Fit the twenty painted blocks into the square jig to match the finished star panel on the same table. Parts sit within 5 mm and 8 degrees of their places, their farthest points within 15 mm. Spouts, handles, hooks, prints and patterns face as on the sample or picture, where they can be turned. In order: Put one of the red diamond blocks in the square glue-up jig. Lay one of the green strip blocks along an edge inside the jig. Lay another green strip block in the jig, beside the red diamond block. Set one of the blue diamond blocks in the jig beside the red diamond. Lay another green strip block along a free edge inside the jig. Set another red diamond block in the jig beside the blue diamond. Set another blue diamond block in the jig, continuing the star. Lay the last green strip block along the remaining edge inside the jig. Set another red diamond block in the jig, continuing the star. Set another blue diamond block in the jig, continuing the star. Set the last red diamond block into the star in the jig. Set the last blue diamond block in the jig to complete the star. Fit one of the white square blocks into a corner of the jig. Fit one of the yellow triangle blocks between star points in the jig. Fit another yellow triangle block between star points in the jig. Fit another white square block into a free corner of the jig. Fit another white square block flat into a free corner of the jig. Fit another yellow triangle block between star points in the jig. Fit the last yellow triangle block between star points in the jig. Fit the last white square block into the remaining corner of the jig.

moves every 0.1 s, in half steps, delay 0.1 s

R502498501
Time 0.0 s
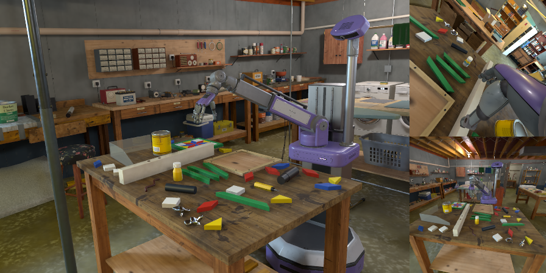C514 R500581658500600500432500426093t515490622i521603619m504605623r487605619l472601598e537542689

R502496501
R502488501e500490500
R499478502e497480501
R499466502e498468499
R502458501e500458500
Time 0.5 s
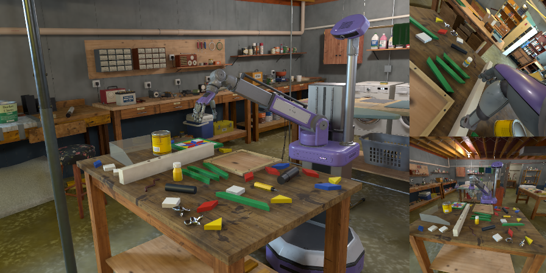C514 R499578658500600500432500426093t515490622i521603619m504605623r487605619l472601598e536538689

R502448501e500450500
R502438501e499442497
R501440503e500442500
R502446501e500448500
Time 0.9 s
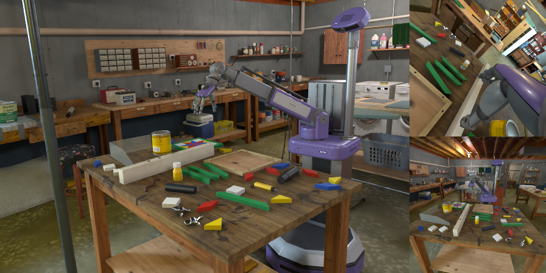C514 R500568658500600500432500426093t515490622i521603619m504605623r487605619l472601598e536527689

R502448501e500450500
R502448501e500450500
R501450503e500452500
R499450502e498452499
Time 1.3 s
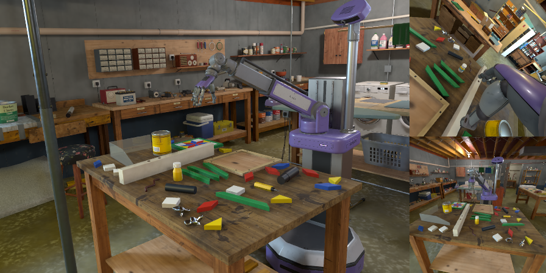C514 R500557658500600500432500426093t515490622i521603619m504605623r487605619l472601598e537517689

R500450500e499450502
R502450501e500452500
R502448501e500450500
R501450503e500452500
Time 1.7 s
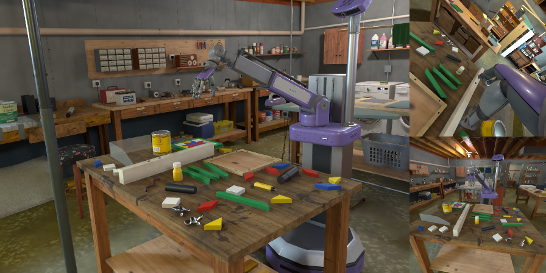C514 R500548658500600500432500426093t515490622i521603619m504605623r487605619l472601598e536507689

R501452503e500454500
R501452503e500454500
R502450501e500452500
R502450501e500452500
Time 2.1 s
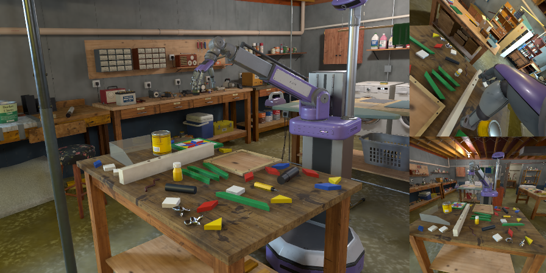C514 R500538658500600500432500426093t515490622i521603619m504605623r487605619l472601598e536498689

R502450501e500452500
R502452501e500454500
R500458500e498458499
R499470502e499470502
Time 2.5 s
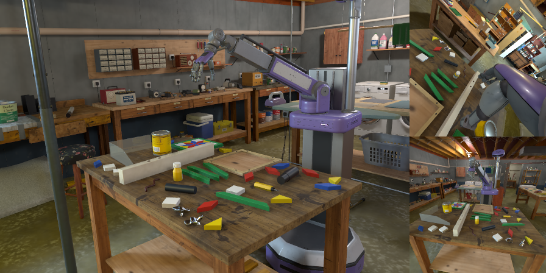C514 R500528658500600500432500426093t515490622i521603619m504605623r487605619l472601598e536489689

R501482503e500482500
Re502494501
hold
hold
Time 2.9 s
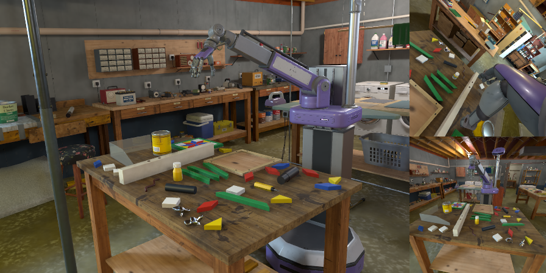C514 R500526658500600500432500426093t515490622i521603619m504605623r487605619l472601598e537487689

hold
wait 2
Ri499500500m500497500
Ri498500500m500484501r500487503l500496502
Ri496500500m500453490r500461499l501477507
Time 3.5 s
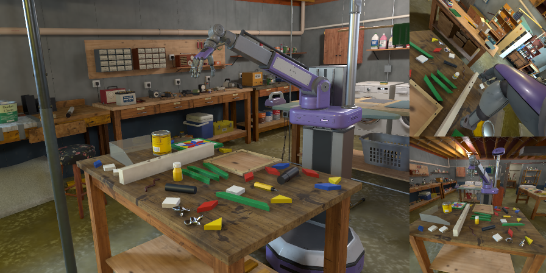C514 R500526658500600500432500426093t515490622i521603619m504604623r487605620l472601598e537487689

Ri495500500m501442474r502436478l506449499
Rm502450464r503442462l509441480
Rm502473472r503464461l508453468
Rr502487475l505479475
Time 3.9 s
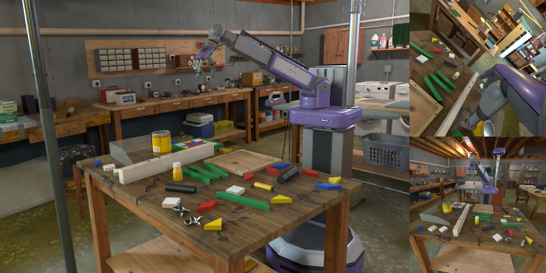C514 R500526658500600500432500426068t515490622i516603619m505542596r490539596l478546594e537487689

Rm501497495l503494487
R502496501t500501500i500499500r501498495l502498493
R503480497t500505500i500496501
R508462490500504500500t500508500i500493502
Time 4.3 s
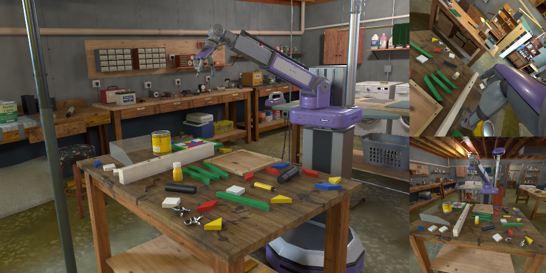C514 R500525658500600500432500426064t515491622i516603619m506537587r491532579l481533573e537486689

R524454468500510500500t500510500i500491503
R541460445500518500500t500511500
R557474418500524500500t500511500i500494501
R566488405500528500500t500504500
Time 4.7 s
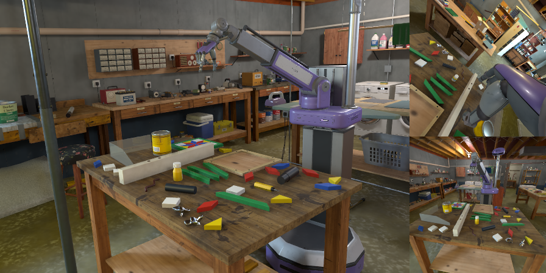C514 R505518650500600500426500432048t515502622i516594621m506537587r492531578l481532571e544479679

R571496396499530502500t500503500i500497501
R571500396499532502500
R571504396500532500500i500496501
R570514398500530500500t500502500i500498500
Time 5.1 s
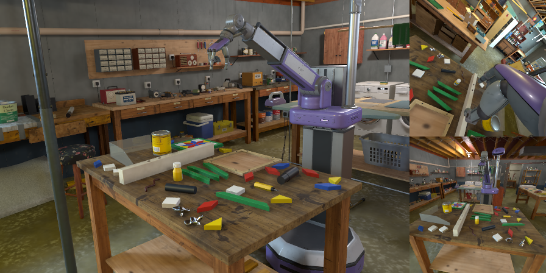C514 R519517629500600500414500450042t515507622i516590622m506537587r492531578l481532571e560480657

R566536405498528499500t499500500i500498500
R561558413498526499500t500513499i500486501m500499497r500500498l501500498
R552580425498522499500t500501500i499499500m500500499r499500500l501500500
R544596437500518500500
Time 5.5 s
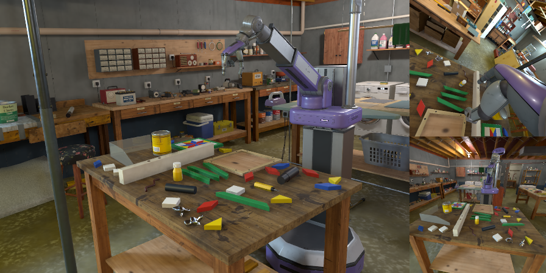C514 R532526610500600500405500467032t515512622i516582623m506536586r492531577l481532570e573489638

R535608451500514500500m500500501r500500501
R529614461500512500500
R523620470498510499500
R519620475498508499500
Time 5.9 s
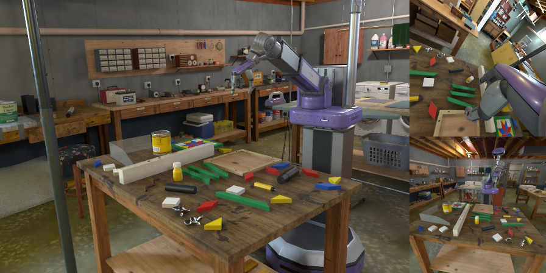C514 R538548600500600500403500477037t515509622i515586623m506536586r492531578l481532571e579509629

R516620480500506500500
R512620483500506500500
R511622487
R510624491500504500500
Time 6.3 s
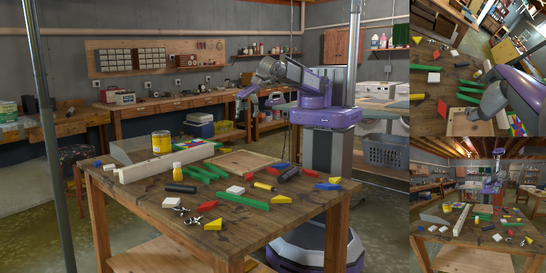C514 R541573595500600500402500482038t515509622i515587623m506536586r492531578l482532571e582530625

R507624492500504500500
R506624494
R503624497
R503622499498502499500
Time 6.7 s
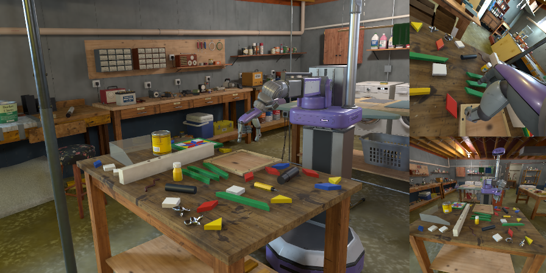C514 R543598593500600501401500484038t515509622i515587623m506536586r492531578l482532571e583551623

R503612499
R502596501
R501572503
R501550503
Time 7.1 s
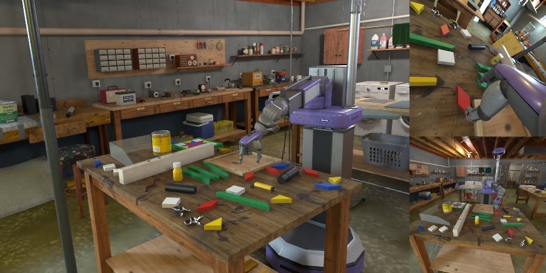C514 R543620593500600500401500484038t515509622i515587623m506536586r492531578l482532571e584568622

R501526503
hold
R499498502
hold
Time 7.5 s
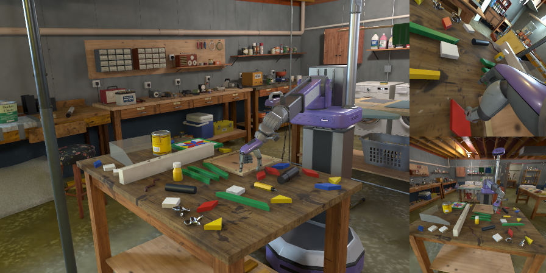C514 R543626593500600500401500484038t515509622i515587623m506536586r492531578l482532571e584572622

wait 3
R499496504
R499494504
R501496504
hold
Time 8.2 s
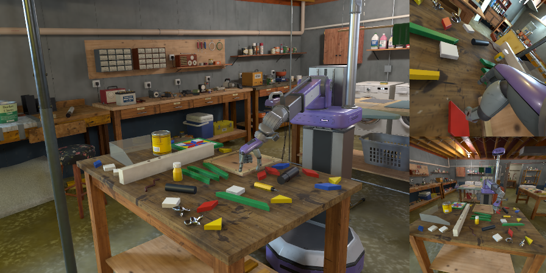C514 R543625593500600500401500484038t515509622i515587623m506536586r492531578l482532571e584571622

hold
hold
R517490506
R536486511
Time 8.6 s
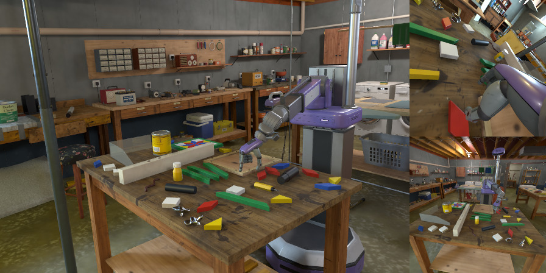C514 R544625593500600500401500484038t515509622i515587623m506536586r492531578l482532571e585571623

R559488514
R568496518
R559504514500498500500
R538510512
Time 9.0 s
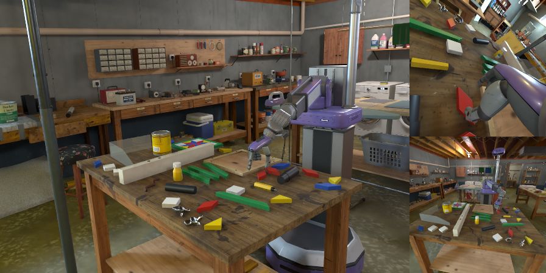C514 R556624596500600500401500484038t515509622i515587623m506536586r492531578l482532571e595570626

R518508504
hold
hold
R499498504
hold
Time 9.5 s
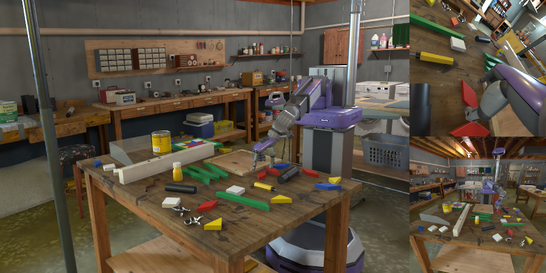C514 R558625596500600500401500484038t515509622i515587623m506536586r492531578l482532571e597571627

hold
hold
R501502503
R501508503500502500500
R499512502
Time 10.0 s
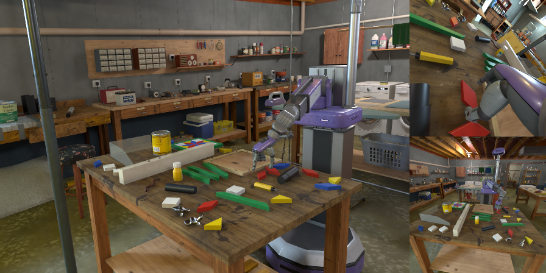C514 R558626597500600500401500484038t515509622i515587623m506536586r492531578l482532571e597572627

R499512502
R499510502
R499510502
R499510502
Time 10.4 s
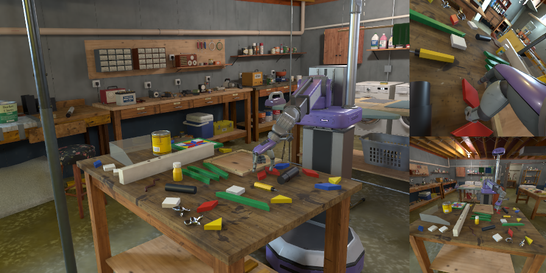C514 R558628597500600500401500484038t515509622i515587623m506536586r492531578l482532571e597574626

R499510502
R499510502
R499510502
R501508504
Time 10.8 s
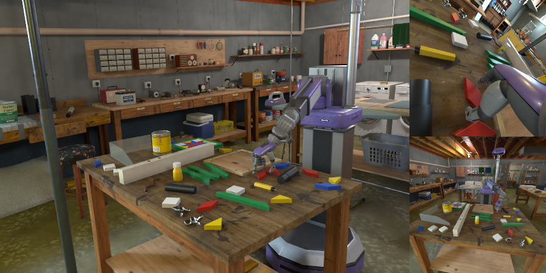C514 R558631596500600500401500484038t515509622i515587623m506536586r492531578l482532571e597576626

R501508504
R499506502
R499506502
R499506502
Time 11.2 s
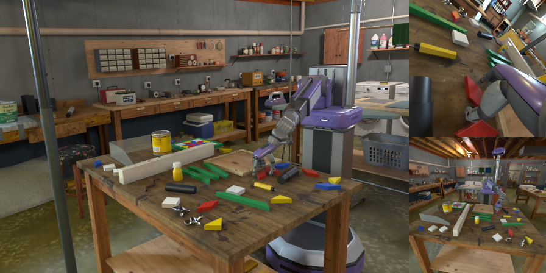C514 R558632597500600500401500484038t515509622i515587623m506536586r492531578l482532571e597577626

R499506502
R499506502
R501508503
R499498502
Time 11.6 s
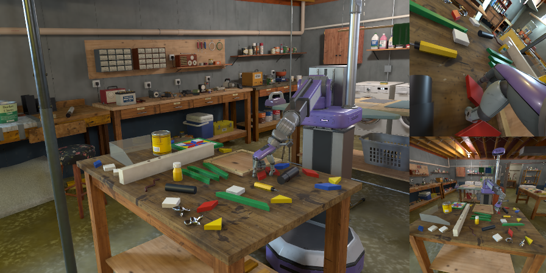C514 R558634597500600500401500484038t515509622i515587623m506536586r492531578l482532571e597578626

hold
hold
hold
hold
hold
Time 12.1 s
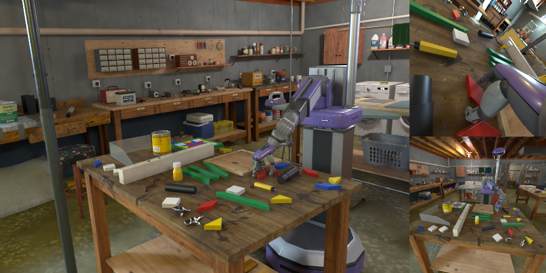C514 R558634597500600500401500484038t515509622i515587623m506536586r492531578l482532571e597578626

R501492503t500503500i500496500
R501486503499498502500t500507500i500493500
Rt500510500i500490500
Rt500509500i500489500
Ri500489500
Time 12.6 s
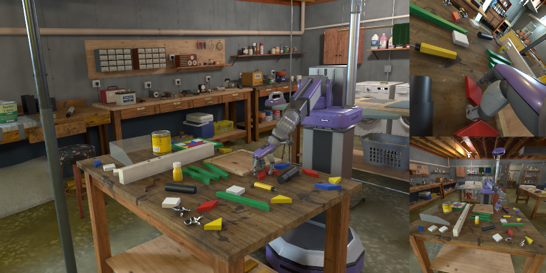C514 R558632597499600500401499484026t515516622i515579623m506536586r492531578l482532571e597577627

Rt500504500i500495500
Rt500504500i500497500
Rt500496500i501500500
Rt501500499i501494499m500500498r500500498l501500498
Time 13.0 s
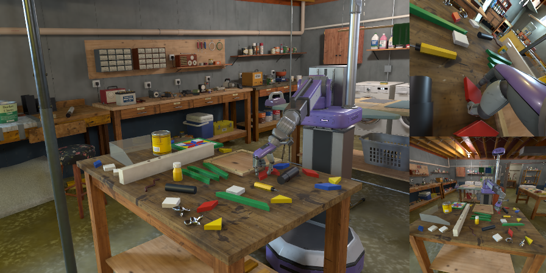C514 R558632597499600500401499484019t515520622i515572623m506536586r492531578l482532571e597577627

Rt501504498i501490499m500498496r500499496l502499496
Rt501511497i501486498m500498496
Rt500512498m500498496r500499496l502499496
Rm500498496r500499496l502499496
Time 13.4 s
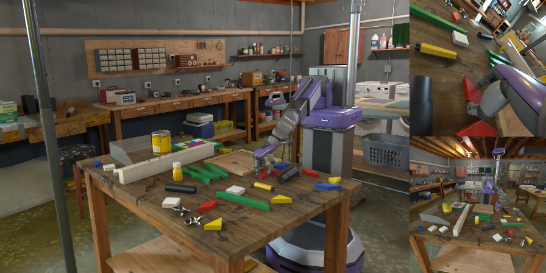C514 R558632597499600500401499484017t515519621i516568623m507534583r492530575l483531567e597577627

Rm500499496r500499496
Rt501512498m500499496r500499496l501499496
Rm500499496r500499496l501500496
Rm500499496r500499496
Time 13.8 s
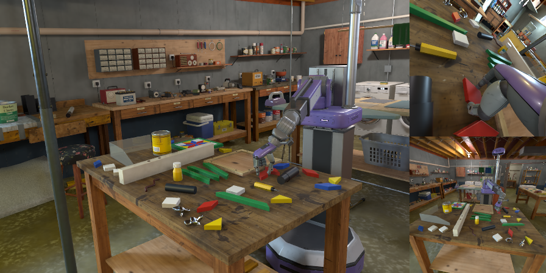C514 R558632597499600500401499484016t515519622i515568623m507533578r492529571l484530562e597577627

Rm500499496r500499496l501500498
Rm500499496r500499496l500500498
R501486503
R499464504500498500500m500500497r500500496l500501499
R494442517500490500500
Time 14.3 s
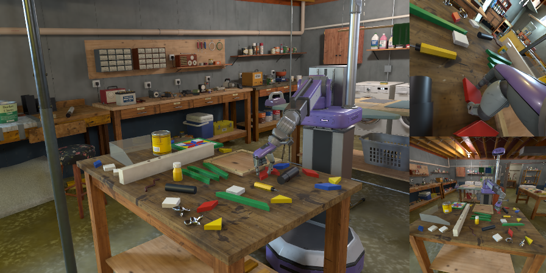C514 R559630597499600500401499483015t515519622i515568623m507532573r492528567l483530558e598575627

R482428538500476500500
R470436566501456498500m500501498r499501498l500501499
R458456589501436498500
R452478606500426500500
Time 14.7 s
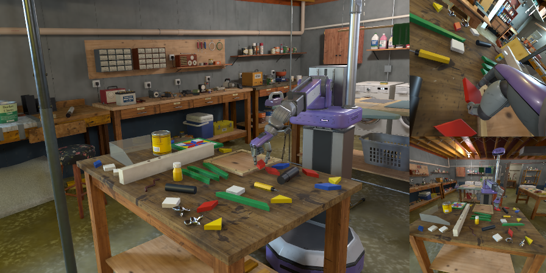C514 R554618605500600500407500463016t515519622i515568623m507532571r492528565l483531557e591565643

R447490613499422502500
R447496613499422502500
R446498610500422500500
R446498610500420500500
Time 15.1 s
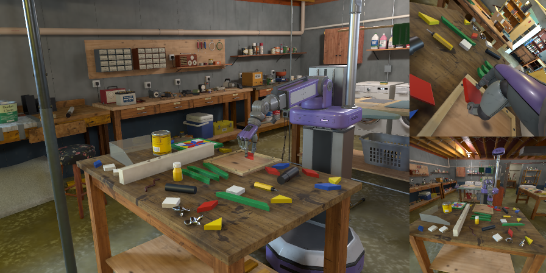C514 R544617627500600500439500421016t515519622i515568623m507533570r492529564l483531556e575564670

R448498609500420500500
R453504602500426500500
R460516588500436500500
R472528562500454500500
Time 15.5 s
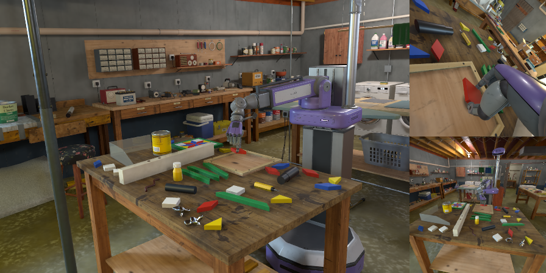C514 R534617648499600499485499401016t515519622i515568623m507533570r492529564l483531556e555565688

R484536533501474498500
R495530513503488499500
hold
R502502501
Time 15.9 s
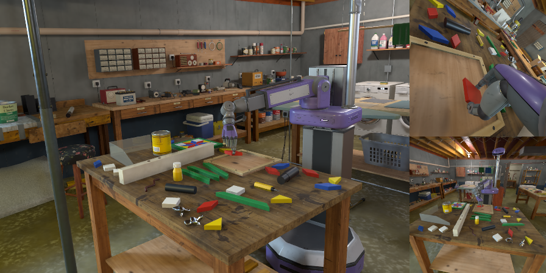C514 R531623654500600499502499400016t515519622i515568623m507533570r492529564l483531556e550570691

hold
R500500500
hold
hold
hold
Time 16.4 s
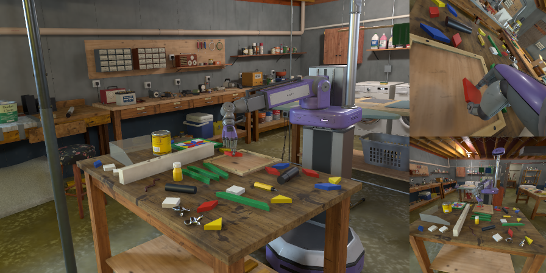C514 R531624654500600500502500400016t515519622i515568623m507533570r492529564l483531556e550570691

R502500501
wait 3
R500502500498500499500
R499506504
R498508506497500497500
R499510504
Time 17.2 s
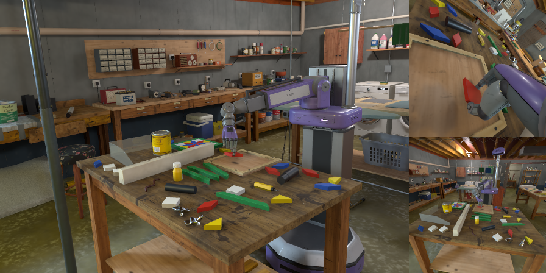C514 R531625654500600499502499400016t515519622i515568623m507533570r492529564l483531556e549571692

R499512502
R500512500
R502510501
R502510501
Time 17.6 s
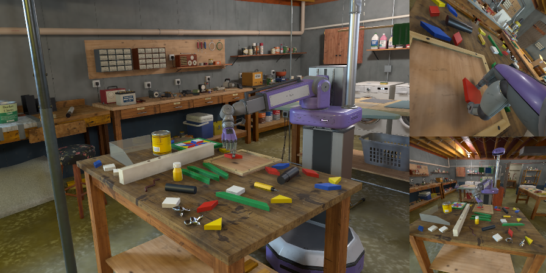C514 R531627654501600498502498400016t515519622i515568623m507533570r492529564l483531556e549573692

R501510503
R499510502
R500508500
R500506500
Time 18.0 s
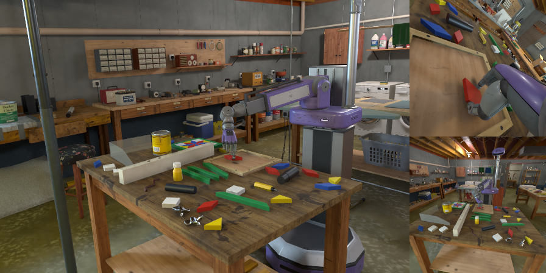C514 R531629654501600498502498400016t515519622i515568623m507533570r492529564l483531556e549575692

hold
R501500503
R501500503
hold
hold
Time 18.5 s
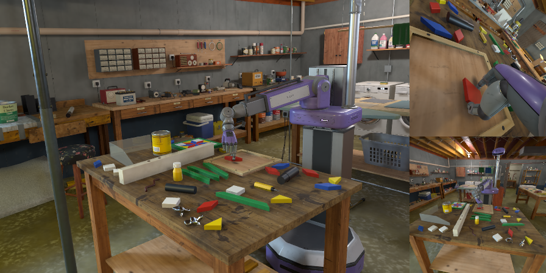C514 R531630654501600498502498400018t515518622i515570623m507533570r492529564l483531556e549576692

Rt501505499i501494499
Rt500499500i500499500
Ri500501500
Rt500499500
Ri500501500
Rt500499500i500502500m500500501r500500501l500500501
Rt500495500i500506500m500500502l500500502
Ri500509500m500500506r500501507l500500507
Rt500497500m500500509l500500505
Rt500501500m500502508r500501504l500501507
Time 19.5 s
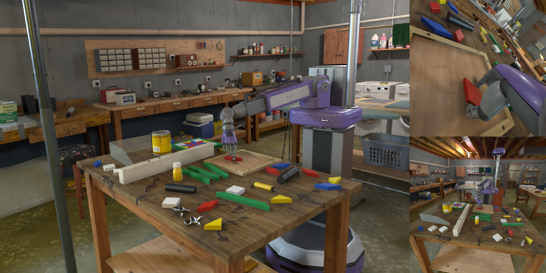C514 R531630654501600498502498400027t515513622i515578623m507533575r492529570l482531561e549576692

Rm499503509r500501503l500500504
Rm499503508r500501507l500500506
Rm500501503r500500505l500500505
Rm500501503r499501504l500500504
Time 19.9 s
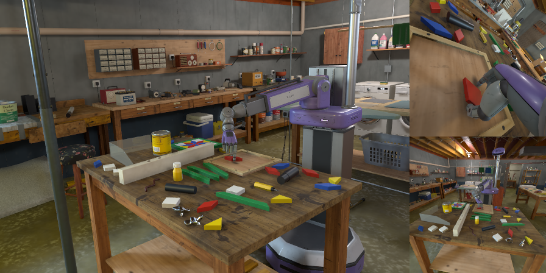C514 R531630654501600498502498400027t515515622i515579623m506535585r492530576l482531567e549576692

Rm500501502l500501503
R500496500t500501500i499499500r500501501
R500476500t501503500i500496500m500500501
R497456497500502500500t501508499i501491500m500499497r500499497l501500499
R482446479500514500500t500499500i500499500m500500501r499500500l500501501
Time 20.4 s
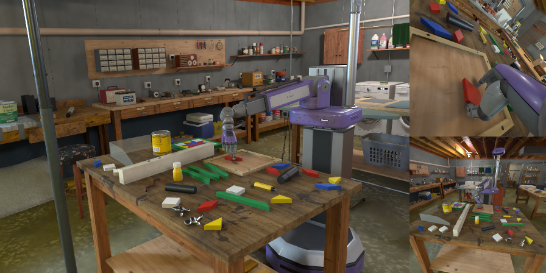C514 R531628654501600498502498400025t515517622i515578623m506536586r492531578l482532570e549572692

R461448454500530500500t500498500i500503500m500501501r500500501
R439468427502544501500i499505500m500501502r500500501
R421486410501554503500
R414496401501560503500
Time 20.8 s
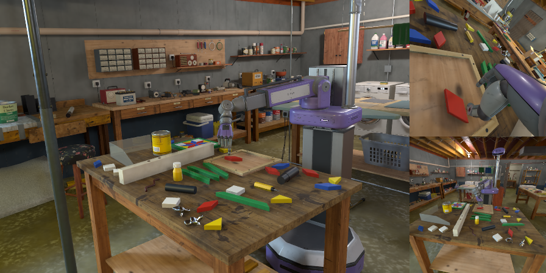C514 R522620644501600499480500402026t515516622i515578623m506537587r491531578l481533570e545567681

R413498399499562502500
R415498400499562502500
R417500405499560502500
R426512416501552503500
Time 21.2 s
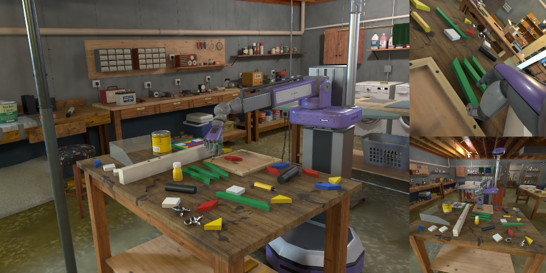C514 R505619624501600500442501419026t515516622i515579623m506537587r491531578l481533570e537566660

R441526432501542503500
R466534458499526502500
R483534481499512502500
R495522496499504502500
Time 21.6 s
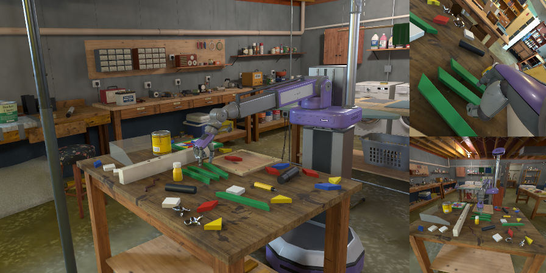C514 R494625612501600500424501435026t515516622i515579623m506537587r491531578l481533570e533572647

hold
hold
hold
hold
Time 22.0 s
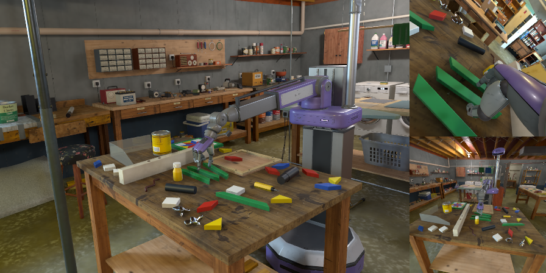C514 R494627612500600500423500436026t515516622i515579623m506537587r491531578l481533570e533573647

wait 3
R503504503t500503500i500497500
R502510505499500502500t500507500i500493500
R501516504t500510500i500490500
R501518503t500509500i500489499
R501516503t500509500i501489499
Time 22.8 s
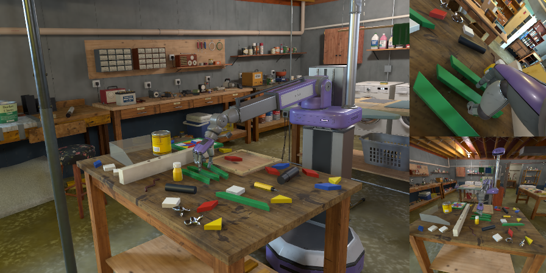C514 R494629612499600500423500436015t515523622i515571623m506537587r491531578l481533570e533576648

R501512503t500509500i501495499
R501506503t500508500i500499500
Rt500499500i500503501
Rt500502499i500496500m500499498r500500498l501499499
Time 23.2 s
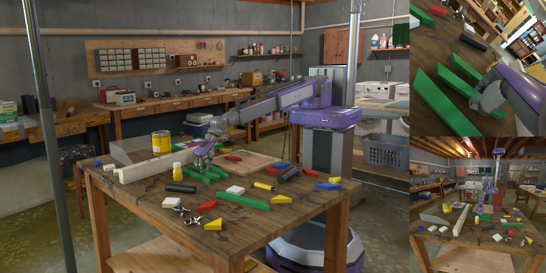C514 R494631613500600500423500436006t515530622i516566623m506537587r491531578l481533570e534577648

R500500500t501505497i502490498m500498496r500499496l501499496
Rt501510497i501489498m500498496l502499496
Rt501513496i501490498m500498496r500499496l502500496
Ri501490498m500498496r500499496l502500496
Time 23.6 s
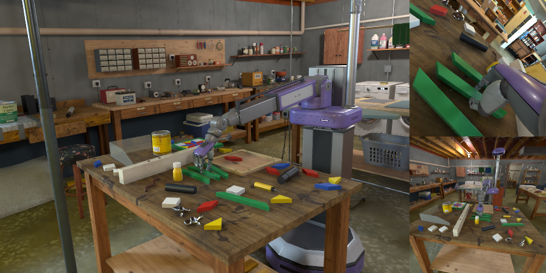C514 R494632612500600500423500436004t515530621i516564622m506535583r491530575l482532567e533577647

Rm500498496r500499496l501500496
Ri502488498m500499496r500499496l501499496
Rt501511497m500499496r500499496l500499496
Rm500499496r500499496l500500496
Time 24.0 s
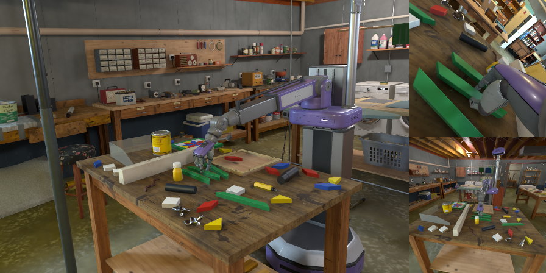C514 R494632612500600500423500436003t515531622i516564623m506533579r492529571l484531562e534577647

Rm501499496r500499496l500500497
Ri501490498m501499496r500499496l500500497
R501488503t502512496m500500496r500500496
R503472503
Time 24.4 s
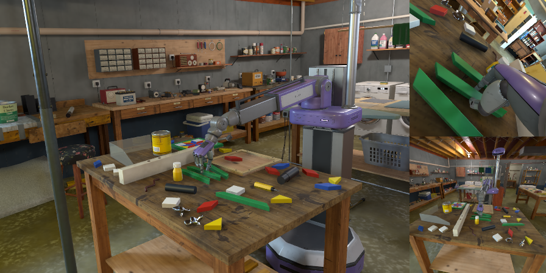C514 R494632612500600500423500436002t515530622i516563622m507532574r492528567l483531557e534577647

R511454510
R527442520m500500497r500501497
R547446536500502500500
R567464549
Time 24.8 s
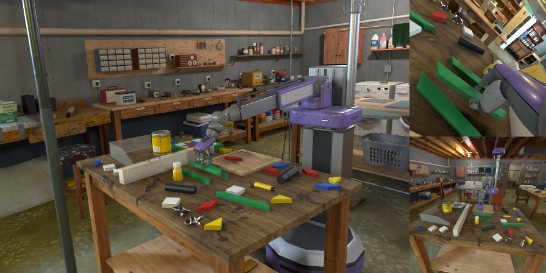C514 R497623615499600500423499436003t515530622i516563622m507532571r492529565l483531556e539569651

R578482560500502500500
R582492563500502500500
R577498559500502500500
R569504552500502500500
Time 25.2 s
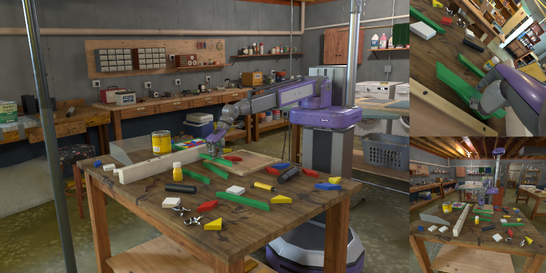C514 R513620626499600500422499437003t515530622i516563622m507532570r492529564l483531556e555567663

R552512538
R532520524
R515518512
hold
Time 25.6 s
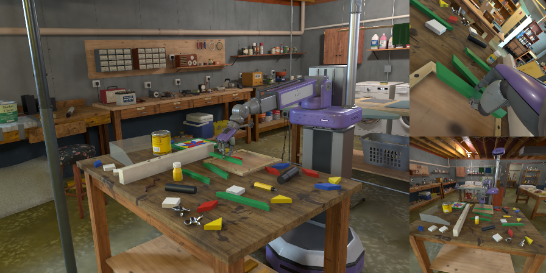C514 R522623633499600500422499438003t515530622i516563622m507532570r492529564l483531556e562569668

hold
hold
R499502502501500498500
R499506502
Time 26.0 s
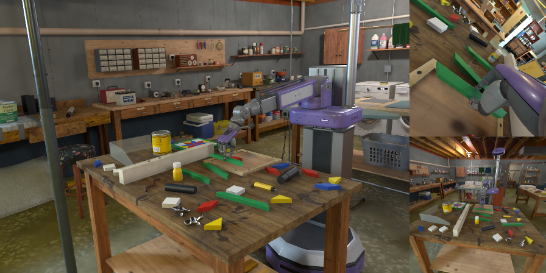C514 R522623633499600500422499438003t515530622i516563622m507532570r492529564l483531556e562570668

R500510500501498498500
R500512500501498498500
R500512500
R501510503
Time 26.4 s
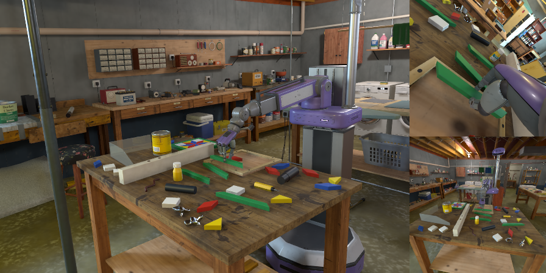C514 R522626633500600500422501437003t515530622i516563622m507532570r492529564l483531556e561572667

R501510503
R501510503
R500510500
R498508499
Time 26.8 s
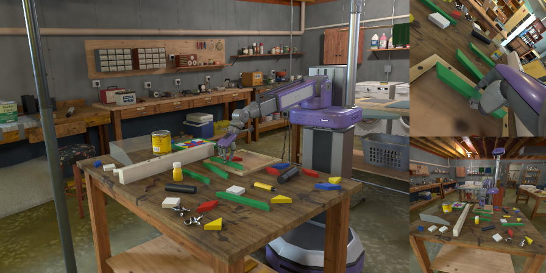C514 R522628633501600500422501437003t515530622i516563622m507532570r492529564l483531556e561574667

R496506499
R496504499
R498504499
hold
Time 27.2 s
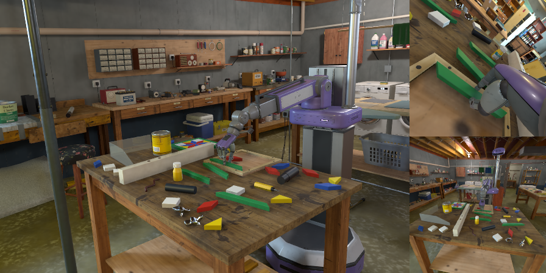C514 R521630632500600500422501437003t515530622i516563622m507532570r492529564l483531556e560575667

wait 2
Rt501509498i501493499r500500499
Rt500503500i500498500r500500499
Rt500499500i500501500r499500500
Rr499500500
Rt500499499i500501500r500500499
Ri500501500r500500499
Rt500497500i499504501
Rt500496500
Rt500497500i499505500
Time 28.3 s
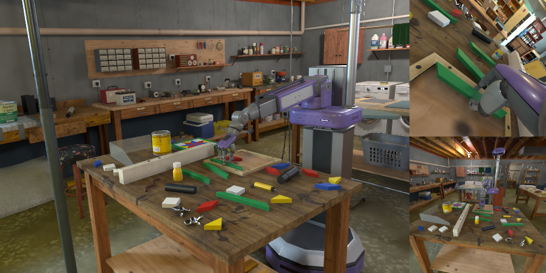C514 R521630632500600500422501437007t515527622i515566623m507532570r492529564l483531556e560575667

Rt500499500
Rt500501500i500503500
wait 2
Ri500501500
hold
R500500500
R500502500i500500499
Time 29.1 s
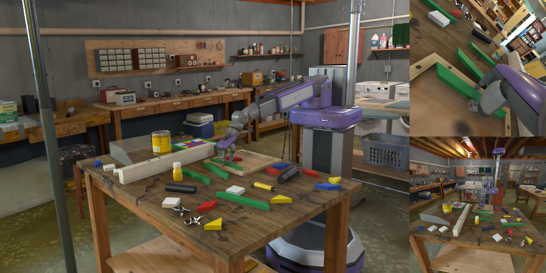C514 R521630632500600500422501437010t515525622i515570623m507532570r492529564l483531556e560575667

Ri500499500
hold
hold
hold
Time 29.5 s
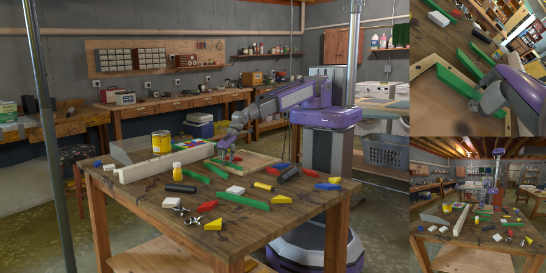C514 R521630632500600500422500437010t515525622i515569623m507532569r492529564l483531556e560575667

R498484499t500498500i500503500m500500503r500500503l500500502
R492470493500504500500t500495500i500507500m500502510l500499505
R475470476500512500500t500492500i500510500m500501508r500501509l500500506
R458480457500518500500t500492500m500501508l500501510
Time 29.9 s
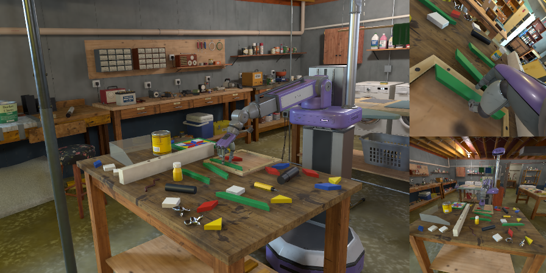C514 R520627631500600500421500439015t515523622i515573623m507533575r492529567l482530559e559572664

R448492450500522500500t500495500i500504500m499502507
R449498452499522502500m499502507r499502506l500502507
R462506463499518502500m499503506r499501503l500501502
R476510477m500501503r499501503l500501502
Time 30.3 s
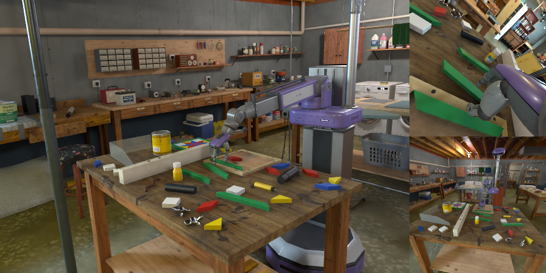C514 R510625622500600500413501451025t515517622i515579623m506535584r492531576l482532568e552572653

R491508490500504500500m500501502l500501502
hold
Rm500501501
hold
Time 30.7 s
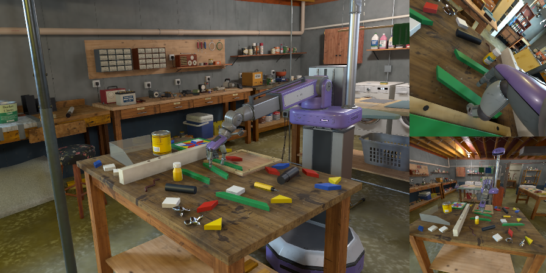C514 R508627619500600500411501453026t515516622i515579623m506536586r491531578l482533569e550573651

Rl500500501
R499500502499502502500t500503500i500498500
R499506502t500506500i500494500
R501512503t500509500i500491500
R501518503t500509500i500489500
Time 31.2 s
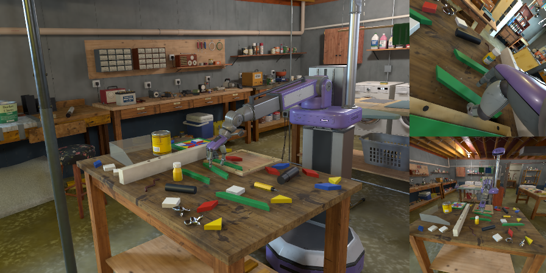C514 R508628619500600500411500454021t515520622i515576623m506536587r491531578l482532570e551574651

R501518503t500509500i500489499
R499514502t500509500i500493499
R499508502t500508500i500496499
Rt500499500i500502501
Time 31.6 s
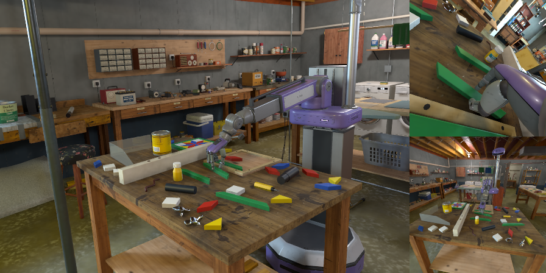C514 R508631619500600500411500454006t515529622i515565622m506536587r491531578l482532570e551577651

Rt501502499i501497500m500499499r500500498l501500500
Rt501507497i501491499m500498496r501499496l501499497
Rt501511496i501489498l502499496
Rm500498496r500499496
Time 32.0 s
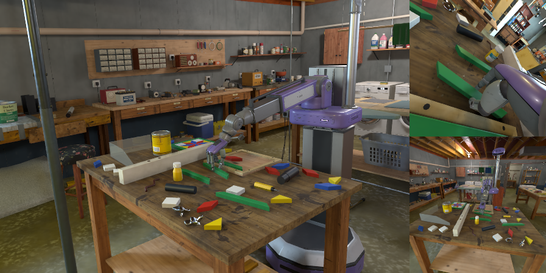C514 R508632620500600500411500454005t515530622i516564622m506535585r491531577l482532568e551577651

Rt501514496i502488497m500498496r500499496l502500496
Rm500498496r500499496l501499496
Rm501499496r500499496
Rm501499496r500499496l501499496
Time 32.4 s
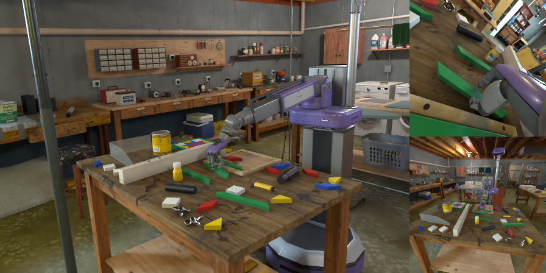C514 R508632620500600500411500454003t515531622i516564622m506533580r492530572l483531563e551577651

Rm500499496r500499496l501500496
Rm500499496r500499496
Rt501512496m500499496r500499496l500500498
Rm500499496r500500496l500500498
hold
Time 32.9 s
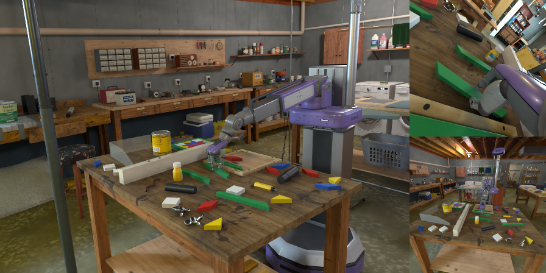C514 R508632620500600500411500454002t515531622i516564622m507531573r492528567l484530557e551577651

R501496503m500500497r500500497l500501499
hold
Rm500501498r500500497
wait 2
R501476503
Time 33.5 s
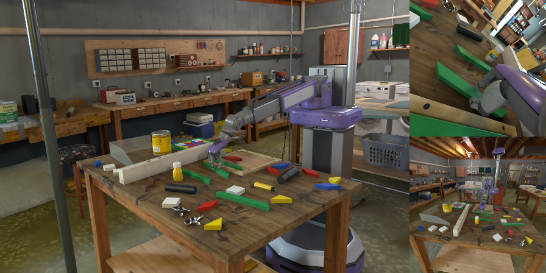C514 R508632620500600500411500454002t515531622i516564622m507532570r492528564l483531556e551577651

R504454508498504499500
R510436527498518499500
R517434547500536500500
R525448568500554500500
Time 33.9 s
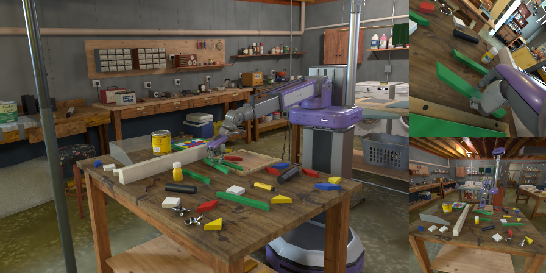C514 R509623623500600499408500461002t515531622i516564622m507532570r492528564l483531556e554568653

R529472585502566501500
R532488594502572501500
R533496597502576501500
R533498597502576501500
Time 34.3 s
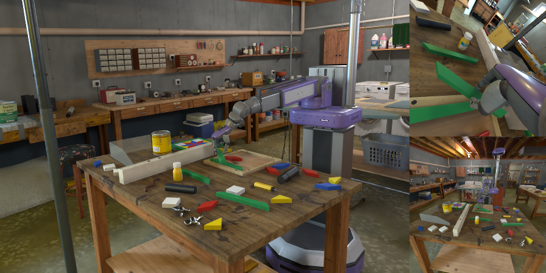C514 R515617639500600499400500505002t515531622i516564622m507532570r492528564l483531556e563565658

R532500596502574501500
R531500598502574501500
R532502596503574499500
R529508585503566499500
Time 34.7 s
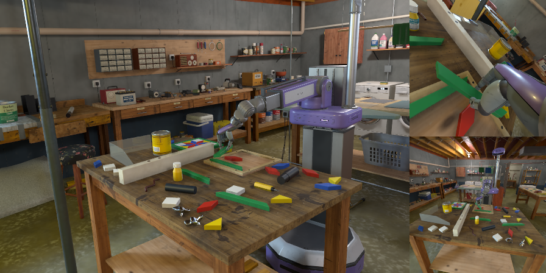C514 R521618658499600500415499553002t515531622i516564622m507532570r492528564l483531556e567565663

R524516570503556499500
R516526546503536499500
R508532524503518499500
R503524510
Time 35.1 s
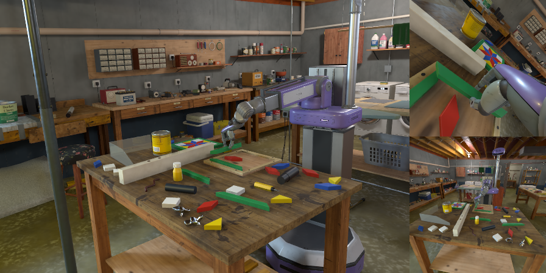C514 R525621670499600501437499577002t515531622i516564622m507532570r492528564l483531556e566569665

R501508503500502500500
hold
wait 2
R499502502
R498506499501502498500t502512496
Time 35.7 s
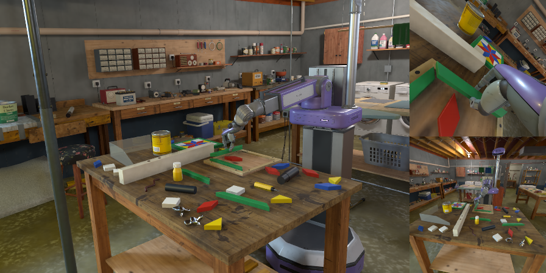C514 R526623670499600501438499578002t515531622i516564622m507532570r492528564l483531556e566570665

R498510499
R498510499
R499510502498500499500
R499510502
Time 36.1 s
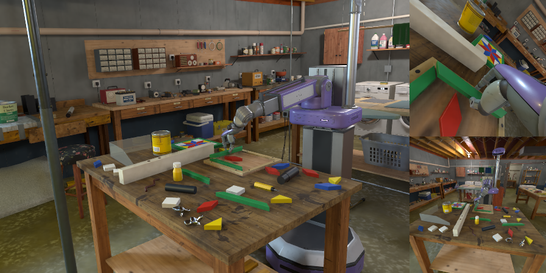C514 R525626670500600501439499579002t515531622i516564622m507532570r492528564l483531556e565572665

R502512501
R502512501
R499510502
R497506501
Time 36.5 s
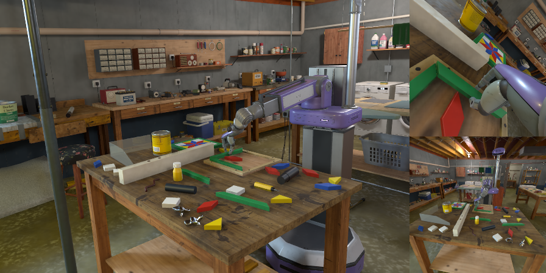C514 R525628670500600501439500579002t515531622i516564622m507532570r492528564l483531556e565574665

R497506501
R499504502
hold
R501500503
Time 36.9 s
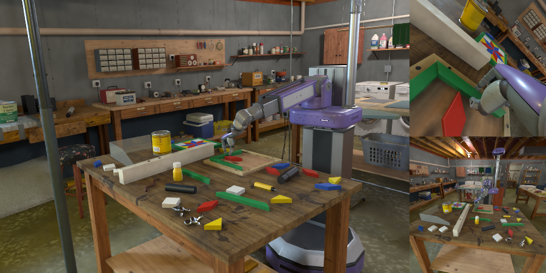C514 R525629670500600500439500579002t515531622i516564622m507532570r492528564l483531556e564574665

hold
hold
Rt502511497i501489498
Rt501505499i501495499r500500499
Rt500499500i500499500r500500501l500500501
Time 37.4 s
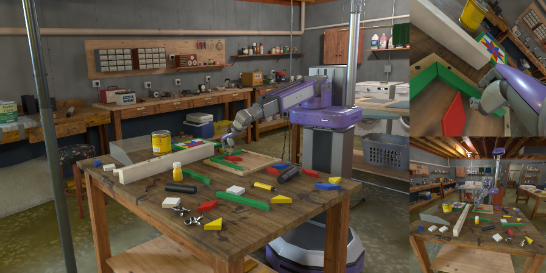C514 R525630670500600500438500579003t515530622i516564623m507532570r492528564l483531556e564575665

Ri500501500r499500500l499500500
Rt500499500r500500499l500500499
Ri500501500r500500499l501500500
Rl501500500
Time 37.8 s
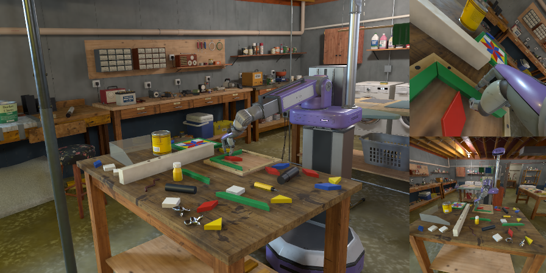C514 R525630670500600500439500579006t515528622i516566623m507532570r492528564l483531556e564575665

hold
hold
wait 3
R500478500t500499500i500501500
R499452504500498500500t500494500i500505500m500500503r500500502l500500502
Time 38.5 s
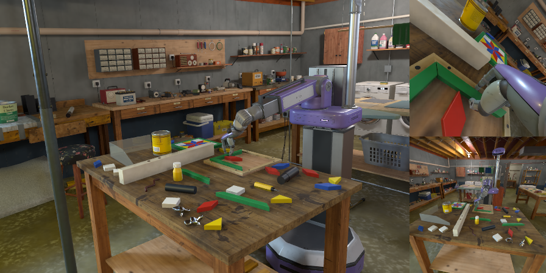C514 R525629670500600501439500579006t515528622i516566623m507532570r492528564l483531556e564574665

R489428513500494500500t500490500i499511501r500501505l500500505
R475418527500490500500t500487500i499514501m500502510r500501505l500500510
R451430553500482500500t500487500i499515500m500501507r499502510l499501510
R429450574500474500500t500489500i500512499m500501508l500500505
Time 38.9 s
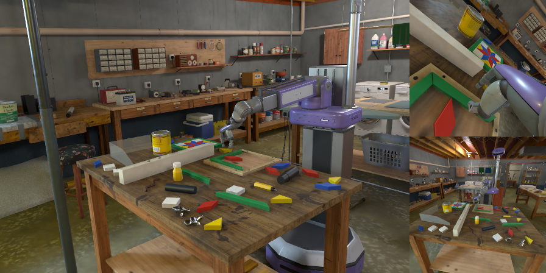C514 R521615673501600500435500576022t515518622i515578623m507533576r492529570l483531562e562562671

R416474587499468502500m499501506r499502506l500500502
R412490592499466502500i500502500m499503507l500501502
R413498594501464503500r500501502l500501505
R411500594501464503500t500499500m500501503
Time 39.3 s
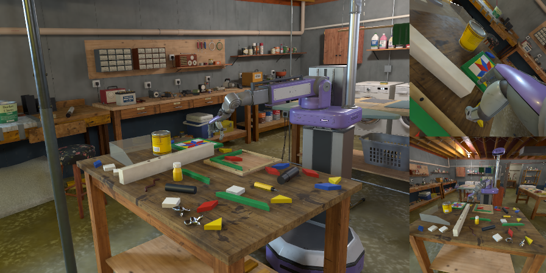C514 R505611690501600500420501560036t515509622i515587623m506535585r491531577l482532566e550559689

R411500594499464502500m500501501
R411500594499466502500
R411500596499466502500
R409500595501464503500
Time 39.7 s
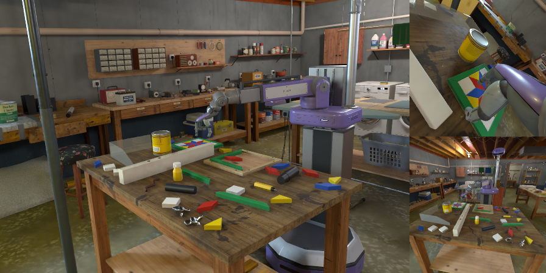C514 R487611708501600500408501538038t515508622i515586623m506536586r491532579l482532570e537559710

R410498593499464502500
R411498594499464502500
R411500594499466502500
R411500594499466502500
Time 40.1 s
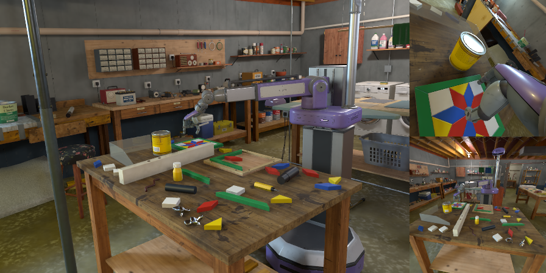C514 R470611727501600500401501515038t515508622i515586623m506536586r491532579l482532570e520559730

R410500593499466502500
R412502592499466502500
R415516589499466502500
R422532583499468502500
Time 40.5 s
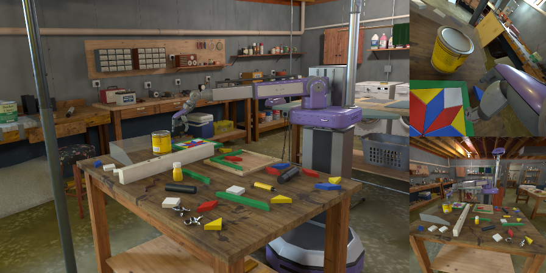C514 R451611745501600500400501491038t515508622i515586623m506536586r491532579l482532570e501560752

R439552563501476503500
R461566543501484503500
R483560519
R495544507500496500500
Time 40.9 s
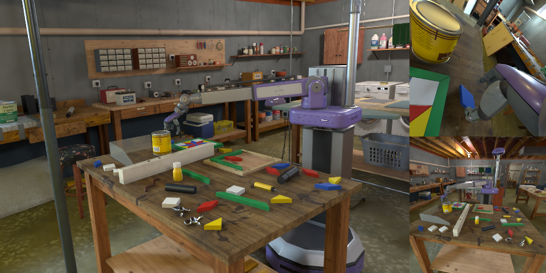C514 R440623757500600500403500476038t515508622i515586623m506536586r491532579l482532570e491571764

R500522500
hold
R503498499
hold
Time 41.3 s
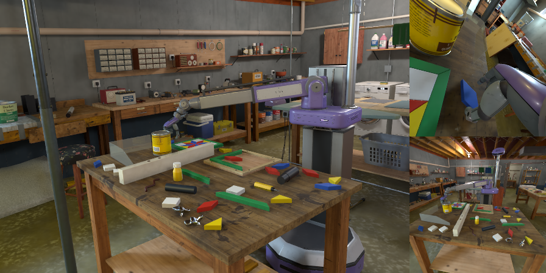C514 R440627758500600500403500475038t515508622i515586623m506536586r491532579l482532570e490574764

hold
hold
hold
R503498497
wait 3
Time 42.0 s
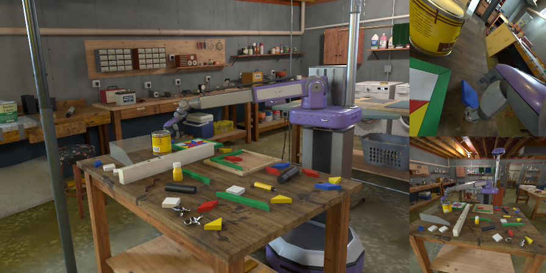C514 R440627757500600500403500475038t515508622i515586623m506536586r491532579l482532570e490573763

R503502499t500501500i500498500
R504510499t500505500i500494501
R504516499500502500500t500508500i500491500
R504520499t500510500i500489500
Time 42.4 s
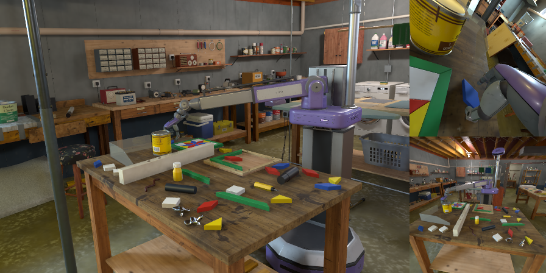C514 R440629757500600500403500475032t515512622i515581623m506536586r491532579l482532570e491575763

R503516499t500508500i500490500
R502510501i500495500
Rt500504500i500496500
Rt500505500i500496500
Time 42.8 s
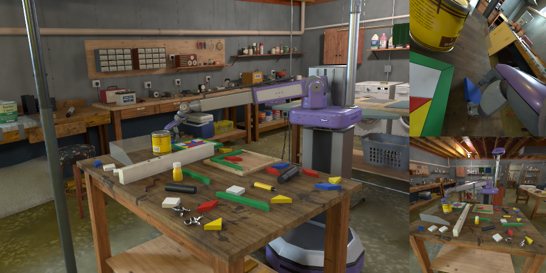C514 R440632757500600500403500476019t515520622i515572623m506536586r491532579l482532570e491578763

R501498498t500502500
Rt500499499i500495499r500500499
Rt501504498i501491499m500498496r500499496l501500498
Rt501509497i501488498l501499496
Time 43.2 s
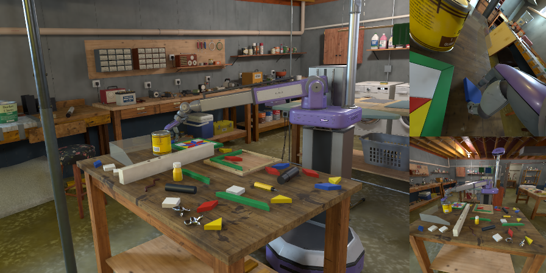C514 R440632757500600500403500476019t515519622i515569623m506536586r491532578l482532570e491578763

Rt501511497i501491498m500498496r500499496l502499496
Rt501514497i501488498m500498496r500499496l501499496
Rm500498496r500499496l501499496
Rm500499496r500499496l501499496
Rt501512498m500499496r500499496l501500496
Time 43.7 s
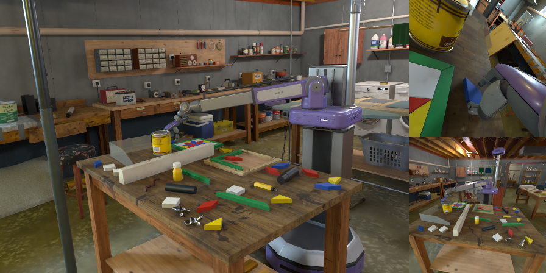C514 R440632757500600500403500476016t515520621i515569623m506533580r492530573l483530563e491578763

Rm501499496r500499496l501500497
Rm501499496r500499496l500500497
R503486499m500499496r500499496l500500498
R503464497m500499496r500499496
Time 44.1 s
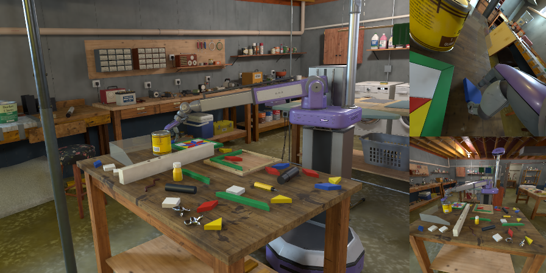C514 R440631757500600500403500476015t515520622i515569623m507532575r492529568l484530559e491577763

R510436491502502501500m500500496r500500496l500501499
R521416478502506501500
R537414456500512500500
R556422431500518500500m500500498r500500497
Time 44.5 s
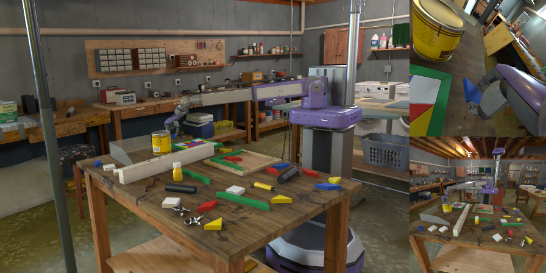C514 R444617753500600500402500480015t515520622i515569623m507532571r492529566l483531557e495565758

R573444409500522500500
R582470400500526500500
R586488397500526500500
R586496397500526500500
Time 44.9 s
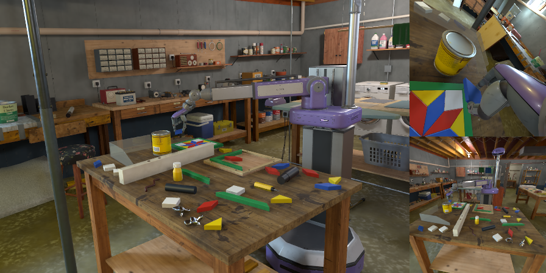C514 R459610734500600500400500496015t515520622i515569623m507532570r492528565l483531557e512559738

R584498394500528500500
R584498394500528500500
R584498394498528499500
R586498395498528499500
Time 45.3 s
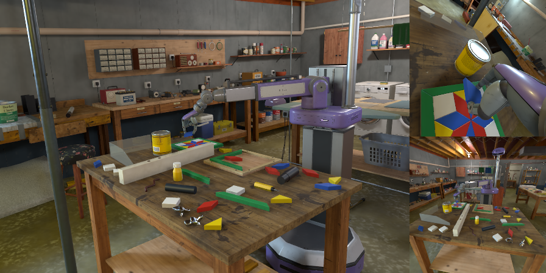C514 R476610713499600501401499516015t515520622i515569623m507532570r492528565l483531557e529559716

R586498397499528497500
R584498396501526498500
R584498394501526498500
R584500394500528500500
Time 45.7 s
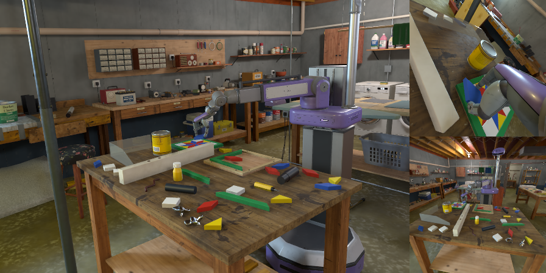C514 R493610692499600501406499534015t515520622i515569623m507532570r492528565l483531557e544558694

R584500396498528499500
R584500396498528499500
R584498396499528497500
R584498394499528497500
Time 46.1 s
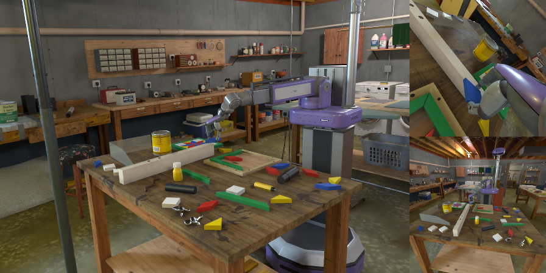C514 R510610671499600501414499551015t515520622i515569623m507532570r492528565l483531557e557558673

R584504396499526497500
R583514398499526497500
R573532409499524497500
R553554434499518497500
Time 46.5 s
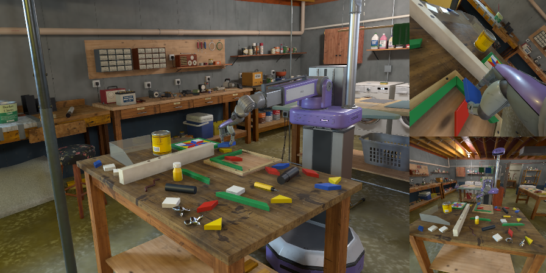C514 R526612651499600501425498566015t515520622i515569623m507532570r492528565l483531557e568561652

R531564460499510497500
R515554482
R505536493499502497500
R502516501
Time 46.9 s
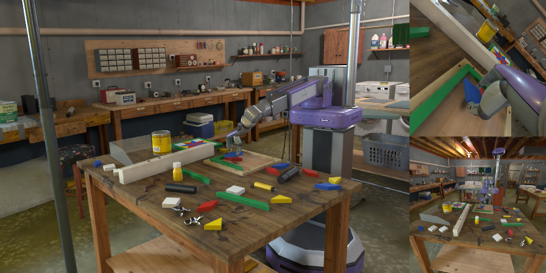C514 R530623645500600501428499570015t515520622i515569623m507532570r492528565l483531557e570570646

hold
hold
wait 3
R499500502
R499500504
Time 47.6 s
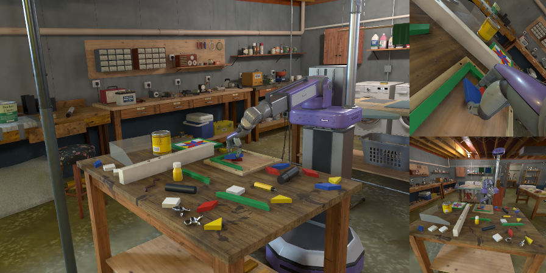C514 R530624646500600501428500570015t515520622i515569623m507532570r492528565l483531557e570570646

hold
hold
Rt500512498i502487498l501500500
hold
hold
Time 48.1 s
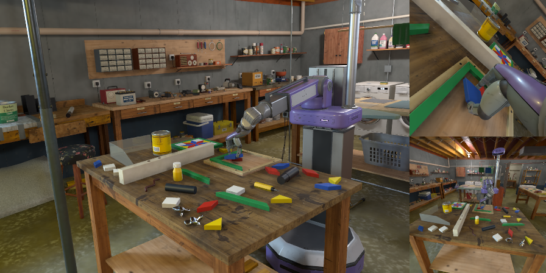C514 R530624646500600501428500570015t514520622i515568623m507532570r492528564l483531557e570570647

R499502502
R498506499499500502500
R498510499
R500510500
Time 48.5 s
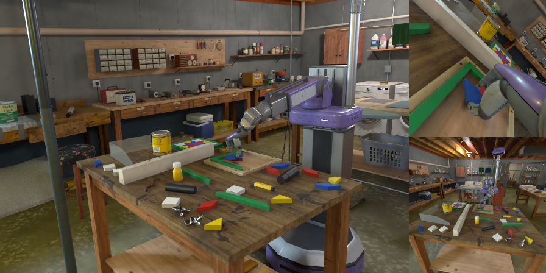C514 R530625646499600500428499570015t514520622i515568623m507532570r492528564l483531556e570571646

R501512503
R501512503
R501512503
R499510502
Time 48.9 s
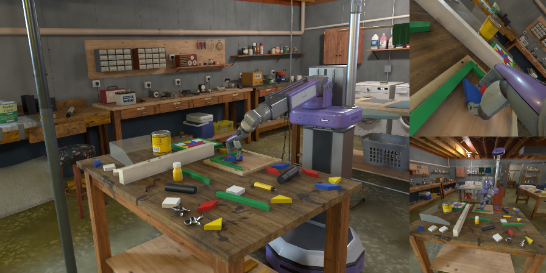C514 R530627646499600500428499570016t514519622i515568623m507532570r492528564l483531556e570574646

R499508504
R496508505500498500500
R496506505t502513497i501488498l500500501
R496504505500498500500
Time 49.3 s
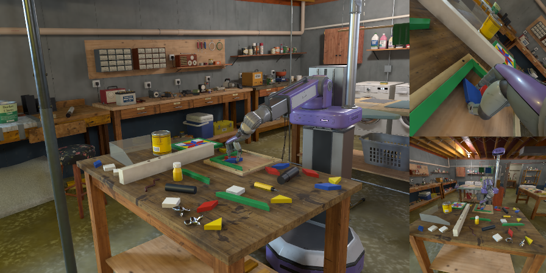C514 R529630646499600500428499569015t514519622i515568623m507532570r492528564l483531556e570575647

R499502504500498500500
hold
Rt502511498
hold
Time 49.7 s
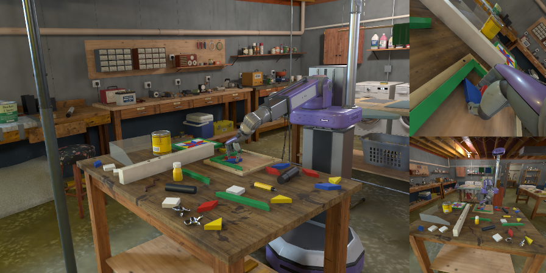C514 R529630646499600500427499568016t514519622i515568623m507532570r492528564l483531557e570575647

hold
Rt501507499i501493499
Rt500501500i500499500r500500499
Rt500499500i500501500r500500501
Rr499500500
Rt500499500i500501500r500500499
Rt500499500i500501500r500500499
Rt500496500i500504500
Rt500493500i500511500m500500503r500501504l500500502
Rt501495500i500510500m499502511r500501506l500500509
Rt501498500i500506500m499501508l500500506
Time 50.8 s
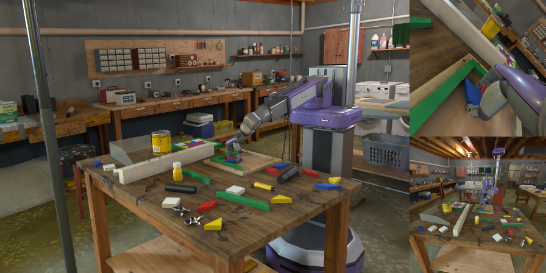C514 R529630646499600501427499568026t514513622i515576623m507532571r492529566l483531558e570575647

Rt500502500m499501509r499502509l500501509
Rt500503500m500501506
Rt500503500r499502506l500501506
Rm500501503l500501502
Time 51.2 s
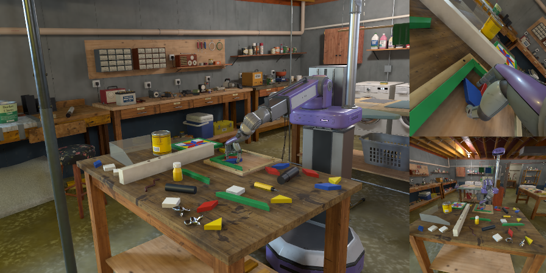C514 R529630646499600501427499568028t515514622i515580623m506534582r491531576l482531567e570575647

Rm500501503l500501502
Rm500501503l500501502
Rm500501502
Rm500502501
Rm500501501
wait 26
R499476502i500505500
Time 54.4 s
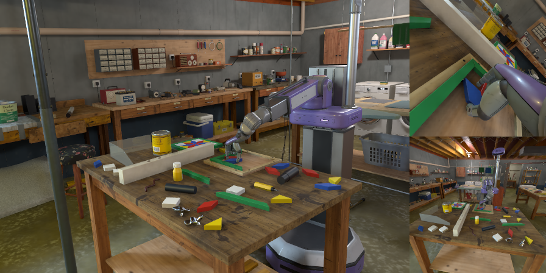C514 R529630646499600501427499568027t515516622i515580623m507536587r491532578l482532570e570575647

R498450499500498500500t500501500i500501500
R490426492500490500500
R476418479500478500500i500498500
R452428457500456500500
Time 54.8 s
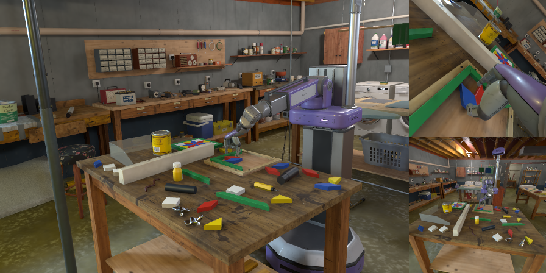C514 R527618644499600501422499563027t515516622i515581623m507536587r491532578l482532570e569565647

R430450439500436500500
R418474426500426500500i500501500
R413490422497422501500t500506499i500496500m500500498r500499497l500500499
R413498422497422501500t500500499i500499500m500501500r500500499l500500501
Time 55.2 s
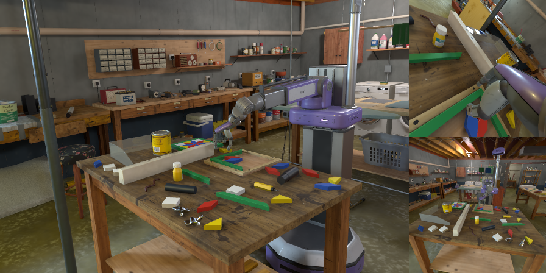C514 R512611630500600501402500521026t515517622i515580623m507536587r491532578l482532570e558560645

R414498425497422501500t500501500i500498500m499500500r500499499l500500501
R413498422497420501500t500497501i500503500m500500501
R413500422497420501500t500498500i500502500
R413510422497422501500t500503499i500496500m500500499r500500498l501500500
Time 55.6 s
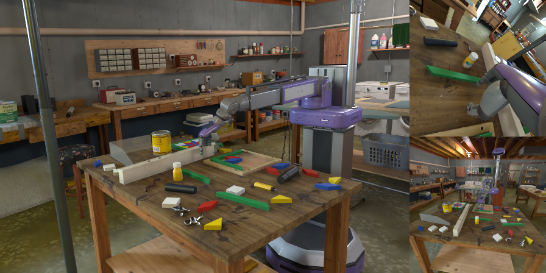C514 R495611615501600501405501468026t515517622i515580623m506536587r491531578l482532570e539560642

R421522429497428501500t501509498i501490499m500498496r500499496l501499497
R445548453497450501500t501511498i501488499l502499496
R472568477497474501500t501510499i501489499m500498496r500499496
R493568495t499492501i499507500m500501503r500501502l500501502
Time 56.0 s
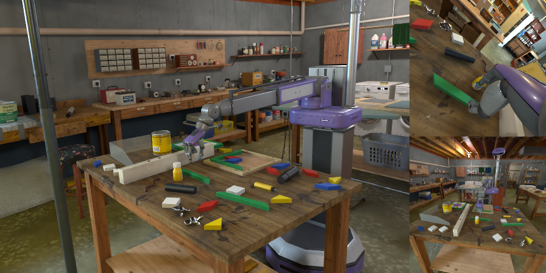C514 R483620604500600501423501437009t516527620i516568622m506534583r491530575l483531566e523567639

R500550500m500501503l500501502
R502526501
Rm500501502l500501502
Rl500501502
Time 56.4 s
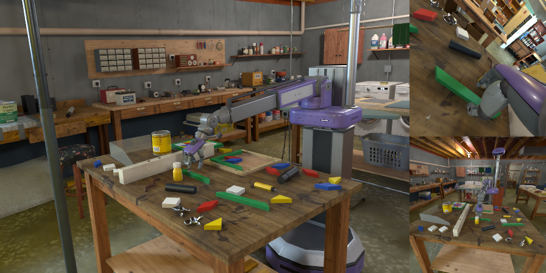C514 R483627604500600500423500436026t515516622i515578623m506536587r491532578l482532569e523573639

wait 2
R501506503t501502500i500495500l500500501
R501512503498498499500t501506500i500492500
R502518501t500509500i500489500l500500501
R502518501t500510501i500490500
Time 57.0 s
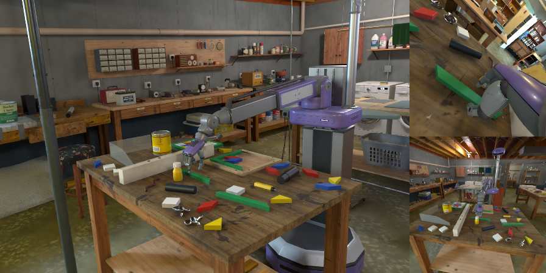C514 R483629604500600500423500436020t515519622i515573623m506536587r491532578l482532570e522575640

R501516503t500508500i501491499
R501510503t500509500i500497500
R501504503t500504500i500498500
Rt500500499i500502500
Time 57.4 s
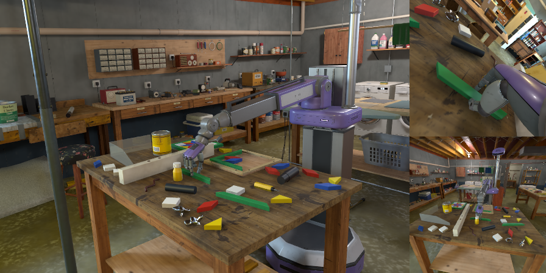C514 R483632604500600499423500436007t515529622i516565623m506536587r491532578l482532570e522578640

Rt501502498i501495499m500500498r500499498l501500499
Rt501507497i502491498m500498496r500499496l501499496
Rt501510497i501491498m500498496l502499496
Rt501511497i501492498m500498496r500499496l502499496
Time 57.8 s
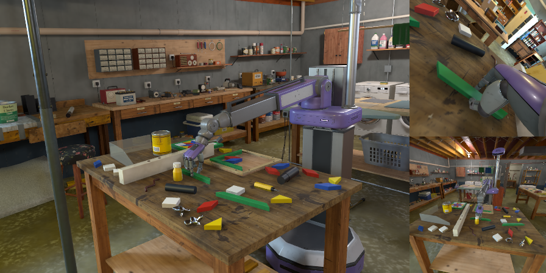C514 R483632604500600500423500436005t516529621i516563622m506535585r491531576l482532568e522578640

Rm500498496r500499496l502500496
Rm500498496r500499496l501499496
Rt500509497m500499496r500499496l501499496
Ri501491498m500499496r500499496l500499496
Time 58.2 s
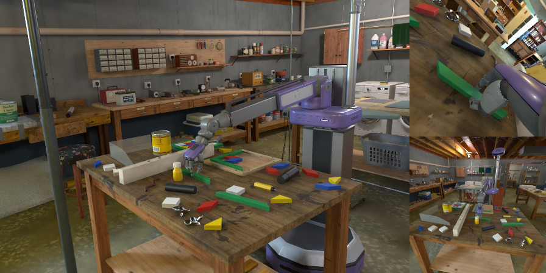C514 R483632604500600499423500436003t516530621i516564622m507533580r492530572l484531563e522578640

Rm500499496r500499496
Rt501508498m500499496r500499496l500500498
Rm500499496r500499496l500501498
R501486503
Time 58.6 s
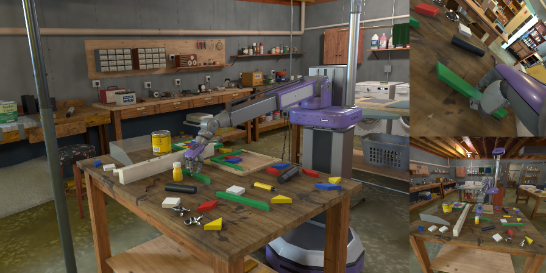C514 R483632604500600499423500436003t515530621i516564622m507532575r492528568l483530558e522578640

R503464503m500500497r500500496
R515442505500492500500
R536424513500480500500
R564428523500462500500t501509497m500501498r500501497l501500500
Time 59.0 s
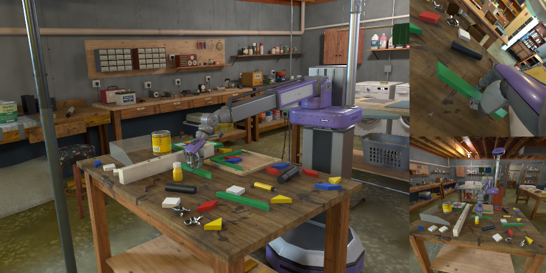C514 R486622605500600500427500431003t515530621i516564622m507532572r492528565l483531557e524569642

R594446534500444500500
R616470539500432500500
R625486542498426499500
R625494542498424499500
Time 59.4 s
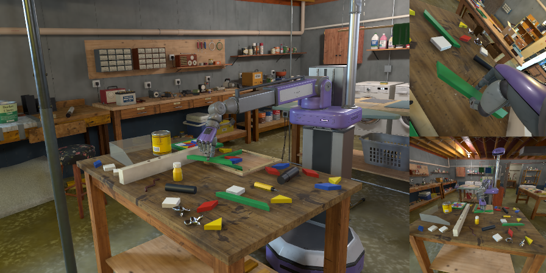C514 R507615612499600500462499408003t515530621i516564622m507533571r492529564l483531556e535563653

R627498543499424497500
R629498544499424497500
R629498544499424497500
R627500543501424498500
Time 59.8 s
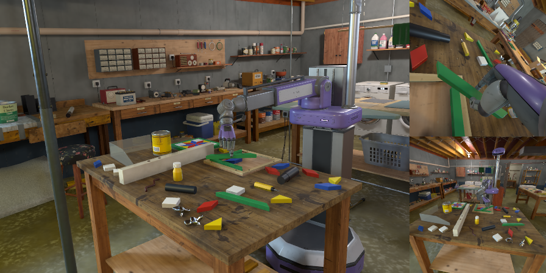C514 R532615620499600499513499401003t515530621i516564622m507533571r492529564l483531556e546563662

R627500543501424498500
R614510538501432496500
R592526533499444496500
R564540523499460496500
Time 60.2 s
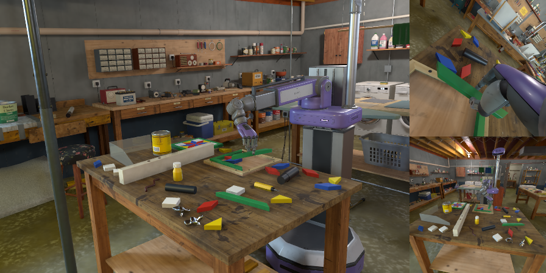C514 R554617628500600499555499417003t515530621i516564622m507533571r492529564l483531556e556565664

R536542513501478498500
R514532507
R503516503
hold
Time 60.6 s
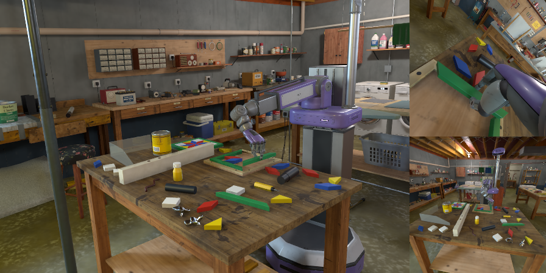C514 R559624629501600499563499422003t515530621i516564622m507533571r492529564l483531556e558570664

hold
hold
R501502503
R499506502501498498500
R497508501
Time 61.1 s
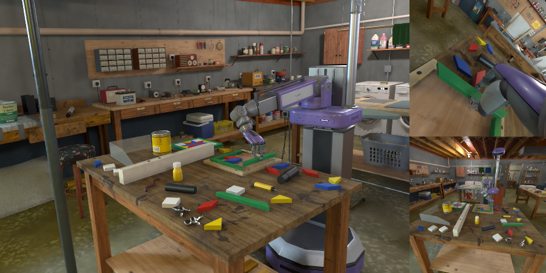C514 R559624629501600499563499423003t515530621i516564622m507533571r492529564l483531556e558571663

R497510501
R501512503
R501512503
R501510503
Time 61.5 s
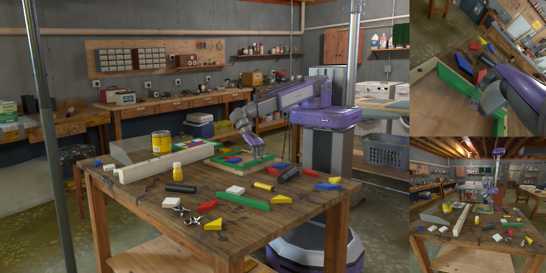C514 R559627629502600499564498423003t515530621i516564622m507533571r492529564l483531556e557573663

R500508500
R500508500
R501508498
hold
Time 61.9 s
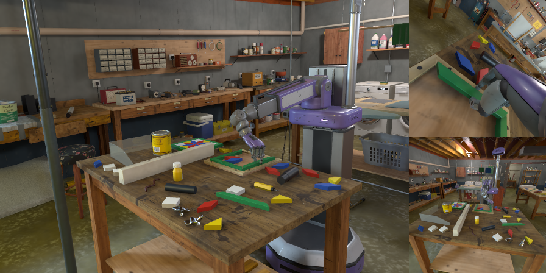C514 R559629629502600499564498423003t515530621i516564622m507533571r492529564l483531556e557575663

R502502501
R502502501
hold
hold
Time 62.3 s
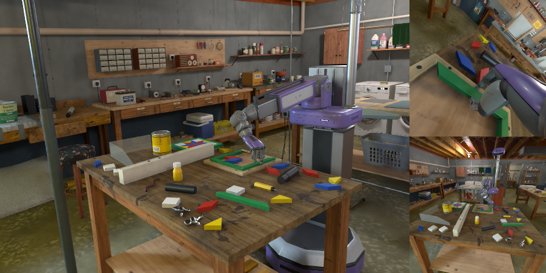C514 R559630629502600499564498423003t515530621i516564622m507533571r492529564l483531556e557575663

hold
Rt501505499i501496499r500500499
Rt500501500i500501500r500500501l500500501
Rt500499500r499500500l499500500
Rt500501500r500500499l500500499
Rt500501500i500499500r500500499l501500500
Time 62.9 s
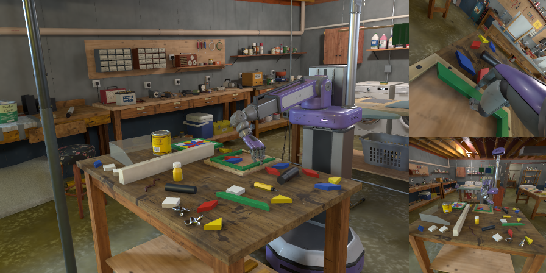C514 R559630629502600499564498423006t515528621i516565622m507533571r492529565l482531556e557575663

Rl501500500
hold
Rt500502499
hold
R499496502i500498500
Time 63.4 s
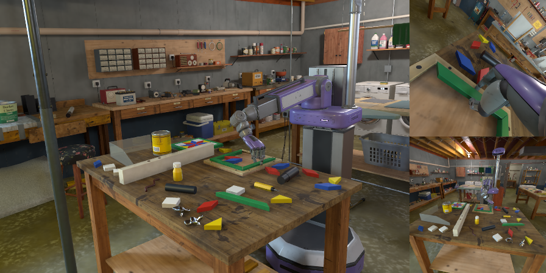C514 R559630629502600499564498423005t515528621i516565622m507533571r492529564l483531556e557575663

Rt500502499
Rt500502499
Ri500498499
hold
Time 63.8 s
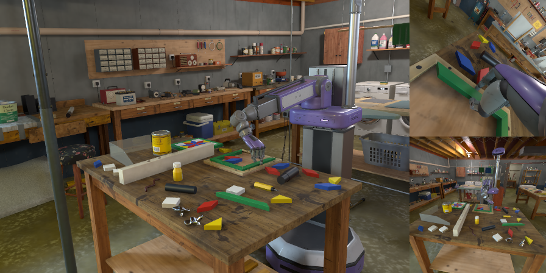C514 R559629629502600499564498423005t515529621i516565623m507533571r492529564l483531556e557575663

R501496503t500503500i500498499
hold
Rt500500501i500505501m499503516r499502514l499501514
Rt500503499i500501500m499503515r499502512
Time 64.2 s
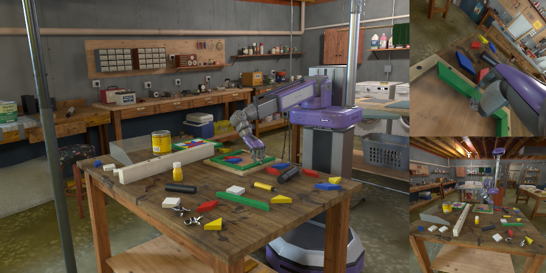C514 R559629629502600499564498423005t515529621i515565622m507533571r492529564l483531556e557575663

Rt501507498i501495499m500502508r499501506l500501508
Rt500497500i500501500m500501504r500501503l500501505
Rt500495501m500501503r500501502
Rt499494502i499503501m500501503l500501502
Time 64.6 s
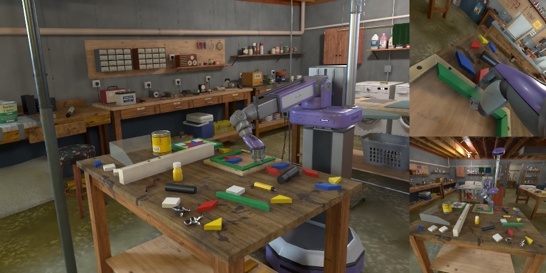C514 R559629629502600499564498423006t515529621i516566622m506535584r492530576l482532568e557575663

R500500500t500492501i499507501m500501502l500501502
Rt500494500
R499502502t500496500
hold
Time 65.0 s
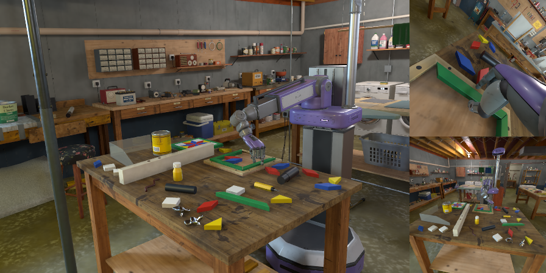C514 R559629629502600499564498423018t515521622i515573623m506536587r492532578l482532570e557575663

hold
hold
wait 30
R502476501t500503500i500497500
R506452500500502500500t500500499i500501500
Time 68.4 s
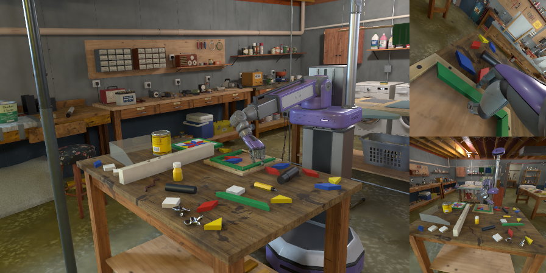C514 R559628629502600499564498423019t515521622i515573623m506536587r492532578l482532570e557574663

R523432495500504500500t500496500i500505500
R546426489500508500500t500491500i500509500
R579440479500514500500t500489500i500511499
R607460474500518500500t500491500i500509499
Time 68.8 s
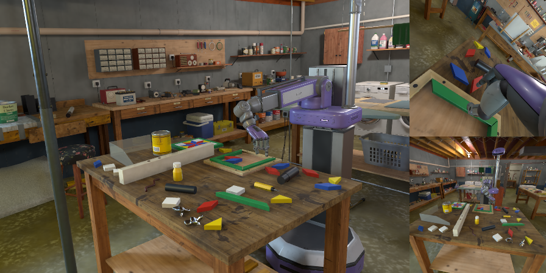C514 R568615626501600500559499419029t515515622i515580623m506536587r492532578l482532570e567563662

R621482471500520500500t500494500
R625492466500522500500
R612498447500522500500
R598500427498522499500
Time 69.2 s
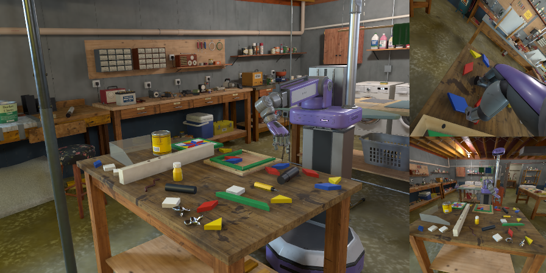C514 R591613619501600500547500412037t515509622i515586623m506536587r492532578l482532570e591561660

R592500414498522499500
R595498413498520499500
R599498419498520499500
R605498425498520499500
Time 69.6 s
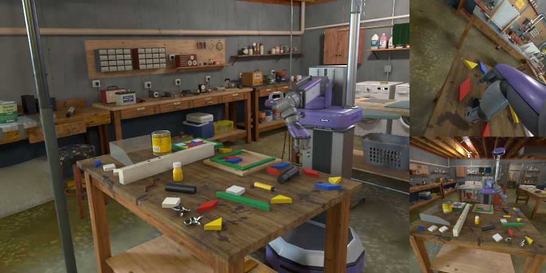C514 R610613602501600500534500406037t515509622i515586623m506536587r492532578l482532570e609561649

R609500433498518499500
R614498441498518499500
R618498449498518499500
R622498456497518501500
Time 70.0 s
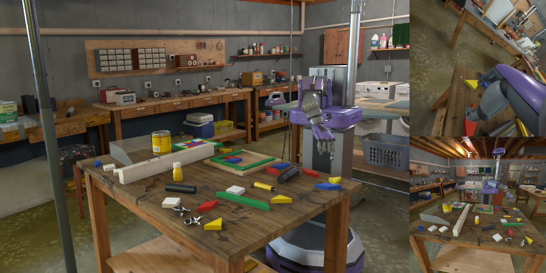C514 R633613590501600500521500402037t515509622i515586623m506536587r492532578l482532570e630561640

R625500466498518499500
R625498477498518499500
R626498485498518499500
R630498493498518499500
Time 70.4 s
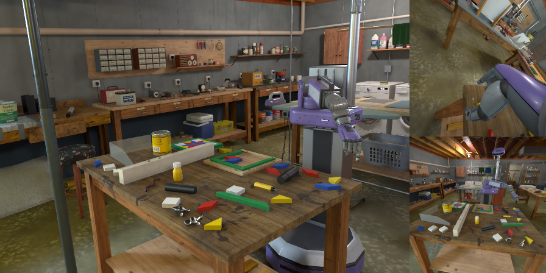C514 R658613584500600500509500400037t515509622i515586623m506536587r492532578l482532570e653561637

R630498504501518498500
R629498514501520498500
R625498523501520498500
R625498530498522499500
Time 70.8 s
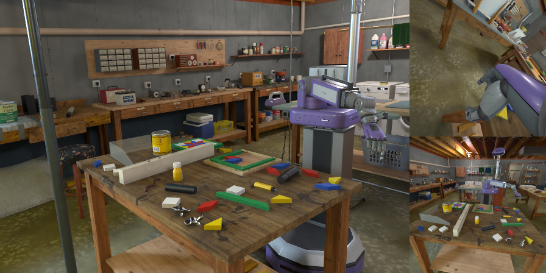C514 R684613586500600500496500400037t515509622i515586623m506536587r492532578l482532570e676561638

R623498531500522500500
R621498524501524498500
R620498502501522498500
R623500482501522498500
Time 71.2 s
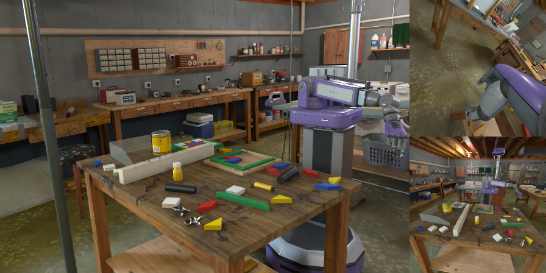C514 R708613590499600500480500402037t515509622i515586623m506536587r492532578l482532570e700561641

R623504470501522498500
R620510468501520498500
R598528475500516500500
R569546484500512500500
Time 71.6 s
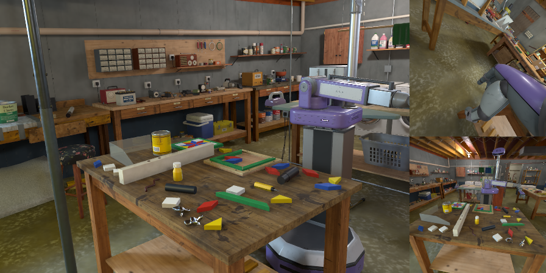C514 R732616584499600500466500406037t515509622i515586623m506536587r492532578l482532570e724563632

R537550492
R514540496499502497500
R502522501
hold
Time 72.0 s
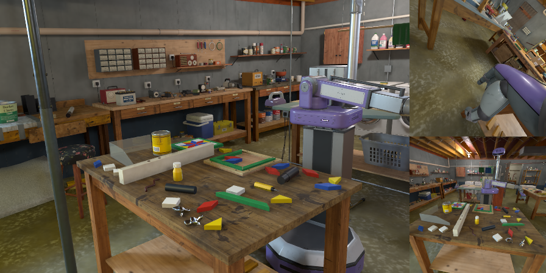C514 R737624583500600500463500407037t515509622i515586623m506536587r492532578l482532570e729570631

hold
R498498499
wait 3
R497498501
hold
hold
R498498499 B501498500
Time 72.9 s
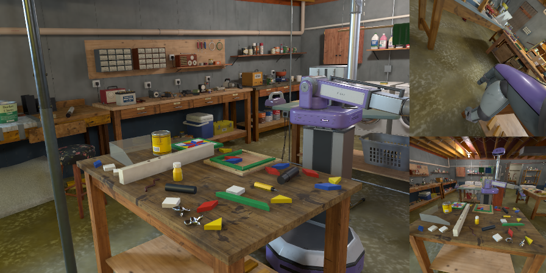C514 R737624583500600500464500407037t515509622i515586623m506536587r492532578l482532570e729570631

B505493498
B510485496
B515477495
B520470493
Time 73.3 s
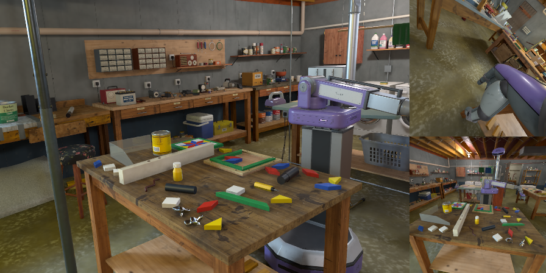C514 R730624583500600500463500407037t515509622i515586623m506536587r492532578l482532570e720570631

B525463491
B529457490
B531453489
B533449488
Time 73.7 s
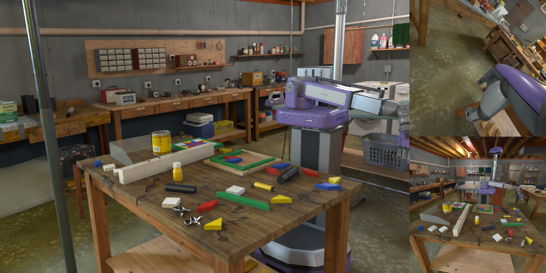C514 R705624584500600500460500408037t515509622i515586623m506536587r492532578l482532570e695570633

B536445487
B537444487
B537443486
B537444486
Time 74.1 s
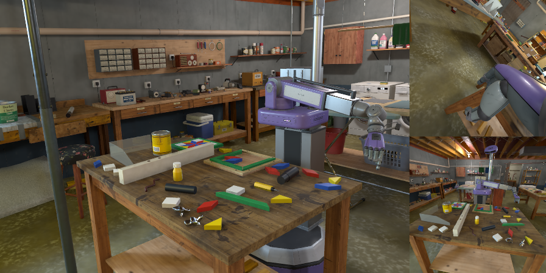C514 R671624588500600500457500410037t515509622i515586623m506536587r492532578l482532570e662570637

B537445487
B534448488
B531452489
B528457490
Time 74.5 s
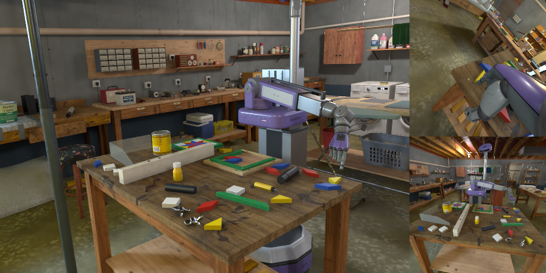C514 R636624592500600500453500412037t515509622i515586623m506536587r492532578l482532570e631570641

B525463491
B521469492
B517475494
B511483496
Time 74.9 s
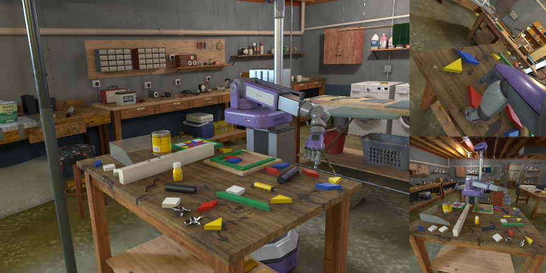C514 R614624596500600500451500413037t515509622i515586623m506536587r492532578l482532570e611571645

B506492498
hold
hold
hold
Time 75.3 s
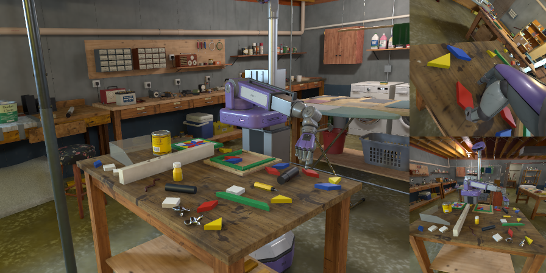C514 R610625597500600500450500413037t515509622i515586623m506536587r492532578l482532570e609571645

hold
hold
hold
R507500504500498500500
R515504505
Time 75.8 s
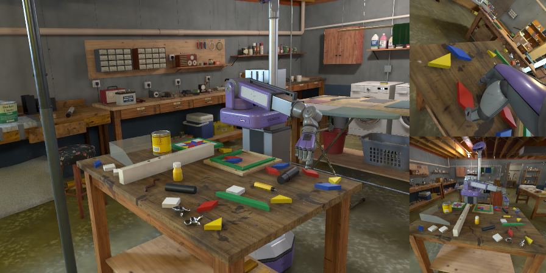C514 R610624597500600500451500413037t515509622i515586623m506536587r492532578l482532570e609570645

R513508505500498500500
R505512503
hold
hold
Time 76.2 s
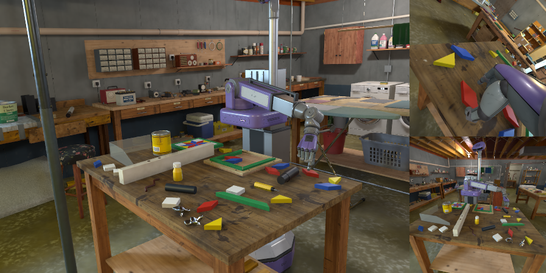C514 R612626597500600500452500412037t515509622i515586623m506536587r492532578l482532570e610572646

R498500502
hold
hold
R498504502t500504500i500496500
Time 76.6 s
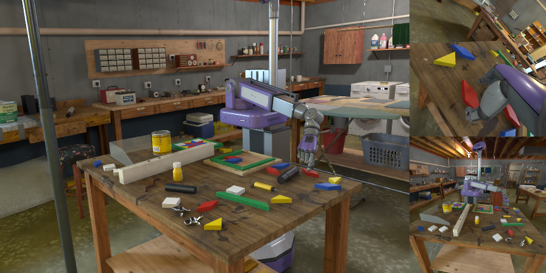C514 R612627597500600500452500412037t515509622i515586623m506536587r492532578l482532570e610572646

R497512504t500508500i500492500
R497518504t500511500i500490500
R500520502t500509500i500489500
R500518500i500493500
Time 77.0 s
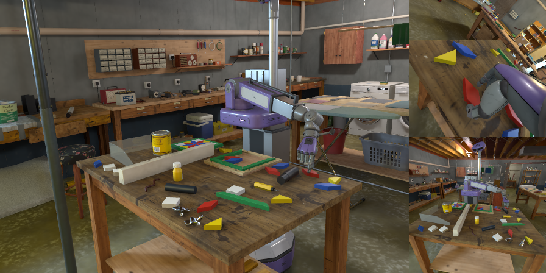C514 R612630598500600500452500413023t515518622i515576623m506536587r492532578l482532570e610575646

R500512500t500503500
R498506502t500504500i500497500
Rt500494500
Rt500499499i500498500
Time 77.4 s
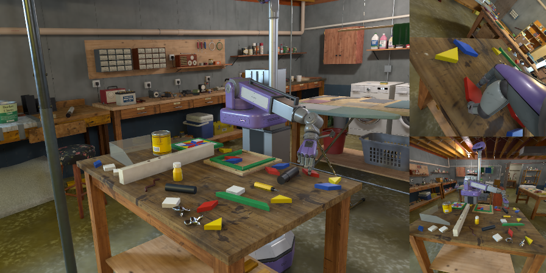C514 R612632598500600500452500413019t515520622i515572623m506536587r492532578l482532570e610577646

Rt501504498i501494499m500499498r500499498l501500499
Rt501513497i501488498m500498496r500499496l501499496
Rt501513498i501487498m500498496l502499496
Rt501512498m500498496r500499496l502499496
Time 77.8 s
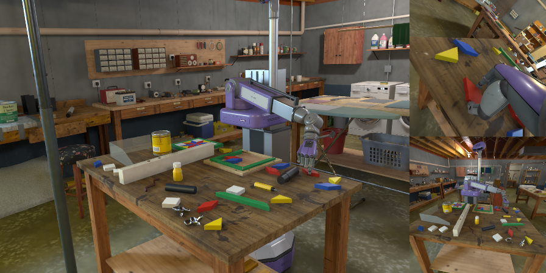C514 R612632598500600500452500413017t515520621i515569623m506535584r492531575l483531567e610577646

Rm500498496r500499496l502500496
Rm500498496r500499496l501499496
Rm500499496r500499496l501499496
Rm500499496r500499496l500499496
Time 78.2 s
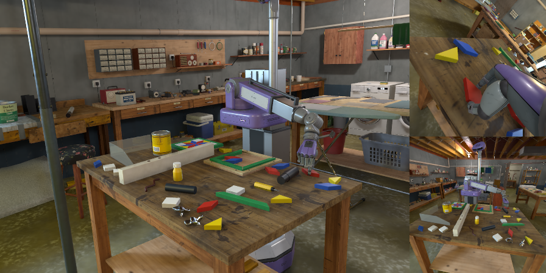C514 R612632598500600500452500413015t515520622i515569623m507533579r492529571l484530562e610577646

Ri502489498m500499496r500499496
Rm500499496r500499496l500500498
R500486502500498500500m500499496r500499496l500501498
R498464502
R491440506500494500500m500500497r500500496l500501498
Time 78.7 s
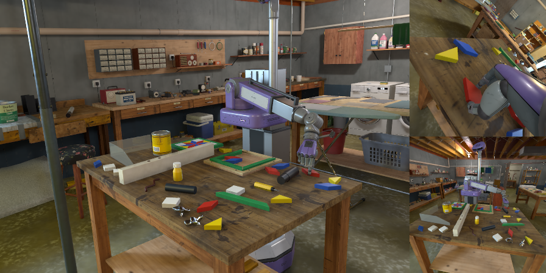C514 R612631598500600500452500412015t515520622i516569623m507532574r492528567l483530558e610575646

R479420512500484500500
R456420524500466500500
R431436537500446500500m500501498r500501498
R413460548500430500500
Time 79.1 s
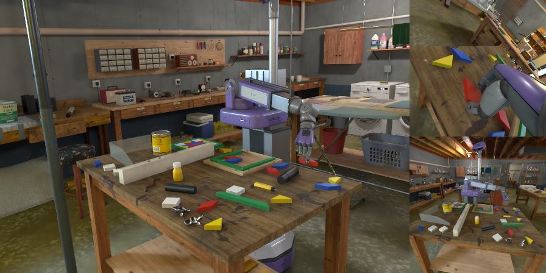C514 R606616601500600500467500406015t515520622i516569623m507532572r492528565l483531556e598563653

R404482552500424500500
R403494546500424500500
R405498536500422500500
R406498530500422500500
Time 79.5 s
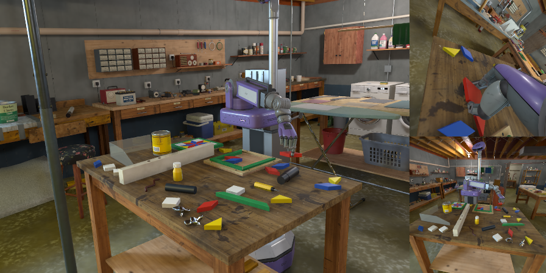C514 R588613610500600501517501401015t515520622i516569623m507533570r492529564l483531556e570561661

R404498532498422500500
R402498542498422498500
R403498556500422498500
R405500567500422500500
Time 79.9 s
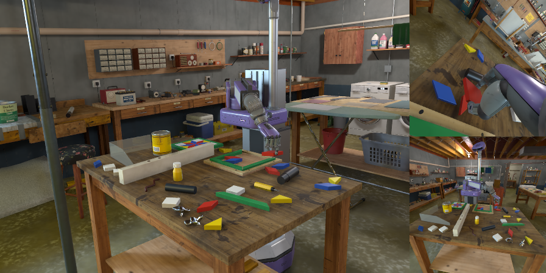C514 R569613617500600499565499424015t515520622i516569623m507533570r492529564l483531556e545561662

R408500573502422500500
R408500573502422500500
R408502563502422500500
R414518552502428500500
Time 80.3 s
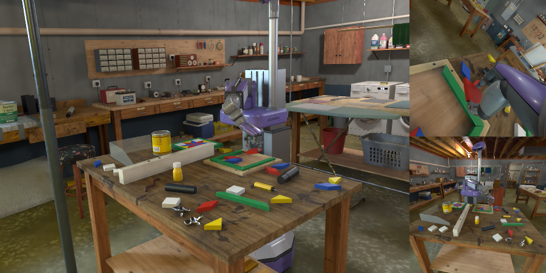C514 R550613631501600498594498466015t515520622i516569623m507533570r492529564l483531556e526561661

R429540539504440503500
R454552528504460503500
R476548516504478503500
R493534507
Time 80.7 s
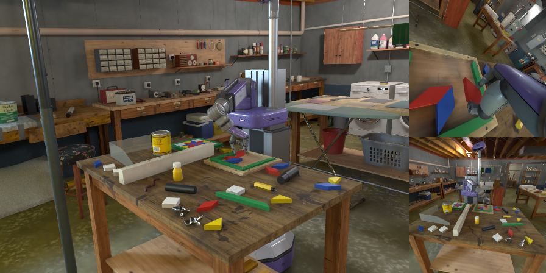C514 R538621637502600498600498501015t515520622i516569623m507533570r492529564l483531556e517568658

hold
hold
hold
hold
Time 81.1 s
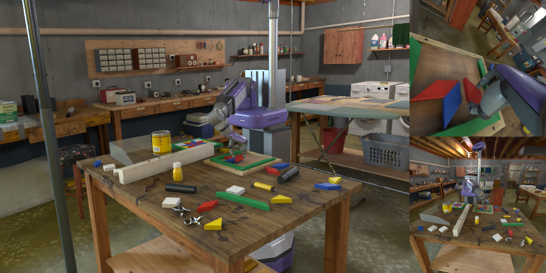C514 R538624638501600500600499503015t515520622i516569623m507533570r492529564l483531556e517570657

hold
hold
R501500504
hold
R500498502
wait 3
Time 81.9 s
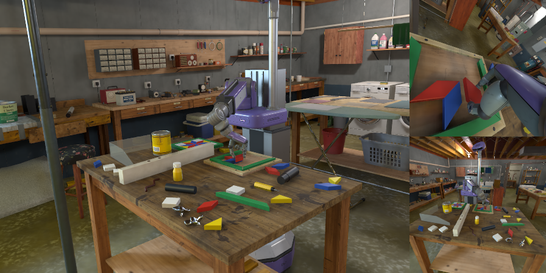C514 R538624638501600500600499503015t515520622i516569623m507533570r492529564l483531556e518570657

R497502504500502498500
R495508503500504498500
R497510504
R498510502
R500510502
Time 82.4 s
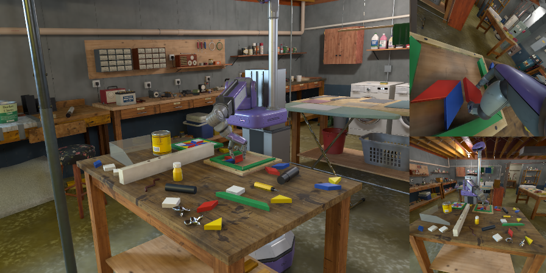C514 R537626638502600500600498502015t515520622i516569623m507533570r492529564l483531556e517572657

R500512502
R500512502
R500510502
R497508504
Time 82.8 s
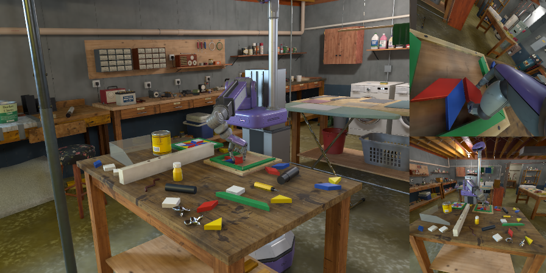C514 R537628638502600500600498501015t515520622i516569623m507533570r492529564l483531556e517574657

R495508503
R495506503
R495504503
hold
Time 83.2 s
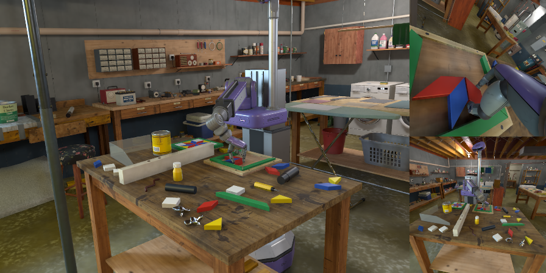C514 R537630638502600500600498502015t515520622i516569623m507533570r492529564l483531556e516575658

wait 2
Rt501507499i501493499
Rt500501500i500499500r500500499
Rt500499500i500501500r500500501
Rr499500500
Rt500499500i500501500r500500499
Rt500499500i500501500r500500499
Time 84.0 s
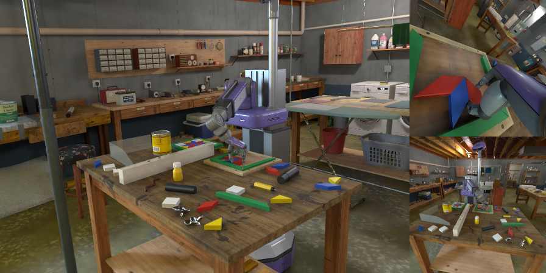C514 R536630638502600500600498502018t515518622i516571623m507533570r492529565l483531556e516575658

Rt500496500i500504500
hold
Rt501498500i500505500m500500504r500500503l500499504
Ri499504500m500501505r499501506l499500505
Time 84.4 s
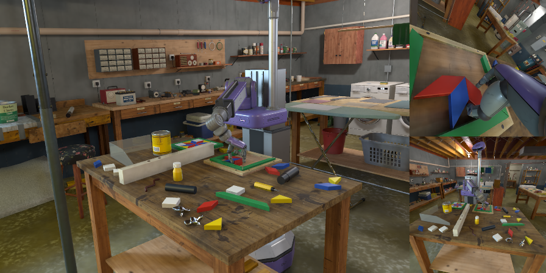C514 R536630638502600500600498502023t515515622i516575623m507533571r492529565l483531557e516575658

Rt500501500m500502509l500500509
Ri500502500m500502509l500500505
Rm500502506r500501503l500501508
Ri500501500m499502507r500501503
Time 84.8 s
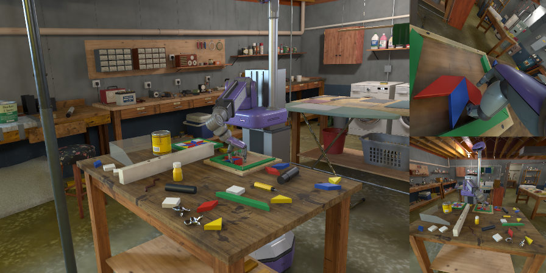C514 R536630638502600500600498502025t515516622i515578623m507535581r492530572l482531564e516575658

Rr500501503
Rt500499500i499501500m500501505r500501503
R500480502t500496500i500505500r500500502l500501502
R499458504t500493500i500508500r500500502l500501502
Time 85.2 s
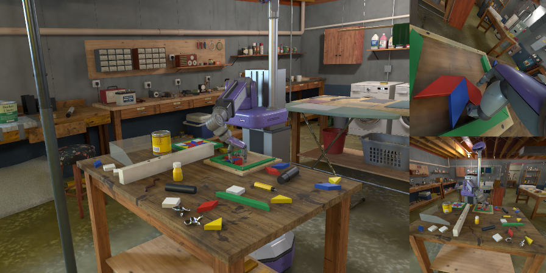C514 R536629638502600500600498501028t515515622i515580623m506536586r492531576l482532569e516574658

R491430504500504500500
R476414506500510500500r500500501
R447412508500520500500t500498500i500501500l501500501
R416424514500532500500
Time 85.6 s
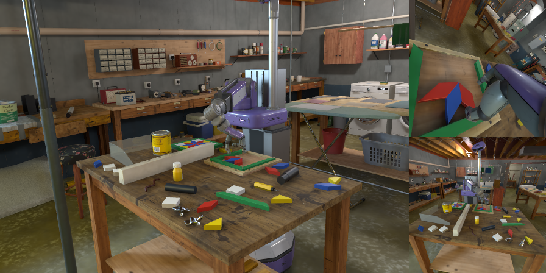C514 R532614639501600500600499495037t515509622i515587623m507536587r492531578l482532570e512562660

R389450517500542500500
R376474518500548500500
R370490519500550500500
R370498519502550502500
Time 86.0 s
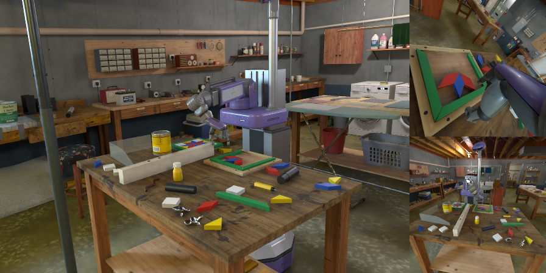C514 R509607642502600499594498465038t515509622i515587623m507536587r492531578l482532570e494556670

R368500519502550502500
R368500519500550502500
R367500521500550502500
R367500521500552502500
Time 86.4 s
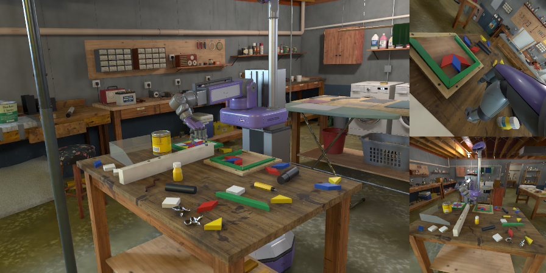C514 R483607646501600499576498435038t515509622i515587623m507536587r492531578l482532570e476556679

R367500521502552502500
R368500519502552502500
R370500519500550502500
R370500519500550502500
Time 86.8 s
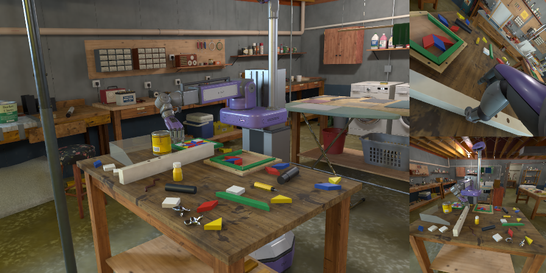C514 R457607649501600499550499413038t515509622i515587623m507536587r492531578l482532570e459556687

R367500521500552502500
R367500521500552502500
R367500521500552502500
R368500519502550502500
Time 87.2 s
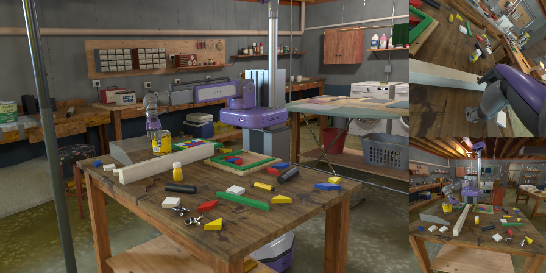C514 R431607653501600499517499401038t515509622i515587623m507536587r492531578l482532570e444556693

R370500519502550502500
R370500519500550502500
R370500519500552502500
R368500519500552502500
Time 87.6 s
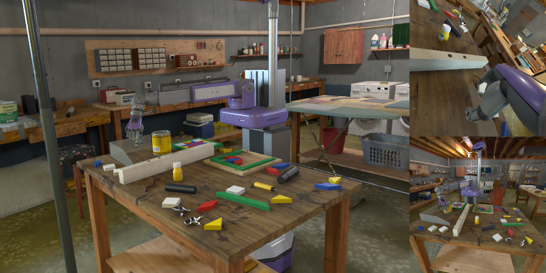C514 R405607656501600500483500401038t515509622i515587623m507536587r492531578l482532570e428556696

R367498521502552502500
R370498519502550502500
R370502519500550502500
R370508519500552502500
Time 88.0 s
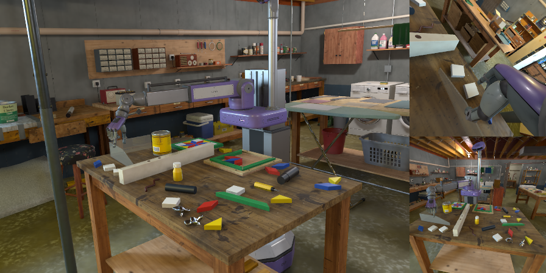C514 R379607659501600500451501413038t515509622i515587623m507536587r492531578l482532570e412556696

R374526518500550502500
R385546516502546502500
R414566513502534502500
R443576509500522502500
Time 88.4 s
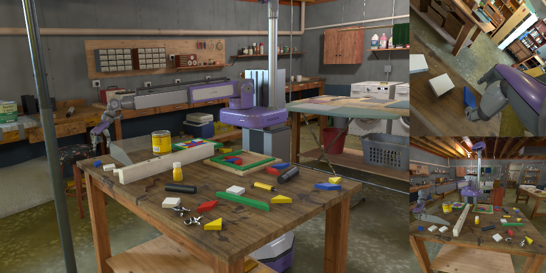C514 R357615662501600500427501432038t515509622i515587623m507536587r492531578l482532570e397563694

R473570505500512502500
R489552502
R500528502
R500510502
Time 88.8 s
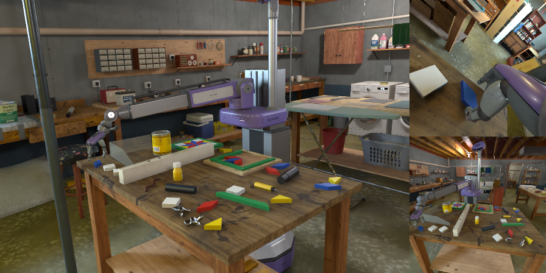C514 R353627663501600500423501436038t515509622i515587623m507536587r492531578l482532570e395573693

hold
hold
R502498500
hold
hold
R502498500
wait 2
R502496500
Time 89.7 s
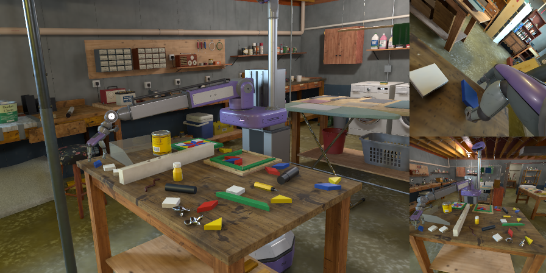C514 R353627663501600500423501436038t515509622i515587623m507536587r492531578l482532570e395573693

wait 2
R504504503500502502500t500503500i500496500
R504510503t500506500i500493500
R504518503500502502500t500510500i500490500
R502520502t500509500i500490500
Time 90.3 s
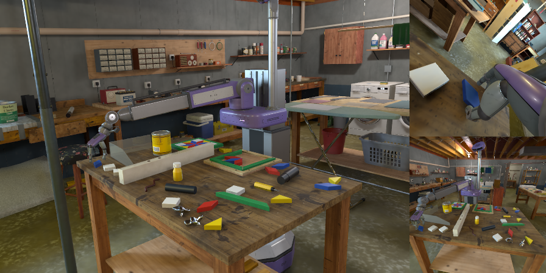C514 R353629663500600500423500437029t515514622i515580623m507536587r492531578l482532570e396575693

R502516502i500489500
R502508500t500504500i500495500
R502504500t500504500i500497500
Rt500495500i500501500
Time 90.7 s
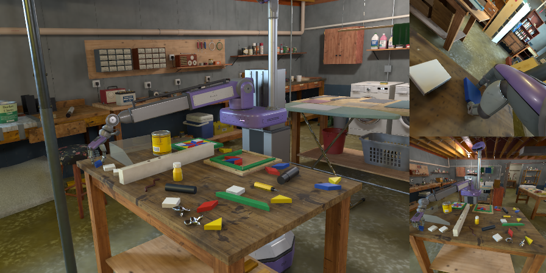C514 R353632663499600500423499437019t515520622i515572623m507536587r492531578l482532570e396578693

Rt500499499i500495499m500500499r500500498l500500499
Rt501504499i501490499m500498496r500499496l501499497
Rt501512497i501486498l502499496
R502496502m500498496r500499496
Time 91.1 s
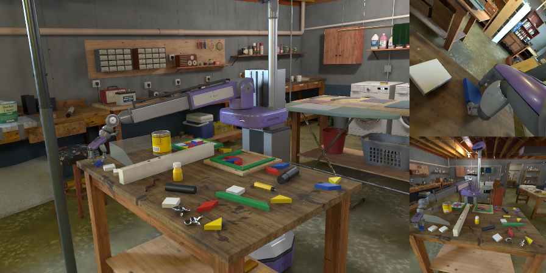C514 R353632663499600500423500437018t515518622i515568623m507535584r492531575l482531568e396578693

Rt501512498m500498496r500499496l502500496
Ri502489498m500498496r500499496l501499496
Rm500499496r500499496
Rm500499496r500499496l501499496
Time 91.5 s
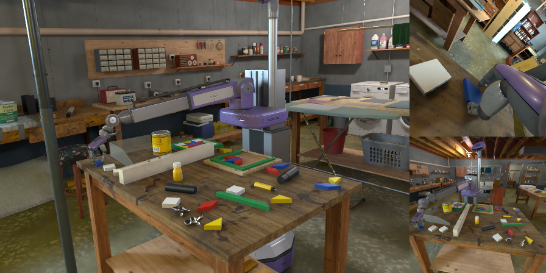C514 R353632663499600500423500437016t515519622i516568623m507533579r492530571l483530563e396578693

Rm500499496r500499496
Rm500499496r500499496l501500497
Rm500499496r500499496
R502490502
R502476502m500500497r499500496l500501499
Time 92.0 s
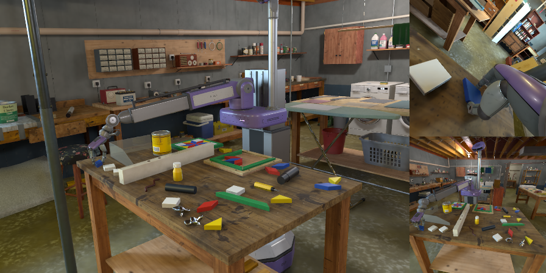C514 R353631663499600500423500437015t515519622i516568623m507532574r492528567l483530559e396577693

R502460500
R500446500
R500434500m500501498r500501497l501501499
R502426502
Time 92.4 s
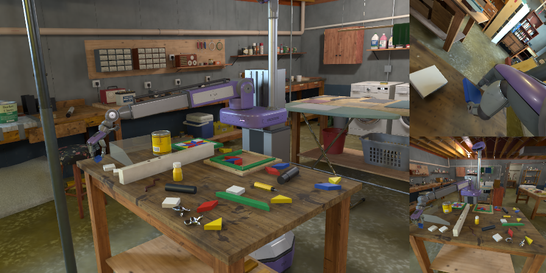C514 R353622663499600500423500437016t515519622i516568623m507532572r492528565l483531557e396569693

R502424502
R502432502
R500446500
R500460500
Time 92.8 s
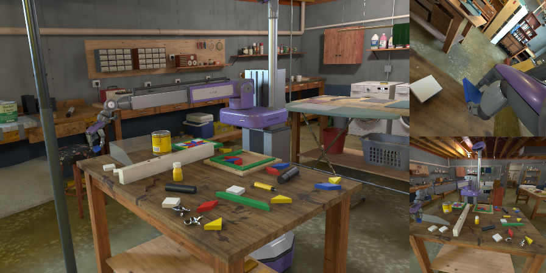C514 R353609663499600500423499437016t515519622i516568623m507533570r492529564l483531556e396558693

R502476500
R502488502
R502494502
R502496502
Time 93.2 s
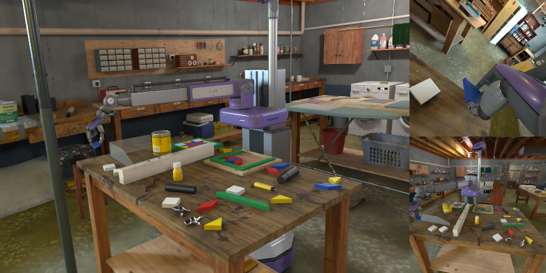C514 R353606663499600500423500437016t515519622i516568623m507533570r492529564l483531556e396555693

hold
hold
B500503500
B499508500
B497515500
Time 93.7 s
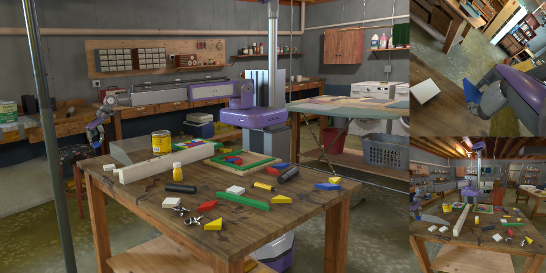C514 R354606662500600500423500437016t515519622i516568623m507533570r492529564l483531556e397555692

B496521500
B496526501
B495531501
B494537501
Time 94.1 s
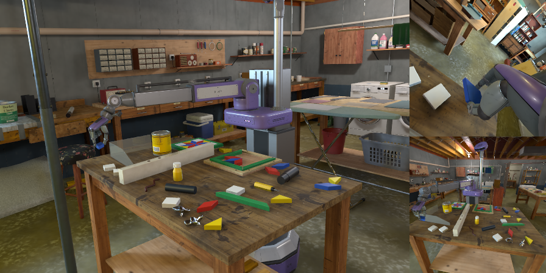C514 R363606654500600500423500437016t515519622i516568623m507533570r492529564l483531556e406555685

B493542501
B492546501
B491551500
B491555501
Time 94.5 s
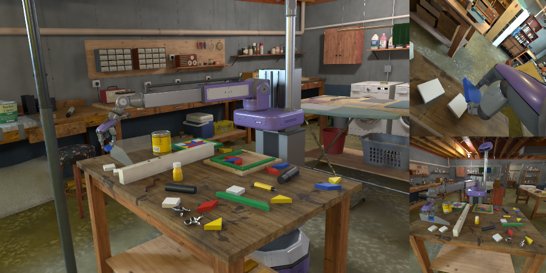C514 R379606640499600500423500436016t515519622i516568623m507533570r492529564l483531556e421555671

B491559501
B490561501
B489564501
B489568501
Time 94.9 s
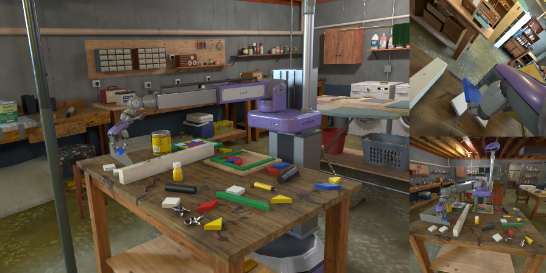C514 R399606622500600500423500436016t515519622i516568623m507533570r492529564l483531556e442555652

B489569501
B488571502
B488571502
B488571501
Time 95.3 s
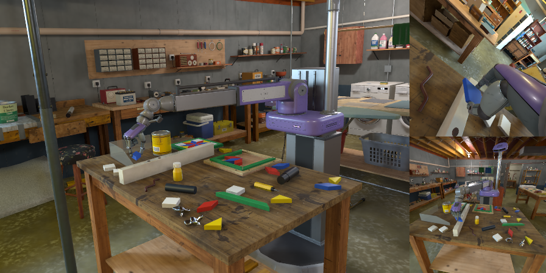C514 R424606600499600500423500436016t515519622i516568623m507533570r492529564l483531556e466555631

B488572501
B488570501
B488570501
B489568502
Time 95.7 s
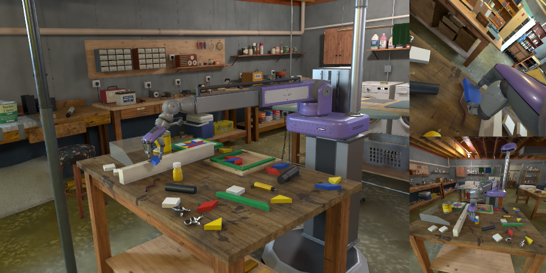C514 R448606579499600500424500436016t515519622i516568623m507533570r492529564l483531556e490555610

B489567502
B489564501
B490561501
B491557501
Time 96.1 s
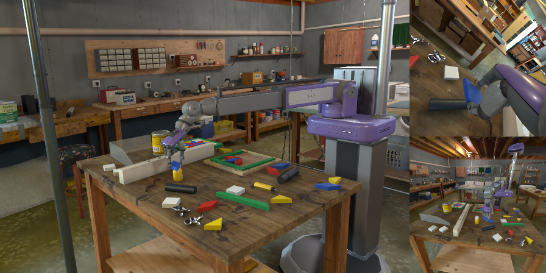C514 R471606559499600500424499435016t515519622i516568623m507533570r492529564l483531556e513555590

B491553501
B492549501
B493544501
B493540501
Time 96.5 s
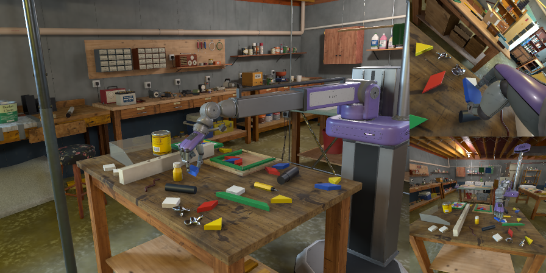C514 R488606544499600500424500435016t515519622i516568623m507533570r492529564l483531556e530555575

B494535500
B495529500
Rt502511498m500500499 B496523501
B497518501
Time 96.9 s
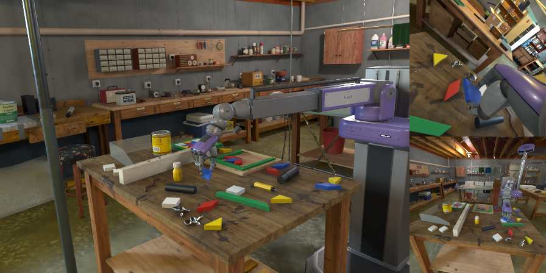C514 R499606535499600500424500435016t515519622i516568623m507533570r492529564l483531556e540555566

B498512500
B499506500
hold
hold
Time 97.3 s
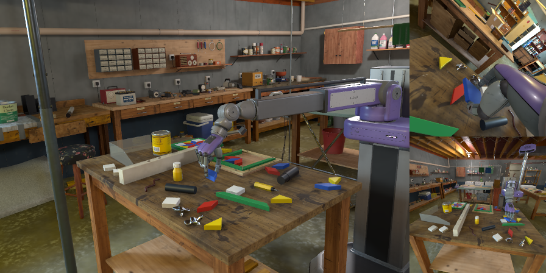C514 R501606532499600500424500435016t516519622i516568623m507533570r492529564l483531556e543555564

hold
hold
R502494502
R503474505
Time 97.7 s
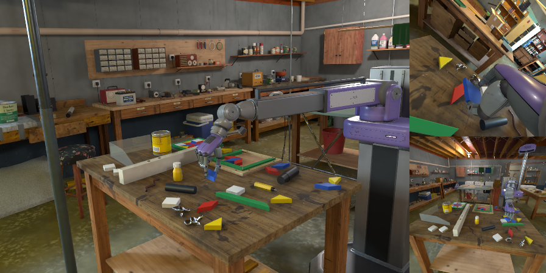C514 R501606533499600500424500435016t516519622i516568623m507533570r492529564l483531556e543555564

R506452512
R517438535
R527440563
R541458593500502500500
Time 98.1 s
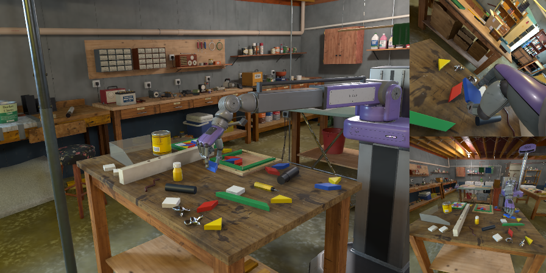C514 R504595539499600500424499435016t516519622i516568623m507533570r492529564l483531556e546546570

R548482613
R552494622
R554498625
R556498625500502500500
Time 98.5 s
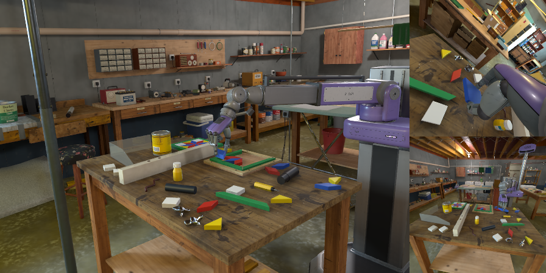C514 R514593562499600500424499436016t516519622i516568623m507533570r492529564l483531556e557545591

R554498625
R554498625
R554500625
R554500625500502498500
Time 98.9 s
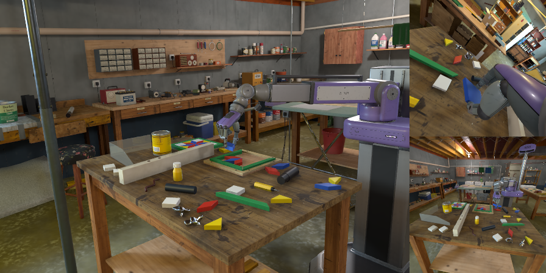C514 R524593587498600499423498436016t516519622i516568623m507533570r492529564l483531556e569545612

R554500625
R554504625
R554512625502502498500
R551528620
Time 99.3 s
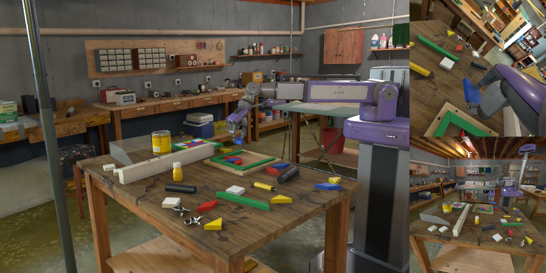C514 R535594612499600499422498437016t516519622i516568623m507533570r492529564l483531556e580546632

R548546613
R541572599
R535592584
R523596554
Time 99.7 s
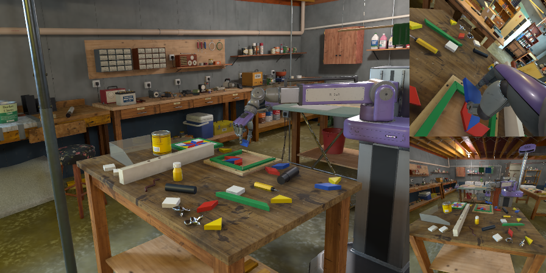C514 R543607632499600499422499438016t516519622i516568623m507533570r492529564l483531556e588557649

R513590532
R507570514
R503548505
R502524500500502500500
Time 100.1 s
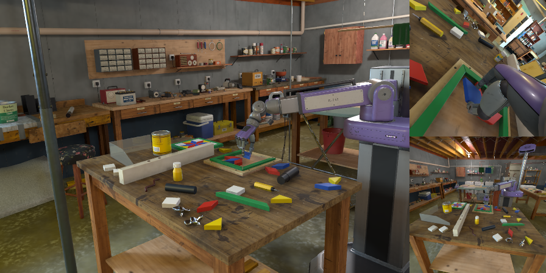C514 R545622636499600500422499438016t516519622i516568623m507533570r492529564l483531556e589569652

hold
R502500498t500511498i501488498
hold
hold
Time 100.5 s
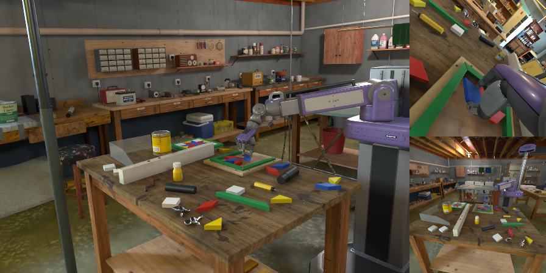C514 R545624636499600499421499438016t515519622i515568623m507533570r492529564l483531556e590570652

hold
R500500500
R500504500502498502500
R500508498
R500510498
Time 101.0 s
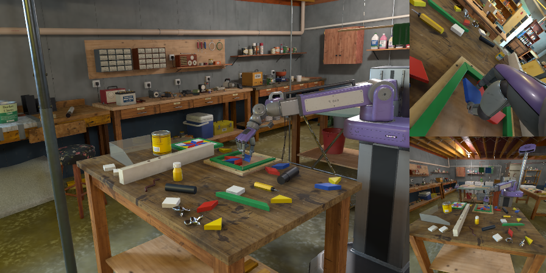C514 R545624636499600500422499438016t515519622i515568623m507533570r492529564l483531556e590571652

R500510500
R500510500
R500510500
R500512500
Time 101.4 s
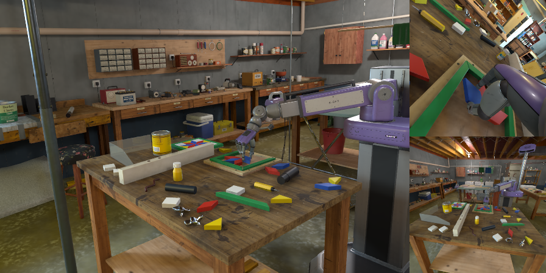C514 R545627636498600500422499438016t515519622i515568623m507533570r492529564l483531556e590572652

R502512500
R502510500500492500500
R500508502500482500500
R497506503500480500500
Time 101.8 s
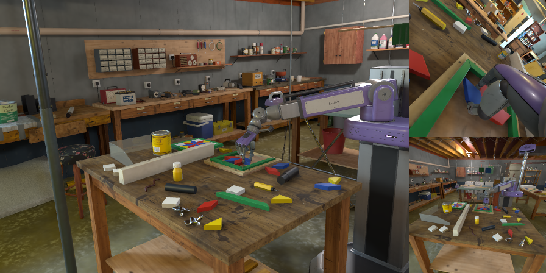C514 R545629636498600500424499435016t515519622i515568623m507533570r492529564l483531556e588574653

R499504504500482500500
R501502504
R500502502500494500500
R500500500
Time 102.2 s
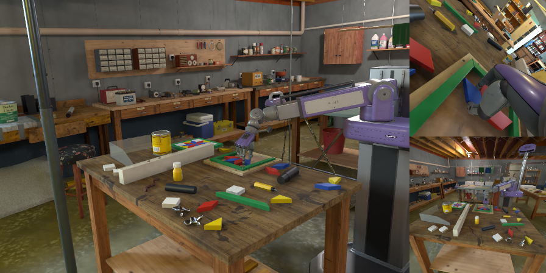C514 R545630637498600500431499427016t515519622i515568623m507533570r492529564l483531556e586575655

R500500500500500500500
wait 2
Rt501508499i501492499r500500499
Rt500502500i500498500r500500499l500500501
Rt500499500i500501500r499500500l499500500
Rr499500500l501500500
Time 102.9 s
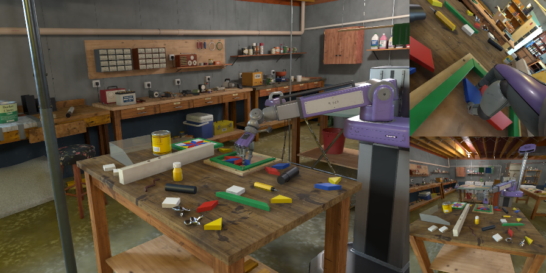C514 R545630637498600500432499427018t515517622i515569623m507533570r492529564l482531556e586575655

Rt500499500i500501500r499500500l501500500
Rt500499500i500501500r501500500l501500500
Rt500497500i500503500
Rt500495500i500509500m500500503r500500503l500499504
Rt500496500i500509500m500502511l500500504
Rt500499500m500501508r499501509l500501507
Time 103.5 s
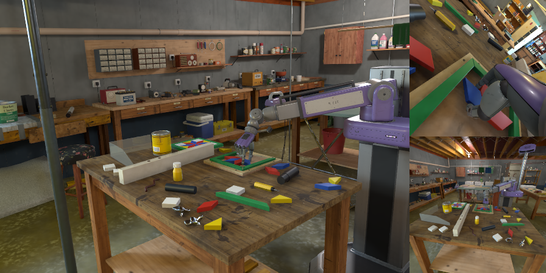C514 R545630637498600500432499427026t515513622i515577623m507533573r492529566l483530559e586575655

Rt500501500m499503511r499501508l500501506
Rt500502500m499502507r499501505l500501509
Rm499502507r499502506l500501508
Rm500501504r500501503l500501502
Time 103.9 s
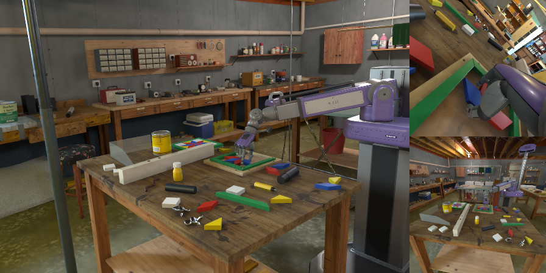C514 R545630637498600500432499427028t515515622i515579623m506535584r491530575l482531567e586575655

Rt500501500r500501503l500501502
Rl500501502
Rl500500503
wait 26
R502494498t500499500i500503500
R502476498t500501500i500502500
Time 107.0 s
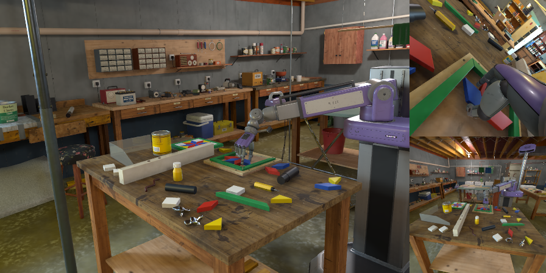C514 R545630637498600500432499427027t515515622i515579623m506536586r491532579l482532570e586575655

R501452496i500501500
R496432481
R494424456
R489442420500498500500
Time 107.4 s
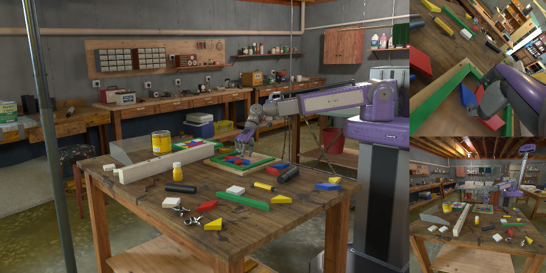C514 R544620634498600500431499427027t515516622i515581623m506536586r491532579l482532570e586565651

R486468388
R484488371500496500500t500503500r500500499
R482496369t500500499i500503500
R482498369498496500500t500500499i500499500
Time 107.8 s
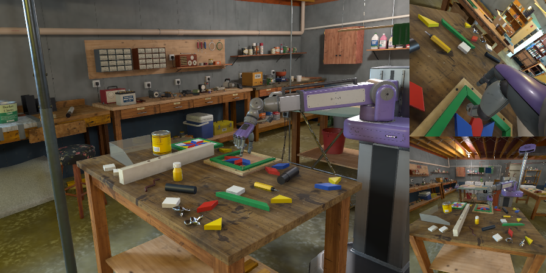C514 R541614612499600501433500426026t515517622i515581623m506536586r491532579l482532570e583562632

R481498367t500499500
R482500369498498500500
R482500369500498500500i500498500
R482498369t500503500
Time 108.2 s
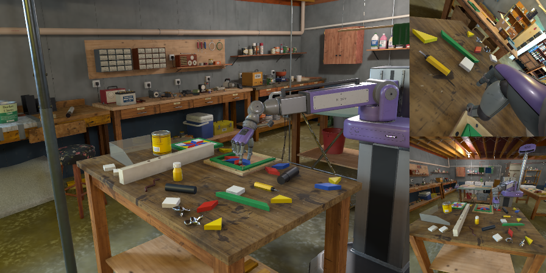C514 R538614586500600501434500425026t515516622i516580623m506536586r491532578l482532570e578562610

R482498369498496502500t500499500i499502500
R482498369
R482500369498496500500t500503500i500498500r500499499
R482506371t501509499i501491500m500499496r500499496l501500497
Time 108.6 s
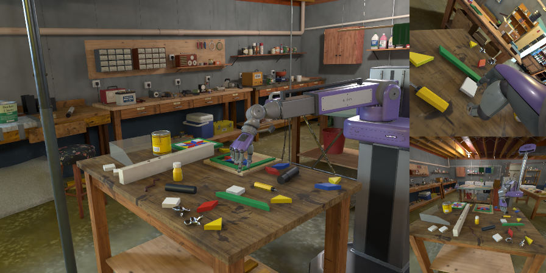C514 R534614560499600501436500423027t515516622i515581623m506536586r491532578l482532570e572562588

R482514377498498500500t501512498i501488500m500498496l502499496
R486534398m500498496r500499496
R491552430t499493501i499506500m500501503r500500502l500501503
R496554462t499495502i499503500
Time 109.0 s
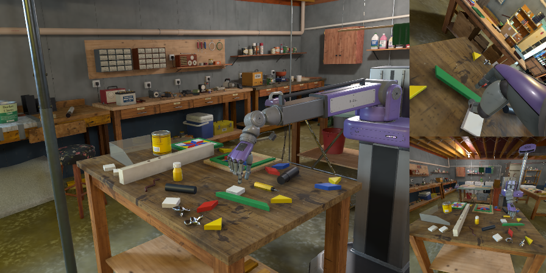C514 R531619537500600501437501423010t516527620i516570623m506534582r491531575l483531566e568567570

R499542485t499492502i499506500m500502504
R500522498500498502500t500495500i500505499
Ri500504500l500500501
hold
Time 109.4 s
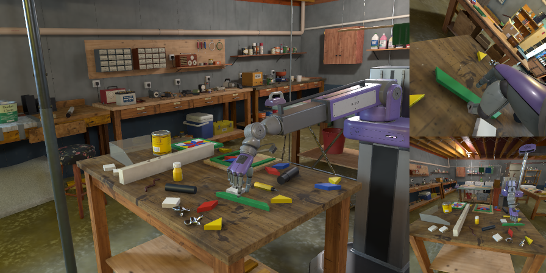C514 R530627533500600500437500422023t515518622i515577623m506536586r491531579l482532570e567573568

R502498502
hold
R500502502t500504500i500501500
R499506504498500498500t500508500i500498499
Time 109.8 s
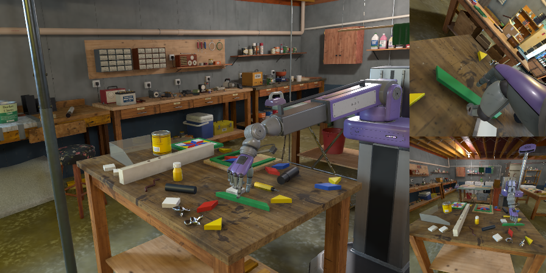C514 R530627533499600500437500422026t515516622i515579623m506536587r491531579l482532570e567573569

R499514504t500511500i500494499
R500520502t500510500i500493500
R502520500t500509500i500492500
R502514500t500508500i500491500
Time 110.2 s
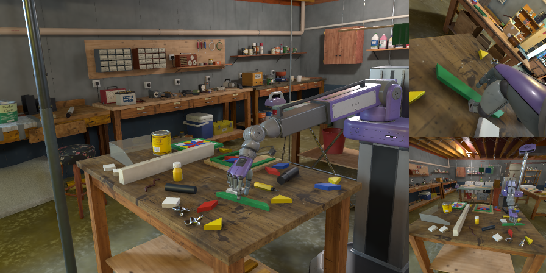C514 R530630534501600500437500422012t515527622i515573623m506536587r491531579l482532570e567576569

R502508502t500502500
Rt500503500
R502500502t500501499r500500499
Rt501507498i501494499m500499498r500500497l501500498
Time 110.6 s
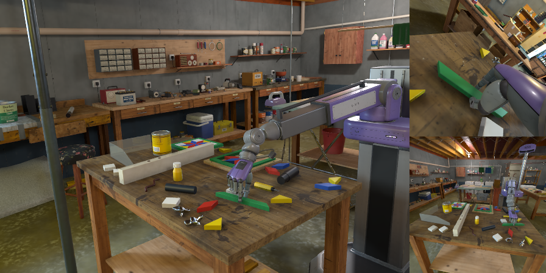C514 R530632534501600500437500422005t515532622i515567623m506536586r491531578l482532570e567577569

Rt501511496i502489498m500498496r500499496l501499496
Rm500498496r500499496l502499496
Rt501511496i501489498m500498496r500499496l502499496
Ri501489498m500498496r500499496l501499496
Rm500498496r500499496l501499496
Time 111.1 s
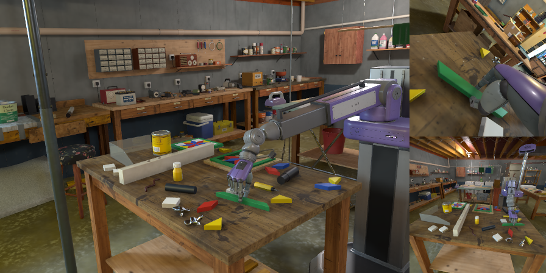C514 R530632534501600500437500422002t515533621i515566623m507534581r492530574l484531564e567577569

Rt501510497m500499496r500499496l501499496
Rm500499496r500499496l501500496
Rm500499496r500499496
Rm500499496r500499496
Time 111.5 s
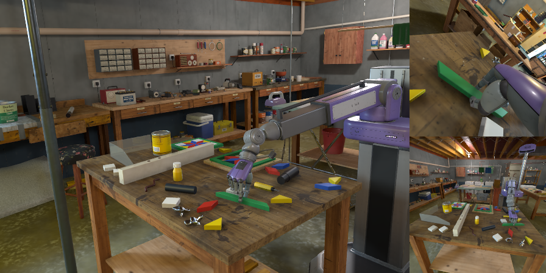C514 R530632534501600500437500422002t515532621i515566623m507532577r492529570l484530559e567577569

R502494502m500499496r500499496l500500498
R502474502500502500500
R503450507500504500500m500500497r500500496l500501499
R505426522500514502500
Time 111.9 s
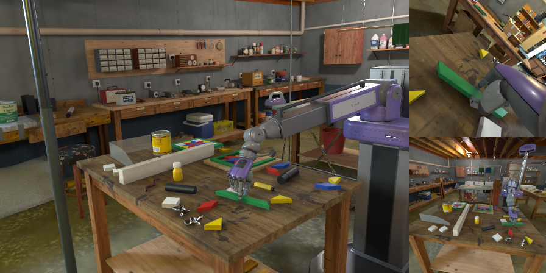C514 R530628534501600500436500423001t515532621i515566623m507531573r492528566l484530557e567573569

R511414541500530502500
R519426572500550500500m500501498r500501498
R524446595500568500500
R527472609500578500500
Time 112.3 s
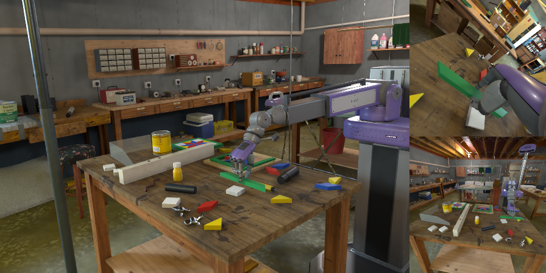C514 R533614546500600499416500446002t515532621i515566623m507532571r492529565l484531556e577562576

R528488613500582500500
R528498613502582500500
R528500615502582500500
R528500613502582500500
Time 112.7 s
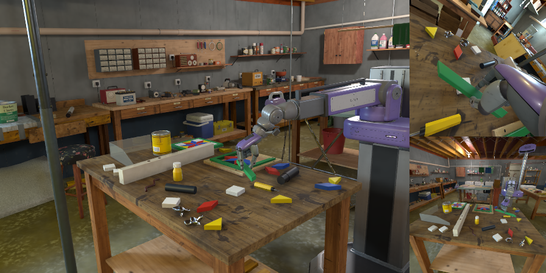C514 R539612568500600499400500498002t515532621i515566623m507533570r492529565l484531556e589560584

R526500612502582500500
R526500612504582501500
R528500613504582501500
R528500613502582500500
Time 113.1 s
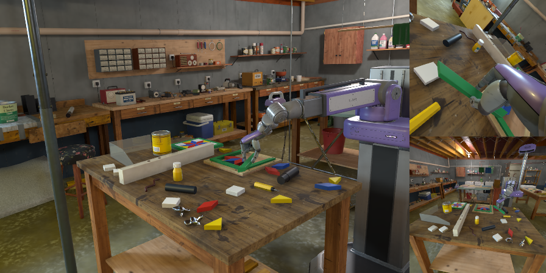C514 R544612590499600499414499551002t515532621i515566623m507533570r492529565l484531556e593560589

R528500613502582498500
R528500613502582498500
R526500610502580498500
R526500612502580498500
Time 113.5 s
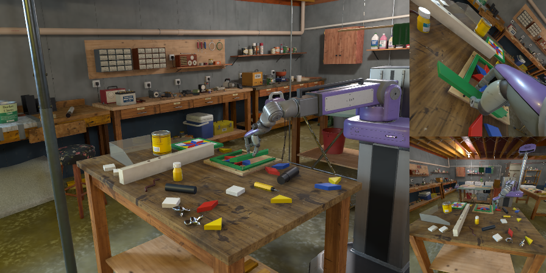C514 R549612613498600500455499589002t515532621i515566623m507533570r492529565l484531556e590560597

R526500612502582498500
R528500613502584498500
R528500613501582496500
R528500613501582496500
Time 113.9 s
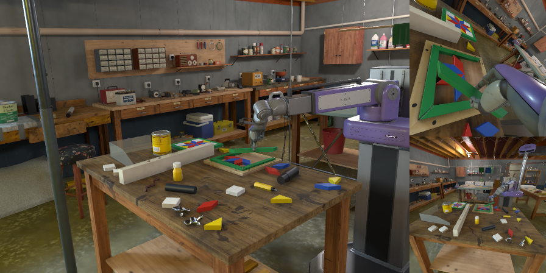C514 R555612635499600501509499600002t515532621i515566623m507533570r492529565l484531556e581560611

R526502612500582498500
R526504612502582498500
R527510609501578496500
R523530591501566496500
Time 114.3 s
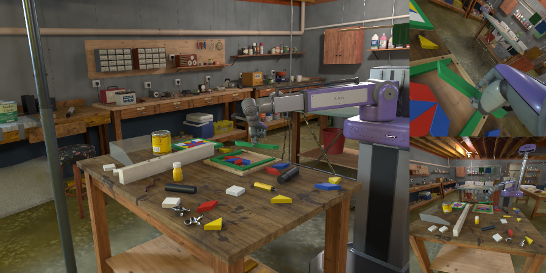C514 R560613656500600501559499580002t515532621i515566623m507533570r492529565l484531556e571561632

R517550569500550498500
R509552541502530498500
R504544517500514500500
R501524504500504500500
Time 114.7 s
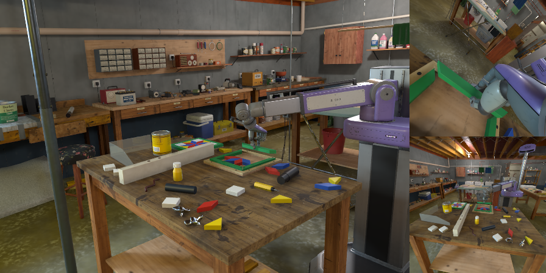C514 R562622666501600501577498563002t515532621i515566623m507533570r492529565l484531556e567569643

hold
hold
hold
R500502498
R500506500500498500500
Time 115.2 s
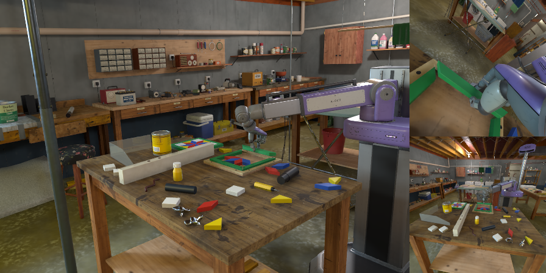C514 R562624666501600501577498563002t515532621i515566623m507533570r492529565l484531556e567571643

R500510500502498500500
R500510500
R500510498
R500510500
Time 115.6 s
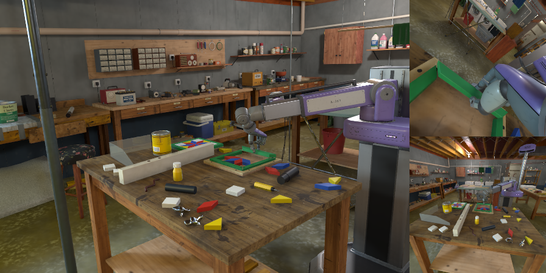C514 R562626666501600502577498564002t515532621i515566623m507533570r492529565l484531556e567573643

R500512500
R502512500
R502510500
R502508500
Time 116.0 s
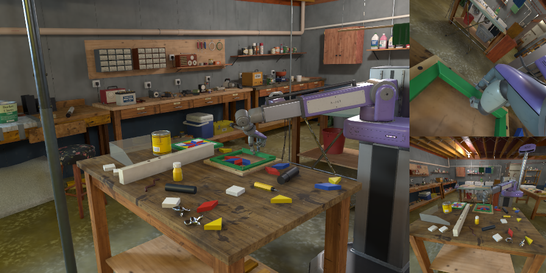C514 R562628666501600502577498564002t515532621i515566623m507533570r492529565l484531556e567575643

R502506500
R502506500
hold
hold
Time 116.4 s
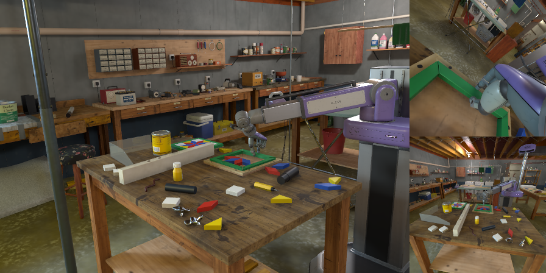C514 R562630666501600502577498564002t515532622i515566623m507533570r492529565l484531556e567576643

hold
Rt500507498i501493499
Rt500502500i500498500r500500499l500500501
Rt500499500i500501500r500500501l500500501
Rr499500500l501500500
Rt500500499i500501500r500500499l501500500
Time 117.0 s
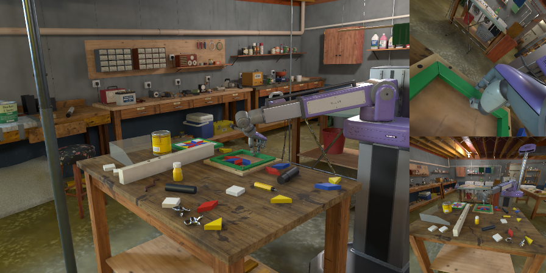C514 R562630666501600502577498564004t515530622i515567623m507533570r492529566l483531557e567576643

Rt500499499i500501500r500500499
Rt500497500i500504500
Rt500497500i500504500
Rt500497500i500503500m500500503r500500502l500500502
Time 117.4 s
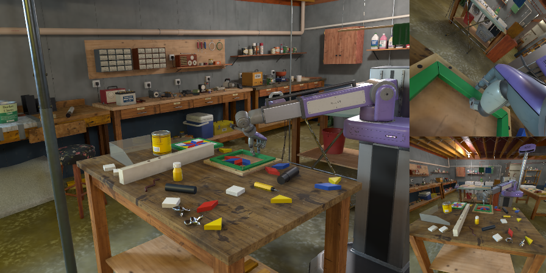C514 R562630666501600502577498564007t515529621i515569623m507533570r492529565l484531556e567576643

Ri500501500m500500506r499501505l500499505
Rt500498500i500499500m500502511r499501506l499500507
Rm500502507l499501510
Rm500501504r500501503l499501508
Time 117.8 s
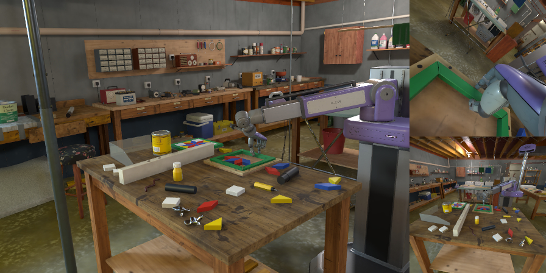C514 R562630666501600502577498564011t515526621i515570623m507533578r491529571l483531561e567576643

Rm500501503r500501503l499501505
Rr500501503
Rt500499501i499501500m500501503r500501503l500501502
R500484498500498500500t500495501i499505500m499501503r500501503l500501502
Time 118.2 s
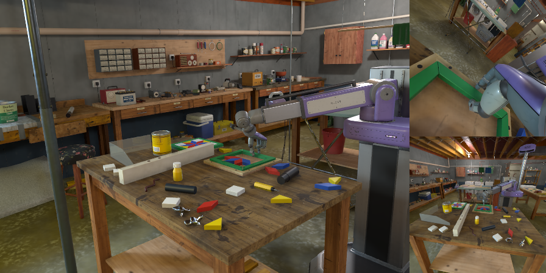C514 R562630666501600502577498564012t515525622i515570623m507535582r491531576l482532568e567576643

R501462494t501492500i500508500m499501503
R507452469500494500500t500490500i500510500m500501503l501500502
R514456438498488500500t500489500i500511500m500501502
R517470405498482500500
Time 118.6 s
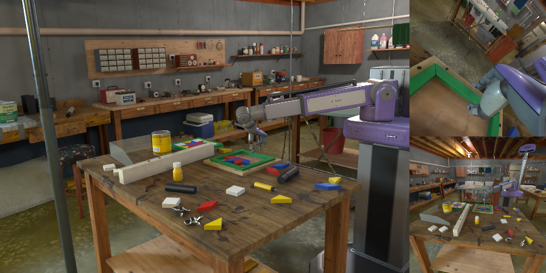C514 R563622660501600502574498567027t515515622i515580623m506536586r492532578l482532570e569569637

R521486386498478502500m500500501l500500501
R522498376498476502500
R523500372498474500500
R523500372498474500500
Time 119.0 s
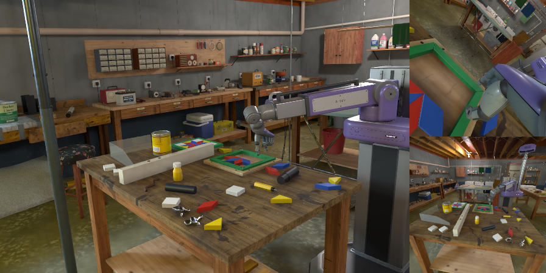C514 R567620637500600501562499578034t515511622i515584623m506536587r492532578l482532570e577567615

R523500372498474500500
R521508386498478502500
R518518403496482501500
R512528435496488499500
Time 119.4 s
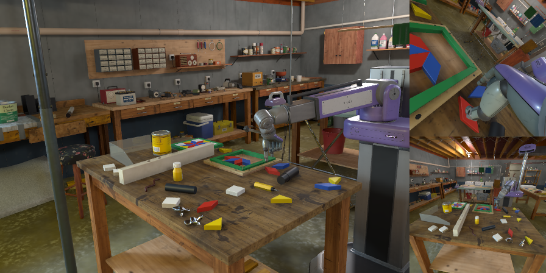C514 R571622613500600501549499587034t515511622i515584623m506536587r492532578l482532570e585568595

R505532466
R502526490498498500500
R500512498
hold
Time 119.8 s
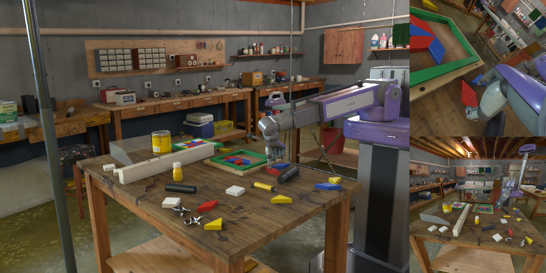C514 R572627609500600500547500588034t515511622i515584623m506536587r492532578l482532570e585572591

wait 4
R500500502
hold
R500500502
hold
hold
R502504502
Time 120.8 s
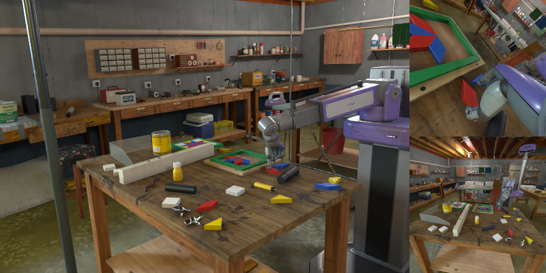C514 R572627609500600500547500588034t515511622i515584623m506536587r492532578l482532570e585572592

R502512502
R502518500
R500520500502500500500
R500518500
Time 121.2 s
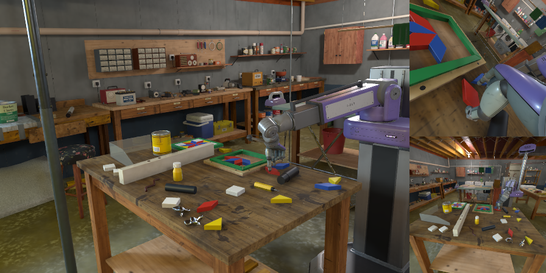C514 R572630609500600500547500588034t515511622i515584623m506536587r492532578l482532570e585575591

R500512500
R502506500
hold
hold
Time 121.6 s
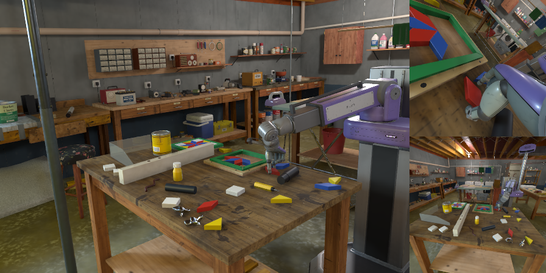C514 R572632609500600501547499588034t515511622i515584623m506536587r492532578l482532570e585577591

hold
Rt500505500i500497500
Rt500508500i500494500
Rt500511500i500491500
Rt500509500i500490500
Ri500492500
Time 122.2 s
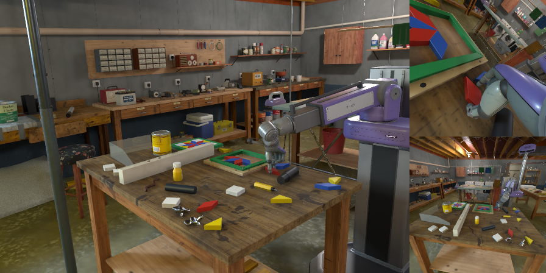C514 R572632609500600501547499588022t515519622i515577623m506536587r492532578l482532570e585577591

hold
Rt500494499
Rt501499498i501493499m500499498r500499498l501500499
Rt501505498i501489499m500498496r500499496l501499496
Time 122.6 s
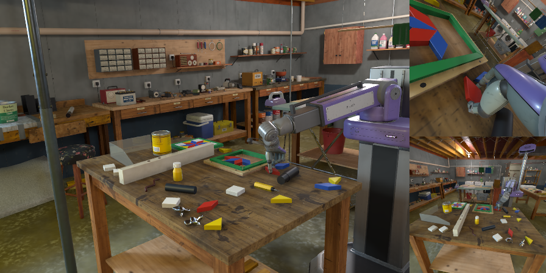C514 R572632609500600501547499588020t515519622i515572623m506536587r492532578l482532570e585577591

Rt501511498i502485498m500498496l502499496
Rt501512498i501488498m500498496r500499496l502499496
Rt501513498i501487498m500498496r500499496l502500496
Rm500498496r500499496l501499496
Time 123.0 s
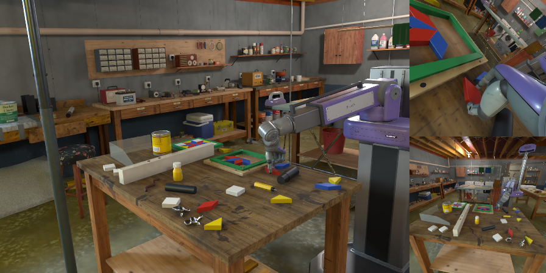C514 R572632609500600501547499588017t515519622i515567623m507534582r492530575l483531566e585577591

Rm500499496r500499496l501499496
Rm500499496r500499496l500499496
Ri502489498m500499496r500499496
Rm500499496r500499496
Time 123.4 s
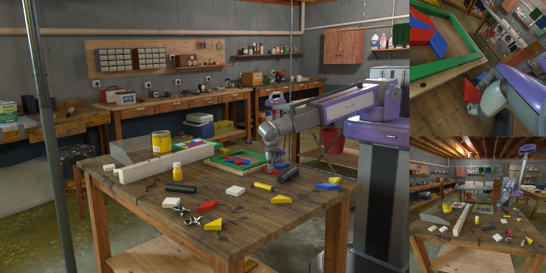C514 R572632609500600501547499588016t515518622i515567623m507532577r492529570l484530560e585577591

Rm500499496r500499496l500501498
hold
Rt501514497m500500497r500500496
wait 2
R500478502m500501498r500501497l501500500
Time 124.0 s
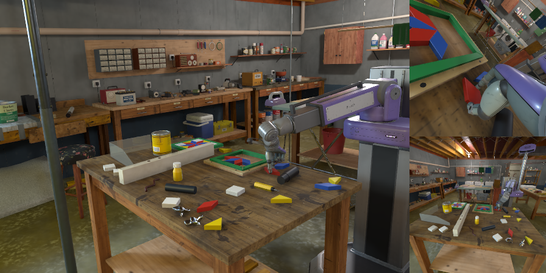C514 R572632609500600501547499588015t515519622i516568623m507532572r492528565l483531557e585577591

R499456506500498500500
R491440523500490500500
R480438545500480500500
R465456574500468500500
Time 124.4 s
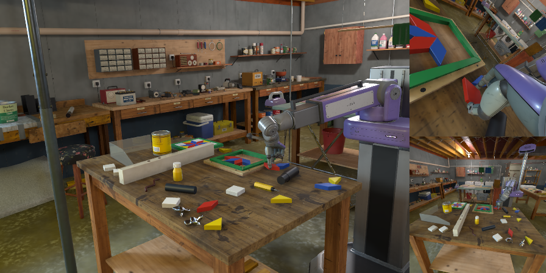C514 R571623612500600500543500590016t515519622i516568623m507533570r492529564l483531557e585568594

R454478596500456500500
R449496608500450500500
R449500609500448502500
R456504597502454502500
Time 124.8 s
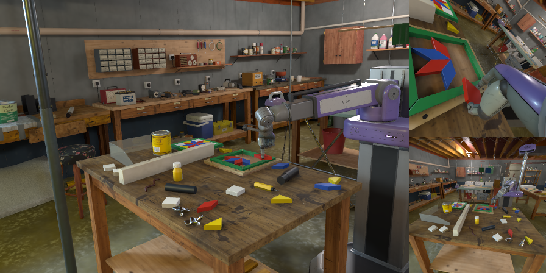C514 R561619630501600499514501599016t515519622i516568623m507533570r492529564l483531556e585566610

R464510580502462502500
R476520554502476502500
R485526529502486502500
R495518511
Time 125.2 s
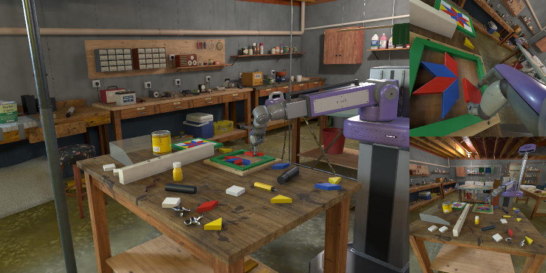C514 R555622644500600499492501600016t515519622i516568623m507533570r492529564l483531556e585569620

hold
hold
R500500500
hold
hold
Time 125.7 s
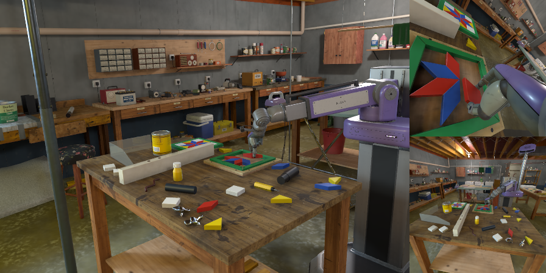C514 R554624645500600500490500600016t515519622i516568623m507533570r492529564l483531556e585570621

Rt503513497i501488498
R500504500
R500508500502500500500
R500512500
R500512498502500502500
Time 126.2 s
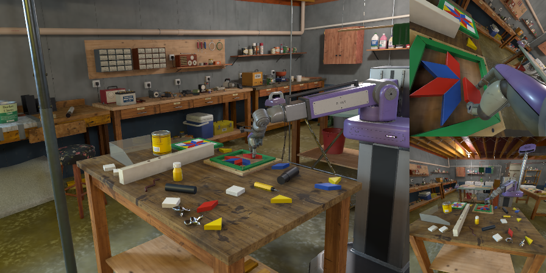C514 R554625645500600501490499600016t516519622i515567623m507533570r492529564l483531556e585571620

R500512500t500513497
R502510500
R502510500
R502510500
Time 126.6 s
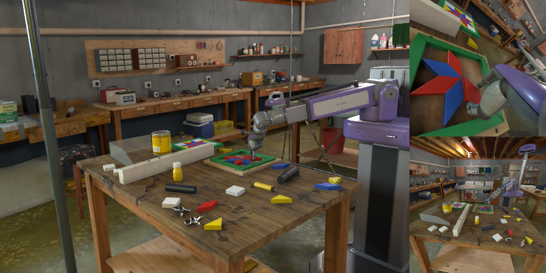C514 R554628645499600501490499600016t516518622i515567623m507533570r492529564l483531556e586573620

R498510500500504500500
R494510499500510500500
R494508499500512500500
R496504499500510500500
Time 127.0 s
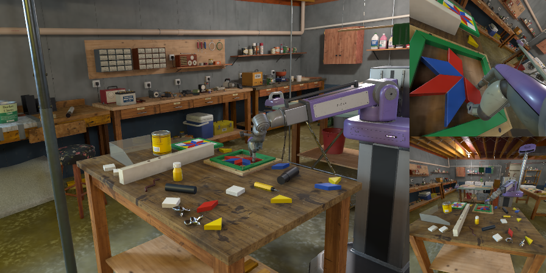C514 R553630645499600501495499600016t515518622i515567623m507533570r492529564l483531556e583575619

R498502500500506500500
hold
hold
Rt501509499i501493499
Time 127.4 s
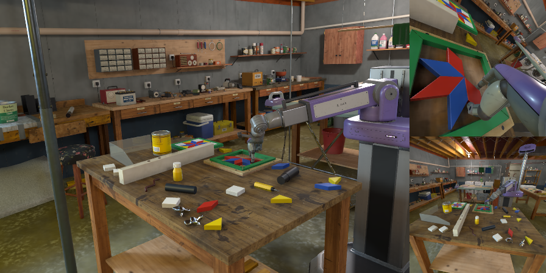C514 R553630645499600501498499600019t515517622i515568623m507533570r492528565l483531556e582576619

Rt500503500i500498500r500500499
Rt500499500i500501500r500499500l501500500
Rr499500500l499500500
Rt500499500i500501500r500500499l499500500
Rt500499500i500501500r500501500l500500501
Rt500497500i500503500l501500500
Rt500494500i500510500m500500503r500500503l501500504
Rt500493500i500513500m500501510r499501507l500499506
Rt500496500i500509500m500501507r499500506l499501507
Rt500499500m500503511l500501505
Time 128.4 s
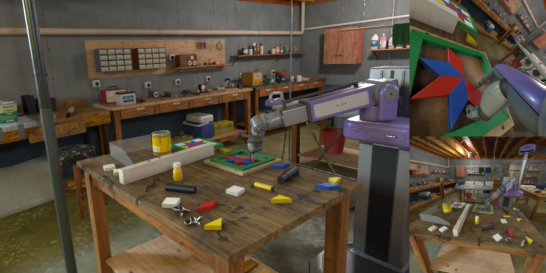C514 R553630645499600501498499600030t515510622i515579623m507533576r492529569l483530561e582576619

Rt500502500r500501503l500502508
Rt500503500m499502507r500501503
Rt500504500r500501503l500501506
Rm500501503r499501503l500501502
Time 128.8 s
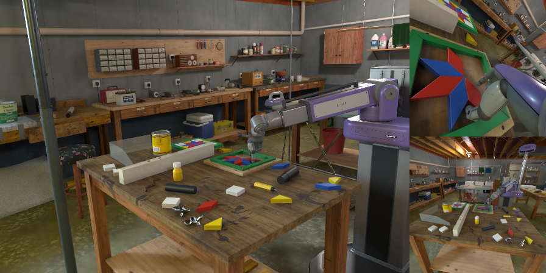C514 R553630645499600501498499600030t515513622i515581623m506535585r492531575l482531568e582576619

Rr499501503l500501502
Rm500501501l500501502
Rr500500501
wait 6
R500478500t500495500i500505500
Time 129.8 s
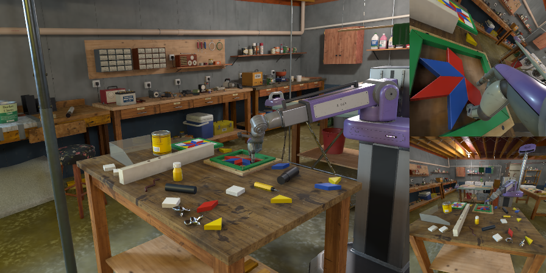C514 R553630645499600501498499600029t515515622i515581623m506536587r491531578l481532570e582576619

R502454498t500494500i500506499
R511432486
R523426468500498498500
R544442442499494496500
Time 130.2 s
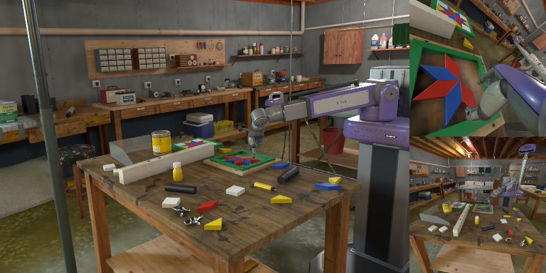C514 R555619642499600501498499600037t515509622i515586623m506537587r491531578l481532570e584566617

R560466417499492496500
R570484405499490496500
R574494400501490496500
R574500400499490494500
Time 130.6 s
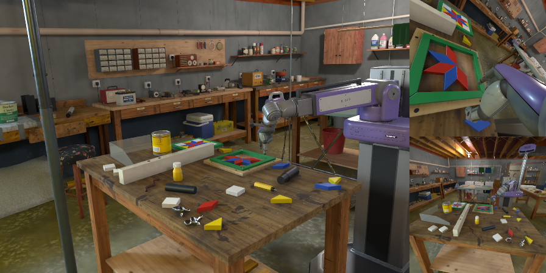C514 R568614624501600502491499600037t515509622i515586623m506537587r491531578l481532570e597562603

R574502398499490494500
R574500400499490494500
R572500397499492496500
R569500394499492494500
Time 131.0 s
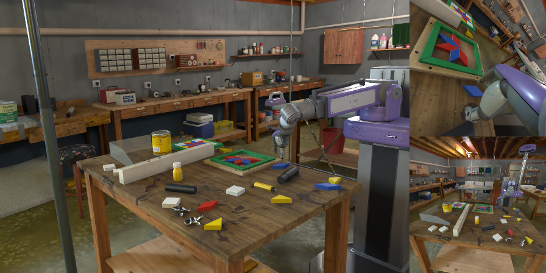C514 R582614604504600502485498599037t515509622i515586623m506537587r491531578l481532570e610562588

R567502394499490494500
R568502396497490493500
R571502401497490493500
R577500404499490494500
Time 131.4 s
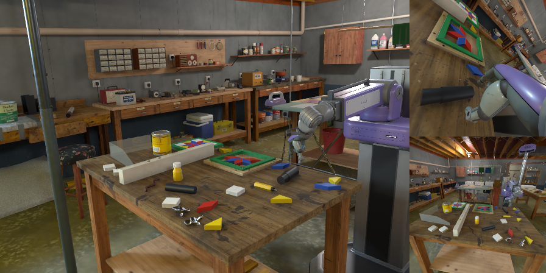C514 R596614584507600503478499598037t515509622i515586623m506537587r491531578l481532570e621562572

R581502405499492494500
R579508403499492494500
R570518407499492494500
R556538424499492496500
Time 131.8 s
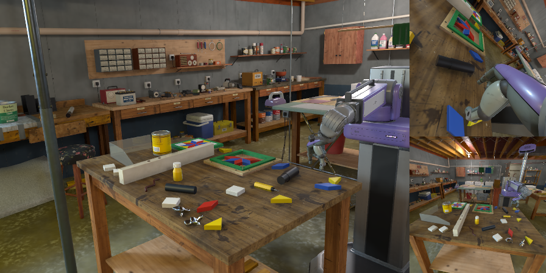C514 R611616565510599504472499596037t515509622i515586623m506537587r491531578l481532570e633563556

R538554447
R521554472498498498500
R509542488
R502522498
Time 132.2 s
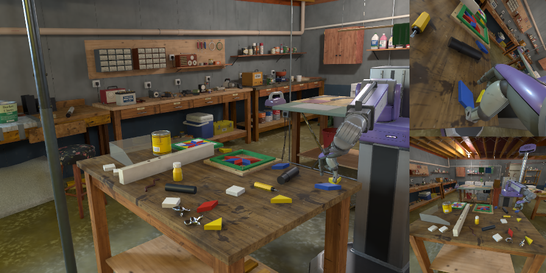C514 R617626557511599504470499595037t515509622i515586623m506537587r491531578l481532570e637571550

hold
R500500502
hold
hold
R499506504498498500500t500503500i500496500
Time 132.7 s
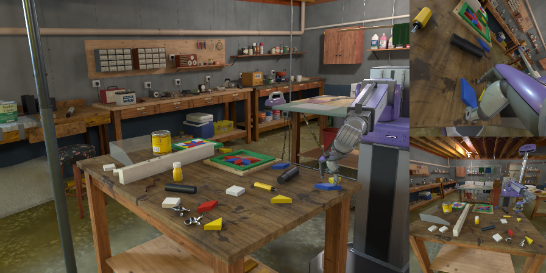C514 R617627557512599504470500595037t515509622i515586623m506537587r491531578l481532570e637572550

R499512504t500507500i500492500
R499518504t500510500i499489500
R500520502t500509500i499489500
R500518502i500491500
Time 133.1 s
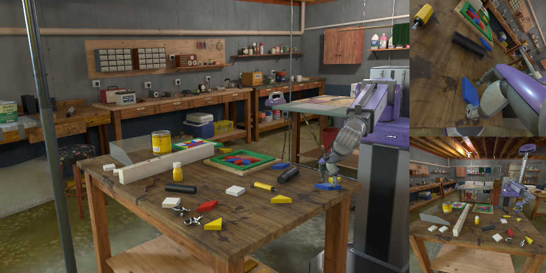C514 R617630557512599503470500595024t515518622i515576623m506537587r491531578l481532570e637575550

R500512502t500504500i500496500
Rt500504500i500496500
Rt500496500i500498500
Rt501500499i501493499m500499498r500499497l501500498
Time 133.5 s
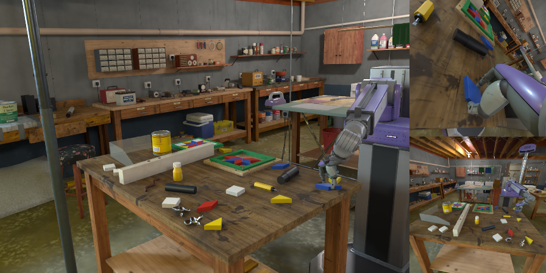C514 R617632557512599503469501595019t515520622i515572623m506537587r491531578l481532570e637576550

Rt501505498i502489498m500498496r500499496l502499496
Rt501508498m500498496r500499496
Rt501512498i501490499m500498496r500499496l502499496
Rm500498496r500499496l502499496
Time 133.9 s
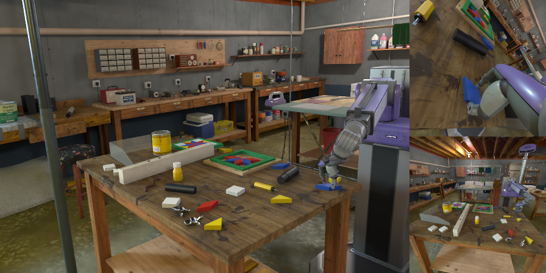C514 R617632557512599503469501595018t515518622i516568622m506535583r491530575l483531566e637576550

Rm500498496r500499496
Rt501513498i501487498m501499496r500499496l501499496
Rm501499496r500499496l501499496
Rm500499496r500499496
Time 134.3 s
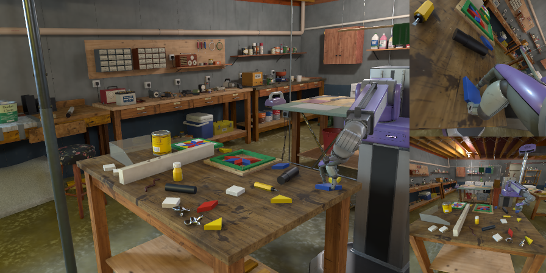C514 R617632557512599503469501595016t515518622i515567623m507533578r492529571l484530561e637576550

Rm500499496r500499496l500500498
Rt501514497m500499496r500499496
R500488502
R497466503m500500497r500500496l500501499
R491440512500498500500
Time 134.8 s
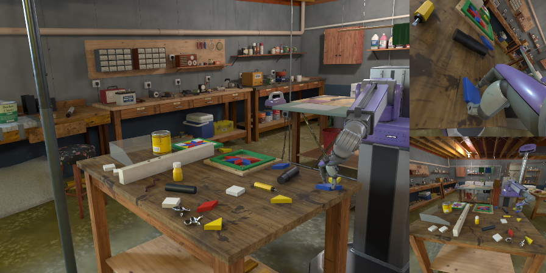C514 R617630557512599503470501595016t515518622i515566623m507532573r492528567l483530558e637574551

R481420529500496500500
R462422549500492500500m500501498l501501500
R434438567500488500500
R412460581500484500500
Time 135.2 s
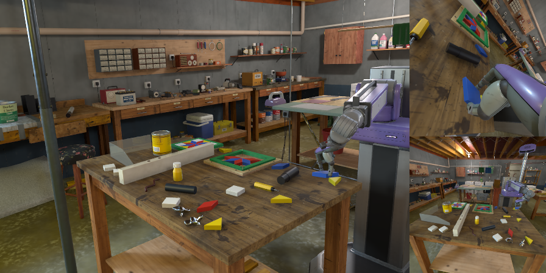C514 R611616564512599503466501594016t515518622i515566623m507533571r492528565l483531557e633562558

R401480586502484500500
R400494590502484502500r500501498
R401498595502484502500
R408500600500482502500
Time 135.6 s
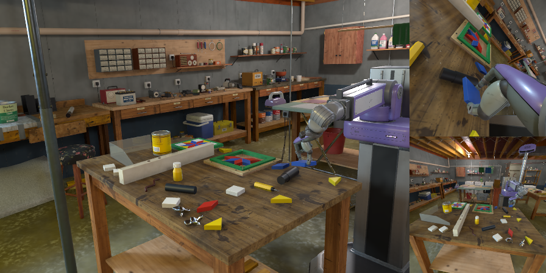C514 R592613581512599505456501590017t515518622i515566623m507533570r492528565l483531557e620560573

R413500605500482502500
R418498611502484502500
R423498614502484502500
R431500618502484502500
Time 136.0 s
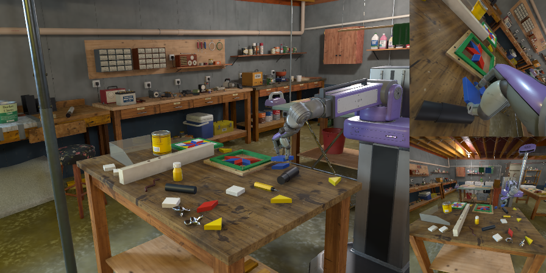C514 R575612601512599506446502584017t515518622i515566623m507533570r492529564l483531556e609560591

R436500623502484502500
R443500625502482502500
R451498628502482502500
R461500629502482502500
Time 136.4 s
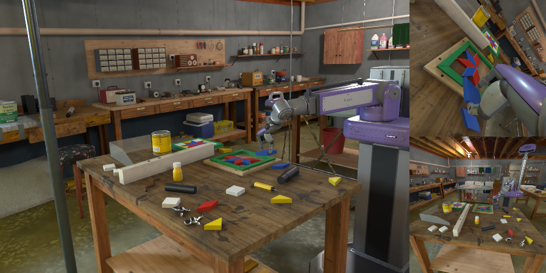C514 R563613625511599507437502578017t515518622i515566623m507533570r492529564l483531556e602560612

R469504630502482502500
R472520615502484502500
R470540588502488502500
R473552555502492500500
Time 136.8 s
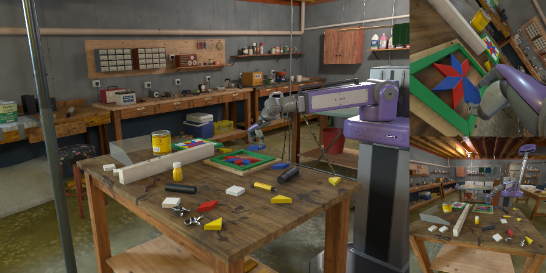C514 R556615649510599508429501570017t515518622i515566623m507533570r492529564l483531556e598563630

R484550527
R494536509
R500516502
R502504500500500502500
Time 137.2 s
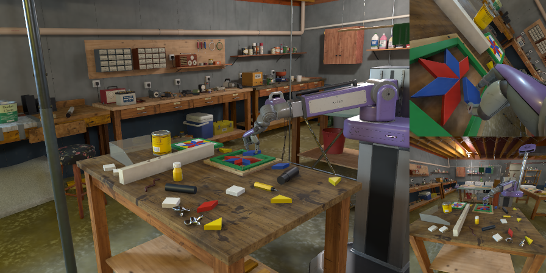C514 R553624654509599509427501568017t515518622i515566623m507533570r492529564l483531556e596569633

hold
R500498500
hold
hold
hold
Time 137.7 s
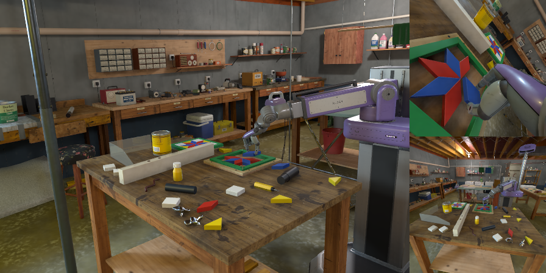C514 R553624654509599508427501568017t515518622i515566623m507533570r492529564l483531556e597569634

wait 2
R500500500
R500504500
R500508500500500502500
R500512500
R500512500
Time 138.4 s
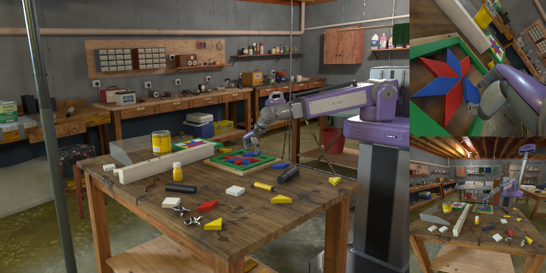C514 R553625654508599508427500568017t515518622i515566623m507533570r492529564l483531556e597571634

R500512500
R502510500
R502512500
R500510500
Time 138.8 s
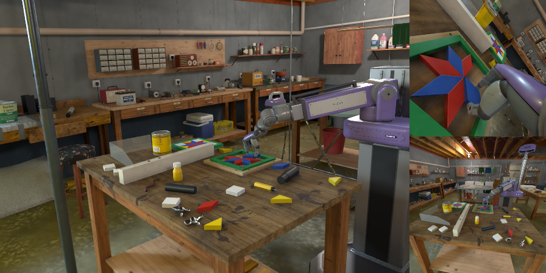C514 R553628654508599508427500568017t515518622i515566623m507533570r492529564l483531556e597573634

R498510500
R498506500
R500504500
R500502500
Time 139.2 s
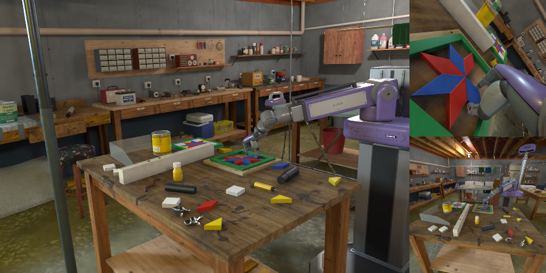C514 R553630654508599508427500568017t515518622i515566623m507533570r492529564l483531556e596574634

R500502500
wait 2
Rt501512498i501491499
Rt501505499i501496499r500500499
Rt500499500i500501500r500500501l501500500
Rr499500500l499500500
Rr500500499l499500500
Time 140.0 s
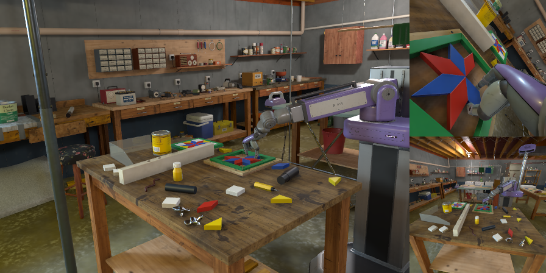C514 R553630654508599508427500568019t515516622i515568623m507533570r492529565l483531556e596574634

Rt500499500i500501500r500500499l500500501
Rt500498500i500502500l501500500
Rt500494500i500508500m500500503r500500503l501500503
Rt501493500i500514500m500500506l500500504
Rt501495500i500512500m499502511r499501509l499500509
Rt500499500i500507500m500501506l499500505
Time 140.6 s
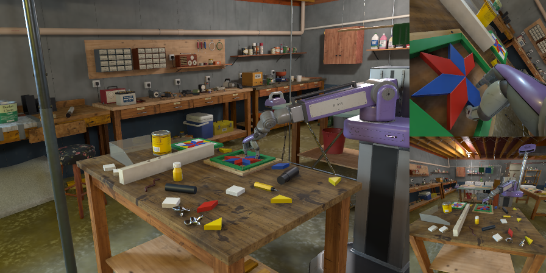C514 R553630654508599508427500568032t515510622i515580623m507533576r492529569l483531560e596574634

Rt500502500m500501503r499501505l500501508
Rt500503500m500501503r500502505l500501506
Rt500503500l500501506
Rr500501503
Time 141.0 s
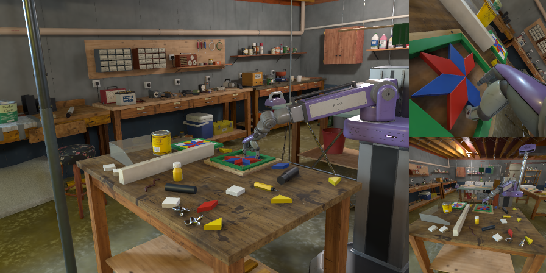C514 R553630654508599508427500568031t515512622i515582623m507535581r492531577l482532568e596574634

Rt500502500m500501503
Rm500501503
hold
Rm500501503
Rl500500501
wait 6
R500476500t500495500i500505500
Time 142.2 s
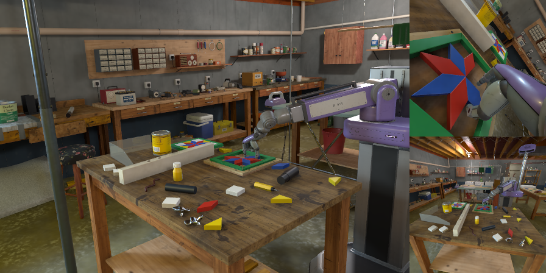C514 R553630654508599508427500568030t515514622i515582623m507536586r491531578l482532570e596574634

R499452496t500494500
R492432480500498502500
R483428457500496502500
R470444426497492503500
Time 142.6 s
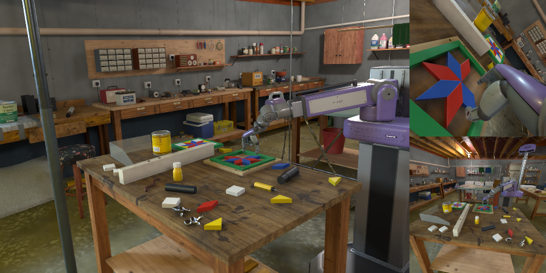C514 R551619650507599508426500567038t515509622i515586623m507536586r491531578l482532570e596565631

R457470398495490505500
R452488385493488505500
R449496380493488505500
R451500380492488506500
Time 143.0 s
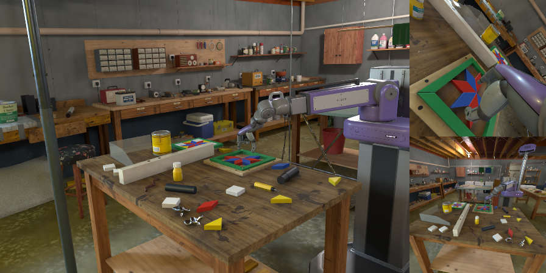C514 R542615629504600505421500562038t515508622i515586623m507536586r491531578l482532570e589562616

R451500382492488506500
R451500382490488506500
R451498382490488506500
R451498382490488506500
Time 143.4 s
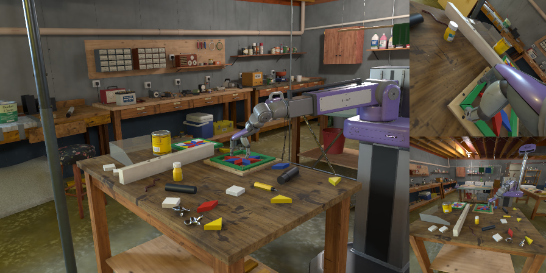C514 R532615605500600500417500555038t515508622i515586623m507536586r491531578l482532570e581562599

R450498384491488504500
R450500384491488504500
R452500385491486504500
R452498383490486506500
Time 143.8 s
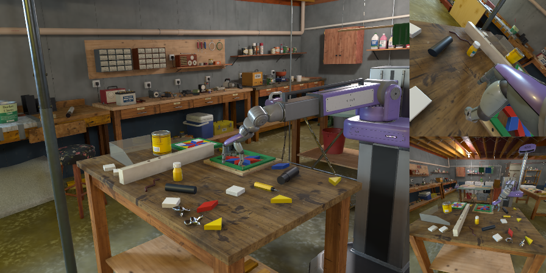C514 R522615581497600495412500548038t515508622i515586623m507536586r491531578l482532570e572563583

R451498382490488506500
R451498382491488504500
R450498384491488504500
R450498384491488504500
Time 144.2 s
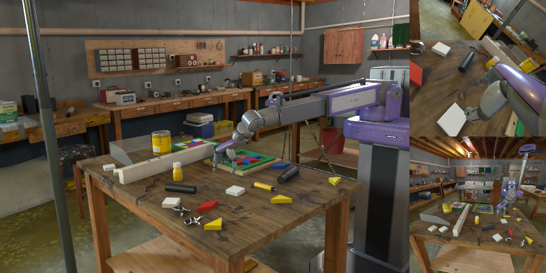C514 R512615557495599489409500541038t515508622i515586623m507536586r491531578l482532570e563563566

R450500384491488504500
R450504386491488504500
R453512391491488504500
R463534410493490505500
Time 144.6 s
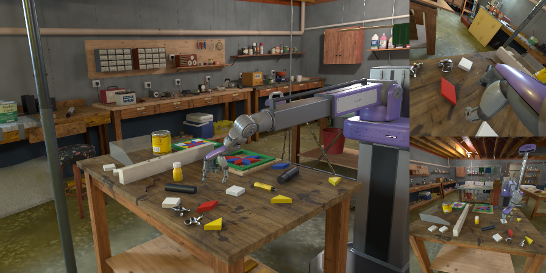C514 R502616533494598483406500533038t515508622i515586623m507536586r491531578l482532570e554565549

R473550437493494503500
R486552470496496501500
R494542488
R500524500
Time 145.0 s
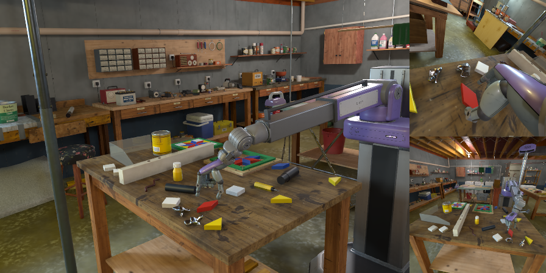C514 R498626524494598481405500530038t515508622i515586623m507536586r491531578l482532570e550574542

hold
hold
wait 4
R502496502
hold
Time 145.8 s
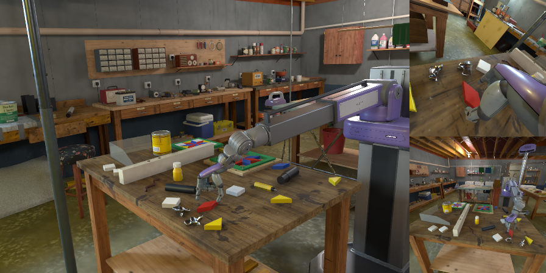C514 R498627524494598481405500530038t515508622i515586623m507536586r491531578l482532570e550575543

hold
R502498502
hold
R502500502t500503499i500497500
R500504502t500506499i500494500
R500510502t500510500i500491500
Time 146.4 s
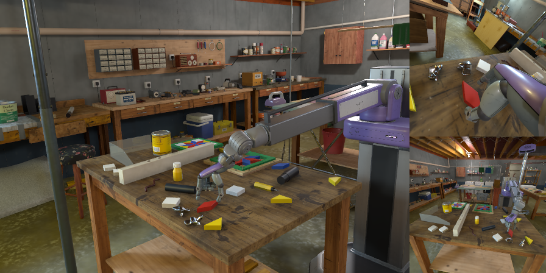C514 R498627525494598481405500530034t515511622i515584623m507536586r491531578l482532570e550575543

R500516502t500510500i500490500
R500520500i500489500
R500516500i500494500
R502510500498500502500t500504500
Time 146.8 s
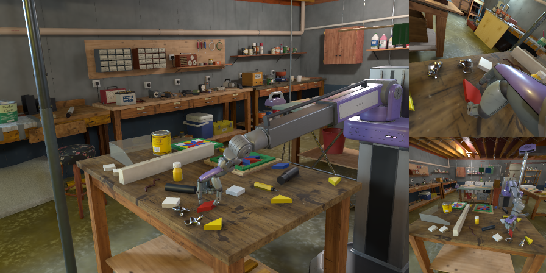C514 R498631524494598481405500530019t515520622i515572623m507536586r491531578l482532570e550579543

R502504502t500496500i500502500
R502502502t500498500i500497500m500500499r500500499l501500500
Rt500503499i500491499m500498496r500499496l501500497
Rt501511498i501485498l502499496
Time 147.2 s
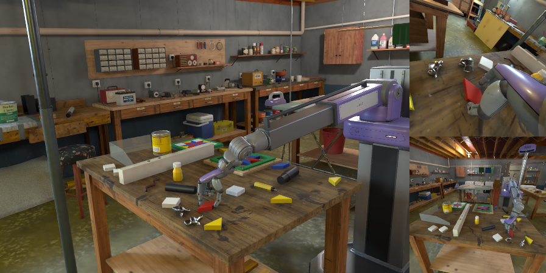C514 R498632525493598480405500530020t515519622i515570623m507536585r492531578l482532570e550580543

Rm500498496r500499496
Rt501512498m500498496r500499496l502499496
Rm500498496r500499496l501499496
Rm500499496r500499496
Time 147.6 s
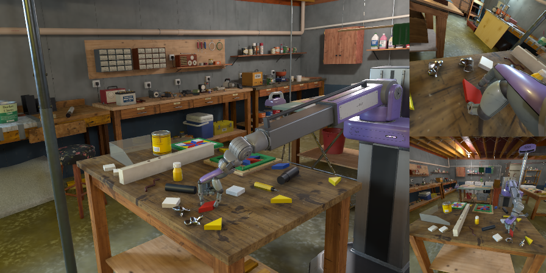C514 R498632525493598480405500530016t515519622i515568623m507533580r492530573l483530564e550580543

Rm500499496r500499496l501499496
Rm500499496r500499496l501500497
Ri502489498m500499496r500499496
Rm500499496r500499496l500501498
hold
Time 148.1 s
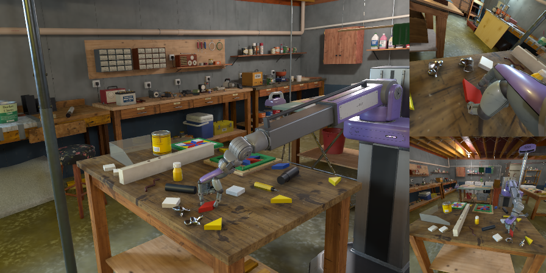C514 R498632525493598480405500530016t515519622i516568623m507532575r492528568l484530559e550580543

R502486502i501489498m500500497r500500496l500501498
R501462504
R505438515500498500500
R511420531m500500498r500500497
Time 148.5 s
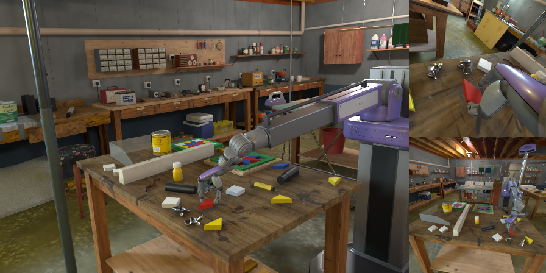C514 R498626525493598480404500529016t515519622i515568623m507532572r492528566l483531557e550574544

R523420561500494500500
R533434591500492500500
R540458615500490500500
R543478627500488500500
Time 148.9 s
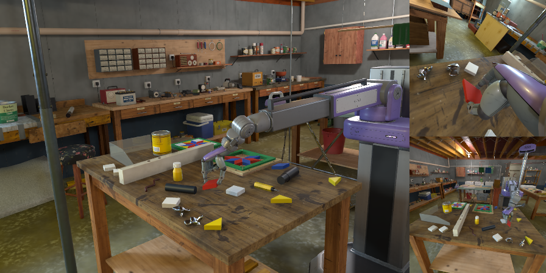C514 R504613541494598479403500525016t515519622i515568623m507532570r492528564l483531557e557563560

R545494629500488500500
R545498627500488500500
R545498629500488498500
R545498627500488498500
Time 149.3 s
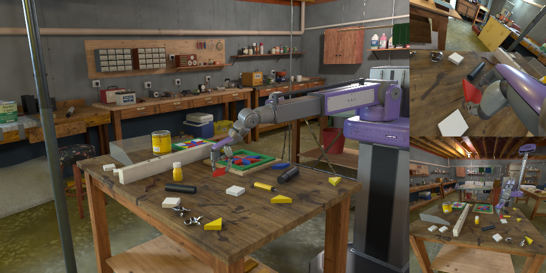C514 R513613567496598479401500516016t515519622i515568623m507532570r492528564l483531557e566563585

R545500629500490500500
R545498627500490500500
R545498629502488500500
R545498629502488498500
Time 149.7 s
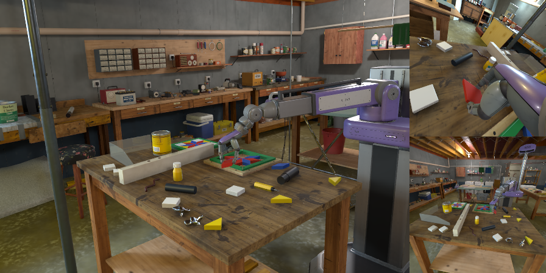C514 R521613592498598479400499509016t515519622i515568623m507532570r492528564l483531557e575562609

R547498627500488498500
R545498627500488500500
R545498627500488500500
R545500627502488500500
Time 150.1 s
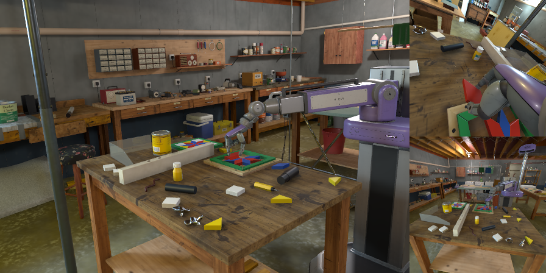C514 R530612618499598478400499500016t515519622i515568623m507532570r492528564l483531557e584562632

R546500625502488498500
R545500627500490498500
R545500627500490498500
R544504625500488500500
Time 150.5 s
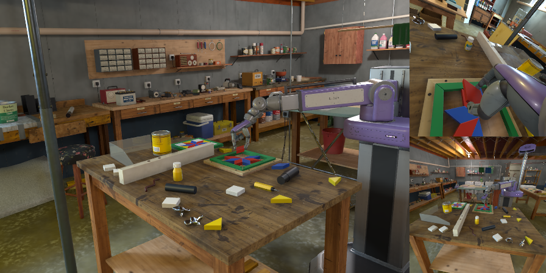C514 R540613643501598478400500493016t515519622i515568623m507532570r492528564l483531557e591562655

R539518611502488500500
R530540587502492500500
R520552556502496498500
R510548529500498498500
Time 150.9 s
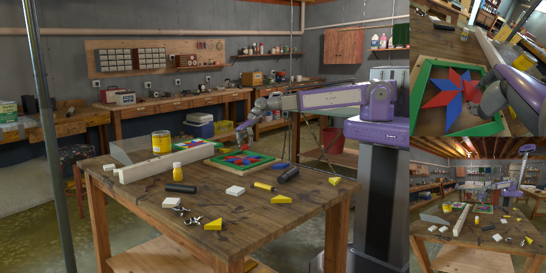C514 R546619661502598479401499487016t515519622i515568623m507532570r492528564l483531557e595568670

R504534511
R502516500
hold
hold
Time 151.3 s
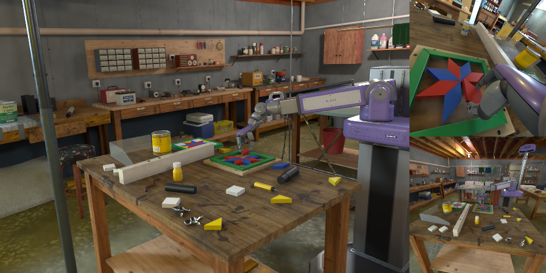C514 R546624663503598479401500486016t515519622i515568623m507532570r492528564l483531557e595572672

hold
hold
hold
R500498498
hold
R500500498
R500500498
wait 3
R500502500
R498508500500502500500
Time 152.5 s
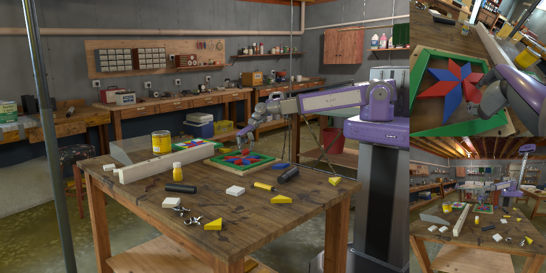C514 R546624662503598479401500486016t515519622i515568623m507532570r492528564l483531557e595572672

R498512500
R500512498
R500510498
R502510498
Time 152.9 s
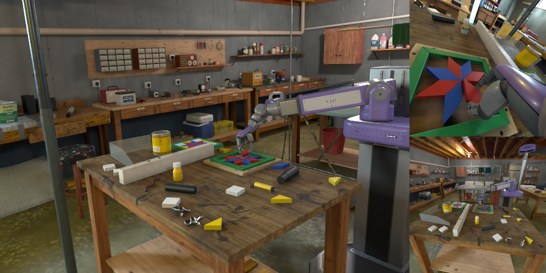C514 R546626662503598479401500487016t515519622i515568623m507532570r492528564l483531557e595574671

R502512500
R502512500
R500510498500506500500
R501508494500512500500
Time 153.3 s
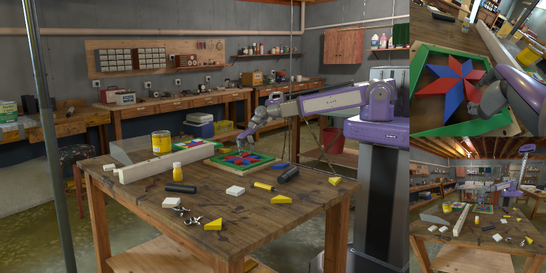C514 R546629662503598479401500487016t515519622i515568623m507532570r492528564l483531557e595576671

R504506493502514500500
R504504493502512500500
R503502497
hold
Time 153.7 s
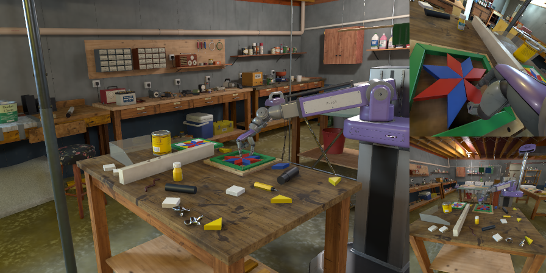C514 R546630661501598479400500496016t515519622i515568623m507532570r492528564l483531557e597576668

hold
Rt501507498i501494499
Rt500501500i500499500r500500499
Rt500499500i500501500r500500501
Rr499500500
Rt500499500i500501500r500500499
Rt500499500i500501500r500500499
Rt500496500i500504500
Rt500496500i500507500m500500505r500501504l500500502
Rt500497500i500507500m499502511r499501505l499500509
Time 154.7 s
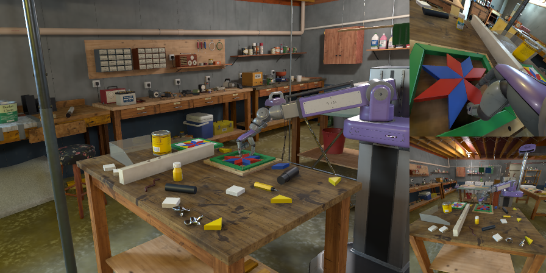C514 R547630661501598479400500496021t515516622i515572623m507532570r492528565l483531557e597576668

Rt500501500i500505500m499504510l499500507
Rt500501500m500503509r499502508l499501509
Rm500502507l500501506
Ri499501500r500502506l500501506
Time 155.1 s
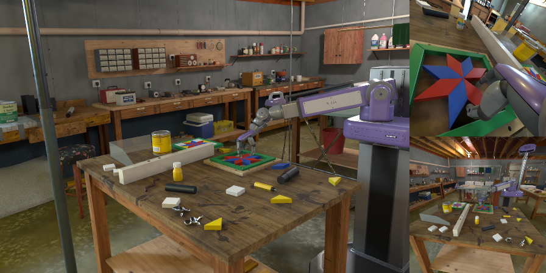C514 R547630661501598479400500496027t515515622i516579623m507535582r492530573l482531565e597576668

Rm500501503r500501503
Rm500501502l500501502
Rt500499500i500501500l500501502
R500480498t500496500i500504500
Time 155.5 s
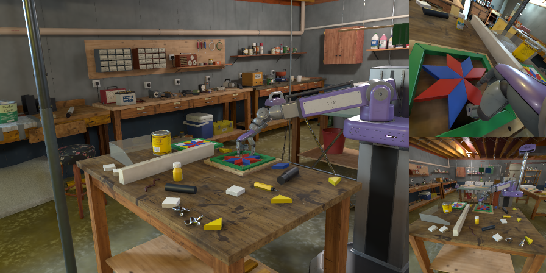C514 R547630661501598479400500496028t515515622i515580623m507536587r491531578l481532570e597576668

R502458498500498500500t500495500i500505500
R510448490500482500500t500496500
R521452478502462500500l501500500
R533468464504440501500
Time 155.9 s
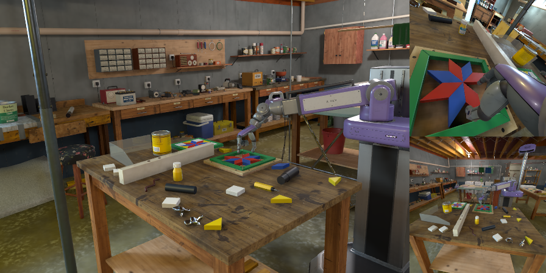C514 R548622659503598480401500484035t515511622i515585623m507536587r491531578l481532571e597569669

R540486458506428501500
R543496456505422503500
R545498455505420503500
R545498455503420503500
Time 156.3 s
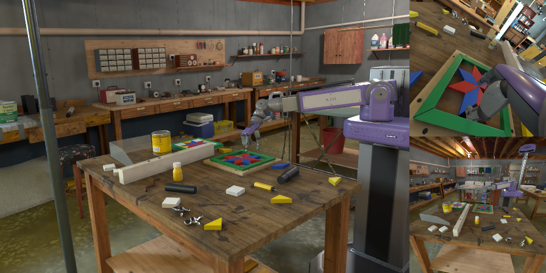C514 R557620651509599488422500438035t515510622i515585623m507536587r491531578l482532570e595568669

R545500453503420505500
R545500453503420505500
R545500453503420505500
R545498453501420504500
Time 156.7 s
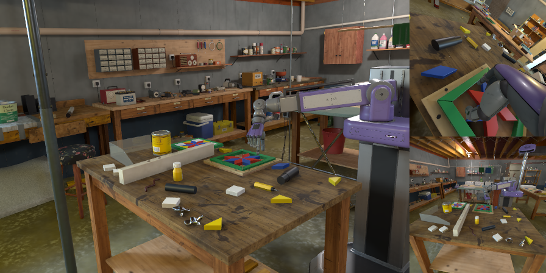C514 R566620642509600497465500406035t515510622i515585623m507536587r491531578l482532570e591567664

R547500455501420506500
R547500455499418506500
R547500455499420506500
R547500455499420506500
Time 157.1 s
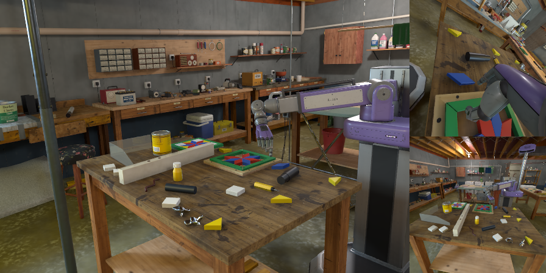C514 R575620633505600501519500402035t515510622i515585623m507536587r491531578l482532570e588567655

R547500455497420503500
R542508460497428503500
R537520465497438503500
R526530477498458502500
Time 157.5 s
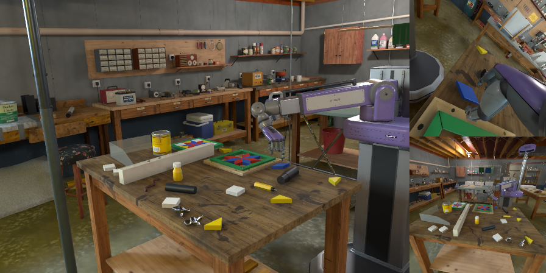C514 R583622625500600501563501423035t515510622i515585623m507536587r491531578l482532570e587568642

R513534487498478500500
R505526495
R502512500500498500500
hold
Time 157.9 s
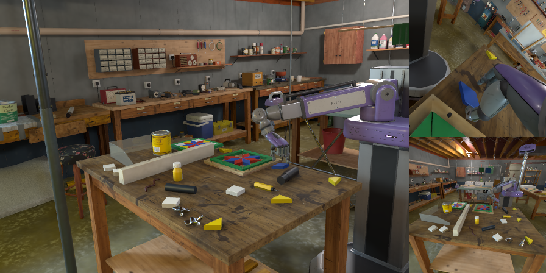C514 R585627624500600500571500429035t515510622i515585623m507536587r491531578l482532570e587572639

R500498500
hold
R500500500
R500506502
R500514502
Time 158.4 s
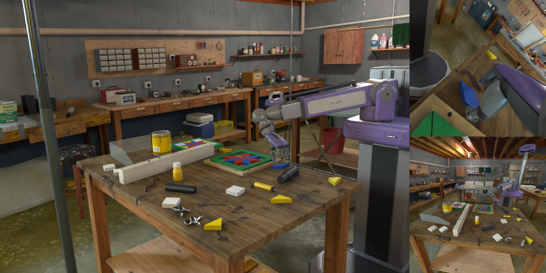C514 R585627624500600500571500430035t515510622i515585623m507536587r491531578l482532570e587573639

R502520500
R502520500
R500516500
R500510500
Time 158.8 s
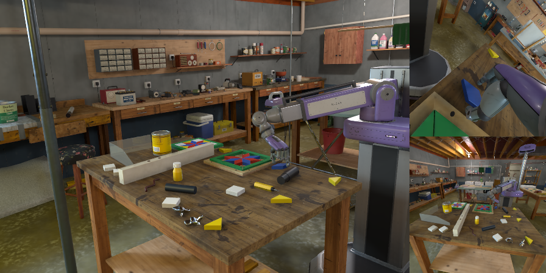C514 R585631624500600500571500429035t515510622i515585623m507536587r491531578l482532570e587576639

R500506500
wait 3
Rt500503500i500497500
Rt500506500i500494500
Rt500509500i500491500
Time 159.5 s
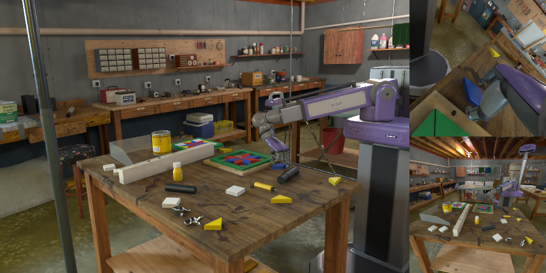C514 R585632624500600500571500429033t515511622i515583623m507536587r491531578l482532570e586576639

Rt500510500i500490500
Ri500489500
Rt500505500i500496500
Rt500504500i500495500
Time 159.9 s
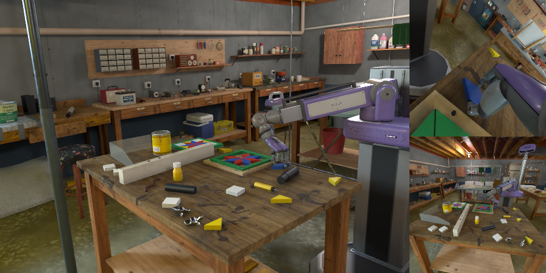C514 R585632624500600500571500429018t515521622i515572623m507536587r491531578l482532570e587576639

Rt501496499m500500499
Rt501500499i501491499m500499496r500499496l501500498
Rt501506498i502488498m500498496l502499496
Rt500509498i501491498m500498496r500499496
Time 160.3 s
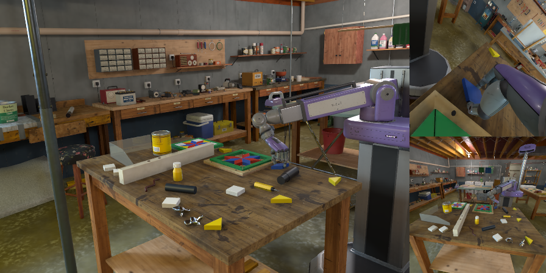C514 R585632624500600500571500429019t515518622i515568623m507536585r492531577l482532569e587576639

Rt500515497i501490498m500498496r500499496l502499496
Rm500498496r500499496l501499496
Rt501513497m500499496r500499496l501499496
Ri502488498m500499496r500499496l501499496
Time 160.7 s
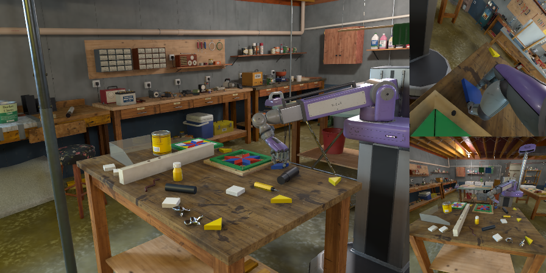C514 R585632624500600500571500429015t515521621i515569623m507533580r492530573l483530564e586577639

Rt501511498i502487498m500499496r500499496l501500496
Rm500499496r500499496
Rm500499496r500499496
Rm500499496r500500496l500501498
hold
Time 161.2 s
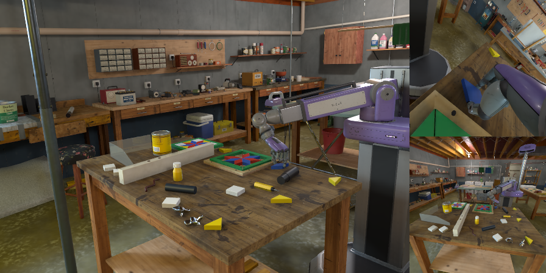C514 R585632624500600500571500429015t515520622i515568623m507532573r492528567l483531558e586577639

Ri501488498m500500497r500500497
Rr500500497
hold
hold
R500476500
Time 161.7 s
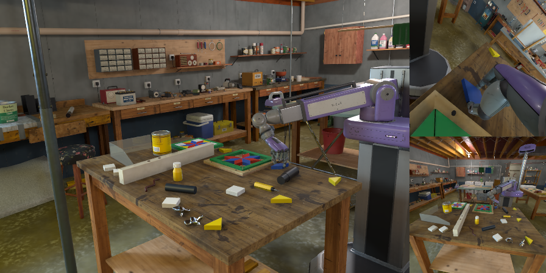C514 R585632624500600500571500429015t515520622i515568623m507532571r492529565l483531557e586576639

R495454503500504500500
R482434515500518502500
R467430527500534500500
R450446542498554500500
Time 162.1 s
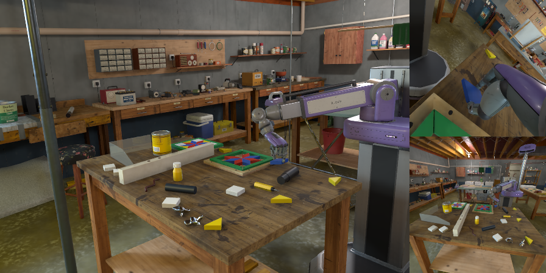C514 R582623626500600500565500424015t515520622i515568623m507532571r492529565l483531557e586567643

R435470553500568500500
R425490559500576500500
R425496561500576500500
R425500559500576502500
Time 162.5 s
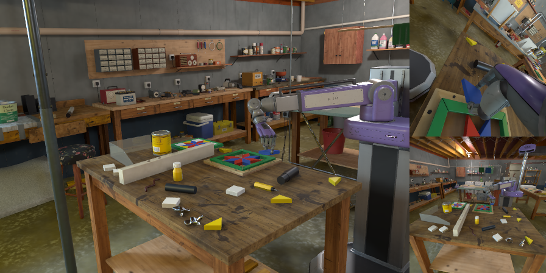C514 R569617636501600500525500403015t515520622i515568623m507532571r492529565l483531557e582564659

R427500560500576502500
R427500560502578502500
R425500559502578502500
R425500559502578502500
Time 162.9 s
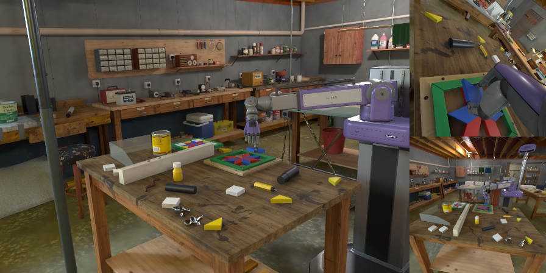C514 R555617648501600500473500404015t515520622i515568623m507532571r492529565l483531557e582564669

R428502558500574502500
R435512553502568502500
R447522544502556502500
R466532525502536502500
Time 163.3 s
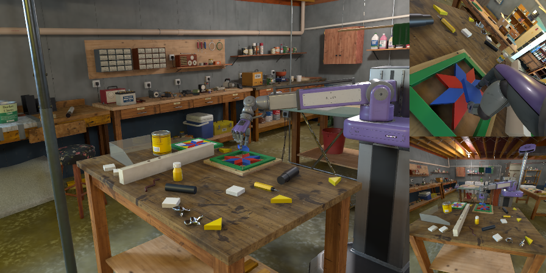C514 R541618659501600500432500427015t515520622i515568623m507532571r492529565l483531557e580566674

R483534513502518502500
R495522503
hold
R502500498
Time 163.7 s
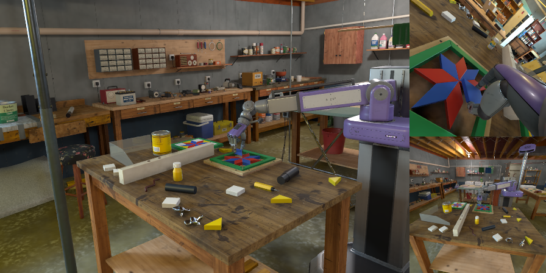C514 R537624661500600500423500436015t515520622i515568623m507532571r492529565l483531557e580570674

hold
hold
R500502498
R498506498498500498500
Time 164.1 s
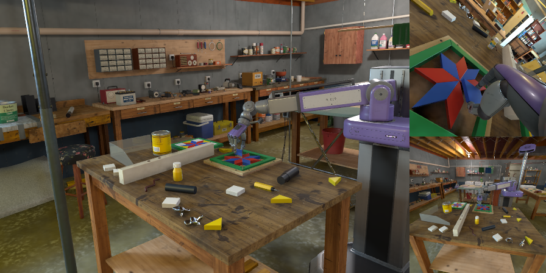C514 R538624661500600500423500436015t515520622i515568623m507532571r492529565l483531557e580570674

R498508498
R500510498
R502510498
hold
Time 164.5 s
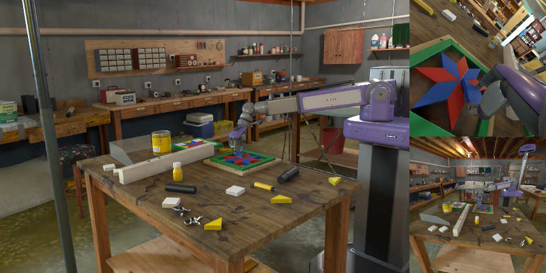C514 R537626661501600499423500436015t515520622i515568623m507532571r492529565l483531557e579572674

R500502500
R500502500
hold
hold
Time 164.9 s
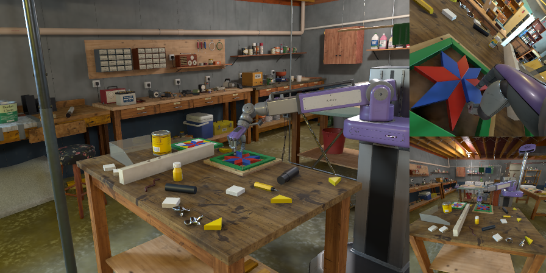C514 R537627661501600499423500436015t515520622i515568623m507532571r492529565l483531557e579572674

R502500498
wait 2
R500498500t502511498i502489498m500500499
Rt501505499i501495499r500500499
Rt499500500i500501500m500500501r500500501
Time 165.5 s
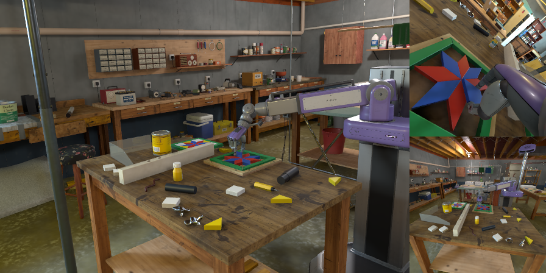C514 R537627661501600499423500436015t515520622i515568623m507532571r492529565l483531557e579573674

Rt499499500m500500501r499500500
Rr500500499
Rt500499500i500501500r500500499
Rt500498500
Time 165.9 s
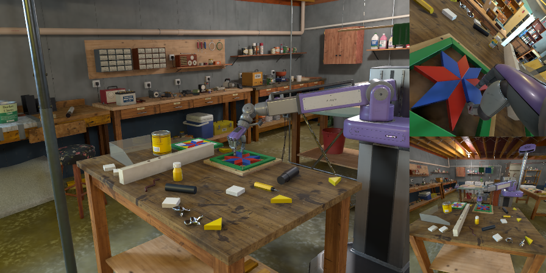C514 R537627661501600499423500436018t514518622i515570623m507532571r492529565l483531557e579573674

Rt501495500i500506500m500500502r500500501l500500501
Ri500508500m500500506r499501505l500500506
Rm499502511l500500505
Rt500501500r499501504l499501509
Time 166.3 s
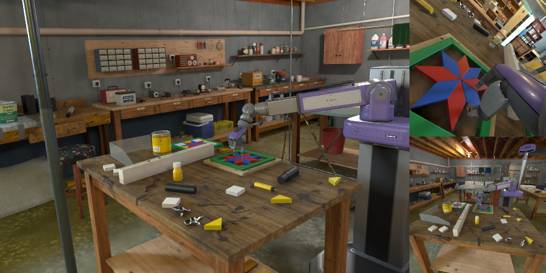C514 R537627661501600499423500436025t515514622i515577623m507532575r492529568l483531560e579573674

R500494500m500502505r500501503l500500505
R500486500m500501503r500501503
R502478498m500501503r500501503l500501502
R502474498t500501500m500501503r500501503l500501502
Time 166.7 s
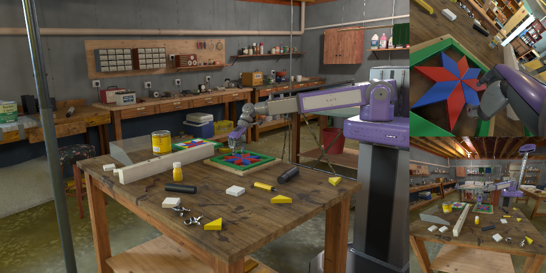C514 R537625661501600499423500436026t515515622i515579623m506534583r492530573l482531565e579571674

R500478498m500501503r500501503l500501502
R500488500m500501502r500501503l500501502
Rm500501502l500501504
Rm500501501
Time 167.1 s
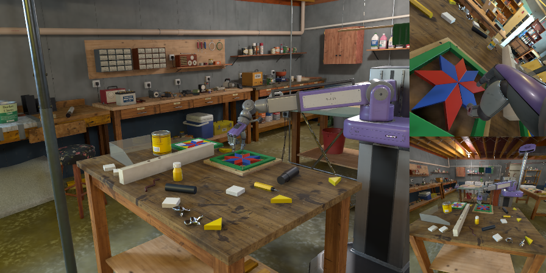C514 R537622661501600499423500436026t515516622i515579623m506535586r492532577l482532568e579569674

hold
hold
Rt500497501i501504500m499503505
Rt500489502i501513499m498513521
Rt500480501i504520497m498541534
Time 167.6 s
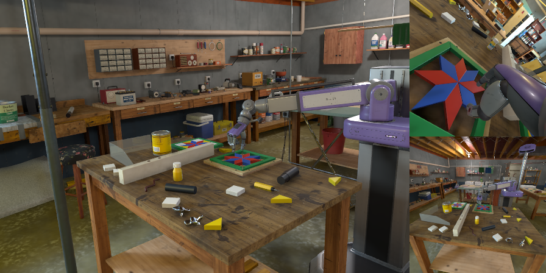C514 R537622661501600499423500436033t515513623i516583623m506539593r492532578l482532570e579569674

Rt500479499i507520496m498561530
Rt500483498m500555517
Ri505506498m503534503
Rm502514499
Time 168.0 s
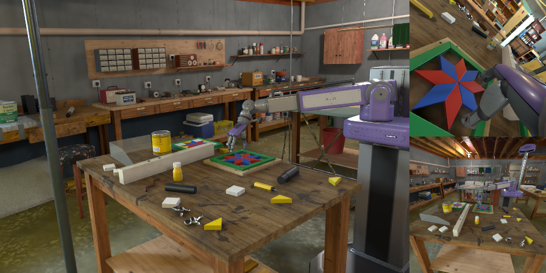C514 R537622661501600499423500436093t515491622i523603619m505600623r492532578l482532570e579569674

Rt500499500
R500492498500502500500t500503500i500498501m500497500
R501474494t500506500i500495501m500494500
R500454484500506500500i500492502
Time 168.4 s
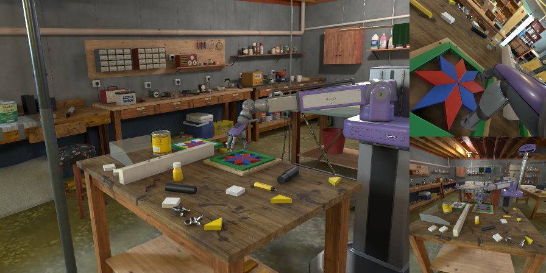C514 R537620661501600499423500437093t515493622i524601620m506601623r492532578l482532570e580567673

R496444456500516500500t500505500i500497501m500494500
R492448426500528500500t500505500i500497501m500495500
R490468397500538500500t500502500i500496501m500498500
R488486378500546500500t500506501i500493502m500498501r500499498l501500499
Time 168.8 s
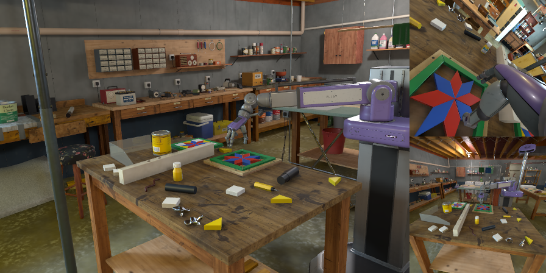C514 R536611648501600499413501451082t515499622i524596621m506595623r492532578l482532570e582559659

R486496370502548502500t500501500i500502499m500499500r500499500l500500501
R487498368502550502500t500502500i500501500
R487498368500550502500l500500501
R487498368498550502500
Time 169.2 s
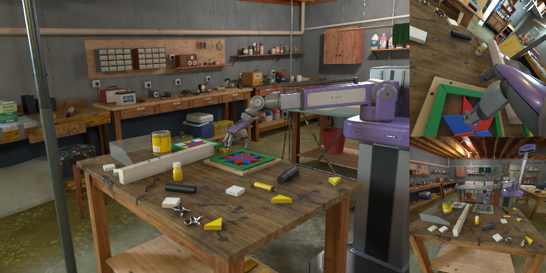C514 R533611622501600500402501483078t515501622i524595622m506594623r492531578l482532571e584559631

R486498370500550502500i500499500
R486498372500550502500
R486498372500550500500
R486498372500550500500
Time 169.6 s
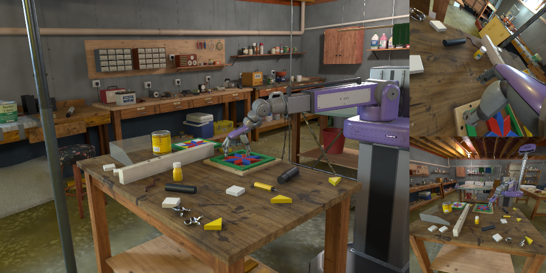C514 R530611596500600500401500517078t515501622i524594622m506594623r492531578l482532571e582559601

R484498369500550500500
R486502372500550502500
R485516374500548502500
R487534384500544500500
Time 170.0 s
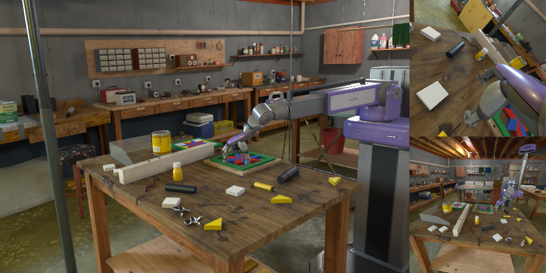C514 R527612570500600501413499549078t515501622i524594622m506594623r492531578l482532571e576560571

R489554411498534500500
R494566445498522500500
R497560475
R502544490500504500500
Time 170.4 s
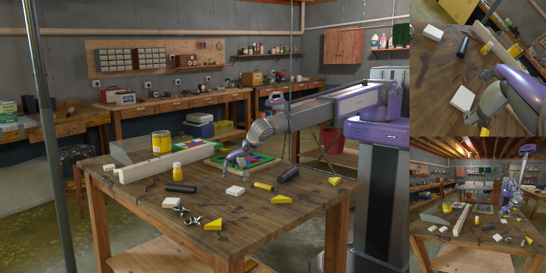C514 R525624556500600500423500563078t515501622i524594622m506594623r492531578l482532571e570570555

R502520500
hold
hold
hold
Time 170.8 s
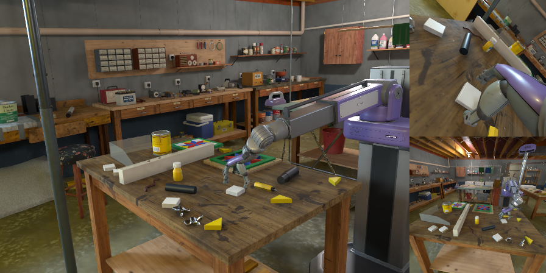C514 R525627556500600501423500564078t515501622i524594622m506594623r492531578l482532571e570573554

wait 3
R502498502
hold
hold
Ri500497501m501499500
R502504502498500500500t500504500i500489501m501496500
R501510504t500507500i500486501m500492500
R499518504t500510500i500485500m500490500
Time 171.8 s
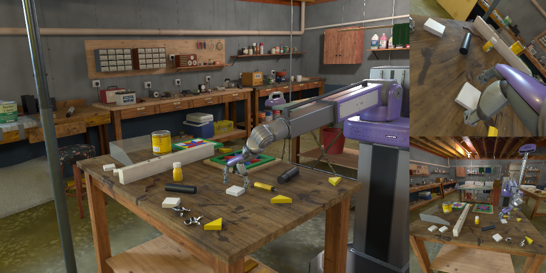C514 R525627556500600500423500564072t515503622i524588623m507592623r492531578l482532571e570574555

R500520502t500510500i500495500m500489500
R502518500t500508500i500496500m500489500
R502512500t500506500i500497500m500495500
Rt500502500i500499500m500495500
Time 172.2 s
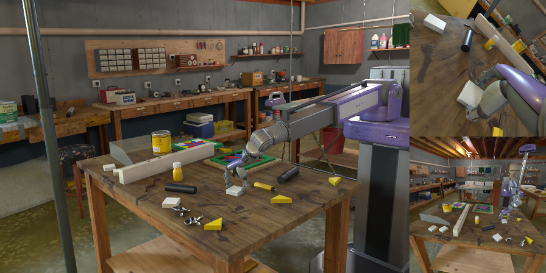C514 R525631556500600500423500564051t515513622i524579623m506579623r492531578l482532571e570577555

Rt500499500i500498500m500499500r500500499
Rt501506499i500495500m500495499r500499497l501500498
Rt501514498i499492500m500493499r500499496l502499496
Rt501515497i499492499r500499496
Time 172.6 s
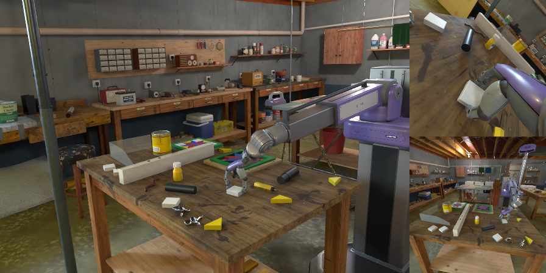C514 R525631556500600500423500564050t515513622i524578623m507578623r492530577l482532569e570577555

Rt501517497i499489499m500490498r500499496l502499496
Ri499488499m499489498r500499496l501499496
Rr500499496l501499496
Rr500499496l501499496
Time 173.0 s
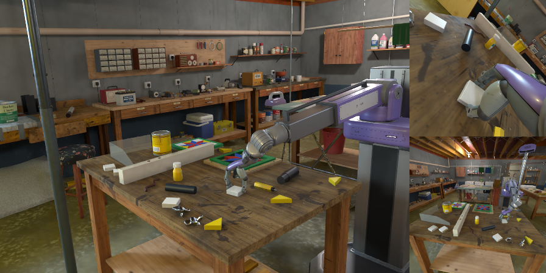C514 R525631556500600500423500564049t515513622i524577623m506578623r492529572l483530563e570577555

Ri499489499m500490498r500499496l501500496
Rr500499496
Rr500499496l500500498
Rr500499496l500500498
R502490502
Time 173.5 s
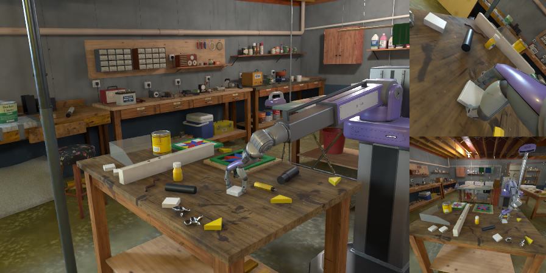C514 R525631556500600500423500564049t515513622i524577623m506577623r492528567l483530559e570577555

R503468505
R507440514500506500500
R512420529500514500500t501518497r500501498l500501499
R523420552500528500500
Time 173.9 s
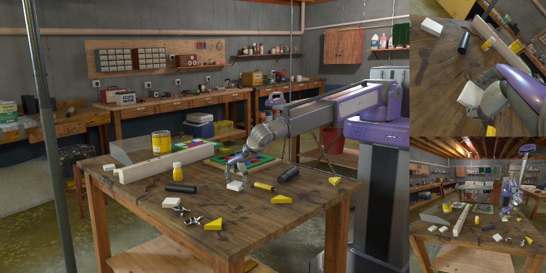C514 R526622559500600500426500567049t515513622i524577623m506577623r492528566l483530557e571569556

R537436582500546500500
R548458605500558500500m500491498r499501498
R552478616500564500500
R553492619500564500500
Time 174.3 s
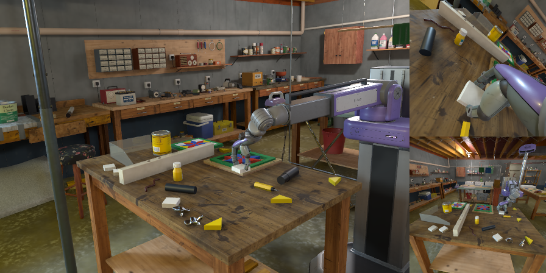C514 R535612577500600499453501588049t515513622i524577623m507577623r492529564l483531556e573561567

R553498620502566498500
R553500620502566498500
R551500618500566498500
R553500619500566498500
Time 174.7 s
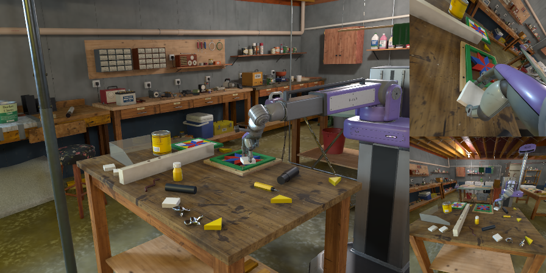C514 R545612601499600499496501600049t515513623i524577623m507577623r492529564l483531556e573560583

R553500619500568498500
R553500619502566498500
R553500620502566498500
R555502621500566500500
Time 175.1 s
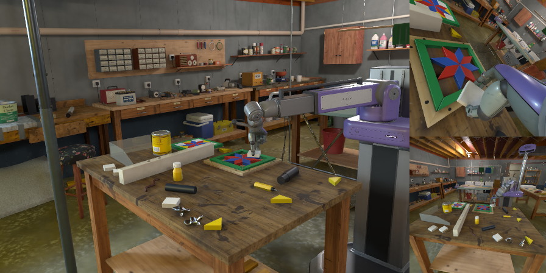C514 R555612624499600499540501592049t515513623i524577623m507577623r492529564l483531556e572560603

R555506619499564504500
R550520606499556504500
R537540582500546500500
R523550554501532496500
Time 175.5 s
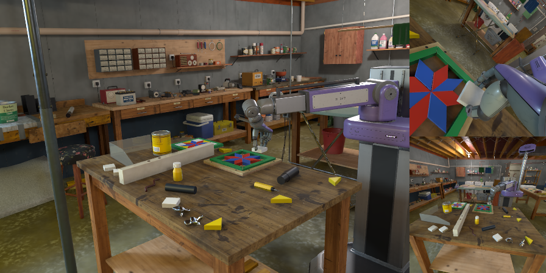C514 R565616644497600499572503570049t515513623i524577623m507577623r492529564l483531556e574563624

R510546527501518494500
R504532509
R502516502
R502504500500500498500
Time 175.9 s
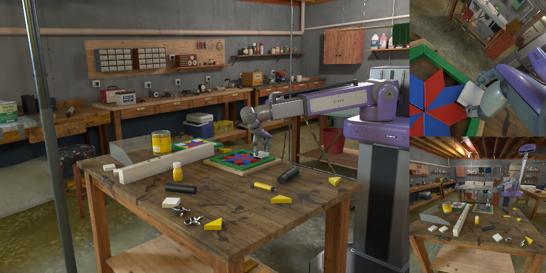C514 R566623648499600499577501564049t515513623i524577623m507577623r492529564l483531556e572570628

hold
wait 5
R500500498
hold
hold
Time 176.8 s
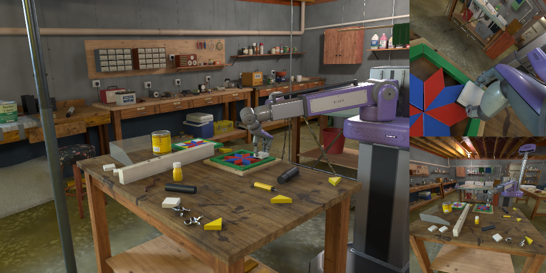C514 R566624647500600500577500564049t515513623i524577623m507577623r492529564l483531556e572570628

hold
R502500500500500502500
R502504500
R502508500502502502500
R500510500
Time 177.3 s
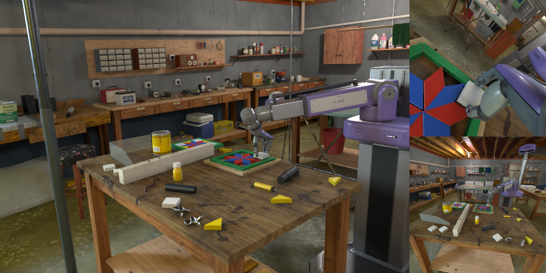C514 R566625647499600500577501563049t515513623i524577623m507577623r492529564l483531556e572571628

R500508500
R500508500
R502506500
R502504500
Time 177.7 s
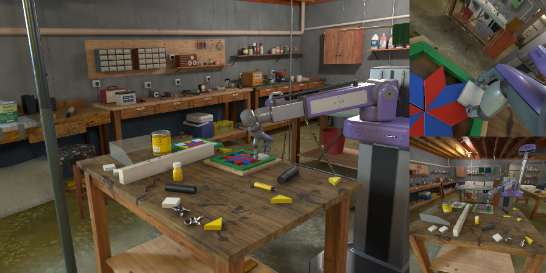C514 R566626647499600500578501563049t515513623i524577623m507577623r492529564l483531556e572572628

R502502500
hold
R500500500
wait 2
Rt501514498i500493500m499493499r500500499
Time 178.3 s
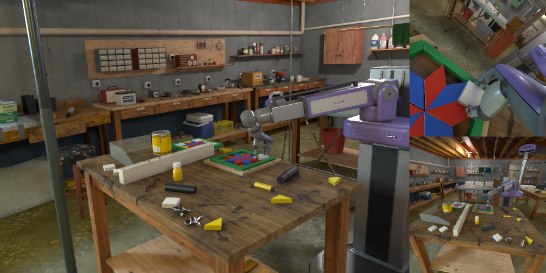C514 R566627647499600500578501563049t515513623i524577623m507577623r492529564l483531556e572572628

Rt500505500i500498500m500498500
Rt500499500i500501500m500501500r499500500
Rr499500500
Rt500499500i500501500m500501500r500501500
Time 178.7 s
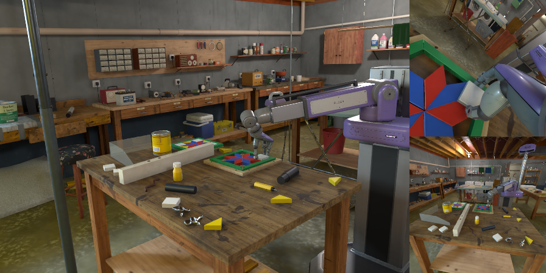C514 R566627647499600500578501563052t515511623i524578623m507578623r491529564l483531556e572572628

Ri500501500m500501500r501500500
Rt500497500i500503500m500503500
Rt500495500i500508500m500507500r500500503l500499504
Rt500496500l500500505
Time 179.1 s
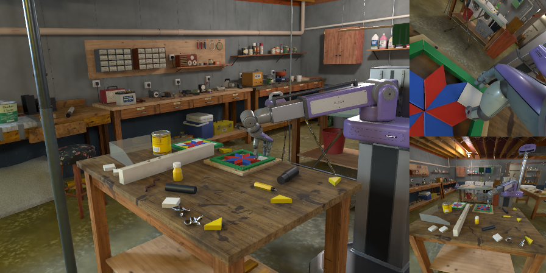C514 R566627647499600500578501563058t515509623i524581623m507581623r492529565l483531557e572572628

Rt500500499r499502509l500501509
Rl500501506
Rr499501507l500500506
Rt500501500r500501504l500500505
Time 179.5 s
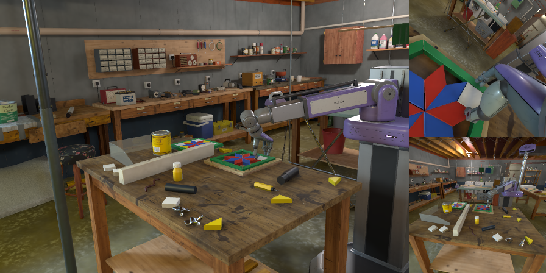C514 R566627647499600500578501563062t515509622i524587623m507586623r491531574l482531565e572572628

Ri500499500l500501506
Rr500501502l500502504
Rl500501502
R500488498t500503500m500497500l500501501
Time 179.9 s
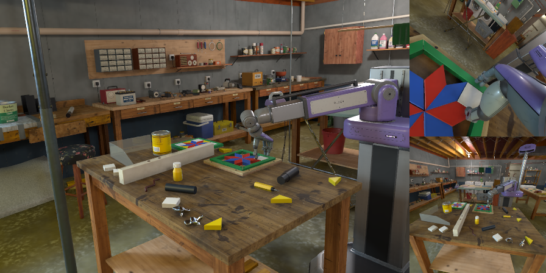C514 R566627647499600500578501563062t515509622i524586623m507586623r491532578l482532570e572572628

R501466496i500497500l500500501
R502448480499494504500t500505500i500499500m500497499
R502438455498486508500t500501500i500501500m500499500
R503448425498480508500i500499500
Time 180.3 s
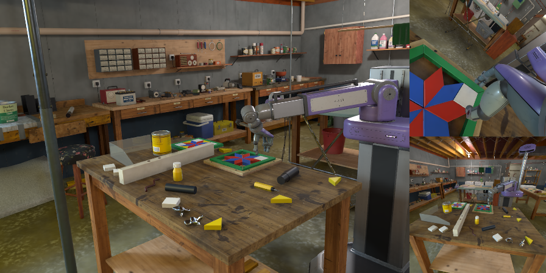C514 R566618643496600499575503566056t515513622i524584623m507582623r491532578l482532570e575565624

R500468398499476506500t500503500i500499500m500498500r500499499
R500488379500474502500t500499500i500501500m499500500
R500496373500474500500t500499500i500499500m500501500
R500500373498474500500t500499500
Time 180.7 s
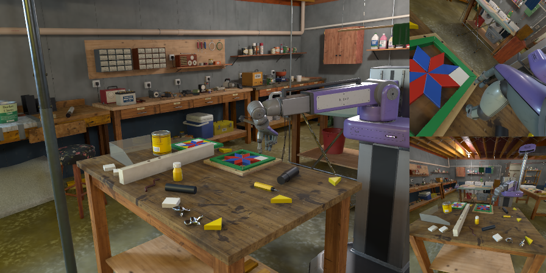C514 R566614621494600499562504578056t515513622i524585623m506582623r491531578l482532570e579561604

R498500372498472502500m500501500
R497500374498472500500
R499500375498474500500
R499500375498474500500
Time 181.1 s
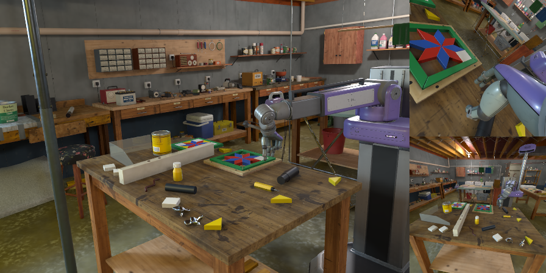C514 R566614596495600498547505588055t515512622i524583623m506583623r491531578l482532570e581561581

R499500375498474500500
R498500372498474500500
R498498372498474498500
R497498374500474498500
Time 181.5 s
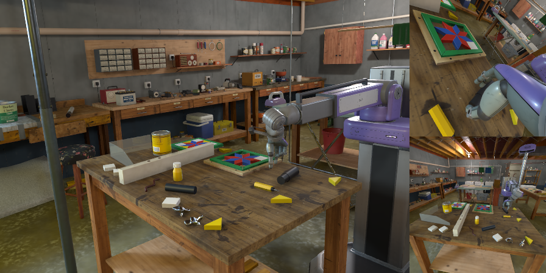C514 R565614570496600497530504595055t515512622i524583623m506583623r491531578l482532570e584561558

R497500374500474498500
R499504375500474498500
R499510375500474498500
R499526393501478496500
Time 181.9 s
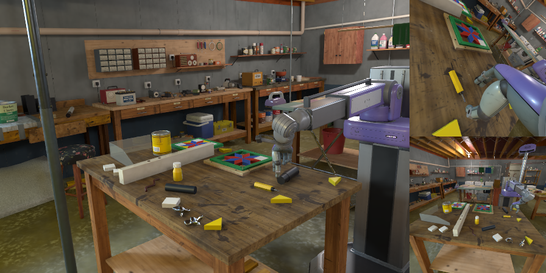C514 R565615545498600498513502599055t515512622i524583623m506583623r491531578l482532570e585563534

R498546420503486497500
R498554452503492497500
R499548479
R501530494
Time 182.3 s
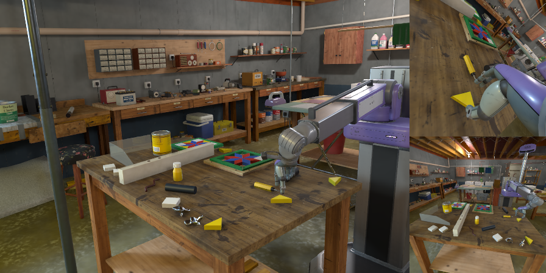C514 R565625533500600500506500600055t515512622i524583623m506583623r491531578l482532570e585572522

R500512502
hold
hold
R502498502
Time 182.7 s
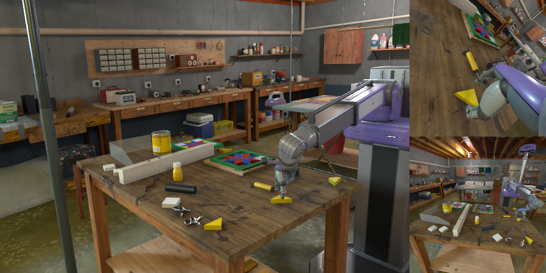C514 R565627533500600500506500600055t515512622i524583623m506583623r491531578l482532570e585573522

hold
hold
hold
R501498504
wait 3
R500504502t500503500m500496500
R499510504t500507500i500497500m500493500
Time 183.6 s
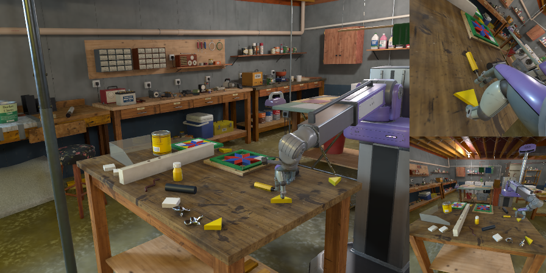C514 R565627533500600500506500600055t515513622i524583623m506583623r491531578l482532570e585573523

R499516504500498500500t500510500i500493500m500490500
R502520502t500510500i500492500m500489500
R502516502i500493500m500489500
R500512502i500493500m500494500
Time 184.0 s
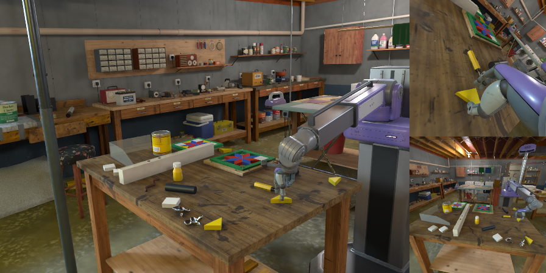C514 R565631533500600500505500600036t515522622i524576623m506572623r491531578l482532570e585577523

Rt500503500i500492500m500494500
Ri500491500
Rt500503499i500496499m500498499
Rt501510497i499495499m500496498r500499497l501500498
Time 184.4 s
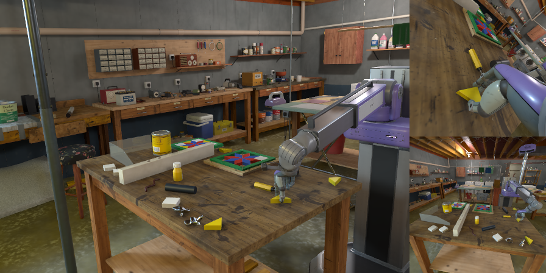C514 R565632533500600500505500600029t515524623i524569624m506566623r491531578l482532570e585577523

Rt502517495i499493498m500494497r500499496l502499496
Rt502517495i499492498m500493497r500499496
Rt501518495i499489498m500491497r500499496l502500496
R502498502t501517495i498489498r500499496l502500496
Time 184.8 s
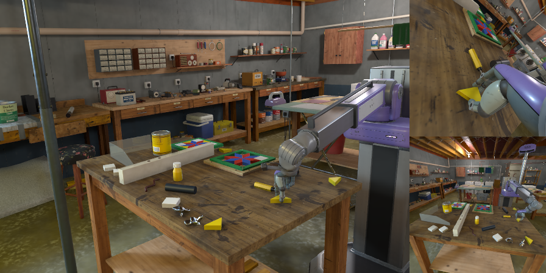C514 R565632533500600500505500600026t516526622i524569623m506565622r492530575l483531566e585578523

Rr500499496
Rr500499496l501499496
Rr500499496l500499496
hold
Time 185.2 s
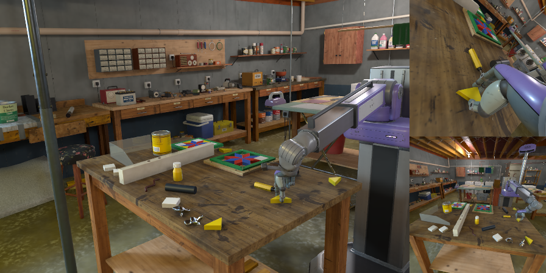C514 R565632533500600500505500600026t515526622i524568623m506565623r492529571l484531561e585578523

Rr500499496l500500498
R502486502r500499496l500501498
R501464504
R499440514500498500500
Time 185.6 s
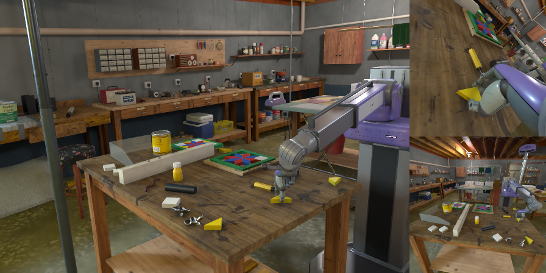C514 R565630533500600500505500600026t515526622i524568623m506565623r492528567l483531558e585575523

R497422532500494500500t502517495r500501497
R494420562500488500500
R492434592500482500500
R490458619500476500500
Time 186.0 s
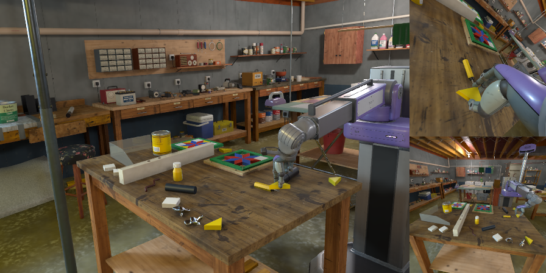C514 R564616541500600500499500600026t516526622i524568623m506565623r492528565l483531557e587563533

R488478628500474500500
R487492632502474500500
R487498632502474502500
R489500633502474502500
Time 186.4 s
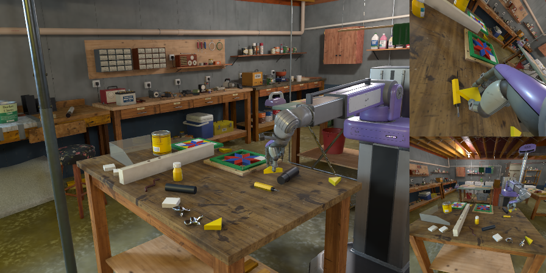C514 R561612566501600500482500598026t516525622i524568623m506565623r492528565l483531557e591560558

R489500633502472500500
R487500632502472500500
R487500632502474500500
R487500632500474502500
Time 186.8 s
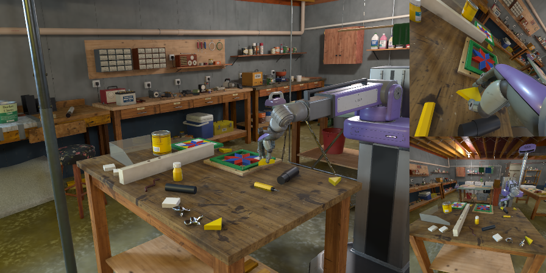C514 R559612592501600500463500593026t516525622i524568623m506565623r492528565l483531557e595560582

R487500630500474502500
R487502632502472502500
R487506630502474500500
R488520616502476500500
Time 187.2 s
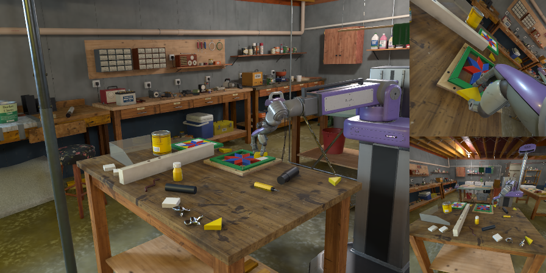C514 R556613618500600500447500585026t516525622i524568623m506565623r492528565l483531557e598560607

R490540590502482502500
R495552560502488502500
R497548530
R498534510
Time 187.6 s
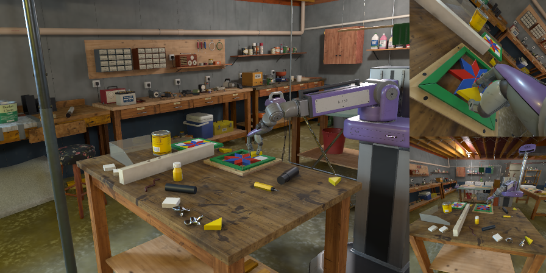C514 R555620634500600500437500578026t516525622i524568623m506565623r492528565l483531557e599567619

hold
hold
R502500500
hold
hold
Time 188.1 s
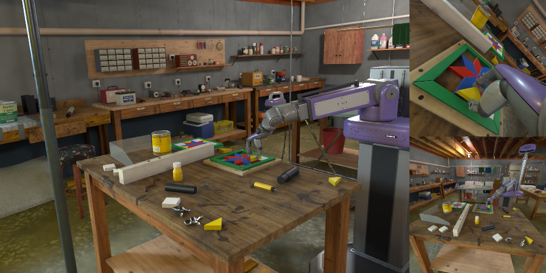C514 R554624635500600500438500578026t516525622i524568623m506565623r492528565l483531557e599569619

hold
R500500498
R498500498
hold
R500498500
hold
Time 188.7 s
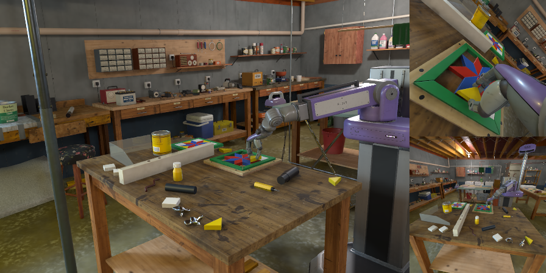C514 R554624635500600500438500578026t516525622i524568623m506565623r492528565l483531557e599569619

hold
R500500500500498500500
R502504502
R502508502502496502500
R502510502
R500510500
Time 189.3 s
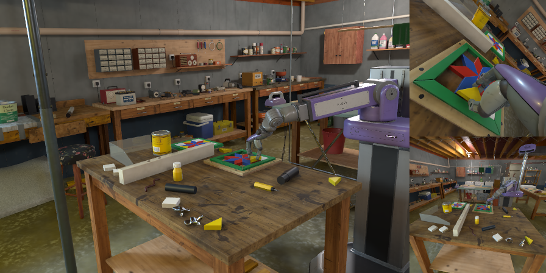C514 R554625635499600501436499577026t516525622i524568623m506565623r492528565l483531557e600571619

R500508500
Rt501517495m500493498r500501498
R502504500
hold
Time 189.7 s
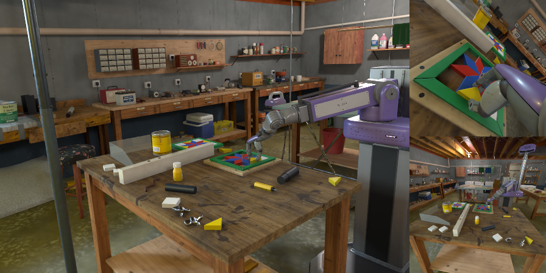C514 R554626635499600501436498577026t516526622i524568623m506565623r492529565l483531557e600572619

R500502500
hold
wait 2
Rt500509498i499495499m500496499r500500499
Rt501500500i500501500m500501500r500500501
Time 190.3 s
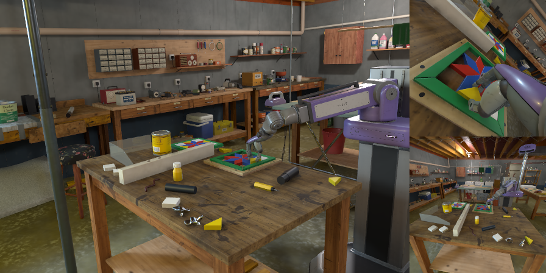C514 R554627635499600501436498577026t516525622i524569623m506565623r492529564l483531557e600572619

Rt500499500r499500500
Rm500501500r500500499
Rt500499500i500501500m500501500r500500499
hold
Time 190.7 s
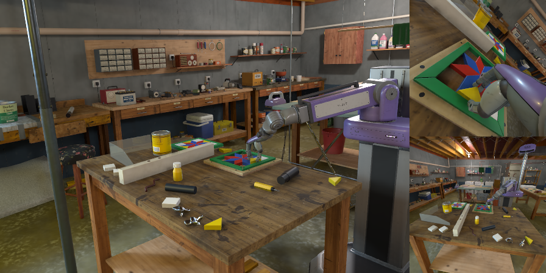C514 R554627635499600501436498577030t516524622i524570623m506567623r492529565l483531557e600572619

Rt500496500i500505500m500505500
hold
Rr500500501l500500501
Rt499500500i499500500m500503500r499501507l500499505
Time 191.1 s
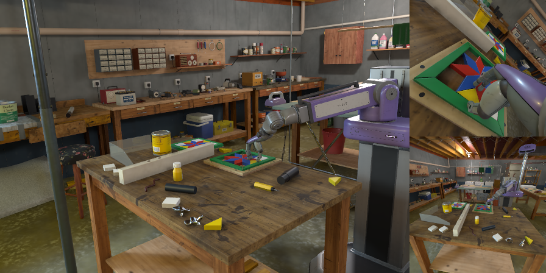C514 R554627635499600501436498577038t516520622i524575623m506571623r493529565l483531557e600572619

Rt499502500r499501506l500499507
Rl499501507
Ri500499500r500501503l500501505
Rr500501503
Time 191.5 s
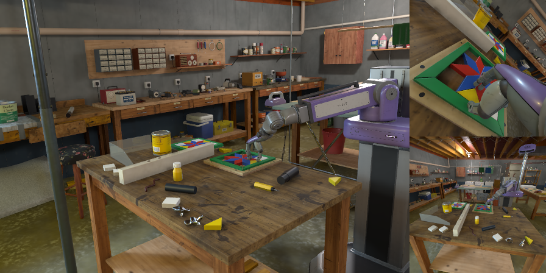C514 R554627635499600501436498577036t515522622i524574623m506573623r492530572l482531565e600572619

Rr500501503l500501502
R502496500t500499500r499501503l500501502
R502478500t500496500i500504500m500504500r499501503l500501502
R501456496500498500500t500492500i500507500m500508500l500501502
R502436482500490500500i500507500r500500502l500501502
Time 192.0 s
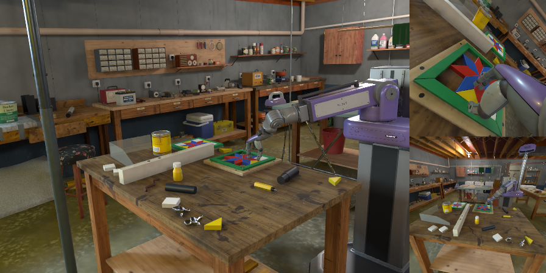C514 R554623635499600501436498576043t515519622i524577623m506577623r491532577l482532567e600569619

R501424461500482500500
R493432433500468500500l500500502
R484448408498458500500l500500503
R484470390498450500500
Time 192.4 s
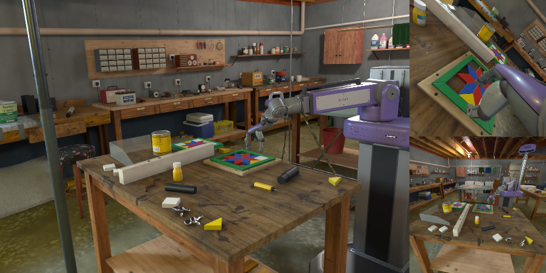C514 R553610622499600501422499562052t515514622i524581623m506581623r491531578l482532569e602559613

R492486381498446500500l500500501
R502496380498444500500
R509500377498442500500
R517500379498442500500
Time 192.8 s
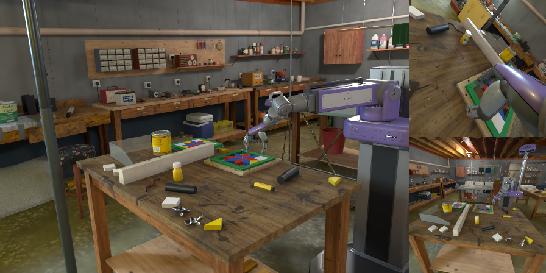C514 R553608599499600501404499530052t515514622i524581623m506581623r491531578l481532570e604557602

R523500380498440500500
R531500382498440500500
R536500383498440500500
R544500385498440500500
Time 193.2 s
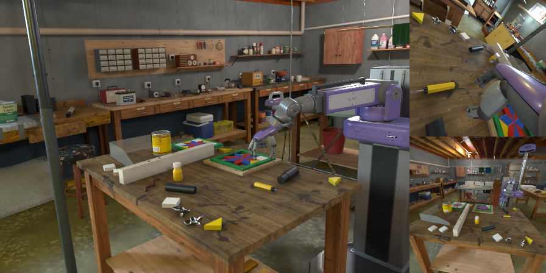C514 R558608575500600501401500489052t515514622i524581623m506581623r491531578l481532570e608557592

R549500390498438500500
R555502393498438498500
R552508397498440498500
R538526412498450500500
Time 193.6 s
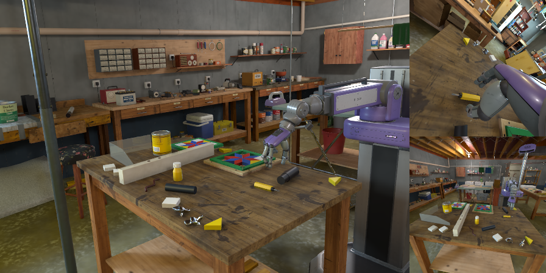C514 R568609553500600501413501450052t515514622i524581623m506581623r491531578l481532570e612557583

R521544433498464500500
R508548463498480498500
R504540484498490498500
R502524498
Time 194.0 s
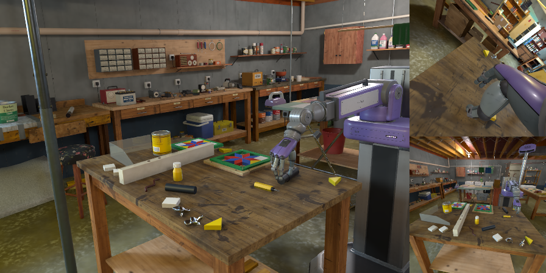C514 R571617544500600501423501436052t515514622i524581623m506581623r491531578l481532570e611564578

hold
R500500502
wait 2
B501497500
B505487500
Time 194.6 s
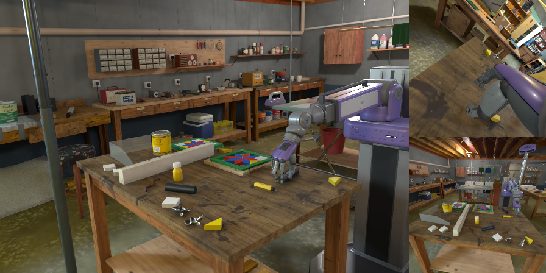C514 R571618544501600501424501435052t515514622i524581623m506581623r491531578l481532570e610565578

B510474499
R495502505498500500500 B515461499
B519452499
R498500502 B521447499
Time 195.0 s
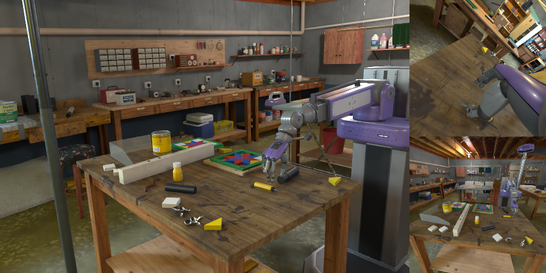C514 R559618551500600500423500436052t515514622i524581623m506581623r491531578l481532570e595565587

B522446499
B520449499
B517456499
B513466499
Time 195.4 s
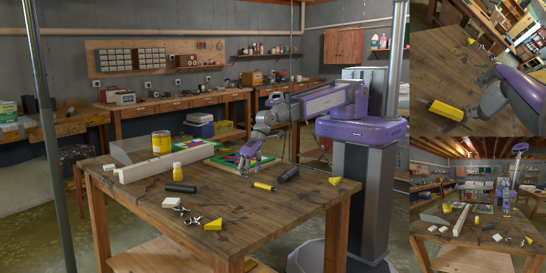C514 R536619563501600500423500436052t515514622i524581623m506581623r491531578l481532570e574565598

B509479499
B504490500
B505491500
B512482500
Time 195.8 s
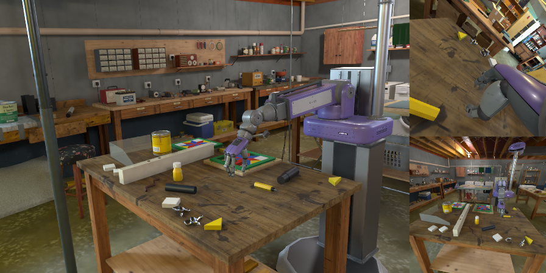C514 R528619567501600500423500436052t515514622i524581623m506581623r491531578l481532570e568565601

B520469500
B526459501
B530453500
B531452501
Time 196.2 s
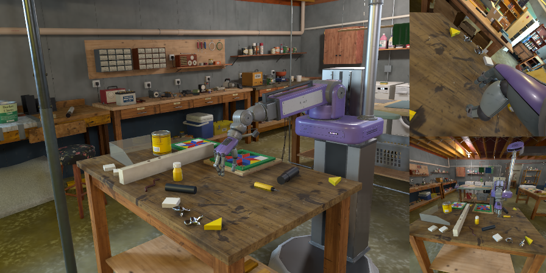C514 R512618572500600500423500436052t515514622i524581623m506581623r491531578l481532570e549565607

B529455501
B524462501
B517473500
B509486500
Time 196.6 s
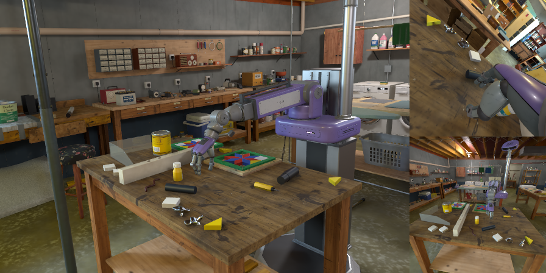C514 R491619578501600500423501436052t515514622i524581623m506581623r491531578l481532570e530565613

hold
hold
hold
hold
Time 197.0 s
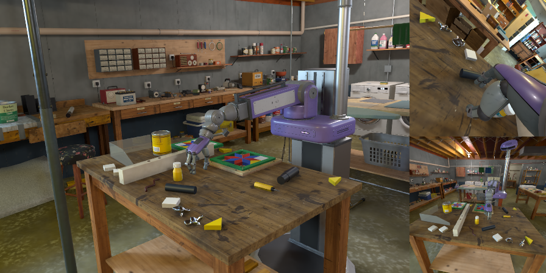C514 R489618579500600500423500436052t515514622i524581623m506581623r491531578l481532570e529565613

hold
hold
hold
R501476496500498500500
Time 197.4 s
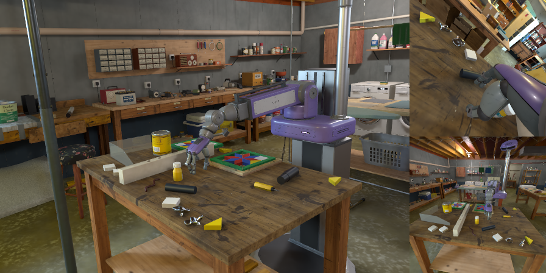C514 R489618579500600500423500436052t515514622i524581623m506581623r491531578l481532570e529565613

R503454484500492500500
R508448457502478502500
R514456425505462505500
R519472396505446507500
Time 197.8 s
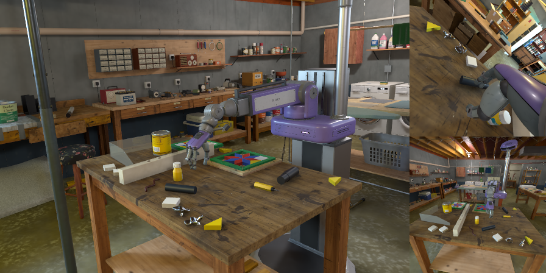C514 R491610571499600502433500426052t515514622i524581623m506581623r491531578l481532570e528558607

R523488378505438507500
R525496370504434509500
R525500368502434509500
R525500368500432510500
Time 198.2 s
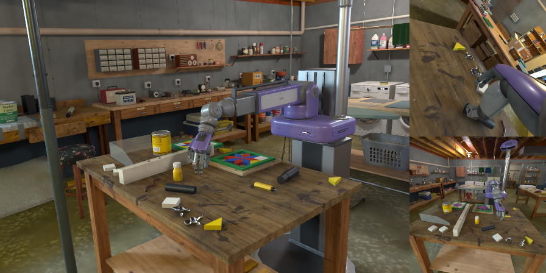C514 R495608546491600504471501404052t515514622i524581623m506581623r491531578l481532570e523557588

R526500371500432510500
R526498371498432510500
R525498370498432510500
R525500370496432509500
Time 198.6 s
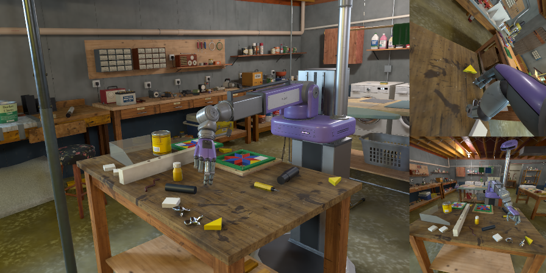C514 R500608519484599498517501401052t515514622i524581623m506581623r491531578l481532570e517557565

R524504372494434509500
R523520378494436507500
R520542392494444507500
R514566425495460505500
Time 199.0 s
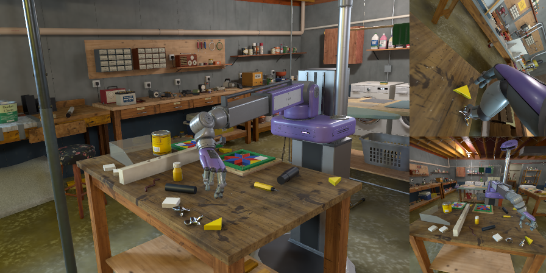C514 R504613494481597488557501418052t515514622i524581623m506581623r491531578l481532570e511561541

R506576464496480501500
R502570492
R502548500
R501524504
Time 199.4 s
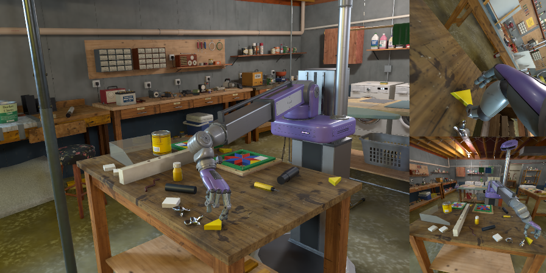C514 R505626489482597485564500423052t515514622i524581623m506581623r491531578l481532570e509573536

hold
R499500504
hold
R500498502
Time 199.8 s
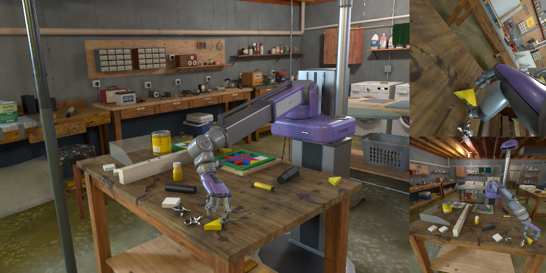C514 R505627489482597485564500423052t515514622i524581623m506581623r491531578l481532570e509574536

hold
hold
R501496504
hold
R499496504
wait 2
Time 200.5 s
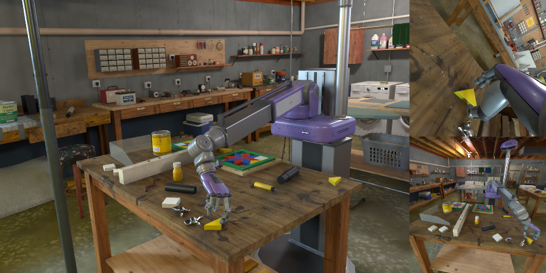C514 R505627490482597485564500423052t515514622i524581623m506581623r491531578l481532570e509574536

hold
R502502502
R500510500
R500518500500498502500
R500520502
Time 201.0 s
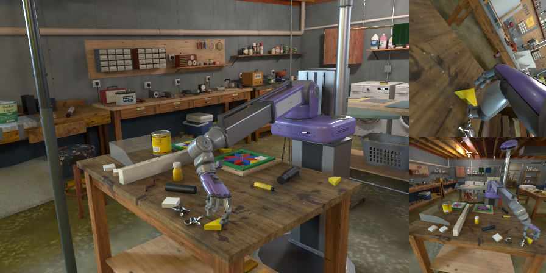C514 R505629489482597485564500423052t515514622i524581623m506581623r491531578l481532570e509576536

R501516504500500500500
R501510504
hold
hold
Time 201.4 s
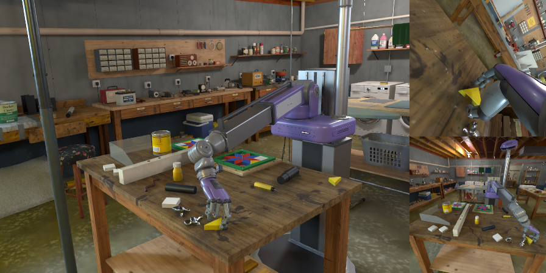C514 R505632490481597485564500423052t515514622i524581623m506581623r491531578l481532570e509578536

hold
Rt500503500i500501500m500496500
Rt500507500i500498500m500492500
Rt500510500i500494500m500489500
Rt500510500i500493500m500488500
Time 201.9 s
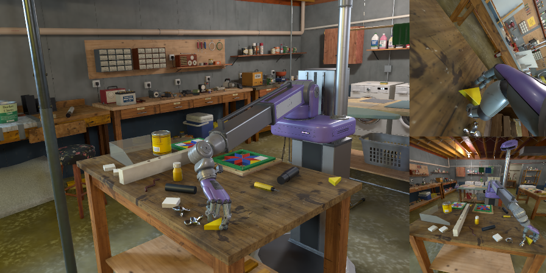C514 R505632490481597485564500423045t515518622i524580623m506576623r491531578l481532570e509578536

Ri500494500m500494500
Rt500504500i500494500m500494500
Rt500497500i500492500m500498500
Ri500491499m500498499
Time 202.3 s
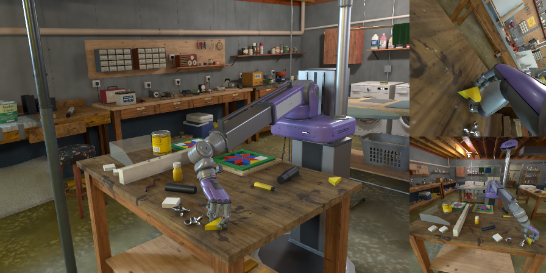C514 R505632490481597485564500423031t515524622i524572623m506568624r491531578l481532570e509578536

R500498502t500506498i500495499m500497498r500500499l501500500
Rt501514497i499496499m500494498r500499496l501499497
Rt501512498i499500500m500496499l502499496
Rt501512498i499498500m500495499r500499496
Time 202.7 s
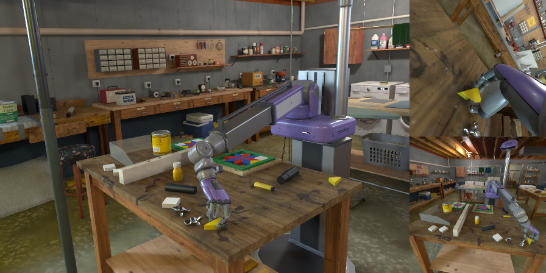C514 R505632489481597485564500423028t515524622i524568623m506566623r491531577l482532569e509579536

Rt501512497i499495499m500494498r500499496l502500496
Rm499492498r500499496l501500496
Rt501512496m499492497r500499496
Rr500499496l501499496
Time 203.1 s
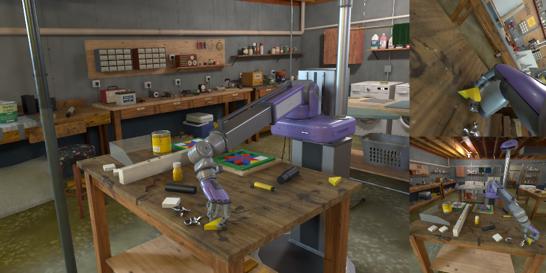C514 R505632489481597485564500423027t515525622i524569623m506566623r491530573l483531563e509579536

Rr500499496l501500496
hold
Rr500499496l500500497
Rr500500496
hold
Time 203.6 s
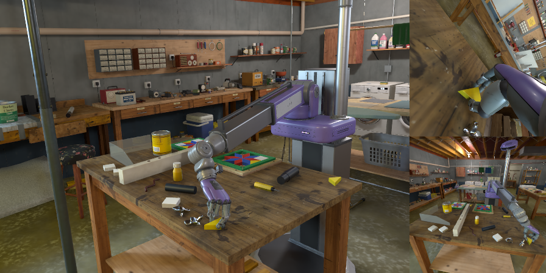C514 R505632489481597485564500423027t515525622i523569623m506566623r492528567l483531557e509579536

Rr500500496
Rt500513497i500495499
Ri500494499r500500497
Rm500492497
Rt500514496
Ri499495499
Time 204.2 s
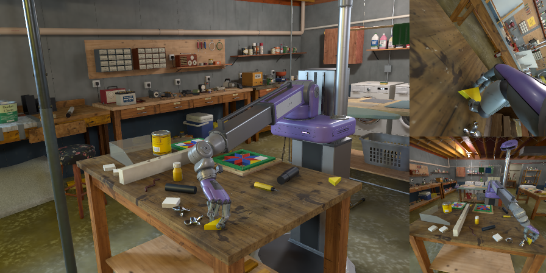C514 R505632489481597485564500423027t515525622i524568623m506566623r492528565l483531557e509578536

R502494502t501515496m500491497
R502482502i499494499
R500468502
R500450502t501515495
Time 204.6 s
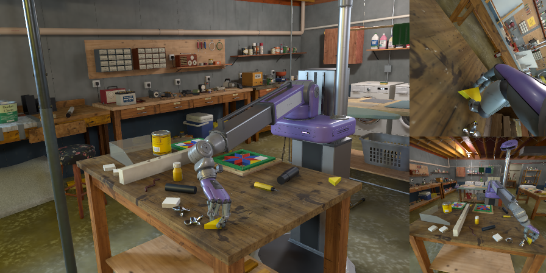C514 R505630489481597485564500423026t515526622i524568623m506566623r492528565l483531557e509576536

R500438502t501516495m500490496
R501436504
R500440502i498493499
R500454502
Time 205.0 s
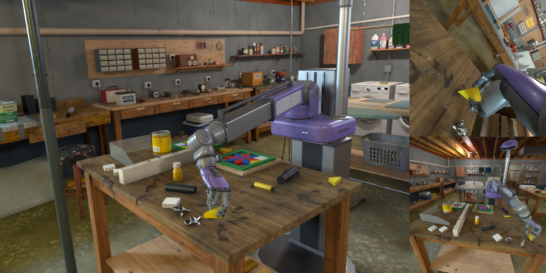C514 R505619490481597485564500423026t515526622i524568623m506566623r492528565l483531557e509566536

R500466502
R501480504
hold
hold
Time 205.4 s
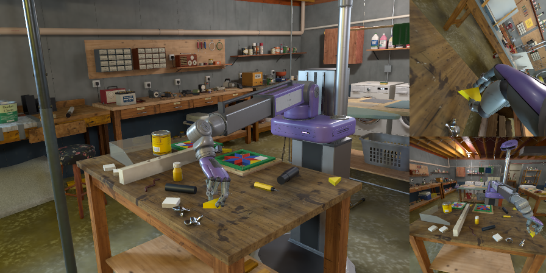C514 R505614489481597485564500423026t515526622i524568623m505566623r492528565l483531557e509562536

hold
B500498500
B500491500
B500480500
B500470499
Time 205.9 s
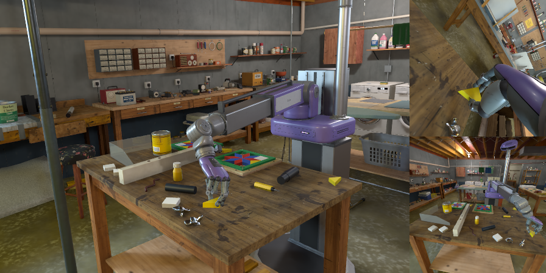C514 R503614491481597485564500423026t515526622i524568623m505566623r492528565l483531557e506562539

B499460499
R500498502 B499452499
B499446499
B499441499
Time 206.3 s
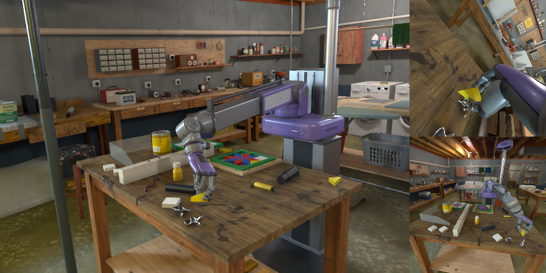C514 R491614506481597485564500423026t515526622i524568623m505566623r492528565l483531557e493562556

B499437499
B500434499
B500433499
B499434499
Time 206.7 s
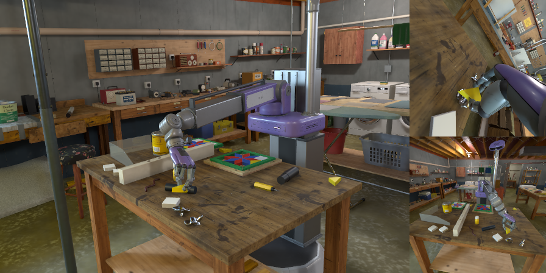C514 R472614528481597485564500423026t515526622i524568623m505566623r492528565l483531557e474562578

B499436499
Rt500515496 B499441499
B499447499
B499454499
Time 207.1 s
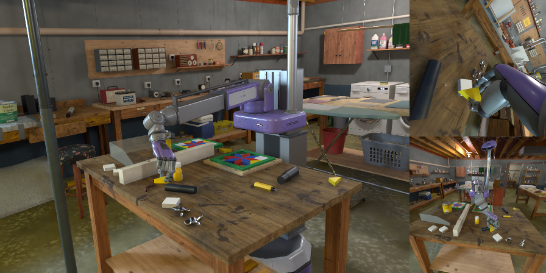C514 R454614550481597485563500423026t515526622i524568623m505566623r492528565l483531557e457562599

B500462499
B500471500
B500481500
hold
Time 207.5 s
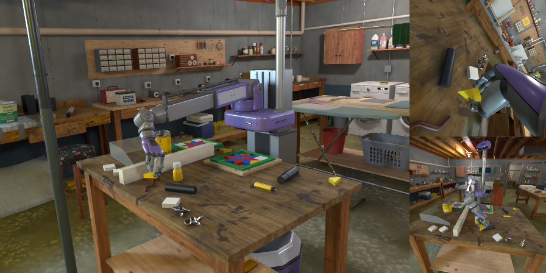C514 R444614562481597485563500423026t515525622i523568623m505566623r492528565l483531557e449562609

hold
hold
hold
R499496504
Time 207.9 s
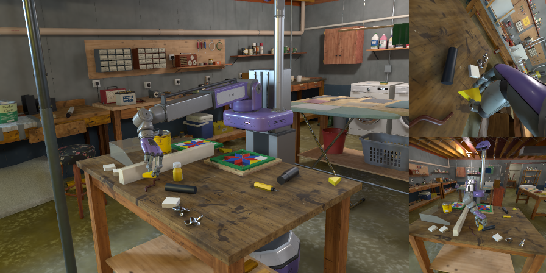C514 R444614563481597485563500423026t515525622i523568623m505566623r492528565l483531557e449562609

hold
hold
R503474505
R508452510500496500500
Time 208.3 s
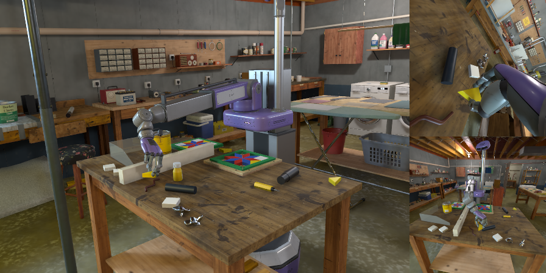C514 R444613563481597485563500423026t515525622i523568623m505566623r492528565l483531557e449561609

R525438526500486500500
R546440544500474500500
R570456568500462500500
R587478584500454500500
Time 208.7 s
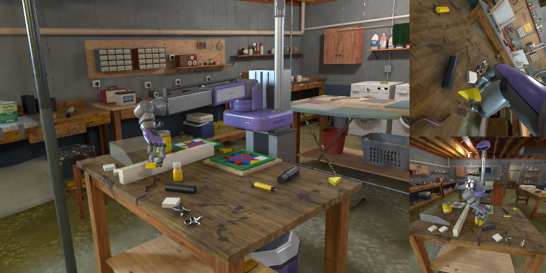C514 R450602568483597483572500431026t515525622i523568623m505566623r492528565l483531557e453552615

R596494590500450498500
R596498590500448498500
R595498591500446498500
R597498592500446498500
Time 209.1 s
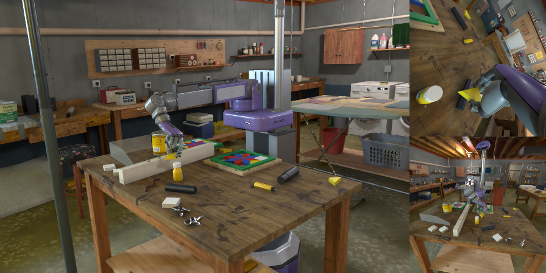C514 R469601585489597477591500459026t515525622i523568623m505566623r492528565l483531557e465551626

R596498590502448498500
R596500590502448498500
R595500591502448498500
R595498591502446498500
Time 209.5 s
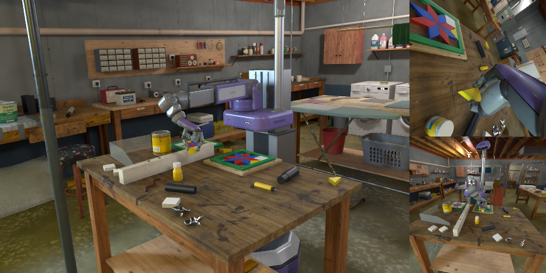C514 R488601602498597475600500494026t515525622i523568623m505566623r492528565l483531557e478551634

R596498590502446498500
R598500590500448498500
R596508590498450500500
R594520587495454503500
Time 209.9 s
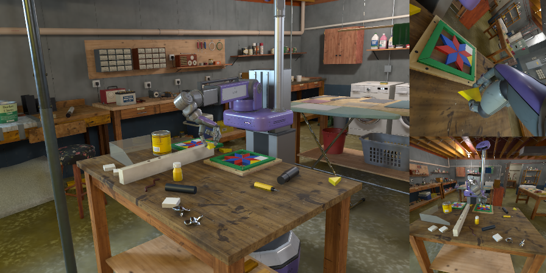C514 R508601620507597476596500529026t515525622i523568623m505566623r492528565l483531557e495552643

R586544579497456504500
R575566571502458500500
R553580550507468497500
R532580531507478495500
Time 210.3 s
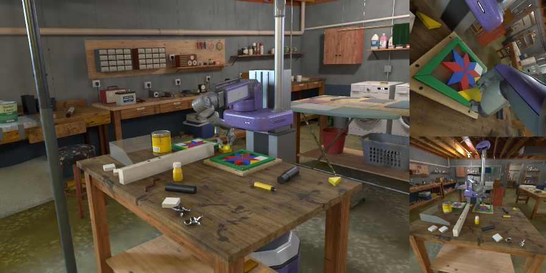C514 R524611635512597477583502555026t515525622i523568623m505566623r492528565l483531557e510561650

R513566515505488497500
R504546509
R501524504
hold
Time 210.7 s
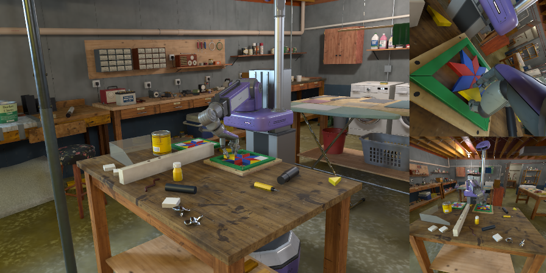C514 R527623637515597481579500561026t515525622i523568623m505566623r492528565l483531557e511570649

Rm501489495
hold
hold
R498502502502500500500t500516495m500490496
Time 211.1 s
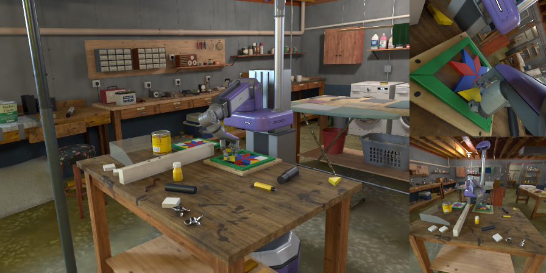C514 R527624637515597481579500561026t514525622i524567623m507566622r492528565l483531557e511570649

R498506502507500504500
R497508504509500504500
R499510504
R499508504
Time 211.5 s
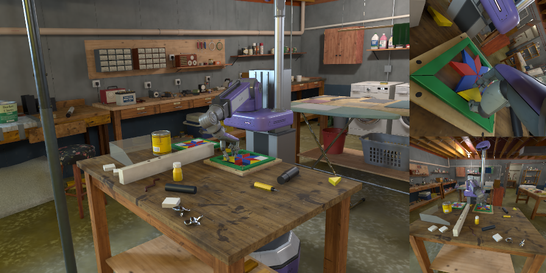C514 R527625638514598485579498561026t514525622i524567623m507566622r492528565l483531557e511572647

hold
R500498502
R498498502
R498500502
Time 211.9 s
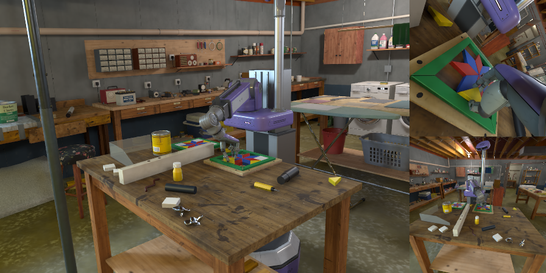C514 R527626638513598486579498561026t514525622i524567623m507566622r492528565l483531557e511572647

hold
R500500502t502516495
hold
hold
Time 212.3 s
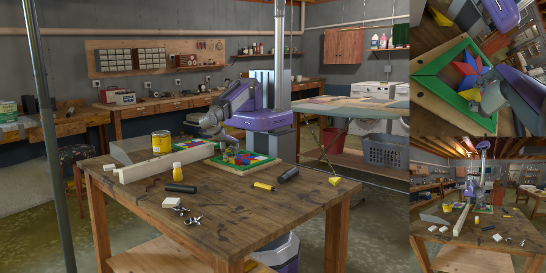C514 R527626638513598486579498561026t514525622i524567623m507566622r492528565l483531557e511572647

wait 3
R500500502
hold
hold
Rt501515496i499494499m499491497
Rt500507499i499497500m500496499r500500499
Rt500499500i500501500m501500500r500500501l500500501
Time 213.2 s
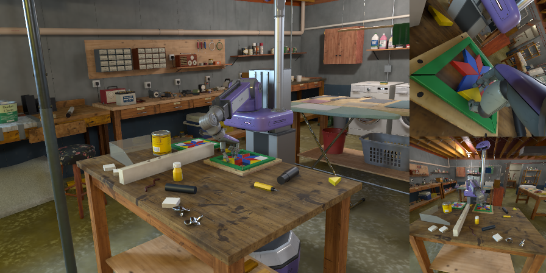C514 R527627638513598486579498561027t515525622i524568623m506566622r492528565l483531557e511572647

Rm501501500r499500500l500500499
Rt500499500r500500499l501500500
Ri500501500m500501500r500500499l501500500
Rt500499500i500502500m500502500l500500501
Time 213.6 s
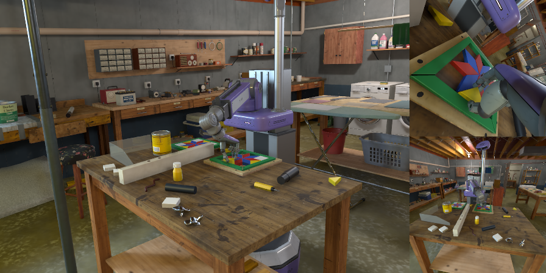C514 R527627638513598486579498561030t515523622i524569623m507567623r492528565l483531556e511572647

Rt500496500i499506500m500506500r500500502l500500502
Ri499507499m499507499r500501506l500500508
Rt500498500i500504500m499505500l500500506
Rt500501500i500501500l499501510
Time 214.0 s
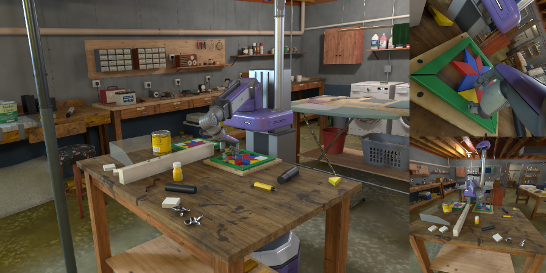C514 R527627638513598486579498561040t515520622i523575623m507573622r492529569l483530560e511572647

Ri500499500r500501503
Rr499501503l500501505
Ri500499500r499501503
Rr499501503l501501502
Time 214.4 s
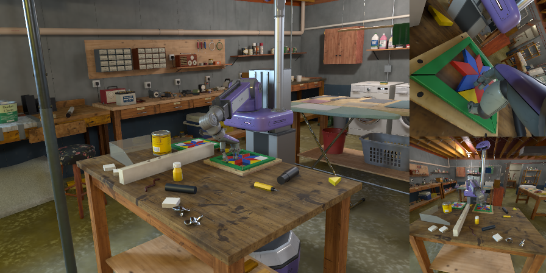C514 R527627638513598486579498561038t515521622i523574623m506575623r491530575l482531568e511572647

Rr500501503l500501502
R498492502t500498500i500502500m500502500r500501503l500501502
R496472499500502500500t500494500i500506500m500505500l500501502
R492450490500510500500t500491500i500509500m500509500
R478440469502524502500t500489500i500511500m500511500l501500501
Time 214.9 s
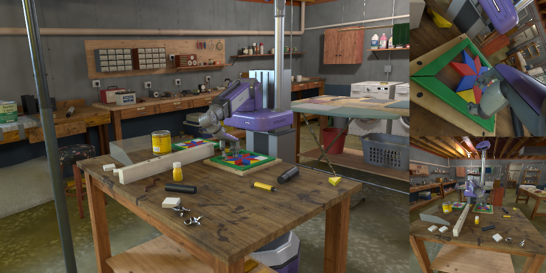C514 R526622637513598485581498559048t515516622i523579623m506579623r491531578l481532570e511568647

R463444441502542502500t500488500i500511500m500511500
R447464413504560503500t500488500i500511499m500511500
R438484397504572503500m500508500
R431496390506576501500
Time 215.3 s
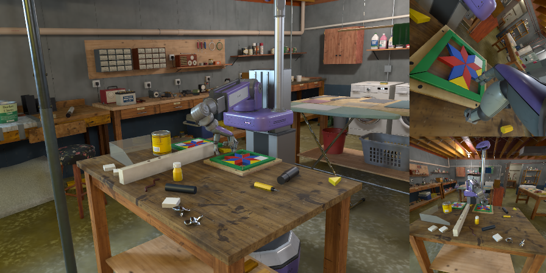C514 R517614621505599485596499527074t515503622i523592622m506592623r491532579l482532570e501562640

R430498387504578501500
R430498385504578501500
R432498388504578501500
R430498387504578501500
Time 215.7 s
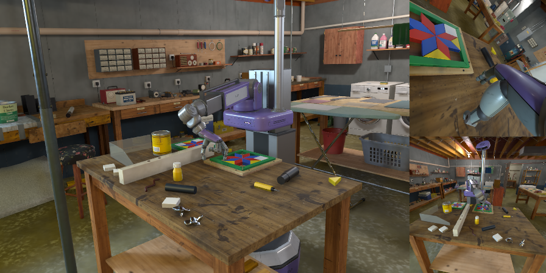C514 R503614599498599489597499474078t515501622i523593622m506594623r491532579l482532570e489562629

R430498387502580498500
R430498385502580498500
R430498387502578498500
R430498387502578498500
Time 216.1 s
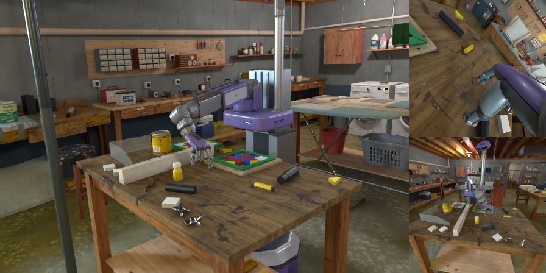C514 R489614576495600496570500428078t515501622i523593622m506594623r491532579l482532570e482562617

R428498387501578496500
R430498387499578496500
R430500387498578498500
R430506387498580498500
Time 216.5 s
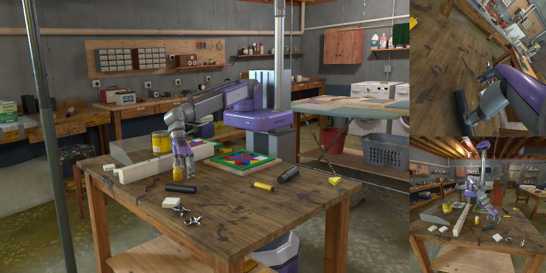C514 R475614553497600500524501403078t515501622i523593622m506594623r491532579l482532570e478562602

R434518394498574498500
R450540418498558498500
R467554444498540500500
R481552472498522500500
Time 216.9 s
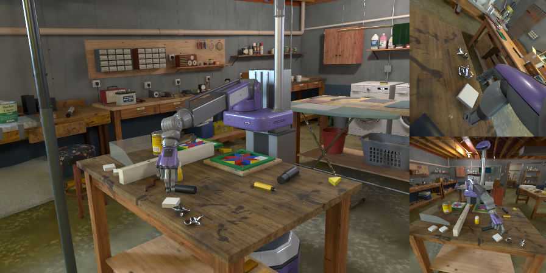C514 R464621536500600501483501401078t515501622i523593622m506594623r491532579l482532570e477568586

R494540491
R500522500
hold
hold
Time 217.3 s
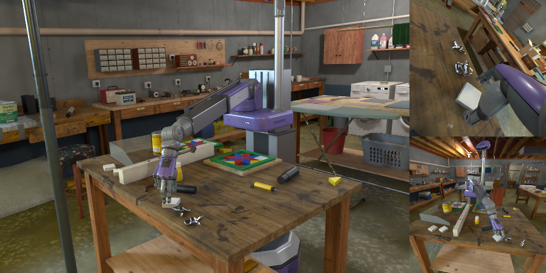C514 R463627535500600501479501402078t515501622i523593622m506594623r491532579l482532570e477573585

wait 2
R501504504t500503500i500498501m500498500
R501510504498500502500t500506500i500494501m500494500
R502516502t500509500i500491501m500491500
R502518502t500511500i500489501m500489500
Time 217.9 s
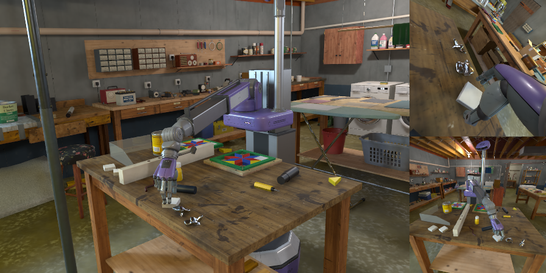C514 R464629535500600500479500402071t515505622i523590623m506591623r491532579l482532570e477575585

R500516502i500489500m500489500
R500510502t500507500i500490500m500489500
Rt500505500m500495500
Rt500496500i500502500m500499500
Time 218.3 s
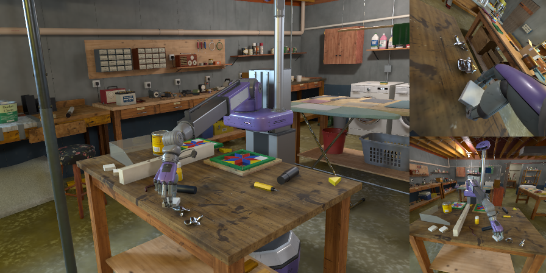C514 R464632535500600500479500402051t515513623i524579623m506579623r491532579l482532570e477578585

Rt501504499i499500500m500498499r500499497l501500498
Rt501511498i499496499m500494498r500499496l501499496
Rt501514498i500493500m500492498l502499496
Rt501515498i500490499m500488498r500499496l502499496
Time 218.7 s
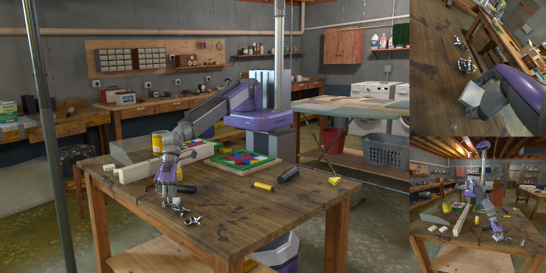C514 R464632535500600500479500402050t515513622i523579623m506579623r492531576l482532568e477578585

Rt500516497i500489499m500487498r500499496l502500496
Rr500499496l501499496
Ri499491499r500499496l501499496
Rr500499496l500499496
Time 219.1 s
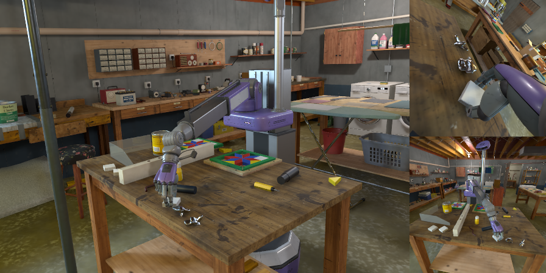C514 R464632535500600500479500402049t515513622i524577623m507577623r492530572l484531563e477578585

hold
Rr500499496l500500498
Rr500499496l500501498
hold
Rr500500496
hold
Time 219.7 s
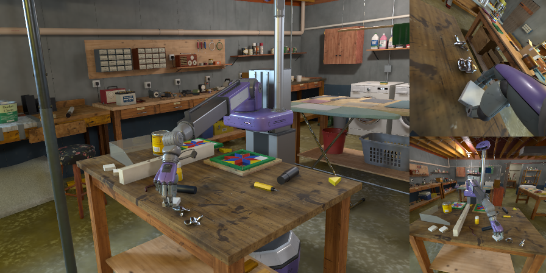C514 R464632535500600500479500402049t515513622i523577623m507577623r492528566l483531557e477578585

hold
R501476504
R503452507500502500500
R509428514500508500500
R521418527500518500500
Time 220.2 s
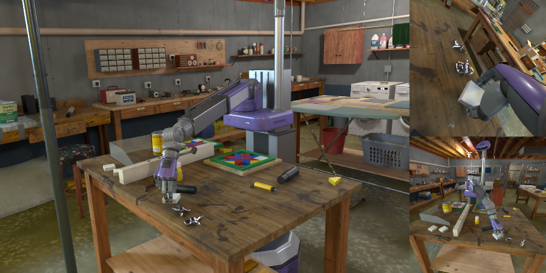C514 R464624536500600500477500403049t515513622i523577623m507577623r492528565l483531557e478571586

R542424552500534500500
R560442576500550500500
R571466590500560500500
R578484596500566500500
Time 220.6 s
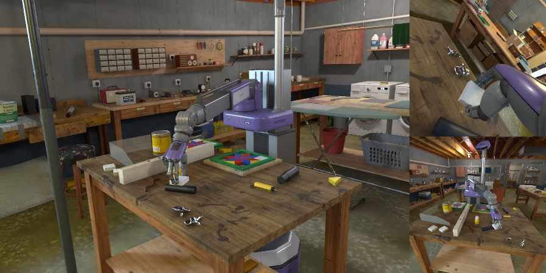C514 R475613548500600500449500414049t515513622i523577623m507577623r492528565l483531557e496561598

R580494598500568500500
R580498598502568500500
R580500598502568500500
R578500598502568500500
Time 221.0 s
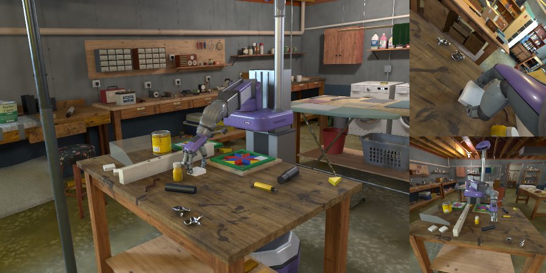C514 R491612567500600499416500446049t515513622i523577623m507577623r492528565l483531557e519560610

R578500598502568500500
R578500598502568500500
R580500598502568500500
R580500598502568498500
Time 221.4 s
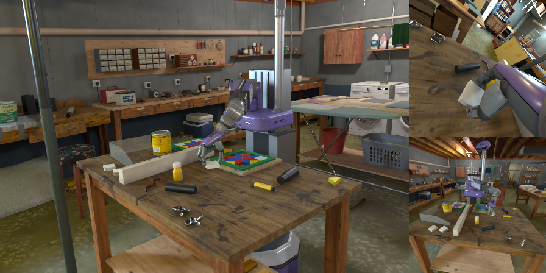C514 R506612586499600499401499489049t515513622i523577623m507577623r492528565l483531557e537560619

R580500596504568499500
R580500598504568499500
R580500598502568498500
R578500598502568498500
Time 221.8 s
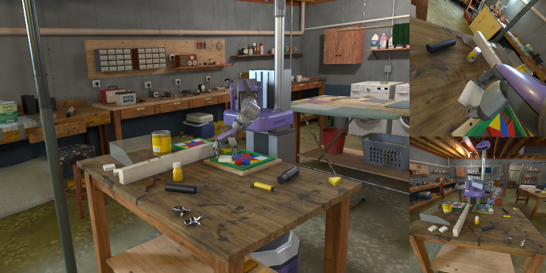C514 R522612605499600499406499535049t515513622i523577623m507577623r492528565l483531557e551560625

R578504596502568498500
R574514593503564496500
R562532576503552496500
R543548556503538496500
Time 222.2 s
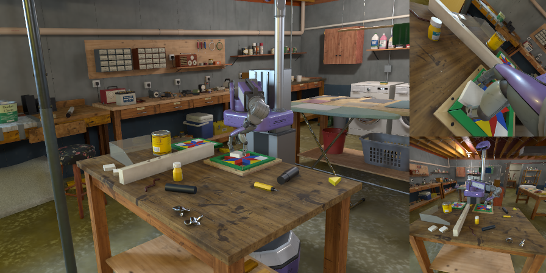C514 R536615623499600499429500570049t515513622i523577623m507577623r492528565l483531557e558562632

R524550532502522498500
R509542514502510498500
R503524505502504498500
hold
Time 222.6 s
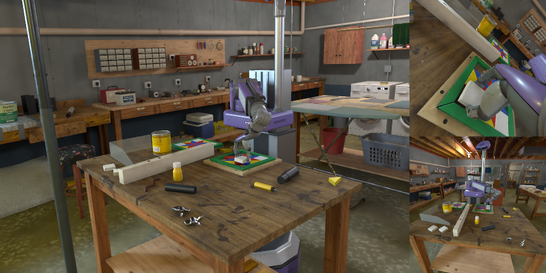C514 R539623627500600501437499577049t515513622i523577623m507577623r492528565l483531557e559569633

hold
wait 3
R498500500
hold
hold
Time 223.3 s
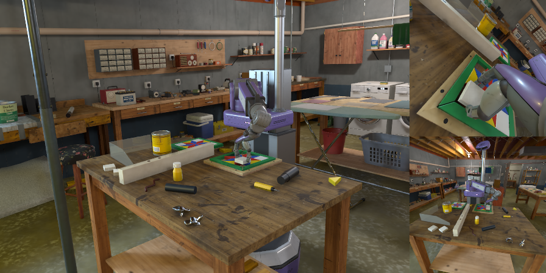C514 R539623627500600501437499577049t515513622i523577623m507577623r492528565l483531557e559569632

hold
R498500502
R498504502501500496500
R496508501503500495500
R496510501503500495500
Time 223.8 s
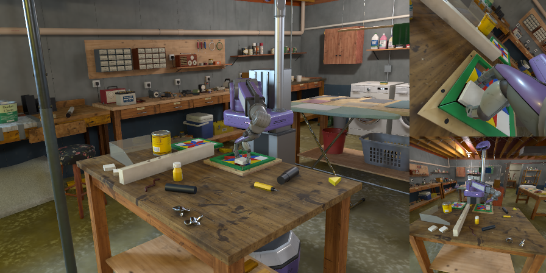C514 R539625627502600502437500577049t515513622i523577623m507577623r492528565l483531557e558570632

R496510501
R498508502
hold
R500502502
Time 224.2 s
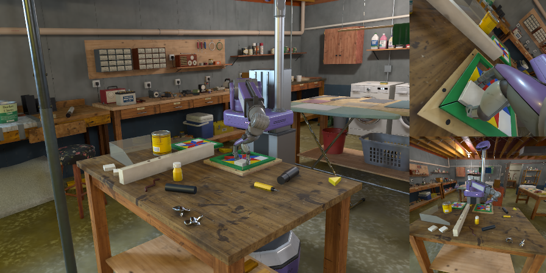C514 R539626627503600503437500577049t515513622i523577623m507577623r492528565l483531557e557572631

R500502502
R500502502
hold
hold
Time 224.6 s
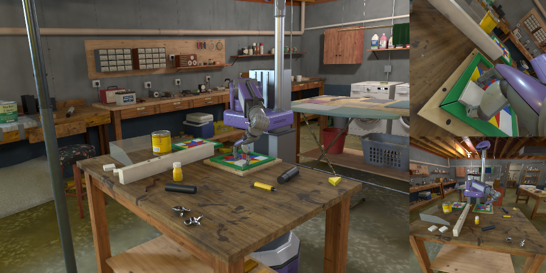C514 R539627627503600503437500577049t515513622i524577623m506577623r492528565l483531557e557572631

Rt501516497i500492499m499489497r500500498
Rt500508499i500496500m499495499r500500499
Rt500499500i499500500m501500500r500500501
Ri500501500m500501500r500500501
Rt500499500r499500500
Ri500501500m500501500r500500499
Rt500499500i500502500m500501500
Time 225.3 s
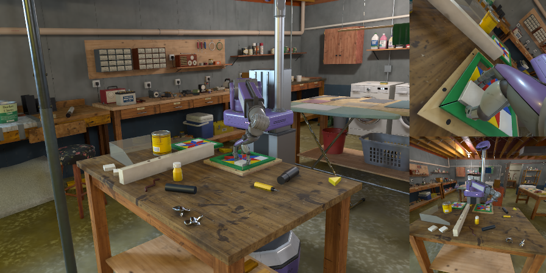C514 R539627627503600503437500577053t515511623i524579623m507579623r492528566l483531557e557572631

Rt500495500i500506500m500506500r500500501l500500501
Rt500494499i500507500m500507500r500502505l499501504
Rt500497499i500505500r499501506l500500505
Rt500501500l500501509
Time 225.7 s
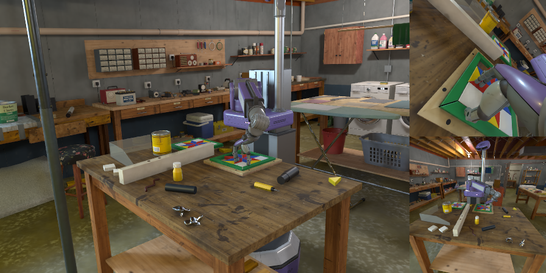C514 R539627627503600503437500577064t515506622i523585623m507585623r492529570l482531560e557572631

Rt500503500r499502507l500501509
Rr500502506l499501508
Rr500501503l500500504
Rt500501500r500500501l500501502
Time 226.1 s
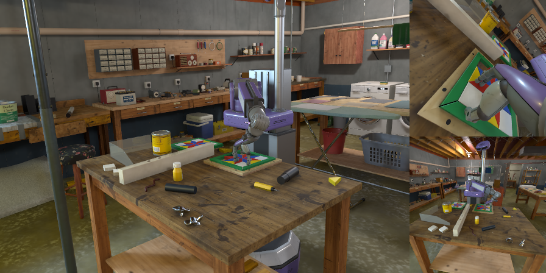C514 R539627627503600503437500577062t515509622i523585623m507586623r491531578l482532569e557572631

Rl500501502
R498494502t500498500i500503500m500502500
R498474502t500494500i500506500m500506500
R493448503498496500500t500494500i500506499m500506500
R479426504494492499500
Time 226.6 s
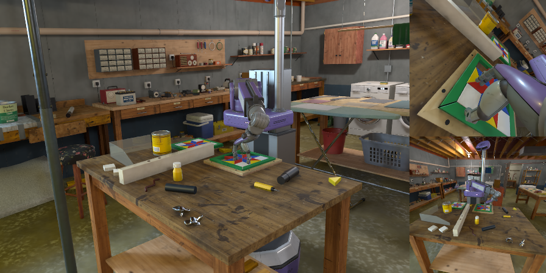C514 R538622627503600502436500577071t515504622i524590623m507591623r491531578l482532570e557568632

R456416503492488500500t500498500
R422422502498484502500
R393440502506480501500
R375464500506476501500
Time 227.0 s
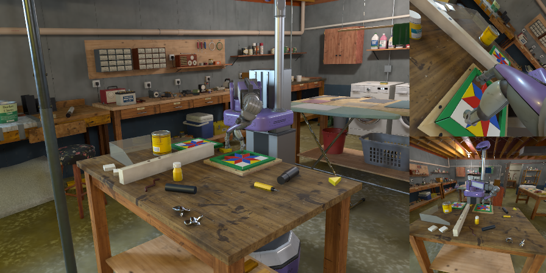C514 R525607627504600501428502570074t515503622i524592622m507592623r491531578l482532570e547556635

R367484501504472503500
R364494504499470504500
R362498504499470504500
R362500504499470504500
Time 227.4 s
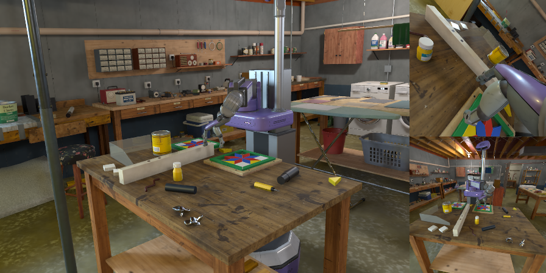C514 R499605627503600503416501555074t515503622i524592622m507592623r491531578l482532570e529554638

R363500502498470502500
R362500504498470502500
R364498504497470504500
R364498504497470504500
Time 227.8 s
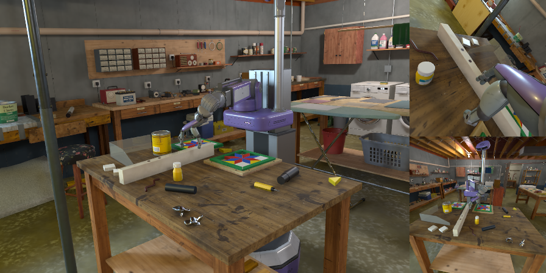C514 R472605627502600503407501537074t515503622i524592622m507592623r491531578l482532570e509554642

R364500504497468504500
R362500504497468504500
R364500504497470504500
R362498504500472502500
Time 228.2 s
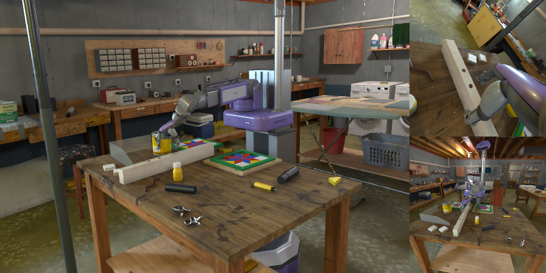C514 R445605628501600502401501516074t515503622i524592622m507592623r491531578l482532570e487554646

R362498504498470502500
R362498504498470502500
R364500504497470504500
R363500502497470504500
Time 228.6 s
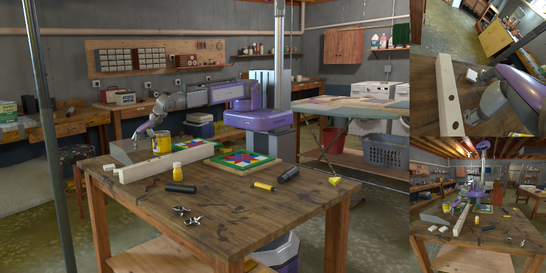C514 R418605628501600502400501496074t515503622i524592622m507592623r491531578l482532570e463554649

R364508504498470502500
R378534505498474502500
R399562503498478502500
R440582502
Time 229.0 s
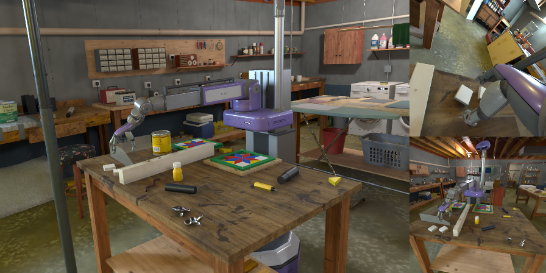C514 R394611628501600501402501478074t515503622i524592622m507592623r491531578l482532570e440559652

R475586503498494502500
R495572503
R502550502
R502524502
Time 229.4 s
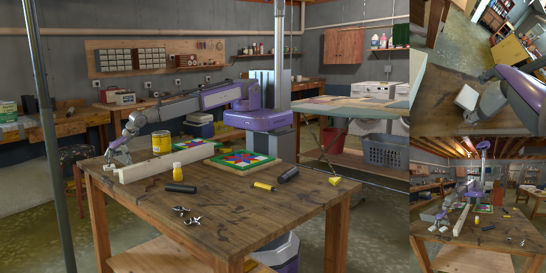C514 R391626628500600500403500475074t515503622i524592622m507592623r491531578l482532570e437572653

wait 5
R502496502
hold
hold
hold
R502504502
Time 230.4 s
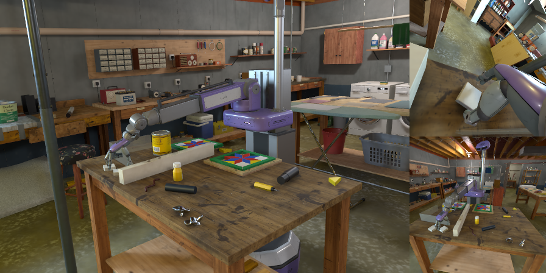C514 R391627628500600500403500475074t515503622i524592622m507592623r491531578l482532570e437573653

R502510502
R502516502
R502518500
R502516500
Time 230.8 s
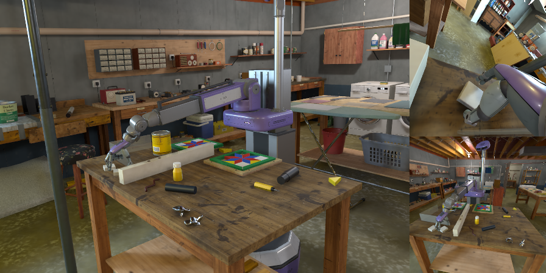C514 R391630628500600500403500475074t515503622i524592622m507592623r491531578l482532570e437576653

R502512502
hold
R500500502
hold
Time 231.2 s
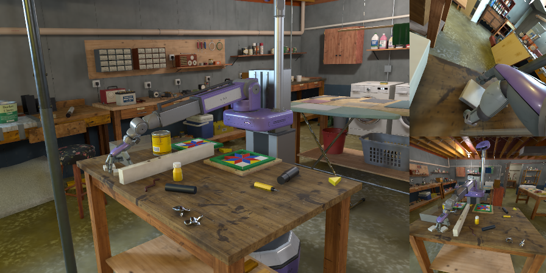C514 R391632628500600500403500475074t515503622i524592622m507592623r491531578l482532570e437577653

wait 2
Rt500504500i500497501m500497500
Rt500507500i500493501m500494500
R502498502t500510500i500490501m500490500
Rt500510500i500489500m500489500
Rt500508500i500490500m500489500
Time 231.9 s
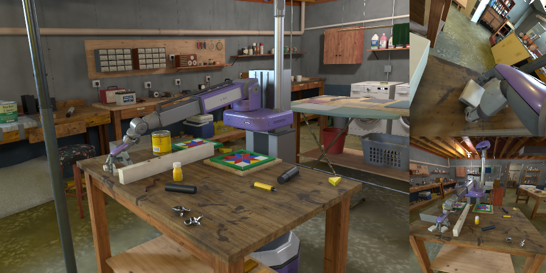C514 R391632628500600500403500475056t515512622i524582623m507583623r491531578l482532570e437577653

Rt500506500i500493500m500495500
Rt500494500i500502500m500499500
Rt500502500i500500499m499497499r500500498l501500499
Rt501509498i499497499m499494498r500499496l501499496
Rt501517497i499490499m499489497l502499496
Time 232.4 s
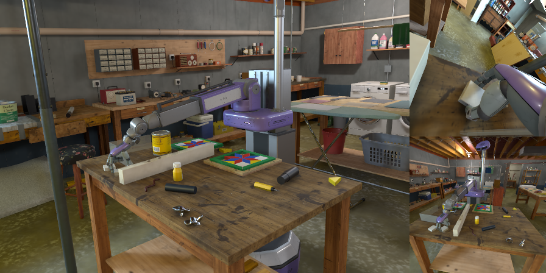C514 R391632628500600500403500475053t515511622i524580623m506579623r491531578l482532570e437577653

Rm500489498r500499496l502499496
Rt500515498i500489500m500487498r500499496l502500496
Rr500499496l501499496
Rt500516497i500491499r500499496l501499496
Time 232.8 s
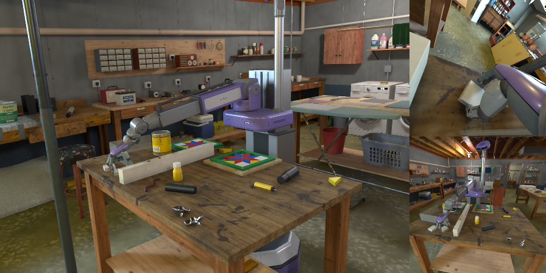C514 R391632628500600500403500475049t516513622i524577623m506577623r491530573l483531564e437577653

Rm500489497r500499496l501499496
hold
Rr500499496l500500497
hold
Rr500500496
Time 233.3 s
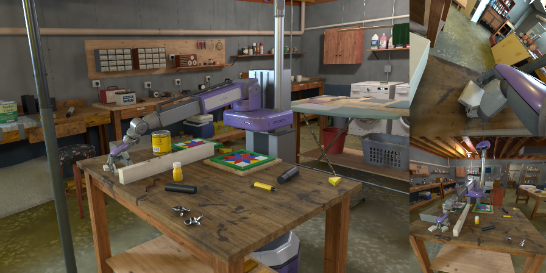C514 R391632628500600500403500475049t516513622i524577623m507577623r492528567l483530558e437577653

hold
hold
Rr500500497l500501499
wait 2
R502474502
R502450502
R502422502500502500500
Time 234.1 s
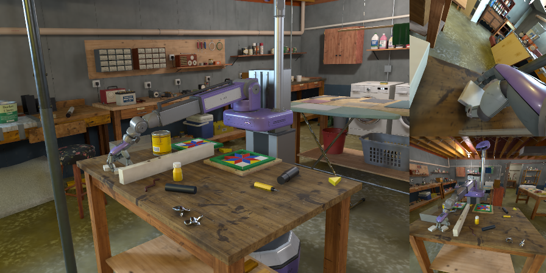C514 R391627628500600500403500476049t516513622i524577623m507577623r492528565l483531556e437573653

R503402505502504500500
R513388517502514500500
R526386534500530500500
R541406558498550500500
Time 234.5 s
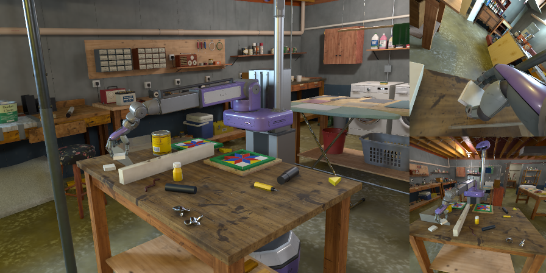C514 R393607631500600501401500485049t516513622i524577623m507577623r492528565l483531556e441556654

R553432577500566500500
R562462586500576500500
R564482587502580500500
R563496589502582500500
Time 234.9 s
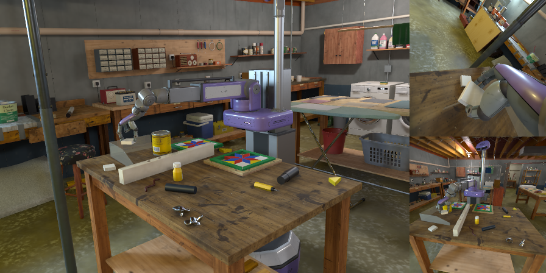C514 R405598647500600499406500533049t516513622i524577623m507577623r492528565l483531556e452548657

R562502586502578498500
R555518577500568498500
R544532562500556498500
R526540540502536498500
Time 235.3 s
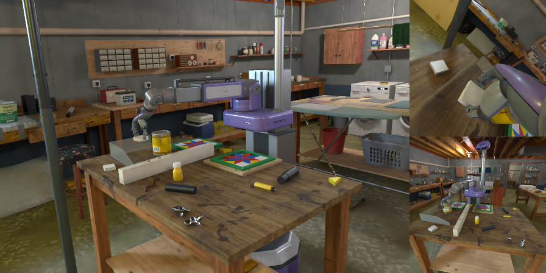C514 R416600661500600499431501572049t516513622i524577623m507577623r492528565l483531556e457550660

R512538521
R503526507
R502510502500502500500
R500500502
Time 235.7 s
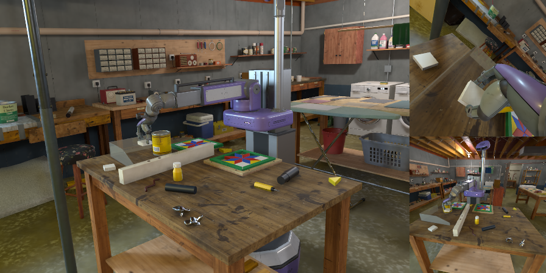C514 R417606663500600500436500577049t516513622i524577623m507577623r492528565l483531556e457555660

hold
hold
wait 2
B496503500
B490507500
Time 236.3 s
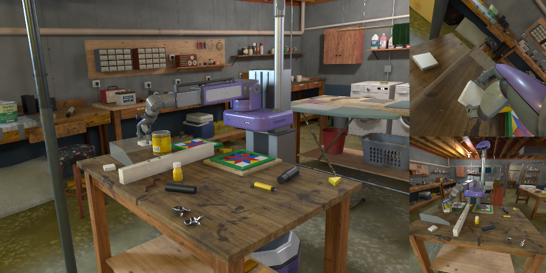C514 R417606663500600500437500577049t516513622i524577623m507577623r492528565l483531556e458555660

B483512501
B477516501
B470521501
B464525501
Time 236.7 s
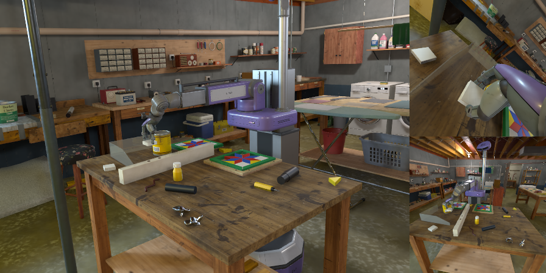C514 R427606664500600500436500577049t516513622i524577623m507577623r492528565l483531556e470555661

B459529501
B455532501
B451534502
B447537502
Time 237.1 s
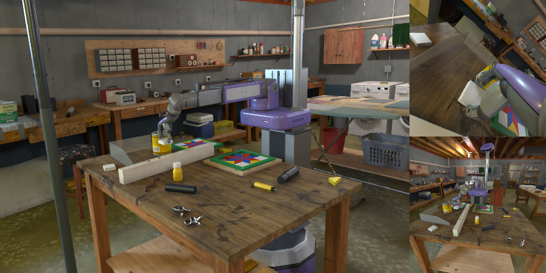C514 R450606665500600500436500577049t516513622i524577623m507577623r492528565l483531556e494555663

B445538502
B443540502
B443540502
B444540502
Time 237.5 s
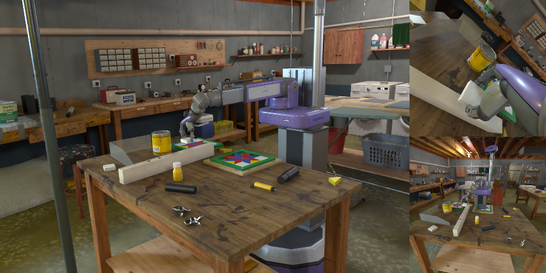C514 R481606667500600500436500577049t516513622i524577623m507577623r492528565l483531556e525555665

B444539502
B446538501
B449536501
B453533502
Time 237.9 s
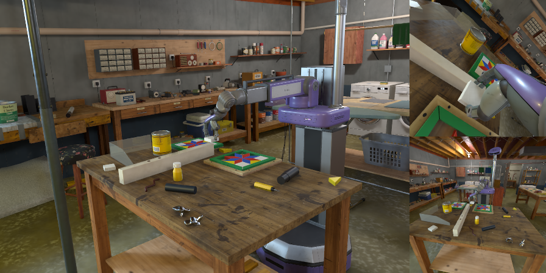C514 R511606669500600500435500576049t516513622i524577623m507577623r492528565l483531556e554555667

B457530502
B462526501
B468522501
B474518501
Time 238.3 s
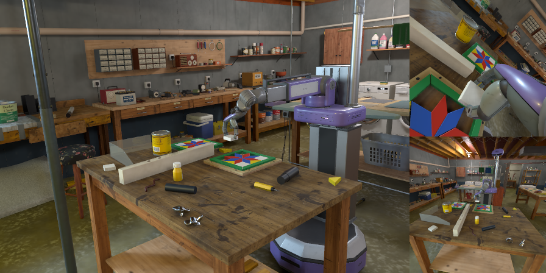C514 R533606671500600500435500576049t516513622i524577623m507577623r492528565l483531556e575555669

B481514501
B488509500
B494504500
hold
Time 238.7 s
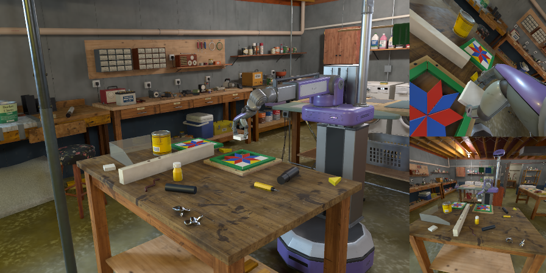C514 R542606671500600500435500576049t516513622i524577623m507577623r492528565l483531556e582555669

hold
hold
hold
R503500507
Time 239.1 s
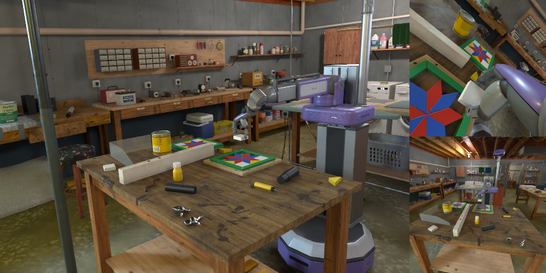C514 R542606671500600500435500576049t516513622i524577623m507577623r492528565l483531556e582555669

R504508509498502500500
R504532509
R503556507500502500500
R503568505
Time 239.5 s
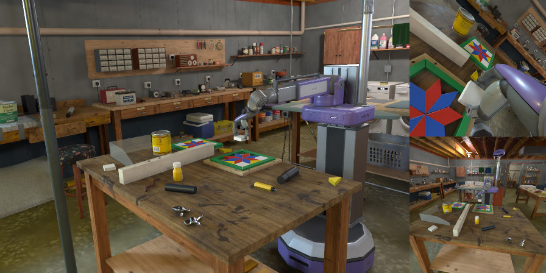C514 R543610673500600499435501576049t516513622i524577623m507577623r492528565l483531556e583560670

R501564502
R501550502
R500534502
R501516502
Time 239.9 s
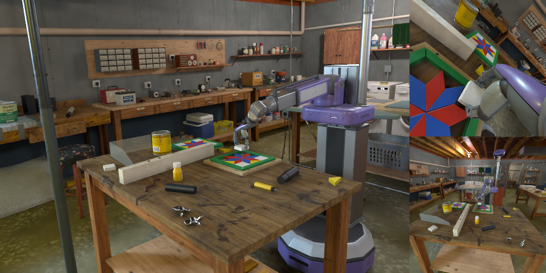C514 R543622673500600500436500577049t516513622i524577623m507577623r492528565l483531556e583569670

R501506502
hold
hold
hold
R498502500498500501500
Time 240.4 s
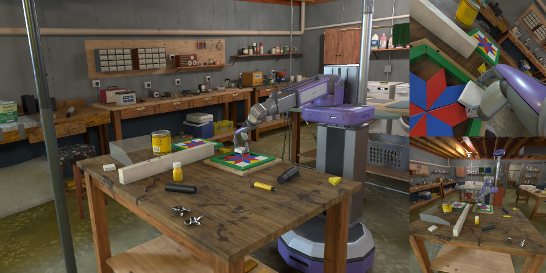C514 R543624673500600500436500577049t516513622i524577623m507577623r492528565l483531556e583570670

R498506500
R498510500498500501500
R500510502
R500508502
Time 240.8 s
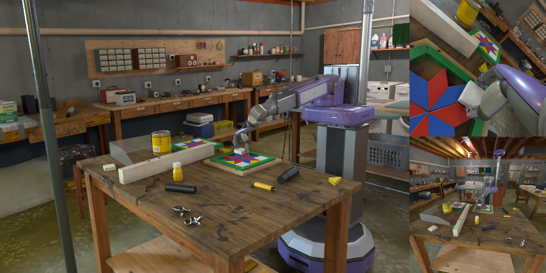C514 R542626672499600498436501577049t516513622i524577623m507577623r492528565l483531556e583572670

R501504502
R501504502
R502506500
hold
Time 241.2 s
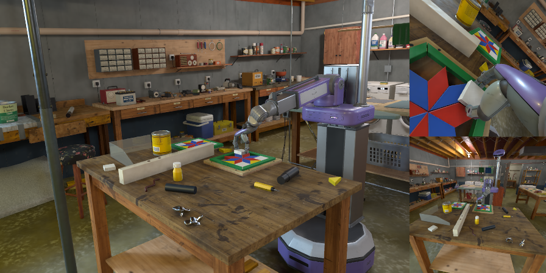C514 R543627673499600498436501577049t515513622i524577623m507577623r492528565l483531556e583572670

hold
R500498502
hold
hold
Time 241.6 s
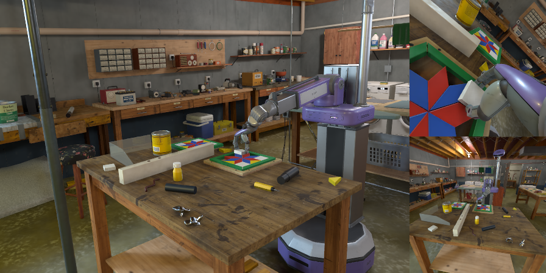C514 R543626673499600498436501577049t515513622i524577623m507577623r492528565l483531556e583572671

hold
hold
R500498502
hold
hold
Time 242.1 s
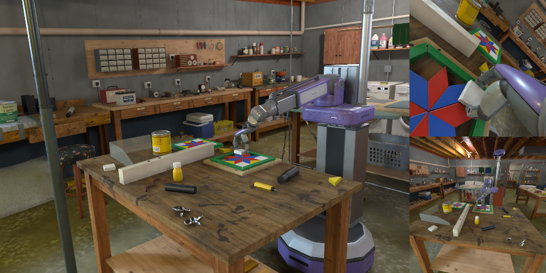C514 R543626673499600498436501577049t515513622i524577623m507577623r492528565l483531556e583572671

hold
Rt500510499i499495500m500493499
Rt500502500i500499500m500499500r500500499
Rt500499500i500501500m500501500r500500501
Rr499500500
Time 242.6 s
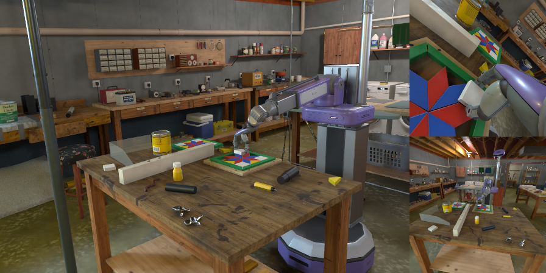C514 R542626673499600498436501577051t515512623i524578623m507578624r492528565l483531556e583572671

Rt500499500i500501500m500501500r500500499
Ri500501500r500500499
Rt500496500i500504500m500504500
Rt500494499i500507500m500507499r500501504l500499504
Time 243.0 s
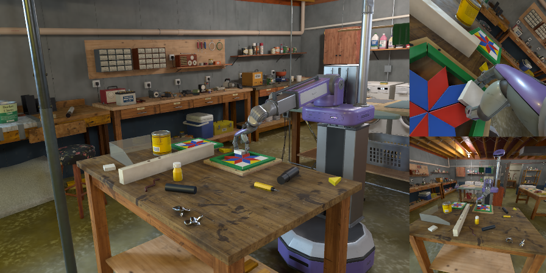C514 R542626673499600498436501577055t515510623i524580623m507580624r492528565l483531556e583572670

Rt500497499r500501506l500500509
Rt500500499l500499509
Rt500503500r499502506l500501508
Rr499502505
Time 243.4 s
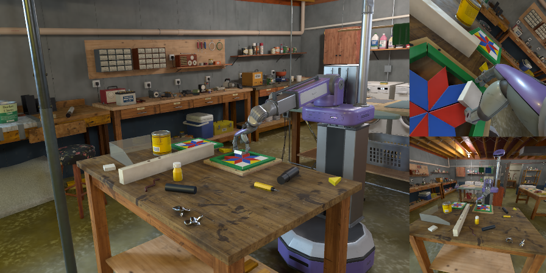C514 R542626673499600498436501577063t515508622i524586623m507586623r492530572l483530565e583572670

Rr499502504l500502505
Rr500501503
hold
Rr500500501l500501502
R500502500497500503500
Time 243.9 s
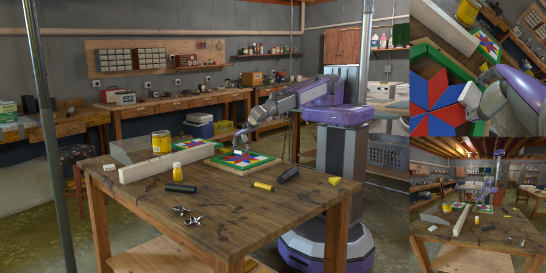C514 R542626673499600498436501577062t515509622i524586623m507586623r491532578l482532569e583572670

R501504496494500507500
R501502494491500510500l500500501
R501500496491500512500
R499500498489498514500
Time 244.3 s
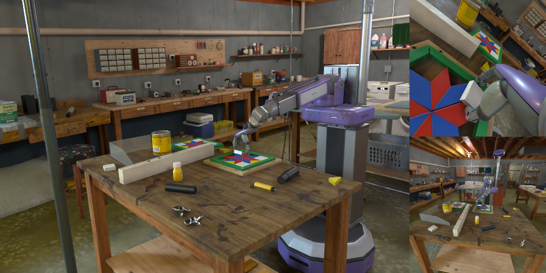C514 R542627671493600494436500577062t515509622i524586623m507586623r491532578l482532570e585573672

R499500498486500515500
R498500500486500515500m499500500
R500500500489500514500
R500502500491500512500
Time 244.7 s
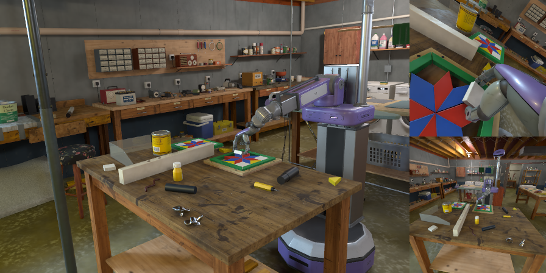C514 R542627671483597486435500576062t515509622i524586623m506586622r491532578l482532570e590574675

R498502500494500509500
hold
Rm500499501
hold
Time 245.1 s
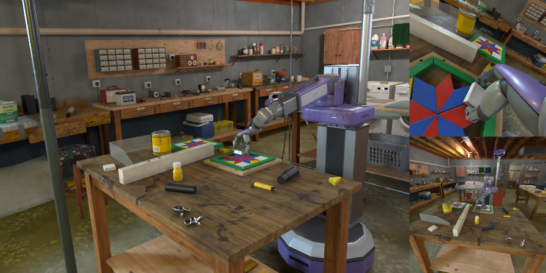C514 R541627670479596483435499576062t515509622i524586623m506586623r491532578l482532570e591575676

hold
hold
R500500500
hold
R500500502
Rm501500500
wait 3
R500498500
hold
Rm499500500
hold
hold
R501498502t500503500i500495500m500496500
Rt500507500i500493500m500493500
Rt500510500m500490500
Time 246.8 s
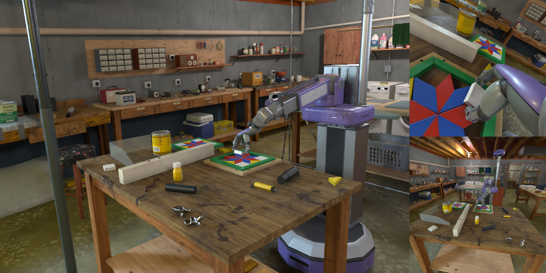C514 R541627670479596483435500576059t515510622i524584623m506584623r491532578l482532570e591575676

R500498502i500494500m500494500
Rt500498500i499498500m500499499
Rt500504499i499496500m500496499r500499498l501500499
Rt501511498i499493500m500493498r500499496l501499496
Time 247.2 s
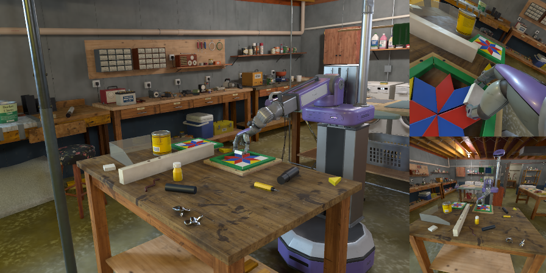C514 R541627670479596483435500576052t515513622i524580623m506580623r491532578l482532570e591574676

Rt501517497i499492499m500492498l502499496
Rr500499496l502499496
Rt501517497i499490499m500490498r500499496l502500496
Rr500499496l501500496
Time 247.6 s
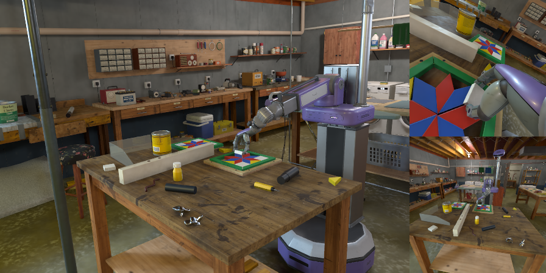C514 R541627670479596483435500576049t515514622i523579623m506579623r491530575l483531565e591575676

Rr500499496l501499496
Rr500499496l500499496
Rr500499496l500500496
Rr500499496
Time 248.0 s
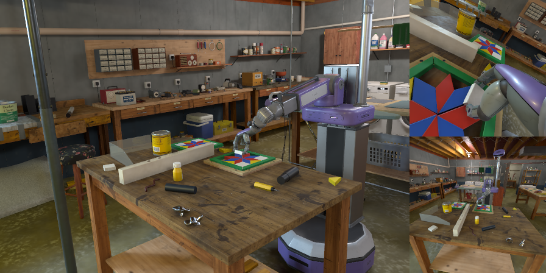C514 R541627670479596483435500576049t515514622i523578623m506578623r491529570l483530559e591575676

Rr500499496
Ri500491500r500500496l501500499
hold
hold
R500494502503500497500r500500497
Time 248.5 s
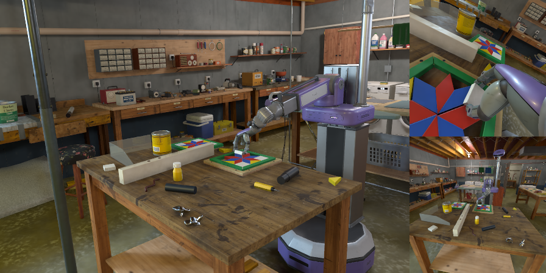C514 R541627670479596483435500576049t515514622i524578623m507579623r492529566l484531557e591574676

R500488502506500491500
R498486501512500484500
R496490499515500481500
R496492501518502477500
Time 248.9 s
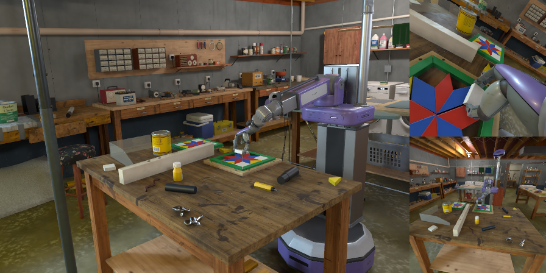C514 R541625670486598488435500576049t515514622i524578623m507579623r492528565l484531556e587572673

R496494501518502475500
R496494501518502475500
R496496501515500479500
R498496501512500484500
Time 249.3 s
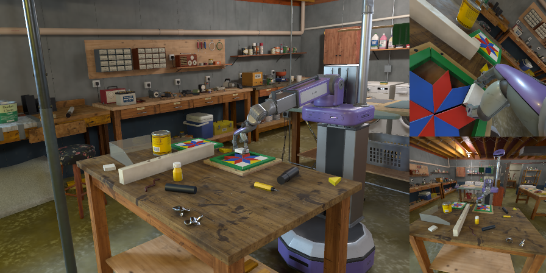C514 R541624671502600501436501577049t515514622i524578623m507579623r492528565l484531556e579570667

R500496502509500490500
hold
hold
hold
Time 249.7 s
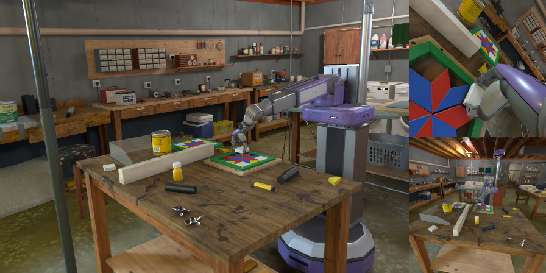C514 R541624671509599506436501577049t515514622i524578623m507579623r492528565l484531556e576570665

hold
R500500502
hold
R500500502
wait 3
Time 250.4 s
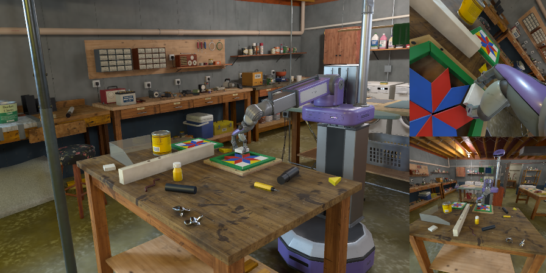C514 R541624671509599506436501577049t515514622i524578623m507579623r492528565l484531556e576570665

R502500500500502502500
R504504501499502504500
R504508501497502503500
R501510502
R500506502500502502500m499491499
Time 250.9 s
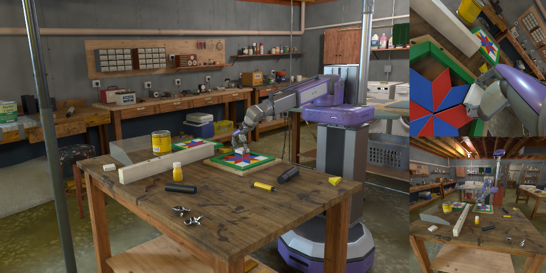C514 R541625671507600504437501578049t515514622i524578623m507579623r492528565l484531556e577572665

R500502502
hold
R501500502
R501502502
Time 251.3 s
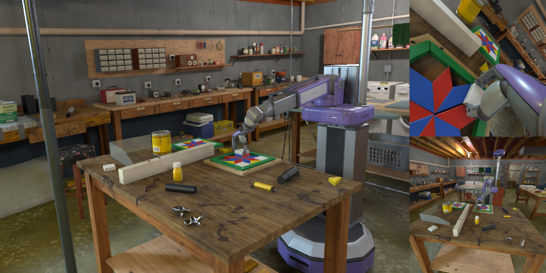C514 R541626671506600505438500578049t515514622i524578623m506579623r492528565l484531556e577572665

hold
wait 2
Rt500509499i500495500m500496499r500500499
Rt501500500i500499500m500499500r500500501l501500500
Rt500499500i500501500m500501500r499500500l500500499
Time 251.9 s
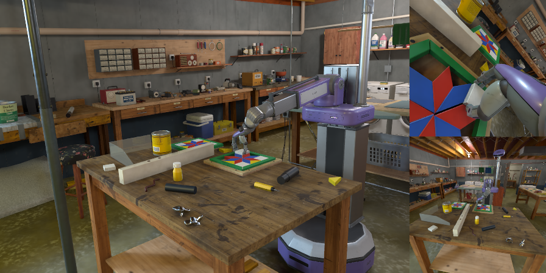C514 R541627671506600505438500578050t515514622i524579623m506579623r492528566l484531556e577573665

Rr500500499l499500500
Rt500499500i500501500m500501500r500500499l500500501
Ri500501500m500501500l500500501
Rt500495500i500505500m500505500r500500501
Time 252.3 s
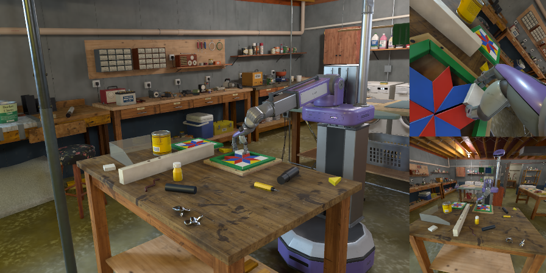C514 R541627671506600505438500578053t516512622i524580623m506580624r492528566l483531556e577573665

Ri500506500r500500503l500500506
R500498502t500498500i500504500r499502506l500499507
Rt499501500r499502506l499501507
Ri499499500r500502505l500501505
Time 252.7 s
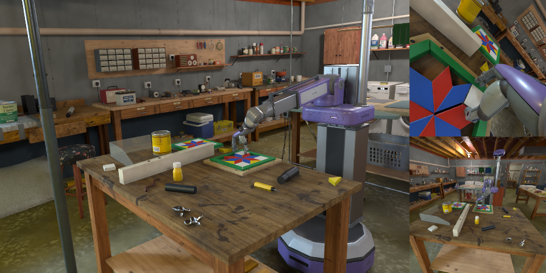C514 R541627671506600505438500578061t515509622i524585623m506585624r491530571l483530562e577573665

Rr500501506
Rl500501502
Rt500501500r500501503l500501506
hold
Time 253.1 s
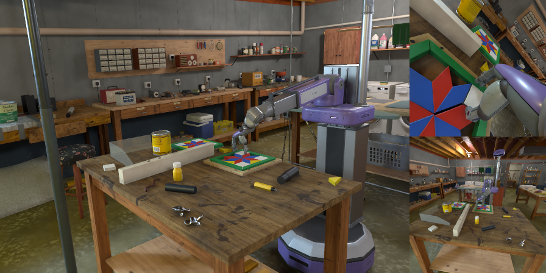C514 R541627671506600505438500578060t515510622i523585623m506585624r491531577l483532566e577573665

R501494502t500502500i500502500m500498500r500501501
R502476500t500502500i500498500
R507456496t500505499i500501500m500497499r500500499
R524440477500498500500t500501500i500502500m500499500r500500499
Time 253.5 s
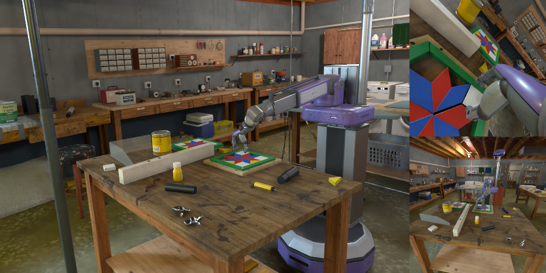C514 R541623670506600505438500578057t515512622i523584623m506583623r492532578l482532570e578569665

R543442455500496500500i500500499
R564458429498494501500
R578480413498494501500
R586492405498494501500i500498500m500500499
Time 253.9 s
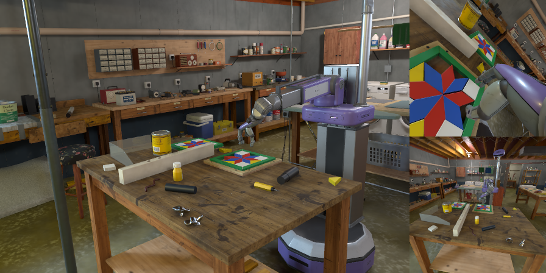C514 R553614657505600504435500576056t515512622i523584623m506583624r492532578l482532570e589562655

R588498406498494501500
R588500404498494500500
R588500405498494500500
R588500404498494500500
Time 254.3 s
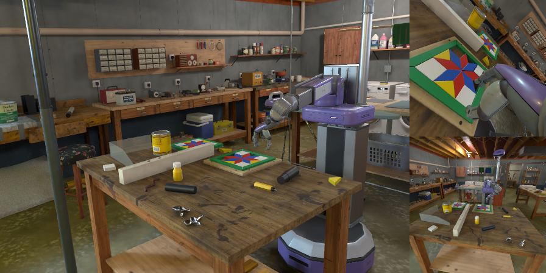C514 R570614638504600504432500573056t515512622i523583623m506583623r492532578l482532570e604562639

R588498404498492501500
R586498405498492501500
R588498405498494500500
R586500405496494499500
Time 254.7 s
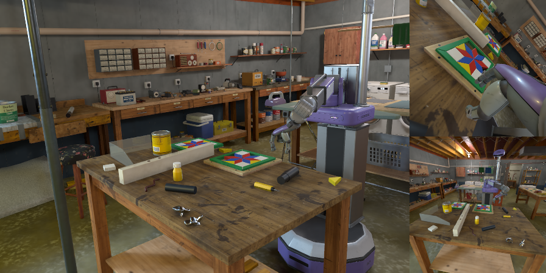C514 R588614618502600503429499570056t515512622i523583623m506583623r492532578l482532570e620562623

R586500405496494499500
R586498405498494501500
R588498404498494501500
R588498405498492500500
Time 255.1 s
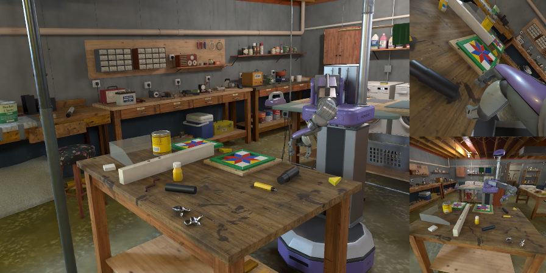C514 R605614599501600502426499567056t515512622i523583623m506583623r492532578l482532570e635562606

R585500407496492499500
R585504407496494499500
R583514410498494501500
R566534429
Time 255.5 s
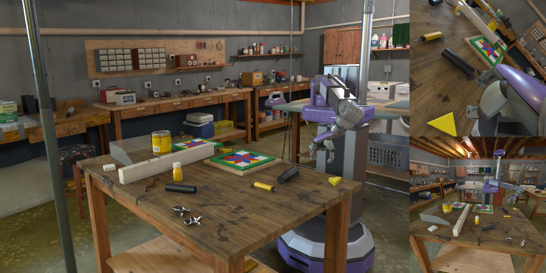C514 R622616580500600501423499564056t515512622i523583623m506583623r492532578l482532570e650564589

R547552449498496500500
R524552475
R510542492
R502522500
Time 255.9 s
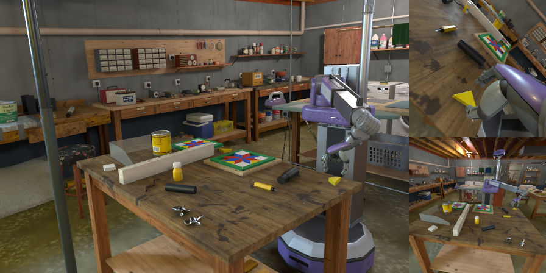C514 R629626572500600500422500562056t515512622i523583623m506583623r492532578l482532570e656572583

R500506502
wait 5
R500496502
hold
hold
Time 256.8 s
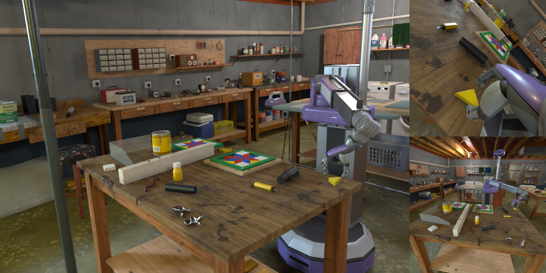C514 R629627572500600500422500562056t515512622i523583623m506583623r492532578l482532570e656573583

hold
R499504504t500503499i500496500m500497500
R499510504t500507499i500492500m500493500
R499518504t500510500i500489500m500490500
R500520502t500510500i500489500m500489500
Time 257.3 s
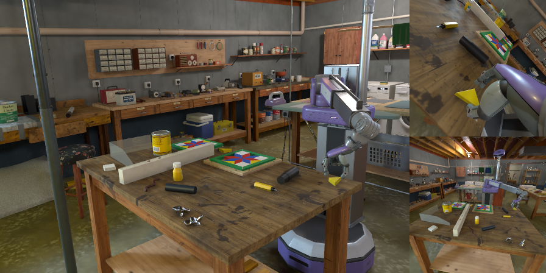C514 R629629573500600500422500562043t515518622i523576623m506577623r492532578l482532570e656575583

R500518502i500489500m500489500
R500510502t500504500i500495500m500490500
R501504502t500504500i500495500m500496500
Rt500501499i500498499m500500499
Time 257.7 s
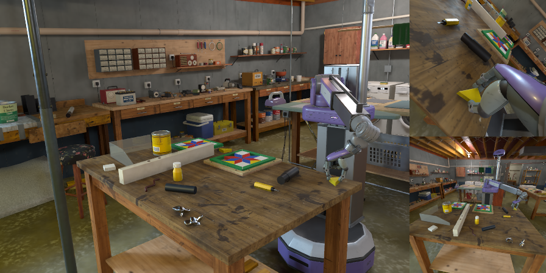C514 R629632573500600500422500562029t515523622i523567623m506567623r492532578l482532570e656577583

Rt501508497i500496499m500498498r500499496l500500498
Rt502514495i499493498m500494497l501499496
Rt501515496r500499496
Rt501515496i499491498m500493498r500499496l502499496
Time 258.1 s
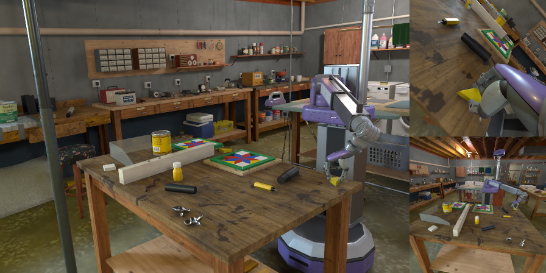C514 R629632573500600500422500562027t515525621i524566623m506567622r492531575l483531566e656578583

Rr500499496l501500496
Rr500499496l501500496
Rr500499496l501499496
Rr500499496l501500496
hold
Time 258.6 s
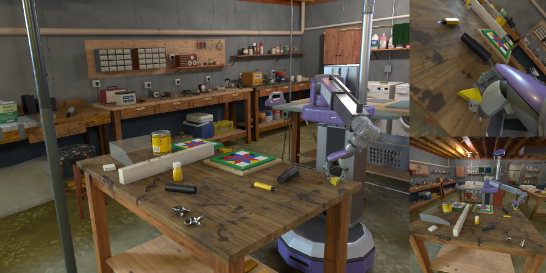C514 R629632573500600500422500562026t515525621i524566623m506567622r492530571l484530561e656578583

Rr500499496
Rr500499496l500500498
R499486504
R497464503t502514496r500500496
R491440512500494502500
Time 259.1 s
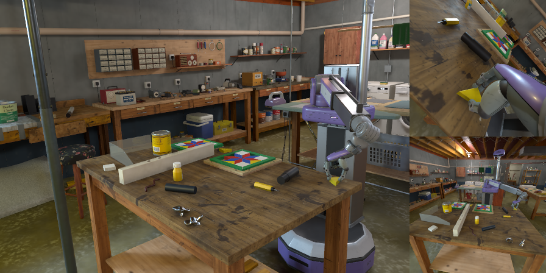C514 R629630573500600500422500562026t515525621i524566623m506567622r492528566l484531557e656575583

R481422526500488502500
R464422549500480500500
R442434571500470500500
R428456590500462500500
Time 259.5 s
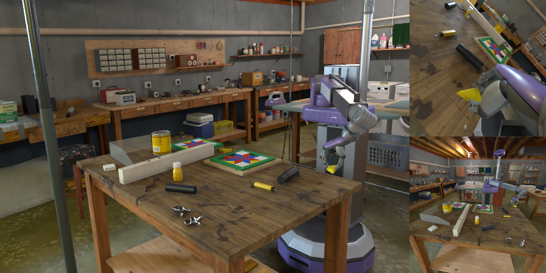C514 R623616579500600500416500554026t515525621i524566623m506567622r492529565l483531556e652563595

R423478599500458500500
R421492603500456500500
R419498602500456502500
R419498602500456502500
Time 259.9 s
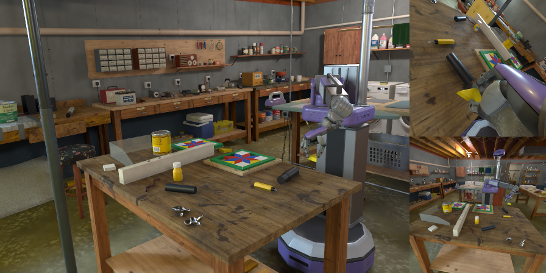C514 R608612598501600500404501527026t515525621i524566623m506567622r492529565l483531556e641560622

R418498604500456502500
R418498604500456502500
R419498602500456502500
R418498604500456502500
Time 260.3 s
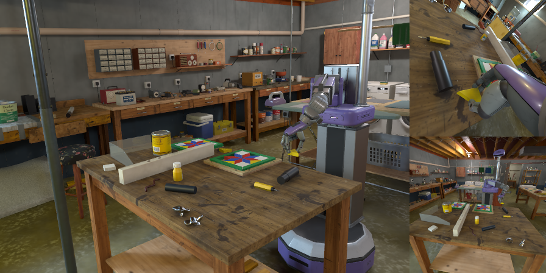C514 R592612618500600500400500497026t515525621i524566623m506567622r492529565l483531556e628560649

R418498604500456500500
R418498604500456500500
R419498602500456502500
R418502604500456502500
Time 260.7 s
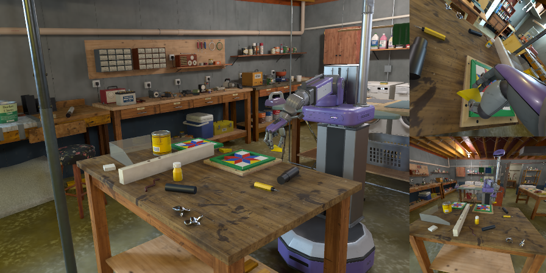C514 R575612638501600500406500467026t515525621i524566623m506567622r492529565l483531556e614560674

R419506602500456502500
R427518592500460502500
R444538571500470502500
R465550545500480500500
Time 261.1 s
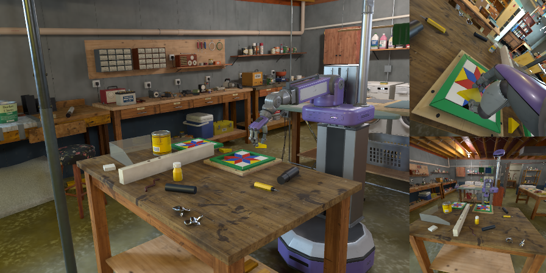C514 R560615657500600499419499442026t515525621i524566623m506567622r492529565l483531556e599564693

R482548523
R494532509502496500500
R501516504
R501504502
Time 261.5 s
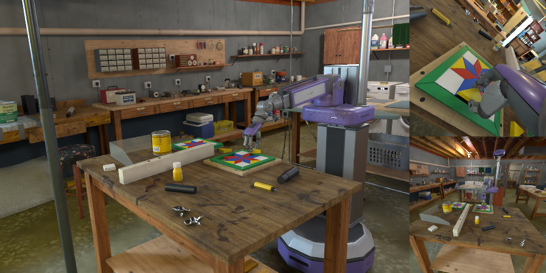C514 R557623661500600499423500436026t515525621i524566623m506567622r492529565l483531556e596569696

Ri498491498r500500498
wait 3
R500498500
hold
hold
R502500500
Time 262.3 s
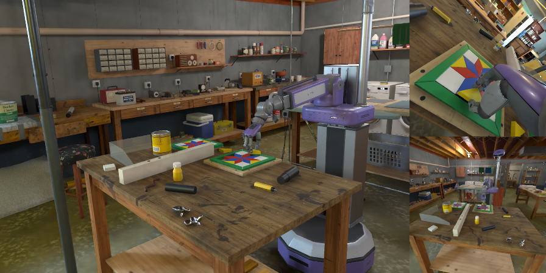C514 R557624661500600499423500436026t515525621i524566623m506567622r492528565l483531556e596569696

hold
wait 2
R500502502498500501500
R499508504496498501500
R499510504
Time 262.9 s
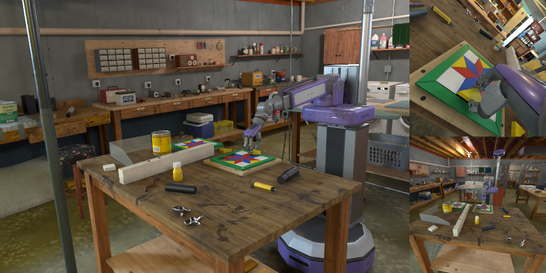C514 R557624661499600499423499436026t515525621i524566623m506567622r492528565l483531556e597570696

R500510502
R501508502
R501506502
hold
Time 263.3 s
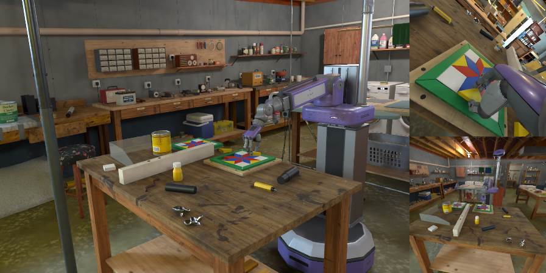C514 R557626661500600498424498436026t515525621i524566623m506567622r492528565l483531556e597572697

R500502500
hold
hold
hold
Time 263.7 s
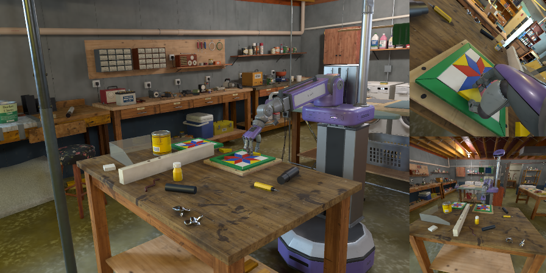C514 R557627661500600498423498436028t515524621i524566623m506567622r492528565l483531556e597572696

Rt501507498i499495499m500497499r500500499
Rt500499500i500499500m500499500r500500501
Ri500501500m500501500r499500500
Ri500501500r500500499
Rt500500499i500501500m500502500r500500499
Rt500499500i500501500
Rt500498500i500503500m500503500
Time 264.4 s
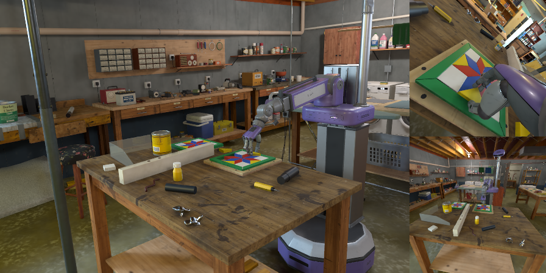C514 R557627661500600498423498436031t515522621i524568623m506569622r492528565l483530557e597572696

hold
Ri500504500m500503500r500500503l500500502
Rt500500501i500503500m500503500l499500505
R500500502i500503500r499502509l499501510
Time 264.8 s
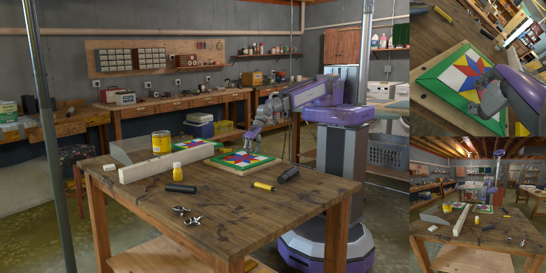C514 R557627661500600498423498436036t515521621i524572623m506572622r492528567l483530558e597572696

Rl499501507
Rr499501505
Rm500500501r500501503l500501502
Rr500501503l500501505
R500494502t500498500i500502500m500502500
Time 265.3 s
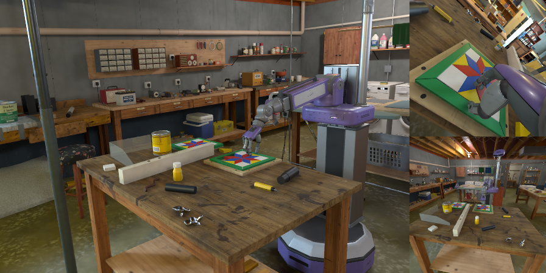C514 R557627661500600498423498436037t515521622i524573623m506573623r492530576l482532567e596572697

R499478504t500495500i500506500m500506500
R493462511500496500500t500491500i500509500m500509500r500500501
R474462531500488500500l500500501
R452470555500478500500
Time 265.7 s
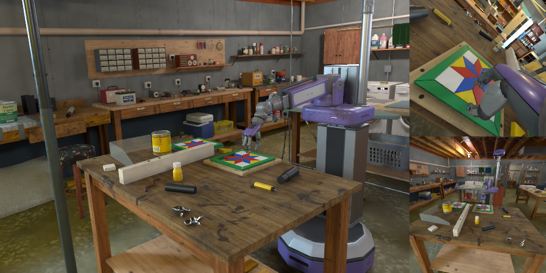C514 R555621664500600498426498433052t515514622i524581623m506581623r492531578l482532570e594568699

R436484573500470500500
R427492584500464500500
R424498589502462500500
R421500590502462500500
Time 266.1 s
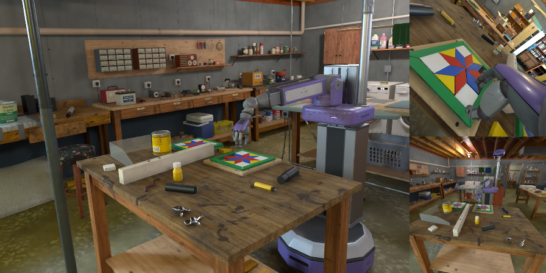C514 R541619679500600498443498418055t515512622i524583623m506582623r492531578l482532570e577567714

R422500589502464500500
R424502587502464500500
R437512576502468500500
R449524560502476500500
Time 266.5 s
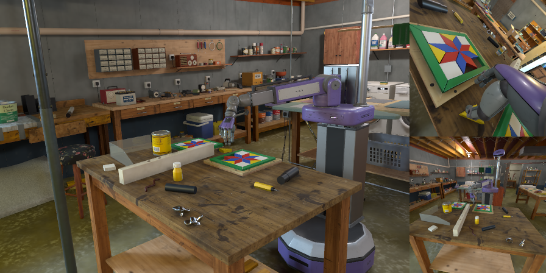C514 R526621696500600499465499406055t515512622i524583623m506582623r492531578l482532570e557568728

R471532534502486500500
R488532516
R497520503
R500506502
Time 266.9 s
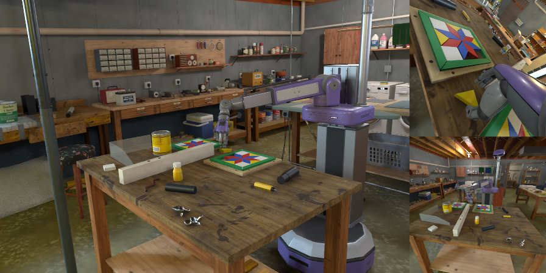C514 R522627700500600499471499404055t515512622i524583623m506582623r492531578l482532570e551573732

hold
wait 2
R502504500500498500500t500504500i500495500m500496500
R504512499t500507500i500492500m500493500
R502520500502498500500t500510500i500489500m500490500
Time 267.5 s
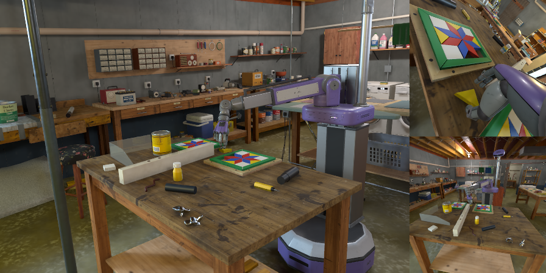C514 R522627701500600500471500404052t515514622i524580623m506581623r492531578l482532570e551574732

R502522500t500510500i500489500m500489500
R502518500i500488500m500489500
R502510500i499495500m500495500
R500504500t500504500i499495500m500495500
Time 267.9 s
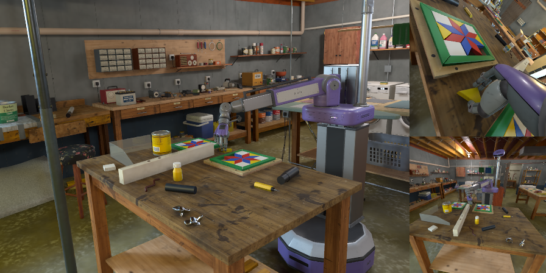C514 R522631701500600500472500404029t515523622i524567623m506568623r492531578l482532570e551577732

R500502500t500504498i499498499m500498499r500500499
Rt501511497i499495499m500495498r500499496l501500497
Rt502516495i499493498m500493497l502499496
Rr500499496
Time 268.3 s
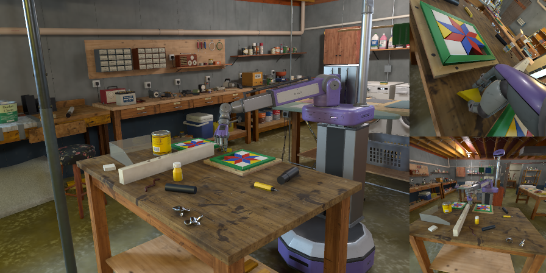C514 R522632701500600500472500404027t515524622i524566623m506567623r492531577l482532568e551577732

Rt501517495i499491498m500491497r500499496l502500496
Rr500499496l501499496
Rr500499496
Rr500499496l501499496
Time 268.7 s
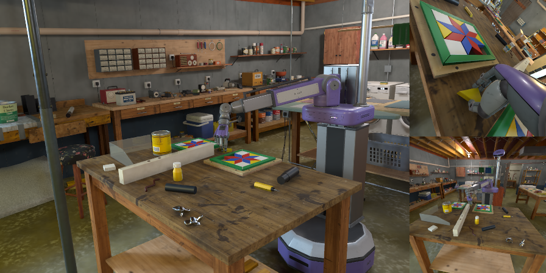C514 R522632700500600500472500404026t515525622i524565623m506566623r492529572l484530562e551577732

Rr500499496
hold
Rr500499496l500500498
hold
R502488500
R502466499500498500500r500500497l500501499
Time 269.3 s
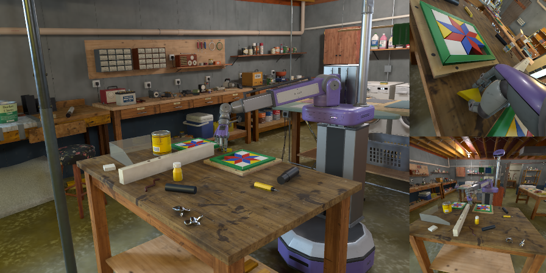C514 R522631701500600500472500404026t515525622i524566623m506566623r492528567l483530558e551576732

R504446482500486500500
R508436459498468500500
R514448431498448500500
R519470412498434500500r500501498
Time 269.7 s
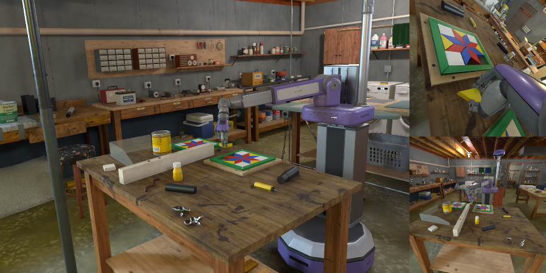C514 R524621693500600500491500400026t515525622i524566623m506566623r492528565l483531557e547568726

R519490402500426500500
R520498398500422500500
R518500404499426498500
R518504416499434498500
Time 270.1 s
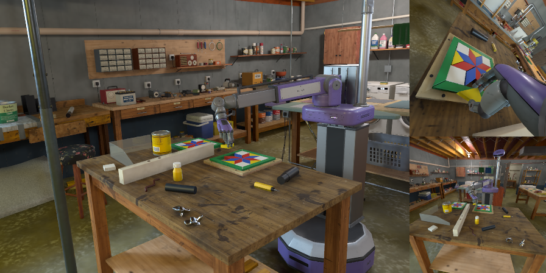C514 R528619673500600500541500409026t515525622i524566623m506566623r492529565l483531557e536567705

R513512437499450498500
R510522459498468500500
R505522481498484500500
R503512495
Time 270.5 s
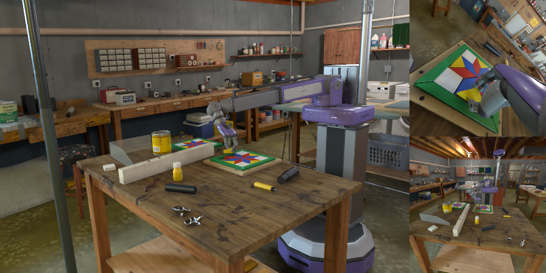C514 R529623664501600499563499423026t515525622i524566623m506566623r492529565l483531557e532570693

R502502500500500500500
hold
hold
R500498502
R500502502
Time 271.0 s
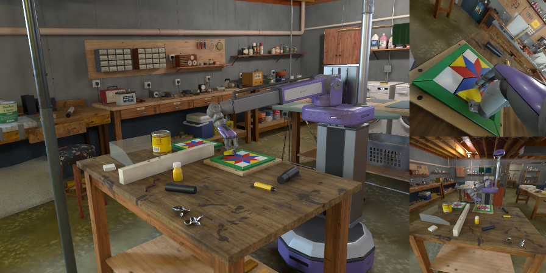C514 R529624663501600499563499423026t515525622i524566623m506566623r492529565l483531557e532571692

R500506502500502498500
R501510502
R501510502
R501508502
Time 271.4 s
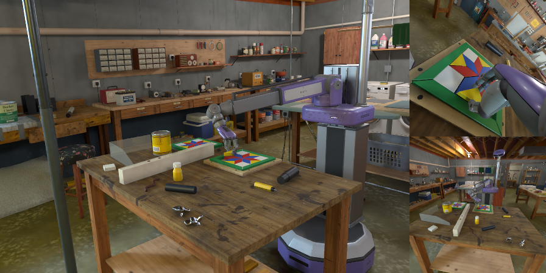C514 R529626664502600500563499422026t515525622i524566623m506566623r492529565l483531557e531573692

hold
R501502502
R502502500
hold
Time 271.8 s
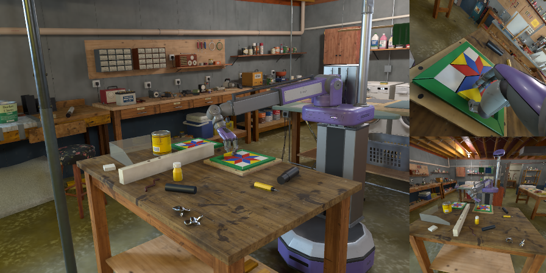C514 R529627664502600500563499422026t515525622i524566623m506566623r492529565l483531557e531574692

hold
hold
Rt501508498i499496499m500496499
Rt499500500i500501500m501500500r500500501
Rt500499500m500501500r500500501
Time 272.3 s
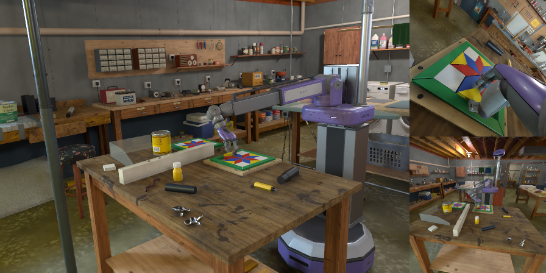C514 R529627664502600500563499422028t515524622i524566623m507567623r492529565l483531557e531574692

Rr500500499
Rt500499500i500501500m500501500r500500499
Rm500501500
Rt500496500i500505500m500505500
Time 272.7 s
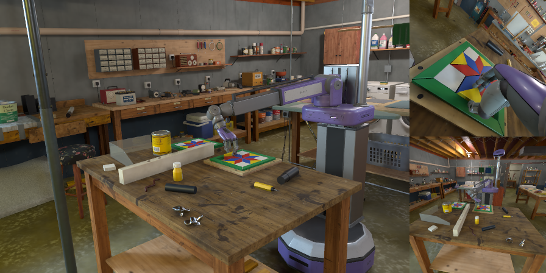C514 R529627664502600500563499422031t515522622i524568623m507569623r493529565l483531557e531574692

Ri500505500
Rm500504500r500500502l500500502
Rt501500500i500503500m500503500r499500505l500500506
Rt500501500r499502509l500500505
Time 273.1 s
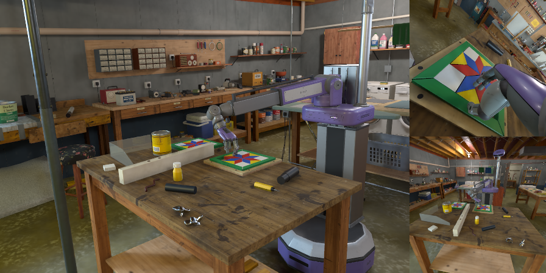C514 R529627664502600500563499422039t515519622i524573623m507573623r492529567l483531559e531574692

Rl499501509
Rt500501500i499501500r499502506l499501505
Rr500501504l499501507
Rr500501503l500501504
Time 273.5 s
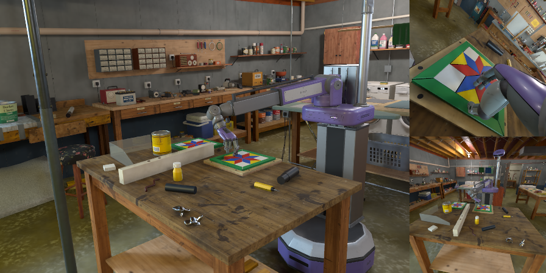C514 R529627664502600500563499422039t515520622i524574623m507575623r491531576l482531567e531574692

R501496502t500498500i500502500m500502500l500501504
R501482502t500495500i500506500m500505500
R501466502t500491500i500509500m500508500
R501448502t500489500i500511500m500510500
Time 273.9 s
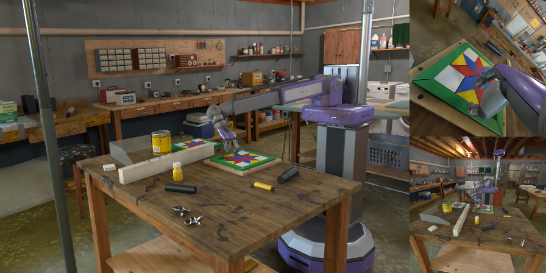C514 R529624664502600500563499422048t515516622i524579623m507579623r492532578l482532570e532571692

R500436500t500488500i500511500m500511500
R500432500t500488500i500511499m500512500
R502438500
R501452502
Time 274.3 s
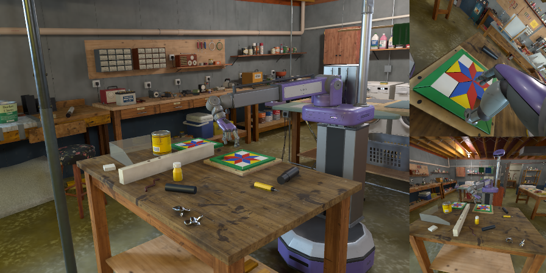C514 R529612664501600500563499422075t515502622i524592622m507593623r492532578l482532570e532560692

R501466502
R501480502
hold
hold
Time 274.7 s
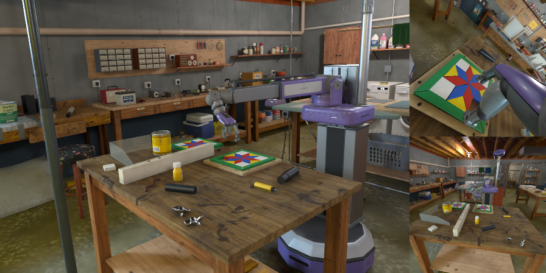C514 R529607664502600500563499422078t515501622i524594622m507594623r492532578l482532570e532557693

hold
B502499500
B506494500
B512488500
B519482499
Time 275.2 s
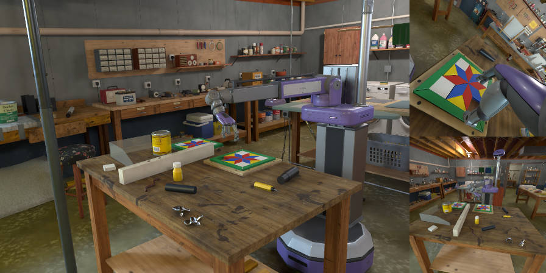C514 R526607664501600500563499422078t515501622i524594622m507594623r492532578l482532570e528557693

B526476499
B532470499
B537465499
R498500501 B541462498
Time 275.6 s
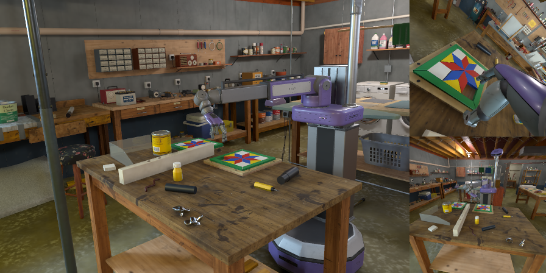C514 R507607665501600500562499422078t515501622i524594622m507594623r492532578l482532570e509557694

B544459498
B546456498
B548454498
B550453498
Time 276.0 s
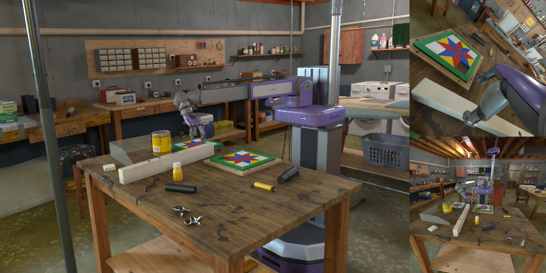C514 R479607668501600500562499421078t515501622i524594622m507594623r492532578l482532570e481557696

B550453498
B548454498
B547456498
B545458499
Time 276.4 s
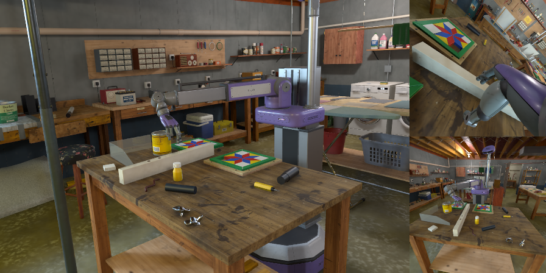C514 R448607670502600500561499421078t515501622i524594622m507594623r492532578l482532570e451557699

B541462499
B536466499
B531470498
B525476499
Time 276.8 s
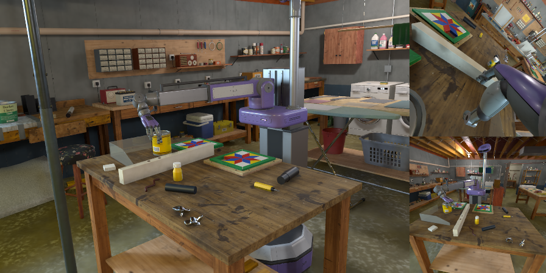C514 R426607672502600500561499421078t515501622i524594622m507594623r492532578l482532570e429557701

B519482499
B513488500
hold
hold
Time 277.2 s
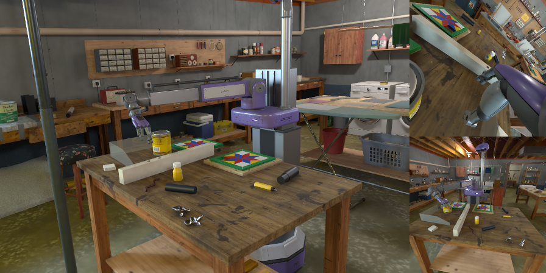C514 R417607673502600500561499421078t515501622i524594622m507594623r492532578l482532570e420557701

hold
hold
hold
R496480499499510504500
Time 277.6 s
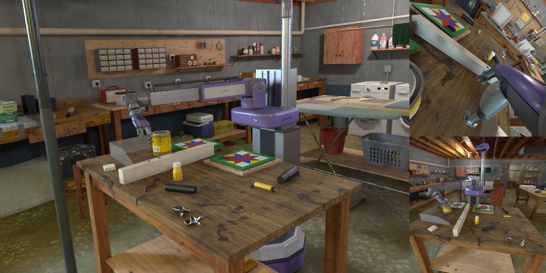C514 R418607672502600500561499421078t515501622i524594622m507594623r492532578l482532570e420557701

R491462494496522507500
R475464484496540507500
R458480477498554502500
R442492467501566496500
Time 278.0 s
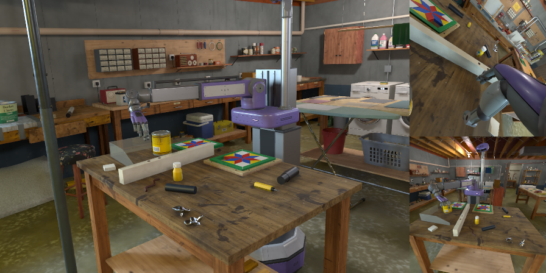C514 R413602669498600499540499408078t515501622i524594622m507594623r492532578l482532570e423552703

R433496461501574494500
R431498459501578496500
R433498461500580500500
R434498464500580502500
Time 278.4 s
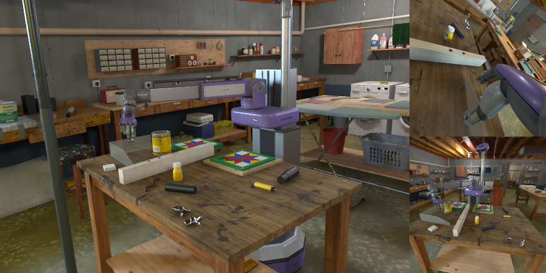C514 R399602661502600500489500401078t515501622i524594622m507594623r492532578l482532570e421551699

R434498464499580504500
R435498462499580504500
R435498460501580504500
R437502462502580502500
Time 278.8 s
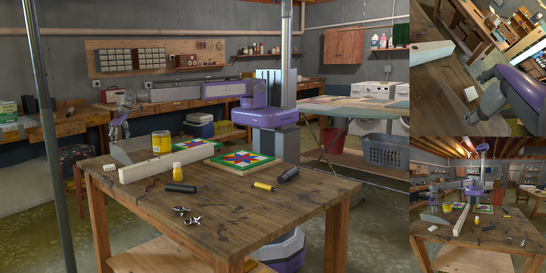C514 R386602654501600500439501420078t515501622i524594622m507594623r492532578l482532570e422551689

R437512462500578502500
R445548468500568502500
R456582474502552502500
R477598485502530502500
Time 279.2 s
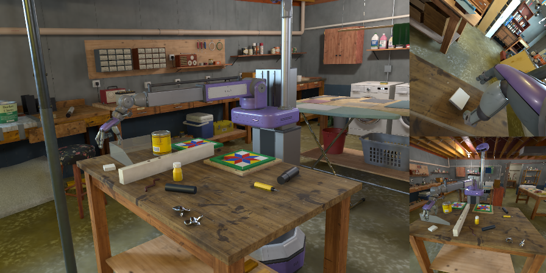C514 R375610647501600500410501456078t515501622i524594622m507594623r492532578l482532570e420559675

R491594496
R500572502500504502500
R502550502
R502526500
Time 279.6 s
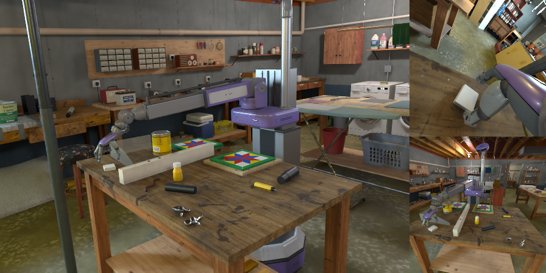C514 R374626646500600500408500461078t515501622i524594622m507594623r492532578l482532570e419572673

hold
hold
R502498502
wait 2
R502504502500498500500t500501500i500498500m500499500
R503510503t500505500i500495501m500495500
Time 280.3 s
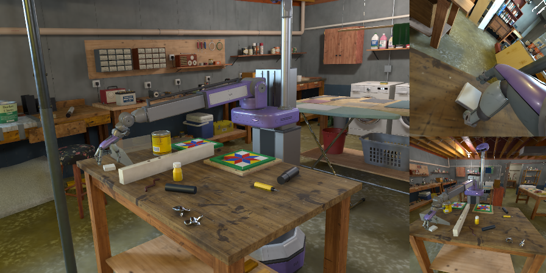C514 R374627646500600500408500461078t515501622i524594622m507594623r492532578l482532570e420574673

R503516503t500508500i500492501m500492500
R502518502t500511500i500490501m500489500
R500516502t500510500i500489500m500489500
R500510502t500508500i500489500m500489500
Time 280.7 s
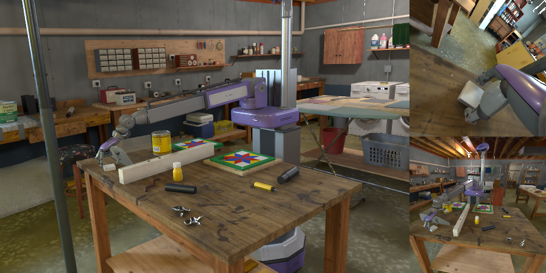C514 R374631646500600500408500461060t515510622i523584623m507585623r492532578l482532570e420577673

R502504502t500506500i500496500m500495500
Rt500496500i500501500m500499500
Rt500501500i500498500m500497499r500499499l501500499
Rt501508499i499494499m499493498r500499496l501499496
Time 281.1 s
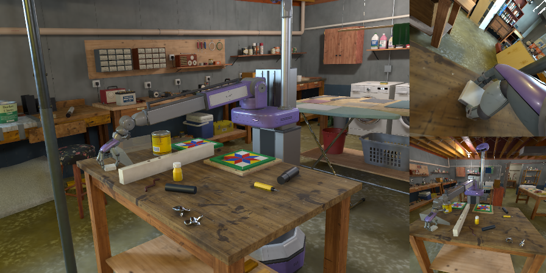C514 R374632647500600500408500461053t515512622i524580623m507580623r492532578l482532570e420578673

Rt501514498i499491499m499491498l502499496
Rr500499496l502499496
Rt500517497i500489499m500489498r500499496l502500496
Rr500499496l501500496
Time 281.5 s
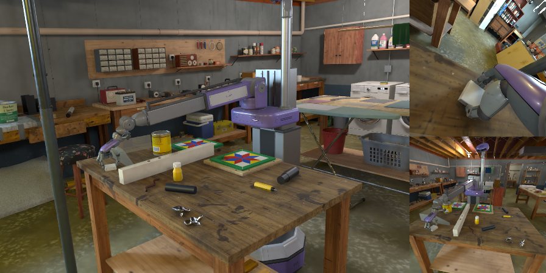C514 R374632647500600500408500461049t516513622i523578623m506578623r492530574l483531566e420578673

Rt500516497m500489498r500499496l501499496
Rr500499496l501499496
Rr500499496l501500496
hold
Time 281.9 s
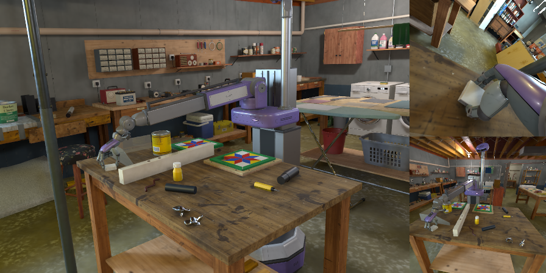C514 R374632647500600500408500461049t515513622i524577623m506577623r492529570l484530560e420578673

Rr500499496l500500498
R500486500
R500464500r500500496l500500499
R502434502
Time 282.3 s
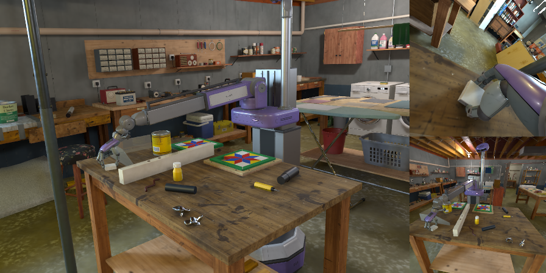C514 R374629646500600500408500461049t515513622i524577623m506577623r492528566l483530557e420575673

R505410503
R524398503500506500500
R553396503500514500500
R585412504500522500500
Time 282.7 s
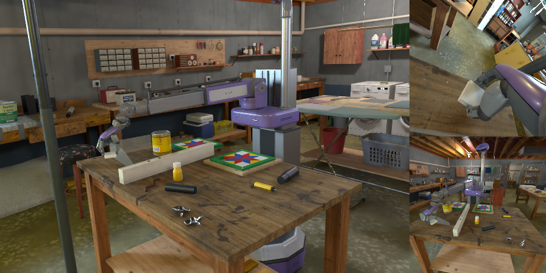C514 R378611647500600500407500464049t515513622i524577623m506577623r492528565l483531557e425559673

R611442505502528500500
R629470507502532500500
R633490508500534500500
R635498508500534498500
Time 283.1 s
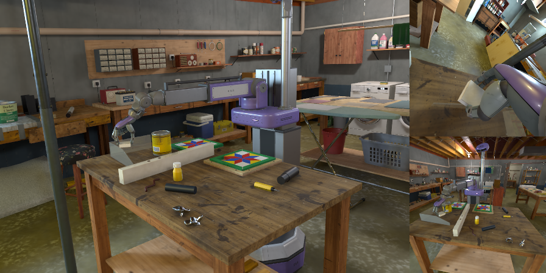C514 R402603648499600500401499484049t515513622i524577623m506577623r492528565l483531557e450552670

R638500507500534498500
R638500507500536498500
R638500507500536498500
R636500506500536498500
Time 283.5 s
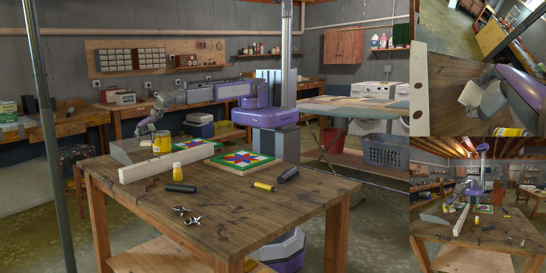C514 R429603649500600500400500509049t515513622i524577623m506577623r492528565l483531557e475552668

R636500506500534498500
R638502507500534498500
R635502508500534498500
R635500508501536496500
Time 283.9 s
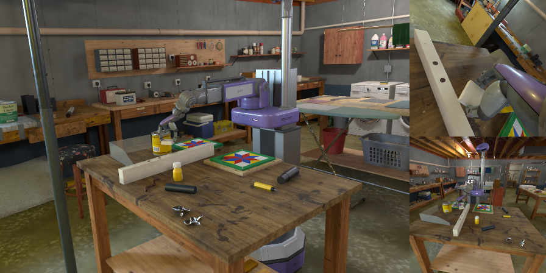C514 R456603650499600499405500531049t515513622i524577623m506577623r492528565l483531557e499553665

R637500509501536496500
R638500507501534496500
R636502506502534498500
R634504506502536498500
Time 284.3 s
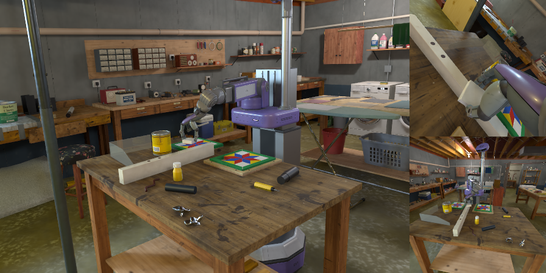C514 R483603651500600500415500553049t515513622i524577623m506577623r492528565l483531557e520552662

R634508506501536496500
R629522507501534496500
R621546507501530496500
R597566506500524498500
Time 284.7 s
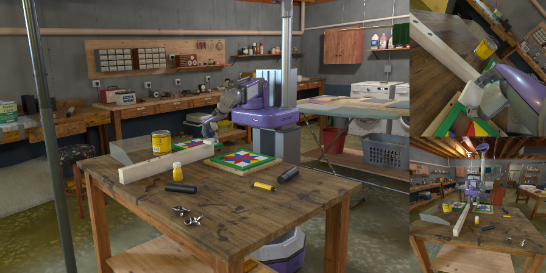C514 R508607652500600500430500571049t515513622i524577623m506577623r492528565l483531557e538556659

R567580504501518496500
R536576502501510496500
R516560501
R505536503498502498500
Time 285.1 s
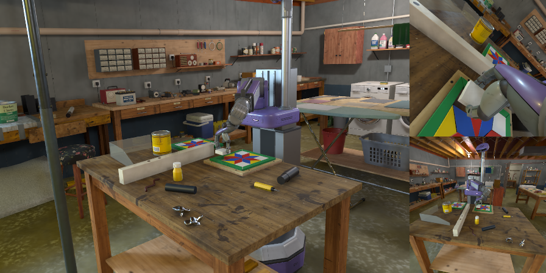C514 R518622652501600500436500577049t515513622i524577623m506577623r492528565l483531557e544568657

R502516502
hold
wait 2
R498500502
R498506502503500497500
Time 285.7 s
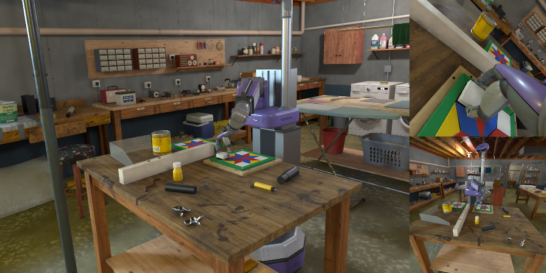C514 R518624652501600500436501577049t515513622i524577623m506577623r492528565l483531557e544569658

R498510502
R498510502
R498508502
R500504502
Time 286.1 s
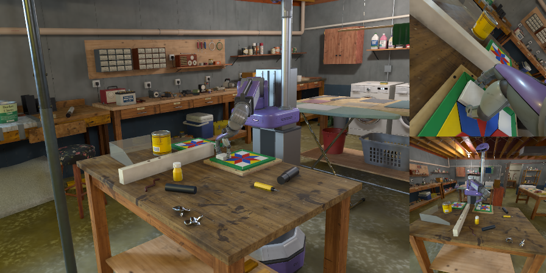C514 R518626652503600501436501577049t515513622i524577623m506577623r492528565l483531557e543571657

R500502502
R500502502
R500502502
R500502502
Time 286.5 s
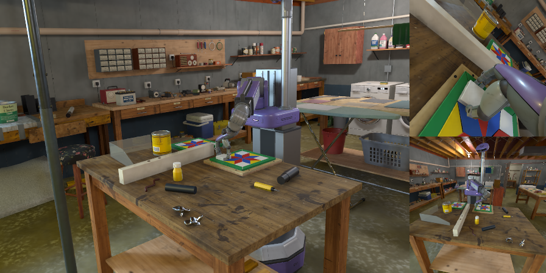C514 R518627652503600501436501577049t515513622i524577623m506577623r492528565l483531557e543572657

hold
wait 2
Rt500509499i499495500m500494499
Rt500501500i500499500m500499500r500500499
Rt500499500i500501500m500501500r500500501
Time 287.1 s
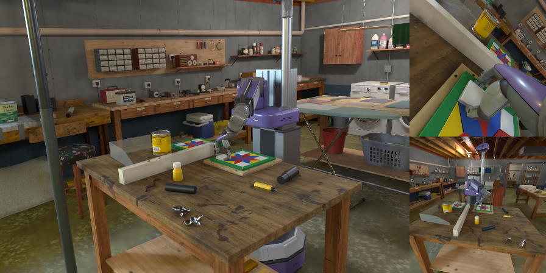C514 R518627652503600501436501577050t515512623i524577623m506577623r492528565l483531557e543572657

Rr499500500
Rt500499500i500501500m500501500r500500499
Ri500501500m500501500r500500499
Rt500495500i500505500m500505500
Rt500495499i500507500m500507500r500501505l499501504
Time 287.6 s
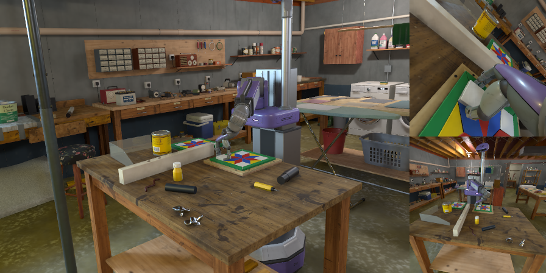C514 R518627652503600501436501577054t515510623i524579623m507579623r492528566l483531557e543572657

Rt500498499r499501506l499500505
Rt500502500i500503500m500503500r499500506l499501510
Rt500503500r499502508
Rr500501503l500501505
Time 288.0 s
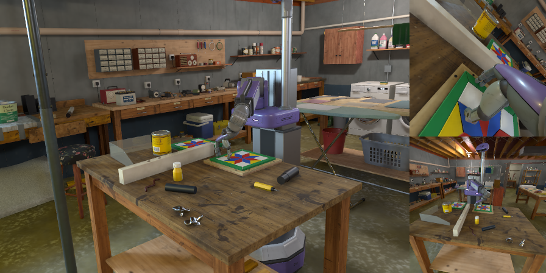C514 R518627652503600501436501577063t515508622i524586623m507586623r491529572l482531564e543572657

Rr500501503
Rr500501502l500501502
hold
R500496502t500499500i500501500m500501500r500501502l500501504
R500480502t500495500i500505500m500505500l500500503
R500458502t500492500i500508499m500508500l500500501
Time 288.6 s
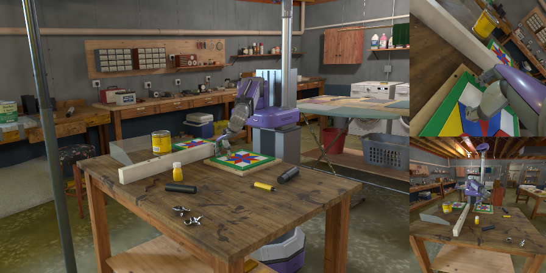C514 R518627652503600501436501577062t515509622i524586623m507586623r491531578l482533569e543571657

R500432502t500489500i500510498m500511500l500500501
R502412500t500489500i500510498m500511500
R504394499498498500500t500488500i500510497m500512500
R509386498496496501500
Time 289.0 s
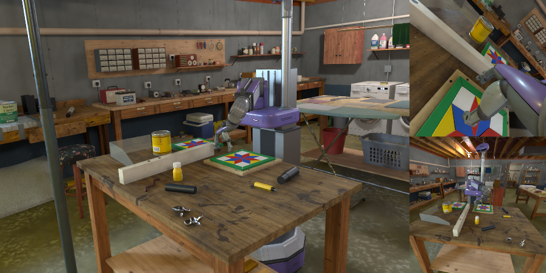C514 R518612652503600501436501577086t515497622i524598621m507598623r491531578l482532570e544557657

R520402494491494502500
R531424488489492504500
R534460485487492503500
R530488486489494502500
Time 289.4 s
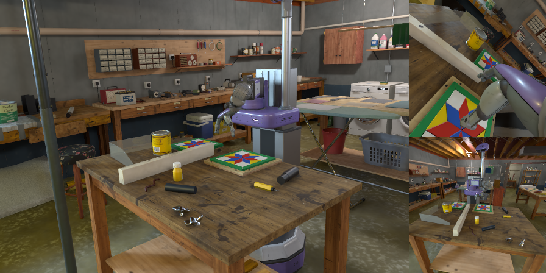C514 R523595650501600495433505574093t515490622i524603619m507605623r491531578l482532570e549545659

R520502492494496501500
hold
hold
hold
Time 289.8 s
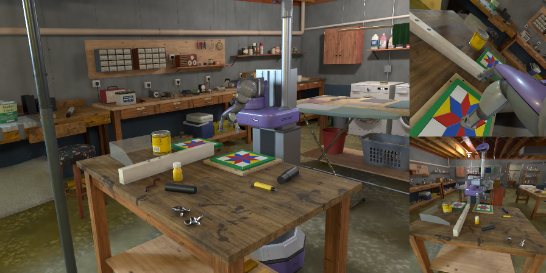C514 R526595648501600491431507572093t515490622i524603619m507605623r491531578l482532570e552545660

hold
hold
hold
hold
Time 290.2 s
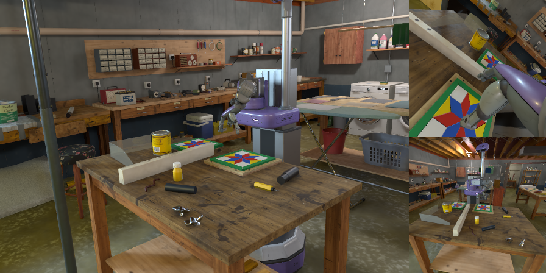C514 R526595648501600491431507572093t515490622i524603619m507605623r491531578l482532570e552545660

hold
hold
hold
hold
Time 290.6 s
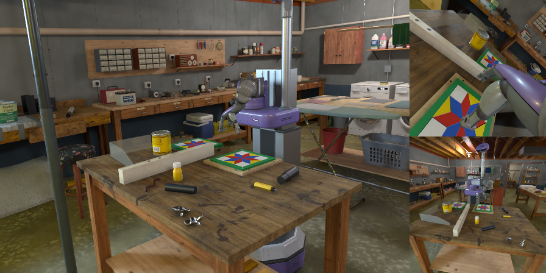C514 R526595648501600491431507572093t515490622i524603619m507605623r491531578l482532570e552545660

done
